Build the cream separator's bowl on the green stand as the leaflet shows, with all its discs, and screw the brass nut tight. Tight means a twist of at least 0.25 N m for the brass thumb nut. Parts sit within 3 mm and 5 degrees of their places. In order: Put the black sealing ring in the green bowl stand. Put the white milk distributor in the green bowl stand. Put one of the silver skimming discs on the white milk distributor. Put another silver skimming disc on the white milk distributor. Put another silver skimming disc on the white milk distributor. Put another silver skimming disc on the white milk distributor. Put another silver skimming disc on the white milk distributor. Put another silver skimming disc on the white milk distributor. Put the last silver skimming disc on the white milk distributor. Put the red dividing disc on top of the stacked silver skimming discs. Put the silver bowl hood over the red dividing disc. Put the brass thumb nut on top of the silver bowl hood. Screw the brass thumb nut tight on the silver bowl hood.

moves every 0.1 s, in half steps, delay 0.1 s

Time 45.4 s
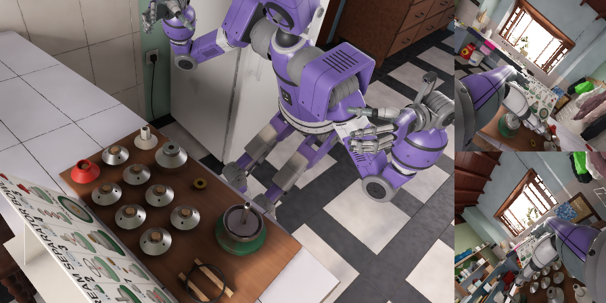C547 R475619475546512412416473453096t515488623i521606624m504606625r487607622e481691556 L582622395405522520524516596096t515512623i521394624m504394625r487393622e635691413

hold
R500494500e501492508 L500496500e505496505
R502482500e503474522 L502484500e512484512
R502466502e505456530 L502468502e519468517
R502452502e503442530 L502452502e521454517
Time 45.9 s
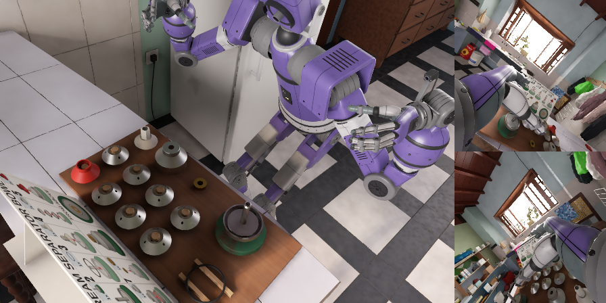C547 R475616475546512412416473453096t515488623i521606624m504606625r487607622e481689558 L582619395405522520524516596096t515512623i521394624m504394625r487393622e637690414

R500442502498500502500e500432528 L502444502498500502500e522444513
R500444500e499436522 L500446500e518446509
R500450500e501442518 L500450500e515450506
R500458500e506450513 L500458500e509456507
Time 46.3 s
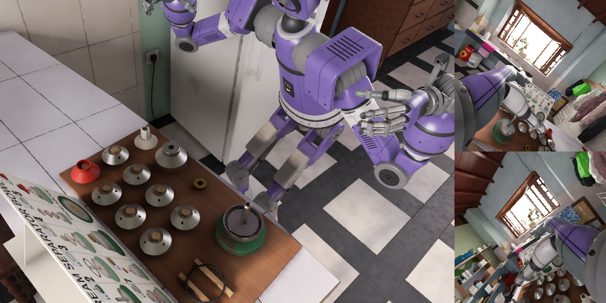C547 R475605476546512412416472453096t515488623i521606624m504606625r487607622e481675563 L582608395404522520524517596096t515512623i521394624m504394625r487393622e641679417

R500458502e508452511 L500458500e509458509
R502458502e510450511 L500458500e509456509
R500458500e510448515 L500456500e509454509
R500462498e513448516 L500460500e510456513
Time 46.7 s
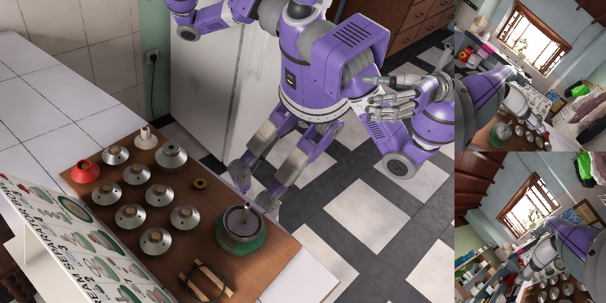C547 R475596476546512412416472453096t515488623i521606624m504606625r487607622e482665566 L582599395404522520524517596096t515512623i521394624m504394625r487393622e643669418

R498470498502500498500e519454515 L498468500e509462517
R496486499e521468515 L498484498502500498500e505476521
R496500499e514486512 L498498498e504490516
hold
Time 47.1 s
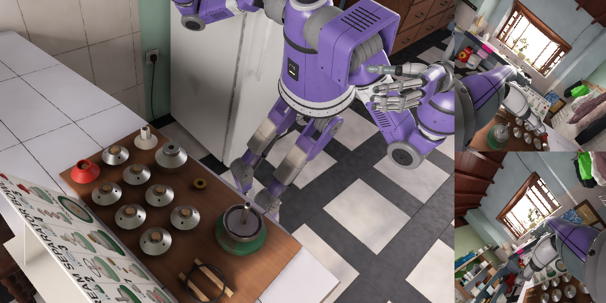C547 R475591476546512412416473453096t515488623i521606624m504606625r487607622e486655569 L582594395405522520524516596096t515512623i521394624m504394625r487393622e645662421

L500500500
hold
hold
B501498501
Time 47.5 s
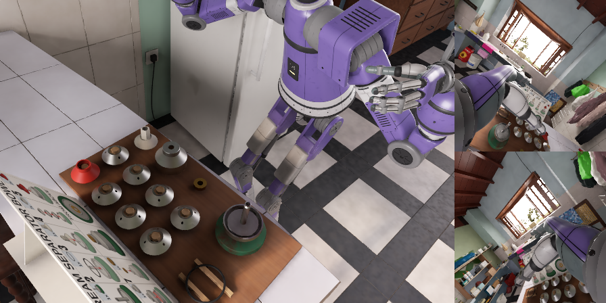C547 R475591476546512412416473453096t515488623i521606624m504606625r487607622e486655570 L582594395405522520524516596096t515512623i521394624m504394625r487393622e645662422

B503494502
B506487505
B510479508
L494498503 B513473510
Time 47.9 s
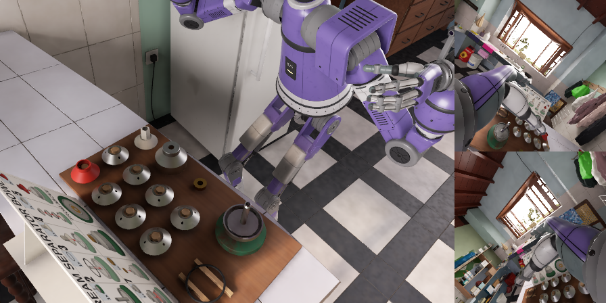C547 R472591476547512412417473452096t515488623i521606624m504606625r487607622e484655571 L580594396404522519523516596096t515512623i521394624m504394625r487393622e643662424

B515469511
B517466512
B518465513
B517466513
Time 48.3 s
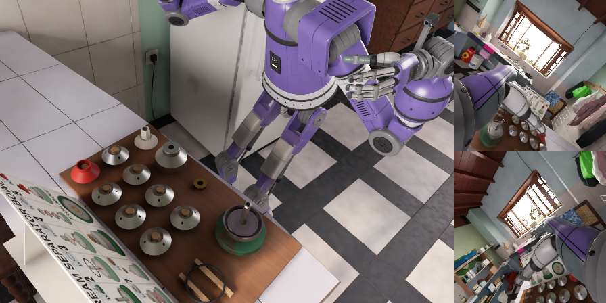C547 R460591480549512414418473449096t515488623i521606624m504606625r487607622e469655574 L570594404404522516520516597096t515512623i521394624m504394625r487393622e634662432

B516468512
B514470511
B511475509
B508482507
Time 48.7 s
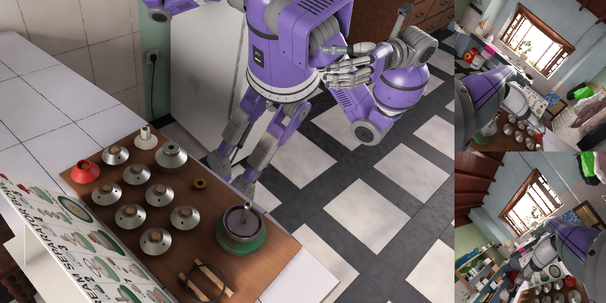C547 R447591483552512416420473446096t515488623i521606624m504606625r487607622e454655577 L560594410403522513517516597096t515512623i521394624m504394625r487393622e623662441

B505490504
hold
hold
hold
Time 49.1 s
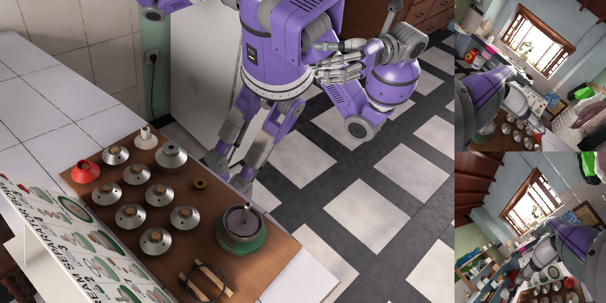C547 R444591484553512416420473446096t515488623i521606624m504606625r487607622e448655579 L558594412403522512516516597096t515512623i521394624m504394625r487393622e619662445

R500500500
hold
hold
hold
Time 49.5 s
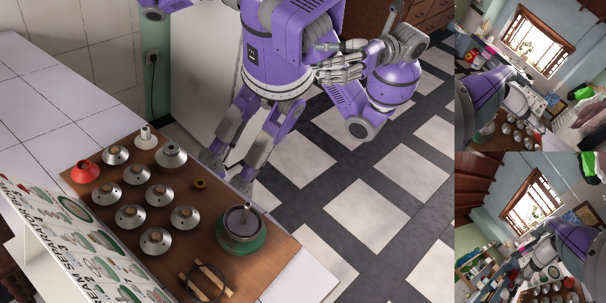C547 R444591483553512416420473446096t515488623i521606624m504606625r487607622e448655578 L558594412403522512516516597096t515512623i521394624m504394625r487393622e619662445

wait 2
Li501500500r500513502
Li502500500m501500500r501546492
Lm502500500r502561468
Li502500500r502551450
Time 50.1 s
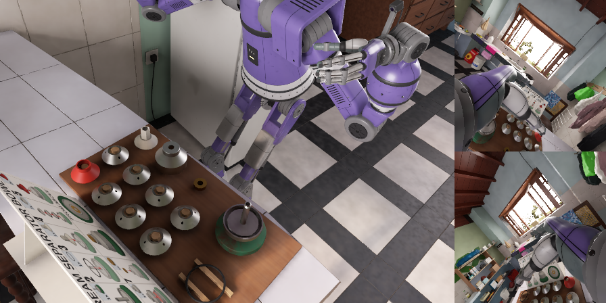C547 R444591483553512416420473446096t515488623i521606624m504606625r487607622e448655578 L558594412403522512516516597096t515512623i522395624m504394625r488410623e619662445

Lr502523457
hold
Lr501501492
Lr500500495
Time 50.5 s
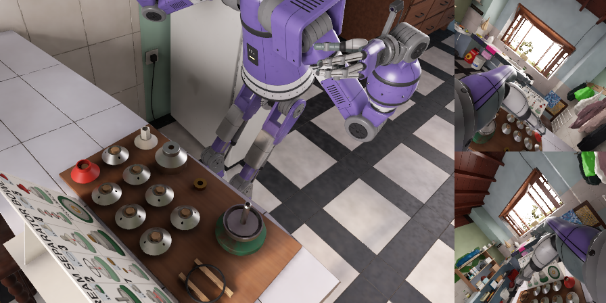C547 R444591483553512416420473446096t515488623i521606624m504606625r487607622e448655578 L558594412403522512516516597096t515512623i524395624m506394625r490461572e619662445

L514494486r500499496
L533484467r500499497
L547478452
L549478452
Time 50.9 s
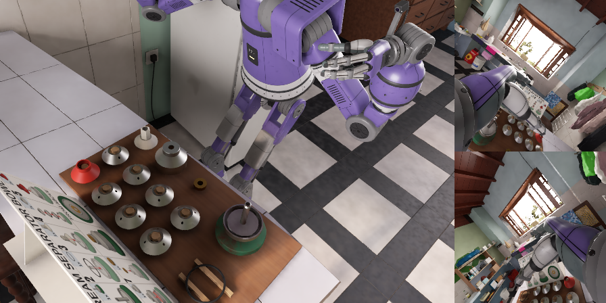C547 R444591484553512416420473446096t515488623i521606624m504606625r487607622e448655578 L561592409403522512516516597096t515512623i524395624m506394625r490460567e620660443

L529494455493498495500
L503514457484498490500
L476536459477496483500
L461552457473496480500
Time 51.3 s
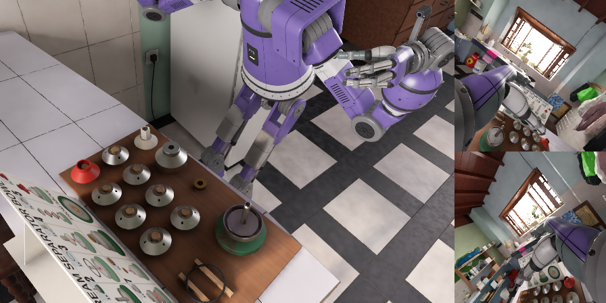C547 R444591483553512416420473446096t515488623i521606624m504606625r487607622e448655578 L567591399404526510516521596096t515512623i524395624m506394625r490460566e621657440

L451560459468496479500
L450562461466496479500
L448562462468496477500
L448562464468496477500
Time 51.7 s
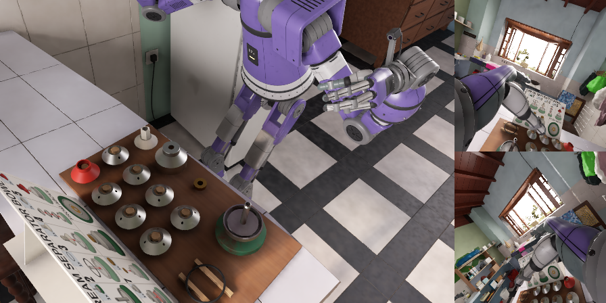C547 R444591483553512416420473446096t515488623i521606624m504606625r487607622e448655578 L558604390409542501518539590096t515512623i524395624m506394625r490460566e617662442

L446564464466496477500
L446562466468496479500
L446562466468496479500
L446562466468496477500
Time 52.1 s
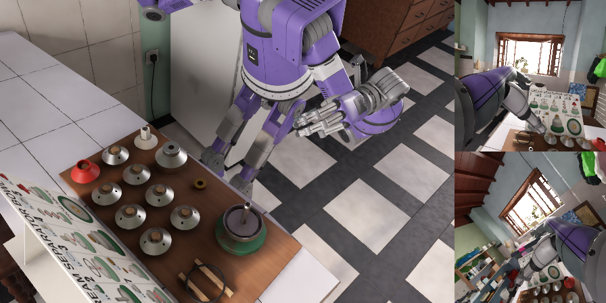C547 R444591483553512416420473446096t515488623i521606624m504606625r487607622e448655578 L547617382417555488524555580096t515512623i524395624m506394625r490460566e613667444

L446562466468494477500
L444564464466494477500
L444566464466496477500
L446566464468496479500
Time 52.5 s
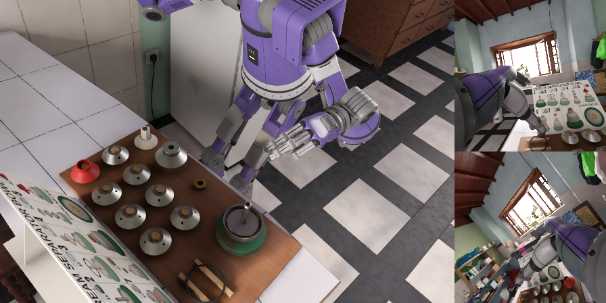C547 R444591483553512416420473446096t515488623i521606624m504606625r487607622e448655578 L536631374428563471532567566096t515512623i524395624m506394625r490460566e609671446

L448566464468496479500
L448564465468496479500
L457554470473496482500
L468538477480498487500
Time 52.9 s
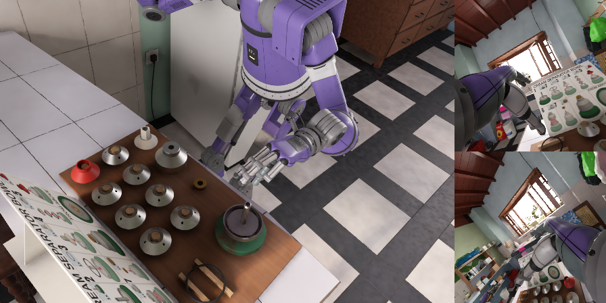C547 R444591483553512416420473446096t515488623i521606624m504606625r487607622e448655578 L526645366439565455543575550096t515512623i524395624m506394625r490460566e604674446

L482522487489500492500
hold
hold
hold
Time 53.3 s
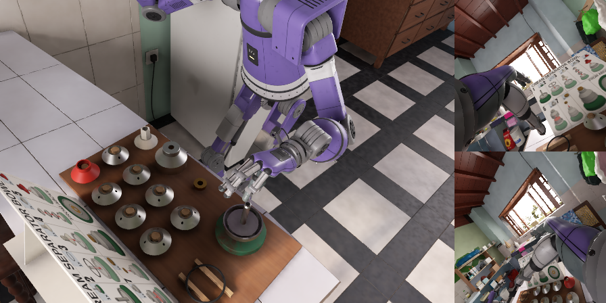C547 R444591483553512416420473446096t515488623i521606624m504606625r487607622e448655578 L521650362444564448547577543096t515512623i524395624m506394625r490460566e602675446

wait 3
L491518483509500491500
L483536466517500481500
L477544455524502474500
L477546453524502472500
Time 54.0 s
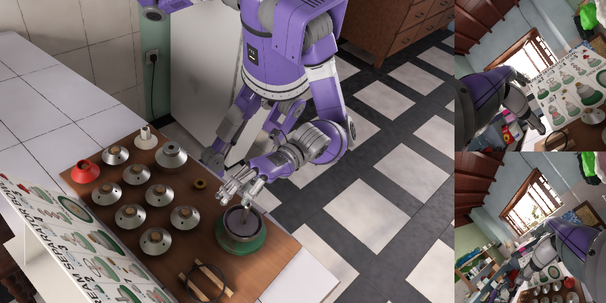C547 R444591484553512416420473446096t515488623i521606624m504606625r487607622e448655578 L520654359448571452552571548096t515512623i524395624m506394625r490460566e601674441

L476548451526502470500
L476548451526502472500
L476548451526502472500e463460433
L476550449526502470500
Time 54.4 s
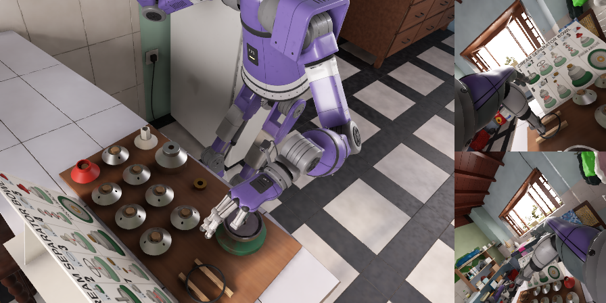C547 R444591483553512416420473446096t515488623i521606624m504606625r487607622e448655578 L516664350463587467565549558096t515512623i524395624m506394625r490460566e597665426

L474550451524502470500
L477550453524500472500
L477556455524500472500
L480556461524502472500
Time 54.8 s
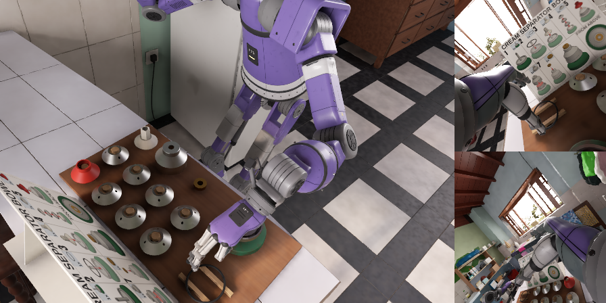C547 R444591483553512416420473446096t515488623i521606624m504606625r487607622e448655578 L512675340483597485573523564096t515512623i524395624m506394625r490460566e586657414

L484548474519502479500
L490536487510502486500
L495522497503500493500
hold
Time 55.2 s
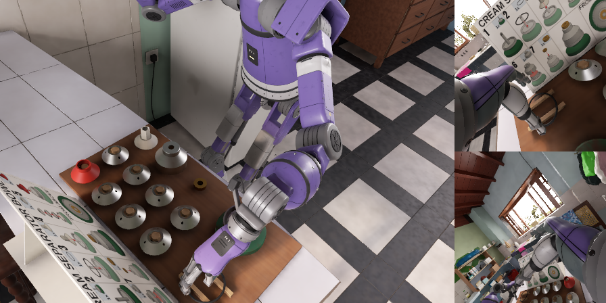C547 R444591483553512416420473446096t515488623i521606624m504606625r487607622e448655578 L509685335498600499576502565096t515512623i524395624m506394625r490460566e574652407

L498500500500500500500
hold
hold
hold
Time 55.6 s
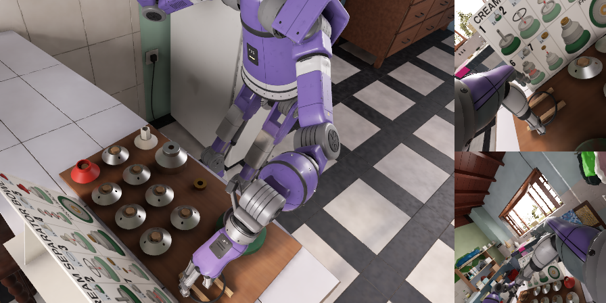C547 R444591483553512416420473446096t515488623i521606624m504606625r487607622e448655578 L509686335499600499576501565096t515512623i524395624m506394625r490460566e573652407

hold
L502518500
L502538500
L502548500
L502546500t500497501i500506501m500503500
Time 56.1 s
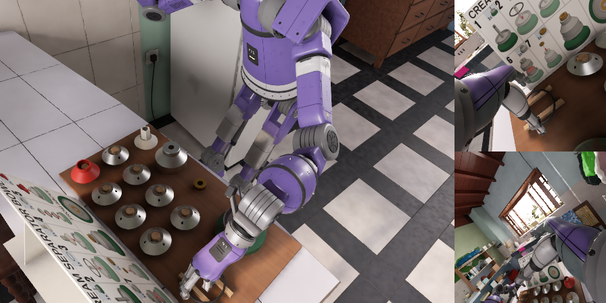C547 R444591483553512416420473446096t515488623i521606624m504606625r487607622e448655578 L509691335499600499576501565096t515512623i524395624m506394625r490460566e573653408

L502538500t500495501i500508501m500505500
L500526500i500507501
L498514500t500495501i500504500m500505500
Lt500495500i499500500m500505500
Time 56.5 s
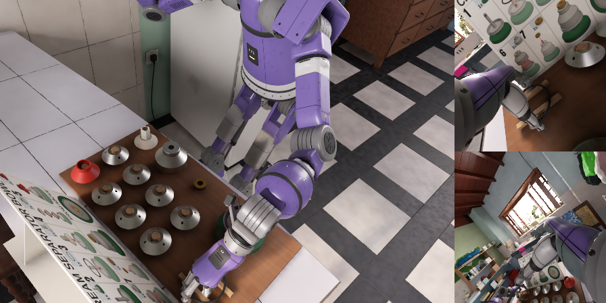C547 R444591483553512416420473446096t515488623i521606624m504606625r487607622e448655578 L509698335499600499576501565092t515508624i524402625m506398625r490460566e572655409

Lt500497501m500501500
Lt500493502i500503501m500501501r500500499
Lt500489502i500507501m500503500r500500497
Lt500488502m500505500
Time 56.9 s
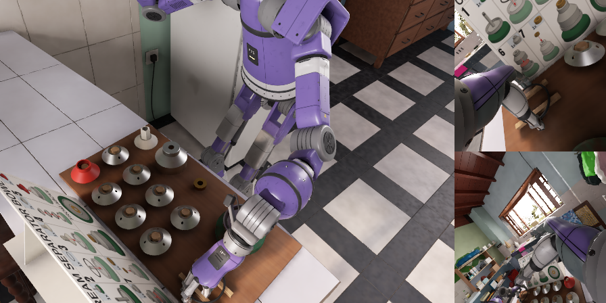C547 R444591483553512416420473446096t515488623i521606624m504606625r487607622e448655578 L509698335499600499576501565090t515506625i523402625m506400626r490460566e572656410

Li500507501m500505500r500500497
Li500507501r500500497
Lr500500497
Lr500500497
L502496502
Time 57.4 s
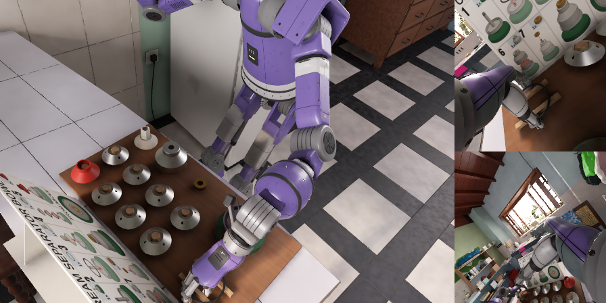C547 R444591483553512416420473446096t515488623i521606624m504606625r487607622e448655578 L509699335499600499576501565088t515505625i524402625m506401625r490460561e572656410

L503472506r500499497
L508446511
L516424526
L527414542r500499498
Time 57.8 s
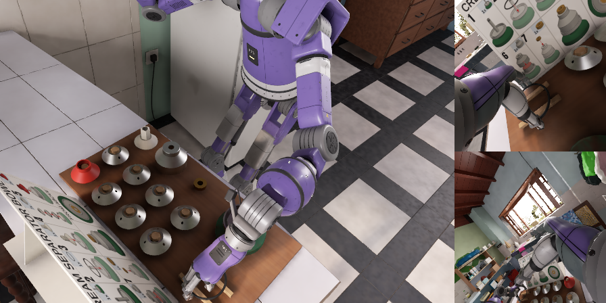C547 R444591483553512416420473446096t515488623i521606624m504606625r487607622e448655578 L510693336499600499576501565088t515505625i524402625m506401625r490459558e574655409

L533412556
L538416563
L541422569i499507501r499499499
L543426572
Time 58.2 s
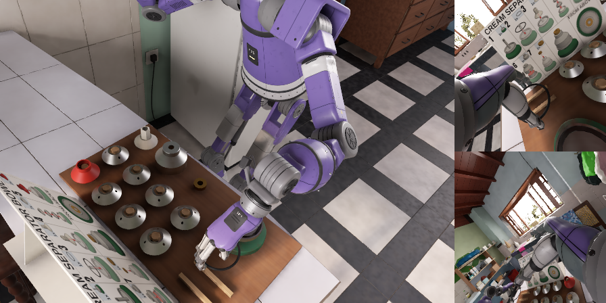C547 R444591483553512416421473446096t515488623i521606624m504606625r487607622e448655578 L516675347499600498576502565088t515505625i524402625m506401625r490458556e587652410

L544436576e555490518
L547446582e552498524
L544476574
L538506561
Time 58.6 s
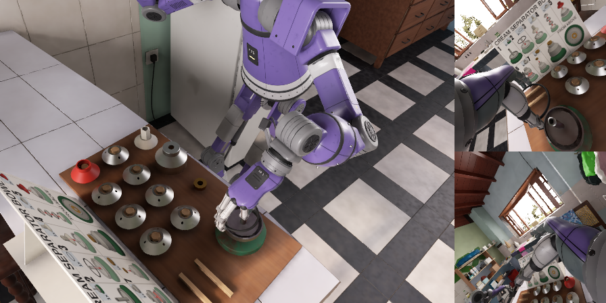C547 R444591483553512416421473446096t515488623i521606624m504606625r487607622e448655578 L525662362499600498576502565088t515505625i524402625m506401625r489457555e599650414

L522544537
L511570519
L503580506
L502574502
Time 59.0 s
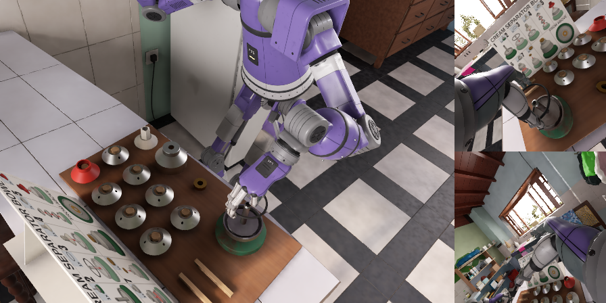C547 R444591483553512416420473446096t515488623i521606624m504606625r487607622e448655578 L530669371499600499576502565088t515505625i524402625m506401625r489457555e605656422

L500558500
L500540500t502490501
L500524500
hold
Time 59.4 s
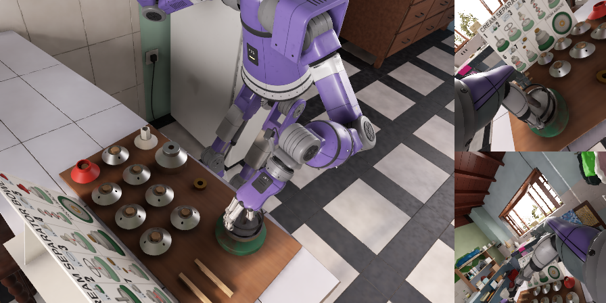C547 R444591483553512416420473446096t515488623i521606624m504606625r487607622e448655578 L530681371499600499576501565088t515505625i524402625m506401625r489457555e605661428

hold
hold
Lt499490502
hold
hold
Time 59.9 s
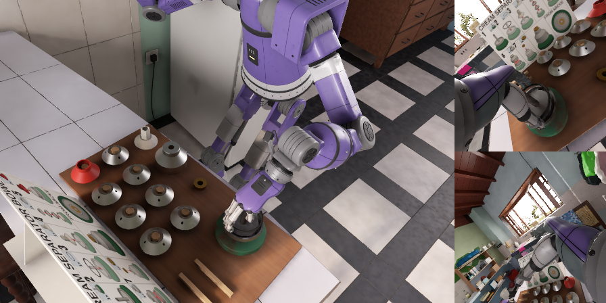C547 R444591483553512416420473446096t515488623i521606624m504606625r487607622e448655578 L531683371499600499576501565088t516505624i524403625m506401625r489457555e605662428

L500502500498500502500
L500506500496500503500
L500510500495500505500
L500512500
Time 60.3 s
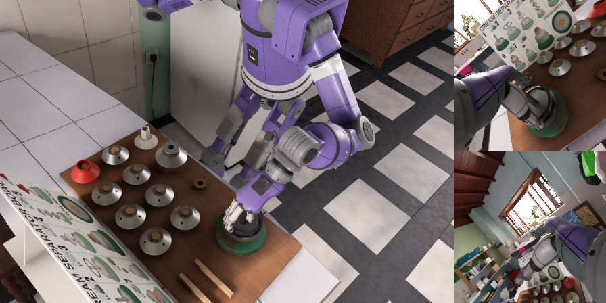C547 R444591483553512416420473446096t515488623i521606624m504606625r487607622e448655578 L530683371498600498576503564088t515505625i524403625m506401625r489457555e606662429

L500514502
L500512500
L500512500
L500512500
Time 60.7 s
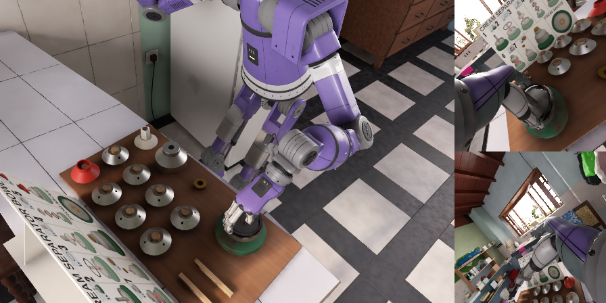C547 R444591483553512416420473446096t515488623i521606624m504606625r487607622e448655578 L530685371496600496576505564088t515505625i524403625m506401625r489457555e606664431

L500500500
hold
hold
hold
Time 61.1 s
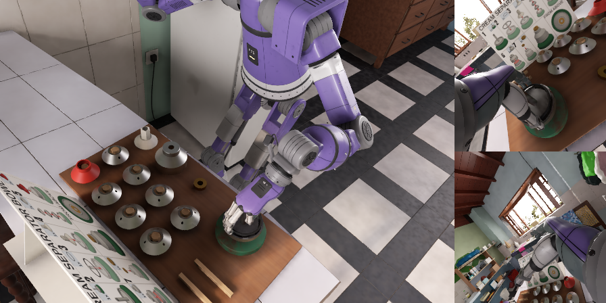C547 R444591483553512416420473446096t515488623i521606624m504606625r487607622e448655578 L530686371497600497576505564088t515505625i524403625m506402625r489457555e606664431

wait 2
Lt501490501
L500500500500498500500t500496500i500503500m500502500
Lt500501500i500499500m500499500
Lt500501500
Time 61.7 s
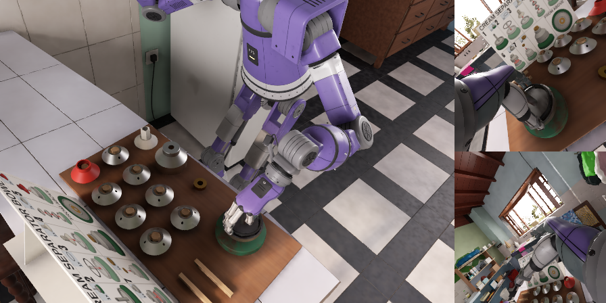C547 R444591483553512416420473446096t515488623i521606624m504606625r487607622e448655578 L530686371497600496576505565089t515506624i524403625m506402625r489457555e606664431

Lt500501500i500498500m500498500
Lt500502500i500498500m500497500
Li500498500
Li500497500r500501502
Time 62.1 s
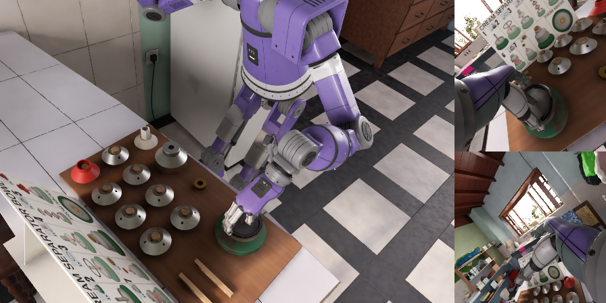C547 R444591483553512416420473446096t515488623i521606624m504606625r487607622e448655578 L530686371497600496576505565094t515508624i524400625m506399625r489457555e606664431

Lm500499500r500501505
Lr501503506
Lr501502506
Lr500501505
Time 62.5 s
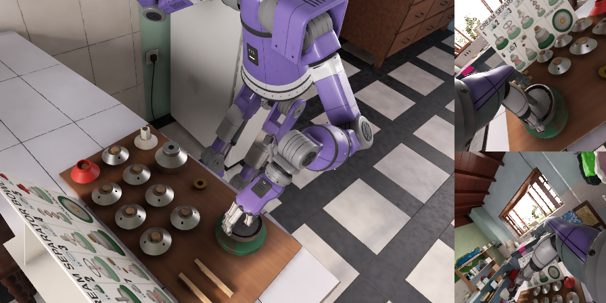C547 R444591483553512416420473446096t515488623i521606624m504606625r487607622e448655578 L530686371497600496576505565096t515509624i524398625m506398625r490460561e606664431

L500496500r500500504
L500474500
L498448500
L488434500501494506500r500500501
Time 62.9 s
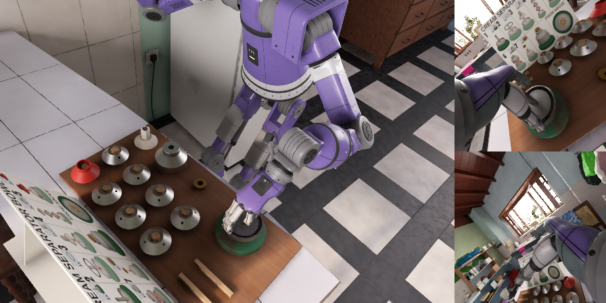C547 R444591483553512416420473446096t515488623i521606624m504606625r487607622e448655578 L530682371497600496576505565096t515509624i524398625m506398626r490460565e606663430

L474434502504486512500t500496500i500504500m500502499
L444444507507480517500t500491500i500509500m500508499
L419456512507476519500t500487500i500512500m500512500
L404470521508472523500t500488500i500512500m500513501
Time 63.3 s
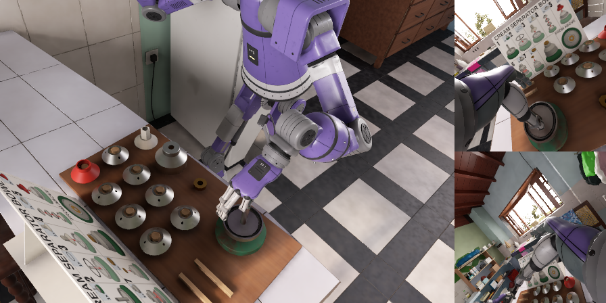C547 R444591483553512416420473446096t515488623i521606624m504606625r487607622e448655578 L522670372488599499568509573084t515503624i524404625m506402625r490460566e602661425

L402482531508472523500t500487500i500512500m500513501
L401490543508472525500t500487500i500512500m501512500
L409496552506472523500t500494500i500505500m501506500
L414502562508472523500t500496500i500505500m500505500
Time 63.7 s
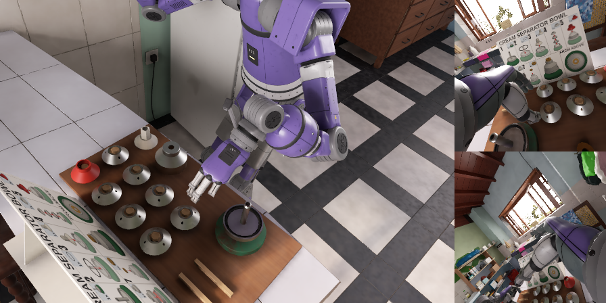C547 R444591483553512416420473446096t515488623i521606624m504606625r487607622e448655578 L501666379472596500549515586053t515487624i524419625m506418626r490460566e587666422

L420504569508474523500t500501500i500501500m500501500
L429508578508474523500t500496500i500503500m500503499r500500499
L434514585508472523500t500499500m500502500r500499500
L445516589508472523500t500498500m500502500r500499500
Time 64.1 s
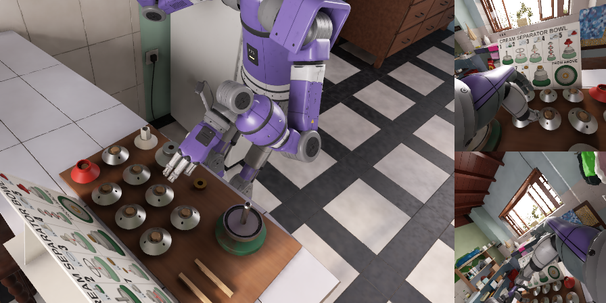C547 R444591483553512416420473446096t515488623i521606624m504606625r487607622e448655578 L485667394457590498529516594048t515485624i524422625m506421625r490460566e571675429

L450518597508472523500t500494500i500504500m500504500r500500499
L461520599508472523500t500499500i499500500m500501500r500501500
L465522602508472523500i500499500e480524568
L473524603508472523500m500498500r500500501e494512539
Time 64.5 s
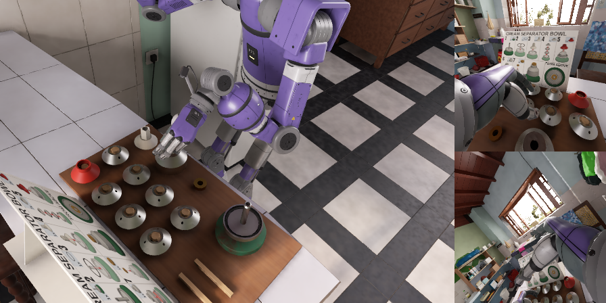C547 R444591483553512416420473446096t515488623i521606624m504606625r487607622e448655578 L474671414443582492506513599042t515482624i523424625m506424625r490460565e561684447

L480526604508472523500e493514550
L484530606508472523500t500501500e492518580
L488530607508472523500e495518596
L491532597507474521500e502510589
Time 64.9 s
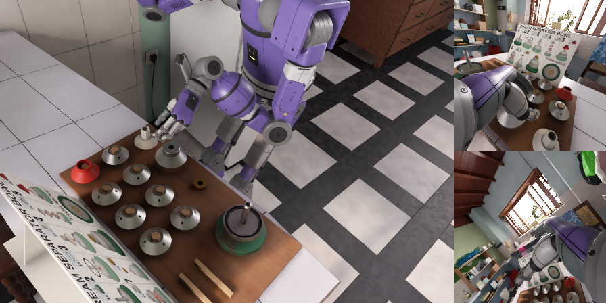C547 R444591483553512416420473446096t515488623i521606624m504606625r487607622e448655578 L470676436433572483484508598046t515483624i524423625m506422625r490460566e559688459

L490536582507478519500e503506574
L488532552506486513500
L488526524503492508500
L490514503
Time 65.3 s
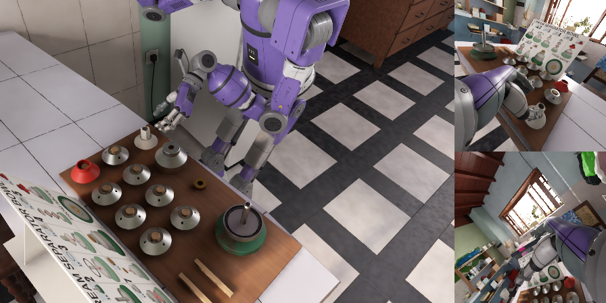C547 R444591484553512416420473446096t515488623i521606624m504606625r487607622e448655578 L468682450427565476470501595046t515484624i524423625m506422625r490460566e559689474

hold
hold
hold
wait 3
L490514498
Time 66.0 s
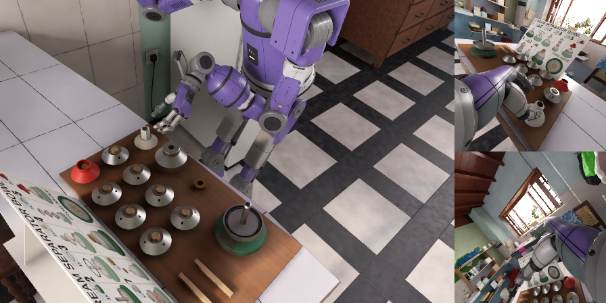C547 R444591483553512416420473446096t515488623i521606624m504606625r487607622e448655578 L467684450427564476469501595046t515484624i524423625m506422625r490460566e559689475

L477528493
L470536490
L472534490t500497500i500503500m500503500
L476528491t500491500i500508500m500508500
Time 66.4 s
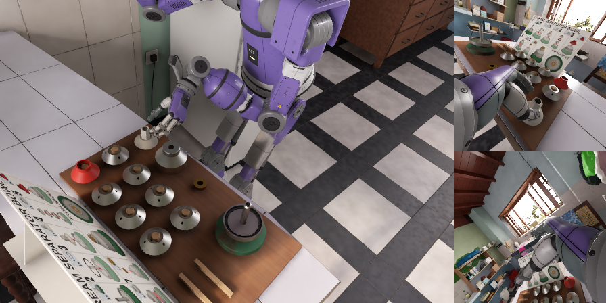C547 R444591483553512416420473446096t515488623i521606624m504606625r487607622e448655578 L463688449427564476469501595046t515484624i524423625m506422625r490460566e558689475

L483520495t500488500i500512500m500512500
L491512497t500488500i500512500m500512500
hold
Lt500497499i500502499m500502499r500500499
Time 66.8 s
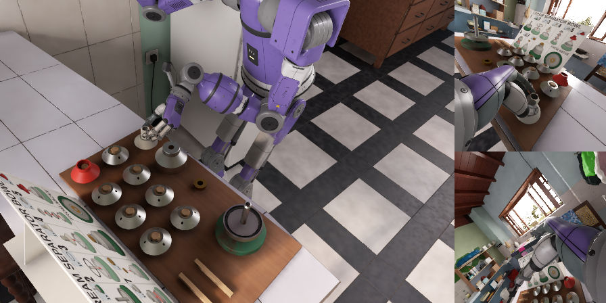C547 R444591483553512416420473446096t515488623i521606624m504606625r487607622e448655578 L459693447427564476469501595025t515473625i524434626m506433625r490460566e556689474

L500500502502500500500t501491497i499503498m500503498r500500497
Lt501486495i499505498m499505497
L500500500t501487496r500500497
Lt501487497i499507499m499506498r500500497
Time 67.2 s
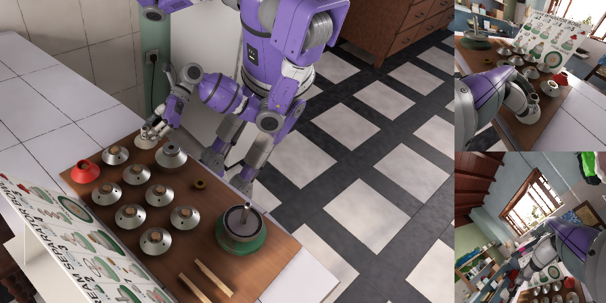C547 R444591483553512416420473446096t515488623i521606624m504606625r487607622e448655578 L459693448427564476469500595022t515471624i524435625m507435625r490460564e556689475

Lm500507498
Lr500500497
Lr500499497
hold
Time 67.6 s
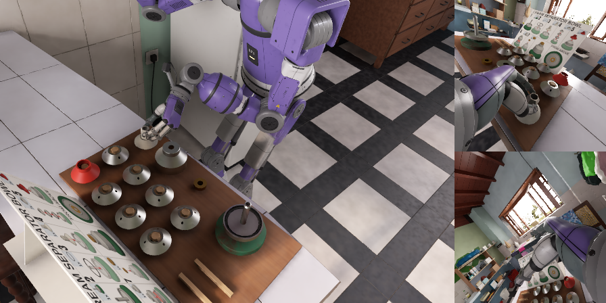C547 R444591483553512416420473446096t515488623i521606624m504606625r487607622e448655578 L459693447427564476469500595021t515471624i524435625m506435625r490460560e556689475

Lm500506498r500499497
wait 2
L499472496500496500500r500499499e482496474
L502444490500492500500e467494467
L509422468500486500500e459490468
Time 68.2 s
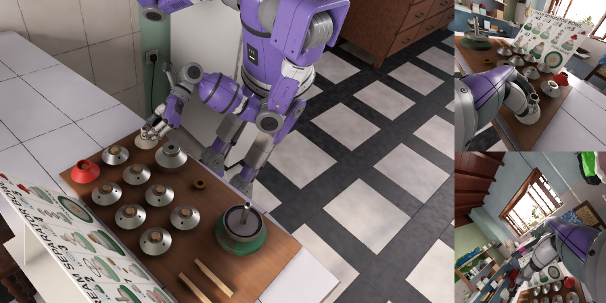C547 R444591484553512416420473446096t515488623i521606624m504606625r487607622e448655578 L459691447428564476468500595022t515471624i524435626m507435625r490458556e555689473

L518418447500484500500e458490466
L526422429500482500500e466488463
L534434418500480500500e476490461
L542444415500480500500e486490462
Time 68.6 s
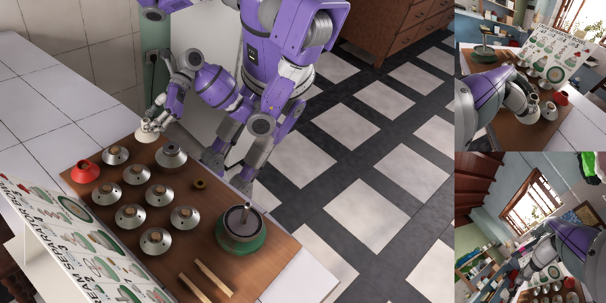C547 R444591483553512416420473446096t515488623i521606624m504606625r487607622e448655578 L463675437430564468458500591021t515471624i524435626m507435625r490458556e547687466

L545452414498482500500e494492460
L551458413498482500500e500492460
L558464414500480500500e506492459
L564466413500480500500e512492460
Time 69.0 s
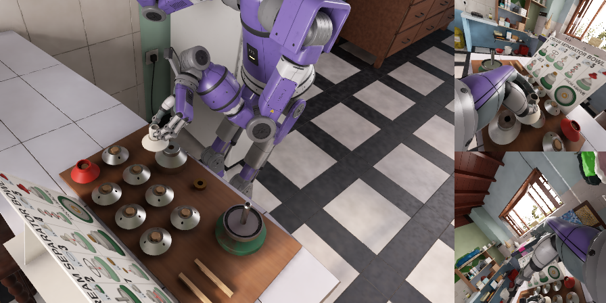C547 R444591483553512416420473446096t515488623i521606624m504606625r487607622e448655578 L472665419435564459447500585021t515471624i524435626m507435625r490458556e545685457

L566472419500482500500e518494461
L571476422498482498500e523494462
L577478423500480498500e527494464
L582478425500480500500e533494465
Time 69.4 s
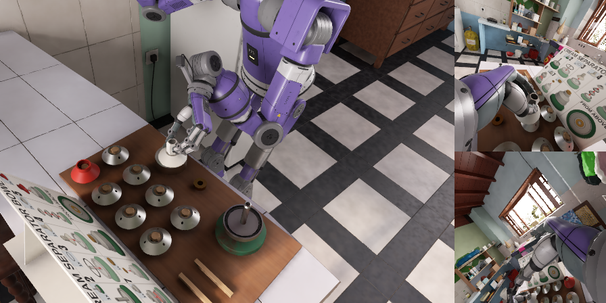C547 R444591483553512416420473446096t515488623i521606624m504606625r487607622e448655578 L486659402441564451436500577021t515471624i524435626m507435625r490458556e549683449

L582482431500480500500e535496474
L587486434498480500500e528504496
L592490437498480500500e529506502
L594496443500482500500e529508506
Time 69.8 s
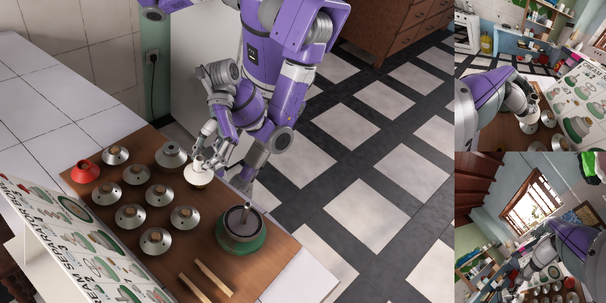C547 R444591483553512416420473446096t515488623i521606624m504606625r487607622e448655578 L504655386448564444426500567021t515471624i524435626m507435625r490458556e555683444

L595498447500482498500e531506505
L591504458500482498500e528508512
L582510467500482500500e532508513
L556516479500488500500
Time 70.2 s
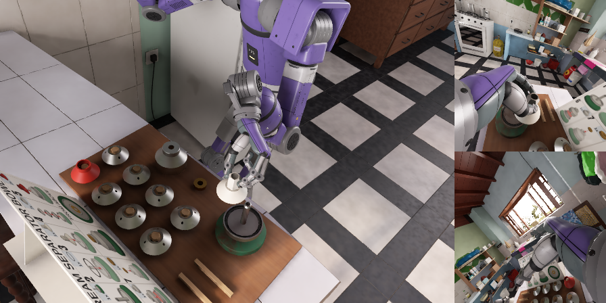C547 R444591483553512416420473446096t515488623i521606624m504606625r487607622e448655578 L524654375456564438418500558021t515471624i524435626m507435625r490458556e562684446

L527518490
L510514498500496498500
hold
hold
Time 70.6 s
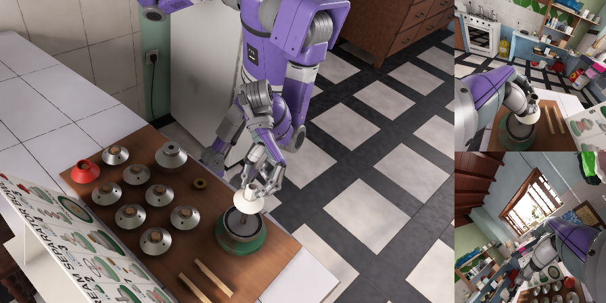C547 R444591483553512416420473446096t515488623i521606624m504606625r487607622e448655578 L532657372459564435415500553021t515471624i524435626m507435625r490458556e566685448

hold
hold
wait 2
L500516498498500502500
L501534496
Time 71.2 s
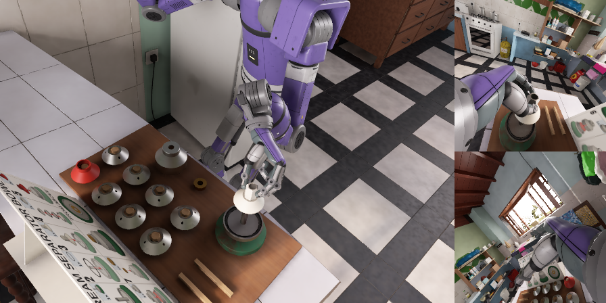C547 R444591483553512416420473446096t515488623i521606624m504606625r487607622e448655578 L531658373460564435415500553021t515471624i524435626m507435625r490458556e566685448

L502546498498500500500
L502546500e529508532
L500548500e538504523
L500548500e537502517
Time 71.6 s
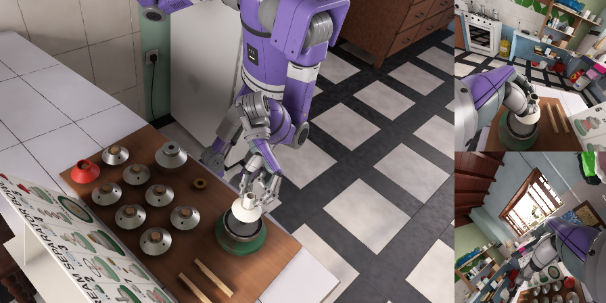C547 R444591483553512416420473446096t515488623i521606624m504606625r487607622e448655578 L532667372459563434415500553021t515471624i524435626m507435625r490458556e570687455

L500548500e539498514
L502546500e531500516
L500540500e521500515
L500532500
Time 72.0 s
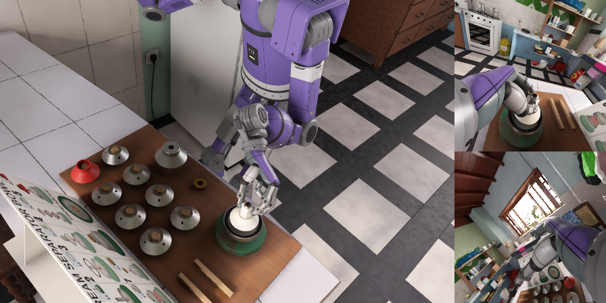C547 R444591483553512416420473446096t515488623i521606624m504606625r487607622e448655578 L532677372459563434415500553022t515472624i524435625m507435625r490458556e578687458

L500516500
hold
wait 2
Lt503487497m499506498r500499500
hold
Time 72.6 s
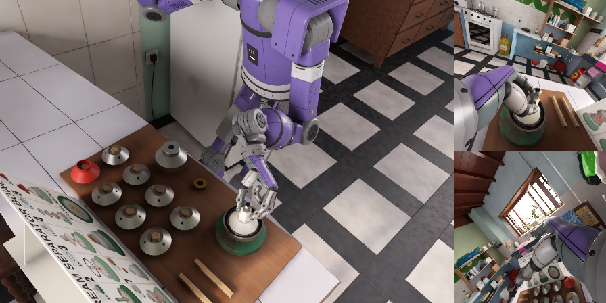C547 R444591483553512416420473446096t515488623i521606624m504606625r487607622e448655578 L532680372459563434415500553021t515472624i524435626m507435625r490458556e579687460

hold
Lt501493498i500503499m500503499
L500500500500498500500t499500500i500501500m501500500r500501500
Lt500501500i500499500m500499500
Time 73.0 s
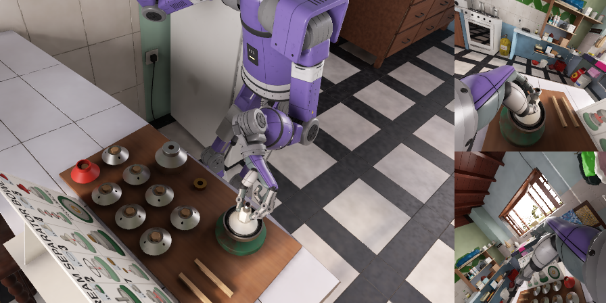C547 R444591483553512416420473446096t515488623i521606624m504606625r487607622e448655578 L532680372460563434415500553022t515472624i524435626m506435625r490457556e579687460

Lt500501500i500498500m500498500
Lt500502500i500497500m500498500
Lt500502500i500497500m500497500
Lt500506500i500493500m500494500r500501504
Li500495500r500502506
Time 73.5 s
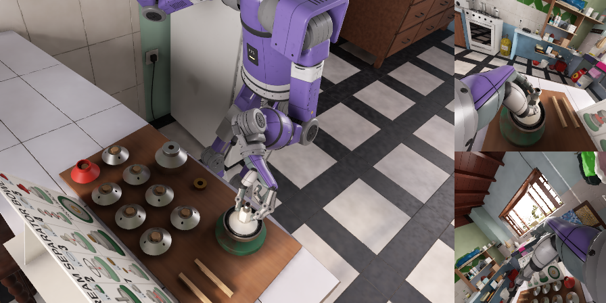C547 R444591483553512416420473446096t515488623i521606624m504606625r487607622e448655578 L532680372460563434414500552029t515475625i524431626m506432625r490458556e579687460

Lr500502506
Lr500501506
hold
Lr500500503
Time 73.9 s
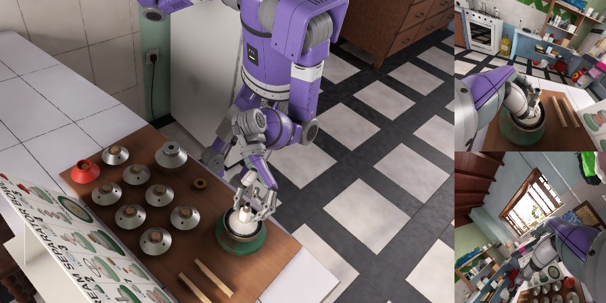C547 R444591483553512416420473446096t515488623i521606624m504606625r487607622e448655578 L532680372460563434414500552038t515480625i524427626m506427625r490460564e579687460

L500496500
L500474500
L500450500500502500500
L498440500505512491500e491490455
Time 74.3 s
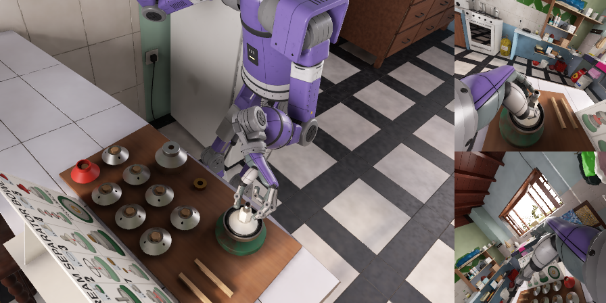C547 R444591483553512416420473446096t515488623i521606624m504606625r487607622e448655578 L532676372460563434415500552038t515480625i524427626m506427625r490460566e578687459

L492446499507522483500t500502500i500498500m500498500e501484443
L484452498509528478500t500508500i500492500m500492500
L472460500510530476500t500513500i500487500m500487500
L460472504510530476500t500517500i500483500m500483500
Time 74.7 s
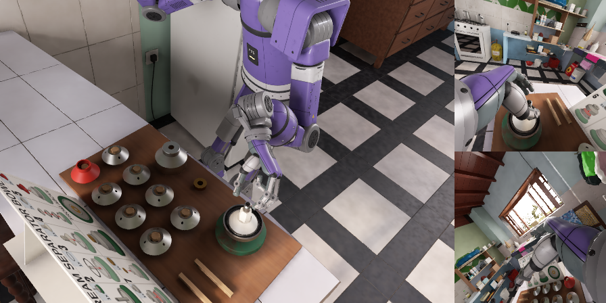C547 R444591483553512416420473446096t515488623i521606624m504606625r487607622e448655578 L529666372458571444424507565047t515484625i524422626m506422625r490460566e577685449

L452484505510530476500t500516500i500484500m500484500
L450498504511530478500
L450506504511530478500
L452512505509530478500
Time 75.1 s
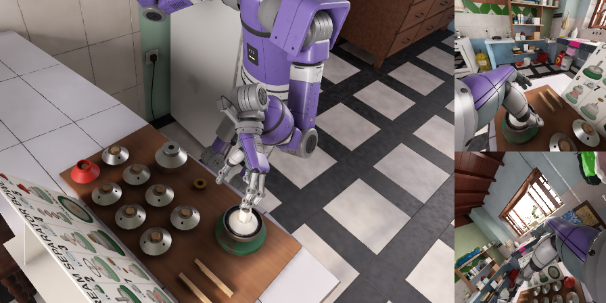C547 R444591483553512416420473446096t515488623i521606624m504606625r487607622e448655578 L520664374461582458441513580082t515502625i524404626m506405626r490460566e572681439

L452514505509530476500e489484469
L454520505510530476500e490484471
L454522503511530478500e486486474
L454526503511530478500e485488480
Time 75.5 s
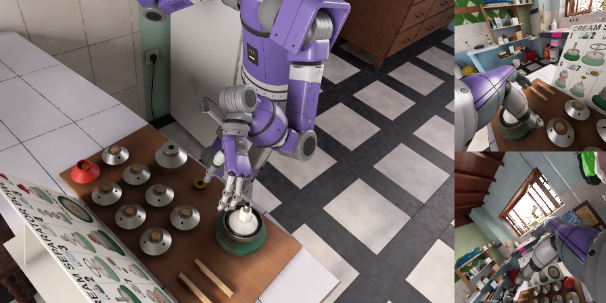C547 R444591483553512416420473446096t515488623i521606624m504606625r487607622e448655578 L510668375468591472462515591083t515502625i524404626m506404625r490460566e570678433

L458528504511530478500
L460528504511530478500
L460532504509530478500
L462534504509530478500
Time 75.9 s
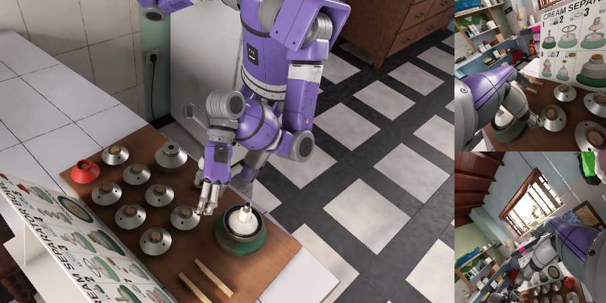C547 R444591483553512416420473446096t515488623i521606624m504606625r487607622e448655578 L502674377479597485484512598083t515502625i524404626m506404625r490460566e566675429

L464538503511530478500
L470540503511528478500
L476542502509528478500
L484538500506522485500
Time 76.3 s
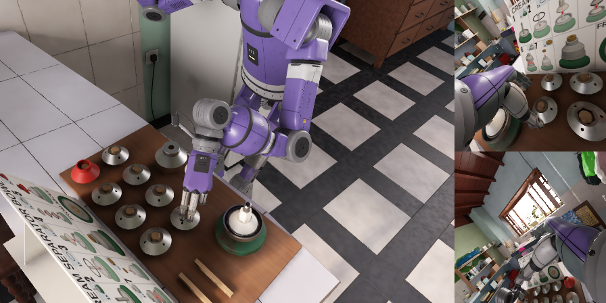C547 R444591483553512416420473446096t515488623i521606624m504606625r487607622e448655578 L495682378493600495507505600083t515502625i524404626m506404625r490460566e563673426

L492530501504516489500
L496518501
L500506500502502500500
hold
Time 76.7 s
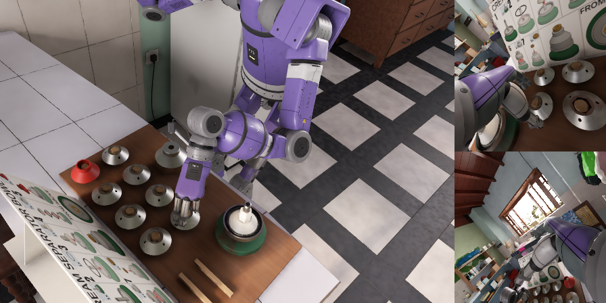C547 R444591483553512416420473446096t515488623i521606624m504606625r487607622e448655578 L494687378500600498517502599083t515502625i524404626m506404625r490460566e563672425

hold
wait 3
L500516498
L498532498
L498542498
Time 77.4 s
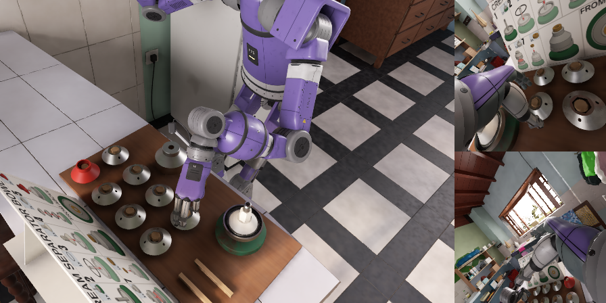C547 R444591483553512416420473446096t515488623i521606624m504606625r487607622e448655578 L494688378499600499517502599083t515502625i524404626m506404625r490460566e563673426

L500538500t500498500i500501500m500503500
L500532500t500496500i500507500m500505500
L500520500i500509500
L500512500t500496500i500503500m500505500
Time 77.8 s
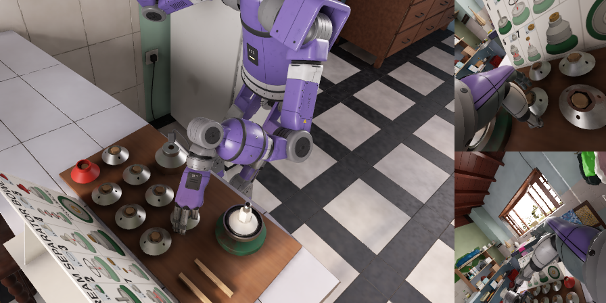C547 R444591483553512416420473446096t515488623i521606624m504606625r487607622e448655578 L494696377499600499517501599079t515501625i524406626m506407625r490460566e564675428

Lt500496500i500503500m500505500
hold
Lt500501500i500498500m500501500
Lt500496501i500499500m500502500r500500499
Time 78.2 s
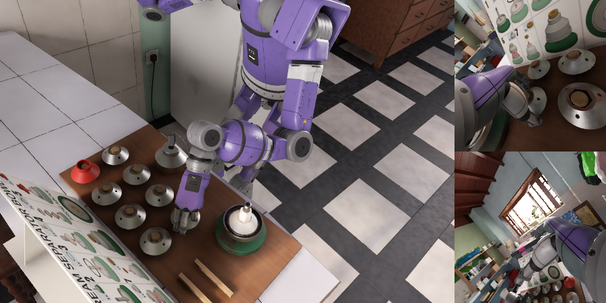C547 R444591483553512416420473446096t515488623i521606624m504606625r487607622e448655578 L494697377499600499517501599071t515497625i524412626m506411626r490460566e565675429

Lt500491500i499502500m500504499r500500497
Lt500489500
Lt500491500m500505499r500500497
Li500504500m500507500r500500497
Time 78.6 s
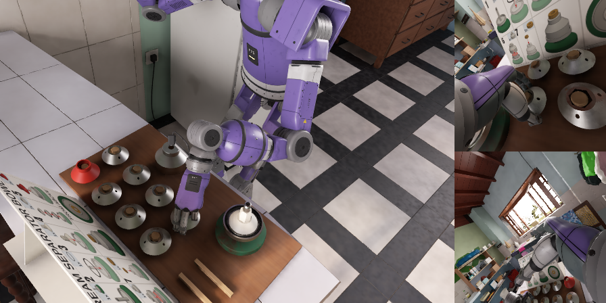C547 R444591483553512416420473446096t515488623i521606624m504606625r487607622e448655578 L494697377499600499517501599069t515495625i523411626m506411625r490460563e565675429

Lt500492500i500505500
L500496500r500500497
L500478500t500491500i500504500r500499497e500490488
L502456500500502500500
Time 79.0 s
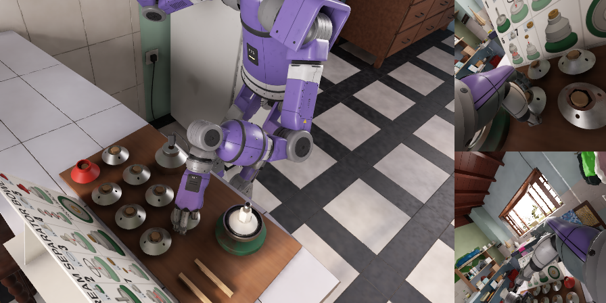C547 R444591483553512416420473446096t515488623i521606624m504606625r487607622e448655578 L494697377499600499517501599069t515496625i524412626m506411625r490460561e565675429

L512432498500508500500
L526416496500514500500m500506499r500499498
L547414491500516500500
L563422488500518498500t500504500i500498500m500497500r500501508
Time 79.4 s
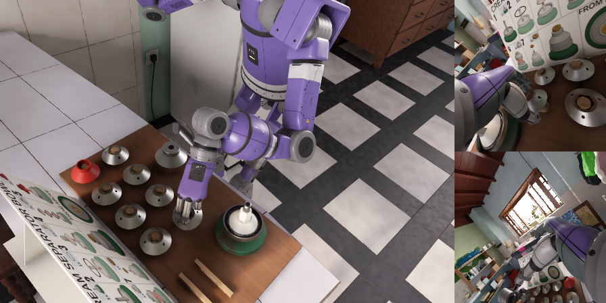C547 R444591483553512416420473446096t515488623i521606624m504606625r487607622e448655578 L496684377499600498522502598059t515489625i524415626m506416625r490459558e566671424

L577428486500520498500
L567446490502518500500r500501508
L536474495
Lm500499500
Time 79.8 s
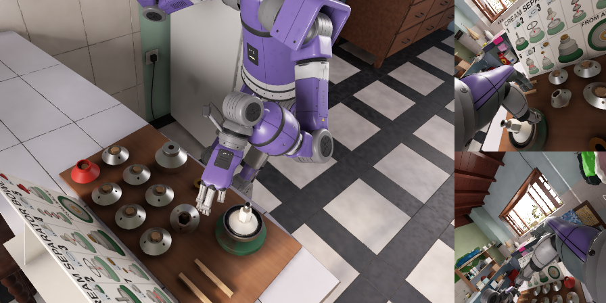C547 R444591483553512416421473446096t515488623i521606624m504606625r487607622e448655578 L510670375499600498535502594064t515492625i524413626m506414625r490460565e576666419

hold
L500492500500500500500
L500470500500502500500
L498456500496506503500t500505500i500495500m500495500
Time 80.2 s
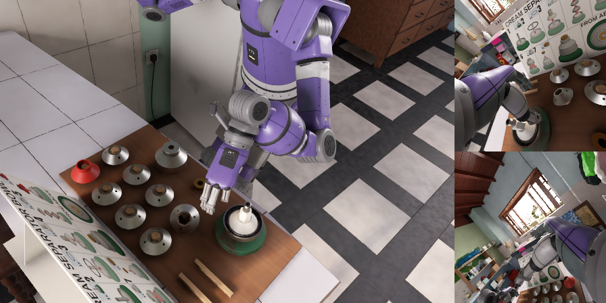C547 R444591483553512416420473446096t515488623i521606624m504606625r487607622e448655578 L511669375499600499536501593065t515493625i524413626m506413625r490460566e577666419

L488468500493516505500t500510500i500491500m500491500
L480492501489528508500
L476512502485534510500m500495500
L478520501483534511500
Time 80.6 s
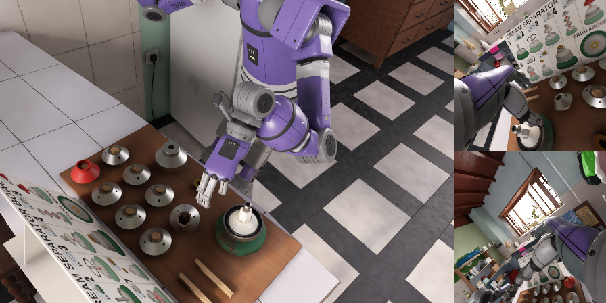C547 R444591483553512416420473446096t515488623i521606624m504606625r487607622e448655578 L509663375496600494546507588081t515501625i524405626m506405625r490460566e577664417

L478524499483534509500
L478526499481536507500
L478528499481534507500
L478528501484534504500
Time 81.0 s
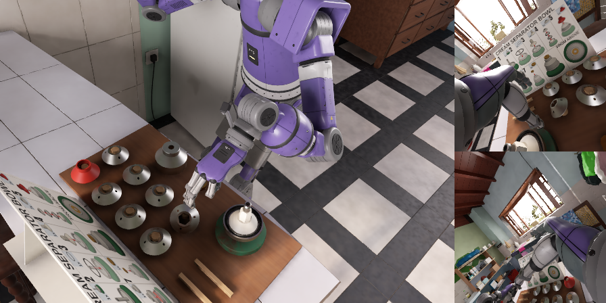C547 R444591483553512416420473446096t515488623i521606624m504606625r487607622e448655578 L504667374487598485566520573084t515503625i524404626m506404625r490460566e584667422

L478528499491536497500
L479528497499536492500
L479528497508534487500
L479526497514532484500
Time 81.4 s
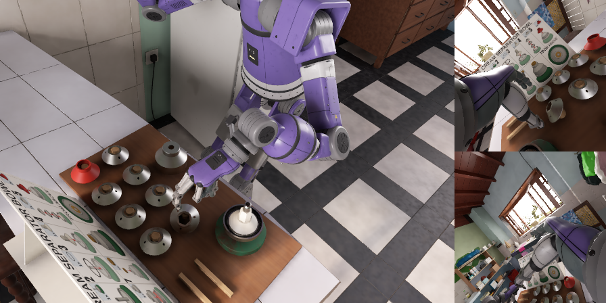C547 R444591483553512416420473446096t515488623i521606624m504606625r487607622e448655578 L499673374484597482582523552084t515503625i524404626m506404625r490460566e588666422

L481524497516530483500
L481526497518530483500
L483526497520530485500
L483526497520532485500
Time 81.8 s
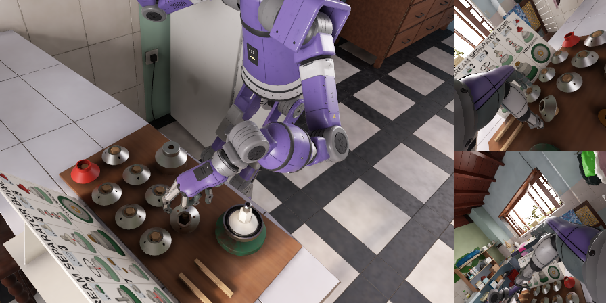C547 R444591483553512416420473446096t515488623i521606624m504606625r487607622e448655578 L496678374493600495594508534084t515503625i524404626m506404625r490460566e582660415

L486528498520530487500
L488528500519528489500
L494526499515522492500
L498520500509514495500
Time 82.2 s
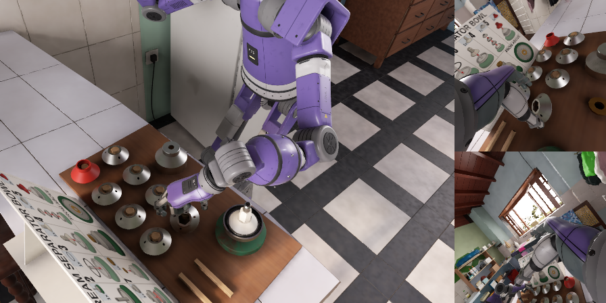C547 R444591483553512416420473446096t515488623i521606624m504606625r487607622e448655578 L493684374504599510599495513084t515503625i524404626m506404625r490460566e573657411

L500512500506506497500
hold
hold
hold
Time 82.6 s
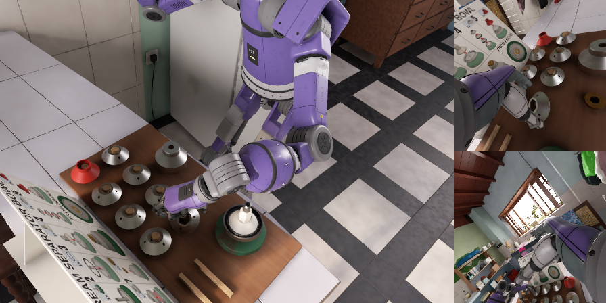C547 R444591483553512416420473446096t515488623i521606624m504606625r487607622e448655578 L493687374507599515599492506084t515503625i524404626m506404625r490460566e569656410

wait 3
L502514502
L505530503498500500500
L507540505
L505538505t500499500i500502500m500503500
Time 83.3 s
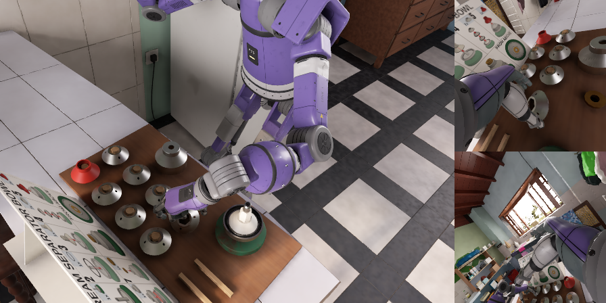C547 R444591483553512416420473446096t515488623i521606624m504606625r487607622e448655578 L493690374507599514599492506084t515503625i524404626m506404625r490460566e570657411

L503530504t500493500i500507500m500505500
L501522504t500491500i500504500m500505500
L500510502t500495500i500503500m500505500
Lt500498499i500504499m500505500
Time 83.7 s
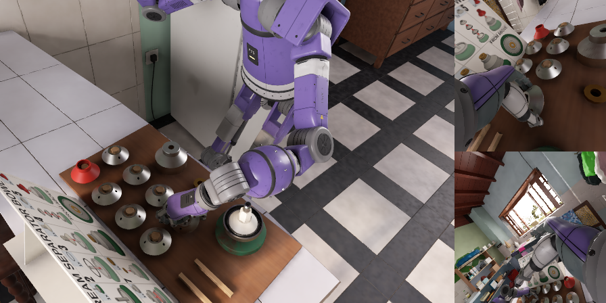C547 R444591483553512416420473446096t515488623i521606624m504606625r487607622e448655578 L494696375507599514599492506074t515497625i524409626m506408625r490460566e571660413

Li500500499m500501500
Lt500494500i500501500m500502500r500500498
Lt500490501i500501501m500503500r500500497
Li500503501m500504500
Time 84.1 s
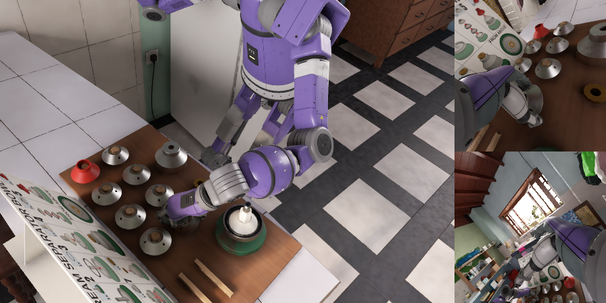C547 R444591483553512416420473446096t515488623i521606624m504606625r487607622e448655578 L494697375507599514599492506072t515496624i524410625m506409625r490460566e571660413

Lt500489500i500507500m500508499r500500497
Lr500500497
Li499506500
Li499504500m500507500r500500497
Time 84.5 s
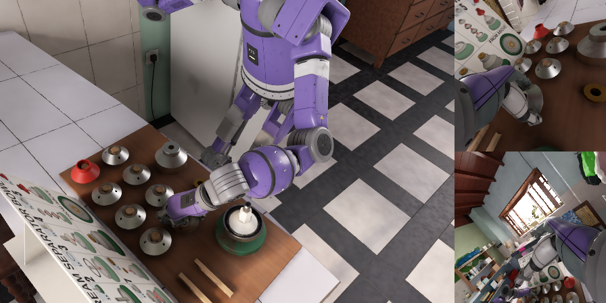C547 R444591483553512416420473446096t515488623i521606624m504606625r487607622e448655578 L494697375507599514599492506069t515495625i524412625m506410625r490460562e571660413

L500496498t501489500
L501478494500498498500
L502458488498496498500r500499498
L508444487490486498500
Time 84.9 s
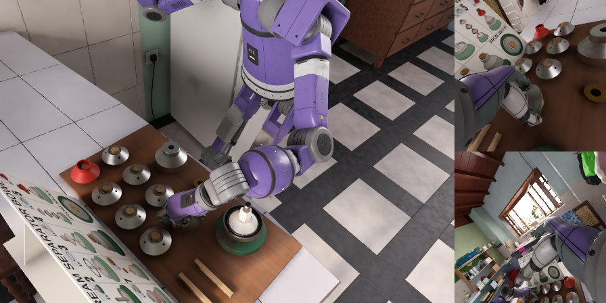C547 R444591483553512416420473446096t515488623i521606624m504606625r487607622e448655578 L494695375507599514599492507069t515495624i524412625m506411625r490460559e571659412

L519440489483476495500
L532440495479472493500t500489500r500499499
L538444496479472493500
L542450498481472493500
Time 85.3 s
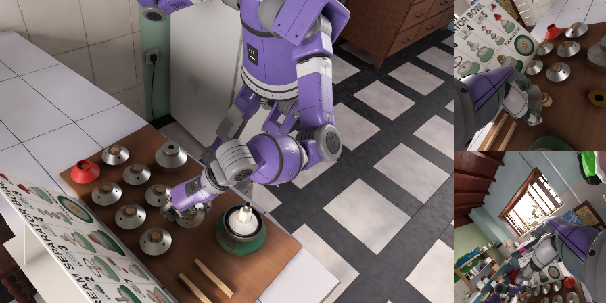C547 R444591483553512416420473446096t515488623i521606624m504606625r487607622e448655578 L498683372509599504597490522069t515495625i524412625m506411625r490458557e577656410

L546452499481470493500r500499499
L549456501479472493500e539488502
L551458500479472493500
L553462500481472493500
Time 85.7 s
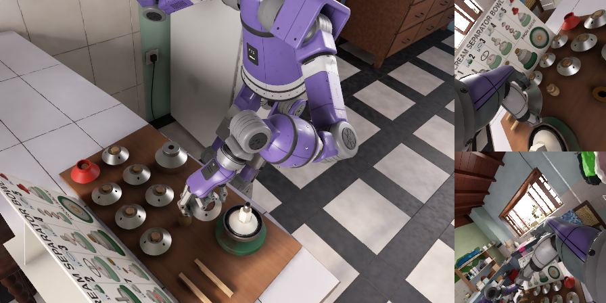C547 R444591483553512416421473446096t515488623i521606624m504606625r487607622e448655578 L507673372514599491590491543069t515495625i524412625m506411625r490457556e585653410

L557466501480470491500
L557472503480472491500
L559476503478472491500
L557490501481472493500
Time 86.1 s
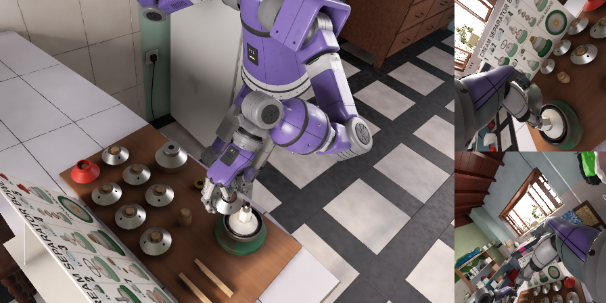C547 R444591483553512416420473446096t515488623i521606624m504606625r487607622e448655578 L519666371522596481578494562069t515495625i524412625m506411625r490457556e594649411

L553508502483474493500
L535536503485480494500
L516554502489488496500
L504556501495494497500
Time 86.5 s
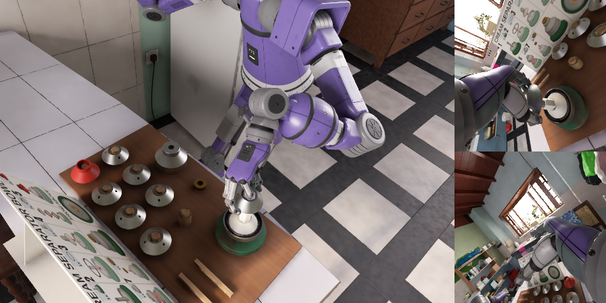C547 R444591483553512416421473446096t515488623i521606624m504606625r487607622e448655578 L530667372530591473566500575069t515495625i524412625m506411625r490457556e601648414

L500542500
L500522500
hold
L500500500
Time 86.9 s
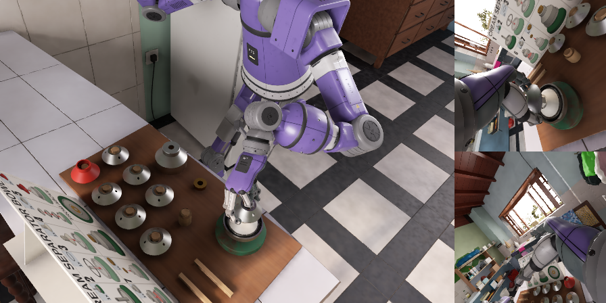C547 R444591483553512416420473446096t515488623i521606624m504606625r487607622e448655578 L530676372532590472564501577069t515495625i524412625m506411625r490457556e602651417

hold
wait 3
L498506500497500492500
L496512501494500487500
L496522501494502489500t499489500
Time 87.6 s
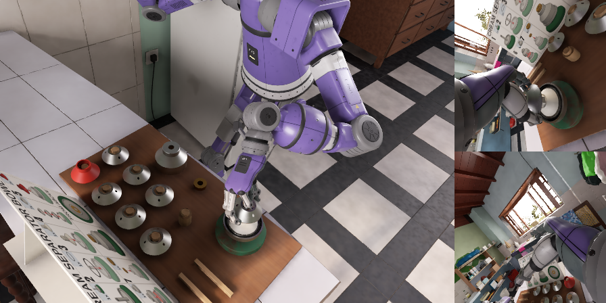C547 R444591483553512416420473446096t515488623i521606624m504606625r487607622e448655578 L530676372534590471564500577069t515495625i524412625m506411625r490457556e601651416

L500528500
L500532500500500500500
L500532500t500492500i500503500m500505500
L500528500t500497500i500501500m500502500
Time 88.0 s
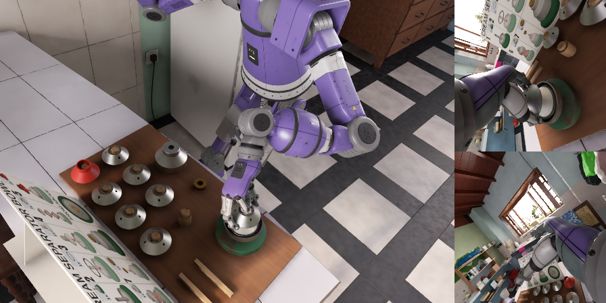C547 R444591483553512416420473446096t515488623i521606624m504606625r487607622e448655578 L530681371538587469564499577069t514495624i524412625m506411625r490457555e600653417

L501534504t500501500i500499500m500499500
L501536504t500501500i500498500
Lt501501500i500497500m500497500
Lt500502500i500497500m500497500
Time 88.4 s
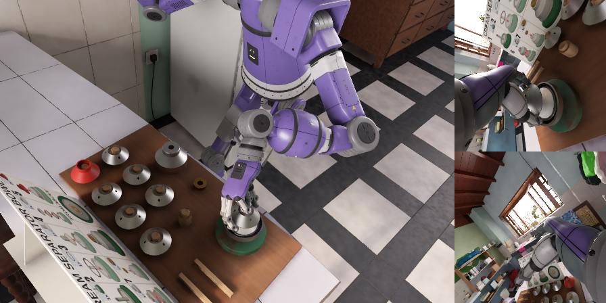C547 R445591484553512416420473446096t515488623i521606624m504606625r487607622e448655578 L530681371537587467564502577072t514497624i524411625m506410625r490457553e600654417

Lt500503500i500497500m500497500r500500502
hold
hold
Lr501501503
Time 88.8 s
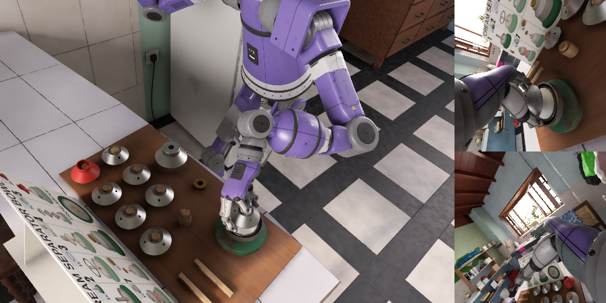C547 R444591484553512416420473446096t515488623i521606624m504606625r487607622e448655578 L530681370537587467564501577078t514500624i524408625m506406625r490457553e600654417

hold
hold
L505520507r500500504
L505508507
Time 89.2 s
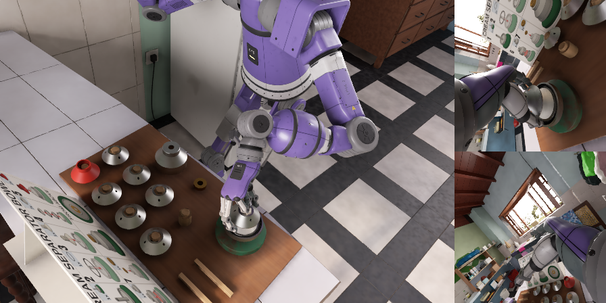C547 R444591484553512416420473446096t515488623i521606624m504606625r487607622e448655578 L530681371537587468564501577079t514501624i524408625m506406625r490457553e600654417

L503498506r500500504
L502492502r500501504
L502492500t500499500
Li500499500r500501502
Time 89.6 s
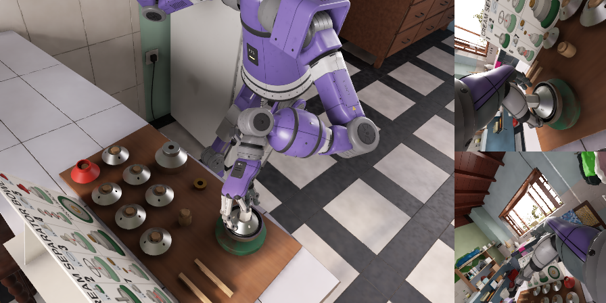C547 R444591483553512416420473446096t515488623i521606624m504606625r487607622e448655578 L530680371538587469564499577079t514501624i524408625m506406625r490457558e600653417

Lr500501504
Li500499500r500501505
Lt501500500i500499500r500501505
hold
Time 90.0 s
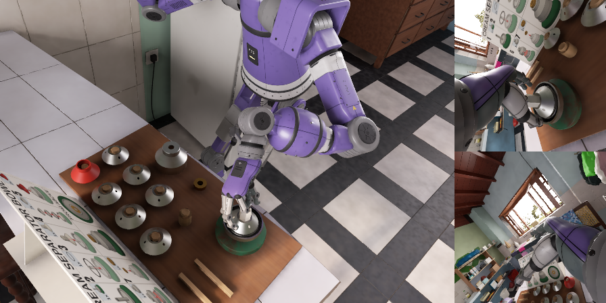C547 R444591483553512416420473446096t515488623i521606624m504606625r487607622e448655578 L530680371538587469564499577078t514500624i524407625m506406625r490459563e600653417

Lr500501502
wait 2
L500476500r500500501
L498452500
L493446497502500502500
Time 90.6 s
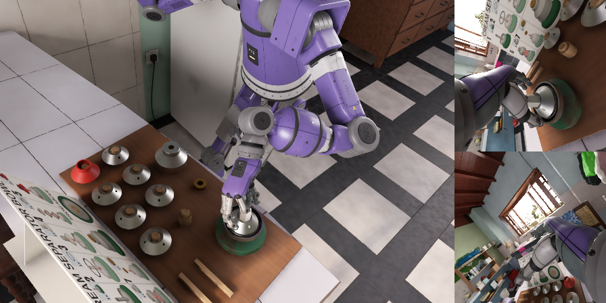C547 R444591483553512416420473446096t515488623i521606624m504606625r487607622e448655578 L530679371538587469564499577078t515500624i524406625m506406625r490460566e600653416

L483460497505500503500t500503500i500498500m500498500
L458480488507500509500i500497500m500497500
L429496483510500515500i500498500
L407510476515500520500
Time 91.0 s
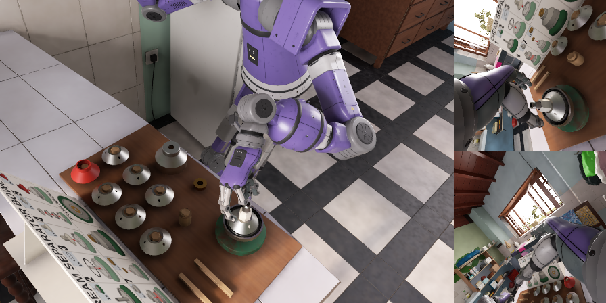C547 R444591483553512416420473446096t515488623i521606624m504606625r487607622e448655578 L526670370535589472564499577082t515502624i524405625m506405625r490460566e594652413

L399516475516500522500
L399524475516500522500
L399528475516500522500
L401532475516500524500
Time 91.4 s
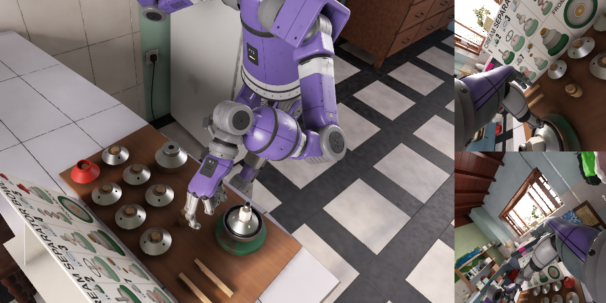C547 R444591483553512416420473446096t515488623i521606624m504606625r487607622e448655578 L506673366522596482564499577084t515503624i524404625m506404625r490460566e576657411

L403536476516500524500
L410544477516500522500
L422546480513500520500
L449542486508500515500
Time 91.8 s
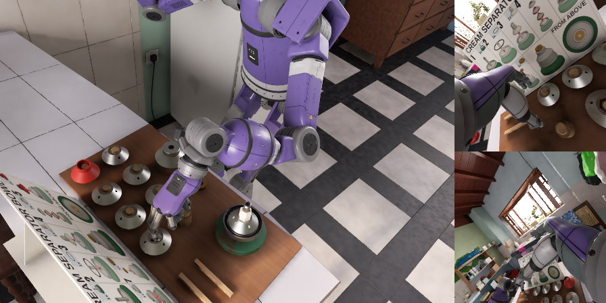C547 R444591483553512416420473446096t515488623i521606624m504606625r487607622e448655578 L485681361507600494564500577084t515503624i524404625m506404625r490460566e560659413

L474534492503500510500
L493520497501500506500
hold
L502502500
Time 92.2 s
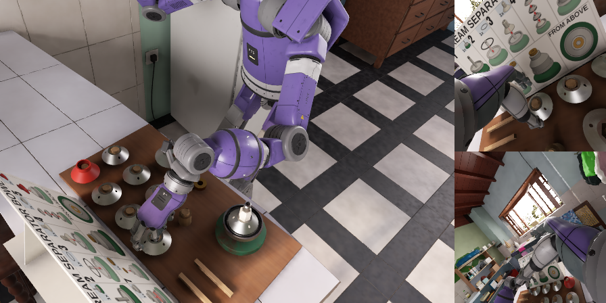C547 R444591483553512416420473446096t515488623i521606624m504606625r487607622e448655578 L478687359500600499564501577084t515503624i524404625m506404625r490460566e556661414

hold
hold
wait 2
L500516500
L500532500
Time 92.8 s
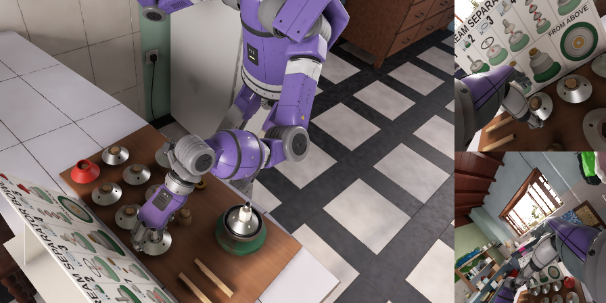C547 R444591483553512416420473446096t515488623i521606624m504606625r487607622e448655578 L478687359499600499564501577084t515503624i524404625m506404625r490460566e556661414

L500542500
L502540500t500496500i500502500m500503500
L500532500t500494500i500505500m500505500
L500522500m500505500
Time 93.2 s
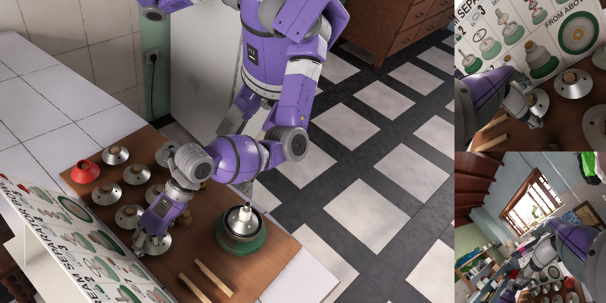C547 R444591483553512416420473446096t515488623i521606624m504606625r487607622e448655578 L478695359499600499564501577083t515502624i524404625m506404625r490460566e557663416

Lt500495500i500505500m500505500
Lt500496500i500505500m500505500
L500500500i500501500m500501500
Lt500492501i500502501m500503500r500500498
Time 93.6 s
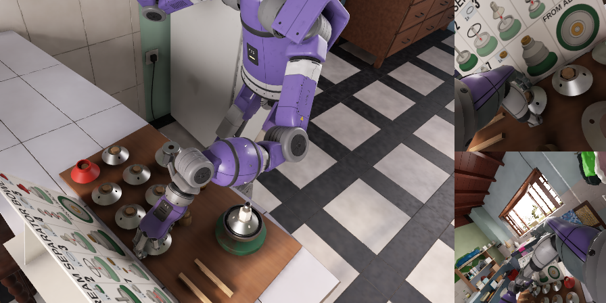C547 R444591483553512416420473446096t515488623i521606624m504606625r487607622e448655578 L478698359499600499564501577072t515497624i524410625m506409625r490460566e557664417

Lt500488500i499503500m500504499r500500497
Lt500490500
Lt500490500i499505500m500506500r500500497
Lr500500497
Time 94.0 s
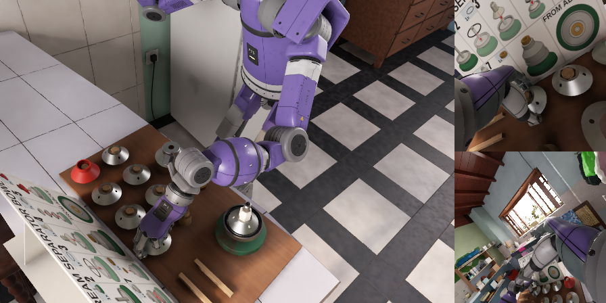C547 R444591483553512416420473446096t515488623i521606624m504606625r487607622e448655578 L478698359499600499564501577070t515494625i524410625m506409625r490460564e557664417

hold
Lr500500497
L500496500
L500478500r500499497
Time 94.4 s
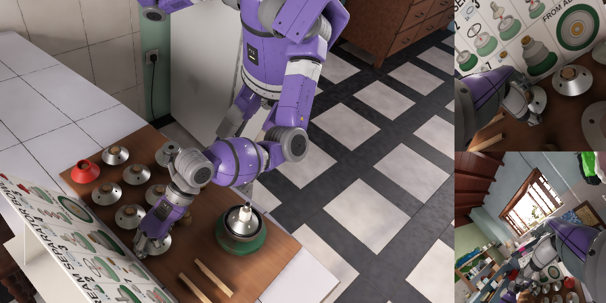C547 R444591483553512416420473446096t515488623i521606624m504606625r487607622e448655578 L478698359499600499564501577070t515494624i523410626m506409625r490460560e557664417

L502454500
L517434503500508500500
L531422507500514500500i500504500r500499498
L556424512500520500500
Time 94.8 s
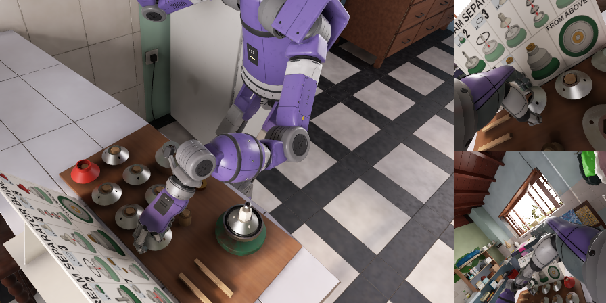C547 R444591483553512416420473446096t515488623i521606624m504606625r487607622e448655578 L479689360499600499566502576070t515495625i523410626m506410625r490459558e558662415

L575428517502522500500
L590436521502524500500
L594444520502524500500
L598452521502524498500
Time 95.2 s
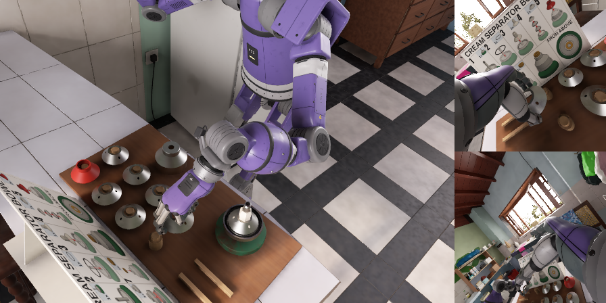C547 R444591483553512416421473446096t515488623i521606624m504606625r487607622e448655578 L493674363498600499576502565070t515495625i524410625m506410625r490458556e571658411

L603454523502524498500
L603464525502524500500
L605472522502524500500
L598490521502522500500
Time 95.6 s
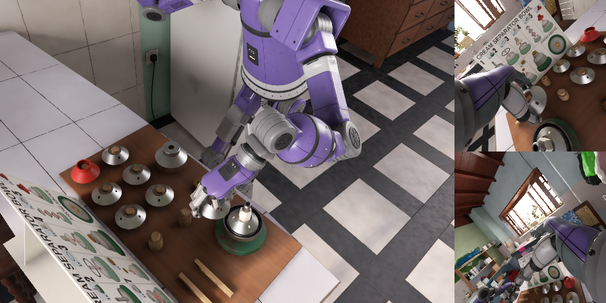C547 R444591483553512416420473446096t515488623i521606624m504606625r487607622e448655578 L513665367499600499586502551070t515495625i524410625m506410625r490458556e591653412

L586508517502520498500
L554536512502514498500
L525554506502510498500
L509556503
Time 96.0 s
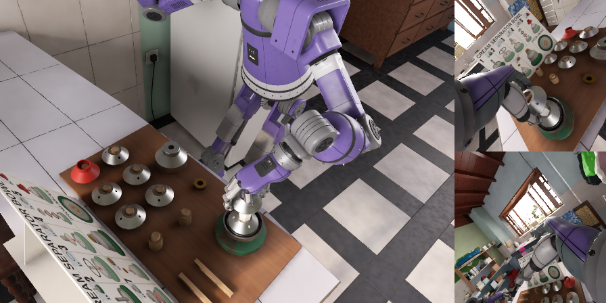C547 R444591484553512416421473446096t515488623i521606624m504606625r487607622e448655578 L530666371498600499592502539070t515495625i524410625m506410625r490458556e603654420

L502542500
L500524500
hold
hold
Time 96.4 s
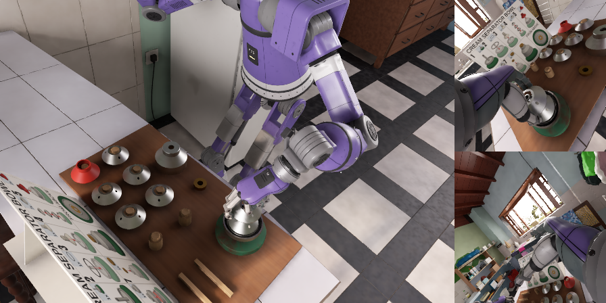C547 R444591483553512416420473446096t515488623i521606624m504606625r487607622e448655578 L531675371499600500593501537070t515495625i524410625m506410625r490458556e604657423

hold
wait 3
L500514500498500500500
L502530502496500499500
L502538502
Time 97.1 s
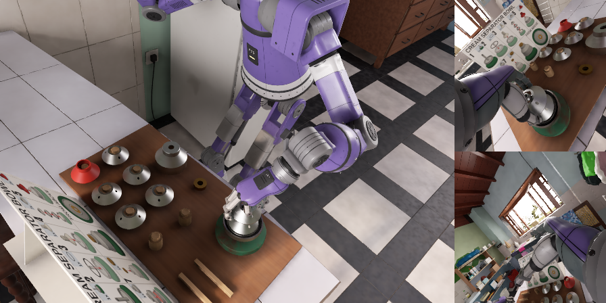C547 R444591483553512416420473446096t515488623i521606624m504606625r487607622e448655578 L531677371499600499593501537070t515495625i524410625m506410625r490458556e604658424

L500536502t500493500i500503500m500504499r500499500
L500534500t500498500i500501500m500501500
L500528500t500501500i500499500m500499500r500501500
L500516500t500501500i500499500m500499500r500501500
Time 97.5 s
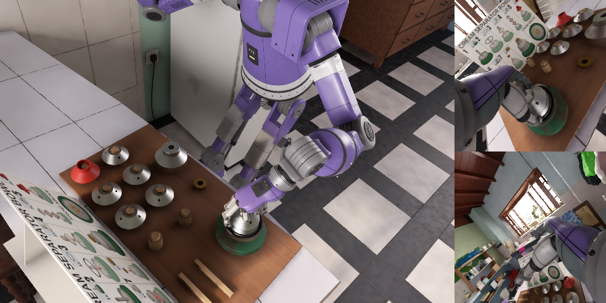C547 R444591483553512416420473446096t515488623i521606624m504606625r487607622e448655578 L531684372500600498593501537071t515495624i524410625m506409625r490457556e605661427

Lt500502500i500498500m500498500
Lt500502500i500497500m500497500
Lt500503500
Lt500503500m500499500r500501504
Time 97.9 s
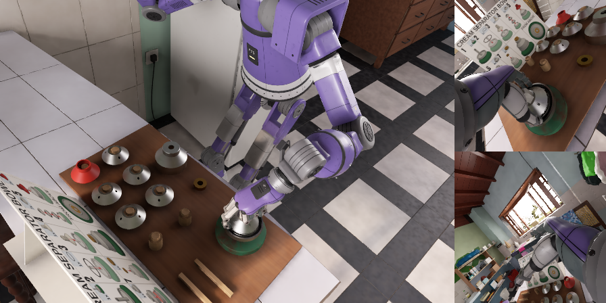C547 R444591483553512416420473446096t515488623i521606624m504606625r487607622e448655578 L531686372500600498593501537075t515497624i524408625m506407625r490458556e605661427

Lr500501505
Lr500500507
Lr500501506
hold
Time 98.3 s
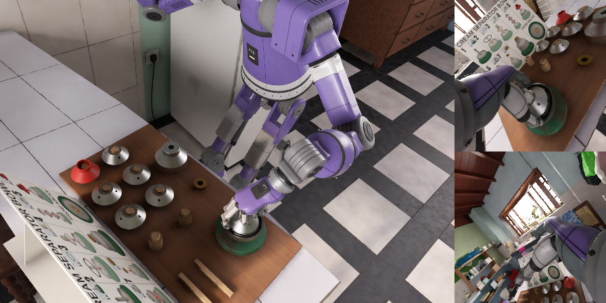C547 R444591483553512416420473446096t515488623i521606624m504606625r487607622e448655578 L531686372500600498593501537079t515500624i524407625m506406625r490459562e605661427

Lr500501503
L500496500
L500472500
L498448500498500500500
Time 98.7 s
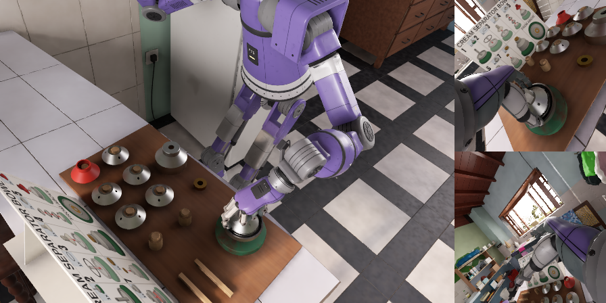C547 R444591483553512416420473446096t515488623i521606624m504606625r487607622e448655578 L531685372500600498593501537079t515500624i524407625m506406625r490460566e605661427

L487434506493502505500
L472438514487504510500t500503500i500497500m500498500
L441456527480506515500e482516501
L415476539474508518500e469532509
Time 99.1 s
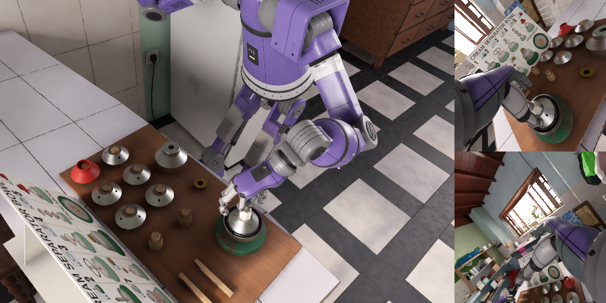C547 R444591483553512416420473446096t515488623i521606624m504606625r487607622e448655578 L527672373495599491593508535082t515502624i524405625m506405625r490460566e605659425

L400492546472508518500e462540516
L398504546472508518500e456542519
L398514544485508510500e440534503
L395520542502508500500e418522482
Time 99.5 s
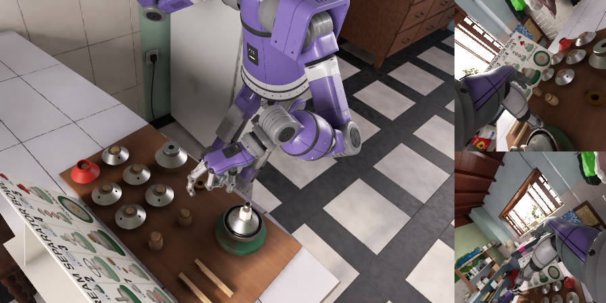C547 R444591483553512416420473446096t515488623i521606624m504606625r487607622e448655578 L506671382482595473593525527084t515503624i524404625m506404625r490460566e597666427

L393524541516508487500e396508467
L396534536526508482500
L404546533529508479500
L421554528528508482500
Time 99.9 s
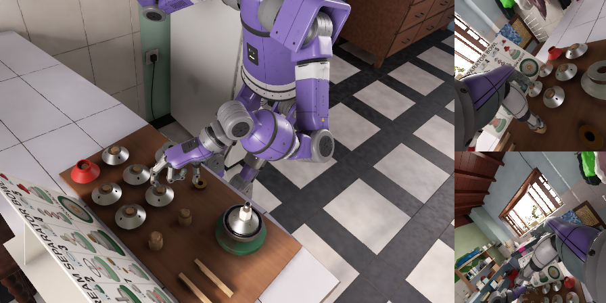C547 R444591483553512416420473446096t515488623i521606624m504606625r487607622e448655578 L485677390490599486596513524084t515503624i524404625m506404625r490460566e577669422

L450552518520506487500
L477542508511504494500
L494522501
L500508500502500500500
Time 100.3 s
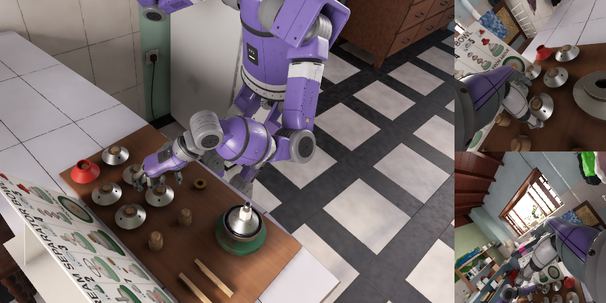C547 R444591483553512416420473446096t515488623i521606624m504606625r487607622e448655578 L476687394499600499598501522084t515503624i524404625m506404625r490460566e564669421

hold
L500500500
hold
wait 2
L500516500
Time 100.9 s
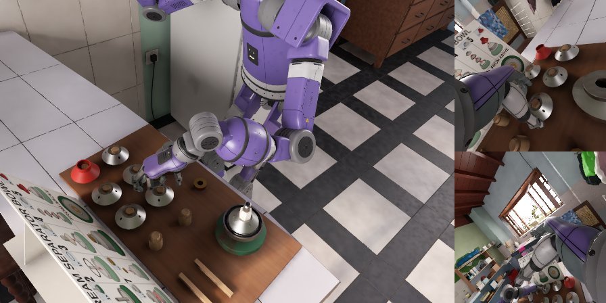C547 R444591483553512416420473446096t515488623i521606624m504606625r487607622e448655578 L476688394499600500598501522084t515503624i524404625m506404625r490460566e564669421

L500532500
L500542500
L500540500t500497500i500503500m500503500
L500530500t500495500i500505500m500505500
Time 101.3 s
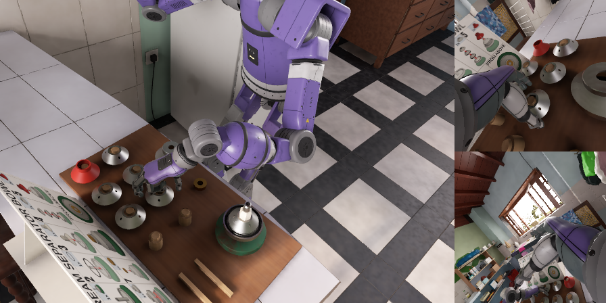C547 R444591483553512416420473446096t515488623i521606624m504606625r487607622e448655578 L476694394499600500598501522084t515503624i524404625m506404625r490460566e565670423

L500522500
Lt500495500i500505500m500505500
Lt500495500i500505500m500505500
Lt500499500i500501500m500501500
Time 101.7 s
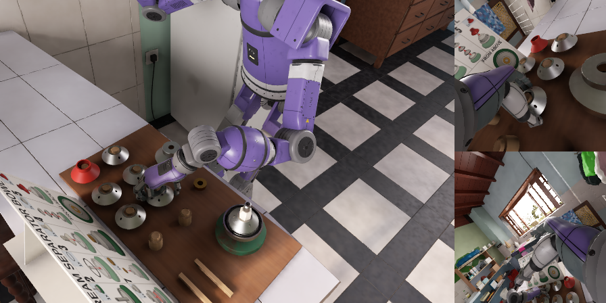C547 R444591483553512416420473446096t515488623i521606624m504606625r487607622e448655578 L476698394499600500598501522072t515497624i524410625m506410625r490460566e565671424

Lt500495500i499502500m500502499r500499499
Lt500490500i499504500m500504499r500500497
hold
Lt500489500i500506500m500506500r500500497
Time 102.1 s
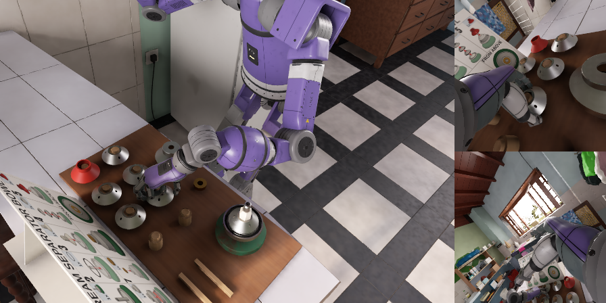C547 R444591483553512416420473446096t515488623i521606624m504606625r487607622e448655578 L476698394499600500598501522069t515495624i524411625m506411625r490460564e565671424

Li500506500m500507500r500500497
Lr500500497
Lr500500497
L500496500r500499497
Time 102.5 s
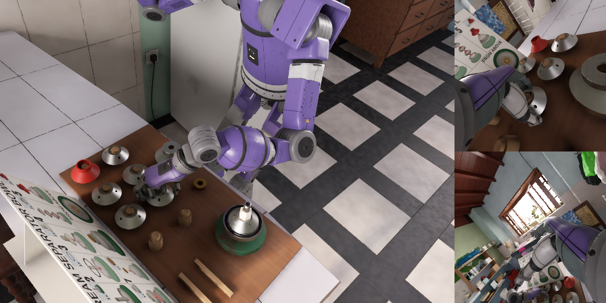C547 R444591483553512416420473446096t515488623i521606624m504606625r487607622e448655578 L476698394499600500598501522068t515495624i524412625m506412625r490460561e565671424

L500480500
L502460500
L510450497500498500500r500499498
L521450493500494500500
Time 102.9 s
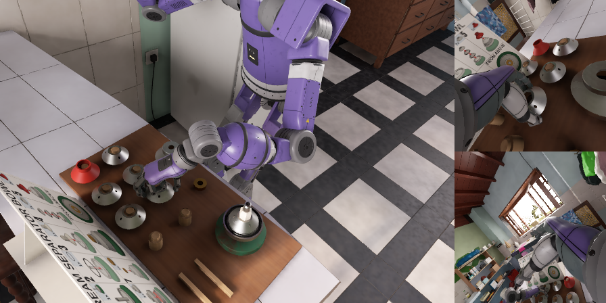C547 R444591483553512416420473446096t515488623i521606624m504606625r487607622e448655578 L476692394499600500598501522068t515495624i524412625m506412625r490459558e565670423

L544450481500488500500
L566446472500486500500r500499499
L580444467500484500500
L586446467502482500500e553484490
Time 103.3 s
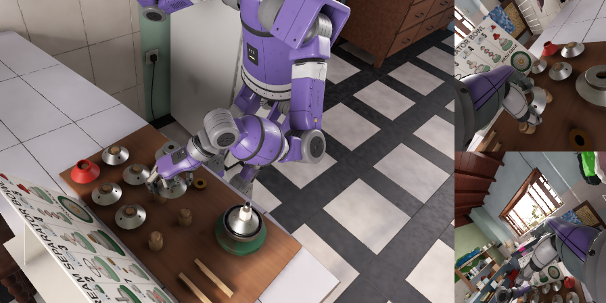C547 R444591483553512416420473446096t515488623i521606624m504606625r487607622e448655578 L486681389498600499595502530068t515495624i524412625m506412625r490458556e570667420

L586450465502482500500
L590452464502482498500
L590456464500482498500
L593460461500482498500
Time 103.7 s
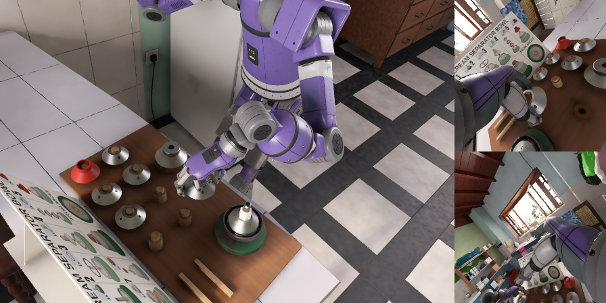C547 R444591483553512416420473446096t515488623i521606624m504606625r487607622e448655578 L504671382499600499591502542068t515495624i524412625m506412625r490457556e582664418

L593466461500482500500
L593472461500482500500e548488511
L582490467502484498500e539498518
L569508473502488498500e532506521
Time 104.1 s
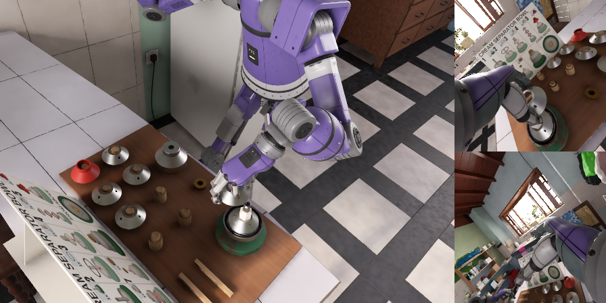C547 R444591483553512416420473446096t515488623i521606624m504606625r487607622e448655578 L523664374498600499585502553068t515495624i524412625m506412625r490457556e594660419

L542534483500492498500
L517552491500494498500
L504550497
L500540500
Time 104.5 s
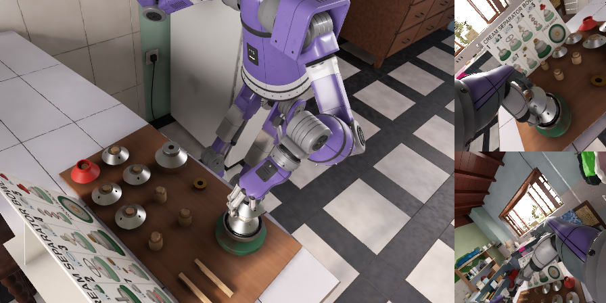C547 R444591483553512416420473446096t515488623i521606624m504606625r487607622e448655578 L531671371499600499581501558068t515495624i524412625m506412625r490457556e599663424

L500522500
hold
L500500500
hold
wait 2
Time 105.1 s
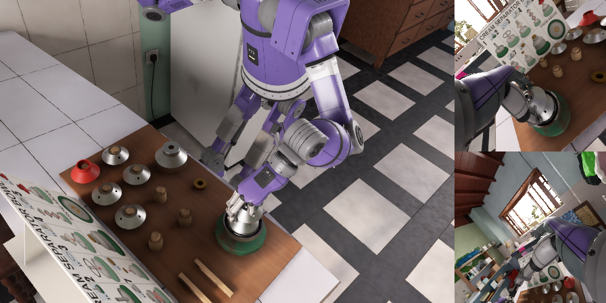C547 R444591483553512416420473446096t515488623i521606624m504606625r487607622e448655578 L531675371499600499581501558068t515495624i524412625m506412625r490457556e599665427

hold
L498514500
L496530501502498500500
L498538500
L500536500t500492500i500504500m500504500
L500534502t500497500i500501500m500501500
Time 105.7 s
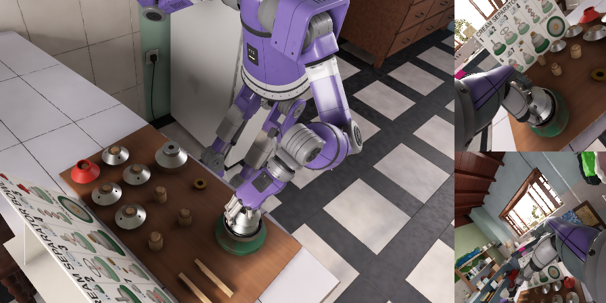C547 R444591483553512416420473446096t515488623i521606624m504606625r487607622e448655578 L530680371499600500581500559068t515495624i524412625m506412625r490457556e599666429

L500528500t500501500i500499500m500499500
L500518500t500501500i500498500m500499500
L500506500t500502500i500498500m500498500
Lt500502500i500497500m500498500
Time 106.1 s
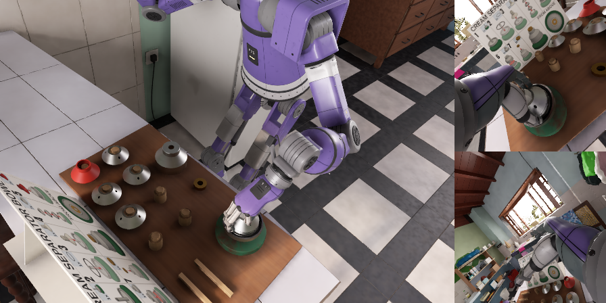C547 R444591483553512416420473446096t515488623i521606624m504606625r487607622e448655578 L530686372499600500581500559071t515497624i524411625m506410625r490457556e599668431

Lt500504500i500496500m500496500
Lt500503500m500497500r500501503
Lr500502506
Lr500503506
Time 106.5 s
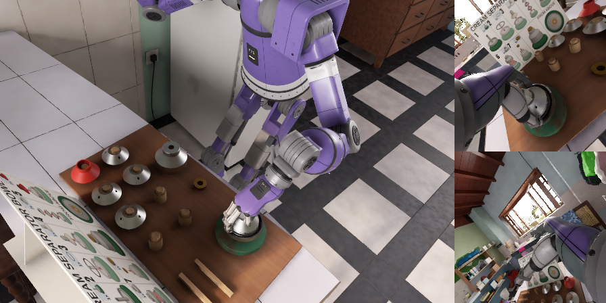C547 R444591483553512416420473446096t515488623i521606624m504606625r487607622e448655578 L530686372499600500581500559079t515500624i524407625m506407625r490457556e599668431

Lr500501505
Lr500500503
Lr500500503
L500496500
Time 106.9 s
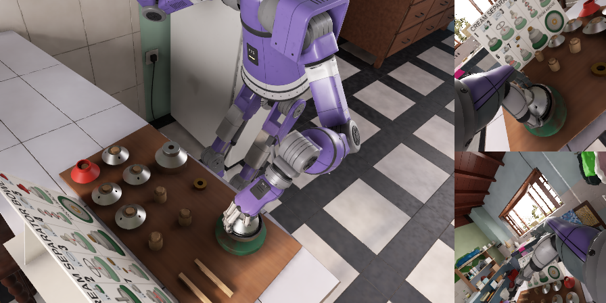C547 R444591483553512416420473446096t515488623i521606624m504606625r487607622e448655578 L530686372499600500581500559080t515501624i524406625m506406625r490460563e599668431

L500472500r500500502
L498448500498500502500
L486436500495498505500
L470442503491496507500t500502500i499498500m500497500
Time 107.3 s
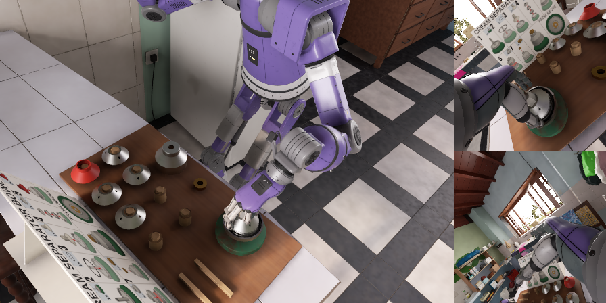C547 R444591483553512416420473446096t515488623i521606624m504606625r487607622e448655578 L530680372499600500581501559080t515501624i524406625m506406625r490460566e599667429

L438456507484492513500e464510491
L411472512478490517500i500498500e450526502
L393488512475490520500e439534509
L390498511475490520500e434536516
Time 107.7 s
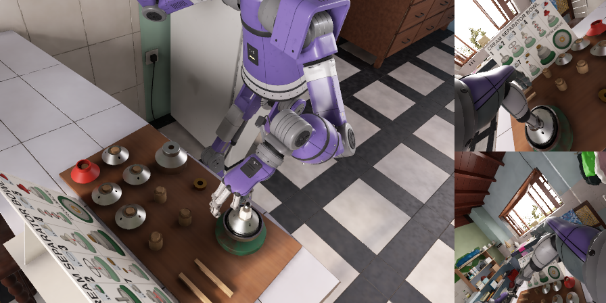C547 R444591483553512416420473446096t515488623i521606624m504606625r487607622e448655578 L518671372491599489577514562084t515503624i523404625m506404625r490460566e593668427

L388506511478490517500e424536518
L386510509486492514500e413530515
L384518508501492504500
L386520505515490494500
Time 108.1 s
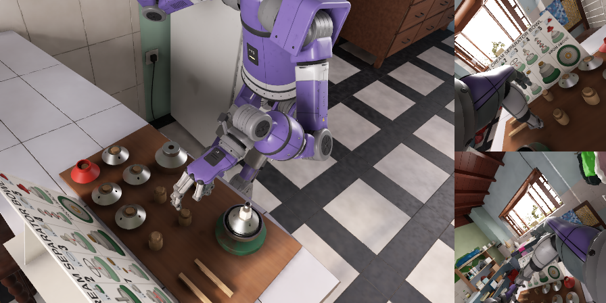C547 R444591483553512416420473446096t515488623i521606624m504606625r487607622e448655578 L495672374481595474570532564084t515503624i524404625m506403625r490460566e577675430

L385528504522490486500
L389532503524490484500
L397542504526490484500
L410550504524492484500
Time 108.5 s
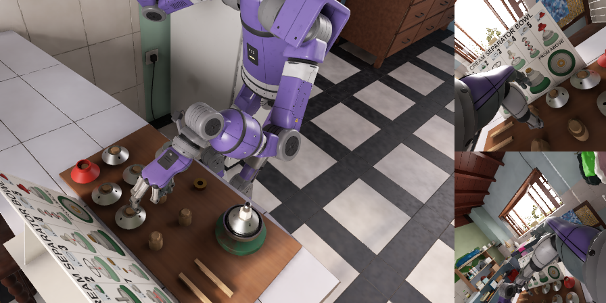C547 R444591483553512416420473446096t515488623i521606624m504606625r487607622e448655578 L472677375490598486567517572084t515503624i524404625m506403625r490460566e552672427

L442550503516494487500
L474542500509496493500
L496526499
hold
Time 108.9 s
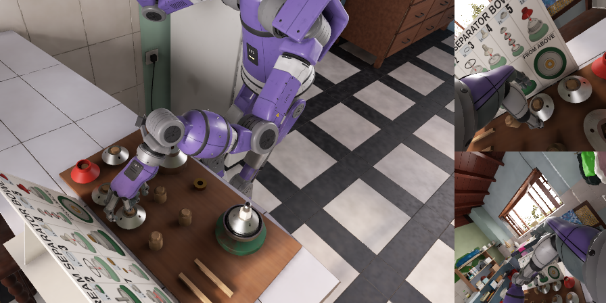C547 R444591483553512416420473446096t515488623i521606624m504606625r487607622e448655578 L459686376499600498564502577084t515503624i524404625m506403625r490460566e538666427

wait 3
L500500500
hold
hold
L500516500
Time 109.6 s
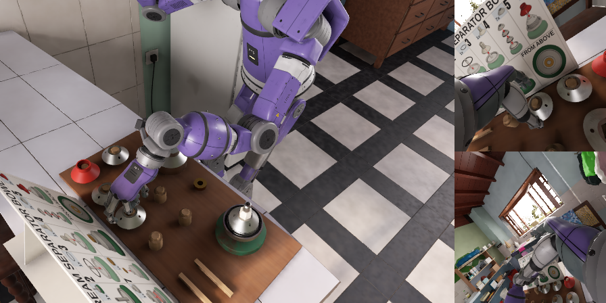C547 R444591483553512416420473446096t515488623i521606624m504606625r487607622e448655578 L460687376499600498564502577084t515503624i524404625m506403625r490460566e538667427

L500532500
L500542500
L500540500t500496500i500504500m500503500
L500534500t500494500i500506500m500505500
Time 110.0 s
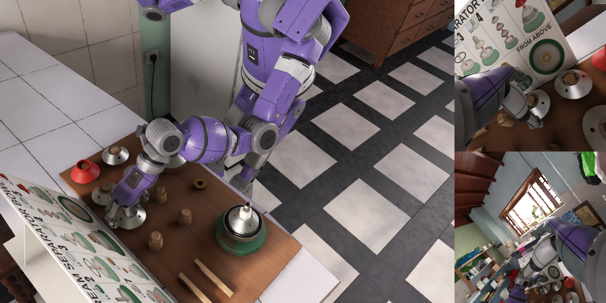C547 R444591483553512416420473446096t515488623i521606624m504606625r487607622e448655578 L460693376499600499564502577084t515503624i524404625m506404625r490460566e539668428

L500522500
L500508500t500494500i500506500m500505500
Li500504500m500505500
Lt500496500i500502500m500501500
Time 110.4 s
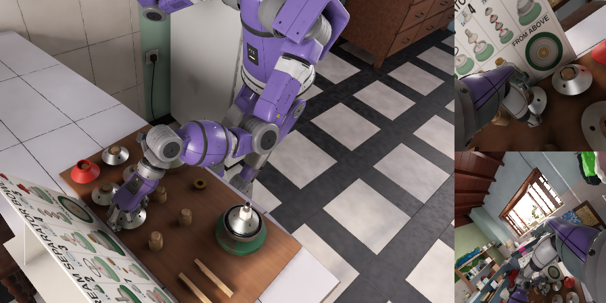C547 R444591483553512416420473446096t515488623i521606624m504606625r487607622e448655578 L460698376499600499564502577071t515496624i524411625m506409625r490460566e539669429

Lt500492501i499504501m500502500r500500498
Lt501489501i499505501m500503500r500500497
Lt501490500
Lt501490500i500507500m500505500r500500497
Lr500500497
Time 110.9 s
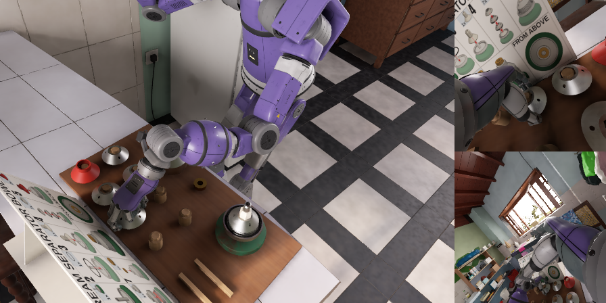C547 R444591483553512416420473446096t515488623i521606624m504606625r487607622e448655578 L460697376499600498564502577069t515494625i524411626m506410625r490460563e539669429

hold
Lt500490500r500500497
L500498500
L500478500
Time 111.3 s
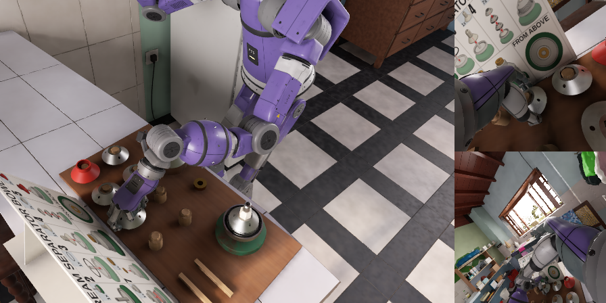C547 R444591483553512416420473446096t515488623i521606624m504606625r487607622e448655578 L460697376499600498564502577068t515494625i524412626m506410625r490460560e539669429

L502454500i499506500r500499498
L518434497500508500500
L540426496502518500500
L566430496502526500500r500499499
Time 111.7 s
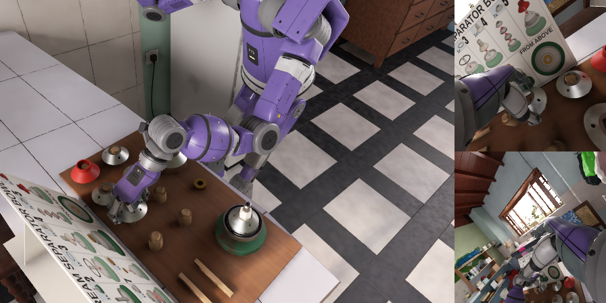C547 R444591484553512416420473446096t515488623i521606624m504606625r487607622e448655578 L462688376499600498567502574068t515494625i524412626m506410626r490459557e539668427

L588436495500530500500
L598446495500532500500
L606448492502532500500r500499499
L608456491502532498500
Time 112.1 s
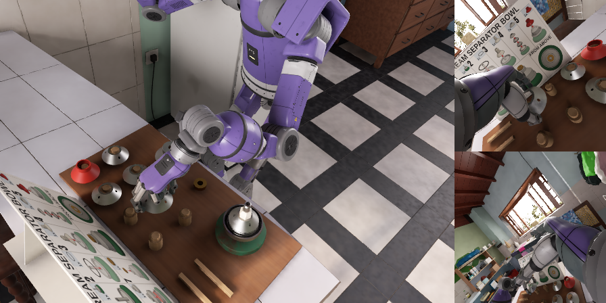C547 R444591483553512416420473446096t515488623i521606624m504606625r487607622e448655578 L480675375498600498581502558068t515494625i524412626m506410626r490458557e552667421

L608460493502532498500
L610466493502532498500
L612468493502532500500
L614476493502532500500
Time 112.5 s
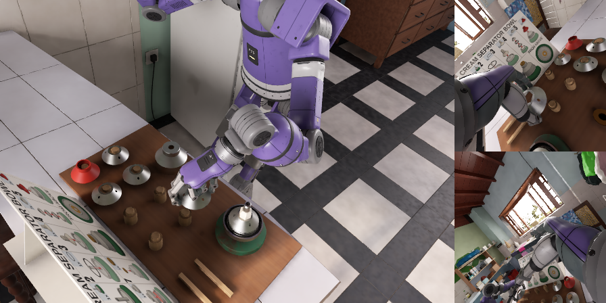C547 R444591483553512416420473446096t515488623i521606624m504606625r487607622e448655578 L502667373499600499592502539068t515494625i524412626m506410626r490457556e569665417

L614482493502532500500e592472494
L608496491502530498500e587474503
L598510493502528498500e582478510
L564534496502520500500e563490517
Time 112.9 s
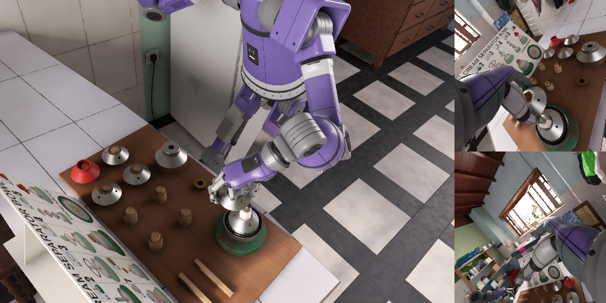C547 R444591483553512416421473446096t515488623i521606624m504606625r487607622e448655578 L525664372498600499598502518068t515494625i524412626m506410626r490457556e586660416

L530554497502512500500t501490500i500505500m500505500e538504521
L510554498t500507500i500496500m500499500r500502507
L502544500
L500524500
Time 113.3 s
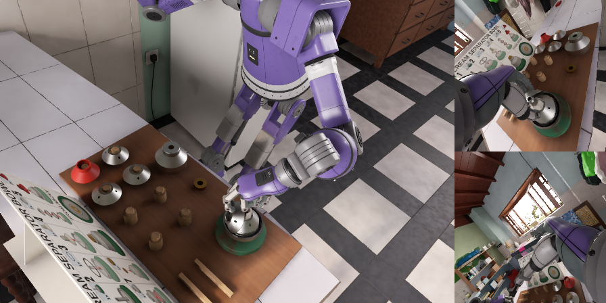C547 R444591483553512416420473446096t515488623i521606624m504606625r487607622e448655578 L531673371498600500599502510058t515487625i524415626m506414625r490458559e595661420

Lr500501505
Lm501502500
L500500500500500500500m501503500
hold
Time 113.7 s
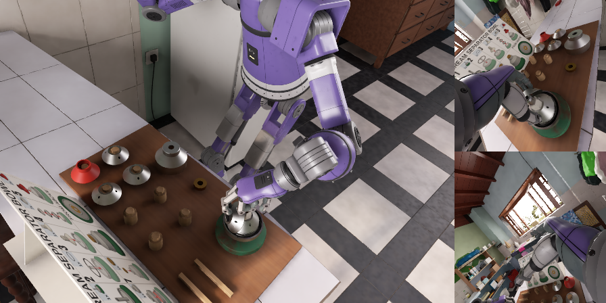C547 R444591483553512416420473446096t515488623i521606624m504606625r487607622e448655578 L531675371498600500599502510067t515493625i524412626m506410625r490460565e595662422

Li500501500m500504500
hold
Lm500504500
L502500500m500504500
L502482500m500505500
L502456500
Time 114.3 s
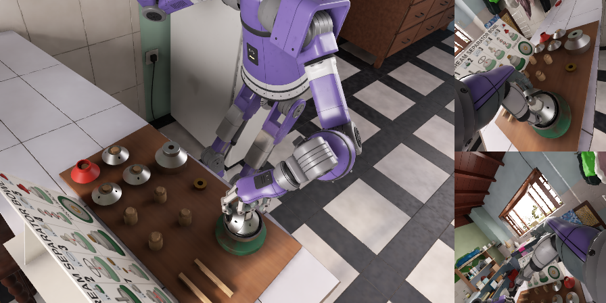C547 R444591483553512416420473446096t515488623i521606624m504606625r487607622e448655578 L530674371498600500599502510066t515493625i524413626m506411625r490460566e595662422

L498450500497492494500
L492464499492480487500t500502500i500498500m500498500
L486480500489470483500t500507500i500493500m500490500
L484488498489468481500t500510500i500490500m500487500
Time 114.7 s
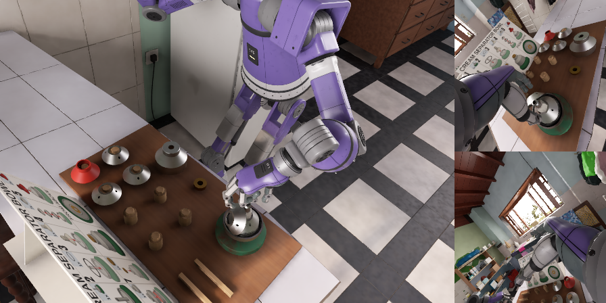C547 R444591483553512416420473446096t515488623i521606624m504606625r487607622e448655578 L530666371504600496598497519066t515494625i524412626m506415625r490460566e595658418

L481496497489468479500
L479500495487468480500
L479502495487470482500
L479502497489470481500
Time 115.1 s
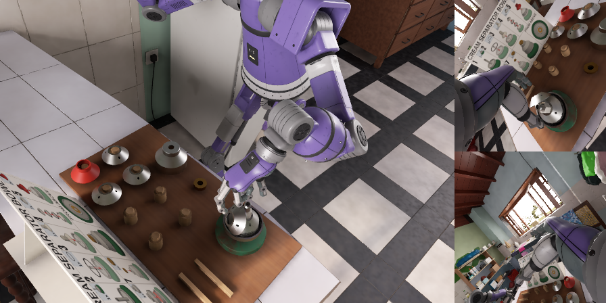C547 R444591483553512416420473446096t515488623i521606624m504606625r487607622e448655578 L527665370520598491590486542085t515504625i524403626m506403625r490460566e593654414

L479504497489468481500
L479504495487468480500
L479506495487470480500e462482477
L479506495487468480500e458484478
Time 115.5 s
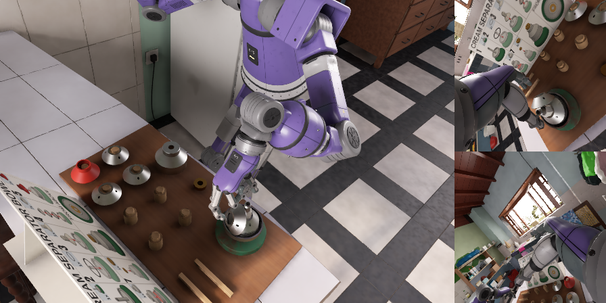C547 R444591483553512416420473446096t515488623i521606624m504606625r487607622e448655578 L523666369536593489575478562086t515504625i524403626m506403625r490460566e586652410

L481508495489468481500
L481510497489470481500
L479510495489470479500e451482483
L479510495487470480500e467442467
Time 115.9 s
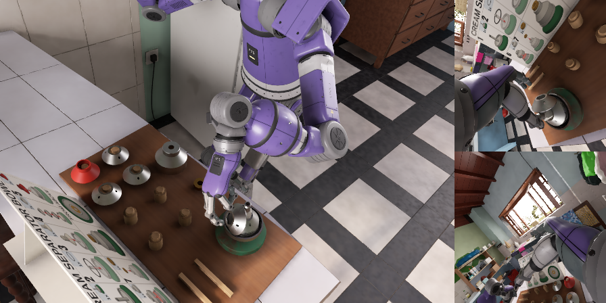C547 R444591483553512416420473446096t515488623i521606624m504606625r487607622e448655578 L520667368551586492556475579086t515504625i524403626m506403625r490460566e576650407

L481510495487468480500e471412458
L485512494489468479500e466404461
L487516494489468481500e453412471
L487516494489468481500e445424482
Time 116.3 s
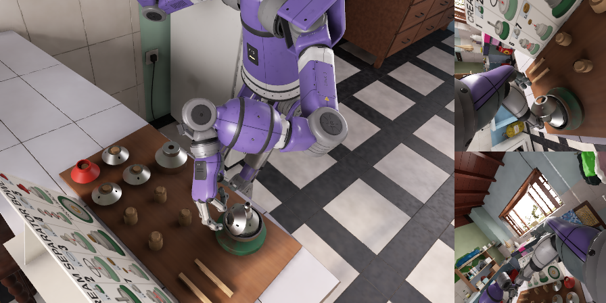C547 R444591483553512416420473446096t515488623i521606624m504606625r487607622e448655578 L517669368563578497535476590086t515504625i524403626m506403625r490460566e569635399

L487516496489470481500e436434492
L489516496487468480500e429446499
L495518495487468480500e428458505
L501518496489470481500e431470509
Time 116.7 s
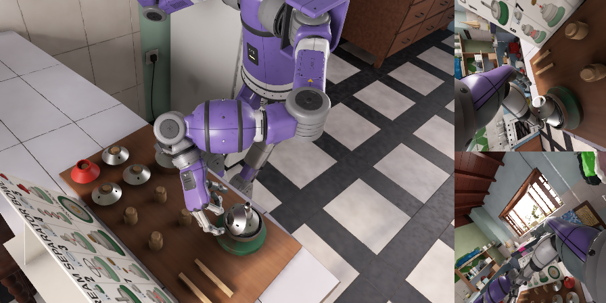C547 R444591483553512416420473446096t515488623i521606624m504606625r487607622e448655578 L515672367573568506510481598086t515504625i524403626m506403625r490460566e555621397

L506514497490476485500e447478510
L510514500492482489500e465490507
L508508501495490493500e483494505
hold
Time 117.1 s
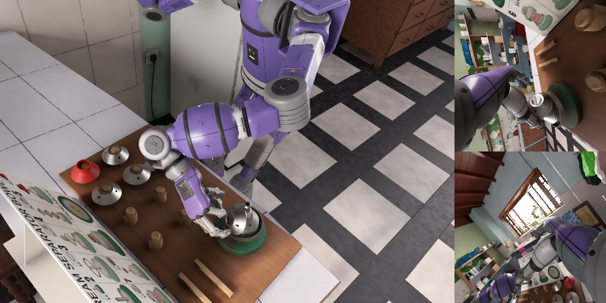C547 R444591483553512416420473446096t515488623i521606624m504606625r487607622e448655578 L516675367578560516488488599086t515504625i524403626m506403625r490460566e544616399

L500500502500500500500
hold
L500500500
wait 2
L511510494500488502500e496500501
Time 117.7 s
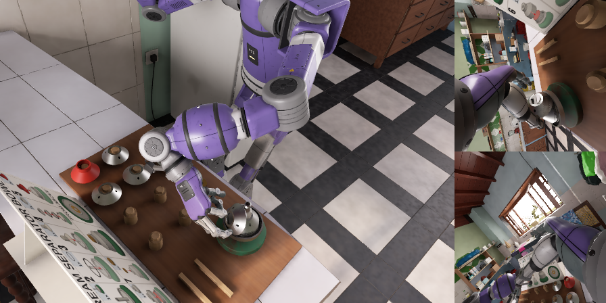C547 R444591483553512416420473446096t515488623i521606624m504606625r487607622e448655578 L516675367579559517488489599086t515504625i524403626m506403625r490460566e544616399

L523518490502476502500e496500503
L531522493500478502500e502496500
L529522502t500498500i500502500m500503500e512494496
L527520506t500493500i500508500m500508500e517496493
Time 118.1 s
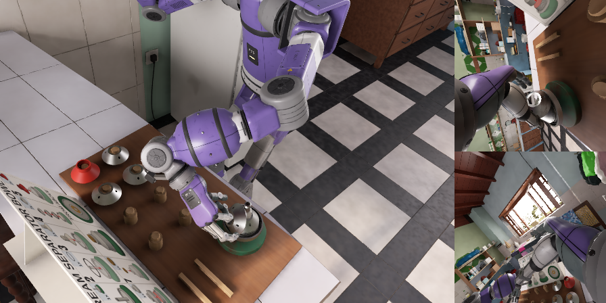C547 R444591483553512416420473446096t515488623i521606624m504606625r487607622e448655578 L520678366576560526477488596086t515504625i524403626m506403625r490460566e543616399

L522518509t500497500i500499500m500501500
L513510506t500495500i500502500m500502500r500500499
L504504501500498500500t500500499i500501500m500502500r500500501
Lt500497500m500505500
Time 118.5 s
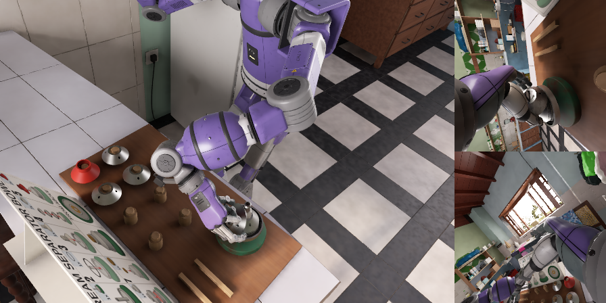C547 R444591483553512416420473446096t515488623i521606624m504606625r487607622e448655578 L524682367575560526476488596078t515499625i524405626m506406625r490460566e547616398

L500500500t500497500i500503500m500505500r500500501
Lt500496500i500504500
Lt500501500m500500499
Lt500499500i500499500m500501500
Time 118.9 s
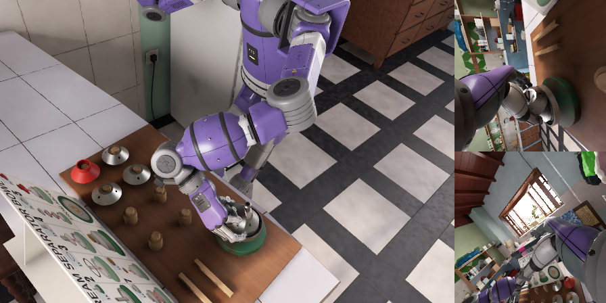C547 R444591483553512416420473446096t515488623i521606624m504606625r487607622e448655578 L525682367575560527475488596071t515496625i524410626m506410625r490460567e547616398

Lt500494500i500501500m500503500r500500498
Lt500488500i500503500m500505500r500500497
Lt500490500r500500497
Lt500490500i500505500m500507499r500500497
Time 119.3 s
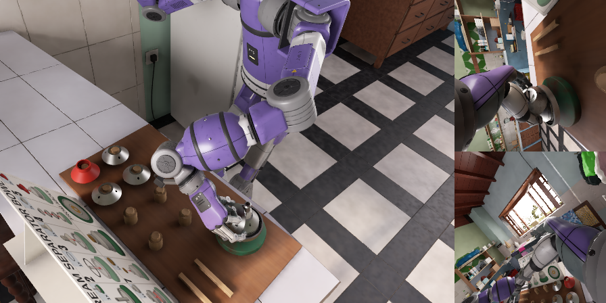C547 R444591483553512416420473446096t515488623i521606624m504606625r487607622e448655578 L525682367575560527475488596069t515495624i524411626m506411625r490460565e547616398

Lt500490500i499506500r500500497
L498498500r500500497
L493482497499500506500r500500497
L489466494496500515500t501493500i500504500m500500501r500500497
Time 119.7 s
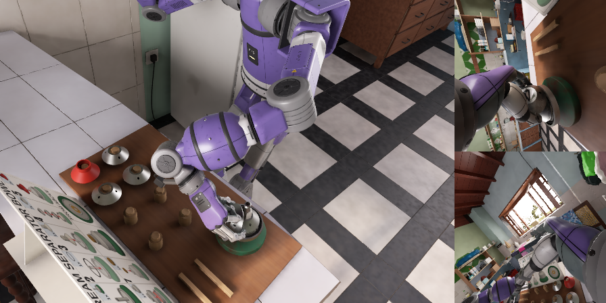C547 R444591483553512416420473446096t515488623i521606624m504606625r487607622e448655578 L524682367575560527475488596064t515493624i524411625m506416625r490460561e547616398

L493462493494502525500t501496500i500504500m500501500r500499498
L498468498493502533500t501498500r500498499
L504472501493502535500t500499500m500501500r500499501
L507472503493502535500i500502500m500499500r500500503
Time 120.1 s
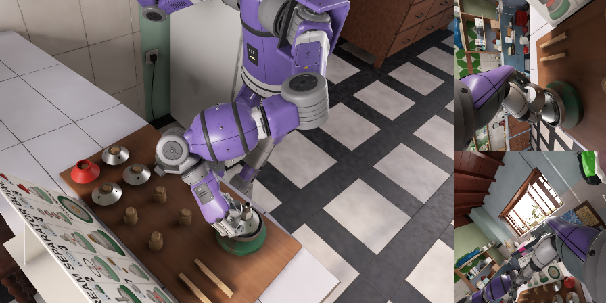C547 R444591483553512416420473446096t515488623i521606624m504606625r487607622e448655578 L523675366565573523478488597061t515491624i524412625m506418625r490459558e555611396

L509474503493502535500
L509474503494504537500t500499500r500501503
L511478504494504537500e582486506
L515482506494504537500t501499500r500500502
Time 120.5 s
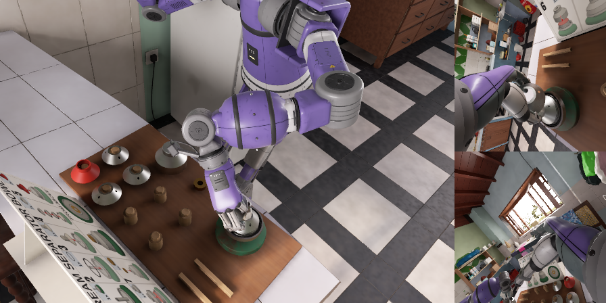C547 R444591483553512416420473446096t515488623i521606624m504606625r487607622e448655578 L523671367544588518483488598062t515492624i524413625m506417625r490459561e570608396

L517486507493502535500r500500502
L518488509491502536500
L518490509491504536500
L520492509491504536500
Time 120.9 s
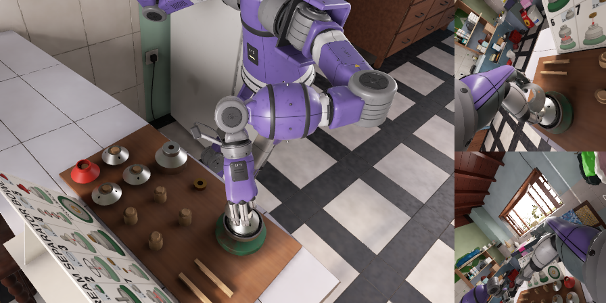C547 R444591483553512416420473446096t515488623i521606624m504606625r487607622e448655578 L525668368520597512489490599063t516493624i524413625m506417625r490459564e587608398

L520494509491504536500t500499500
L520498511492504538500
L520504511492504538500r500500501
L520514511491502534500
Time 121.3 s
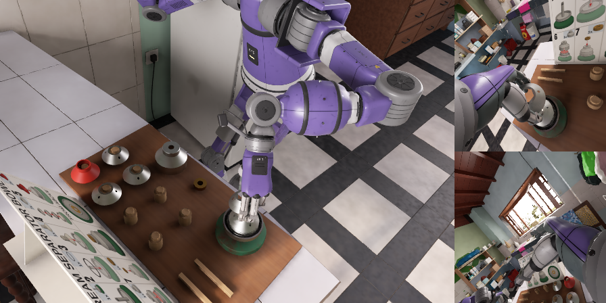C547 R444591483553512416421473446096t515488623i521606624m504606625r487607622e448655578 L528666370494600505494495600063t516493624i524413625m506417625r490459564e604610405

L515530508494500525500
L511542506497500519500
L505544503
L502536502499500504500
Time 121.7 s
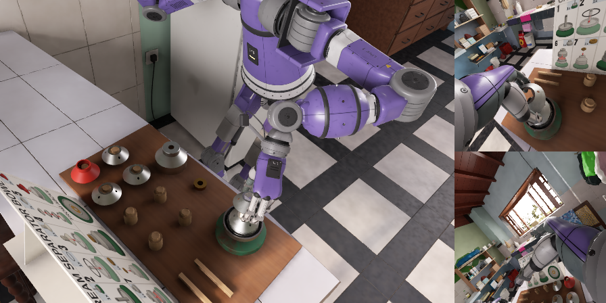C547 R444591484553512416420473446096t515488623i521606624m504606625r487607622e448655578 L531672371475597500495499600063t516493624i524413625m506417625r490459565e615612412

L500520500
hold
hold
hold
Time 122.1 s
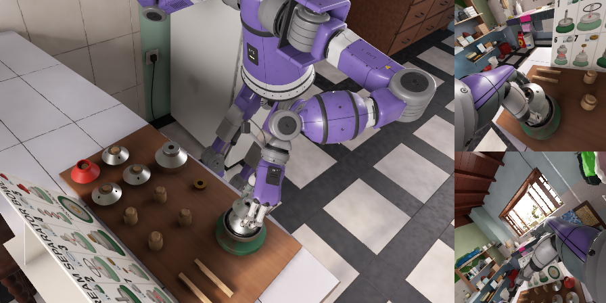C547 R444591483553512416420473446096t515488623i521606624m504606625r487607622e448655578 L531677371473596499495499600063t516493624i524413625m506417625r490459565e615613412

hold
Lt499498500
hold
hold
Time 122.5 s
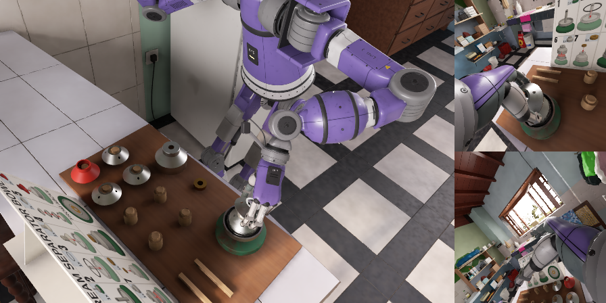C547 R444591483553512416420473446096t515488623i521606624m504606625r487607622e448655578 L531677371474596499495499600062t516493624i524414625m506417625r490459565e615613412

L498498500505500491500t500499500
L498496500508500485500t501499500
L494496499511500480500
L494498499513500478500
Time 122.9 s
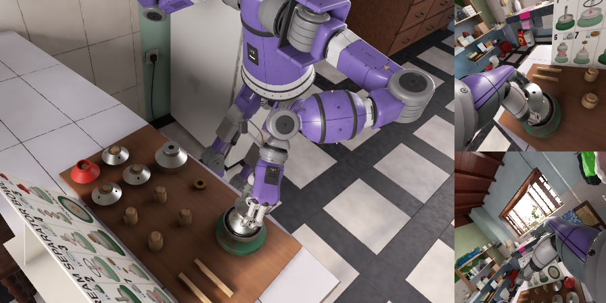C547 R444591483553512416420473446096t515488623i521606624m504606625r487607622e448655578 L531676371479598502495497600062t515492624i524414625m506417625r490459565e613613410

L492498499512502476500
L494500501512502476500
L494502501513502478500
L496504499511500478500
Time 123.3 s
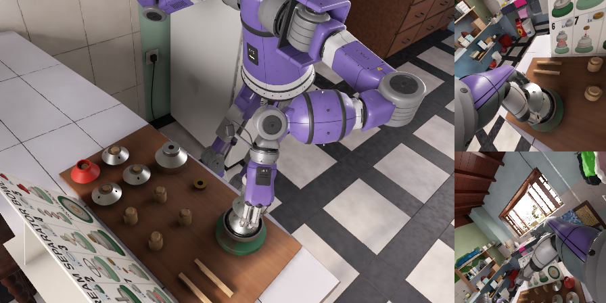C547 R444591483553512416420473446096t515488623i521606624m504606625r487607622e448655578 L530676372495599511495488599062t515492624i524414625m506417625r490459565e605612405

L498508498507500483500
L500510500506500489500e478490489
Le489492496
L500500500500500498500
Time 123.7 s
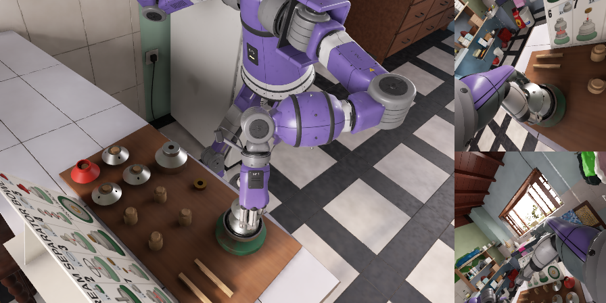C547 R444591483553512416420473446096t515488623i521606624m504606625r487607622e448655578 L530678372507598518493482598062t516492624i524414625m506417625r490459565e598611402

hold
hold
hold
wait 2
L500504498502500498500
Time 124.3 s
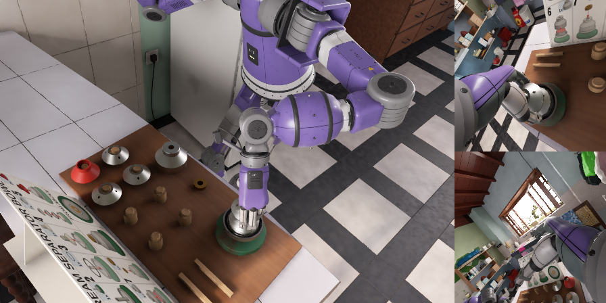C547 R444591483553512416420473446096t515488623i521606624m504606625r487607622e448655578 L530678372508598518493482598062t516492624i524414625m506417625r490459565e598610402

L500508498501500496500
L498510500501500496500
L498508500499502496500
L500506500490502503500
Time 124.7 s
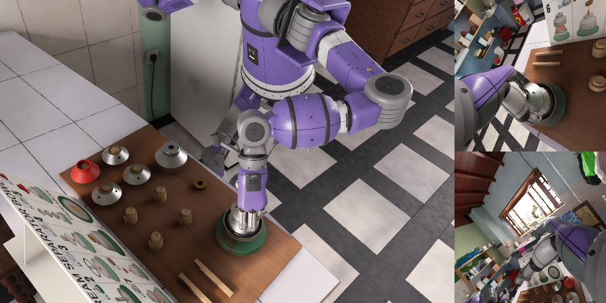C547 R444591483553512416420473446096t515488623i521606624m504606625r487607622e448655578 L530679372510598519493482598062t516492624i524414625m506417625r490459565e596611401

L502504500479500511500t500501500i500499500m500499500
L504502501474500514500t500502500i500498500m500498500
L504500501476500514500t500503500i500497500m500497500
L502502502485500510500t500503500i500497500m500496500
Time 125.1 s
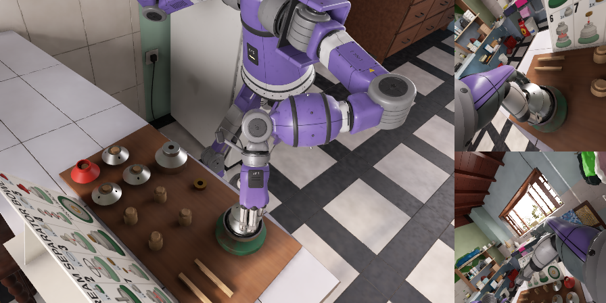C547 R444591483553512416420473446096t515488623i521606624m504606625r487607622e448655578 L530680371504600505494495600064t515493624i524412625m506415625r490459565e599612403

L500502500495500505500m500496500
hold
Lt500501500m500498500
Lr500500501
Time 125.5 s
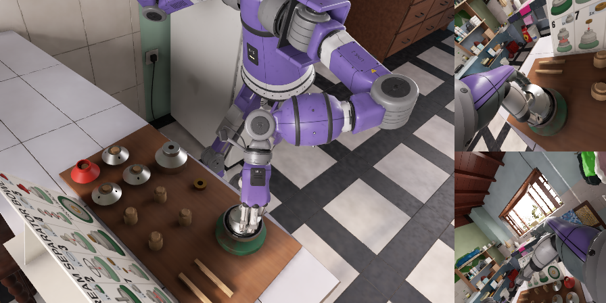C547 R444591483553512416420473446096t515488623i521606624m504606625r487607622e448655578 L530680371500600500494500600071t515496624i524410625m506411625r490459566e602612404

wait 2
L500500500500498500500t500505500i500495500m500494500
Lt500506500i500494500m500493501
hold
Lt500503500
hold
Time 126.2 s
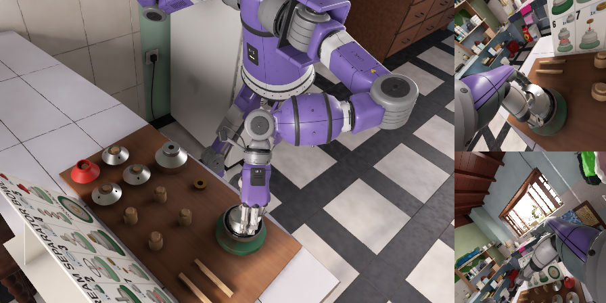C547 R444591483553512416420473446096t515488623i521606624m504606625r487607622e448655578 L530680371500600500493500600084t515503624i524404625m506404626r490459566e601612404

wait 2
L500500500496512499500t500502500i500497500m500498500
L502500500491524497500
L504502501488530498500
L504504501488532498500
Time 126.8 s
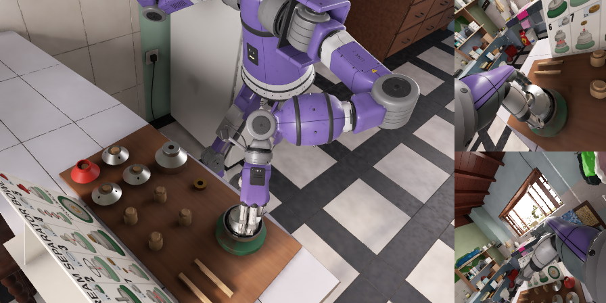C547 R444591483553512416420473446096t515488623i521606624m504606625r487607622e448655578 L530680371501600497501503600088t515505624i524402625m506402626r490459566e603613404

L502504502488532498500
L500500502488532498500
L500500502488534498500
L500500502488534498500
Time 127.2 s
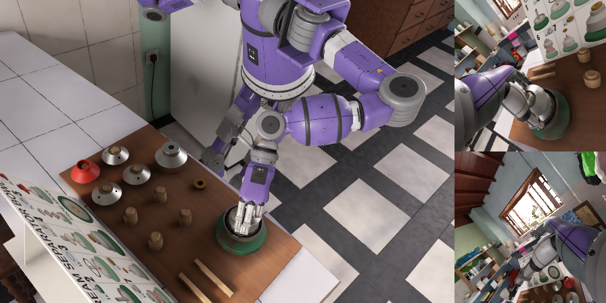C547 R444591483553512416420473446096t515488623i521606624m504606625r487607622e448655578 L531680371501599488524511596088t515505624i524401625m506402626r490459566e609613408

L500502502488532498500
L502500502488532498500
L502502502490534498500
L502500502490532498500
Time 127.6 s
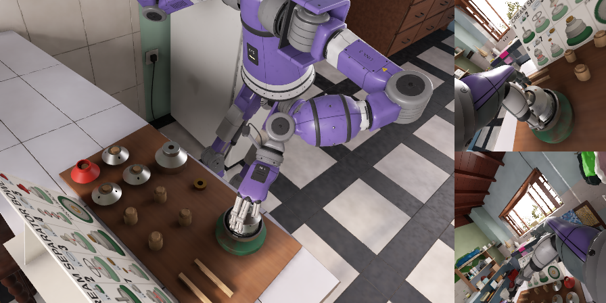C547 R444591483553512416420473446096t515488623i521606624m504606625r487607622e448655578 L531681371499598479547519586088t515505624i524401625m506402626r490459566e614614411

L502500500488532498500
L500500502488532498500t500497500i500504500m500502500
L500502502491526497500t500492500i500509500m500507500
L500500500494518499500t500490500i500506500m500510500
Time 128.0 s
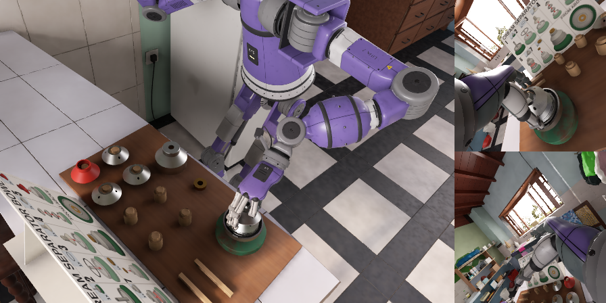C547 R444591483553512416420473446096t515488623i521606624m504606625r487607622e448655578 L531681371496596471566524571087t515504624i524402625m506402626r490459566e619613415

L502500500496510501500t500496500i500505500m500504500
Lt500499500i500501500
Lt500496500i499505500m500501499r500500499
Lt500490500i499506500m500505499r500500497
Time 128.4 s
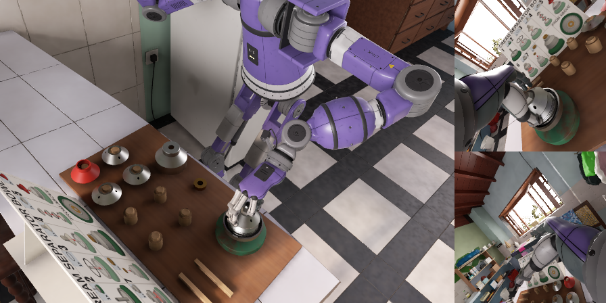C547 R444591483553512416420473446096t515488623i521606624m504606625r487607622e448655578 L531681371494595469572526564073t515497625i524410625m506409626r490459566e620613417

Lt500489500i499506500
Lt500501500i500499500m500501500r500500501
Lt500505500
Lt500506499
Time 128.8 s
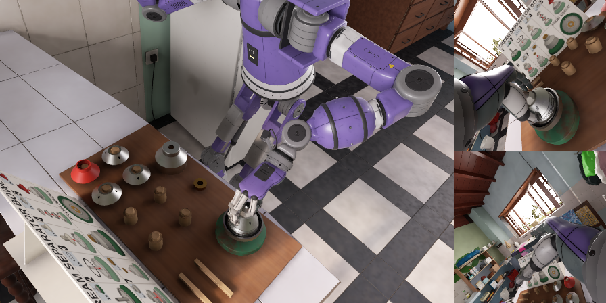C547 R444591483553512416420473446096t515488623i521606624m504606625r487607622e448655578 L531681371493595469572526564061t515490625i523415625m506413625r490459563e620613417

hold
Lt500501500
Lt500499500
hold
L500496500t500499500
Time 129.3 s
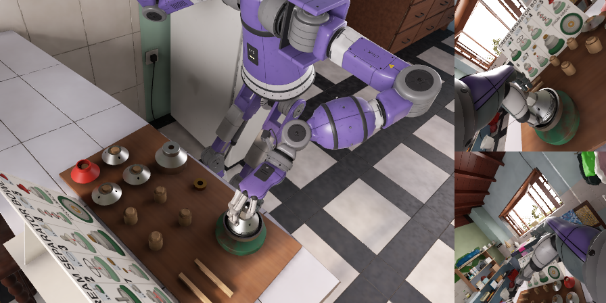C547 R444591483553512416420473446096t515488623i521606624m504606625r487607622e448655578 L531681371493595469572526564068t515495624i523412625m506412625r490459566e620613417

L500478500e507504507
L496458501e511502508
L483460509498504502500e505500503
L463472520495508505500t500502500i500498500m500498500e489498492
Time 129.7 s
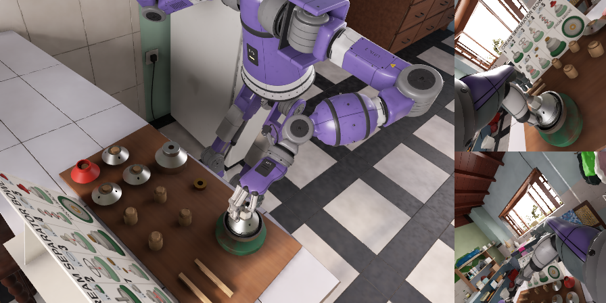C547 R444591483553512416420473446096t515488623i521606624m504606625r487607622e448655578 L531675371493595469572526564067t515494624i523412625m506412625r490459566e622613418

L437490536493514509500t500508500i500492500m500492500e472502476
L415498550490518512500m500492500
L403506555488520512500
L400510558487522510500
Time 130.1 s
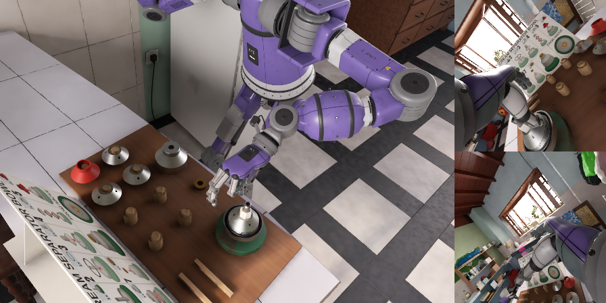C547 R444591483553512416420473446096t515488623i521606624m504606625r487607622e448655578 L516673379484592464576535555081t515501624i523405625m506405625r490459566e616614413

L400514558487522508500
L400514558489522506500e401508450
L399516554500520498500e394498454
L402514547512520486500e391494464
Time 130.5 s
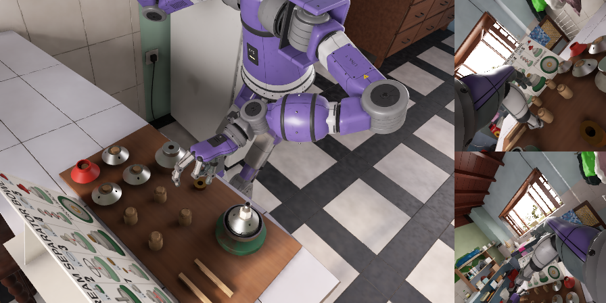C547 R444591483553512416420473446096t515488623i521606624m504606625r487607622e448655578 L495675390474588460582542539083t515502624i523404625m506404625r490459566e599615402

L406516545521520479500e392484472
L412516544525518476500
L411518542527518476500
L411518542527518478500
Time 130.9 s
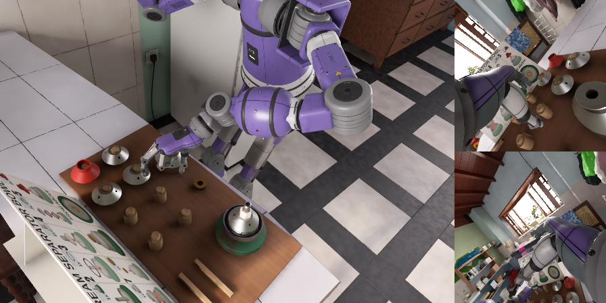C547 R444591483553512416420473446096t515488623i521606624m504606625r487607622e448655578 L476680400483596477591524533083t515502624i523404625m506404625r490459566e576612396

L415524539527518478500e389472505
L425528536525516480500e397476512
L447526524518512487500e427488513
L472524512511506494500
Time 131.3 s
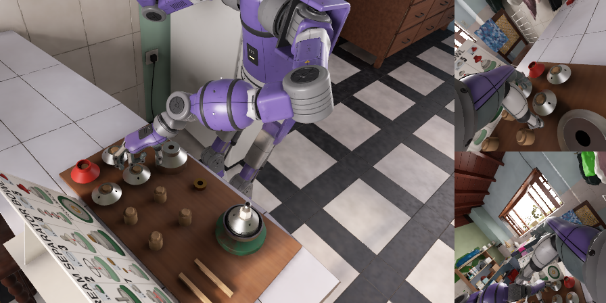C547 R444591483553512416420473446096t515488623i521606624m504606625r487607622e448655578 L459685409497600496597504524083t515502624i523404625m506404625r490459566e553607397

L493518505506502497500
hold
L500500500
hold
hold
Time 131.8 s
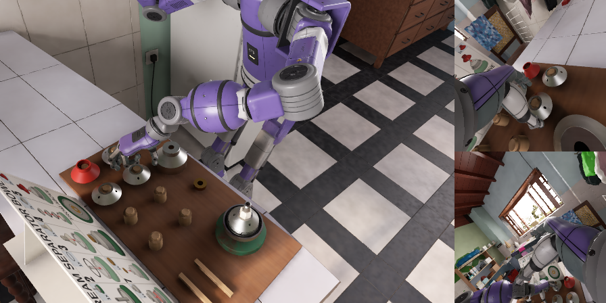C547 R444591483553512416420473446096t515488623i521606624m504606625r487607622e448655578 L457688410499600500598501522083t515502624i523404625m506404625r490459566e548607398

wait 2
L500516500
L500532500
L500542500
L498538500t500496500i500503500m500503500
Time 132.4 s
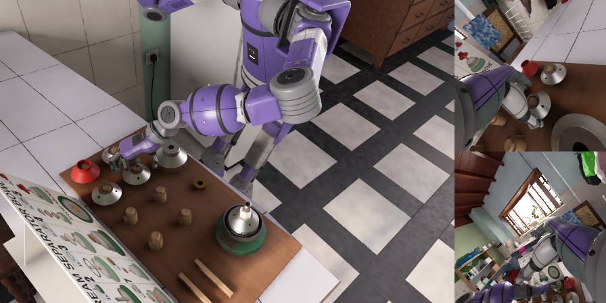C547 R444591483553512416420473446096t515488623i521606624m504606625r487607622e448655578 L457692410499600500598501522083t515502624i523404625m506404625r490459566e547610398

L500530500t500493500i500505500m500506500
L500522500i500505500
Lt500495500i500505500m500505500
Lt500494500
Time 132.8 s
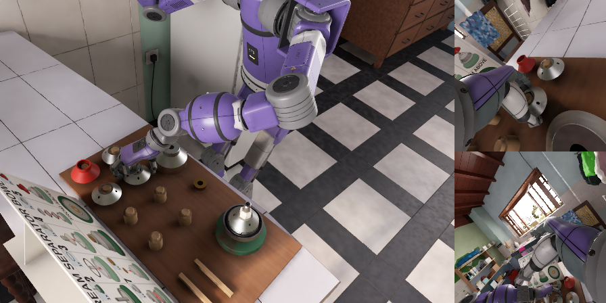C547 R444591483553512416420473446096t515488623i521606624m504606625r487607622e448655578 L457698410499600500598501522073t515497624i523409625m506409625r490459566e546614398

Lt500490500i500504500m500505500r500500497
hold
Lt500490500i500505500m500506500
Lt500491500m500505500r500500497
Lt500493500i500504500
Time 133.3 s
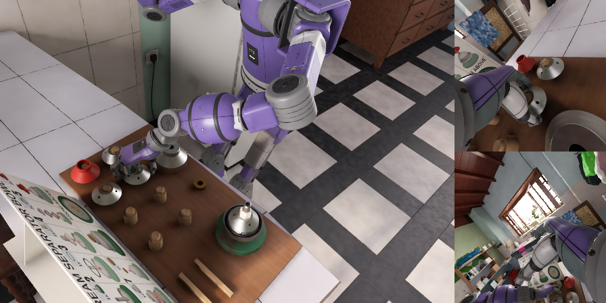C547 R444591483553512416420473446096t515488623i521606624m504606625r487607622e448655578 L457698410499600500598501522070t515495624i523411625m506410625r490459563e546614398

Lt500494500i500503500m500504500r500500497
Lt500495500i500502500m500503500r500499498
Lt500496500r500499500
L500496500i500501500m500502500r500500502
L500478500
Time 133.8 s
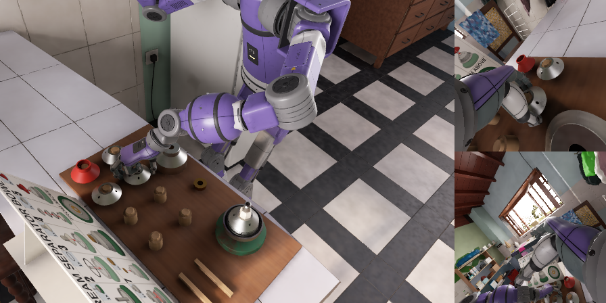C547 R444591483553512416420473446096t515488623i521606624m504606625r487607622e448655578 L457698410499600500598501522070t515496624i524411625m506410625r490459559e546614398

L502458498t500496500r500501503e506466497
L513450494
L528452486t500497501
L554452471500498500500
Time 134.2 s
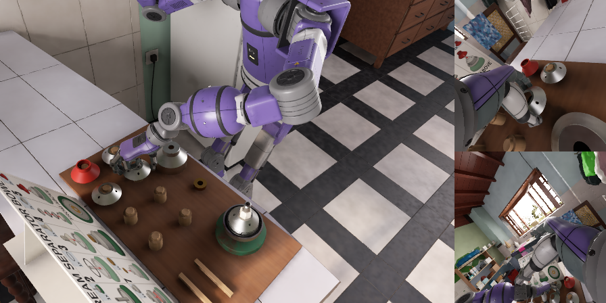C547 R444591483553512416420473446096t515488623i521606624m504606625r487607622e448655578 L458691410498600500598502522071t515496624i524411625m506409625r490460563e548609398

L576452458500496500500r500500501
L592452451t501492500i500503501m500504500
L595454449502496498500t501489500i500505501m500505500r500499498
L595456449502496498500t501489500m500506500r500500497
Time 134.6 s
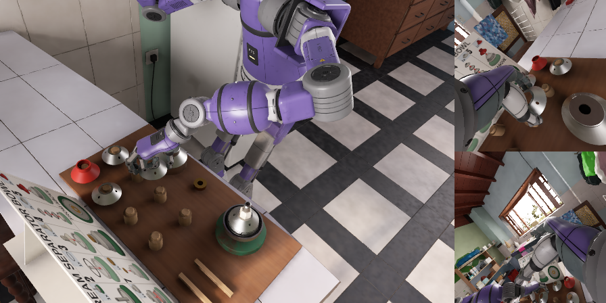C547 R444591483553512416421473446096t515488623i521606624m504606625r487607622e448655578 L472681402498600499597502524071t515496625i524411625m506410625r490460564e565604396

L595460449500496498500i499505500r500500497
L597460449500496500500r500500497
L601464446
L599468446500496498500r500499497
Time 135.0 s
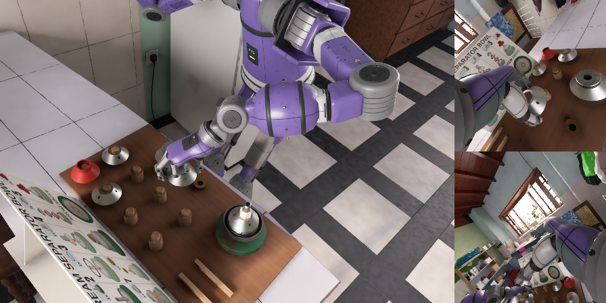C547 R444591483553512416420473446096t515488623i521606624m504606625r487607622e448655578 L492672392498600499596502527070t516495624i523411626m506410625r490459560e589604399

L599470446500496498500
L597472447500496498500
L599478446r500499498
L595490449500496498500
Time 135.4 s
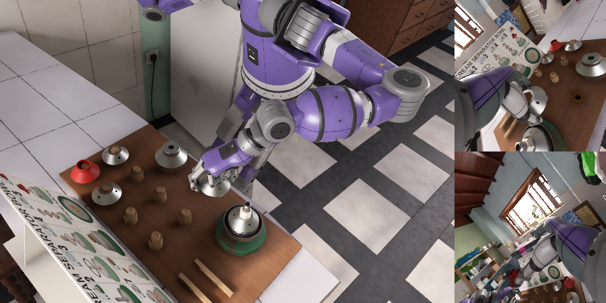C547 R444591483553512416420473446096t515488623i521606624m504606625r487607622e448655578 L513666381498600499596502529070t516495624i523411625m506410625r490458558e608610407

L586506454
L558530469
L528548484500498500500
L507552495
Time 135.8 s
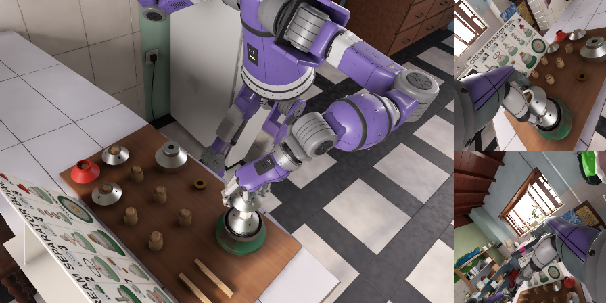C547 R444591483553512416421473446096t515488623i521606624m504606625r487607622e448655578 L530667372499600499595502531070t516495624i523411625m506410625r490457556e618615415

L502544498
L500524500
L500508500
Lt499490500
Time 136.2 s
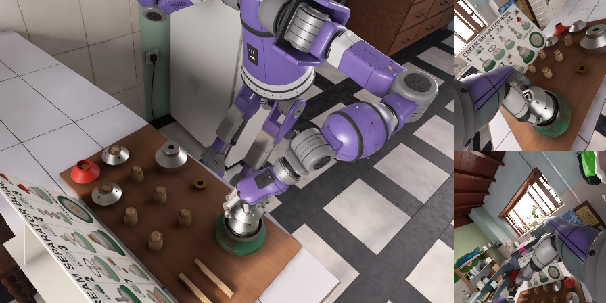C547 R444591483553512416420473446096t515488623i521606624m504606625r487607622e448655578 L531675371498600499595502532070t516495624i523411625m506410625r490457556e618615414

hold
hold
hold
hold
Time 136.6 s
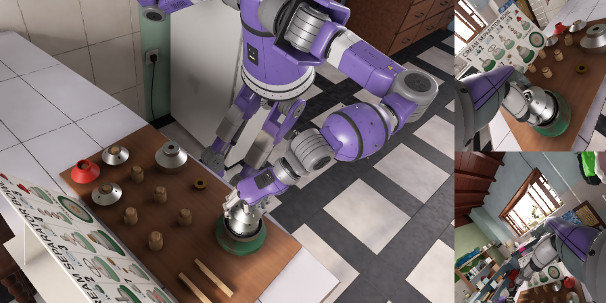C547 R444591483553512416420473446096t515488623i521606624m504606625r487607622e448655578 L531675371499600499595502532070t515495624i523411625m506410625r490457556e618615414

L498512502500504498500
L498524502497506496500
L498532502
L498532500t500492500i500503500m500504499
L500528500t500497500i500501500m500501500
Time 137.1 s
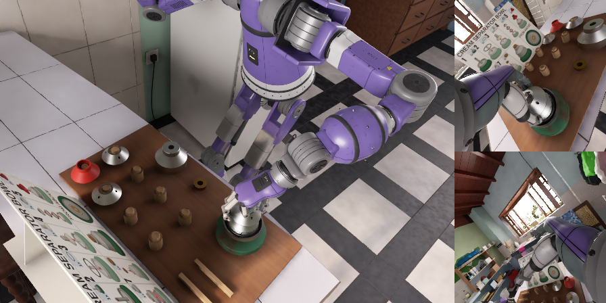C547 R444591483553512416420473446096t515488623i521606624m504606625r487607622e448655578 L531680372500600498596500529070t515495624i523411625m506410625r490457556e617615413

L500524500t500501500i500499500m500499500
L500514500t500501500i500499500m500499500
Lt500502500i500498500m500498500
Lt500502500i500497500m500497500
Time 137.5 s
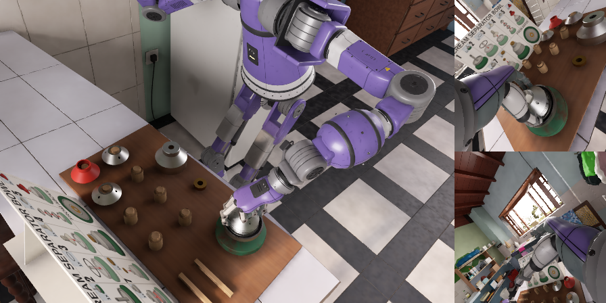C547 R444591483553512416420473446096t515488623i521606624m504606625r487607622e448655578 L531684372500600498596500529072t515497624i523410625m506409625r490457556e615614413

Lt500503500i500497500
Lm500499500r500501503
Lt500502500r500502506
Lr500503507
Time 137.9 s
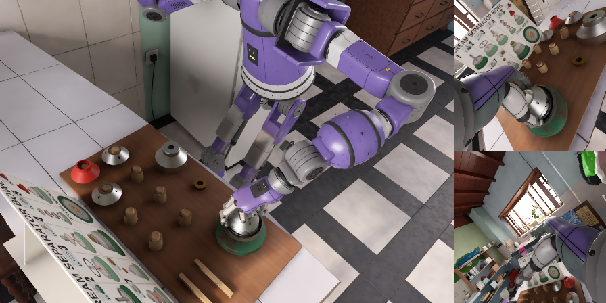C547 R444591483553512416420473446096t515488623i521606624m504606625r487607622e448655578 L531684372500600498596500529078t515499624i523407625m507406625r490458557e615614413

Lr500501506
Lr500500504
hold
L500494500r500500502
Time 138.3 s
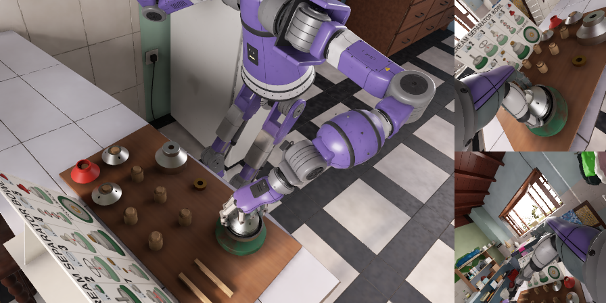C547 R444591483553512416420473446096t515488623i521606624m504606625r487607622e448655578 L531684372500600498596500529079t515500624i523407625m507406625r490460565e615614413

L500472500
L498446500
L486428504500502500500
L467424507500504500500t500502500i500497500m500498500
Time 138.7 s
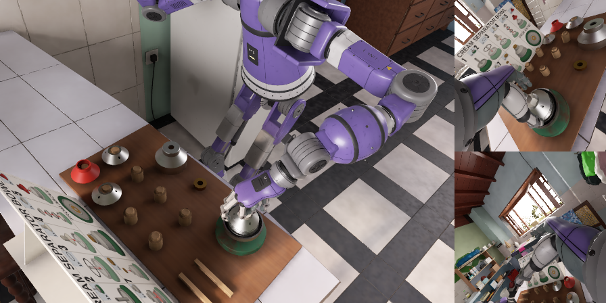C547 R444591483553512416420473446096t515488623i521606624m504606625r487607622e448655578 L530677372500600498596501529079t515500624i523407625m507406625r490460566e617615414

L435436514500506500500
L408452520502506500500t500502500m500498500
L392470525502506500500
L389484525500506500500
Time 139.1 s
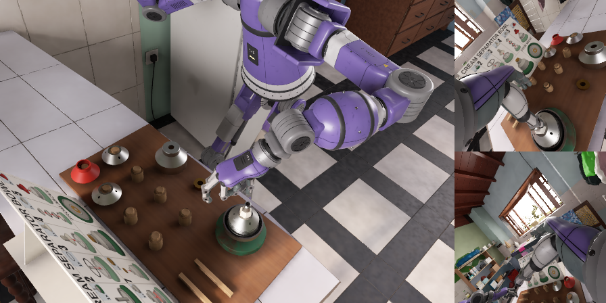C547 R444591483553512416420473446096t515488623i521606624m504606625r487607622e448655578 L516665375500600499597501525083t515502624i523404625m507404625r490460566e610611409

L392494525500506502500e411466459
L389500527500506502500
L389506525500506502500
L391512527500506500500
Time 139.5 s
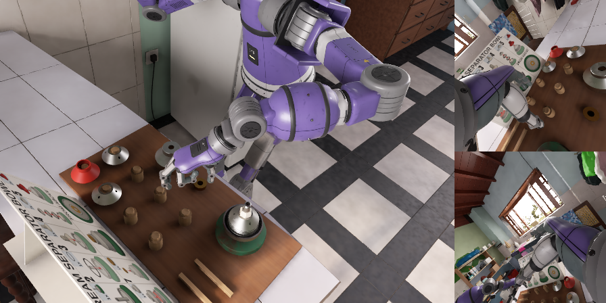C547 R444591483553512416420473446096t515488623i521606624m504606625r487607622e448655578 L493664380500600499598500521084t515503624i523404625m507404625r490460566e591604400

L392516525500508502500
L391522525500508502500e389496491
L392528525500506502500e391500499
L392532525498506502500e394506506
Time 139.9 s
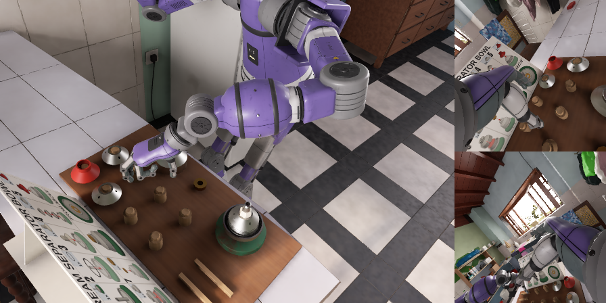C547 R444591483553512416420473446096t515488623i521606624m504606625r487607622e448655578 L470667385500600500599500516084t515503624i523404625m507404625r490460566e569602396

L396540524498506502500
L404548521500506502500
L416560519500506502500
L429568515
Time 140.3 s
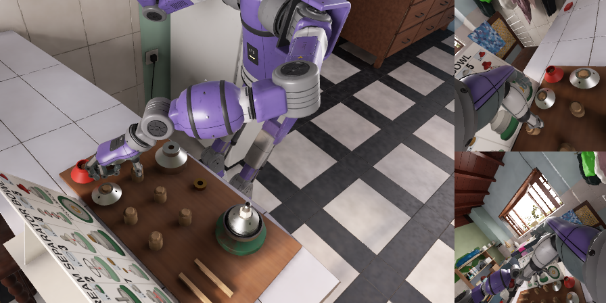C547 R444591483553512416420473446096t515488623i521606624m504606625r487607622e448655578 L449676390499600500599501511084t515503624i523404625m507404625r490460566e547606398

L459562508498504500500
L482546501
L497524496
L502510498500500502500
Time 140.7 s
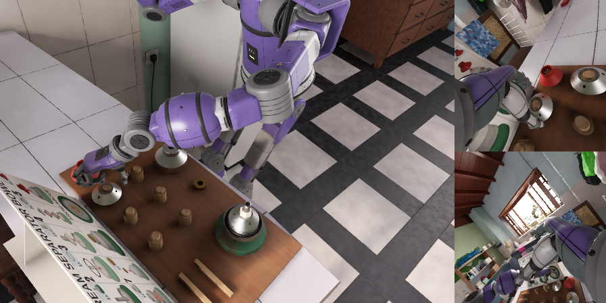C547 R444591483553512416420473446096t515488623i521606624m504606625r487607622e448655578 L441687392499600500600501509084t515503624i523404625m507404625r490460566e535615402

hold
hold
hold
L500500500e504510499
Le510530498
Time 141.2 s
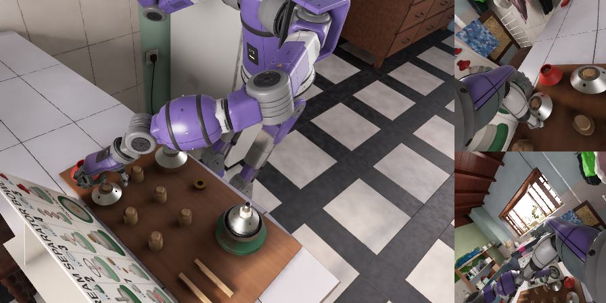C547 R444591483553512416420473446096t515488623i521606624m504606625r487607622e448655578 L441688392499600500600501509084t515503624i523404625m507404625r490460566e535616402

L500500500e512544498
Le512548502
Le511550504
Le507550507
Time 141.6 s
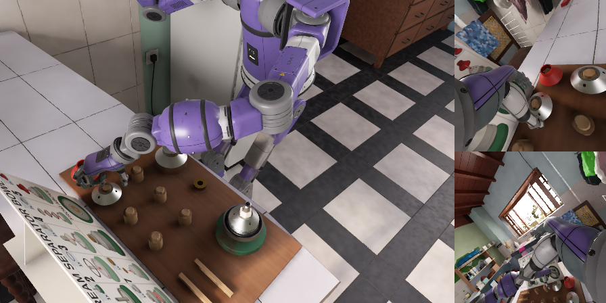C547 R444591483553512416420473446096t515488623i521606624m504606625r487607622e448655578 L441688392499600500600501509084t515503624i523404625m507404625r490460566e537623402

Le505550509
L498498500e502548514
Le500550516
Le497548519
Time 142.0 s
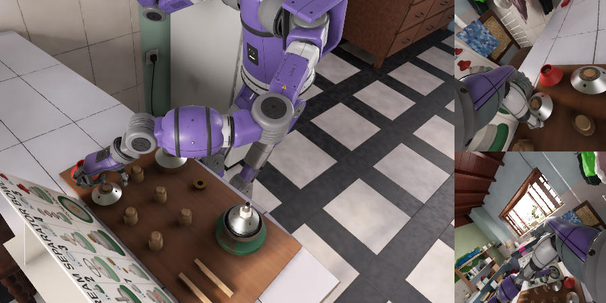C547 R444591483553512416420473446096t515488623i521606624m504606625r487607622e448655578 L441688392499600500600501509084t515503624i523404625m507404625r490460566e539633404

Le495548523
Le492546526
Le490546528
Le486544530
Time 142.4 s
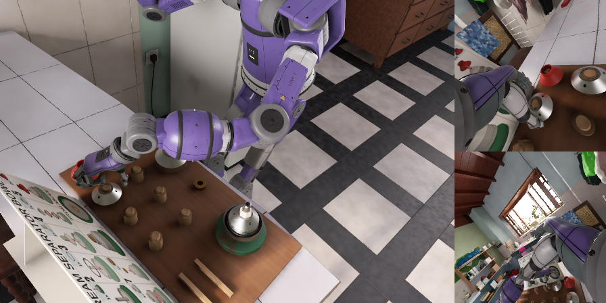C547 R444591483553512416420473446096t515488623i521606624m504606625r487607622e448655578 L441688392499600500600501509084t515503624i523404625m507404625r490460566e538643409

Le485542533
Le483538535
hold
hold
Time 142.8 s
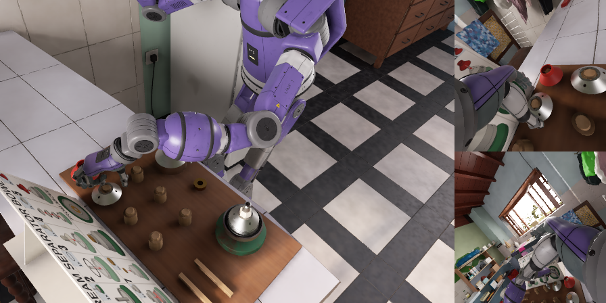C547 R444591483553512416420473446096t515488623i521606624m504606625r487607622e448655578 L441688392499600500600501509084t515503624i523404625m507404625r490460566e535652415

hold
hold
L500514500
L502530500
L502542500
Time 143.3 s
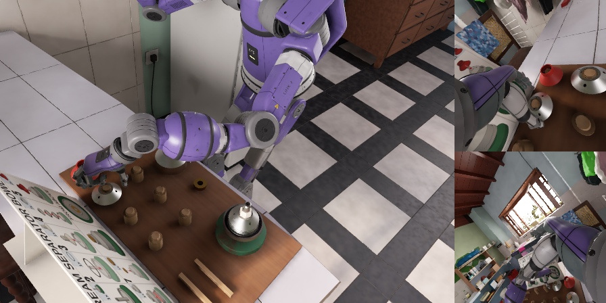C547 R444591483553512416420473446096t515488623i521606624m504606625r487607622e448655578 L441689392499600500600501509084t515503624i523404625m507404625r490460566e534653416

L500540500t500497500i500503500m500503500
L500532500t500495500i500505500m500505500
L500522500t500495500
Lt500495500i500505500m500505500
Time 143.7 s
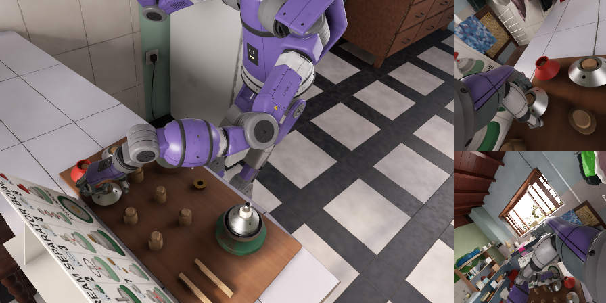C547 R444591483553512416420473446096t515488623i521606624m504606625r487607622e448655578 L441696392499600500600501509079t515500624i523407625m507406625r490460566e535655418

L500504500i500501500m500501500
Lt500493500i500504500m500504499r500500498
Lt500491500i500504500m500504499r500500497
Lm500505500
Lt500491500i500505500m500506500r500500497
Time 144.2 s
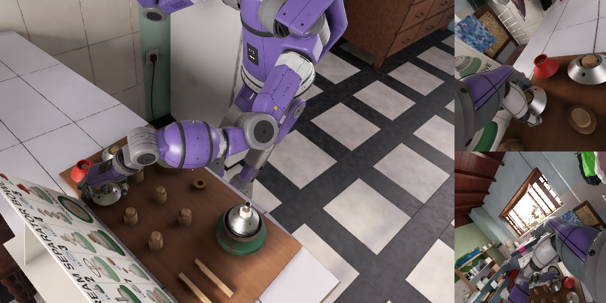C547 R444591483553512416420473446096t515488623i521606624m504606625r487607622e448655578 L441698392499600500600501509070t515495624i524411625m506410625r490460565e535656418

Lr500500497
hold
Lt501492500m500505500r500500497
Lt501493500i500503500m500504500
L500496500t501494500m500503500r500499498
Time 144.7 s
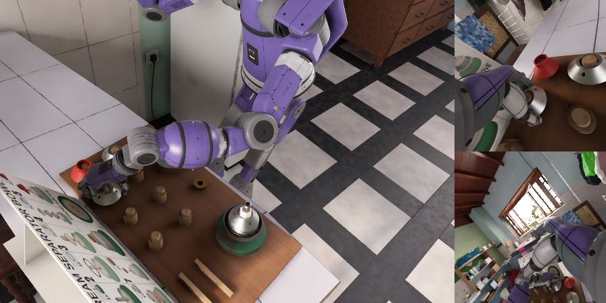C547 R444591483553512416420473446096t515488623i521606624m504606625r487607622e448655578 L441698392499600500600501509069t515495624i524411625m506411625r490460560e535656418

L500478500
L502458500500498500500t500495500i499502500r500499500
L512450498500494500500t500496500m500502500r500500502
L527456494500490500500i500501500
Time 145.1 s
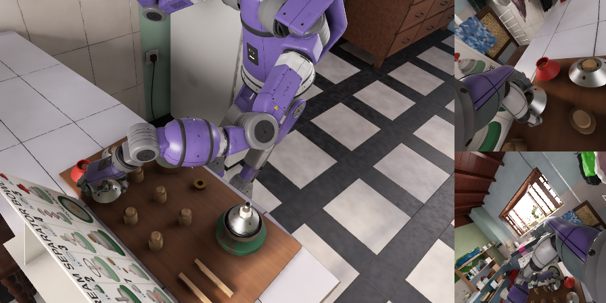C547 R444591483553512416420473446096t515488623i521606624m504606625r487607622e448655578 L442694392499600500600501509070t515496624i524411625m506411625r490459559e535655417

L556456485500480500500t500497500r500500503
L580456482500472500500
L598456477500468500500
L600458477502468500500r500500501
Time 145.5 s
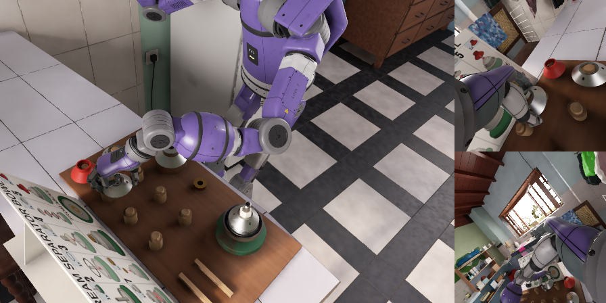C547 R444591483553512416420473446096t515488623i521606624m504606625r487607622e448655578 L452684389498600499597502522070t515496624i524411625m506411625r490459562e545656414

L604460476502466500500
L604462476502466500500
L606464476502466498500e580498494
L606466476502466498500
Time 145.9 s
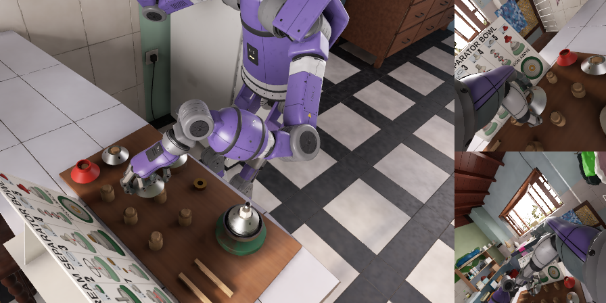C547 R444591483553512416420473446096t515488623i521606624m504606625r487607622e448655578 L473676385498600499589502545070t515496624i524411625m506411625r490459562e563657410

L606470476502466498500
L609470475500466498500
L609474475502468498500
L609474473502466500500
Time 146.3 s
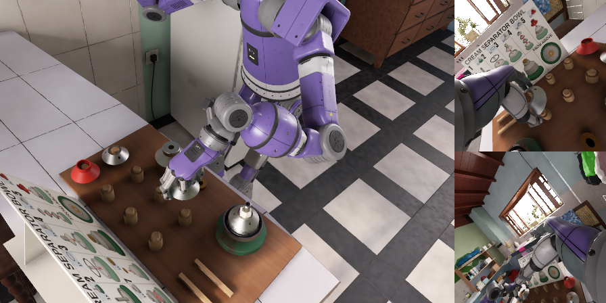C547 R444591483553512416420473446096t515488623i521606624m504606625r487607622e448655578 L495669380498600499576502565070t515496624i524411625m506411625r490459562e580654410

L609480473502466500500
L609484475500466498500
L606496476500468498500
L588510480502472498500e554506536
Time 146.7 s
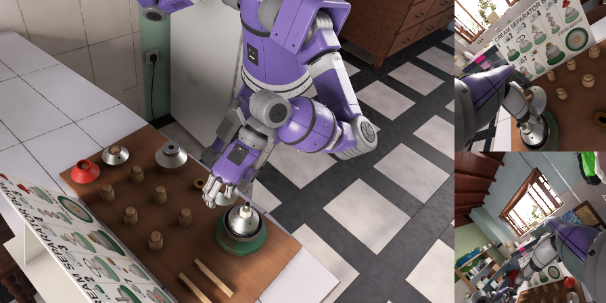C547 R444591483553512416420473446096t515488623i521606624m504606625r487607622e448655578 L518664375498600498558502581070t515496624i524411625m506411625r490459562e598649413

L558534485502480498500
L529550491502488498500
L508552497
L502544500500498500500
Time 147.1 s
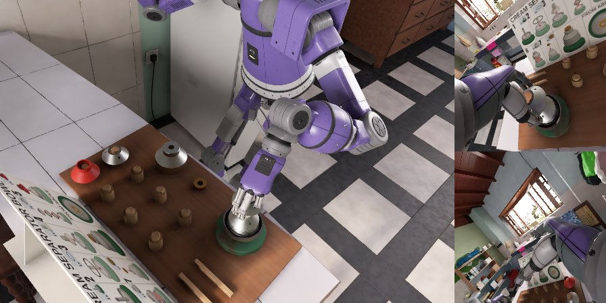C547 R444591483553512416420473446096t515488623i521606624m504606625r487607622e448655578 L530670372499600499546501589070t515496624i524411625m506411625r490459562e606652420

L500526500
hold
L500500500
hold
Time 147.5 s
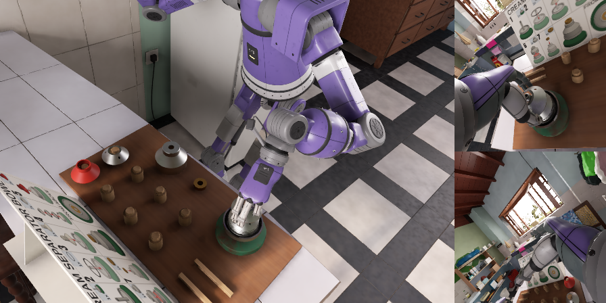C547 R444591483553512416420473446096t515488623i521606624m504606625r487607622e448655578 L531675372499600499545501589070t515496624i524411625m506411625r490459562e607654422

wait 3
L498510498497500496500
L498520498497500492500
L498528498497498494500
L500530500m500501500
L500528500t500499500i500501500
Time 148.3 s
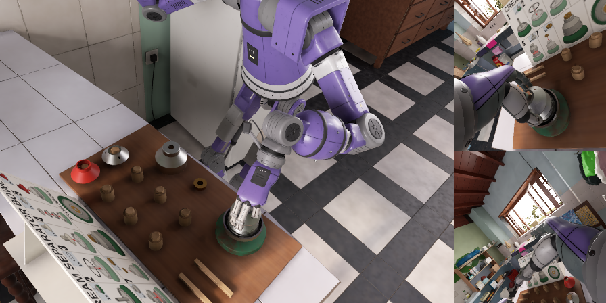C547 R444591483553512416420473446096t515488623i521606624m504606625r487607622e448655578 L530679371503600497545501589070t515496624i524411625m506411625r490459562e606655422

L500522500t500501500i500499500m500499500
L500514500t500502500i500498500m500499500
Lt500502500i500497500m500498500
Lt500503500i500497500m500497500
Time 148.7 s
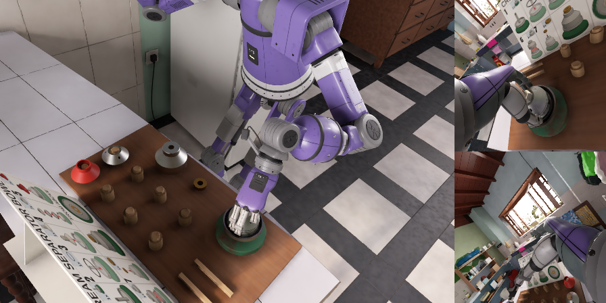C547 R444591483553512416420473446096t515488623i521606624m504606625r487607622e448655578 L530683371503600497544501590073t515497624i524410625m507410625r490459562e606657424

Lt500504500i500496500m500496500r500500501
Lt500502500i500498500r500501502
Lm500499500r500501503
hold
hold
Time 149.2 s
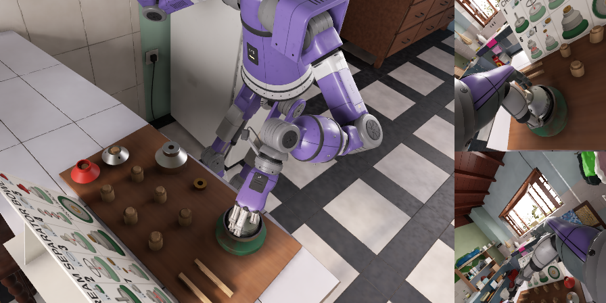C547 R444591483553512416420473446096t515488623i521606624m504606625r487607622e448655578 L530684371502600497544501590080t515501624i524406625m507406625r490460565e606657424

L500474500
L500450500
L493446505498504502500
L482460513497508505500t500501500i500498500m500498500
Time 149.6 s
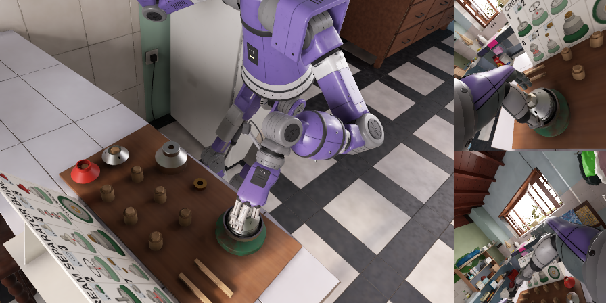C547 R444591483553512416420473446096t515488623i521606624m504606625r487607622e448655578 L530677371502600497544502590080t515501624i524406625m507406625r490460566e606655423

L456474529493514507500t500502500
L430484545490520512500m500498500
L412492556486524514500
L406496561484526515500
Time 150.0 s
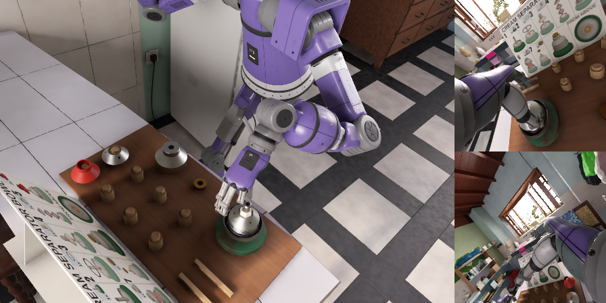C547 R444591483553512416420473446096t515488623i521606624m504606625r487607622e448655578 L520672378496599491554510584083t515503624i524404625m507404625r490460566e603655421

L405500563482526515500
L405502563482526515500
L405506563482526515500
L404506561482526513500
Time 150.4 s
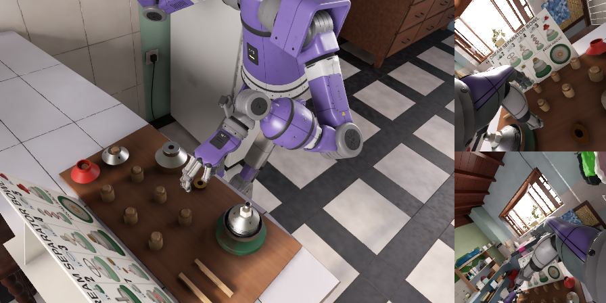C547 R444591483553512416420473446096t515488623i521606624m504606625r487607622e448655578 L499672390483597480566526570084t515503624i524404625m507404625r490460566e594662421

L404508561487526506500
L404508559492526499500
L402510558501526492500
L400512558506528485500
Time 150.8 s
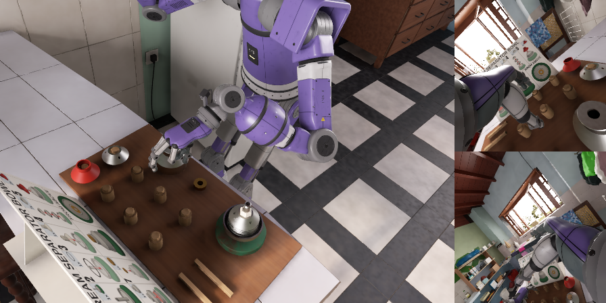C547 R444591483553512416420473446096t515488623i521606624m504606625r487607622e448655578 L479674403477594476577533554084t515503624i524404625m507404625r490460566e580669423

L401514556511526480500
L400516558513526480500
L404518557513526482500
L403522555514528484500
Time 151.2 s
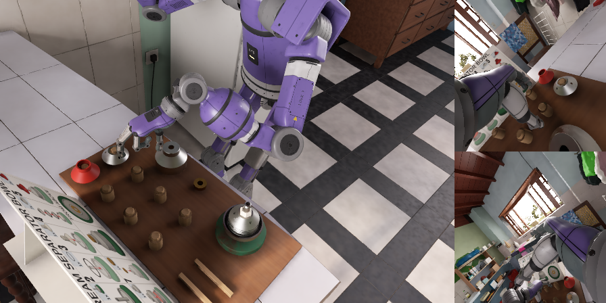C547 R444591483553512416420473446096t515488623i521606624m504606625r487607622e448655578 L459677415487598487590517541084t515503624i524404625m507404625r490460566e556669423

L409532550514526484500
L420538545512524486500
L446540531511518490500
L474534516507510495500
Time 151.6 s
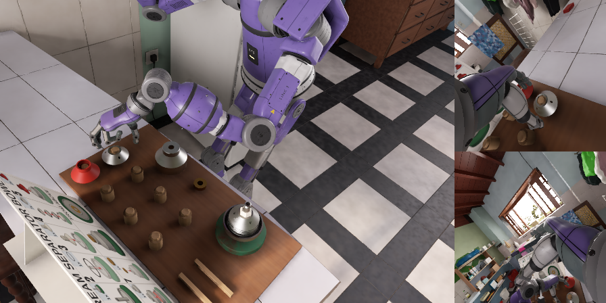C547 R444591483553512416420473446096t515488623i521606624m504606625r487607622e448655578 L441684425497600497597503524084t515503624i524404625m507404625r490460566e536665426

L494522503
hold
L500502498
hold
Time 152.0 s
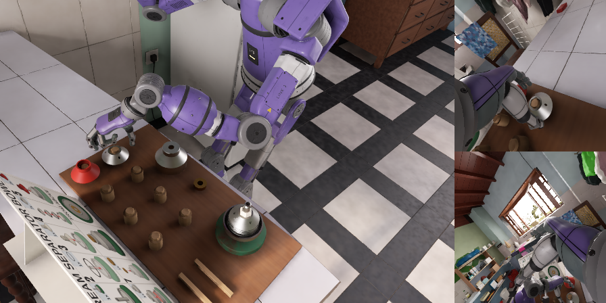C547 R444591483553512416420473446096t515488623i521606624m504606625r487607622e448655578 L439688427499600500598501522084t515503624i524404625m507404625r490460566e534665428

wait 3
L502516500
L500532500
L500540500
L500538500t500495500i500504500m500503500
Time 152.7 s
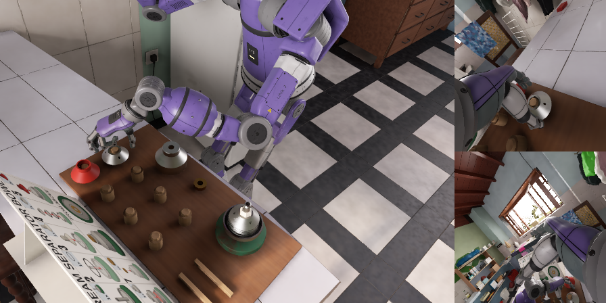C547 R444591483553512416420473446096t515488623i521606624m504606625r487607622e448655578 L439691426499600500598501522084t515503624i524404625m507404625r490460566e535666429

L500532500t500493500i500506500m500505500
L500522500t500493500i500506500
L500510500t500495500i500504500m500505500
Lt500495501m500501500
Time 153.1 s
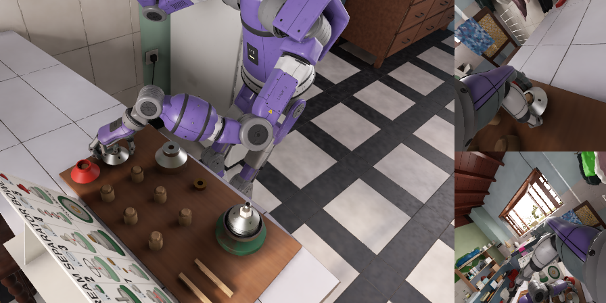C547 R444591483553512416420473446096t515488623i521606624m504606625r487607622e448655578 L439697426499600500598502522073t515497624i524410625m507408625r490460566e536668430

Lt500491501i499504501m500503500r500500499
Lt500489501i499505501m500504500r500500497
Lt500490500
Li500505500r500500497
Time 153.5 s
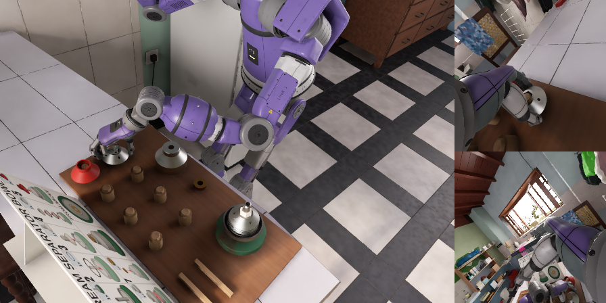C547 R444591483553512416420473446096t515488623i521606624m504606625r487607622e448655578 L439698426498600500598502522069t515494625i524411626m507410625r490460565e536668430

Lr500500497
hold
Lr500500497
hold
L500498500r500499497
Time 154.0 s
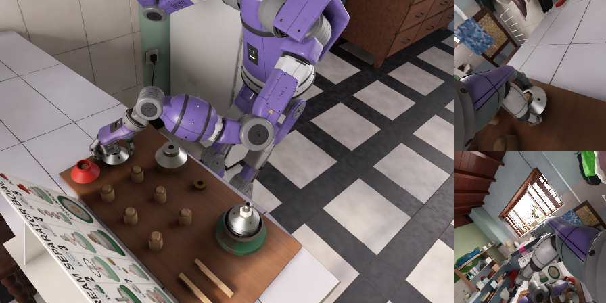C547 R444591483553512416420473446096t515488623i521606624m504606625r487607622e448655578 L439698426499600500598502522069t515494625i524411626m507410625r490460560e536668430

L500478500
L502458498
L511452492500502500500r500499499
L526458484
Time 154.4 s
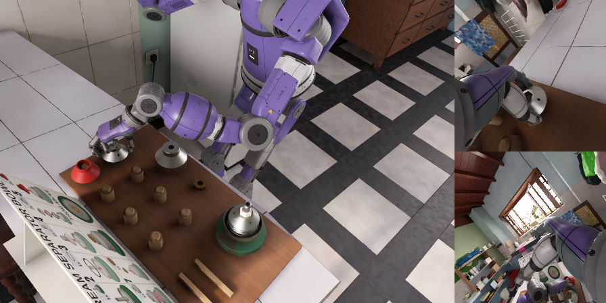C547 R444591483553512416420473446096t515488623i521606624m504606625r487607622e448655578 L439693426498600500598502522069t515494625i524411626m507410626r490459557e535667429

L550458470500504500500e539488462
L574458456500506500500r499499499
L589460446500506500500
L592462443502506498500
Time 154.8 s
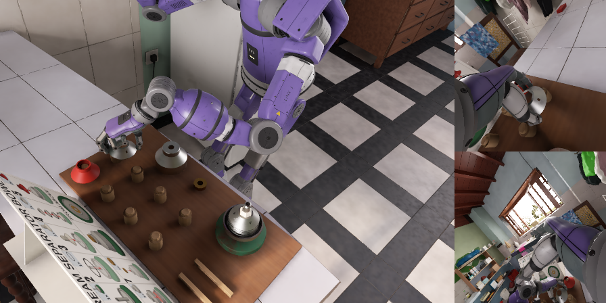C547 R444591483553512416420473446096t515488623i521606624m504606625r487607622e448655578 L449684420498600499598502519069t515494625i524411626m507410626r490458556e543665422

L592464443502506498500
L594466443502506498500
L596468443500506500500
L598468440500506500500
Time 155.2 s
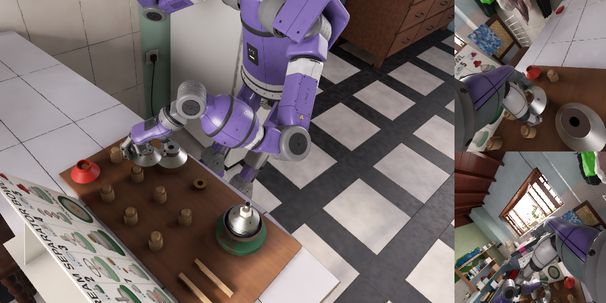C547 R444591483553512416420473446096t515488623i521606624m504606625r487607622e448655578 L468677409499600500599501515069t515494625i524411626m507410626r489457556e559661415

L594472441502506500500
L598472438502506498500
L598474440500506498500
L598474440500506498500
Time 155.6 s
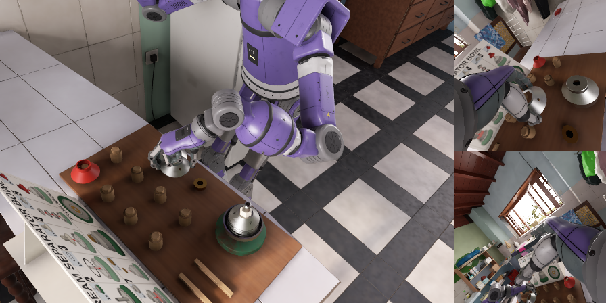C547 R444591483553512416420473446096t515488623i521606624m504606625r487607622e448655578 L488671397498600500599502511069t515494625i524411626m507410626r489457556e578655410

L598478440500506500500e582462504
L598480440502506500500e572466509
L598484440502506498500e567468512
L596488441500506498500e555472514
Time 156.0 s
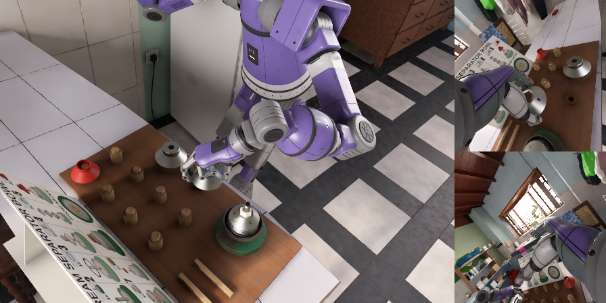C547 R444591483553512416420473446096t515488623i521606624m504606625r487607622e448655578 L509666385498600500600502506069t515494625i524411626m507410626r489457556e596647411

L592498443500506498500e545484517
L583510449
L556534467502502498500
L526550486500502498500
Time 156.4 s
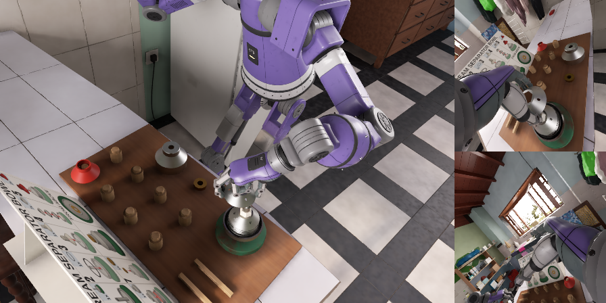C547 R444591483553512416420473446096t515488623i521606624m504606625r487607622e448655578 L527665373498600500600502502069t515494625i524411626m507410626r489457556e605643414

L508554497
L500544498t502491500i499505500
L500524500
hold
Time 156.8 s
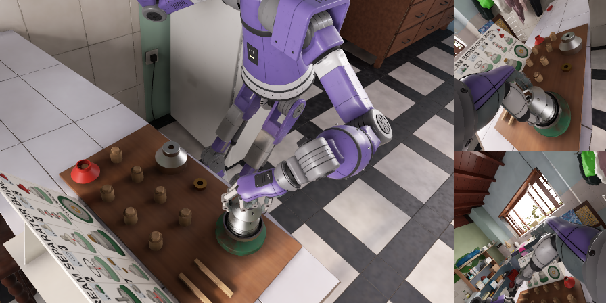C547 R444591483553512416420473446096t515488623i521606624m504606625r487607622e448655578 L531674371499600500600501501069t515494625i524411626m507410626r489457556e606647417

hold
hold
hold
Lt499491500
hold
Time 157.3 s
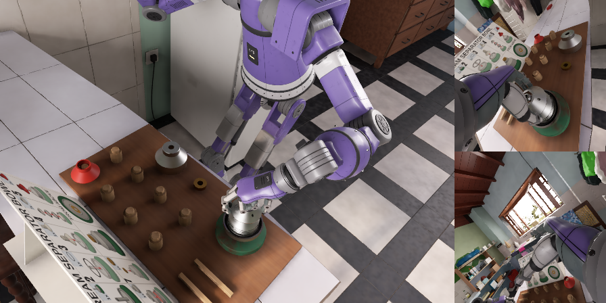C547 R444591483553512416420473446096t515488623i521606624m504606625r487607622e448655578 L531675371499600500600501501069t516494625i524411625m507410626r489457556e606648417

hold
L500516500502500498500
L500530500501502496500t500494500i500504500m500503500
L498536500t500498500i500501500m500501500
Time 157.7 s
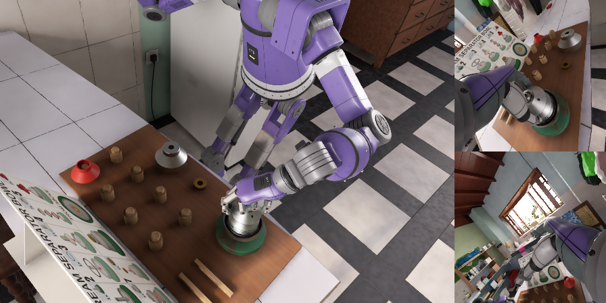C547 R444591483553512416420473446096t515488623i521606624m504606625r487607622e448655578 L531677371500600500600500501069t515494625i524411625m507410626r489457556e606648417

L498528500t500501500i500499500m500499500
L500518502t500501500i500498500m500498500
Lt500502500i500498500m500498500
L500500500t500502500i500497500m500497500
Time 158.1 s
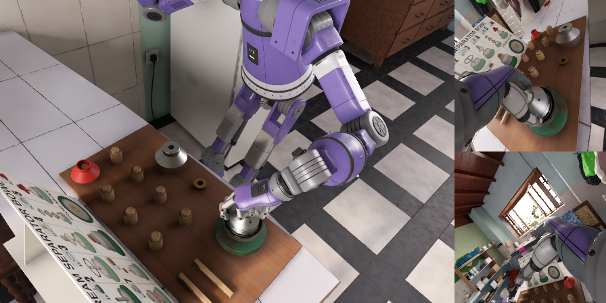C547 R444591483553512416420473446096t515488623i521606624m504606625r487607622e448655578 L531682372501600500600499501072t515496624i524409625m507408626r489457556e606650418

Lt500504500i500497500r500500501
Lm500499500r500501505
Lr501503506
Lr501502507
Lr500501505
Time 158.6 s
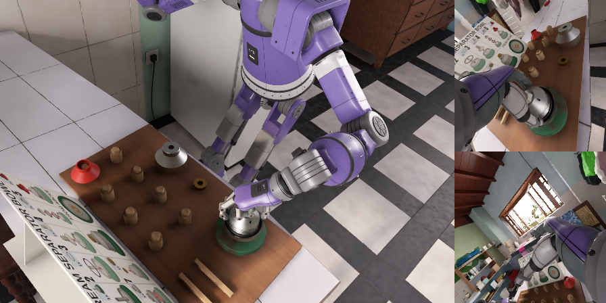C547 R444591483553512416420473446096t515488623i521606624m504606625r487607622e448655578 L531682372501600500600499501079t515500624i524406625m507406626r490459561e606650418

Lr500500504
hold
L500496500
L500474500
L498446500500500502500
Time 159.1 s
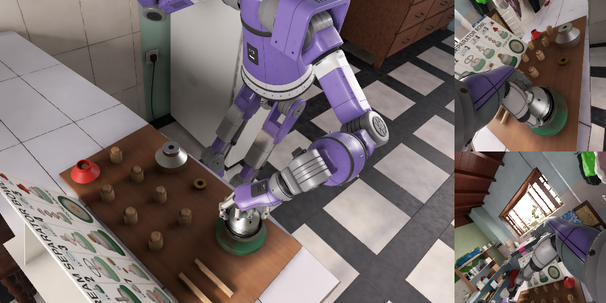C547 R444591483553512416420473446096t515488623i521606624m504606625r487607622e448655578 L531682372501600500600499501079t515500624i524406625m507406626r490460566e606650418

L490422503493498507500
L476412512486496516500t500497500i500503500m500502500
L449422522481494521500t500492500i500508500m500508500
L424444532480494525500t500488500i500512500m500512500
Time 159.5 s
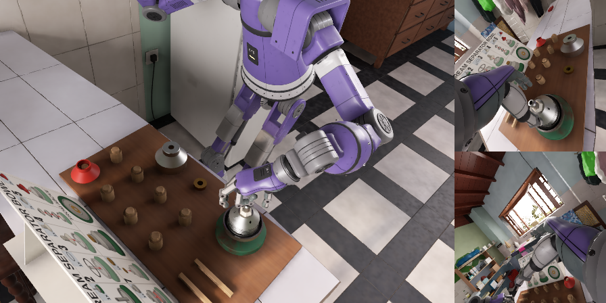C547 R444591483553512416420473446096t515488623i521606624m504606625r487607622e448655578 L528668372495600495600505502078t515500624i524407625m507407626r490460566e607646417

L408466536478494526500t500488500i500512500m500512500
L403482537478494528500t500498500i500501500m500501500
L397492540478494528500t500494500i499503500m500503499r500500498e457552511
L399502540480494527500t500498500i500502500m500503500r500500501
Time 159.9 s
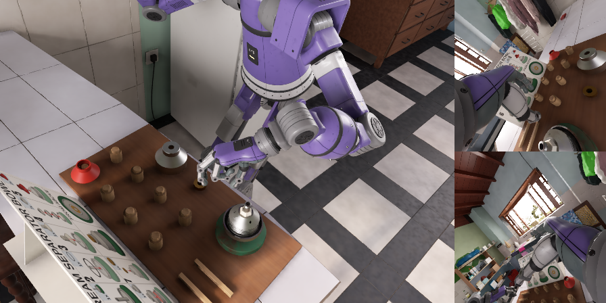C547 R444591483553512416420473446096t515488623i521606624m504606625r487607622e448655578 L510659379479595479597523504054t515488625i524419625m507419626r490460566e603651417

L399508540480494527500t500497500i500504500r500500501
L397512540480496527500t500498500m500502500r500500501
L395516540485496521500t500499500m500501500
L396518536496494511500e401556525
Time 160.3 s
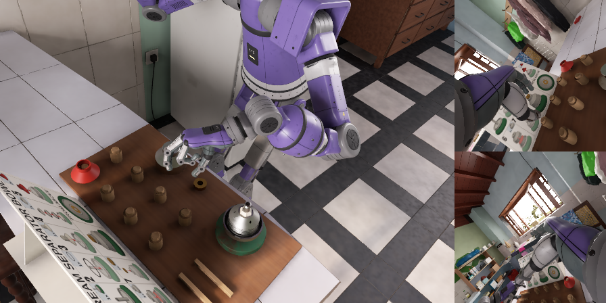C547 R444591483553512416420473446096t515488623i521606624m504606625r487607622e448655578 L489660386463586465591541504049t515485625i524421625m507421626r490460566e591663421

L392520537508494499500e381540514
L392522535517494489500
L392522533522494483500
L392524533523496478500
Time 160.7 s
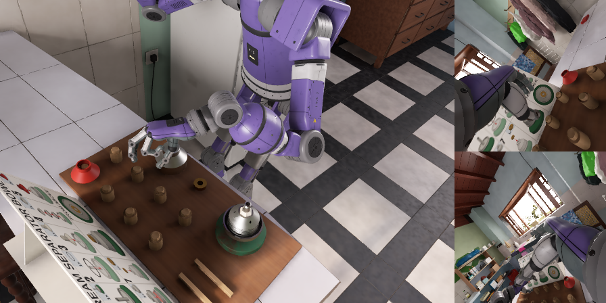C547 R444591483553512416420473446096t515488623i521606624m504606625r487607622e448655578 L467664393463587467590542509048t515485625i524421625m507422625r490460566e568671424

L396526532523496476500
L396530532525494476500
L396532532525494476500
L396536534523494478500e396444508
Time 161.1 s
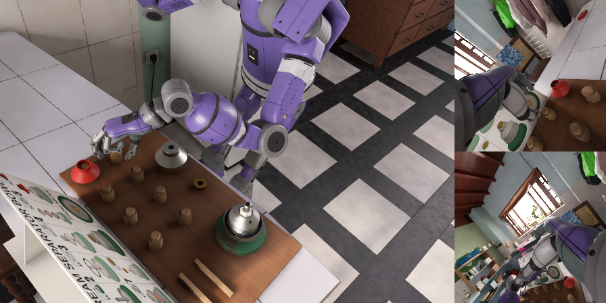C547 R444591483553512416420473446096t515488623i521606624m504606625r487607622e448655578 L445669401479596481595524518048t515485625i524421625m507422625r490460566e541666425

L406540531521494479500e415432497
L417542523519494481500e420434506
L446538514514496486500
L473530508509498493500
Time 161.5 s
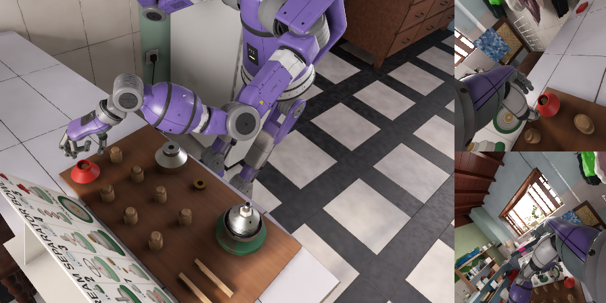C547 R444591483553512416420473446096t515488623i521606624m504606625r487607622e448655578 L426677407496600496597505525048t515485625i524421625m507422625r490460566e521653426

L494518503
L500508500
hold
hold
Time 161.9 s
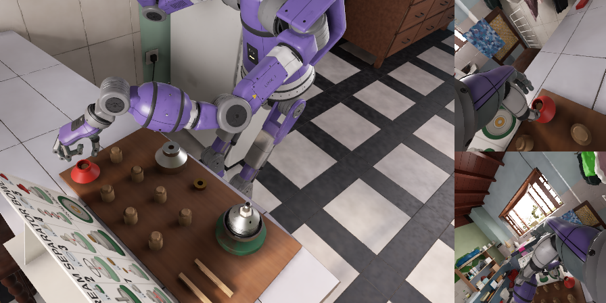C547 R444591483553512416420473446096t515488623i521606624m504606625r487607622e448655578 L423681408499600500597501526048t515485625i524421625m507422625r490460566e517651428

hold
hold
hold
L500522498
L500542498t500498500i500503500m500503500
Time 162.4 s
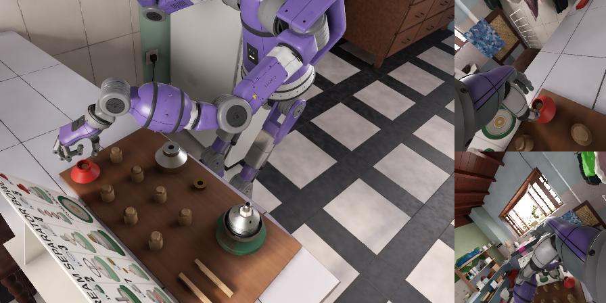C547 R444591483553512416420473446096t515488623i521606624m504606625r487607622e448655578 L423682408499600500597501526048t515485625i524421625m507422625r490460566e518651428

L500548500t500492500i500509500m500509500
L500536500t500498500i500501500m500501500
L500520500t500494499i500503499m500503499r500500499
Lt500497500i500504500m500504500r500500501
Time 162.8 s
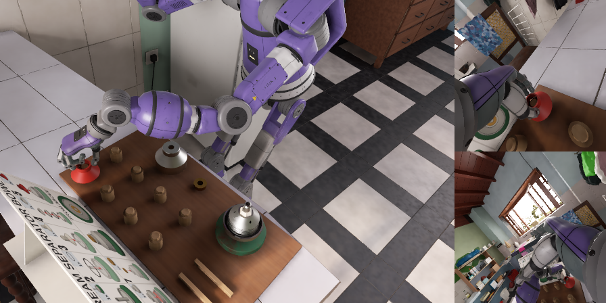C547 R444591483553512416420473446096t515488623i521606624m504606625r487607622e448655578 L423690408499600500597501526039t515480625i524426626m507426626r490460566e518654430

Lt500496500i500505500m500505500r500500501
Lt500497500i500504500m500505500r500500501
Lt500498500i499500500m500501500
Lt500493499i499502500m500502499r500500498
Lt501489497i499503499m500504498r500500497
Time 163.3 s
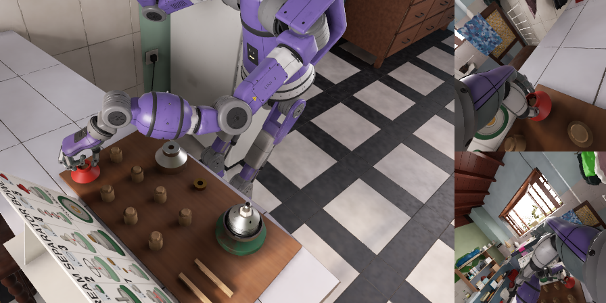C547 R444591483553512416420473446096t515488623i521606624m504606625r487607622e448655578 L423690408499600500597501526034t515478625i524430625m507430626r490460567e518654430

Lt501488497i500504499
Lt501488497i500506498m499507498r500500497
Lt500489498r500500497
L500496500
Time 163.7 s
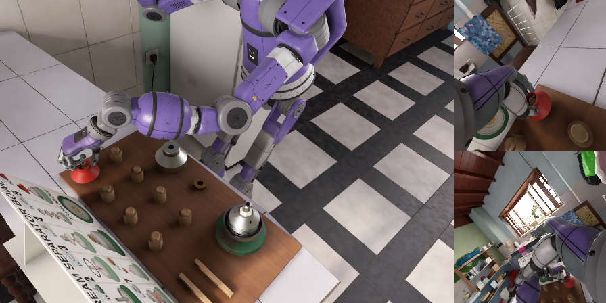C547 R444591483553512416420473446096t515488623i521606624m504606625r487607622e448655578 L423690408499600500597501526031t515476624i524430625m506429625r490460563e518654430

L500478500t500493499i500504500m500505499r500500497
L502460500500498500500
L512454496500496500500t501492499r500499497
L525460492500494500500
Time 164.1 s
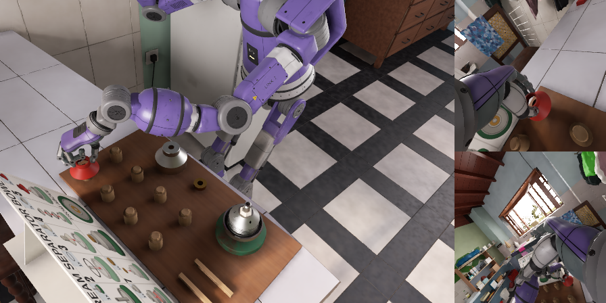C547 R444591483553512416420473446096t515488623i521606624m504606625r487607622e448655578 L423685408499600500596501526032t515477624i524431625m506430625r490460560e518653429

L552464482500490500500
L577466472500486500500t501490498r500499498e561516460
L594466467502482500500e574516456
L602466464502480498500t501489498i499504499
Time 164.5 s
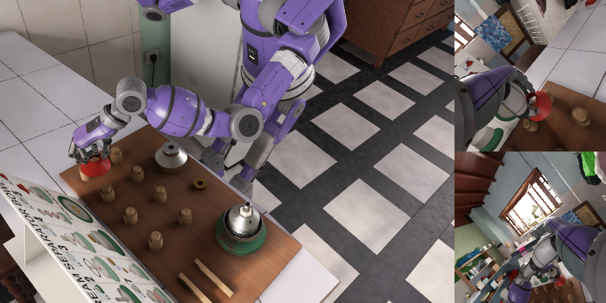C547 R444591483553512416420473446096t515488623i521606624m504606625r487607622e448655578 L435677404498600499594502534032t515477624i524431626m506430625r490458557e526655424

L602470464502480498500t501488498i499505499m500506498r500499499
L602470464500482498500
L602472466502482500500e580502467
L604472464502480500500e582496467
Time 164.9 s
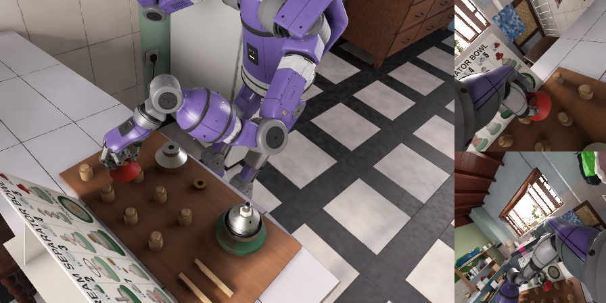C547 R444591483553512416420473446096t515488623i521606624m504606625r487607622e448655578 L456671397498600499588502547031t515477625i524431625m506430625r490457556e541659417

L606474464502480498500
L604476464502482498500
L606476464500482498500
L604476464500480498500
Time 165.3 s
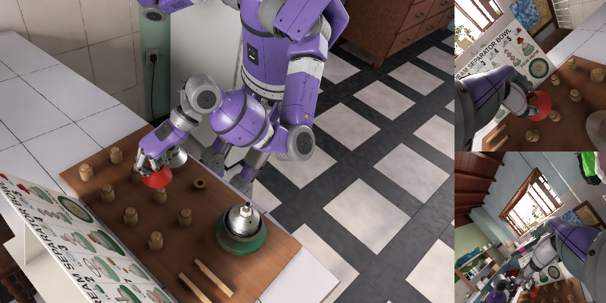C547 R444591483553512416420473446096t515488623i521606624m504606625r487607622e448655578 L477665390498600499581502558031t515477625i524431625m506430625r490457556e558658412

L606476464502480498500
L603478462502480500500
L605480462502480500500
L606482464500480498500
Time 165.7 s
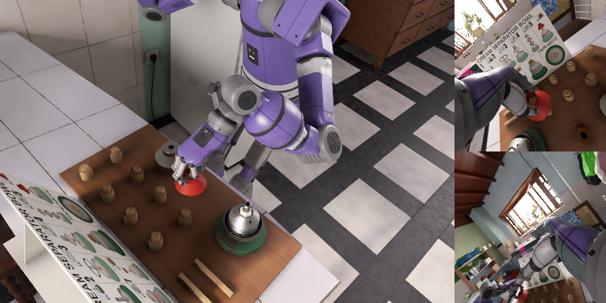C547 R444591483553512416420473446096t515488623i521606624m504606625r487607622e448655578 L499661382498600499572502569031t515477625i524431625m506430625r490457556e576656410

L604484464500482498500
L604486464500482498500
L598490467502482498500
L585498471502484498500
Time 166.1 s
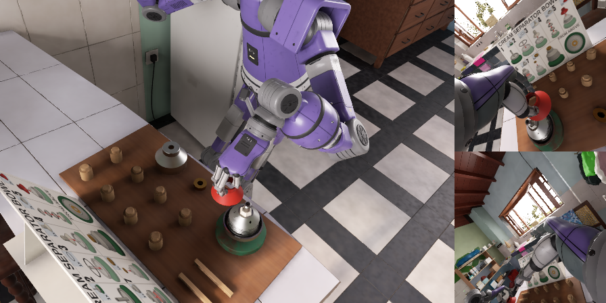C547 R444591483553512416420473446096t515488623i521606624m504606625r487607622e448655578 L521657375499600499562502578031t515477625i524431625m506430625r490457556e593653413

L554508482500490500500
L527514490500494500500
L510512497t500490498i499504499
Lt500492498m500505499
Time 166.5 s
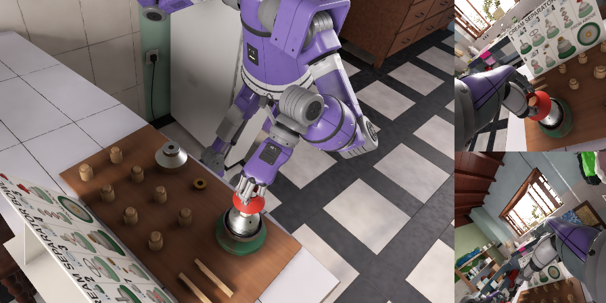C547 R444591483553512416420473446096t515488623i521606624m504606625r487607622e448655578 L531659371499600499557501582031t515477625i524431625m506430625r490457556e601654418

L500502500500500498500
Li500503499
hold
hold
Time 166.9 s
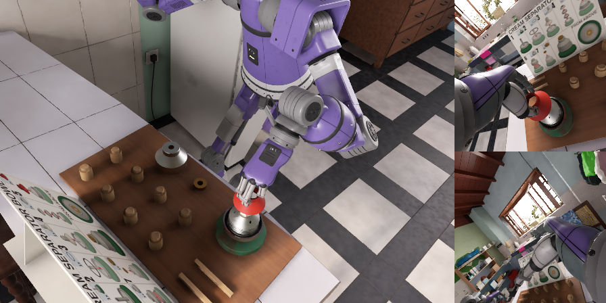C547 R444591483553512416420473446096t515488623i521606624m504606625r487607622e448655578 L531659371499600499557501582032t515477624i524431625m506430626r490457556e601654418

hold
L498510500500496500500
L498520500498494498500
L498530500498494498500
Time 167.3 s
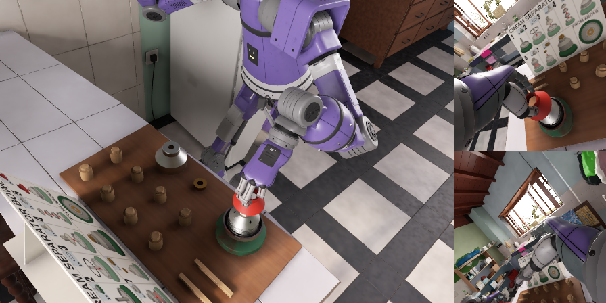C547 R444591483553512416420473446096t515488623i521606624m504606625r487607622e448655578 L531660371500600499555501583032t515477624i524431625m506430626r490457556e601654418

L500532500
L502534500
L502534500
L500532500
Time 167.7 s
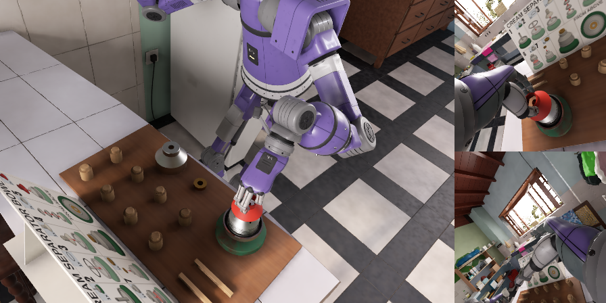C547 R444591483553512416420473446096t515488623i521606624m504606625r487607622e448655578 L531667371500600498554502584032t515477624i524431625m506430626r490457556e602657421

L498530500
L500528500
L500524500
L500514500
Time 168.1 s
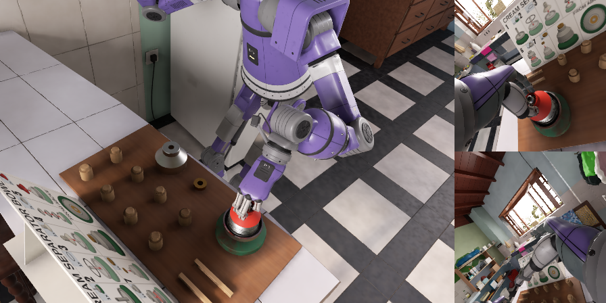C547 R444591483553512416420473446096t515488623i521606624m504606625r487607622e448655578 L531673371500600498554501584032t515477624i524431625m506430626r490457556e602660424

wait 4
Lt500496499i500502500m500503499
Lt499500500i500501500m500501500
L500500500500498500500t500501500i500499500m500499500
Lt500501500i500498500m500498500
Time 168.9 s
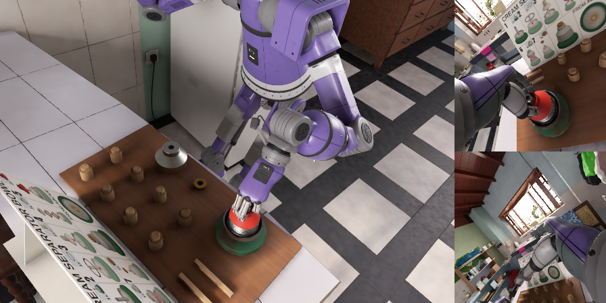C547 R444591483553512416420473446096t515488623i521606624m504606625r487607622e448655578 L531674371500600498554502584033t515478624i524430625m507430626r490457556e602660425

Lt500502500i500497500m500497500
Lt500503500i500497500m500497500
Lt500503500i500496500m500496500r500500501
Lr500502505
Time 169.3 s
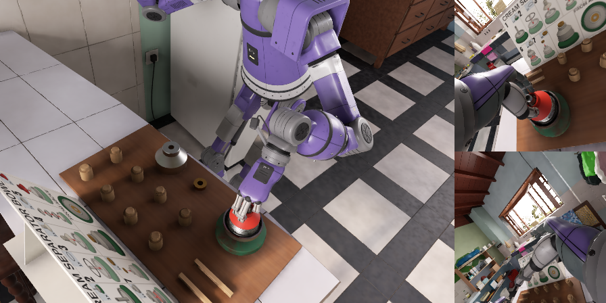C547 R444591483553512416420473446096t515488623i521606624m504606625r487607622e448655578 L531674371500600498553502585038t515480624i524428625m507427626r490457556e602660425

Lr500503506
Lr500502507
L500496500r500501505
L500478500r500500504
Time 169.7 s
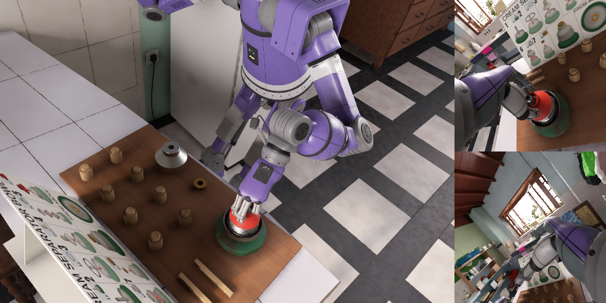C547 R444591483553512416420473446096t515488623i521606624m504606625r487607622e448655578 L531674371500600498553502585043t514482624i524425625m507424626r490460562e602660425

L498460502500502500500t501503500i500497500m500498499
L486462516500508500500t501508500i500492500m500493499
L469474535502514500500t500508500i500492500m500492500
L448486557502522502500t500506500e476504488
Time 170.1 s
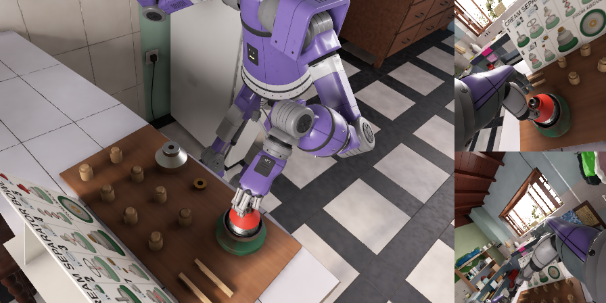C547 R444591483553512416420473446096t515488623i521606624m504606625r487607622e448655578 L530668372500600498555502584048t515485624i524422625m507421625r490460566e602658422

L432492573500528502500e468508489
L424500583500530500500e462510488
L424504585500530500500e455510487
L422508585502532500500e450516490
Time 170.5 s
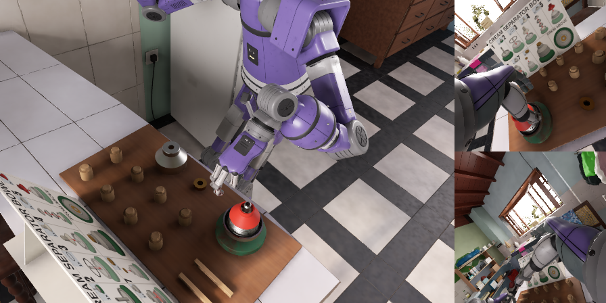C547 R444591483553512416420473446096t515488623i521606624m504606625r487607622e448655578 L517666386500600498569502573059t515490624i524416625m507416626r490460566e596659419

L424510583502532502500
L422512585502532502500
L424514585500532502500
L424516585500532502500
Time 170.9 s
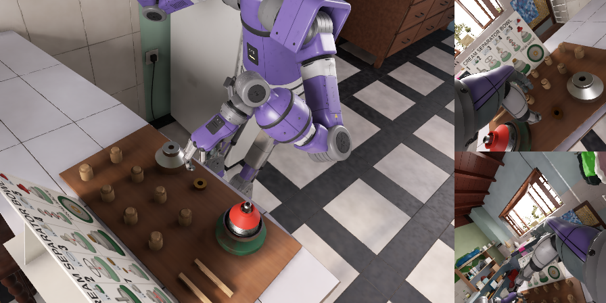C547 R444591483553512416420473446096t515488623i521606624m504606625r487607622e448655578 L501669404500600499583501555059t515490624i524416625m507416626r490460566e584662417

L426520582500532502500
L429526578502530500500
L438528568502528500500
L458528545500518502500
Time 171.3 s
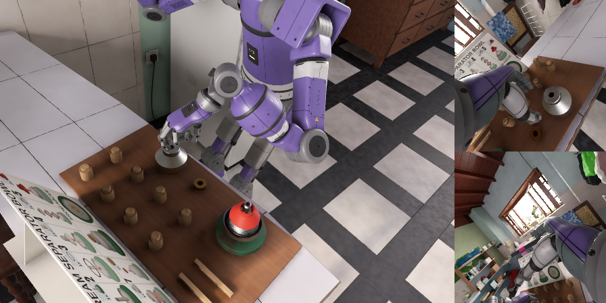C547 R444591483553512416420473446096t515488623i521606624m504606625r487607622e448655578 L486673421499600499594501535059t515490624i524416625m507416626r490460566e570667419

L478528526500512502500
L495518507
L500506500
hold
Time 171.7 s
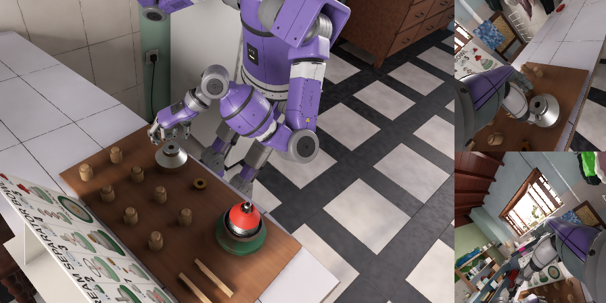C547 R444591483553512416420473446096t515488623i521606624m504606625r487607622e448655578 L480678427499600499597501526059t515490624i524416625m507416626r490460566e566669422

L500500500
hold
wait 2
L500520500
L500540500t500496500i500503500m500503500
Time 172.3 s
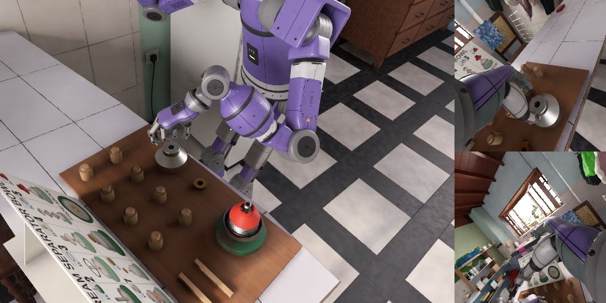C547 R444591483553512416420473446096t515488623i521606624m504606625r487607622e448655578 L480678427499600499597501526059t515490624i524416625m507416626r490460566e566669422

L502546500t500490500i500509500m500509500
L500534500t500497500i500505500m500506500
L500518500t500492499i499503500m500503499
L500506500t501483497i499506499m500506498r500500497
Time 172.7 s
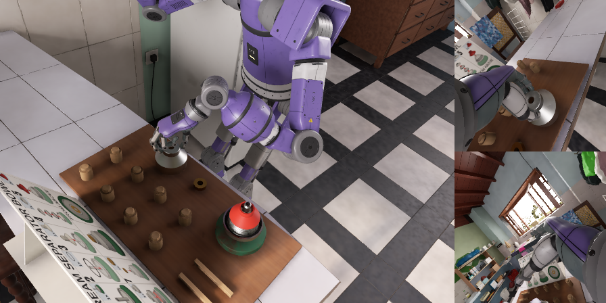C547 R444591483553512416420473446096t515488623i521606624m504606625r487607622e448655578 L480686427499600500597501526047t515485624i524423625m507422626r490460566e570671424

Lt502473494i499512498m499511497
Li499512498m499512497r500500497
Lt502476495i499514498m499514497r500500497
Lt502476494
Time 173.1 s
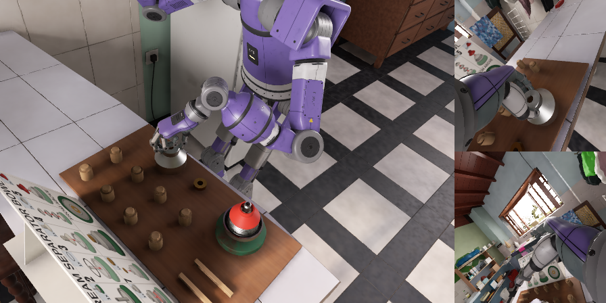C547 R444591483553512416420473446096t515488623i521606624m504606625r487607622e448655578 L480686427499600500597501526043t515480624i524423625m506422625r490460563e571671424

Lr500500497
Lr500499497
hold
hold
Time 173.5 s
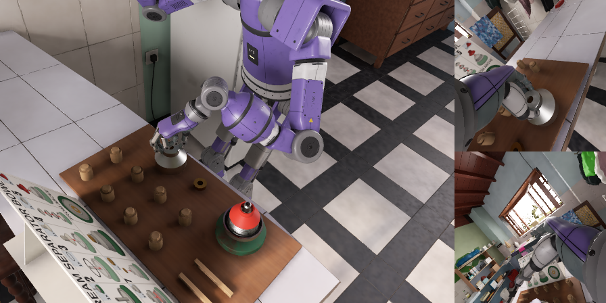C547 R444591483553512416420473446096t515488623i521606624m504606625r487607622e448655578 L480686427499600500597501526042t515481624i524424625m506423625r490459559e570671424

L507476493t501475494r500499498
L516448483
L533430463
L550426444r500499499
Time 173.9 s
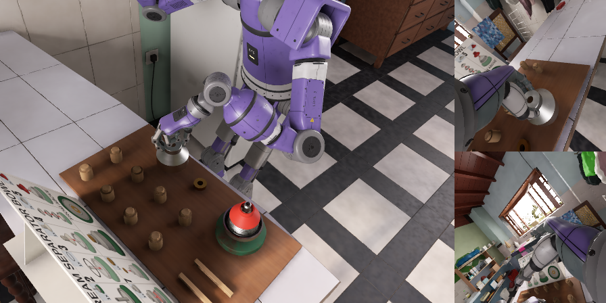C547 R444591483553512416420473446096t515488623i521606624m504606625r487607622e448655578 L482680425499600500597501526042t515481624i524424625m506423625r490458557e570670422

L561430434
L564436429
L566444427e555460477
L569446425
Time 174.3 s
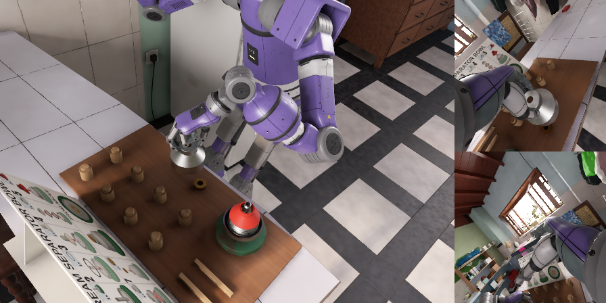C547 R444591483553512416420473446096t515488623i521606624m504606625r487607622e448655578 L494666411498600499597502526042t514481624i524424625m506423625r490457556e579661415

L571450424
L571452422
L571458420
L571462420e538472498
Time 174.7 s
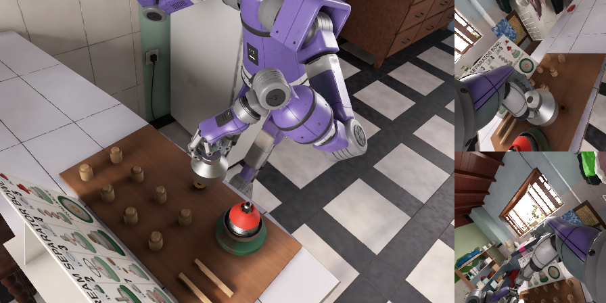C547 R444591483553512416420473446096t515488623i521606624m504606625r487607622e448655578 L509656395498600500597502526042t514481624i524424625m506423625r490457556e591652412

L572466418e530478499
L575472420e526480500
L569486425
L557504439
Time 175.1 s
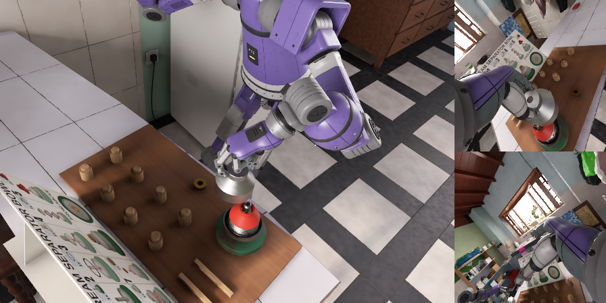C547 R444591483553512416420473446096t515488623i521606624m504606625r487607622e448655578 L524649379498600500597502526042t514481624i524424625m506423625r490457556e598647412

L536532460
L515554481
L503568495
L500570500
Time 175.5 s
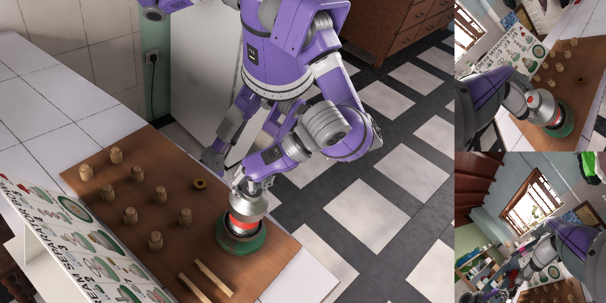C547 R444591483553512416420473446096t515488623i521606624m504606625r487607622e448655578 L531657371498600500597502526042t514481624i524424625m506423625r490457556e601649415

L500558502
L500542502
L500522500
hold
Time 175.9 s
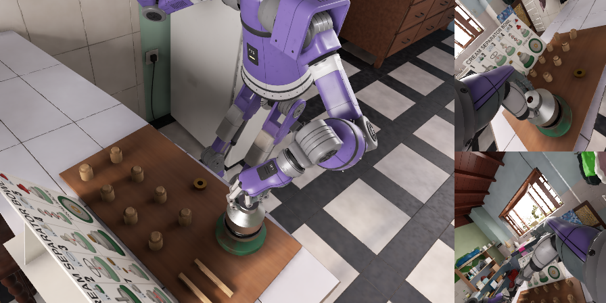C547 R444591483553512416420473446096t515488623i521606624m504606625r487607622e448655578 L531668371498600500597502526042t514481624i524424625m506423625r490457556e602655420

hold
Lt503475493i498512497m501513496
hold
hold
hold
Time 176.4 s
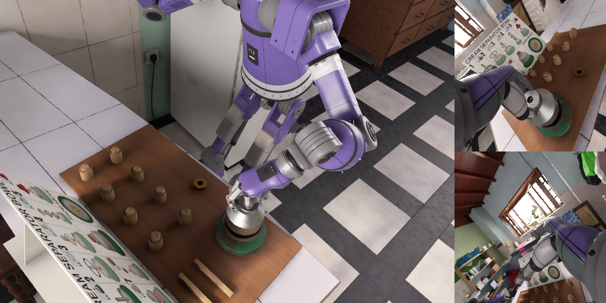C547 R444591483553512416420473446096t515488623i521606624m504606625r487607622e448655578 L531669371499600500597501526042t515481624i523424625m507423625r490457556e602656420

L500502502
L501506504500500498500
L499512504499500496500
L498516502499500494500
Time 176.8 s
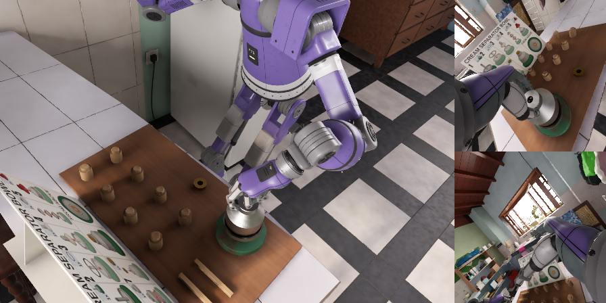C547 R444591483553512416420473446096t515488623i521606624m504606625r487607622e448655578 L531669372499600500597501526042t515481624i523424625m507423625r490457556e602656420

L500514500
L500508500
L500502500500500502500
L500500500501500504500
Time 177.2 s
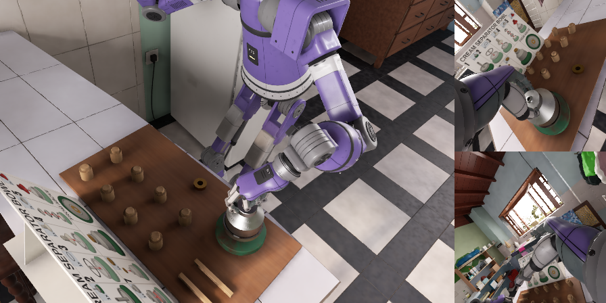C547 R444591483553512416420473446096t515488623i521606624m504606625r487607622e448655578 L531672372502600499597499526042t515481624i523424625m507423625r490457556e602656421

L502500500499500506500
hold
L500500502499500504500
L500500500
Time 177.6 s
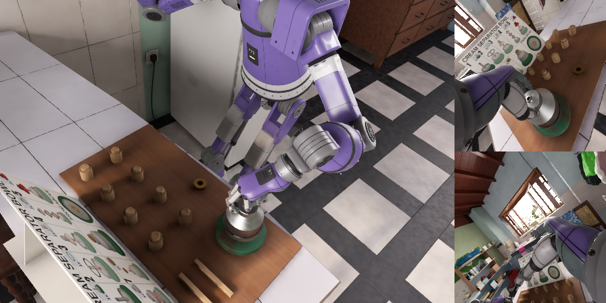C547 R444591483553512416420473446096t515488623i521606624m504606625r487607622e448655578 L531672372499600499597502526042t515481624i523424625m507423625r490457556e602657422

L500502500
L500504500500500498500t504475494i499512498
L498504500501500496500
hold
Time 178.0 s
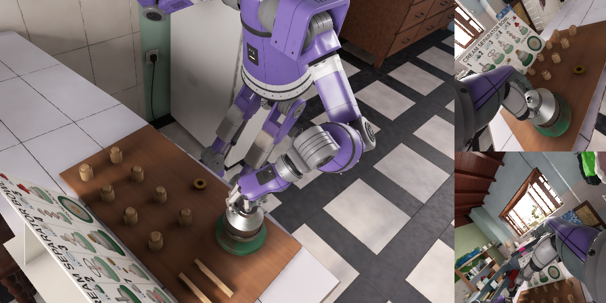C547 R444591483553512416420473446096t515488623i521606624m504606625r487607622e448655578 L531672372498600498597502526042t515481624i524425625m507423625r490457556e602658422

hold
L500504502
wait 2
L500496502
L500488502
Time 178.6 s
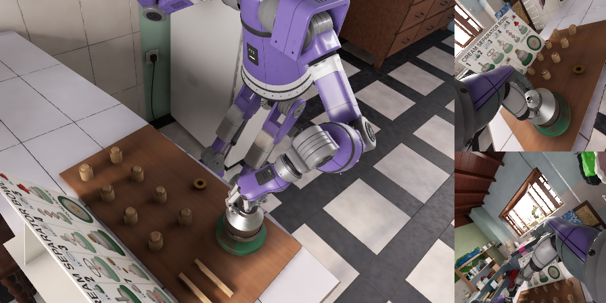C547 R444591483553512416420473446096t515488623i521606624m504606625r487607622e448655578 L531672372499600499597501526042t515481624i524425625m507423625r490457556e602657422

hold
L500494500
hold
hold
hold
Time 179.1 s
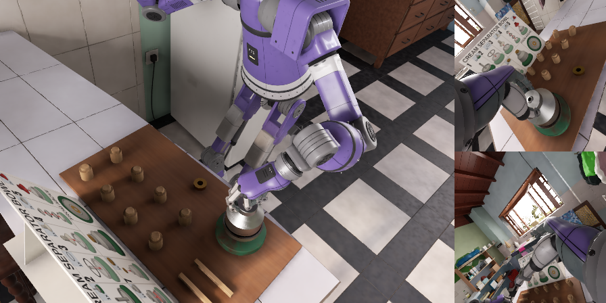C547 R444591483553512416420473446096t515488623i521606624m504606625r487607622e448655578 L531671372499600499597501526042t516481624i524424625m507423625r490457556e602657421

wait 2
L498500498499500496500
L498504498499500492500
L498504498
L500504500
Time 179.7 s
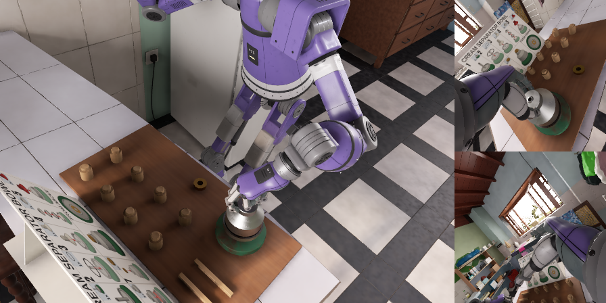C547 R444591483553512416420473446096t515488623i521606624m504606625r487607622e448655578 L531671372502600499597498526042t516481624i524424625m507424625r490457556e602656420

L500502500498500502500
L500502500499500504500
L500500500499500504500t501474494m499512497
L502500500499500504500
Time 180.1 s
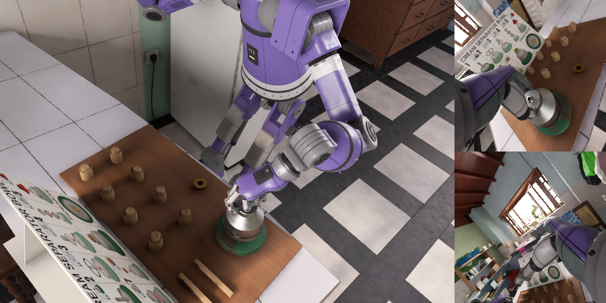C547 R444591483553512416420473446096t515488623i521606624m504606625r487607622e448655578 L531672371501600498597499526042t516481624i524424625m507424625r490457556e602656421

L502500500499500504500
L500502500499500504500
L500502500500500502500
L498502500502500498500
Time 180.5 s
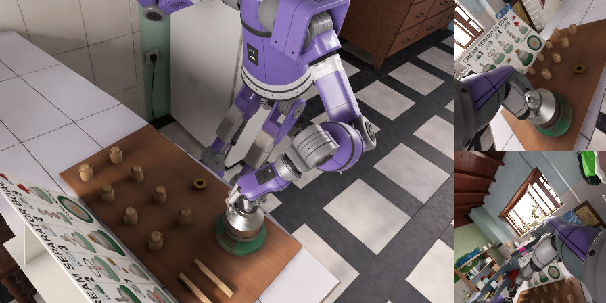C547 R444591483553512416420473446096t515488623i521606624m504606625r487607622e448655578 L531672372499600497597502526042t516481624i524424625m506423625r490457556e603658422

L498502500
L498502500500500498500
hold
hold
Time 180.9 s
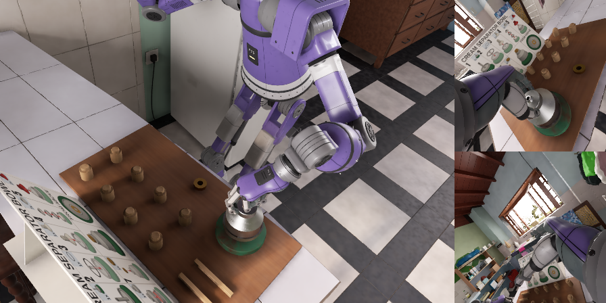C547 R444591483553512416420473446096t515488623i521606624m504606625r487607622e448655578 L531673372500600498597501526042t516481624i524425625m506423625r490457556e602657422

L500500498
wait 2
L500502500t500487497i499506499m500506498
L500502500500498500500t499500500i500501500m500501500
Lt500501500i500499500m500499500
Lt500501500i500498500m500498500
Lt501501500i500498500m500498500
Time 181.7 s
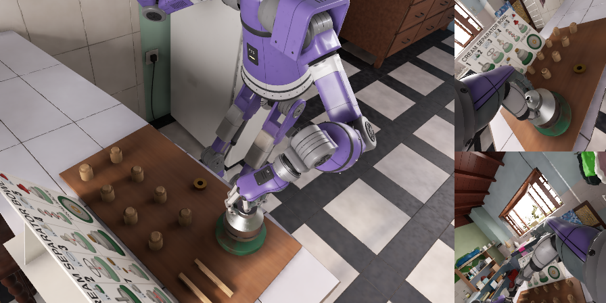C547 R444591483553512416420473446096t515488623i521606624m504606625r487607622e448655578 L531673372500600498596501527046t515483624i524423625m507422625r490457556e603657422

Lt500502500i500497500m500497500
Lt500506500i500495500m500495500r500501504
Lt500505500i500496500m500497500r500502506
Lt500503500i500498500m500499500r500503507
Lr500501505
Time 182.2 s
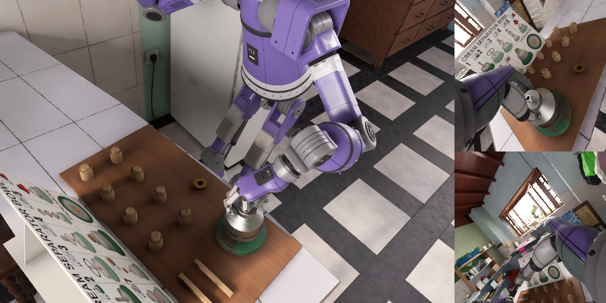C547 R444591483553512416420473446096t515488623i521606624m504606625r487607622e448655578 L531673372500600498596501527056t515488624i524418625m507417625r490459560e603657422

L500496500r500500504
L500478500r500500503
L498462502t500497500i500503500m500503500
L486466516500496500500t500496500i500502500m500502500e490494489
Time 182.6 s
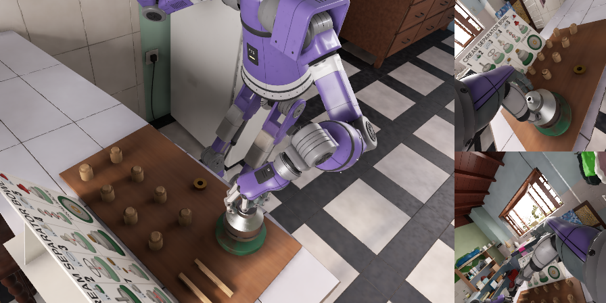C547 R444591483553512416420473446096t515488623i521606624m504606625r487607622e448655578 L531670372500600498596501527056t515489624i524418625m507418625r490460566e603657421

L469484537502492500500t500488499i499506500m500505499r500500498
L453504560502488500500t500499500i500501500m500501500r500499500
L439518576500484502500t500490499i499506500m500506499r500500499
L434530583500482502500t500504500i500499500m500500501r500500501
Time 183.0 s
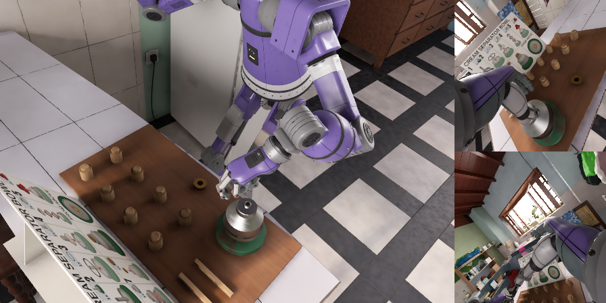C547 R444591483553512416420473446096t515488623i521606624m504606625r487607622e448655578 L524668380501600498594500533045t515482624i524422625m507422625r490459565e601657420

L436538583502482502500e469540521
L437546578502484502500e464546526
L439554576500484502500
L446562567500484502500
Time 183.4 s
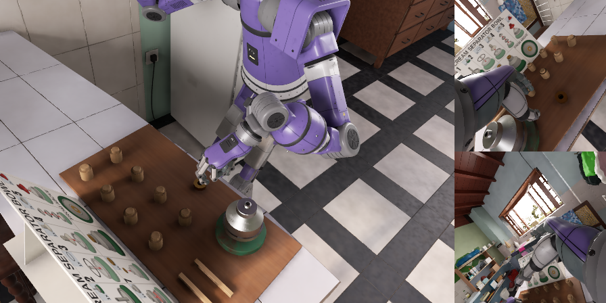C547 R444591483553512416420473446096t515488623i521606624m504606625r487607622e448655578 L510677397500600499589501545047t515484624i523422625m507422626r490460566e595665425

L454568558500484502500
L471560537502488502500
L488544516
L498524502500498500500
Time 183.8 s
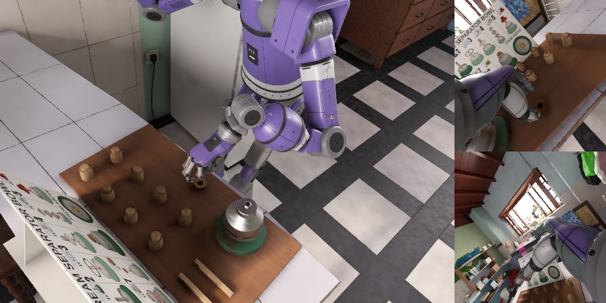C547 R444591484553512416420473446096t515488623i521606624m504606625r487607622e448655578 L502689407499600500584501553048t515484624i523422625m507422626r490460566e589673432

hold
hold
hold
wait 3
L500522502
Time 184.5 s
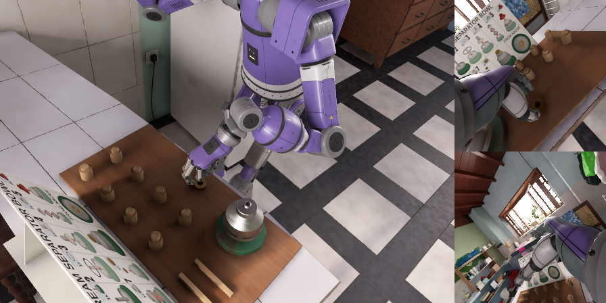C547 R444591483553512416420473446096t515488623i521606624m504606625r487607622e448655578 L502691407499600499584501554048t515484624i523422625m507422626r490460566e590674434

L500542502500498500500t500497500i500502500m500503499
L500544502t500492500i500508500m500509499
L500532500t500488500i500512500m500512500
L500518500t500493500i500508500m500507500
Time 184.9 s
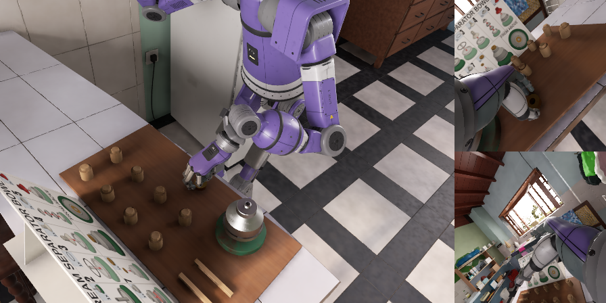C547 R444591483553512416420473446096t515488623i521606624m504606625r487607622e448655578 L502698407499600499584501554038t515480624i523426625m507427625r490460566e591676437

L500508500t500498500i500499500m500499500
Lt500492498i500499499m500501498r500500497
Lt501485496i499503498m499505497
L500500500t501487497r500500497
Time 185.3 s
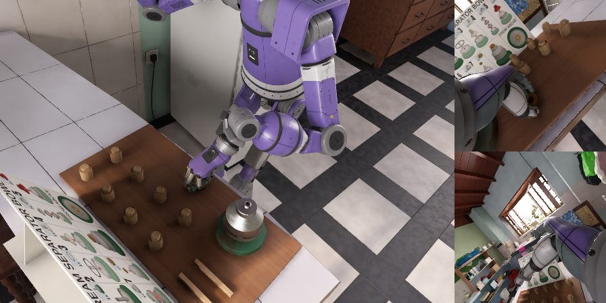C547 R444591483553512416420473446096t515488623i521606624m504606625r487607622e448655578 L502700407499600499584501554033t515476624i524429625m507428625r490460564e592676438

Lt501486497i499508499m500510498r500500497
hold
Lt500492499i500505500m500507499r500500497
Lt500491498r500499497
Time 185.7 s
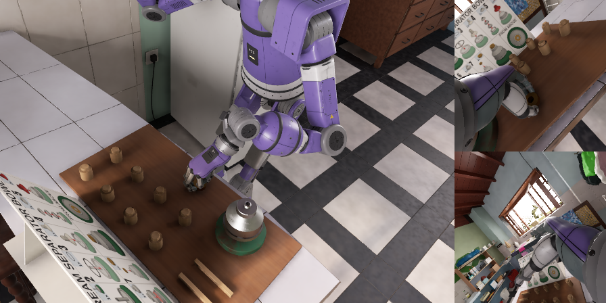C547 R444591483553512416420473446096t515488623i521606624m504606625r487607622e448655578 L502700407499600499584501554031t516475624i523430625m506429625r490460561e592676438

hold
L502496500r500499497
L505478493500498500500
L512456484500494500500
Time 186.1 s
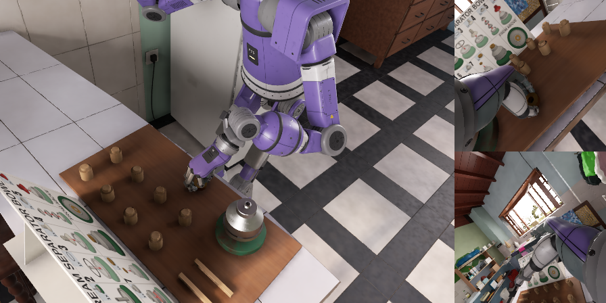C547 R444591483553512416420473446096t515488623i521606624m504606625r487607622e448655578 L503699407499600499584501555031t515476624i524430625m506429625r490458557e592676438

L525434466500490500500t500489498r500499499
L539422450500486500500
L547420440500484500500t500487497i499505499m500507498r500499499
L551418436500484500500t501486496i499506498m500508497
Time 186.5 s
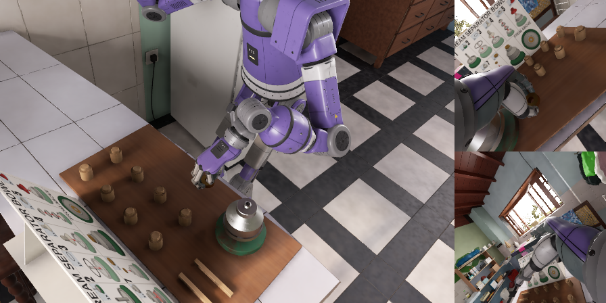C547 R444591483553512416420473446096t515488623i521606624m504606625r487607622e448655578 L509685399499600499579501561031t515476624i524430625m506429625r490458556e593672433

L552424433500484500500t501485496
L554426431500484500500t501484496i499508498m500510497
L556432429500484500500
L558438428500484500500
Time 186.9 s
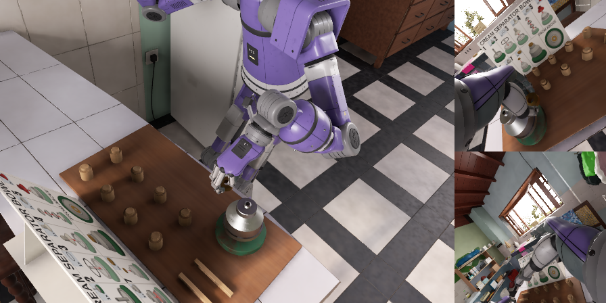C547 R444591483553512416420473446096t515488623i521606624m504606625r487607622e448655578 L520669385499600499572502570030t515475624i524431625m506430625r490457555e595665425

L552458433500486498500e507476481
L544478445500488498500
L527502464500492500500
L514520484500494500500
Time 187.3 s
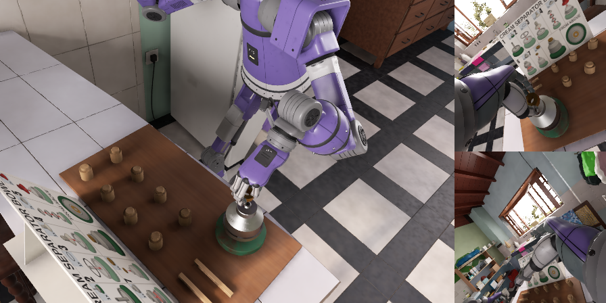C547 R444591483553512416420473446096t515488623i521606624m504606625r487607622e448655578 L530662373499600499565501576030t515476624i524431625m506430625r490457555e597659421

L503520495
hold
hold
hold
hold
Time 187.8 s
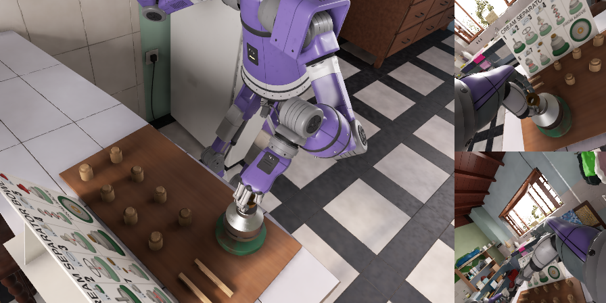C547 R444591483553512416420473446096t515488623i521606624m504606625r487607622e448655578 L531665371499600499563501577030t515476624i524431625m506430625r490457555e598661422

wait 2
L500502500498500498500
L500506500497500496500
L500510500497500494500
L498512500
L498510500
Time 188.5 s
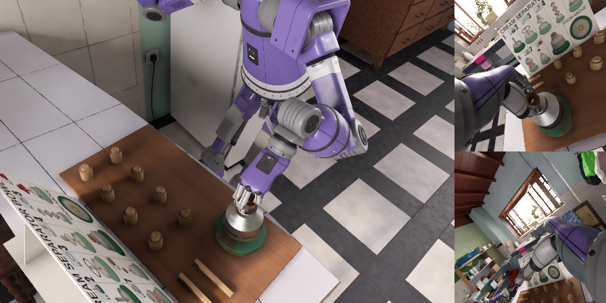C547 R444591483553512416420473446096t515488623i521606624m504606625r487607622e448655578 L531666371501600498563501577030t515476624i524431625m506430625r490457555e598660422

L500510500
L500508500
L500500500
hold
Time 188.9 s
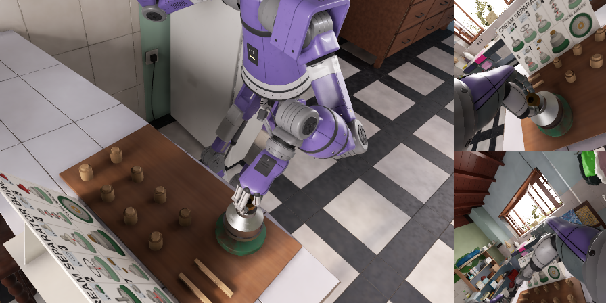C547 R444591484553512416420473446096t515488623i521606624m504606625r487607622e448655578 L531668371502600497563501577030t515476624i524431625m506430625r490457555e599661423

hold
L500500500
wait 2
L500500498504508501500
L502500498507518503500
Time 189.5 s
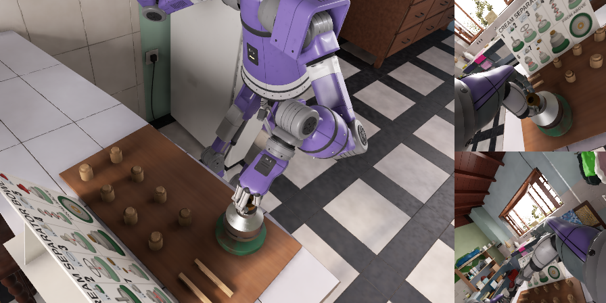C547 R444591483553512416420473446096t515488623i521606624m504606625r487607622e448655578 L531667371502600497563501577030t515476624i524431625m506430625r490457555e599661423

L502500498505532503500
L500502500500546502500t499483496
L500502500500572500500
L500502500500594500500e500470474
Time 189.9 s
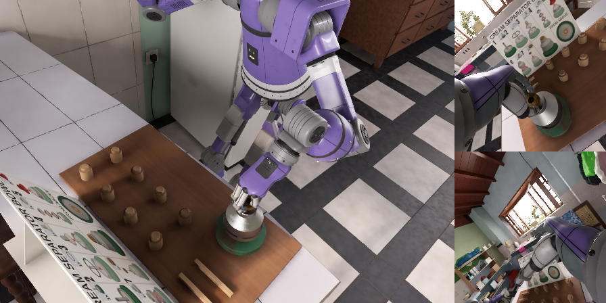C547 R444591483553512416420473446096t515488623i521606624m504606625r487607622e448655578 L531667371500600500578500562030t516476624i524431625m506431625r490457555e600660422

L500502498500604500500
L500502498500606500500
L498502498500608500500e460456450
L496502501500606502500e457444446
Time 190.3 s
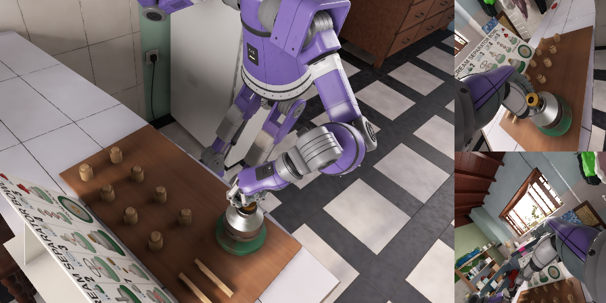C547 R444591484553512416420473446096t515488623i521606624m504606625r487607622e448655578 L531667371500600500600500496030t515476624i523432625m506431625r490457555e599652415

L496502501500608500500e459426444
L498502498500604500500i499505499m501507498e452426449
L500500498500592500500e445442460
L498500498500576500500e449458471
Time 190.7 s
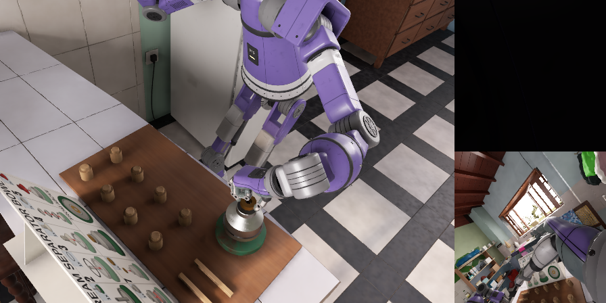C547 R445591483553512416420473446096t515488623i521606624m504606625r487607622e448655578 L531668371500600500570500429030t516477624i523432625m506432625r490457555e590639404

L498502500500568500500t498481495e454462477
L496502501500564498500e460452478
L496500501500564498500e466438479
L496500501498562498500e469436483
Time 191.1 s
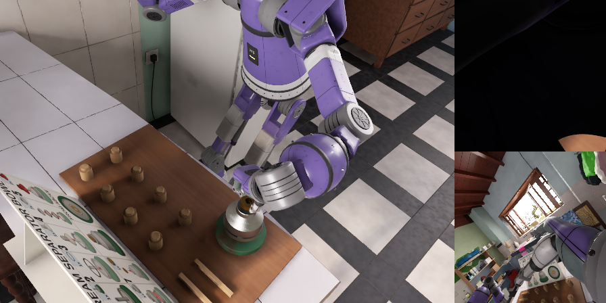C547 R445591483553512416420473446096t515488623i521606624m504606625r487607622e448655578 L531668371499600501527501404030t516477624i524432625m507431625r490457555e581629399

L498500500498562500500e467436485
L498500500500564500500e466440491
L498502500500558498500t498488497i499504499m500505498e467452493
Lt500497500i500501500m500501500
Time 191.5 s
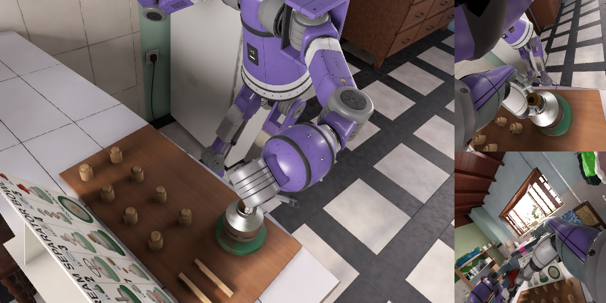C547 R444591483553512416420473446096t515488623i521606624m504606625r487607622e448655578 L531668371499600501483501401030t516476624i524431625m507431625r490457555e575617396

L498500500498506498500t500501500i500499500m500499500
L498500500500492500500t500502500i500499500m500499500
L498502500500482500500t500502500i500498500m500498500
L500502500500460498500t500502500i500498500m500498500
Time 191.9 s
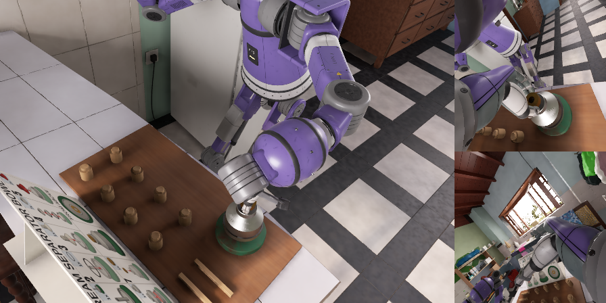C547 R444591483553512416420473446096t515488623i521606624m504606625r487607622e448655578 L531667371499600501471500404034t516478625i524429625m507429625r490457555e573614396

L500500500500436498500t500504500i500496500m500497500
L502500500500412500500t500503500i500497500m500497500r500500501e562496509
L502500500500398500500t499502500r500502505
L502500500500392500500r500501506
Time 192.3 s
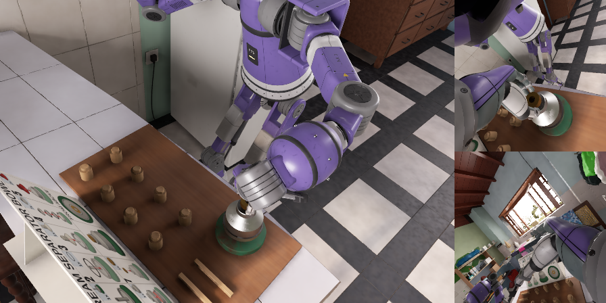C547 R444591483553512416420473446096t515488623i521606624m504606625r487607622e448655578 L530668371500600500513500401041t516481624i524426625m507426625r490457556e580614397

L500500502500390502500r500501506
L500500502500390502500r500501506
L502498500500388502500
L502498500500388502500
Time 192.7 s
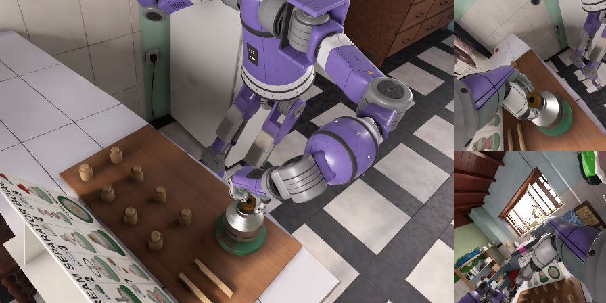C547 R444591483553512416421473446096t515488623i521606624m504606625r487607622e448655578 L530668371501600500579500438042t516482624i524425625m507425625r490459563e599613403

L500498502500392502500r500500501
L498500502500402502500
L498500502498408502500
L498500502498412500500
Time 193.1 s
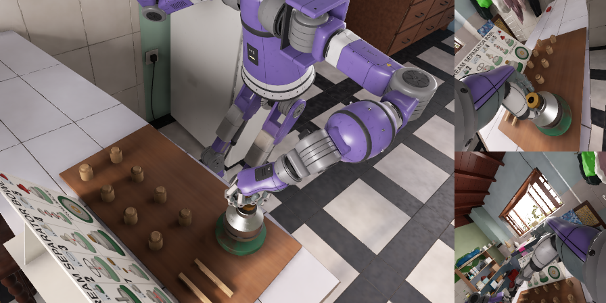C547 R444591483553512416421473446096t515488623i521606624m504606625r487607622e448655578 L531668371501600501600499509042t516482624i524425625m507425625r490460566e614611412

L500500502500414500500
L498500500500414500500
L498498500500410502500
L498498500500402502500
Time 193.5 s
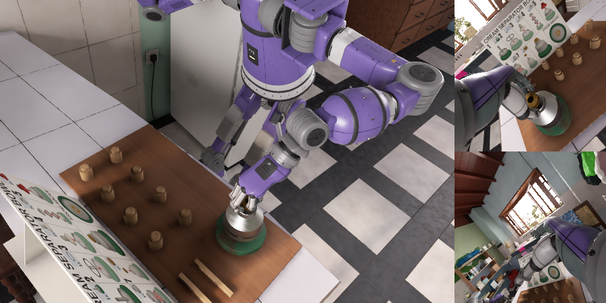C547 R444591483553512416420473446096t515488623i521606624m504606625r487607622e448655578 L531668371501600501576499565042t516482624i524425625m507425625r490460566e618610415

L500500498500396500500
L500500498500390498500
L498500498500390498500e415512446
L498502500500390498500
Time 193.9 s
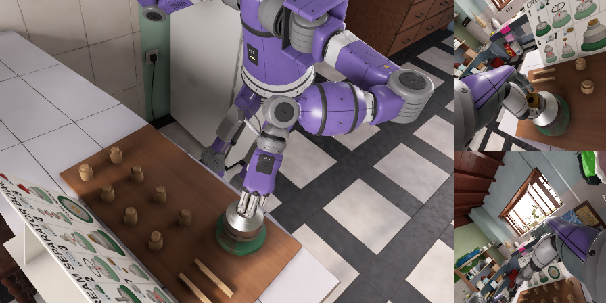C547 R444591483553512416420473446096t515488623i521606624m504606625r487607622e448655578 L531668371499600501513499599042t516482624i524425625m507425625r490460566e609612408

L500498498499402496500
L500502502501420496500t499497500i500502500m499503500
L500500502501446496500t499495500i500505500m499505500
L500500502502472498500t500495500m500505500
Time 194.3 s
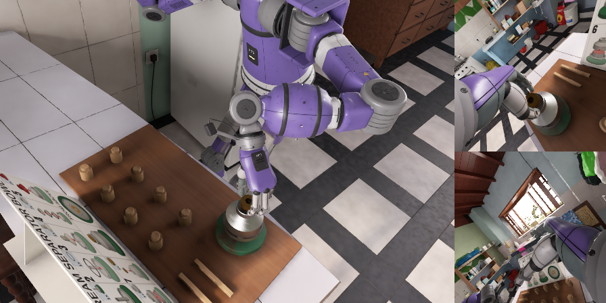C547 R444591483553512416420473446096t515488623i521606624m504606625r487607622e448655578 L530668371499600500448499585041t515482624i524425625m507425625r490460566e592614400

L502502502502486498500t500495500i500505500m500505500
L500502502500492500500t500495500i500505500m500500499
Lt500499500i499500500m500502499
Lt501494498i499503499m500505498
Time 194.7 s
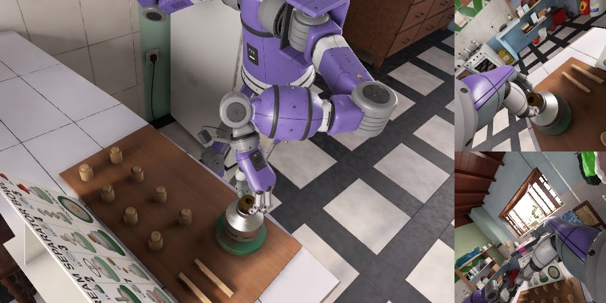C547 R444591483553512416420473446096t515488623i521606624m504606625r487607622e448655578 L531668371500600500435500576033t515477625i524430626m506428626r490460566e589615399

Lt501488497i499506498m500509498r500500497
L500500500t501486496i499508498
Lm499509498r500500497
Lr500500497
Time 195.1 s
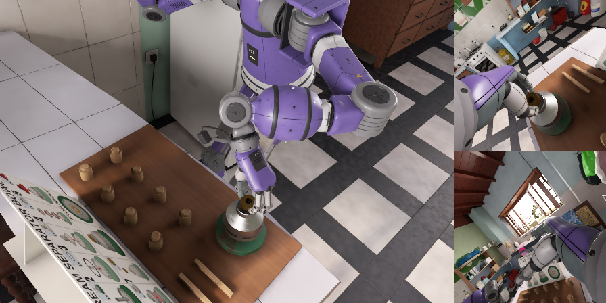C547 R444591483553512416420473446096t515488623i521606624m504606625r487607622e448655578 L530668371499600500435500576031t515475624i524431625m506429625r490460563e589615399

Lt501487497
Lr500500497
L500498502500504500500t502481495i499510498m500511496r500499497
L500498502500514500500t503475492i498513497m500514495
L500498502500524500500t503473491i498514496m500515494r500499498
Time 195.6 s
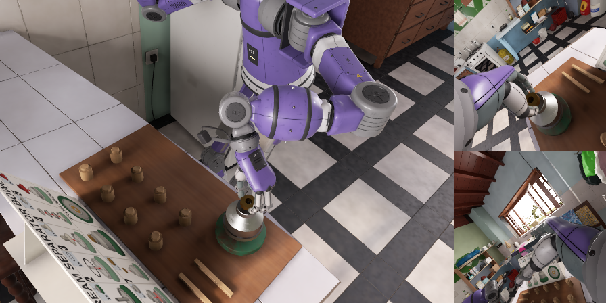C547 R444591483553512416420473446096t515488623i521606624m504606625r487607622e448655578 L530668371500600500436500577030t515475624i524431625m506429626r490459559e589615399

L500498502500532500500t502471490i498515496m500516494r500499498
L500498502500536500500
L500498502500538500500r500499499
L500498502500536500500
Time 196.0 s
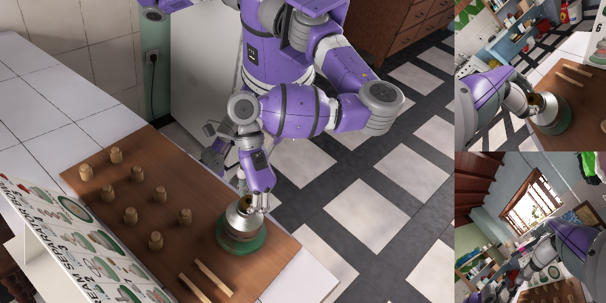C547 R444591483553512416420473446096t515488623i521606624m504606625r487607622e448655578 L531668371500600500453500588029t516475624i524431625m506430625r490458557e594615400

L500498500500530500500
L500498500500522500500
hold
Lt499474491i498513496m499514495r500499499
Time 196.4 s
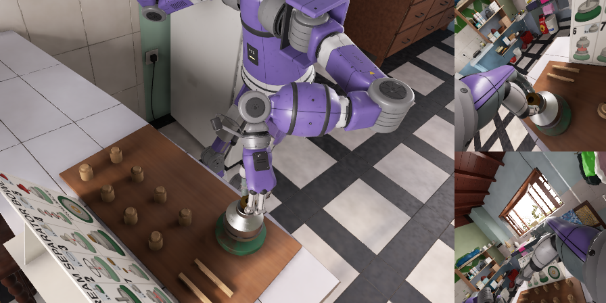C547 R444591483553512416420473446096t515488623i521606624m504606625r487607622e448655578 L531668371500600500473500596029t516475624i524431625m507430625r490457556e599614402

Lt500471490i498514496m499515495
Lt499478493i499511497m500512496
Lt499477493
L500498502500502500500t500474492i499513497m500514495
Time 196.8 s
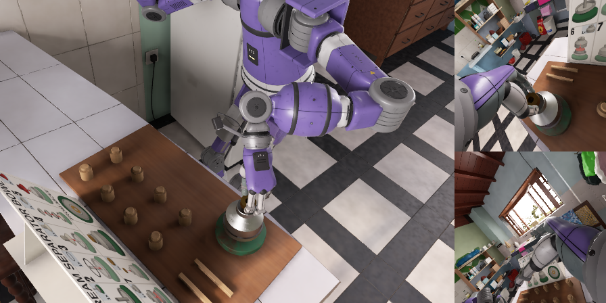C547 R444591483553512416420473446096t515488623i521606624m504606625r487607622e448655578 L531668371500600500474500597030t516475624i524431625m506430625r490456555e599614403

Lt500471490i498514496m499516494
hold
L500498500500512500500t500475492i498513496m499514495
L500498500500540500500t500478494i498511497m500513496
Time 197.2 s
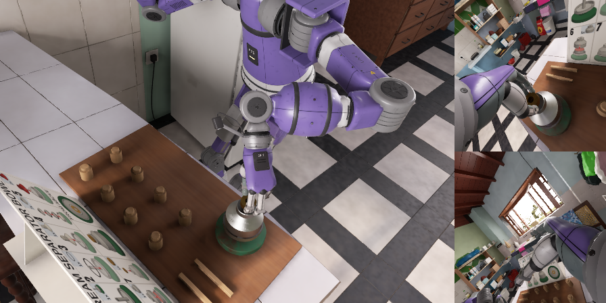C547 R444591483553512416420473446096t515488623i521606624m504606625r487607622e448655578 L530668371500600500476500597029t515475624i524431625m506430626r490456555e599614403

L500498502500570500500t500480494i499510497m500512496
L502498502500594502500t500481494i499509497m500511496
L502498502500606502500t500482495i499508498m500510496
L500498502500604500500
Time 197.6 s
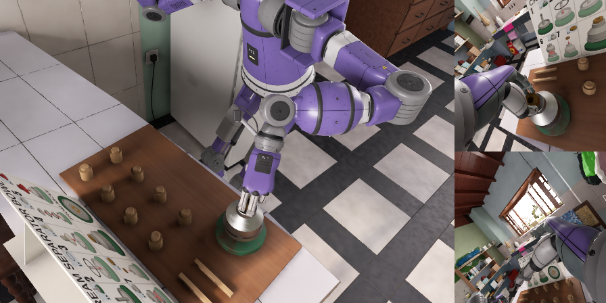C547 R444591483553512416421473446096t515488623i521606624m504606625r487607622e448655578 L531668371500600501528499596030t515475624i524431625m506430626r490456555e610612408

L500498500500598500500t500483496m500510497
L500498500500594502500t500484496
L502498500500588502500i499508498
L502498498500586502500
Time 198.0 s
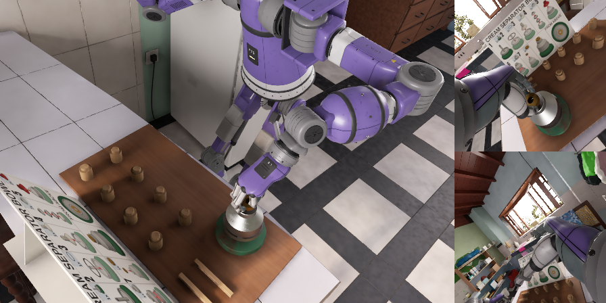C547 R444591483553512416420473446096t515488623i521606624m504606625r487607622e448655578 L531668372501600500583499555030t514476624i524432625m506430625r490456555e618610415

L500498498500588502500i499507498m500509497
L500498498500592502500
L500498498500598500500
L498498498500606500500
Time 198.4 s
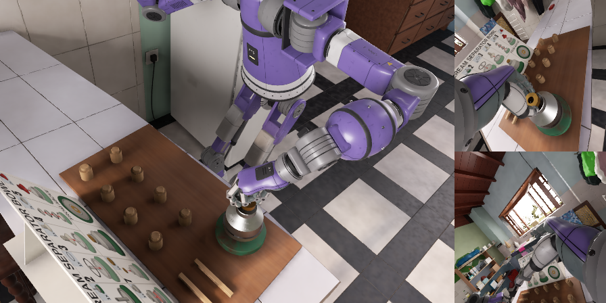C547 R444591483553512416420473446096t515488623i521606624m504606625r487607622e448655578 L531668371500600500600500504030t515476624i524431625m507430625r490456555e614611412

L498498498500614500500e413510449
L498498500502614500500
L496498501500614498500
L496500501500612498500
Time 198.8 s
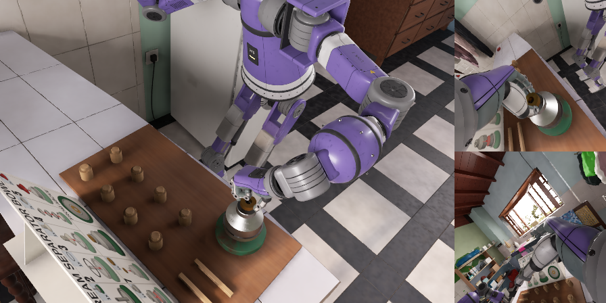C547 R444591483553512416420473446096t515488623i521606624m504606625r487607622e448655578 L531668371499600500567500425030t515476624i524431625m507430625r490456555e599613402

L496498501500612498500e399502473
L496498501502610498500
L496498501499600496500
L496498503499580496500t498488497i500506499m499506498e448490494
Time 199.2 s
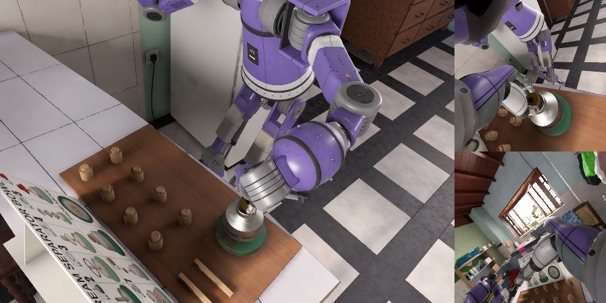C547 R444591483553512416420473446096t515488623i521606624m504606625r487607622e448655578 L531668371499600500495500400030t516476624i524431625m507430625r490456555e579614397

L496498503500544498500t499496499i500502499m500502499
L498498502500510498500t500501500i500499500m500499500
L498498502500494498500i499499500m500499500
L498498502500486498500t499502500i499498500m500498500
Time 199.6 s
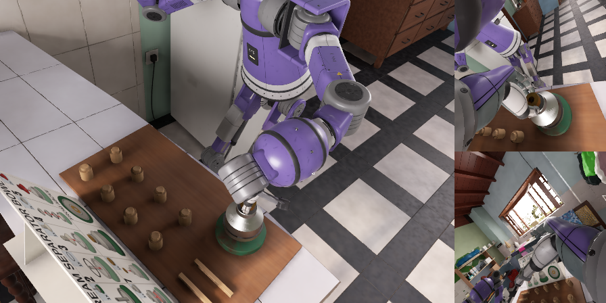C547 R444591483553512416420473446096t515488623i521606624m504606625r487607622e448655578 L531668371499600500470500405033t517478624i524430625m507429625r490456555e573613396

L498498500500466498500t499502500i500497500m500497500
L500500500500440500500t499503500i500496500m500496500
L502500500500414500500
L502500500500398500500r500502504
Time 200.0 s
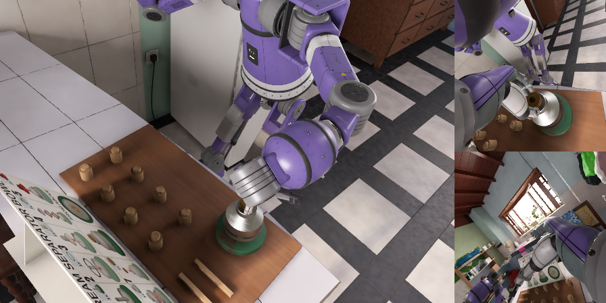C547 R444591483553512416420473446096t515488623i521606624m504606625r487607622e448655578 L530668371500600500501500400040t516480624i524426625m507425625r490456555e576614396

L502500500500390502500r500501505e594494522
L502500500500388502500r500501505
L502500502500386502500r500501506
L500498502500386502500
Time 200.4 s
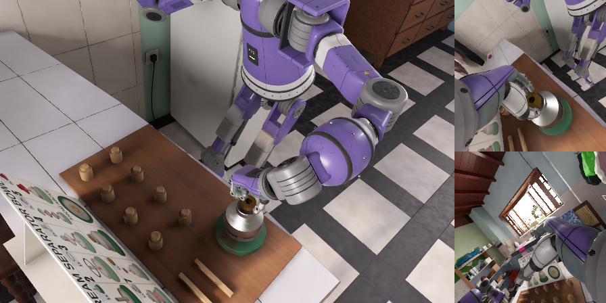C547 R444591483553512416421473446096t515488623i521606624m504606625r487607622e448655578 L531668371501600499571499429042t516481624i524425625m507425625r490458560e594613400

L500498500500388502500r500501504
L500500500501390504500r500501502
L500500502501398504500r500501502
L500498502500408502500i500499500
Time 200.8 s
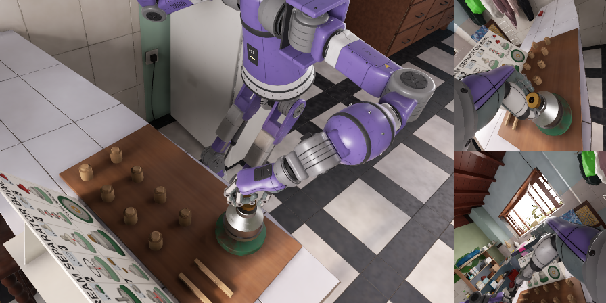C547 R444591483553512416421473446096t515488623i521606624m504606625r487607622e448655578 L531668371501600500600499492042t516482624i524425625m507425625r490459565e612612410

L498498502500414500500
L498500502498414500500
L498500500498416502500
L500500500498430502500
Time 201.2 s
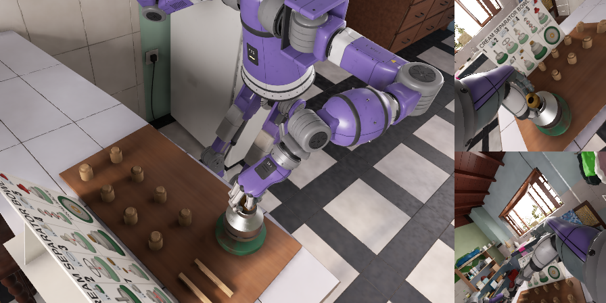C547 R444591483553512416420473446096t515488623i521606624m504606625r487607622e448655578 L531668372501600500581499558042t516482624i524425625m507425625r490460566e618610415

L498498498500448502500
L500498498500462502500
L500500500500466500500
L500500500500466500500
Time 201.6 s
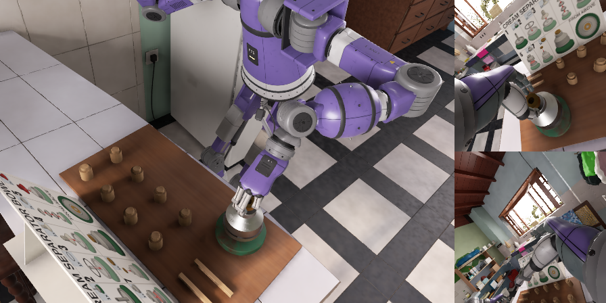C547 R444591483553512416420473446096t515488623i521606624m504606625r487607622e448655578 L531667371499600500555500584042t516482624i524425625m507425625r490460566e617610414

L498500500500466500500
L500500500500466500500
L500500500500466498500
L500500500500464498500
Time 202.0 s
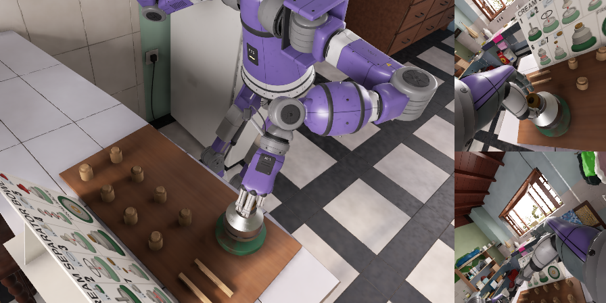C547 R444591483553512416420473446096t515488623i521606624m504606625r487607622e448655578 L531667371499600500533500595042t516482624i524425625m507425625r490460566e614611411

L498500500500464500500
L500500500500464500500
L500500500500464500500
L500502500502454500500e460500476
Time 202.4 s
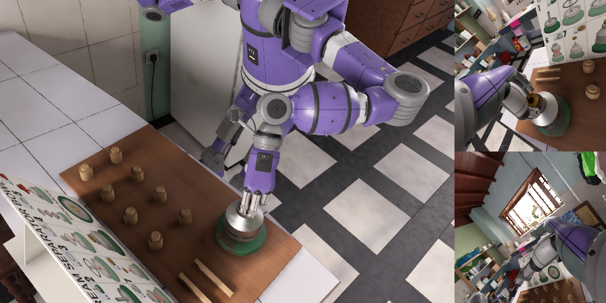C547 R444591483553512416420473446096t515488623i521606624m504606625r487607622e448655578 L531667371499600500507500600042t516482624i524425625m507425625r490460566e608613408

L498502500502428500500
L498498498500408498500
L498502500500408498500
L500500500500426498500t499496500i500503500m500504500
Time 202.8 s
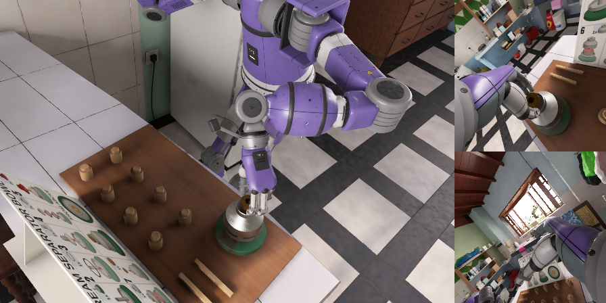C547 R444591483553512416420473446096t515488623i521606624m504606625r487607622e448655578 L530667371499600500456500590042t516482624i524425625m507425625r490460566e597614402

L502500502500454498500t499495500i500509500m500505500
L502502502502478498500t500495500i500510500m500505500
L500502500500490500500t500496500i500504500m500502500
L498502500500494500500t500499500i499500500
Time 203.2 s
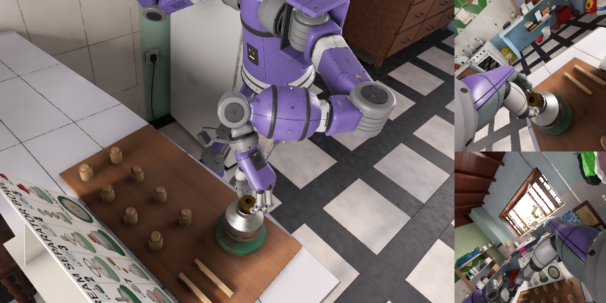C547 R444591483553512416420473446096t515488623i521606624m504606625r487607622e448655578 L531667371500600500432500573033t515478625i524431625m507429626r490460566e588615399

L498500502500496500500t501492498i499502499m500504498r500500499
Lt502486497i499507499m499507498r500500497
Lt502484496i499509498m499509497
L500500500t501490498i499507499m499507498r500500497
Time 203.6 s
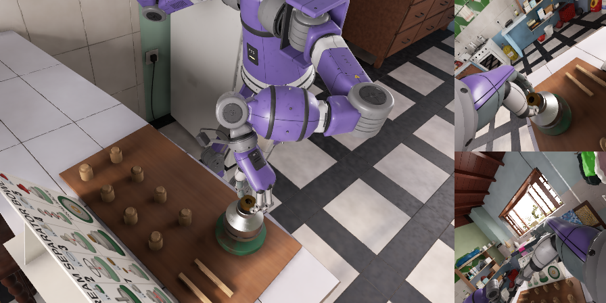C547 R444591483553512416420473446096t515488623i521606624m504606625r487607622e448655578 L531667371500600500430500571031t515475624i524430625m506429625r490460564e587616398

L500500500500508500500m500506498r500500497
L500500500500532500500r500500497e525490506
L500502500502560500500r500500497
L500502500502586500500
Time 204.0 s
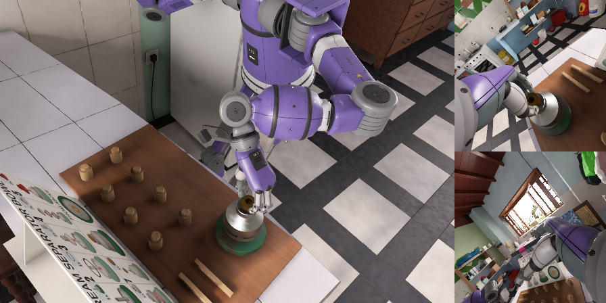C547 R444591483553512416420473446096t515488623i521606624m504606625r487607622e448655578 L531668371500600500441500581031t515476624i523430626m506429625r490460561e589615399

L500502500500600500500t500490498r500499497
L500500500500602502500t500489497
L500500502500604502500t500486497i500507498m500507498r500499498
L500502500500604502500t500485496i499508498m500508498r500499498
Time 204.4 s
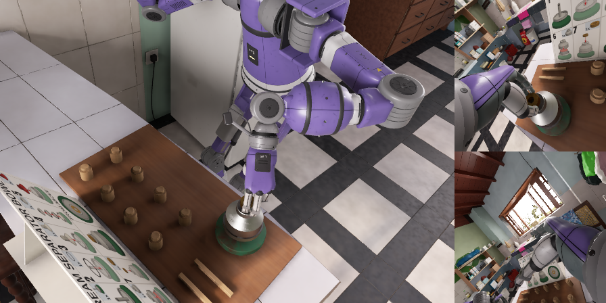C547 R444591483553512416421473446096t515488623i521606624m504606625r487607622e448655578 L531668371500600501507499600031t515476624i523431625m506429625r490459558e605613405

L500502500500604502500
L500500500500598502500r500499499
L500500500500592502500r499499499
L500500500500586502500
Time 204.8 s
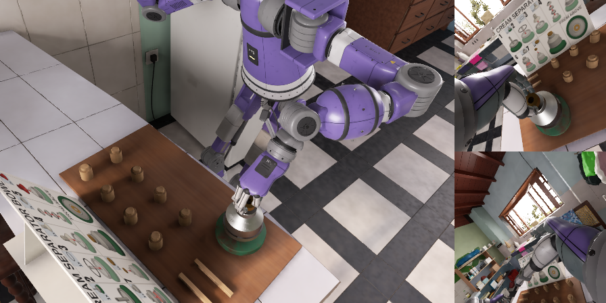C547 R444591483553512416420473446096t515488623i521606624m504606625r487607622e448655578 L531668371500600501571499570030t514476624i523431625m506430625r490458556e617610414

L500500498498584500500
L500502498498586500500
L500502498500590500500
L498502498500594500500
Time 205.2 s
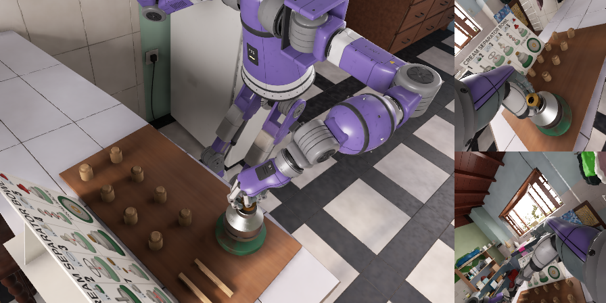C547 R444591484553512416420473446096t515488623i521606624m504606625r487607622e448655578 L531668371500600500599500516031t515476624i523431625m506430625r489457555e617610413

L498502500500600500500
L498502500500604500500e424508451
L498500500500606498500
L498500500500608498500
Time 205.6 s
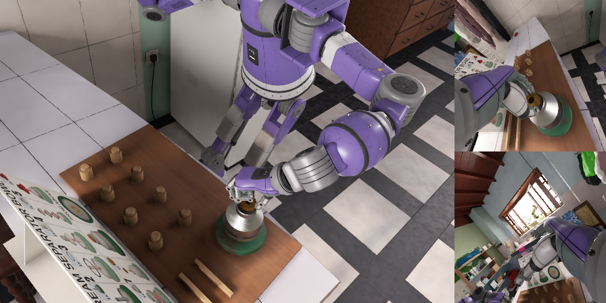C547 R445591483553512416420473446096t515488623i521606624m504606625r487607622e448655578 L531668371499600500586501449031t516477624i523431625m506431625r489457555e605613406

L498502500500608498500t498483496m500506498
L498502500500608498500
L498500500499606496500e405498476
L498500500499606496500
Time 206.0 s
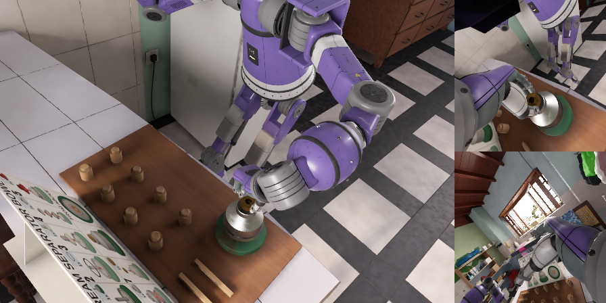C547 R445591483553512416420473446096t515488623i521606624m504606625r487607622e448655578 L531668371498600500528501404031t516476624i523431625m506431625r489457555e587614398

L498500500499592496500
L498500500500478500500
hold
hold
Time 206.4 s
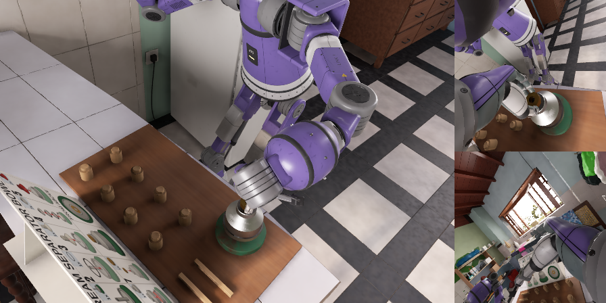C547 R444591483553512416420473446096t515488623i521606624m504606625r487607622e448655578 L531668371498600500506500400030t514476624i524431625m506430625r489457555e577614396

hold
hold
L498500502499500496500t501489498i499506499m500505499
L498502502499498496500t500497500i500502500m500501500
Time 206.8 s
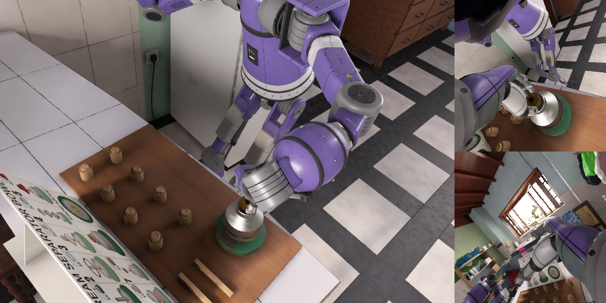C547 R444591483553512416420473446096t515488623i521606624m504606625r487607622e448655578 L531668371498600500509500400030t513476624i524431625m506430625r489457555e580615397

L496502503499496496500t500501500i500499500m500499500
L498502502500494498500t500501500i500498500m500498500
L498502500500492498500t500501500i500497500m500497500
L500502500500488498500t500501500i500497500m500497500
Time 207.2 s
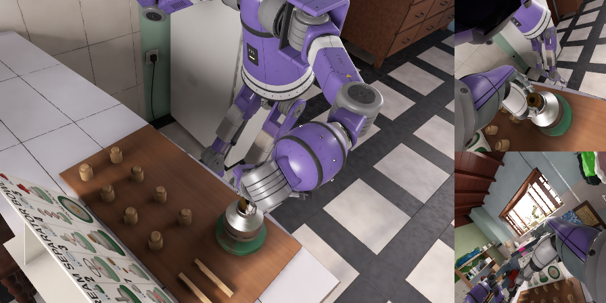C547 R444591483553512416420473446096t515488623i521606624m504606625r487607622e448655578 L530668371500600500512500401035t514479624i524429625m506429625r489457555e580615397

L502500500500466500500t499503500i500497500m500497500e527492504
L502500502500442500500t499503499
L504500499500418500500t500502499i500498500r500500501
L502500500500400500500t501501500m500499500r500501505
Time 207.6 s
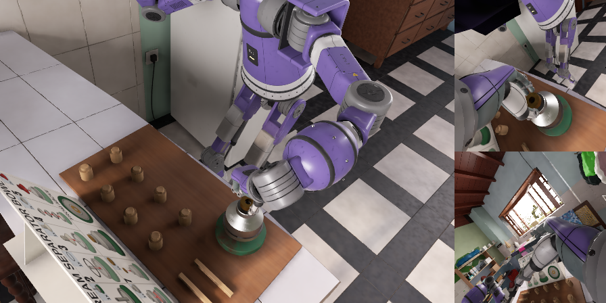C547 R444591483553512416420473446096t515488623i521606624m504606625r487607622e448655578 L530668372501600500540499409041t513481624i524426625m506426625r489457555e585614398

L502500500500392500500r501502507
L502498502498390502500t502500501r501503507
L502498500498392502500r500501505
L500498500498394502500r500500504
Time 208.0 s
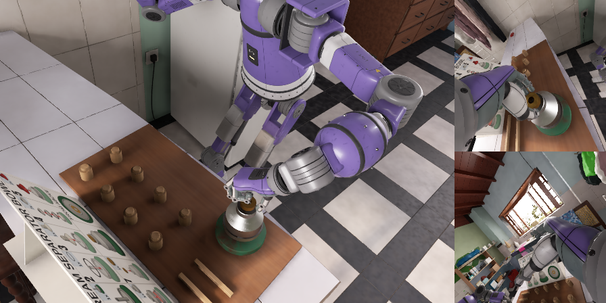C547 R444591483553512416421473446096t515488623i521606624m504606625r487607622e448655578 L531668371502600500593498462042t514482624i524425625m506425625r490460563e604613405

L500500500498402502500
L500500502498406502500
L500498502498412502500
L498498502500416502500
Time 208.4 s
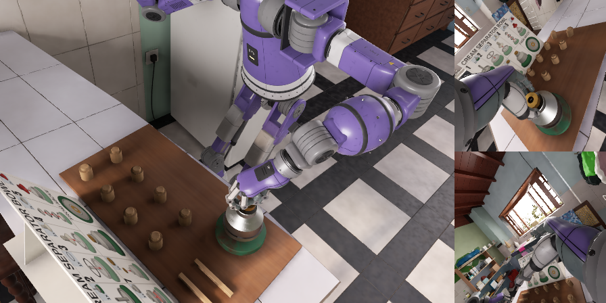C547 R444591483553512416420473446096t515488623i521606624m504606625r487607622e448655578 L531668371501600500595499530042t515482625i524425625m506425625r490459566e616611413

L498500500500412502500
L500500500500408500500
L498498498498404500500
L498500498498396500500
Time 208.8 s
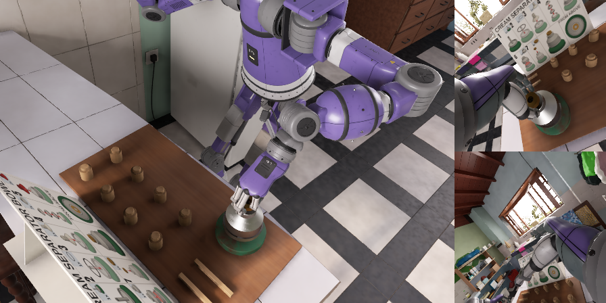C547 R444591483553512416420473446096t515488623i521606624m504606625r487607622e448655578 L531668372501600501559499581042t515482625i524425625m506425625r490459566e617610414

L500500498498396500500
L500500498498394500500e419512450
L500500500500392498500
L500498498500402498500
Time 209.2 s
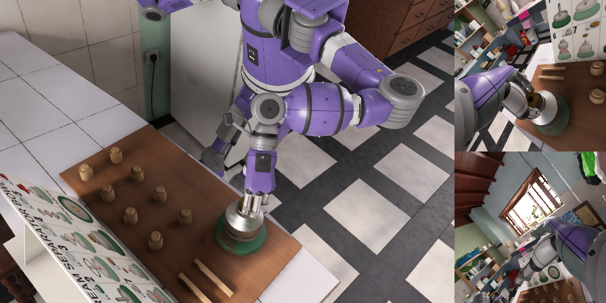C547 R444591483553512416420473446096t515488623i521606624m504606625r487607622e448655578 L531668371499600500488500599042t515482625i524425625m506425625r490459566e606613406

L500502502501418496500t500498500i499502500m500502500
L500500502502446498500t500494500i499505500m500505500
L500502502502470498500i500505500
L502502500500486498500t500495500i500505500m500505500
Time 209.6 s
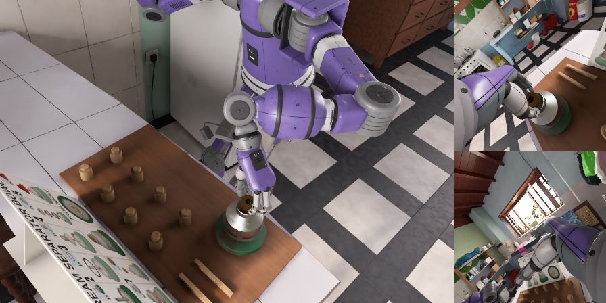C547 R444591483553512416420473446096t515488623i521606624m504606625r487607622e448655578 L530668371500600500442500581036t515479625i523428626m506427625r490459566e591615399

L500502500500490498500t500495500i500501500m500499500
Lt500495499i499502499m500502499
Lt501489497i499505499m500505498r500500498
Lt502484495i499509498m500510497r500500497
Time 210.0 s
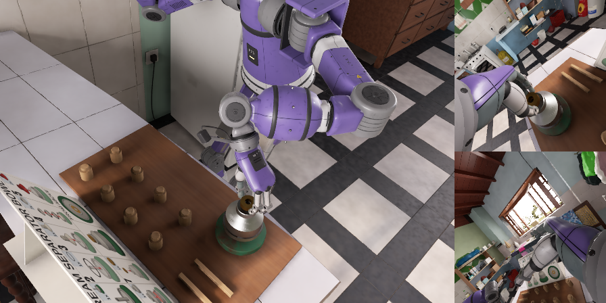C547 R444591483553512416420473446096t515488623i521606624m504606625r487607622e448655578 L530668371500600500437501578032t514476624i524429625m506428625r490459566e589616399

Lt502484495i499509498
L500500500500502500500t502484496i499509498r500500497
L500500500500522500500r500500497
L502500500502552500500
L502500500502582502500r500500497
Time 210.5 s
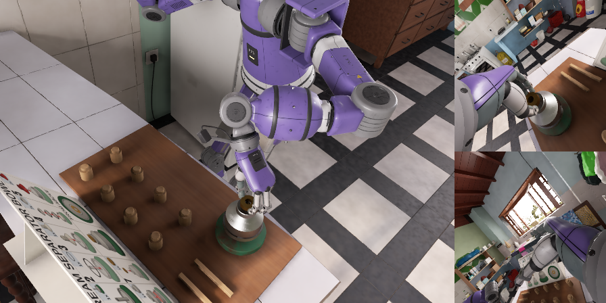C547 R444591483553512416420473446096t515488623i521606624m504606625r487607622e448655578 L531668371501600500441501581030t515475624i524430625m506429625r490459562e590616399

L502500500500600502500
L500500500500608502500
L500500502500612500500t501483496r500499498
L500500502500610500500
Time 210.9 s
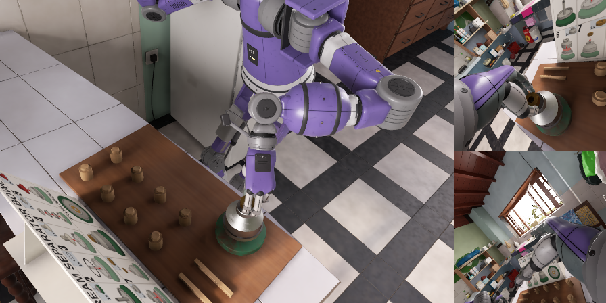C547 R444591484553512416421473446096t515488623i521606624m504606625r487607622e448655578 L531668371501600500503500600030t516475624i524431625m506430625r490459559e606613406

L500500502500602502500
L500500500502596502500r500499498e534496525
L500500500502592502500
L500500500500588502500
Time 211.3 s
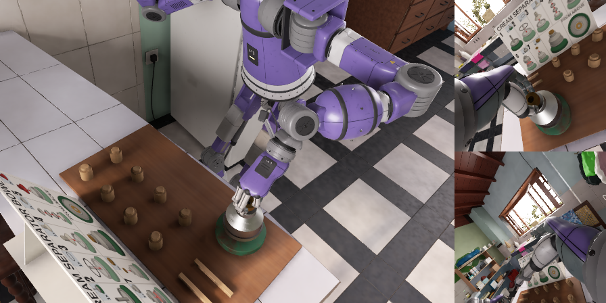C547 R444591483553512416420473446096t515488623i521606624m504606625r487607622e448655578 L531668371501600500570499571030t516475624i524430625m506430625r490458557e618610414

L500500500500584502500
L498500500500586500500
L498500500500592500500
L498500500500600500500
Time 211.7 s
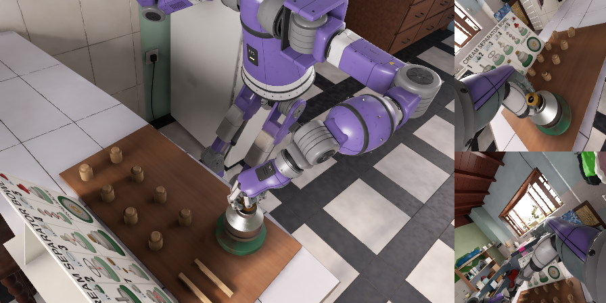C547 R444591483553512416420473446096t515488623i521606624m504606625r487607622e447655578 L531668371501600500599499517030t516475624i524431625m506430625r490458556e616611413

L498500500500608500500e430506452
L498500500502610500500
L498500500500614500500
L498502502500614498500
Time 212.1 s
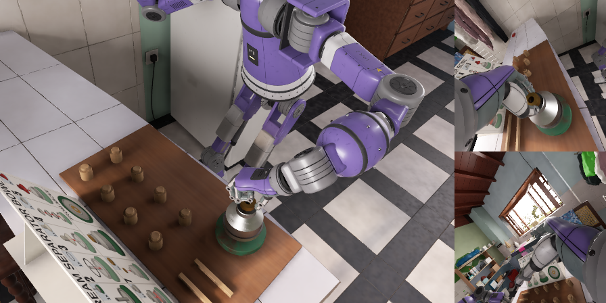C547 R445591483553512416420473446096t515488623i521606624m504606625r487607622e448655578 L531668371500600500584500446030t516476624i524431625m506430625r490458556e602613404

L498500502500614498500t499483495m500507498r500499500
L498500502500612498500e403500474
L500500502500606498500
L500500502499592496500
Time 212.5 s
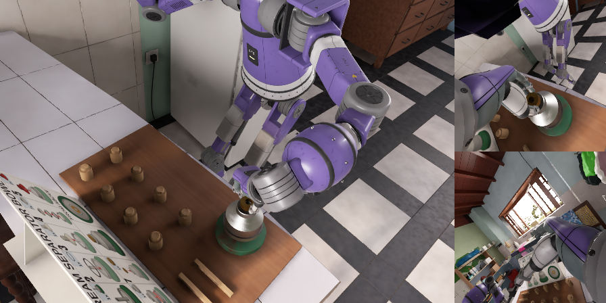C547 R444591483553512416420473446096t515488623i521606624m504606625r487607622e448655578 L531668371499600500519501402030t516476624i524431625m506431625r490457555e582615397

L498500502499570496500t499489498i499505499m500504499
Lt500498500i500501500m500501500
Lt500501500i500499500m500499500
L500500500t500501500i500498500m500498500
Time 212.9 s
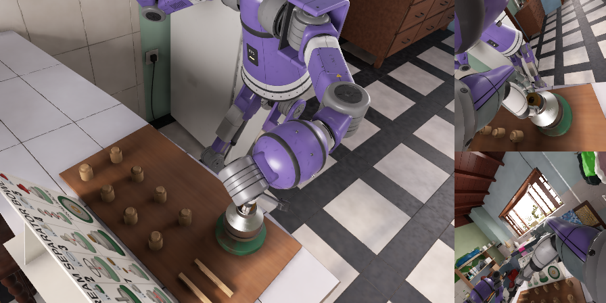C547 R444591483553512416420473446096t515488623i521606624m504606625r487607622e448655578 L531668371499600501471501404031t517477624i524431625m506431625r490457556e573614396

L500500500500500500500t499501500i500497500m500497500
Lt499502500i500497500m500497500
Lt499503500i500497500m500497500
hold
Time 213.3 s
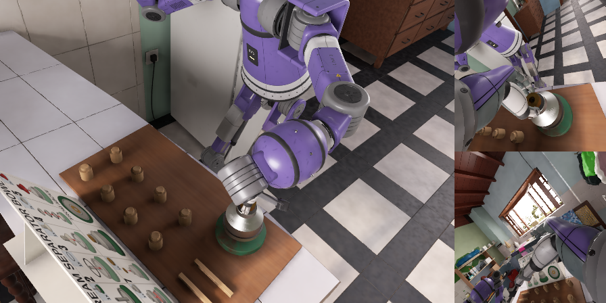C547 R444591483553512416420473446096t515488623i521606624m504606625r487607622e448655578 L531668371499600501471501404037t516480625i524428625m506428625r490457556e573615396

Li500498500m500498500r500502503
L500500500500498500500r500501505
L502500498498494498500t499500500r500501505
L502502498498492498500m500499500r500501506
L502500498498490500500r500501505
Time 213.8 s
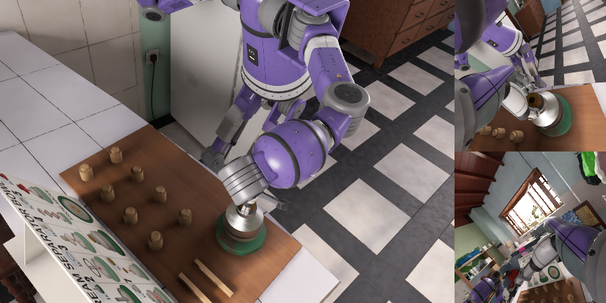C547 R444591483553512416420473446096t515488623i521606624m504606625r487607622e448655578 L531668371500600500472500404042t516482625i524425625m506425625r490458560e573615396

L500500500500478500500r500501504
L500500500500456500500r500501503
L500502500500430500500
L502500500500408502500
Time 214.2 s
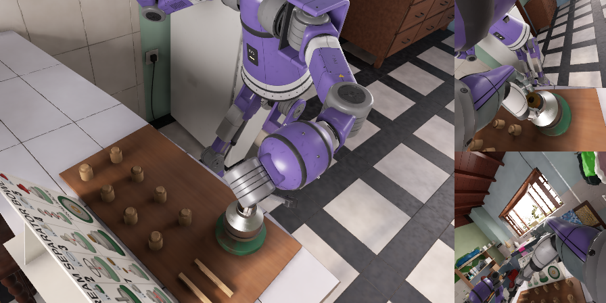C547 R444591483553512416420473446096t515488623i521606624m504606625r487607622e448655578 L531668371500600500490500401042t515482625i524425625m506425625r490460565e576615396

L502500500500396502500
L502498500500388502500e599490527
L500498500500386502500
L500500502500388502500
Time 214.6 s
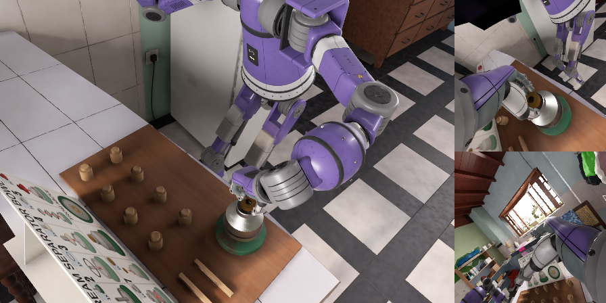C547 R444591483553512416420473446096t515488623i521606624m504606625r487607622e448655578 L531669371501600499557499418042t515482625i524425625m506425625r490460566e592615400

L500500502500390502500
L500500500498388502500
L500498500498394502500
L500498502499404504500
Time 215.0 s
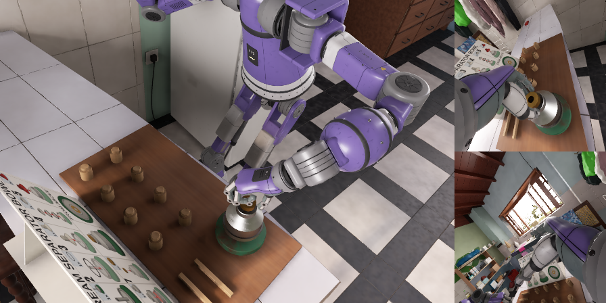C547 R444591483553512416421473446096t515488623i521606624m504606625r487607622e447655578 L531669371502600500599498484042t515482625i524425625m506425625r490460566e611612409

L498498502498412502500
L498500502500416502500
L498500500500414502500
L500500500500412500500
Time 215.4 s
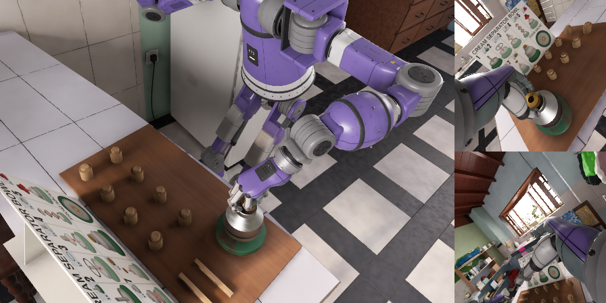C547 R444591483553512416420473446096t515488623i521606624m504606625r487607622e447655578 L531669371501600500588499547042t515482625i524425625m506425625r490460566e618610415

L498500500500404500500
L498500498498398500500
L498498498498392500500
L500500498500388500500e421516447
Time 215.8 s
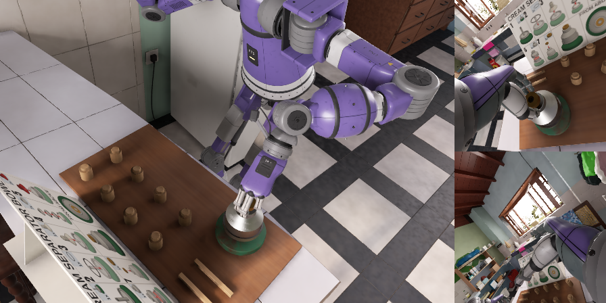C547 R444591483553512416420473446096t515488623i521606624m504606625r487607622e447655578 L531669371500600501540499592042t515482625i524425625m506425625r490460566e614612411

L500500500500386500500
L500498498500392498500
L500502502501404496500
L498502502501422496500t500496500i500503500m500503500
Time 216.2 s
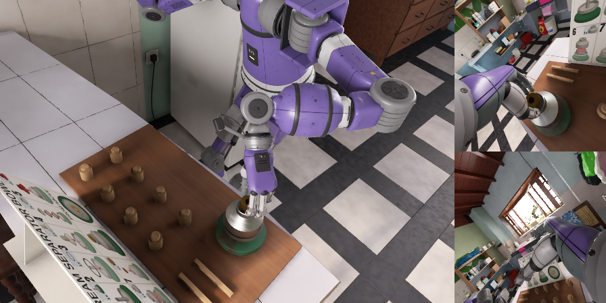C547 R444591483553512416420473446096t515488623i521606624m504606625r487607622e448655578 L531668371498600500464500593042t515482625i524425625m506425625r490460566e598615402

L500502502501452496500t500494500i500505500m500509500e453500485
L500500502500476498500m500507500
L502498500500488500500t500495500i500505500m500505500
L500500500502492500500t500500499i500505500m500499500
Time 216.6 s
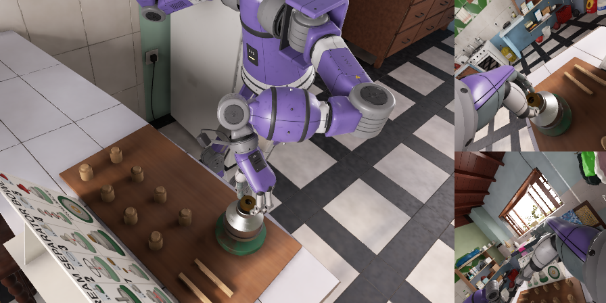C547 R444591483553512416420473446096t515488623i521606624m504606625r487607622e448655578 L531668371500600499431500572034t515478625i524429625m506430626r490460566e588616398

Lt500495499i499501500m500502499
Lt501489497i499503499m500505498r500500498
Lt501486497i499504498m500507497r500500497
Lm500507498
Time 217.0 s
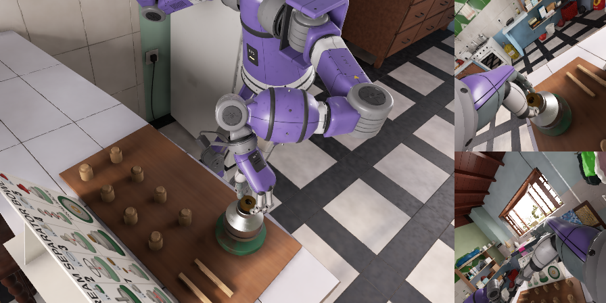C547 R444591483553512416420473446096t515488623i521606624m504606625r487607622e448655578 L531668371500600500428500570032t515477624i524431626m506430625r490460566e587616398

L500500500500506500500i499505499r500500497
L500500500500530500500r500500497
L500500502500560500500
L500500502500586500500r500500497
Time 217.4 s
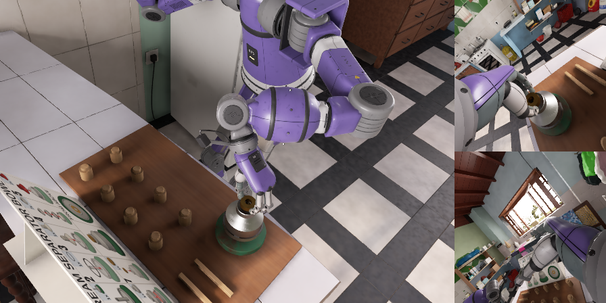C547 R444591483553512416420473446096t515488623i521606624m504606625r487607622e448655578 L531668371500600500434500576031t515477624i524431625m506431625r490460562e588616399

L500500500500602500500
L500500500500608500500t501487497i499507499m500507498r500499497
L500500502500610500500t501485497m500508498
L500500502500610502500t501483496i499508498m500509497r500499498
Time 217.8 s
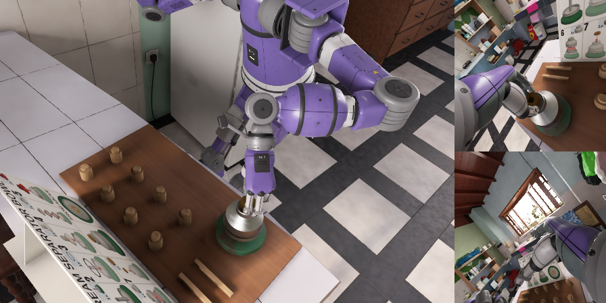C547 R444591483553512416421473446096t515488623i521606624m504606625r487607622e448655578 L531669371501600500497500600031t516476624i523431625m506431625r490460559e605614405

L500500502500608502500t500483496r500499498
L500500502502600502500
L500500500502592502500r500499499
L500500500500588502500
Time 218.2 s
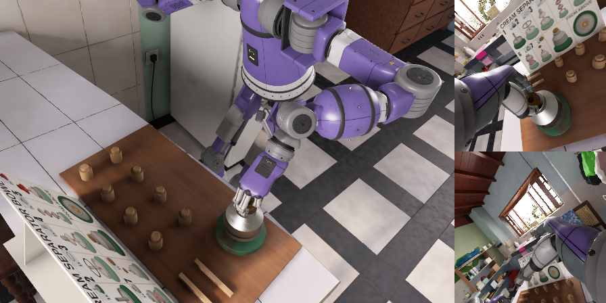C547 R444591483553512416420473446096t515488623i521606624m504606625r487607622e448655578 L531669371501600500566499575030t515476624i524431625m506430625r490458556e617611414

L502500500500586502500
L500500500500586500500
L500500500500592500500
L500500500500598500500
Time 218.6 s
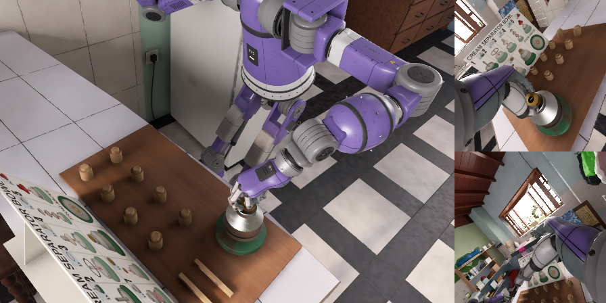C547 R444591483553512416420473446096t515488623i521606624m504606625r487607622e448655578 L531669371501600500597499524030t515476624i524431625m506431625r490458556e617611413

L500500500500602500500
L500500500500606500500e424514453
L500500500500596500500
L500500500500580498500t500486497i499507499m500508498r500499500
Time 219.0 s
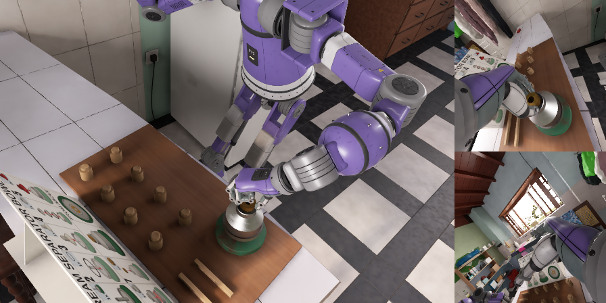C547 R444591483553512416420473446096t515488623i521606624m504606625r487607622e448655578 L531669371500600500588500453030t515476624i524431625m506431625r490458556e604614405

L500500500500548498500t500494499i500503499m500503499
L500500500500514498500t500501500i500499500m500499500r500501500
L500500500500494498500r500501500
L500500500500488500500t500501500i500498500m500498500
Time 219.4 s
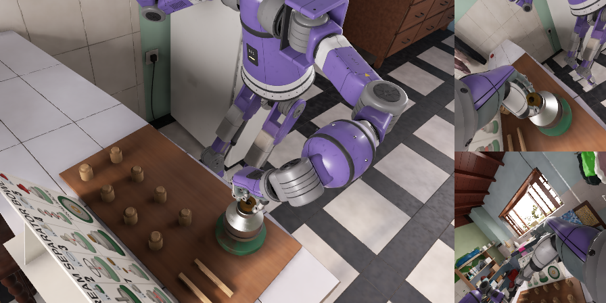C547 R444591483553512416420473446096t515488623i521606624m504606625r487607622e448655578 L531668371500600500565500424032t515477624i524430625m506430625r490457556e595615401

L500500500498472500500t500502500i500498500m500498500
L500500500498450500500t500503500i500496500m500496500
L502502502500424500500t500504500
L502502502500408500500t500502500r500500502
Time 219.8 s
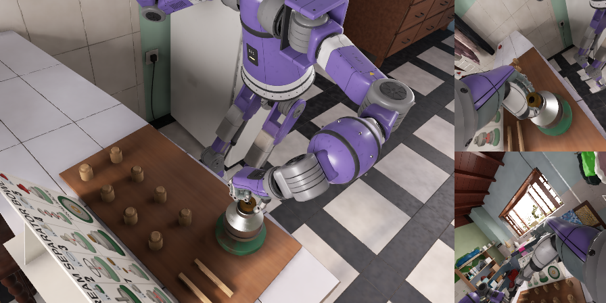C547 R444591483553512416420473446096t515488623i521606624m504606625r487607622e448655578 L531668371500600499580499439037t515479624i524427625m506427625r490458556e600614403

L502500500500400502500r500501505
L500498500500400502500r500501505
L498498500498404502500r500501506
L498498502498412502500r500501505e534494525
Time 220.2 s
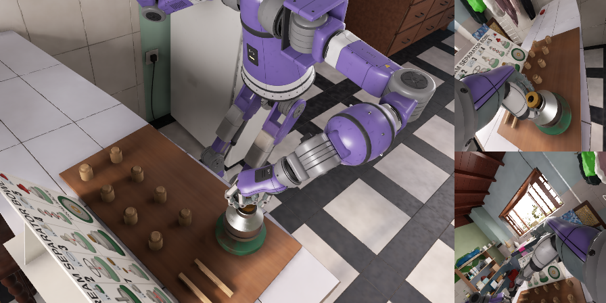C547 R444591483553512416421473446096t515488623i521606624m504606625r487607622e448655578 L531669371501600500600499503041t515482624i524425625m506425625r490459560e614611411

L498498502498414502500r500501504
L498498500500414502500
L500498500500412502500r500500501
L498500500500408500500
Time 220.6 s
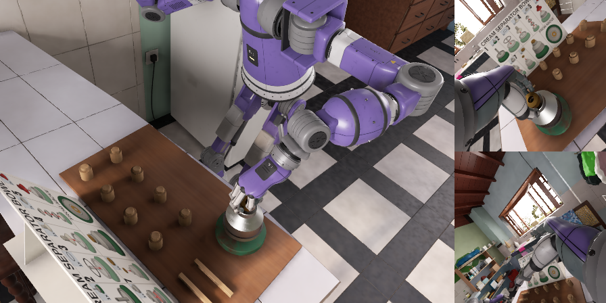C547 R444591483553512416420473446096t515488623i521606624m504606625r487607622e447655578 L531669371501600500579499561041t515482624i524425625m506425625r490460565e618610415

L498500500500402500500
L498500498498398500500
L500500498498396500500e426514451
L500502498500396500500
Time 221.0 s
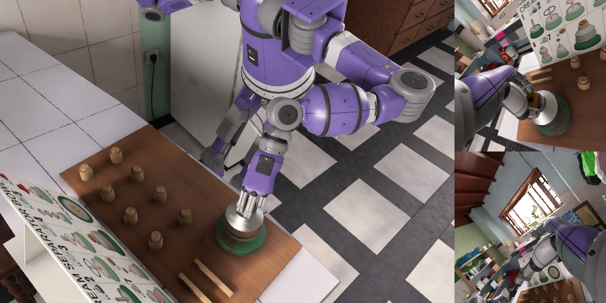C547 R444591483553512416420473446096t515488623i521606624m504606625r487607622e447655578 L531668371500600500523500597041t515482624i524425625m506425625r490460566e611613409

L500500498500398498500
L500504502501410496500e420514464
L500500502502426498500t500498500i500502500m500503500
L500500500502450498500t500495500i500505500m500505500
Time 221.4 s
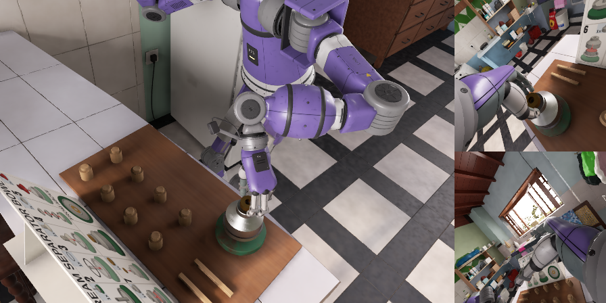C547 R444591483553512416420473446096t515488623i521606624m504606625r487607622e448655578 L531669371499600499455500589041t515482624i524425625m506425625r490460566e595615401

L500502500502472498500t500495500m500505500
L500502500500488498500t500495500i500505500m500505500
L500500502500492500500t500501500i500505500m500501500
Lt500498500i500501500m500502500
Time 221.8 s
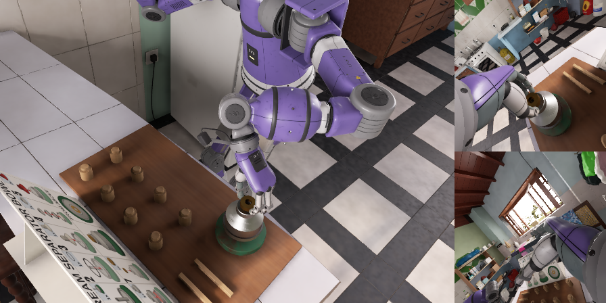C547 R444591483553512416420473446096t515488623i521606624m504606625r487607622e448655578 L531668371500600499434500575033t515478625i524430625m506429626r490460566e588616399

Lt501491498i499503499m500505498r500500499
Lt501484496i499506498m500508497r500500497
Lt501488498i499505499m500506498
L500500500500502498500t501488498i499507499m500507498r500500497
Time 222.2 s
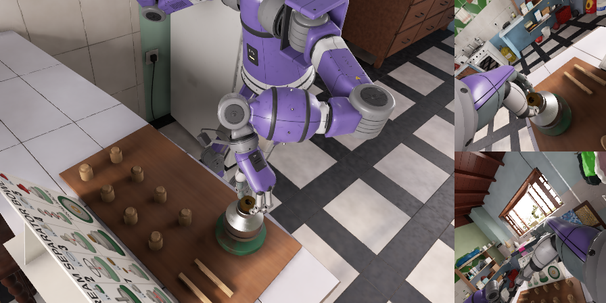C547 R444591483553512416420473446096t515488623i521606624m504606625r487607622e448655578 L531668371500600500432500574031t515476624i524430625m506430625r490460564e588617399

L500500500500524498500r500500497
L500500500502554500500
L500500500502582502500t501488497r500500497
L500500500500600500500
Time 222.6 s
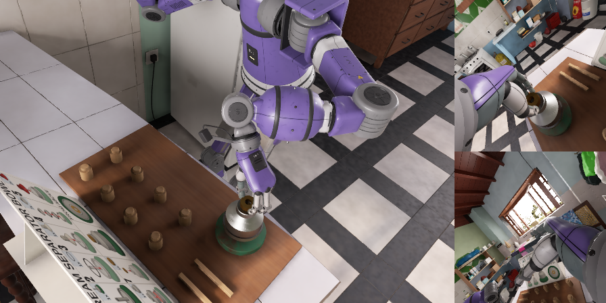C547 R444591483553512416420473446096t515488623i521606624m504606625r487607622e448655578 L531669371501600500446500584031t515476624i524431626m506431625r490460561e592616400

L500500500500608500500t500487497i499507498r500499497
L500502502500608500500t500485496i499508498m500508497
L500502502500608502500t501483496
L500500502502608502500i499508498m500509497r500499499
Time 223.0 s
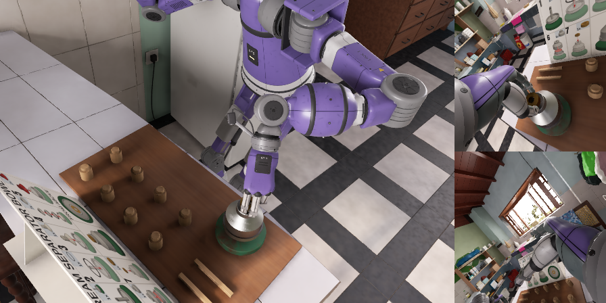C547 R444591483553512416421473446096t515488623i521606624m504606625r487607622e448655578 L531669371501600500517500599030t515476624i524431625m506431625r490459557e609613408

L500500502502600502500e539492530
L500502500500590502500t501484496i499509498r500499499
L500500500500584502500
L500500500500584502500
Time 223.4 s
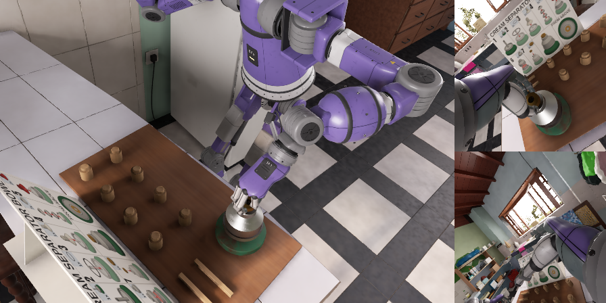C547 R444591483553512416420473446096t515488623i521606624m504606625r487607622e447656578 L531669371501600500578499563030t515476624i524431625m506431625r490458556e618611415

L500500500500584500500
L500502500500590500500
L500502500502598500500
L500500500502604500500e436512455
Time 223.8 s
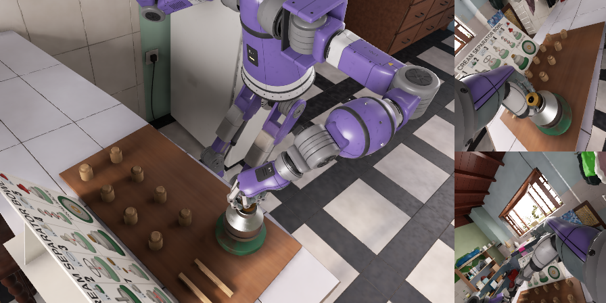C547 R444591483553512416420473446096t515488623i521606624m504606625r487607622e447655578 L531669371501600500600499507030t515476624i524431625m506431625r490458556e615612412

L500500500500608500500
L500500500500600500500
L500502502500586498500m500508497r500499500e426506467
L500500502500556498500t500492498i499504499m500504499
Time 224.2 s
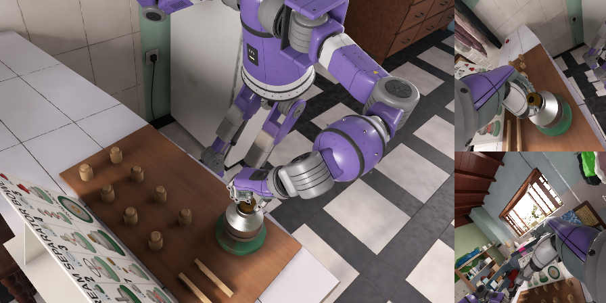C547 R444591483553512416420473446096t515488623i521606624m504606625r487607622e448655578 L531669371499600500579501438030t516476624i524431625m506431625r490458556e600614403

L500500500500522498500t500499500i500499500m500499500r500501500
L500500500500498498500t500501500r500501500
L500500500498490500500t500501500i500498500m500498500
L500500500498476500500t500501500i500498500m500498500
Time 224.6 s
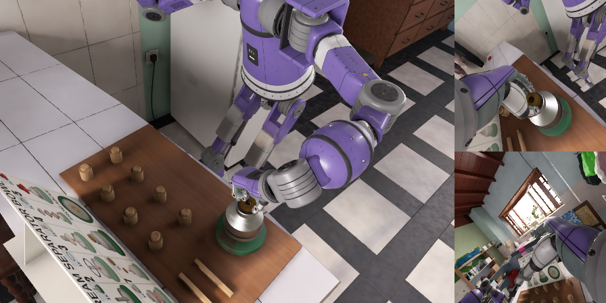C547 R444591483553512416420473446096t515488623i521606624m504606625r487607622e448655578 L531669371500600501562500422033t515478624i524430625m506430625r490458556e594614400

L500500500500454500500t500503500i500496500m500496500
L502500500500430500500t500504500i500496500m500496500r500501504
L502500502500410500500t500503500r500501505
L502500502498400500500m501499500r500502506
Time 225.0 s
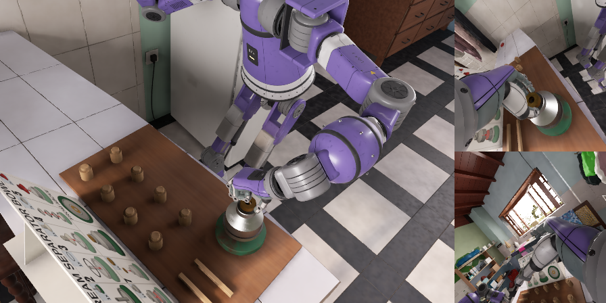C547 R444591483553512416420473446096t515488623i521606624m504606625r487607622e448655578 L531669371500600500579500438038t515480624i524427625m506427625r490458556e602614404

L500500500498394502500r500501506
L500500500498400502500
L498498500500408502500r500500503
L498498500500414502500e525496518
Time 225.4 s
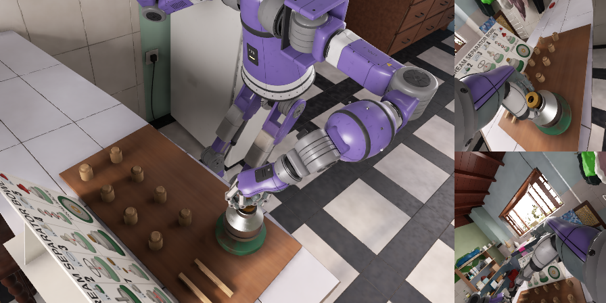C547 R444591483553512416421473446096t515488623i521606624m504606625r487607622e448655578 L531669371501600500599499513042t515482624i524425625m506425625r490460564e615611412

L498498500498414502500
L498500502498412502500
L500498500498408502500
L500500500500400500500
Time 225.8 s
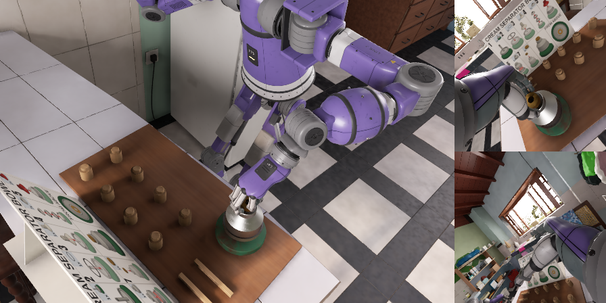C547 R444591483553512416420473446096t515488623i521606624m504606625r487607622e447655578 L531669371501600500574499567042t515482624i524425625m507425625r490460566e618610415

L498500498500398500500
L498500498500398500500
L500500498500398498500e417514450
L500502500500396498500
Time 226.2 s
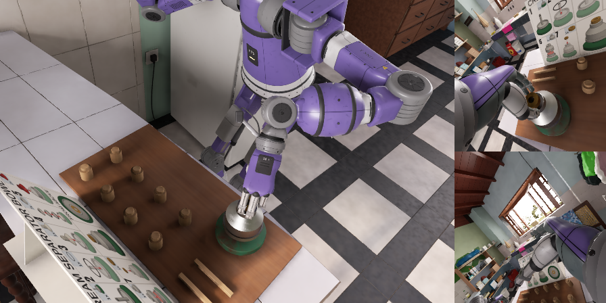C547 R444591483553512416420473446096t515488623i521606624m504606625r487607622e447655578 L531669371499600500512500599042t515482624i524425625m507425625r490460566e609613408

L500498500500406498500
L500502502502422498500t500498500i499502500m500502500
L500500500502446498500t500495500i499505500m500505500
L500502500502470498500t500495500m500505500
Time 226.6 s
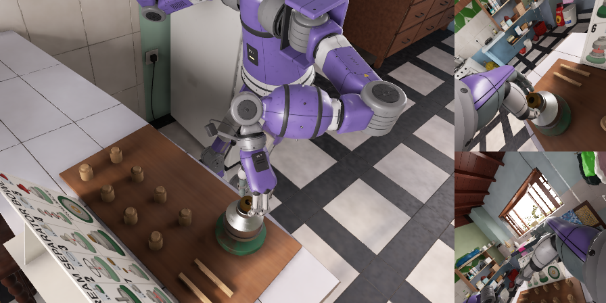C547 R444591483553512416420473446096t515488623i521606624m504606625r487607622e448655578 L531668371499600500449500586042t515482624i524425625m507425625r490460566e593616400

L500502502500486498500t500495500i500505500m500505500
L500502502500492498500t500499500i500505500m500506500
Li500501500m500502500
Lt500492498i500503499m500504498r500500499
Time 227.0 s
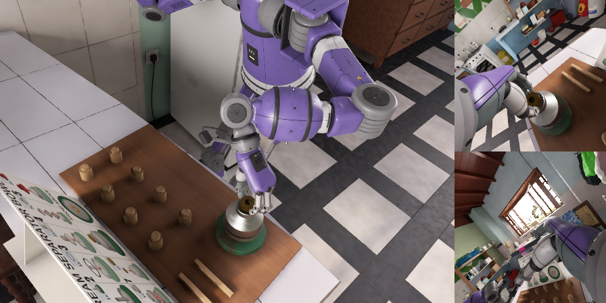C547 R444591483553512416420473446096t515488623i521606624m504606625r487607622e448655578 L531669371500600499436501577033t515478625i524430626m507430626r490460566e589617399

Lt501485496i499506498m499506497r500500497
Lt502482496i499508498m499508497
L500500500t502482496i499509498m499509497r500500497
L500500500500522500500t503474492i498514496m500514495r500500497
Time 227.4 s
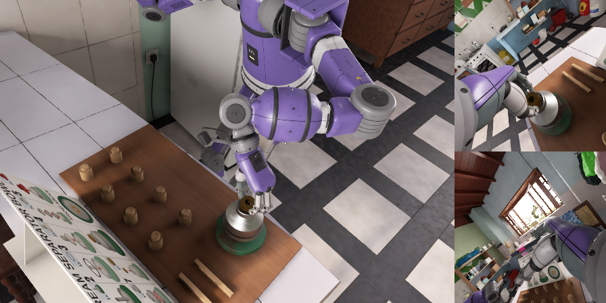C547 R444591483553512416420473446096t515488623i521606624m504606625r487607622e448655578 L531669371500600500436500577031t515476624i524430625m506430625r490460563e589617399

L500500500500550500500t503473491i498515496
L500500500500578500500t503472491i498516496m500515495r500500497
L500500500502598500500r500499497
L500500500502606500500
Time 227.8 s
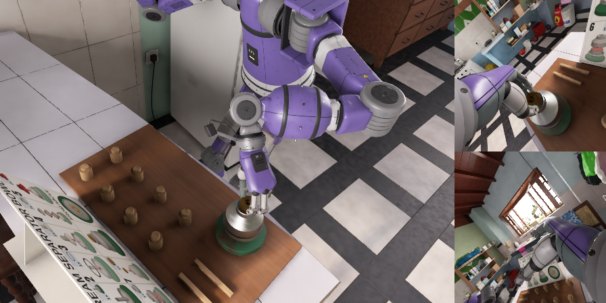C547 R444591483553512416421473446096t515488623i521606624m504606625r487607622e448655578 L531669371501600500464500593029t516475624i524431625m506431625r490460560e596616401

L500500500500608502500
L500500502500606502500t502471490r500499498
L500500502500600502500
L500500502502596502500e536492527
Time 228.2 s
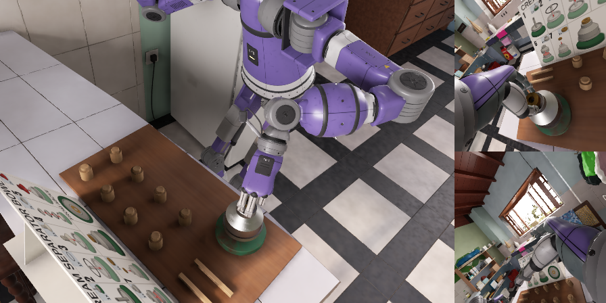C547 R444591483553512416421473446096t515488623i521606624m504606625r487607622e448655578 L531669371501600500538500593029t516475624i524431625m506431625r490459557e613612411

L500500502502590502500m500515494r500498499
L500500500500586502500
L500500500500582500500
L500500500500584500500
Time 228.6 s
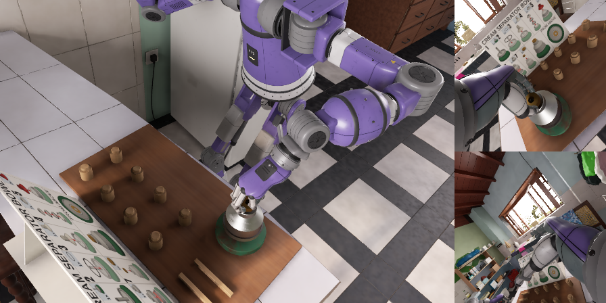C547 R444591483553512416420473446096t515488623i521606624m504606625r487607622e447655578 L531669371500600500586500550029t515475624i524431625m506431625r490457556e618610415

L500500500500590500500
L500500500500600500500
L500500500500606500500
L500500500500610500500e420514452
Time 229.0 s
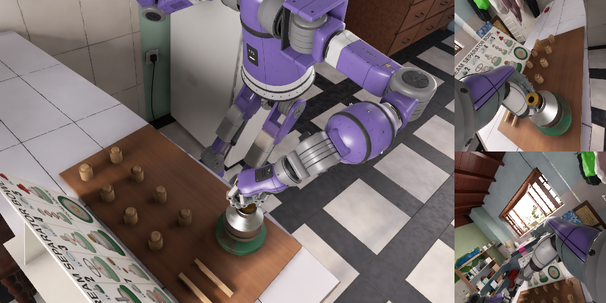C547 R444591483553512416420473446096t515488623i521606624m504606625r487607622e447655578 L531669371500600500599500489029t515475624i524431625m506431625r490456555e612612410

L500500502500602500500
L500500502500592498500
L500500502500562498500t501484496i499509498m500508497
Lt500498500i500501500m500501500
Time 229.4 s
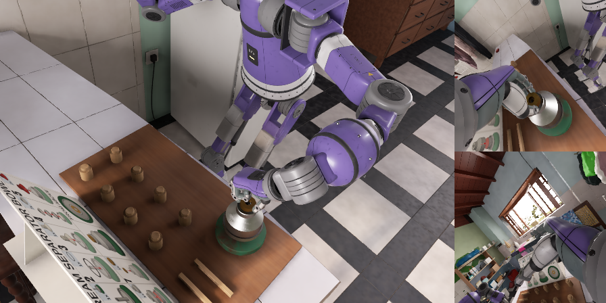C547 R444591483553512416420473446096t515488623i521606624m504606625r487607622e448655578 L531669371499600500567501426029t515475624i524432625m506431625r490456555e596615401

L500500500500502498500t500501500i500499500m500499500
L500500500500492498500t500501500i500498500m500498500
L500502500500478500500t500501500i500497500m500498500
L500500500498454500500t500501500i500497500m500497500
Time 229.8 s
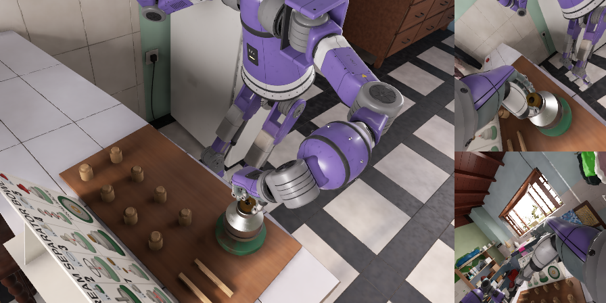C547 R444591483553512416420473446096t515488623i521606624m504606625r487607622e448655578 L531669371500600501560500420034t515478625i524430626m506430626r490456555e593616400

L502500500498428500500t500504500i500495500m500495500r500502503
L502500502500406500500t501504500r500501505
L502500502500396502500i499498500r500501505
L500498500500396502500t500501500r500501506
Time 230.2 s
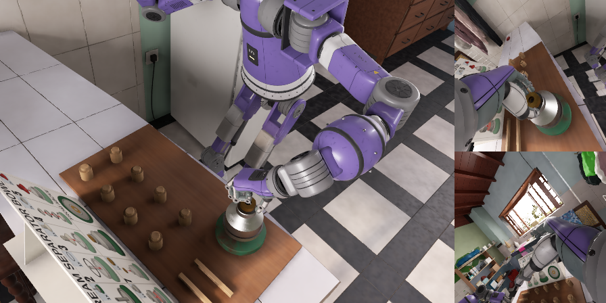C547 R444591483553512416421473446096t515488623i521606624m504606625r487607622e448655578 L531669371501600500589499455041t515482625i524425626m506425626r490458558e604614405

L500498500498402502500t500499500r500501505
L500500500498410500500r500501504e541492530
L498500502498416502500r500501503
L498500502500416502500
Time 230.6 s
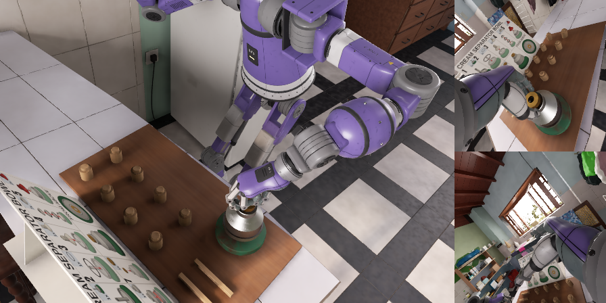C547 R444591483553512416420473446096t515488623i521606624m504606625r487607622e448656578 L531669371501600500597499524042t515482625i523425626m506424626r490459564e616611413

L498496500500414502500
L500500500500412500500
L498500500498404500500
L498500498498396500500
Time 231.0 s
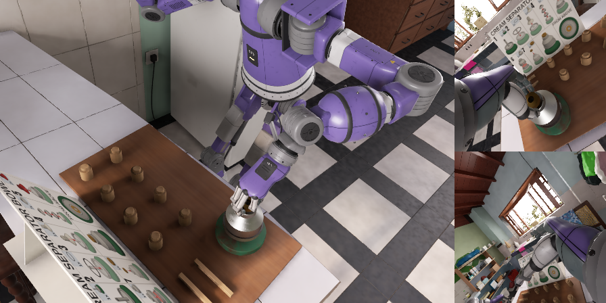C547 R444591483553512416420473446096t515488623i521606624m504606625r487607622e447656578 L531669372501600501566499575042t515482625i523425626m506424626r490460566e617610414

L498500498498402500500e441518457
L500500498500414500500t500498500i500502500m500502500
L500500498500442498500t500495500i500506500m500506500e453502469
L502504502502468498500t500495500
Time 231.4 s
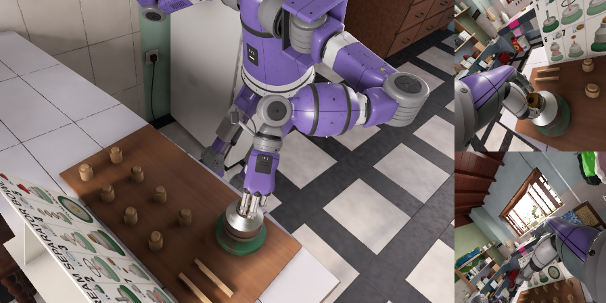C547 R444591483553512416421473446096t515488623i521606624m504606625r487607622e448655578 L531668371499600500505500600042t515481625i523425626m506425626r490460566e607613407

L500498500500484498500t500495500i500506500m500506500
L502502502500490498500t500499500i500503500m500501500
Lt500491498i500505499m500505498r500500499
Lt501479494i499510497m500510496r500500497
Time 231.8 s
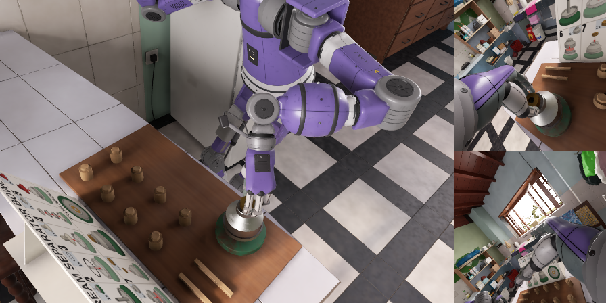C547 R444591483553512416420473446096t515488623i521606624m504606625r487607622e448655578 L531669371500600499488501599033t515478625i524430626m506429626r490460566e603613404

L500500500502500500500t502476492i498512496m500512495
L500500500t502480494i498510497m500510496r500500497
Lt502479494i498512497m500512496r500500497
L500500500500502500500t502477493i498513497r500500497
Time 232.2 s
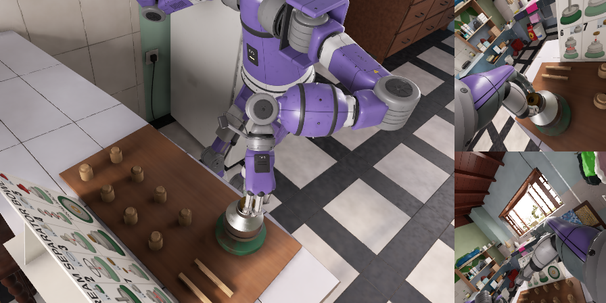C547 R444591483553512416420473446096t515488623i521606624m504606625r487607622e448655578 L531669371500600500487500599030t515476624i524431625m506431625r490460563e603614404

L500500500500516500500t502476493r500500497
L500500500500536500500t502475493m499512496r500500497
L500500502500558500500t502474492i498513496m499513496
L500500502500572500500i498514496r500499498
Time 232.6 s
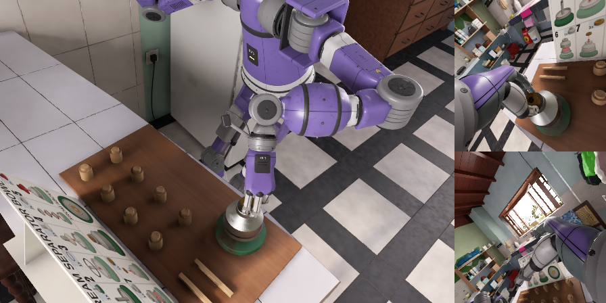C547 R444591483553512416420473446096t515488623i521606624m504606625r487607622e448655578 L531669371500600500499500600030t515476624i524432625m506431625r490460559e605613406

L500500500500578500500t503471490i498515495m500514495r500499498
L502500500500582502500t503469489i498516495m500515494
L502500500500582502500r500499499
L500500500500580500500
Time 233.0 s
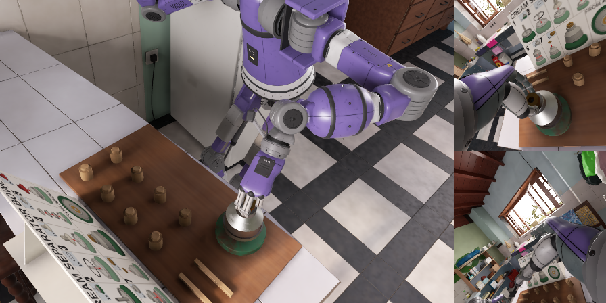C547 R444591483553512416420473446096t515488623i521606624m504606625r487607622e448655578 L531669371501600500551500586029t516475624i524432625m505431625r490459557e615611412

L500500500500580500500
L500500500500580502500r499499499
L500500500500570502500
L500500500500562500500
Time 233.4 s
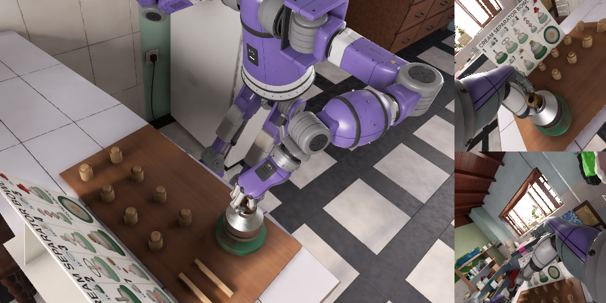C547 R444591483553512416420473446096t515488623i521606624m504606625r487607622e448655578 L531669371500600500589500546029t516475624i524432625m505431625r490458556e618610415

L500500500500554500500
L500500502500552500500t500470489
L500500502500546500500
L498500502500540500500
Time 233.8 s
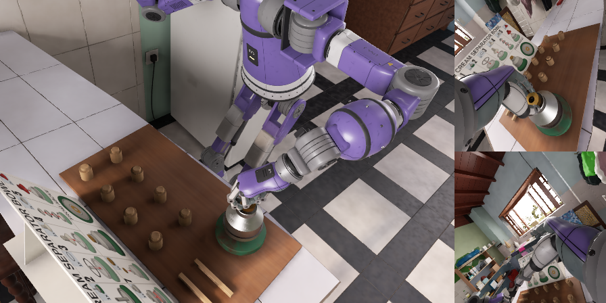C547 R444591483553512416420473446096t515488623i521606624m504606625r487607622e448655578 L531669371500600500600500507029t518475624i524431625m505432625r489457556e615611412

L500500502500532500500t498470489i498517495m501514495
L500500502500528498500
L500500502500524498500
L500500502500522500500t496470489
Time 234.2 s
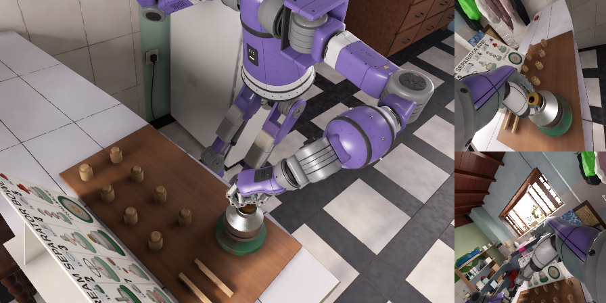C547 R444591483553512416420473446096t515488623i521606624m504606625r487607622e448655578 L531669371500600500599500483029t519475624i524431625m505432625r489457556e611612409

L501500504500522500500
L501500504500522500500t494470489m500513495
L500500502500520498500
L500500502500518498500
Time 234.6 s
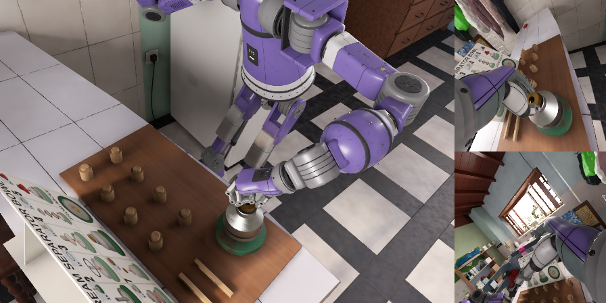C547 R444591483553512416420473446096t515488623i521606624m504606625r487607622e448655578 L531669371499600500595501469029t520475624i523432625m506432625r489457556e608613407

Lt493470489
L500500500500506500500
hold
Lt491470489
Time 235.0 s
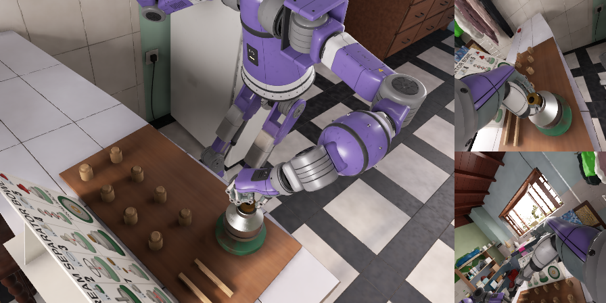C547 R444591483553512416420473446096t515488623i521606624m504606625r487607622e448655578 L531669371500600500593500462028t520475624i523432625m505432625r489457556e607613406

hold
hold
L500500500
Lt490470489m501513495
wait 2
L500500500500510500500t490468488m501514495
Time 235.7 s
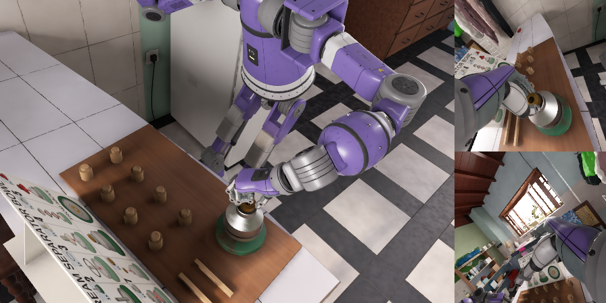C547 R444591483553512416420473446096t515488623i521606624m504606625r487607622e448655578 L531669371500600500593500462029t519475624i523432625m506432625r489457556e607613406

L500500500500516500500t490467487
L500500500500518500500
L500500500500518500500t490467487
L500500500500516500500
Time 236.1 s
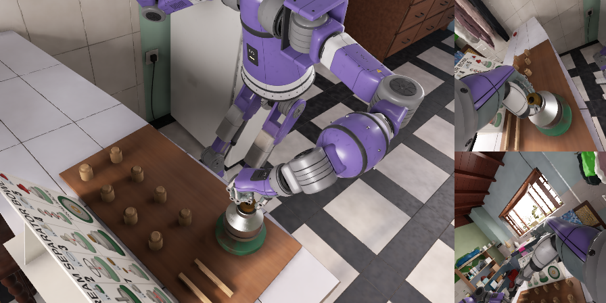C547 R444591483553512416420473446096t515488623i521606624m504606625r487607622e448655578 L531669371500600500589500455029t519475624i523432625m507431625r489457556e605614406

L500500500500514498500
Lt489467487
hold
hold
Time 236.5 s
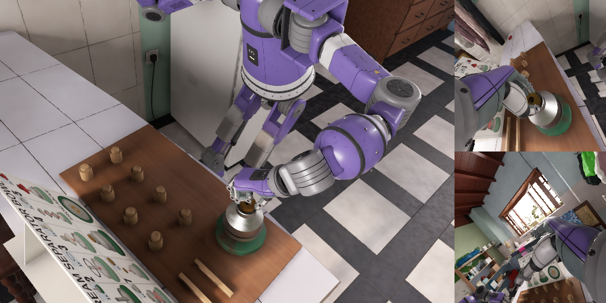C547 R444591483553512416420473446096t515488623i521606624m504606625r487607622e448655578 L531669371500600500586500449029t519475624i523432625m507432625r489457556e603614405

L500500500500494500500t494483496i499509498m500508498
L500500500500484500500t501500500i500501500m500501500
L500500500500482500500t500501500i500499500m500499500
L500500500500486500500t500501500i500498500m500498500
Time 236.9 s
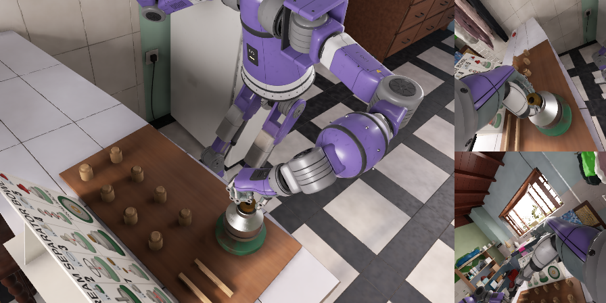C547 R444591483553512416420473446096t515488623i521606624m504606625r487607622e448655578 L531669371500600500590500456031t519477625i523431625m507431626r489457556e605614405

L500502500500490500500t500501500i500498500m500498500
L500502500500492500500t500502500i500497500m500498500
L502500500500494500500t498508500i500492500m500492500r500501504
Lt497507500i500493500r500501505
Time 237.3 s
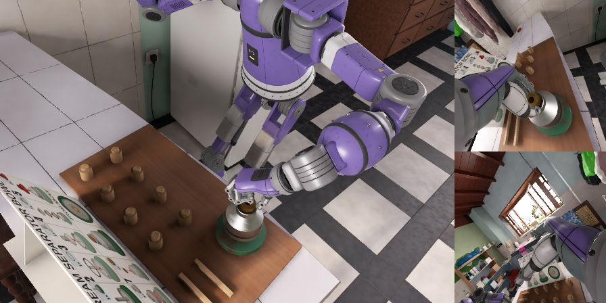C547 R444591483553512416420473446096t515488623i521606624m504606625r487607622e448655578 L531669371500600500593500463036t519479625i524428625m507428626r489457556e607613406

L500500500t497505500r500500506
Lr501501506
Lt499500500
Lr501502504
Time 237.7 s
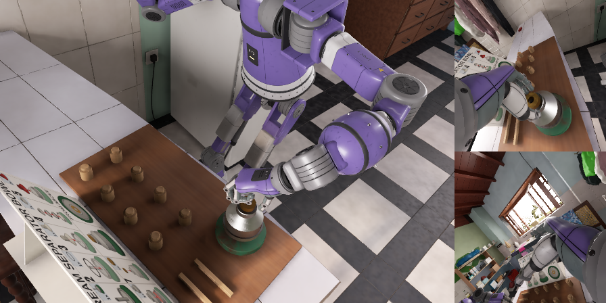C547 R444591483553512416420473446096t515488623i521606624m504606625r487607622e448655578 L531669371500600500593500464049t516485625i524422625m507421626r490459563e607613407

L500486500498498500500r500501502
L500462502496494503500
L503444506491486507500t499505500i500495500m499495500
L506438513485478510500t499510500i500489500m499490500
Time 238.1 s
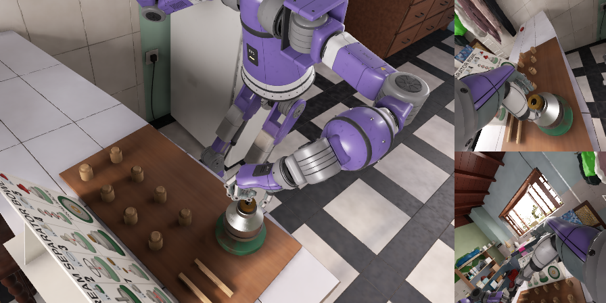C547 R444591483553512416420473446096t515488623i521606624m504606625r487607622e448655578 L531664371499600498594500467049t516485625i524422625m507421626r490460566e608613407

L510436525480472513500e562486545
L511440535480470513500e565492553
L512444539480470513500e561494557
L514446540480470513500e556494558
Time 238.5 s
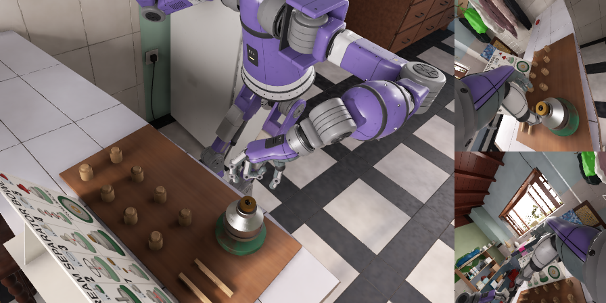C547 R444591484553512416421473446096t515488623i521606624m504606625r487607622e447656578 L533651376492598483599505486068t515495625i524411625m506411626r490460566e620610416

L514454538482472513500e549498555
L511460533484478513500
L505474519489486508500
L501490508
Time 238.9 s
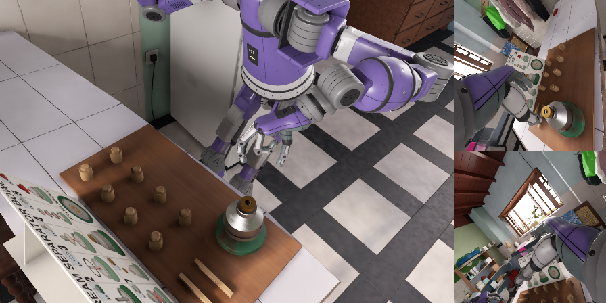C547 R444591484553512416421473446096t515488623i521606624m504606625r487607622e448655578 L535642383489594468599513503069t515495625i524411625m506411626r490460566e630609427

L500498500500498500500
hold
L500500500
hold
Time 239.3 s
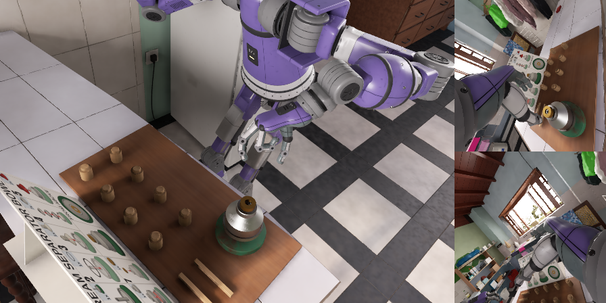C547 R444591483553512416420473446096t515488623i521606624m504606625r487607622e448655578 L535641383489594468599513505069t515495625i524411625m506411626r490460566e631609428

hold
hold
hold
hold
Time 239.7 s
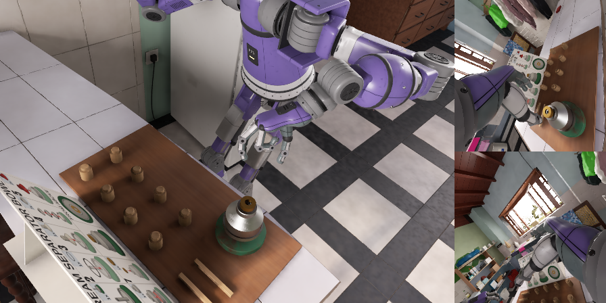C547 R444591483553512416420473446096t515488623i521606624m504606625r487607622e448655578 L535641383489594468599513504069t515495625i524411625m506411626r490460566e630609428

hold
hold
hold
hold
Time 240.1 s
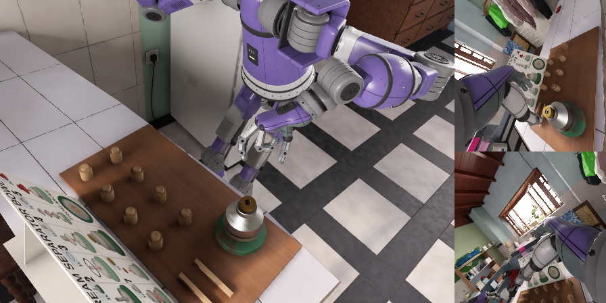C547 R444591483553512416420473446096t515488623i521606624m504606625r487607622e448655578 L535641383489594468599513504069t515495625i524411625m506411626r490460566e630609428

done
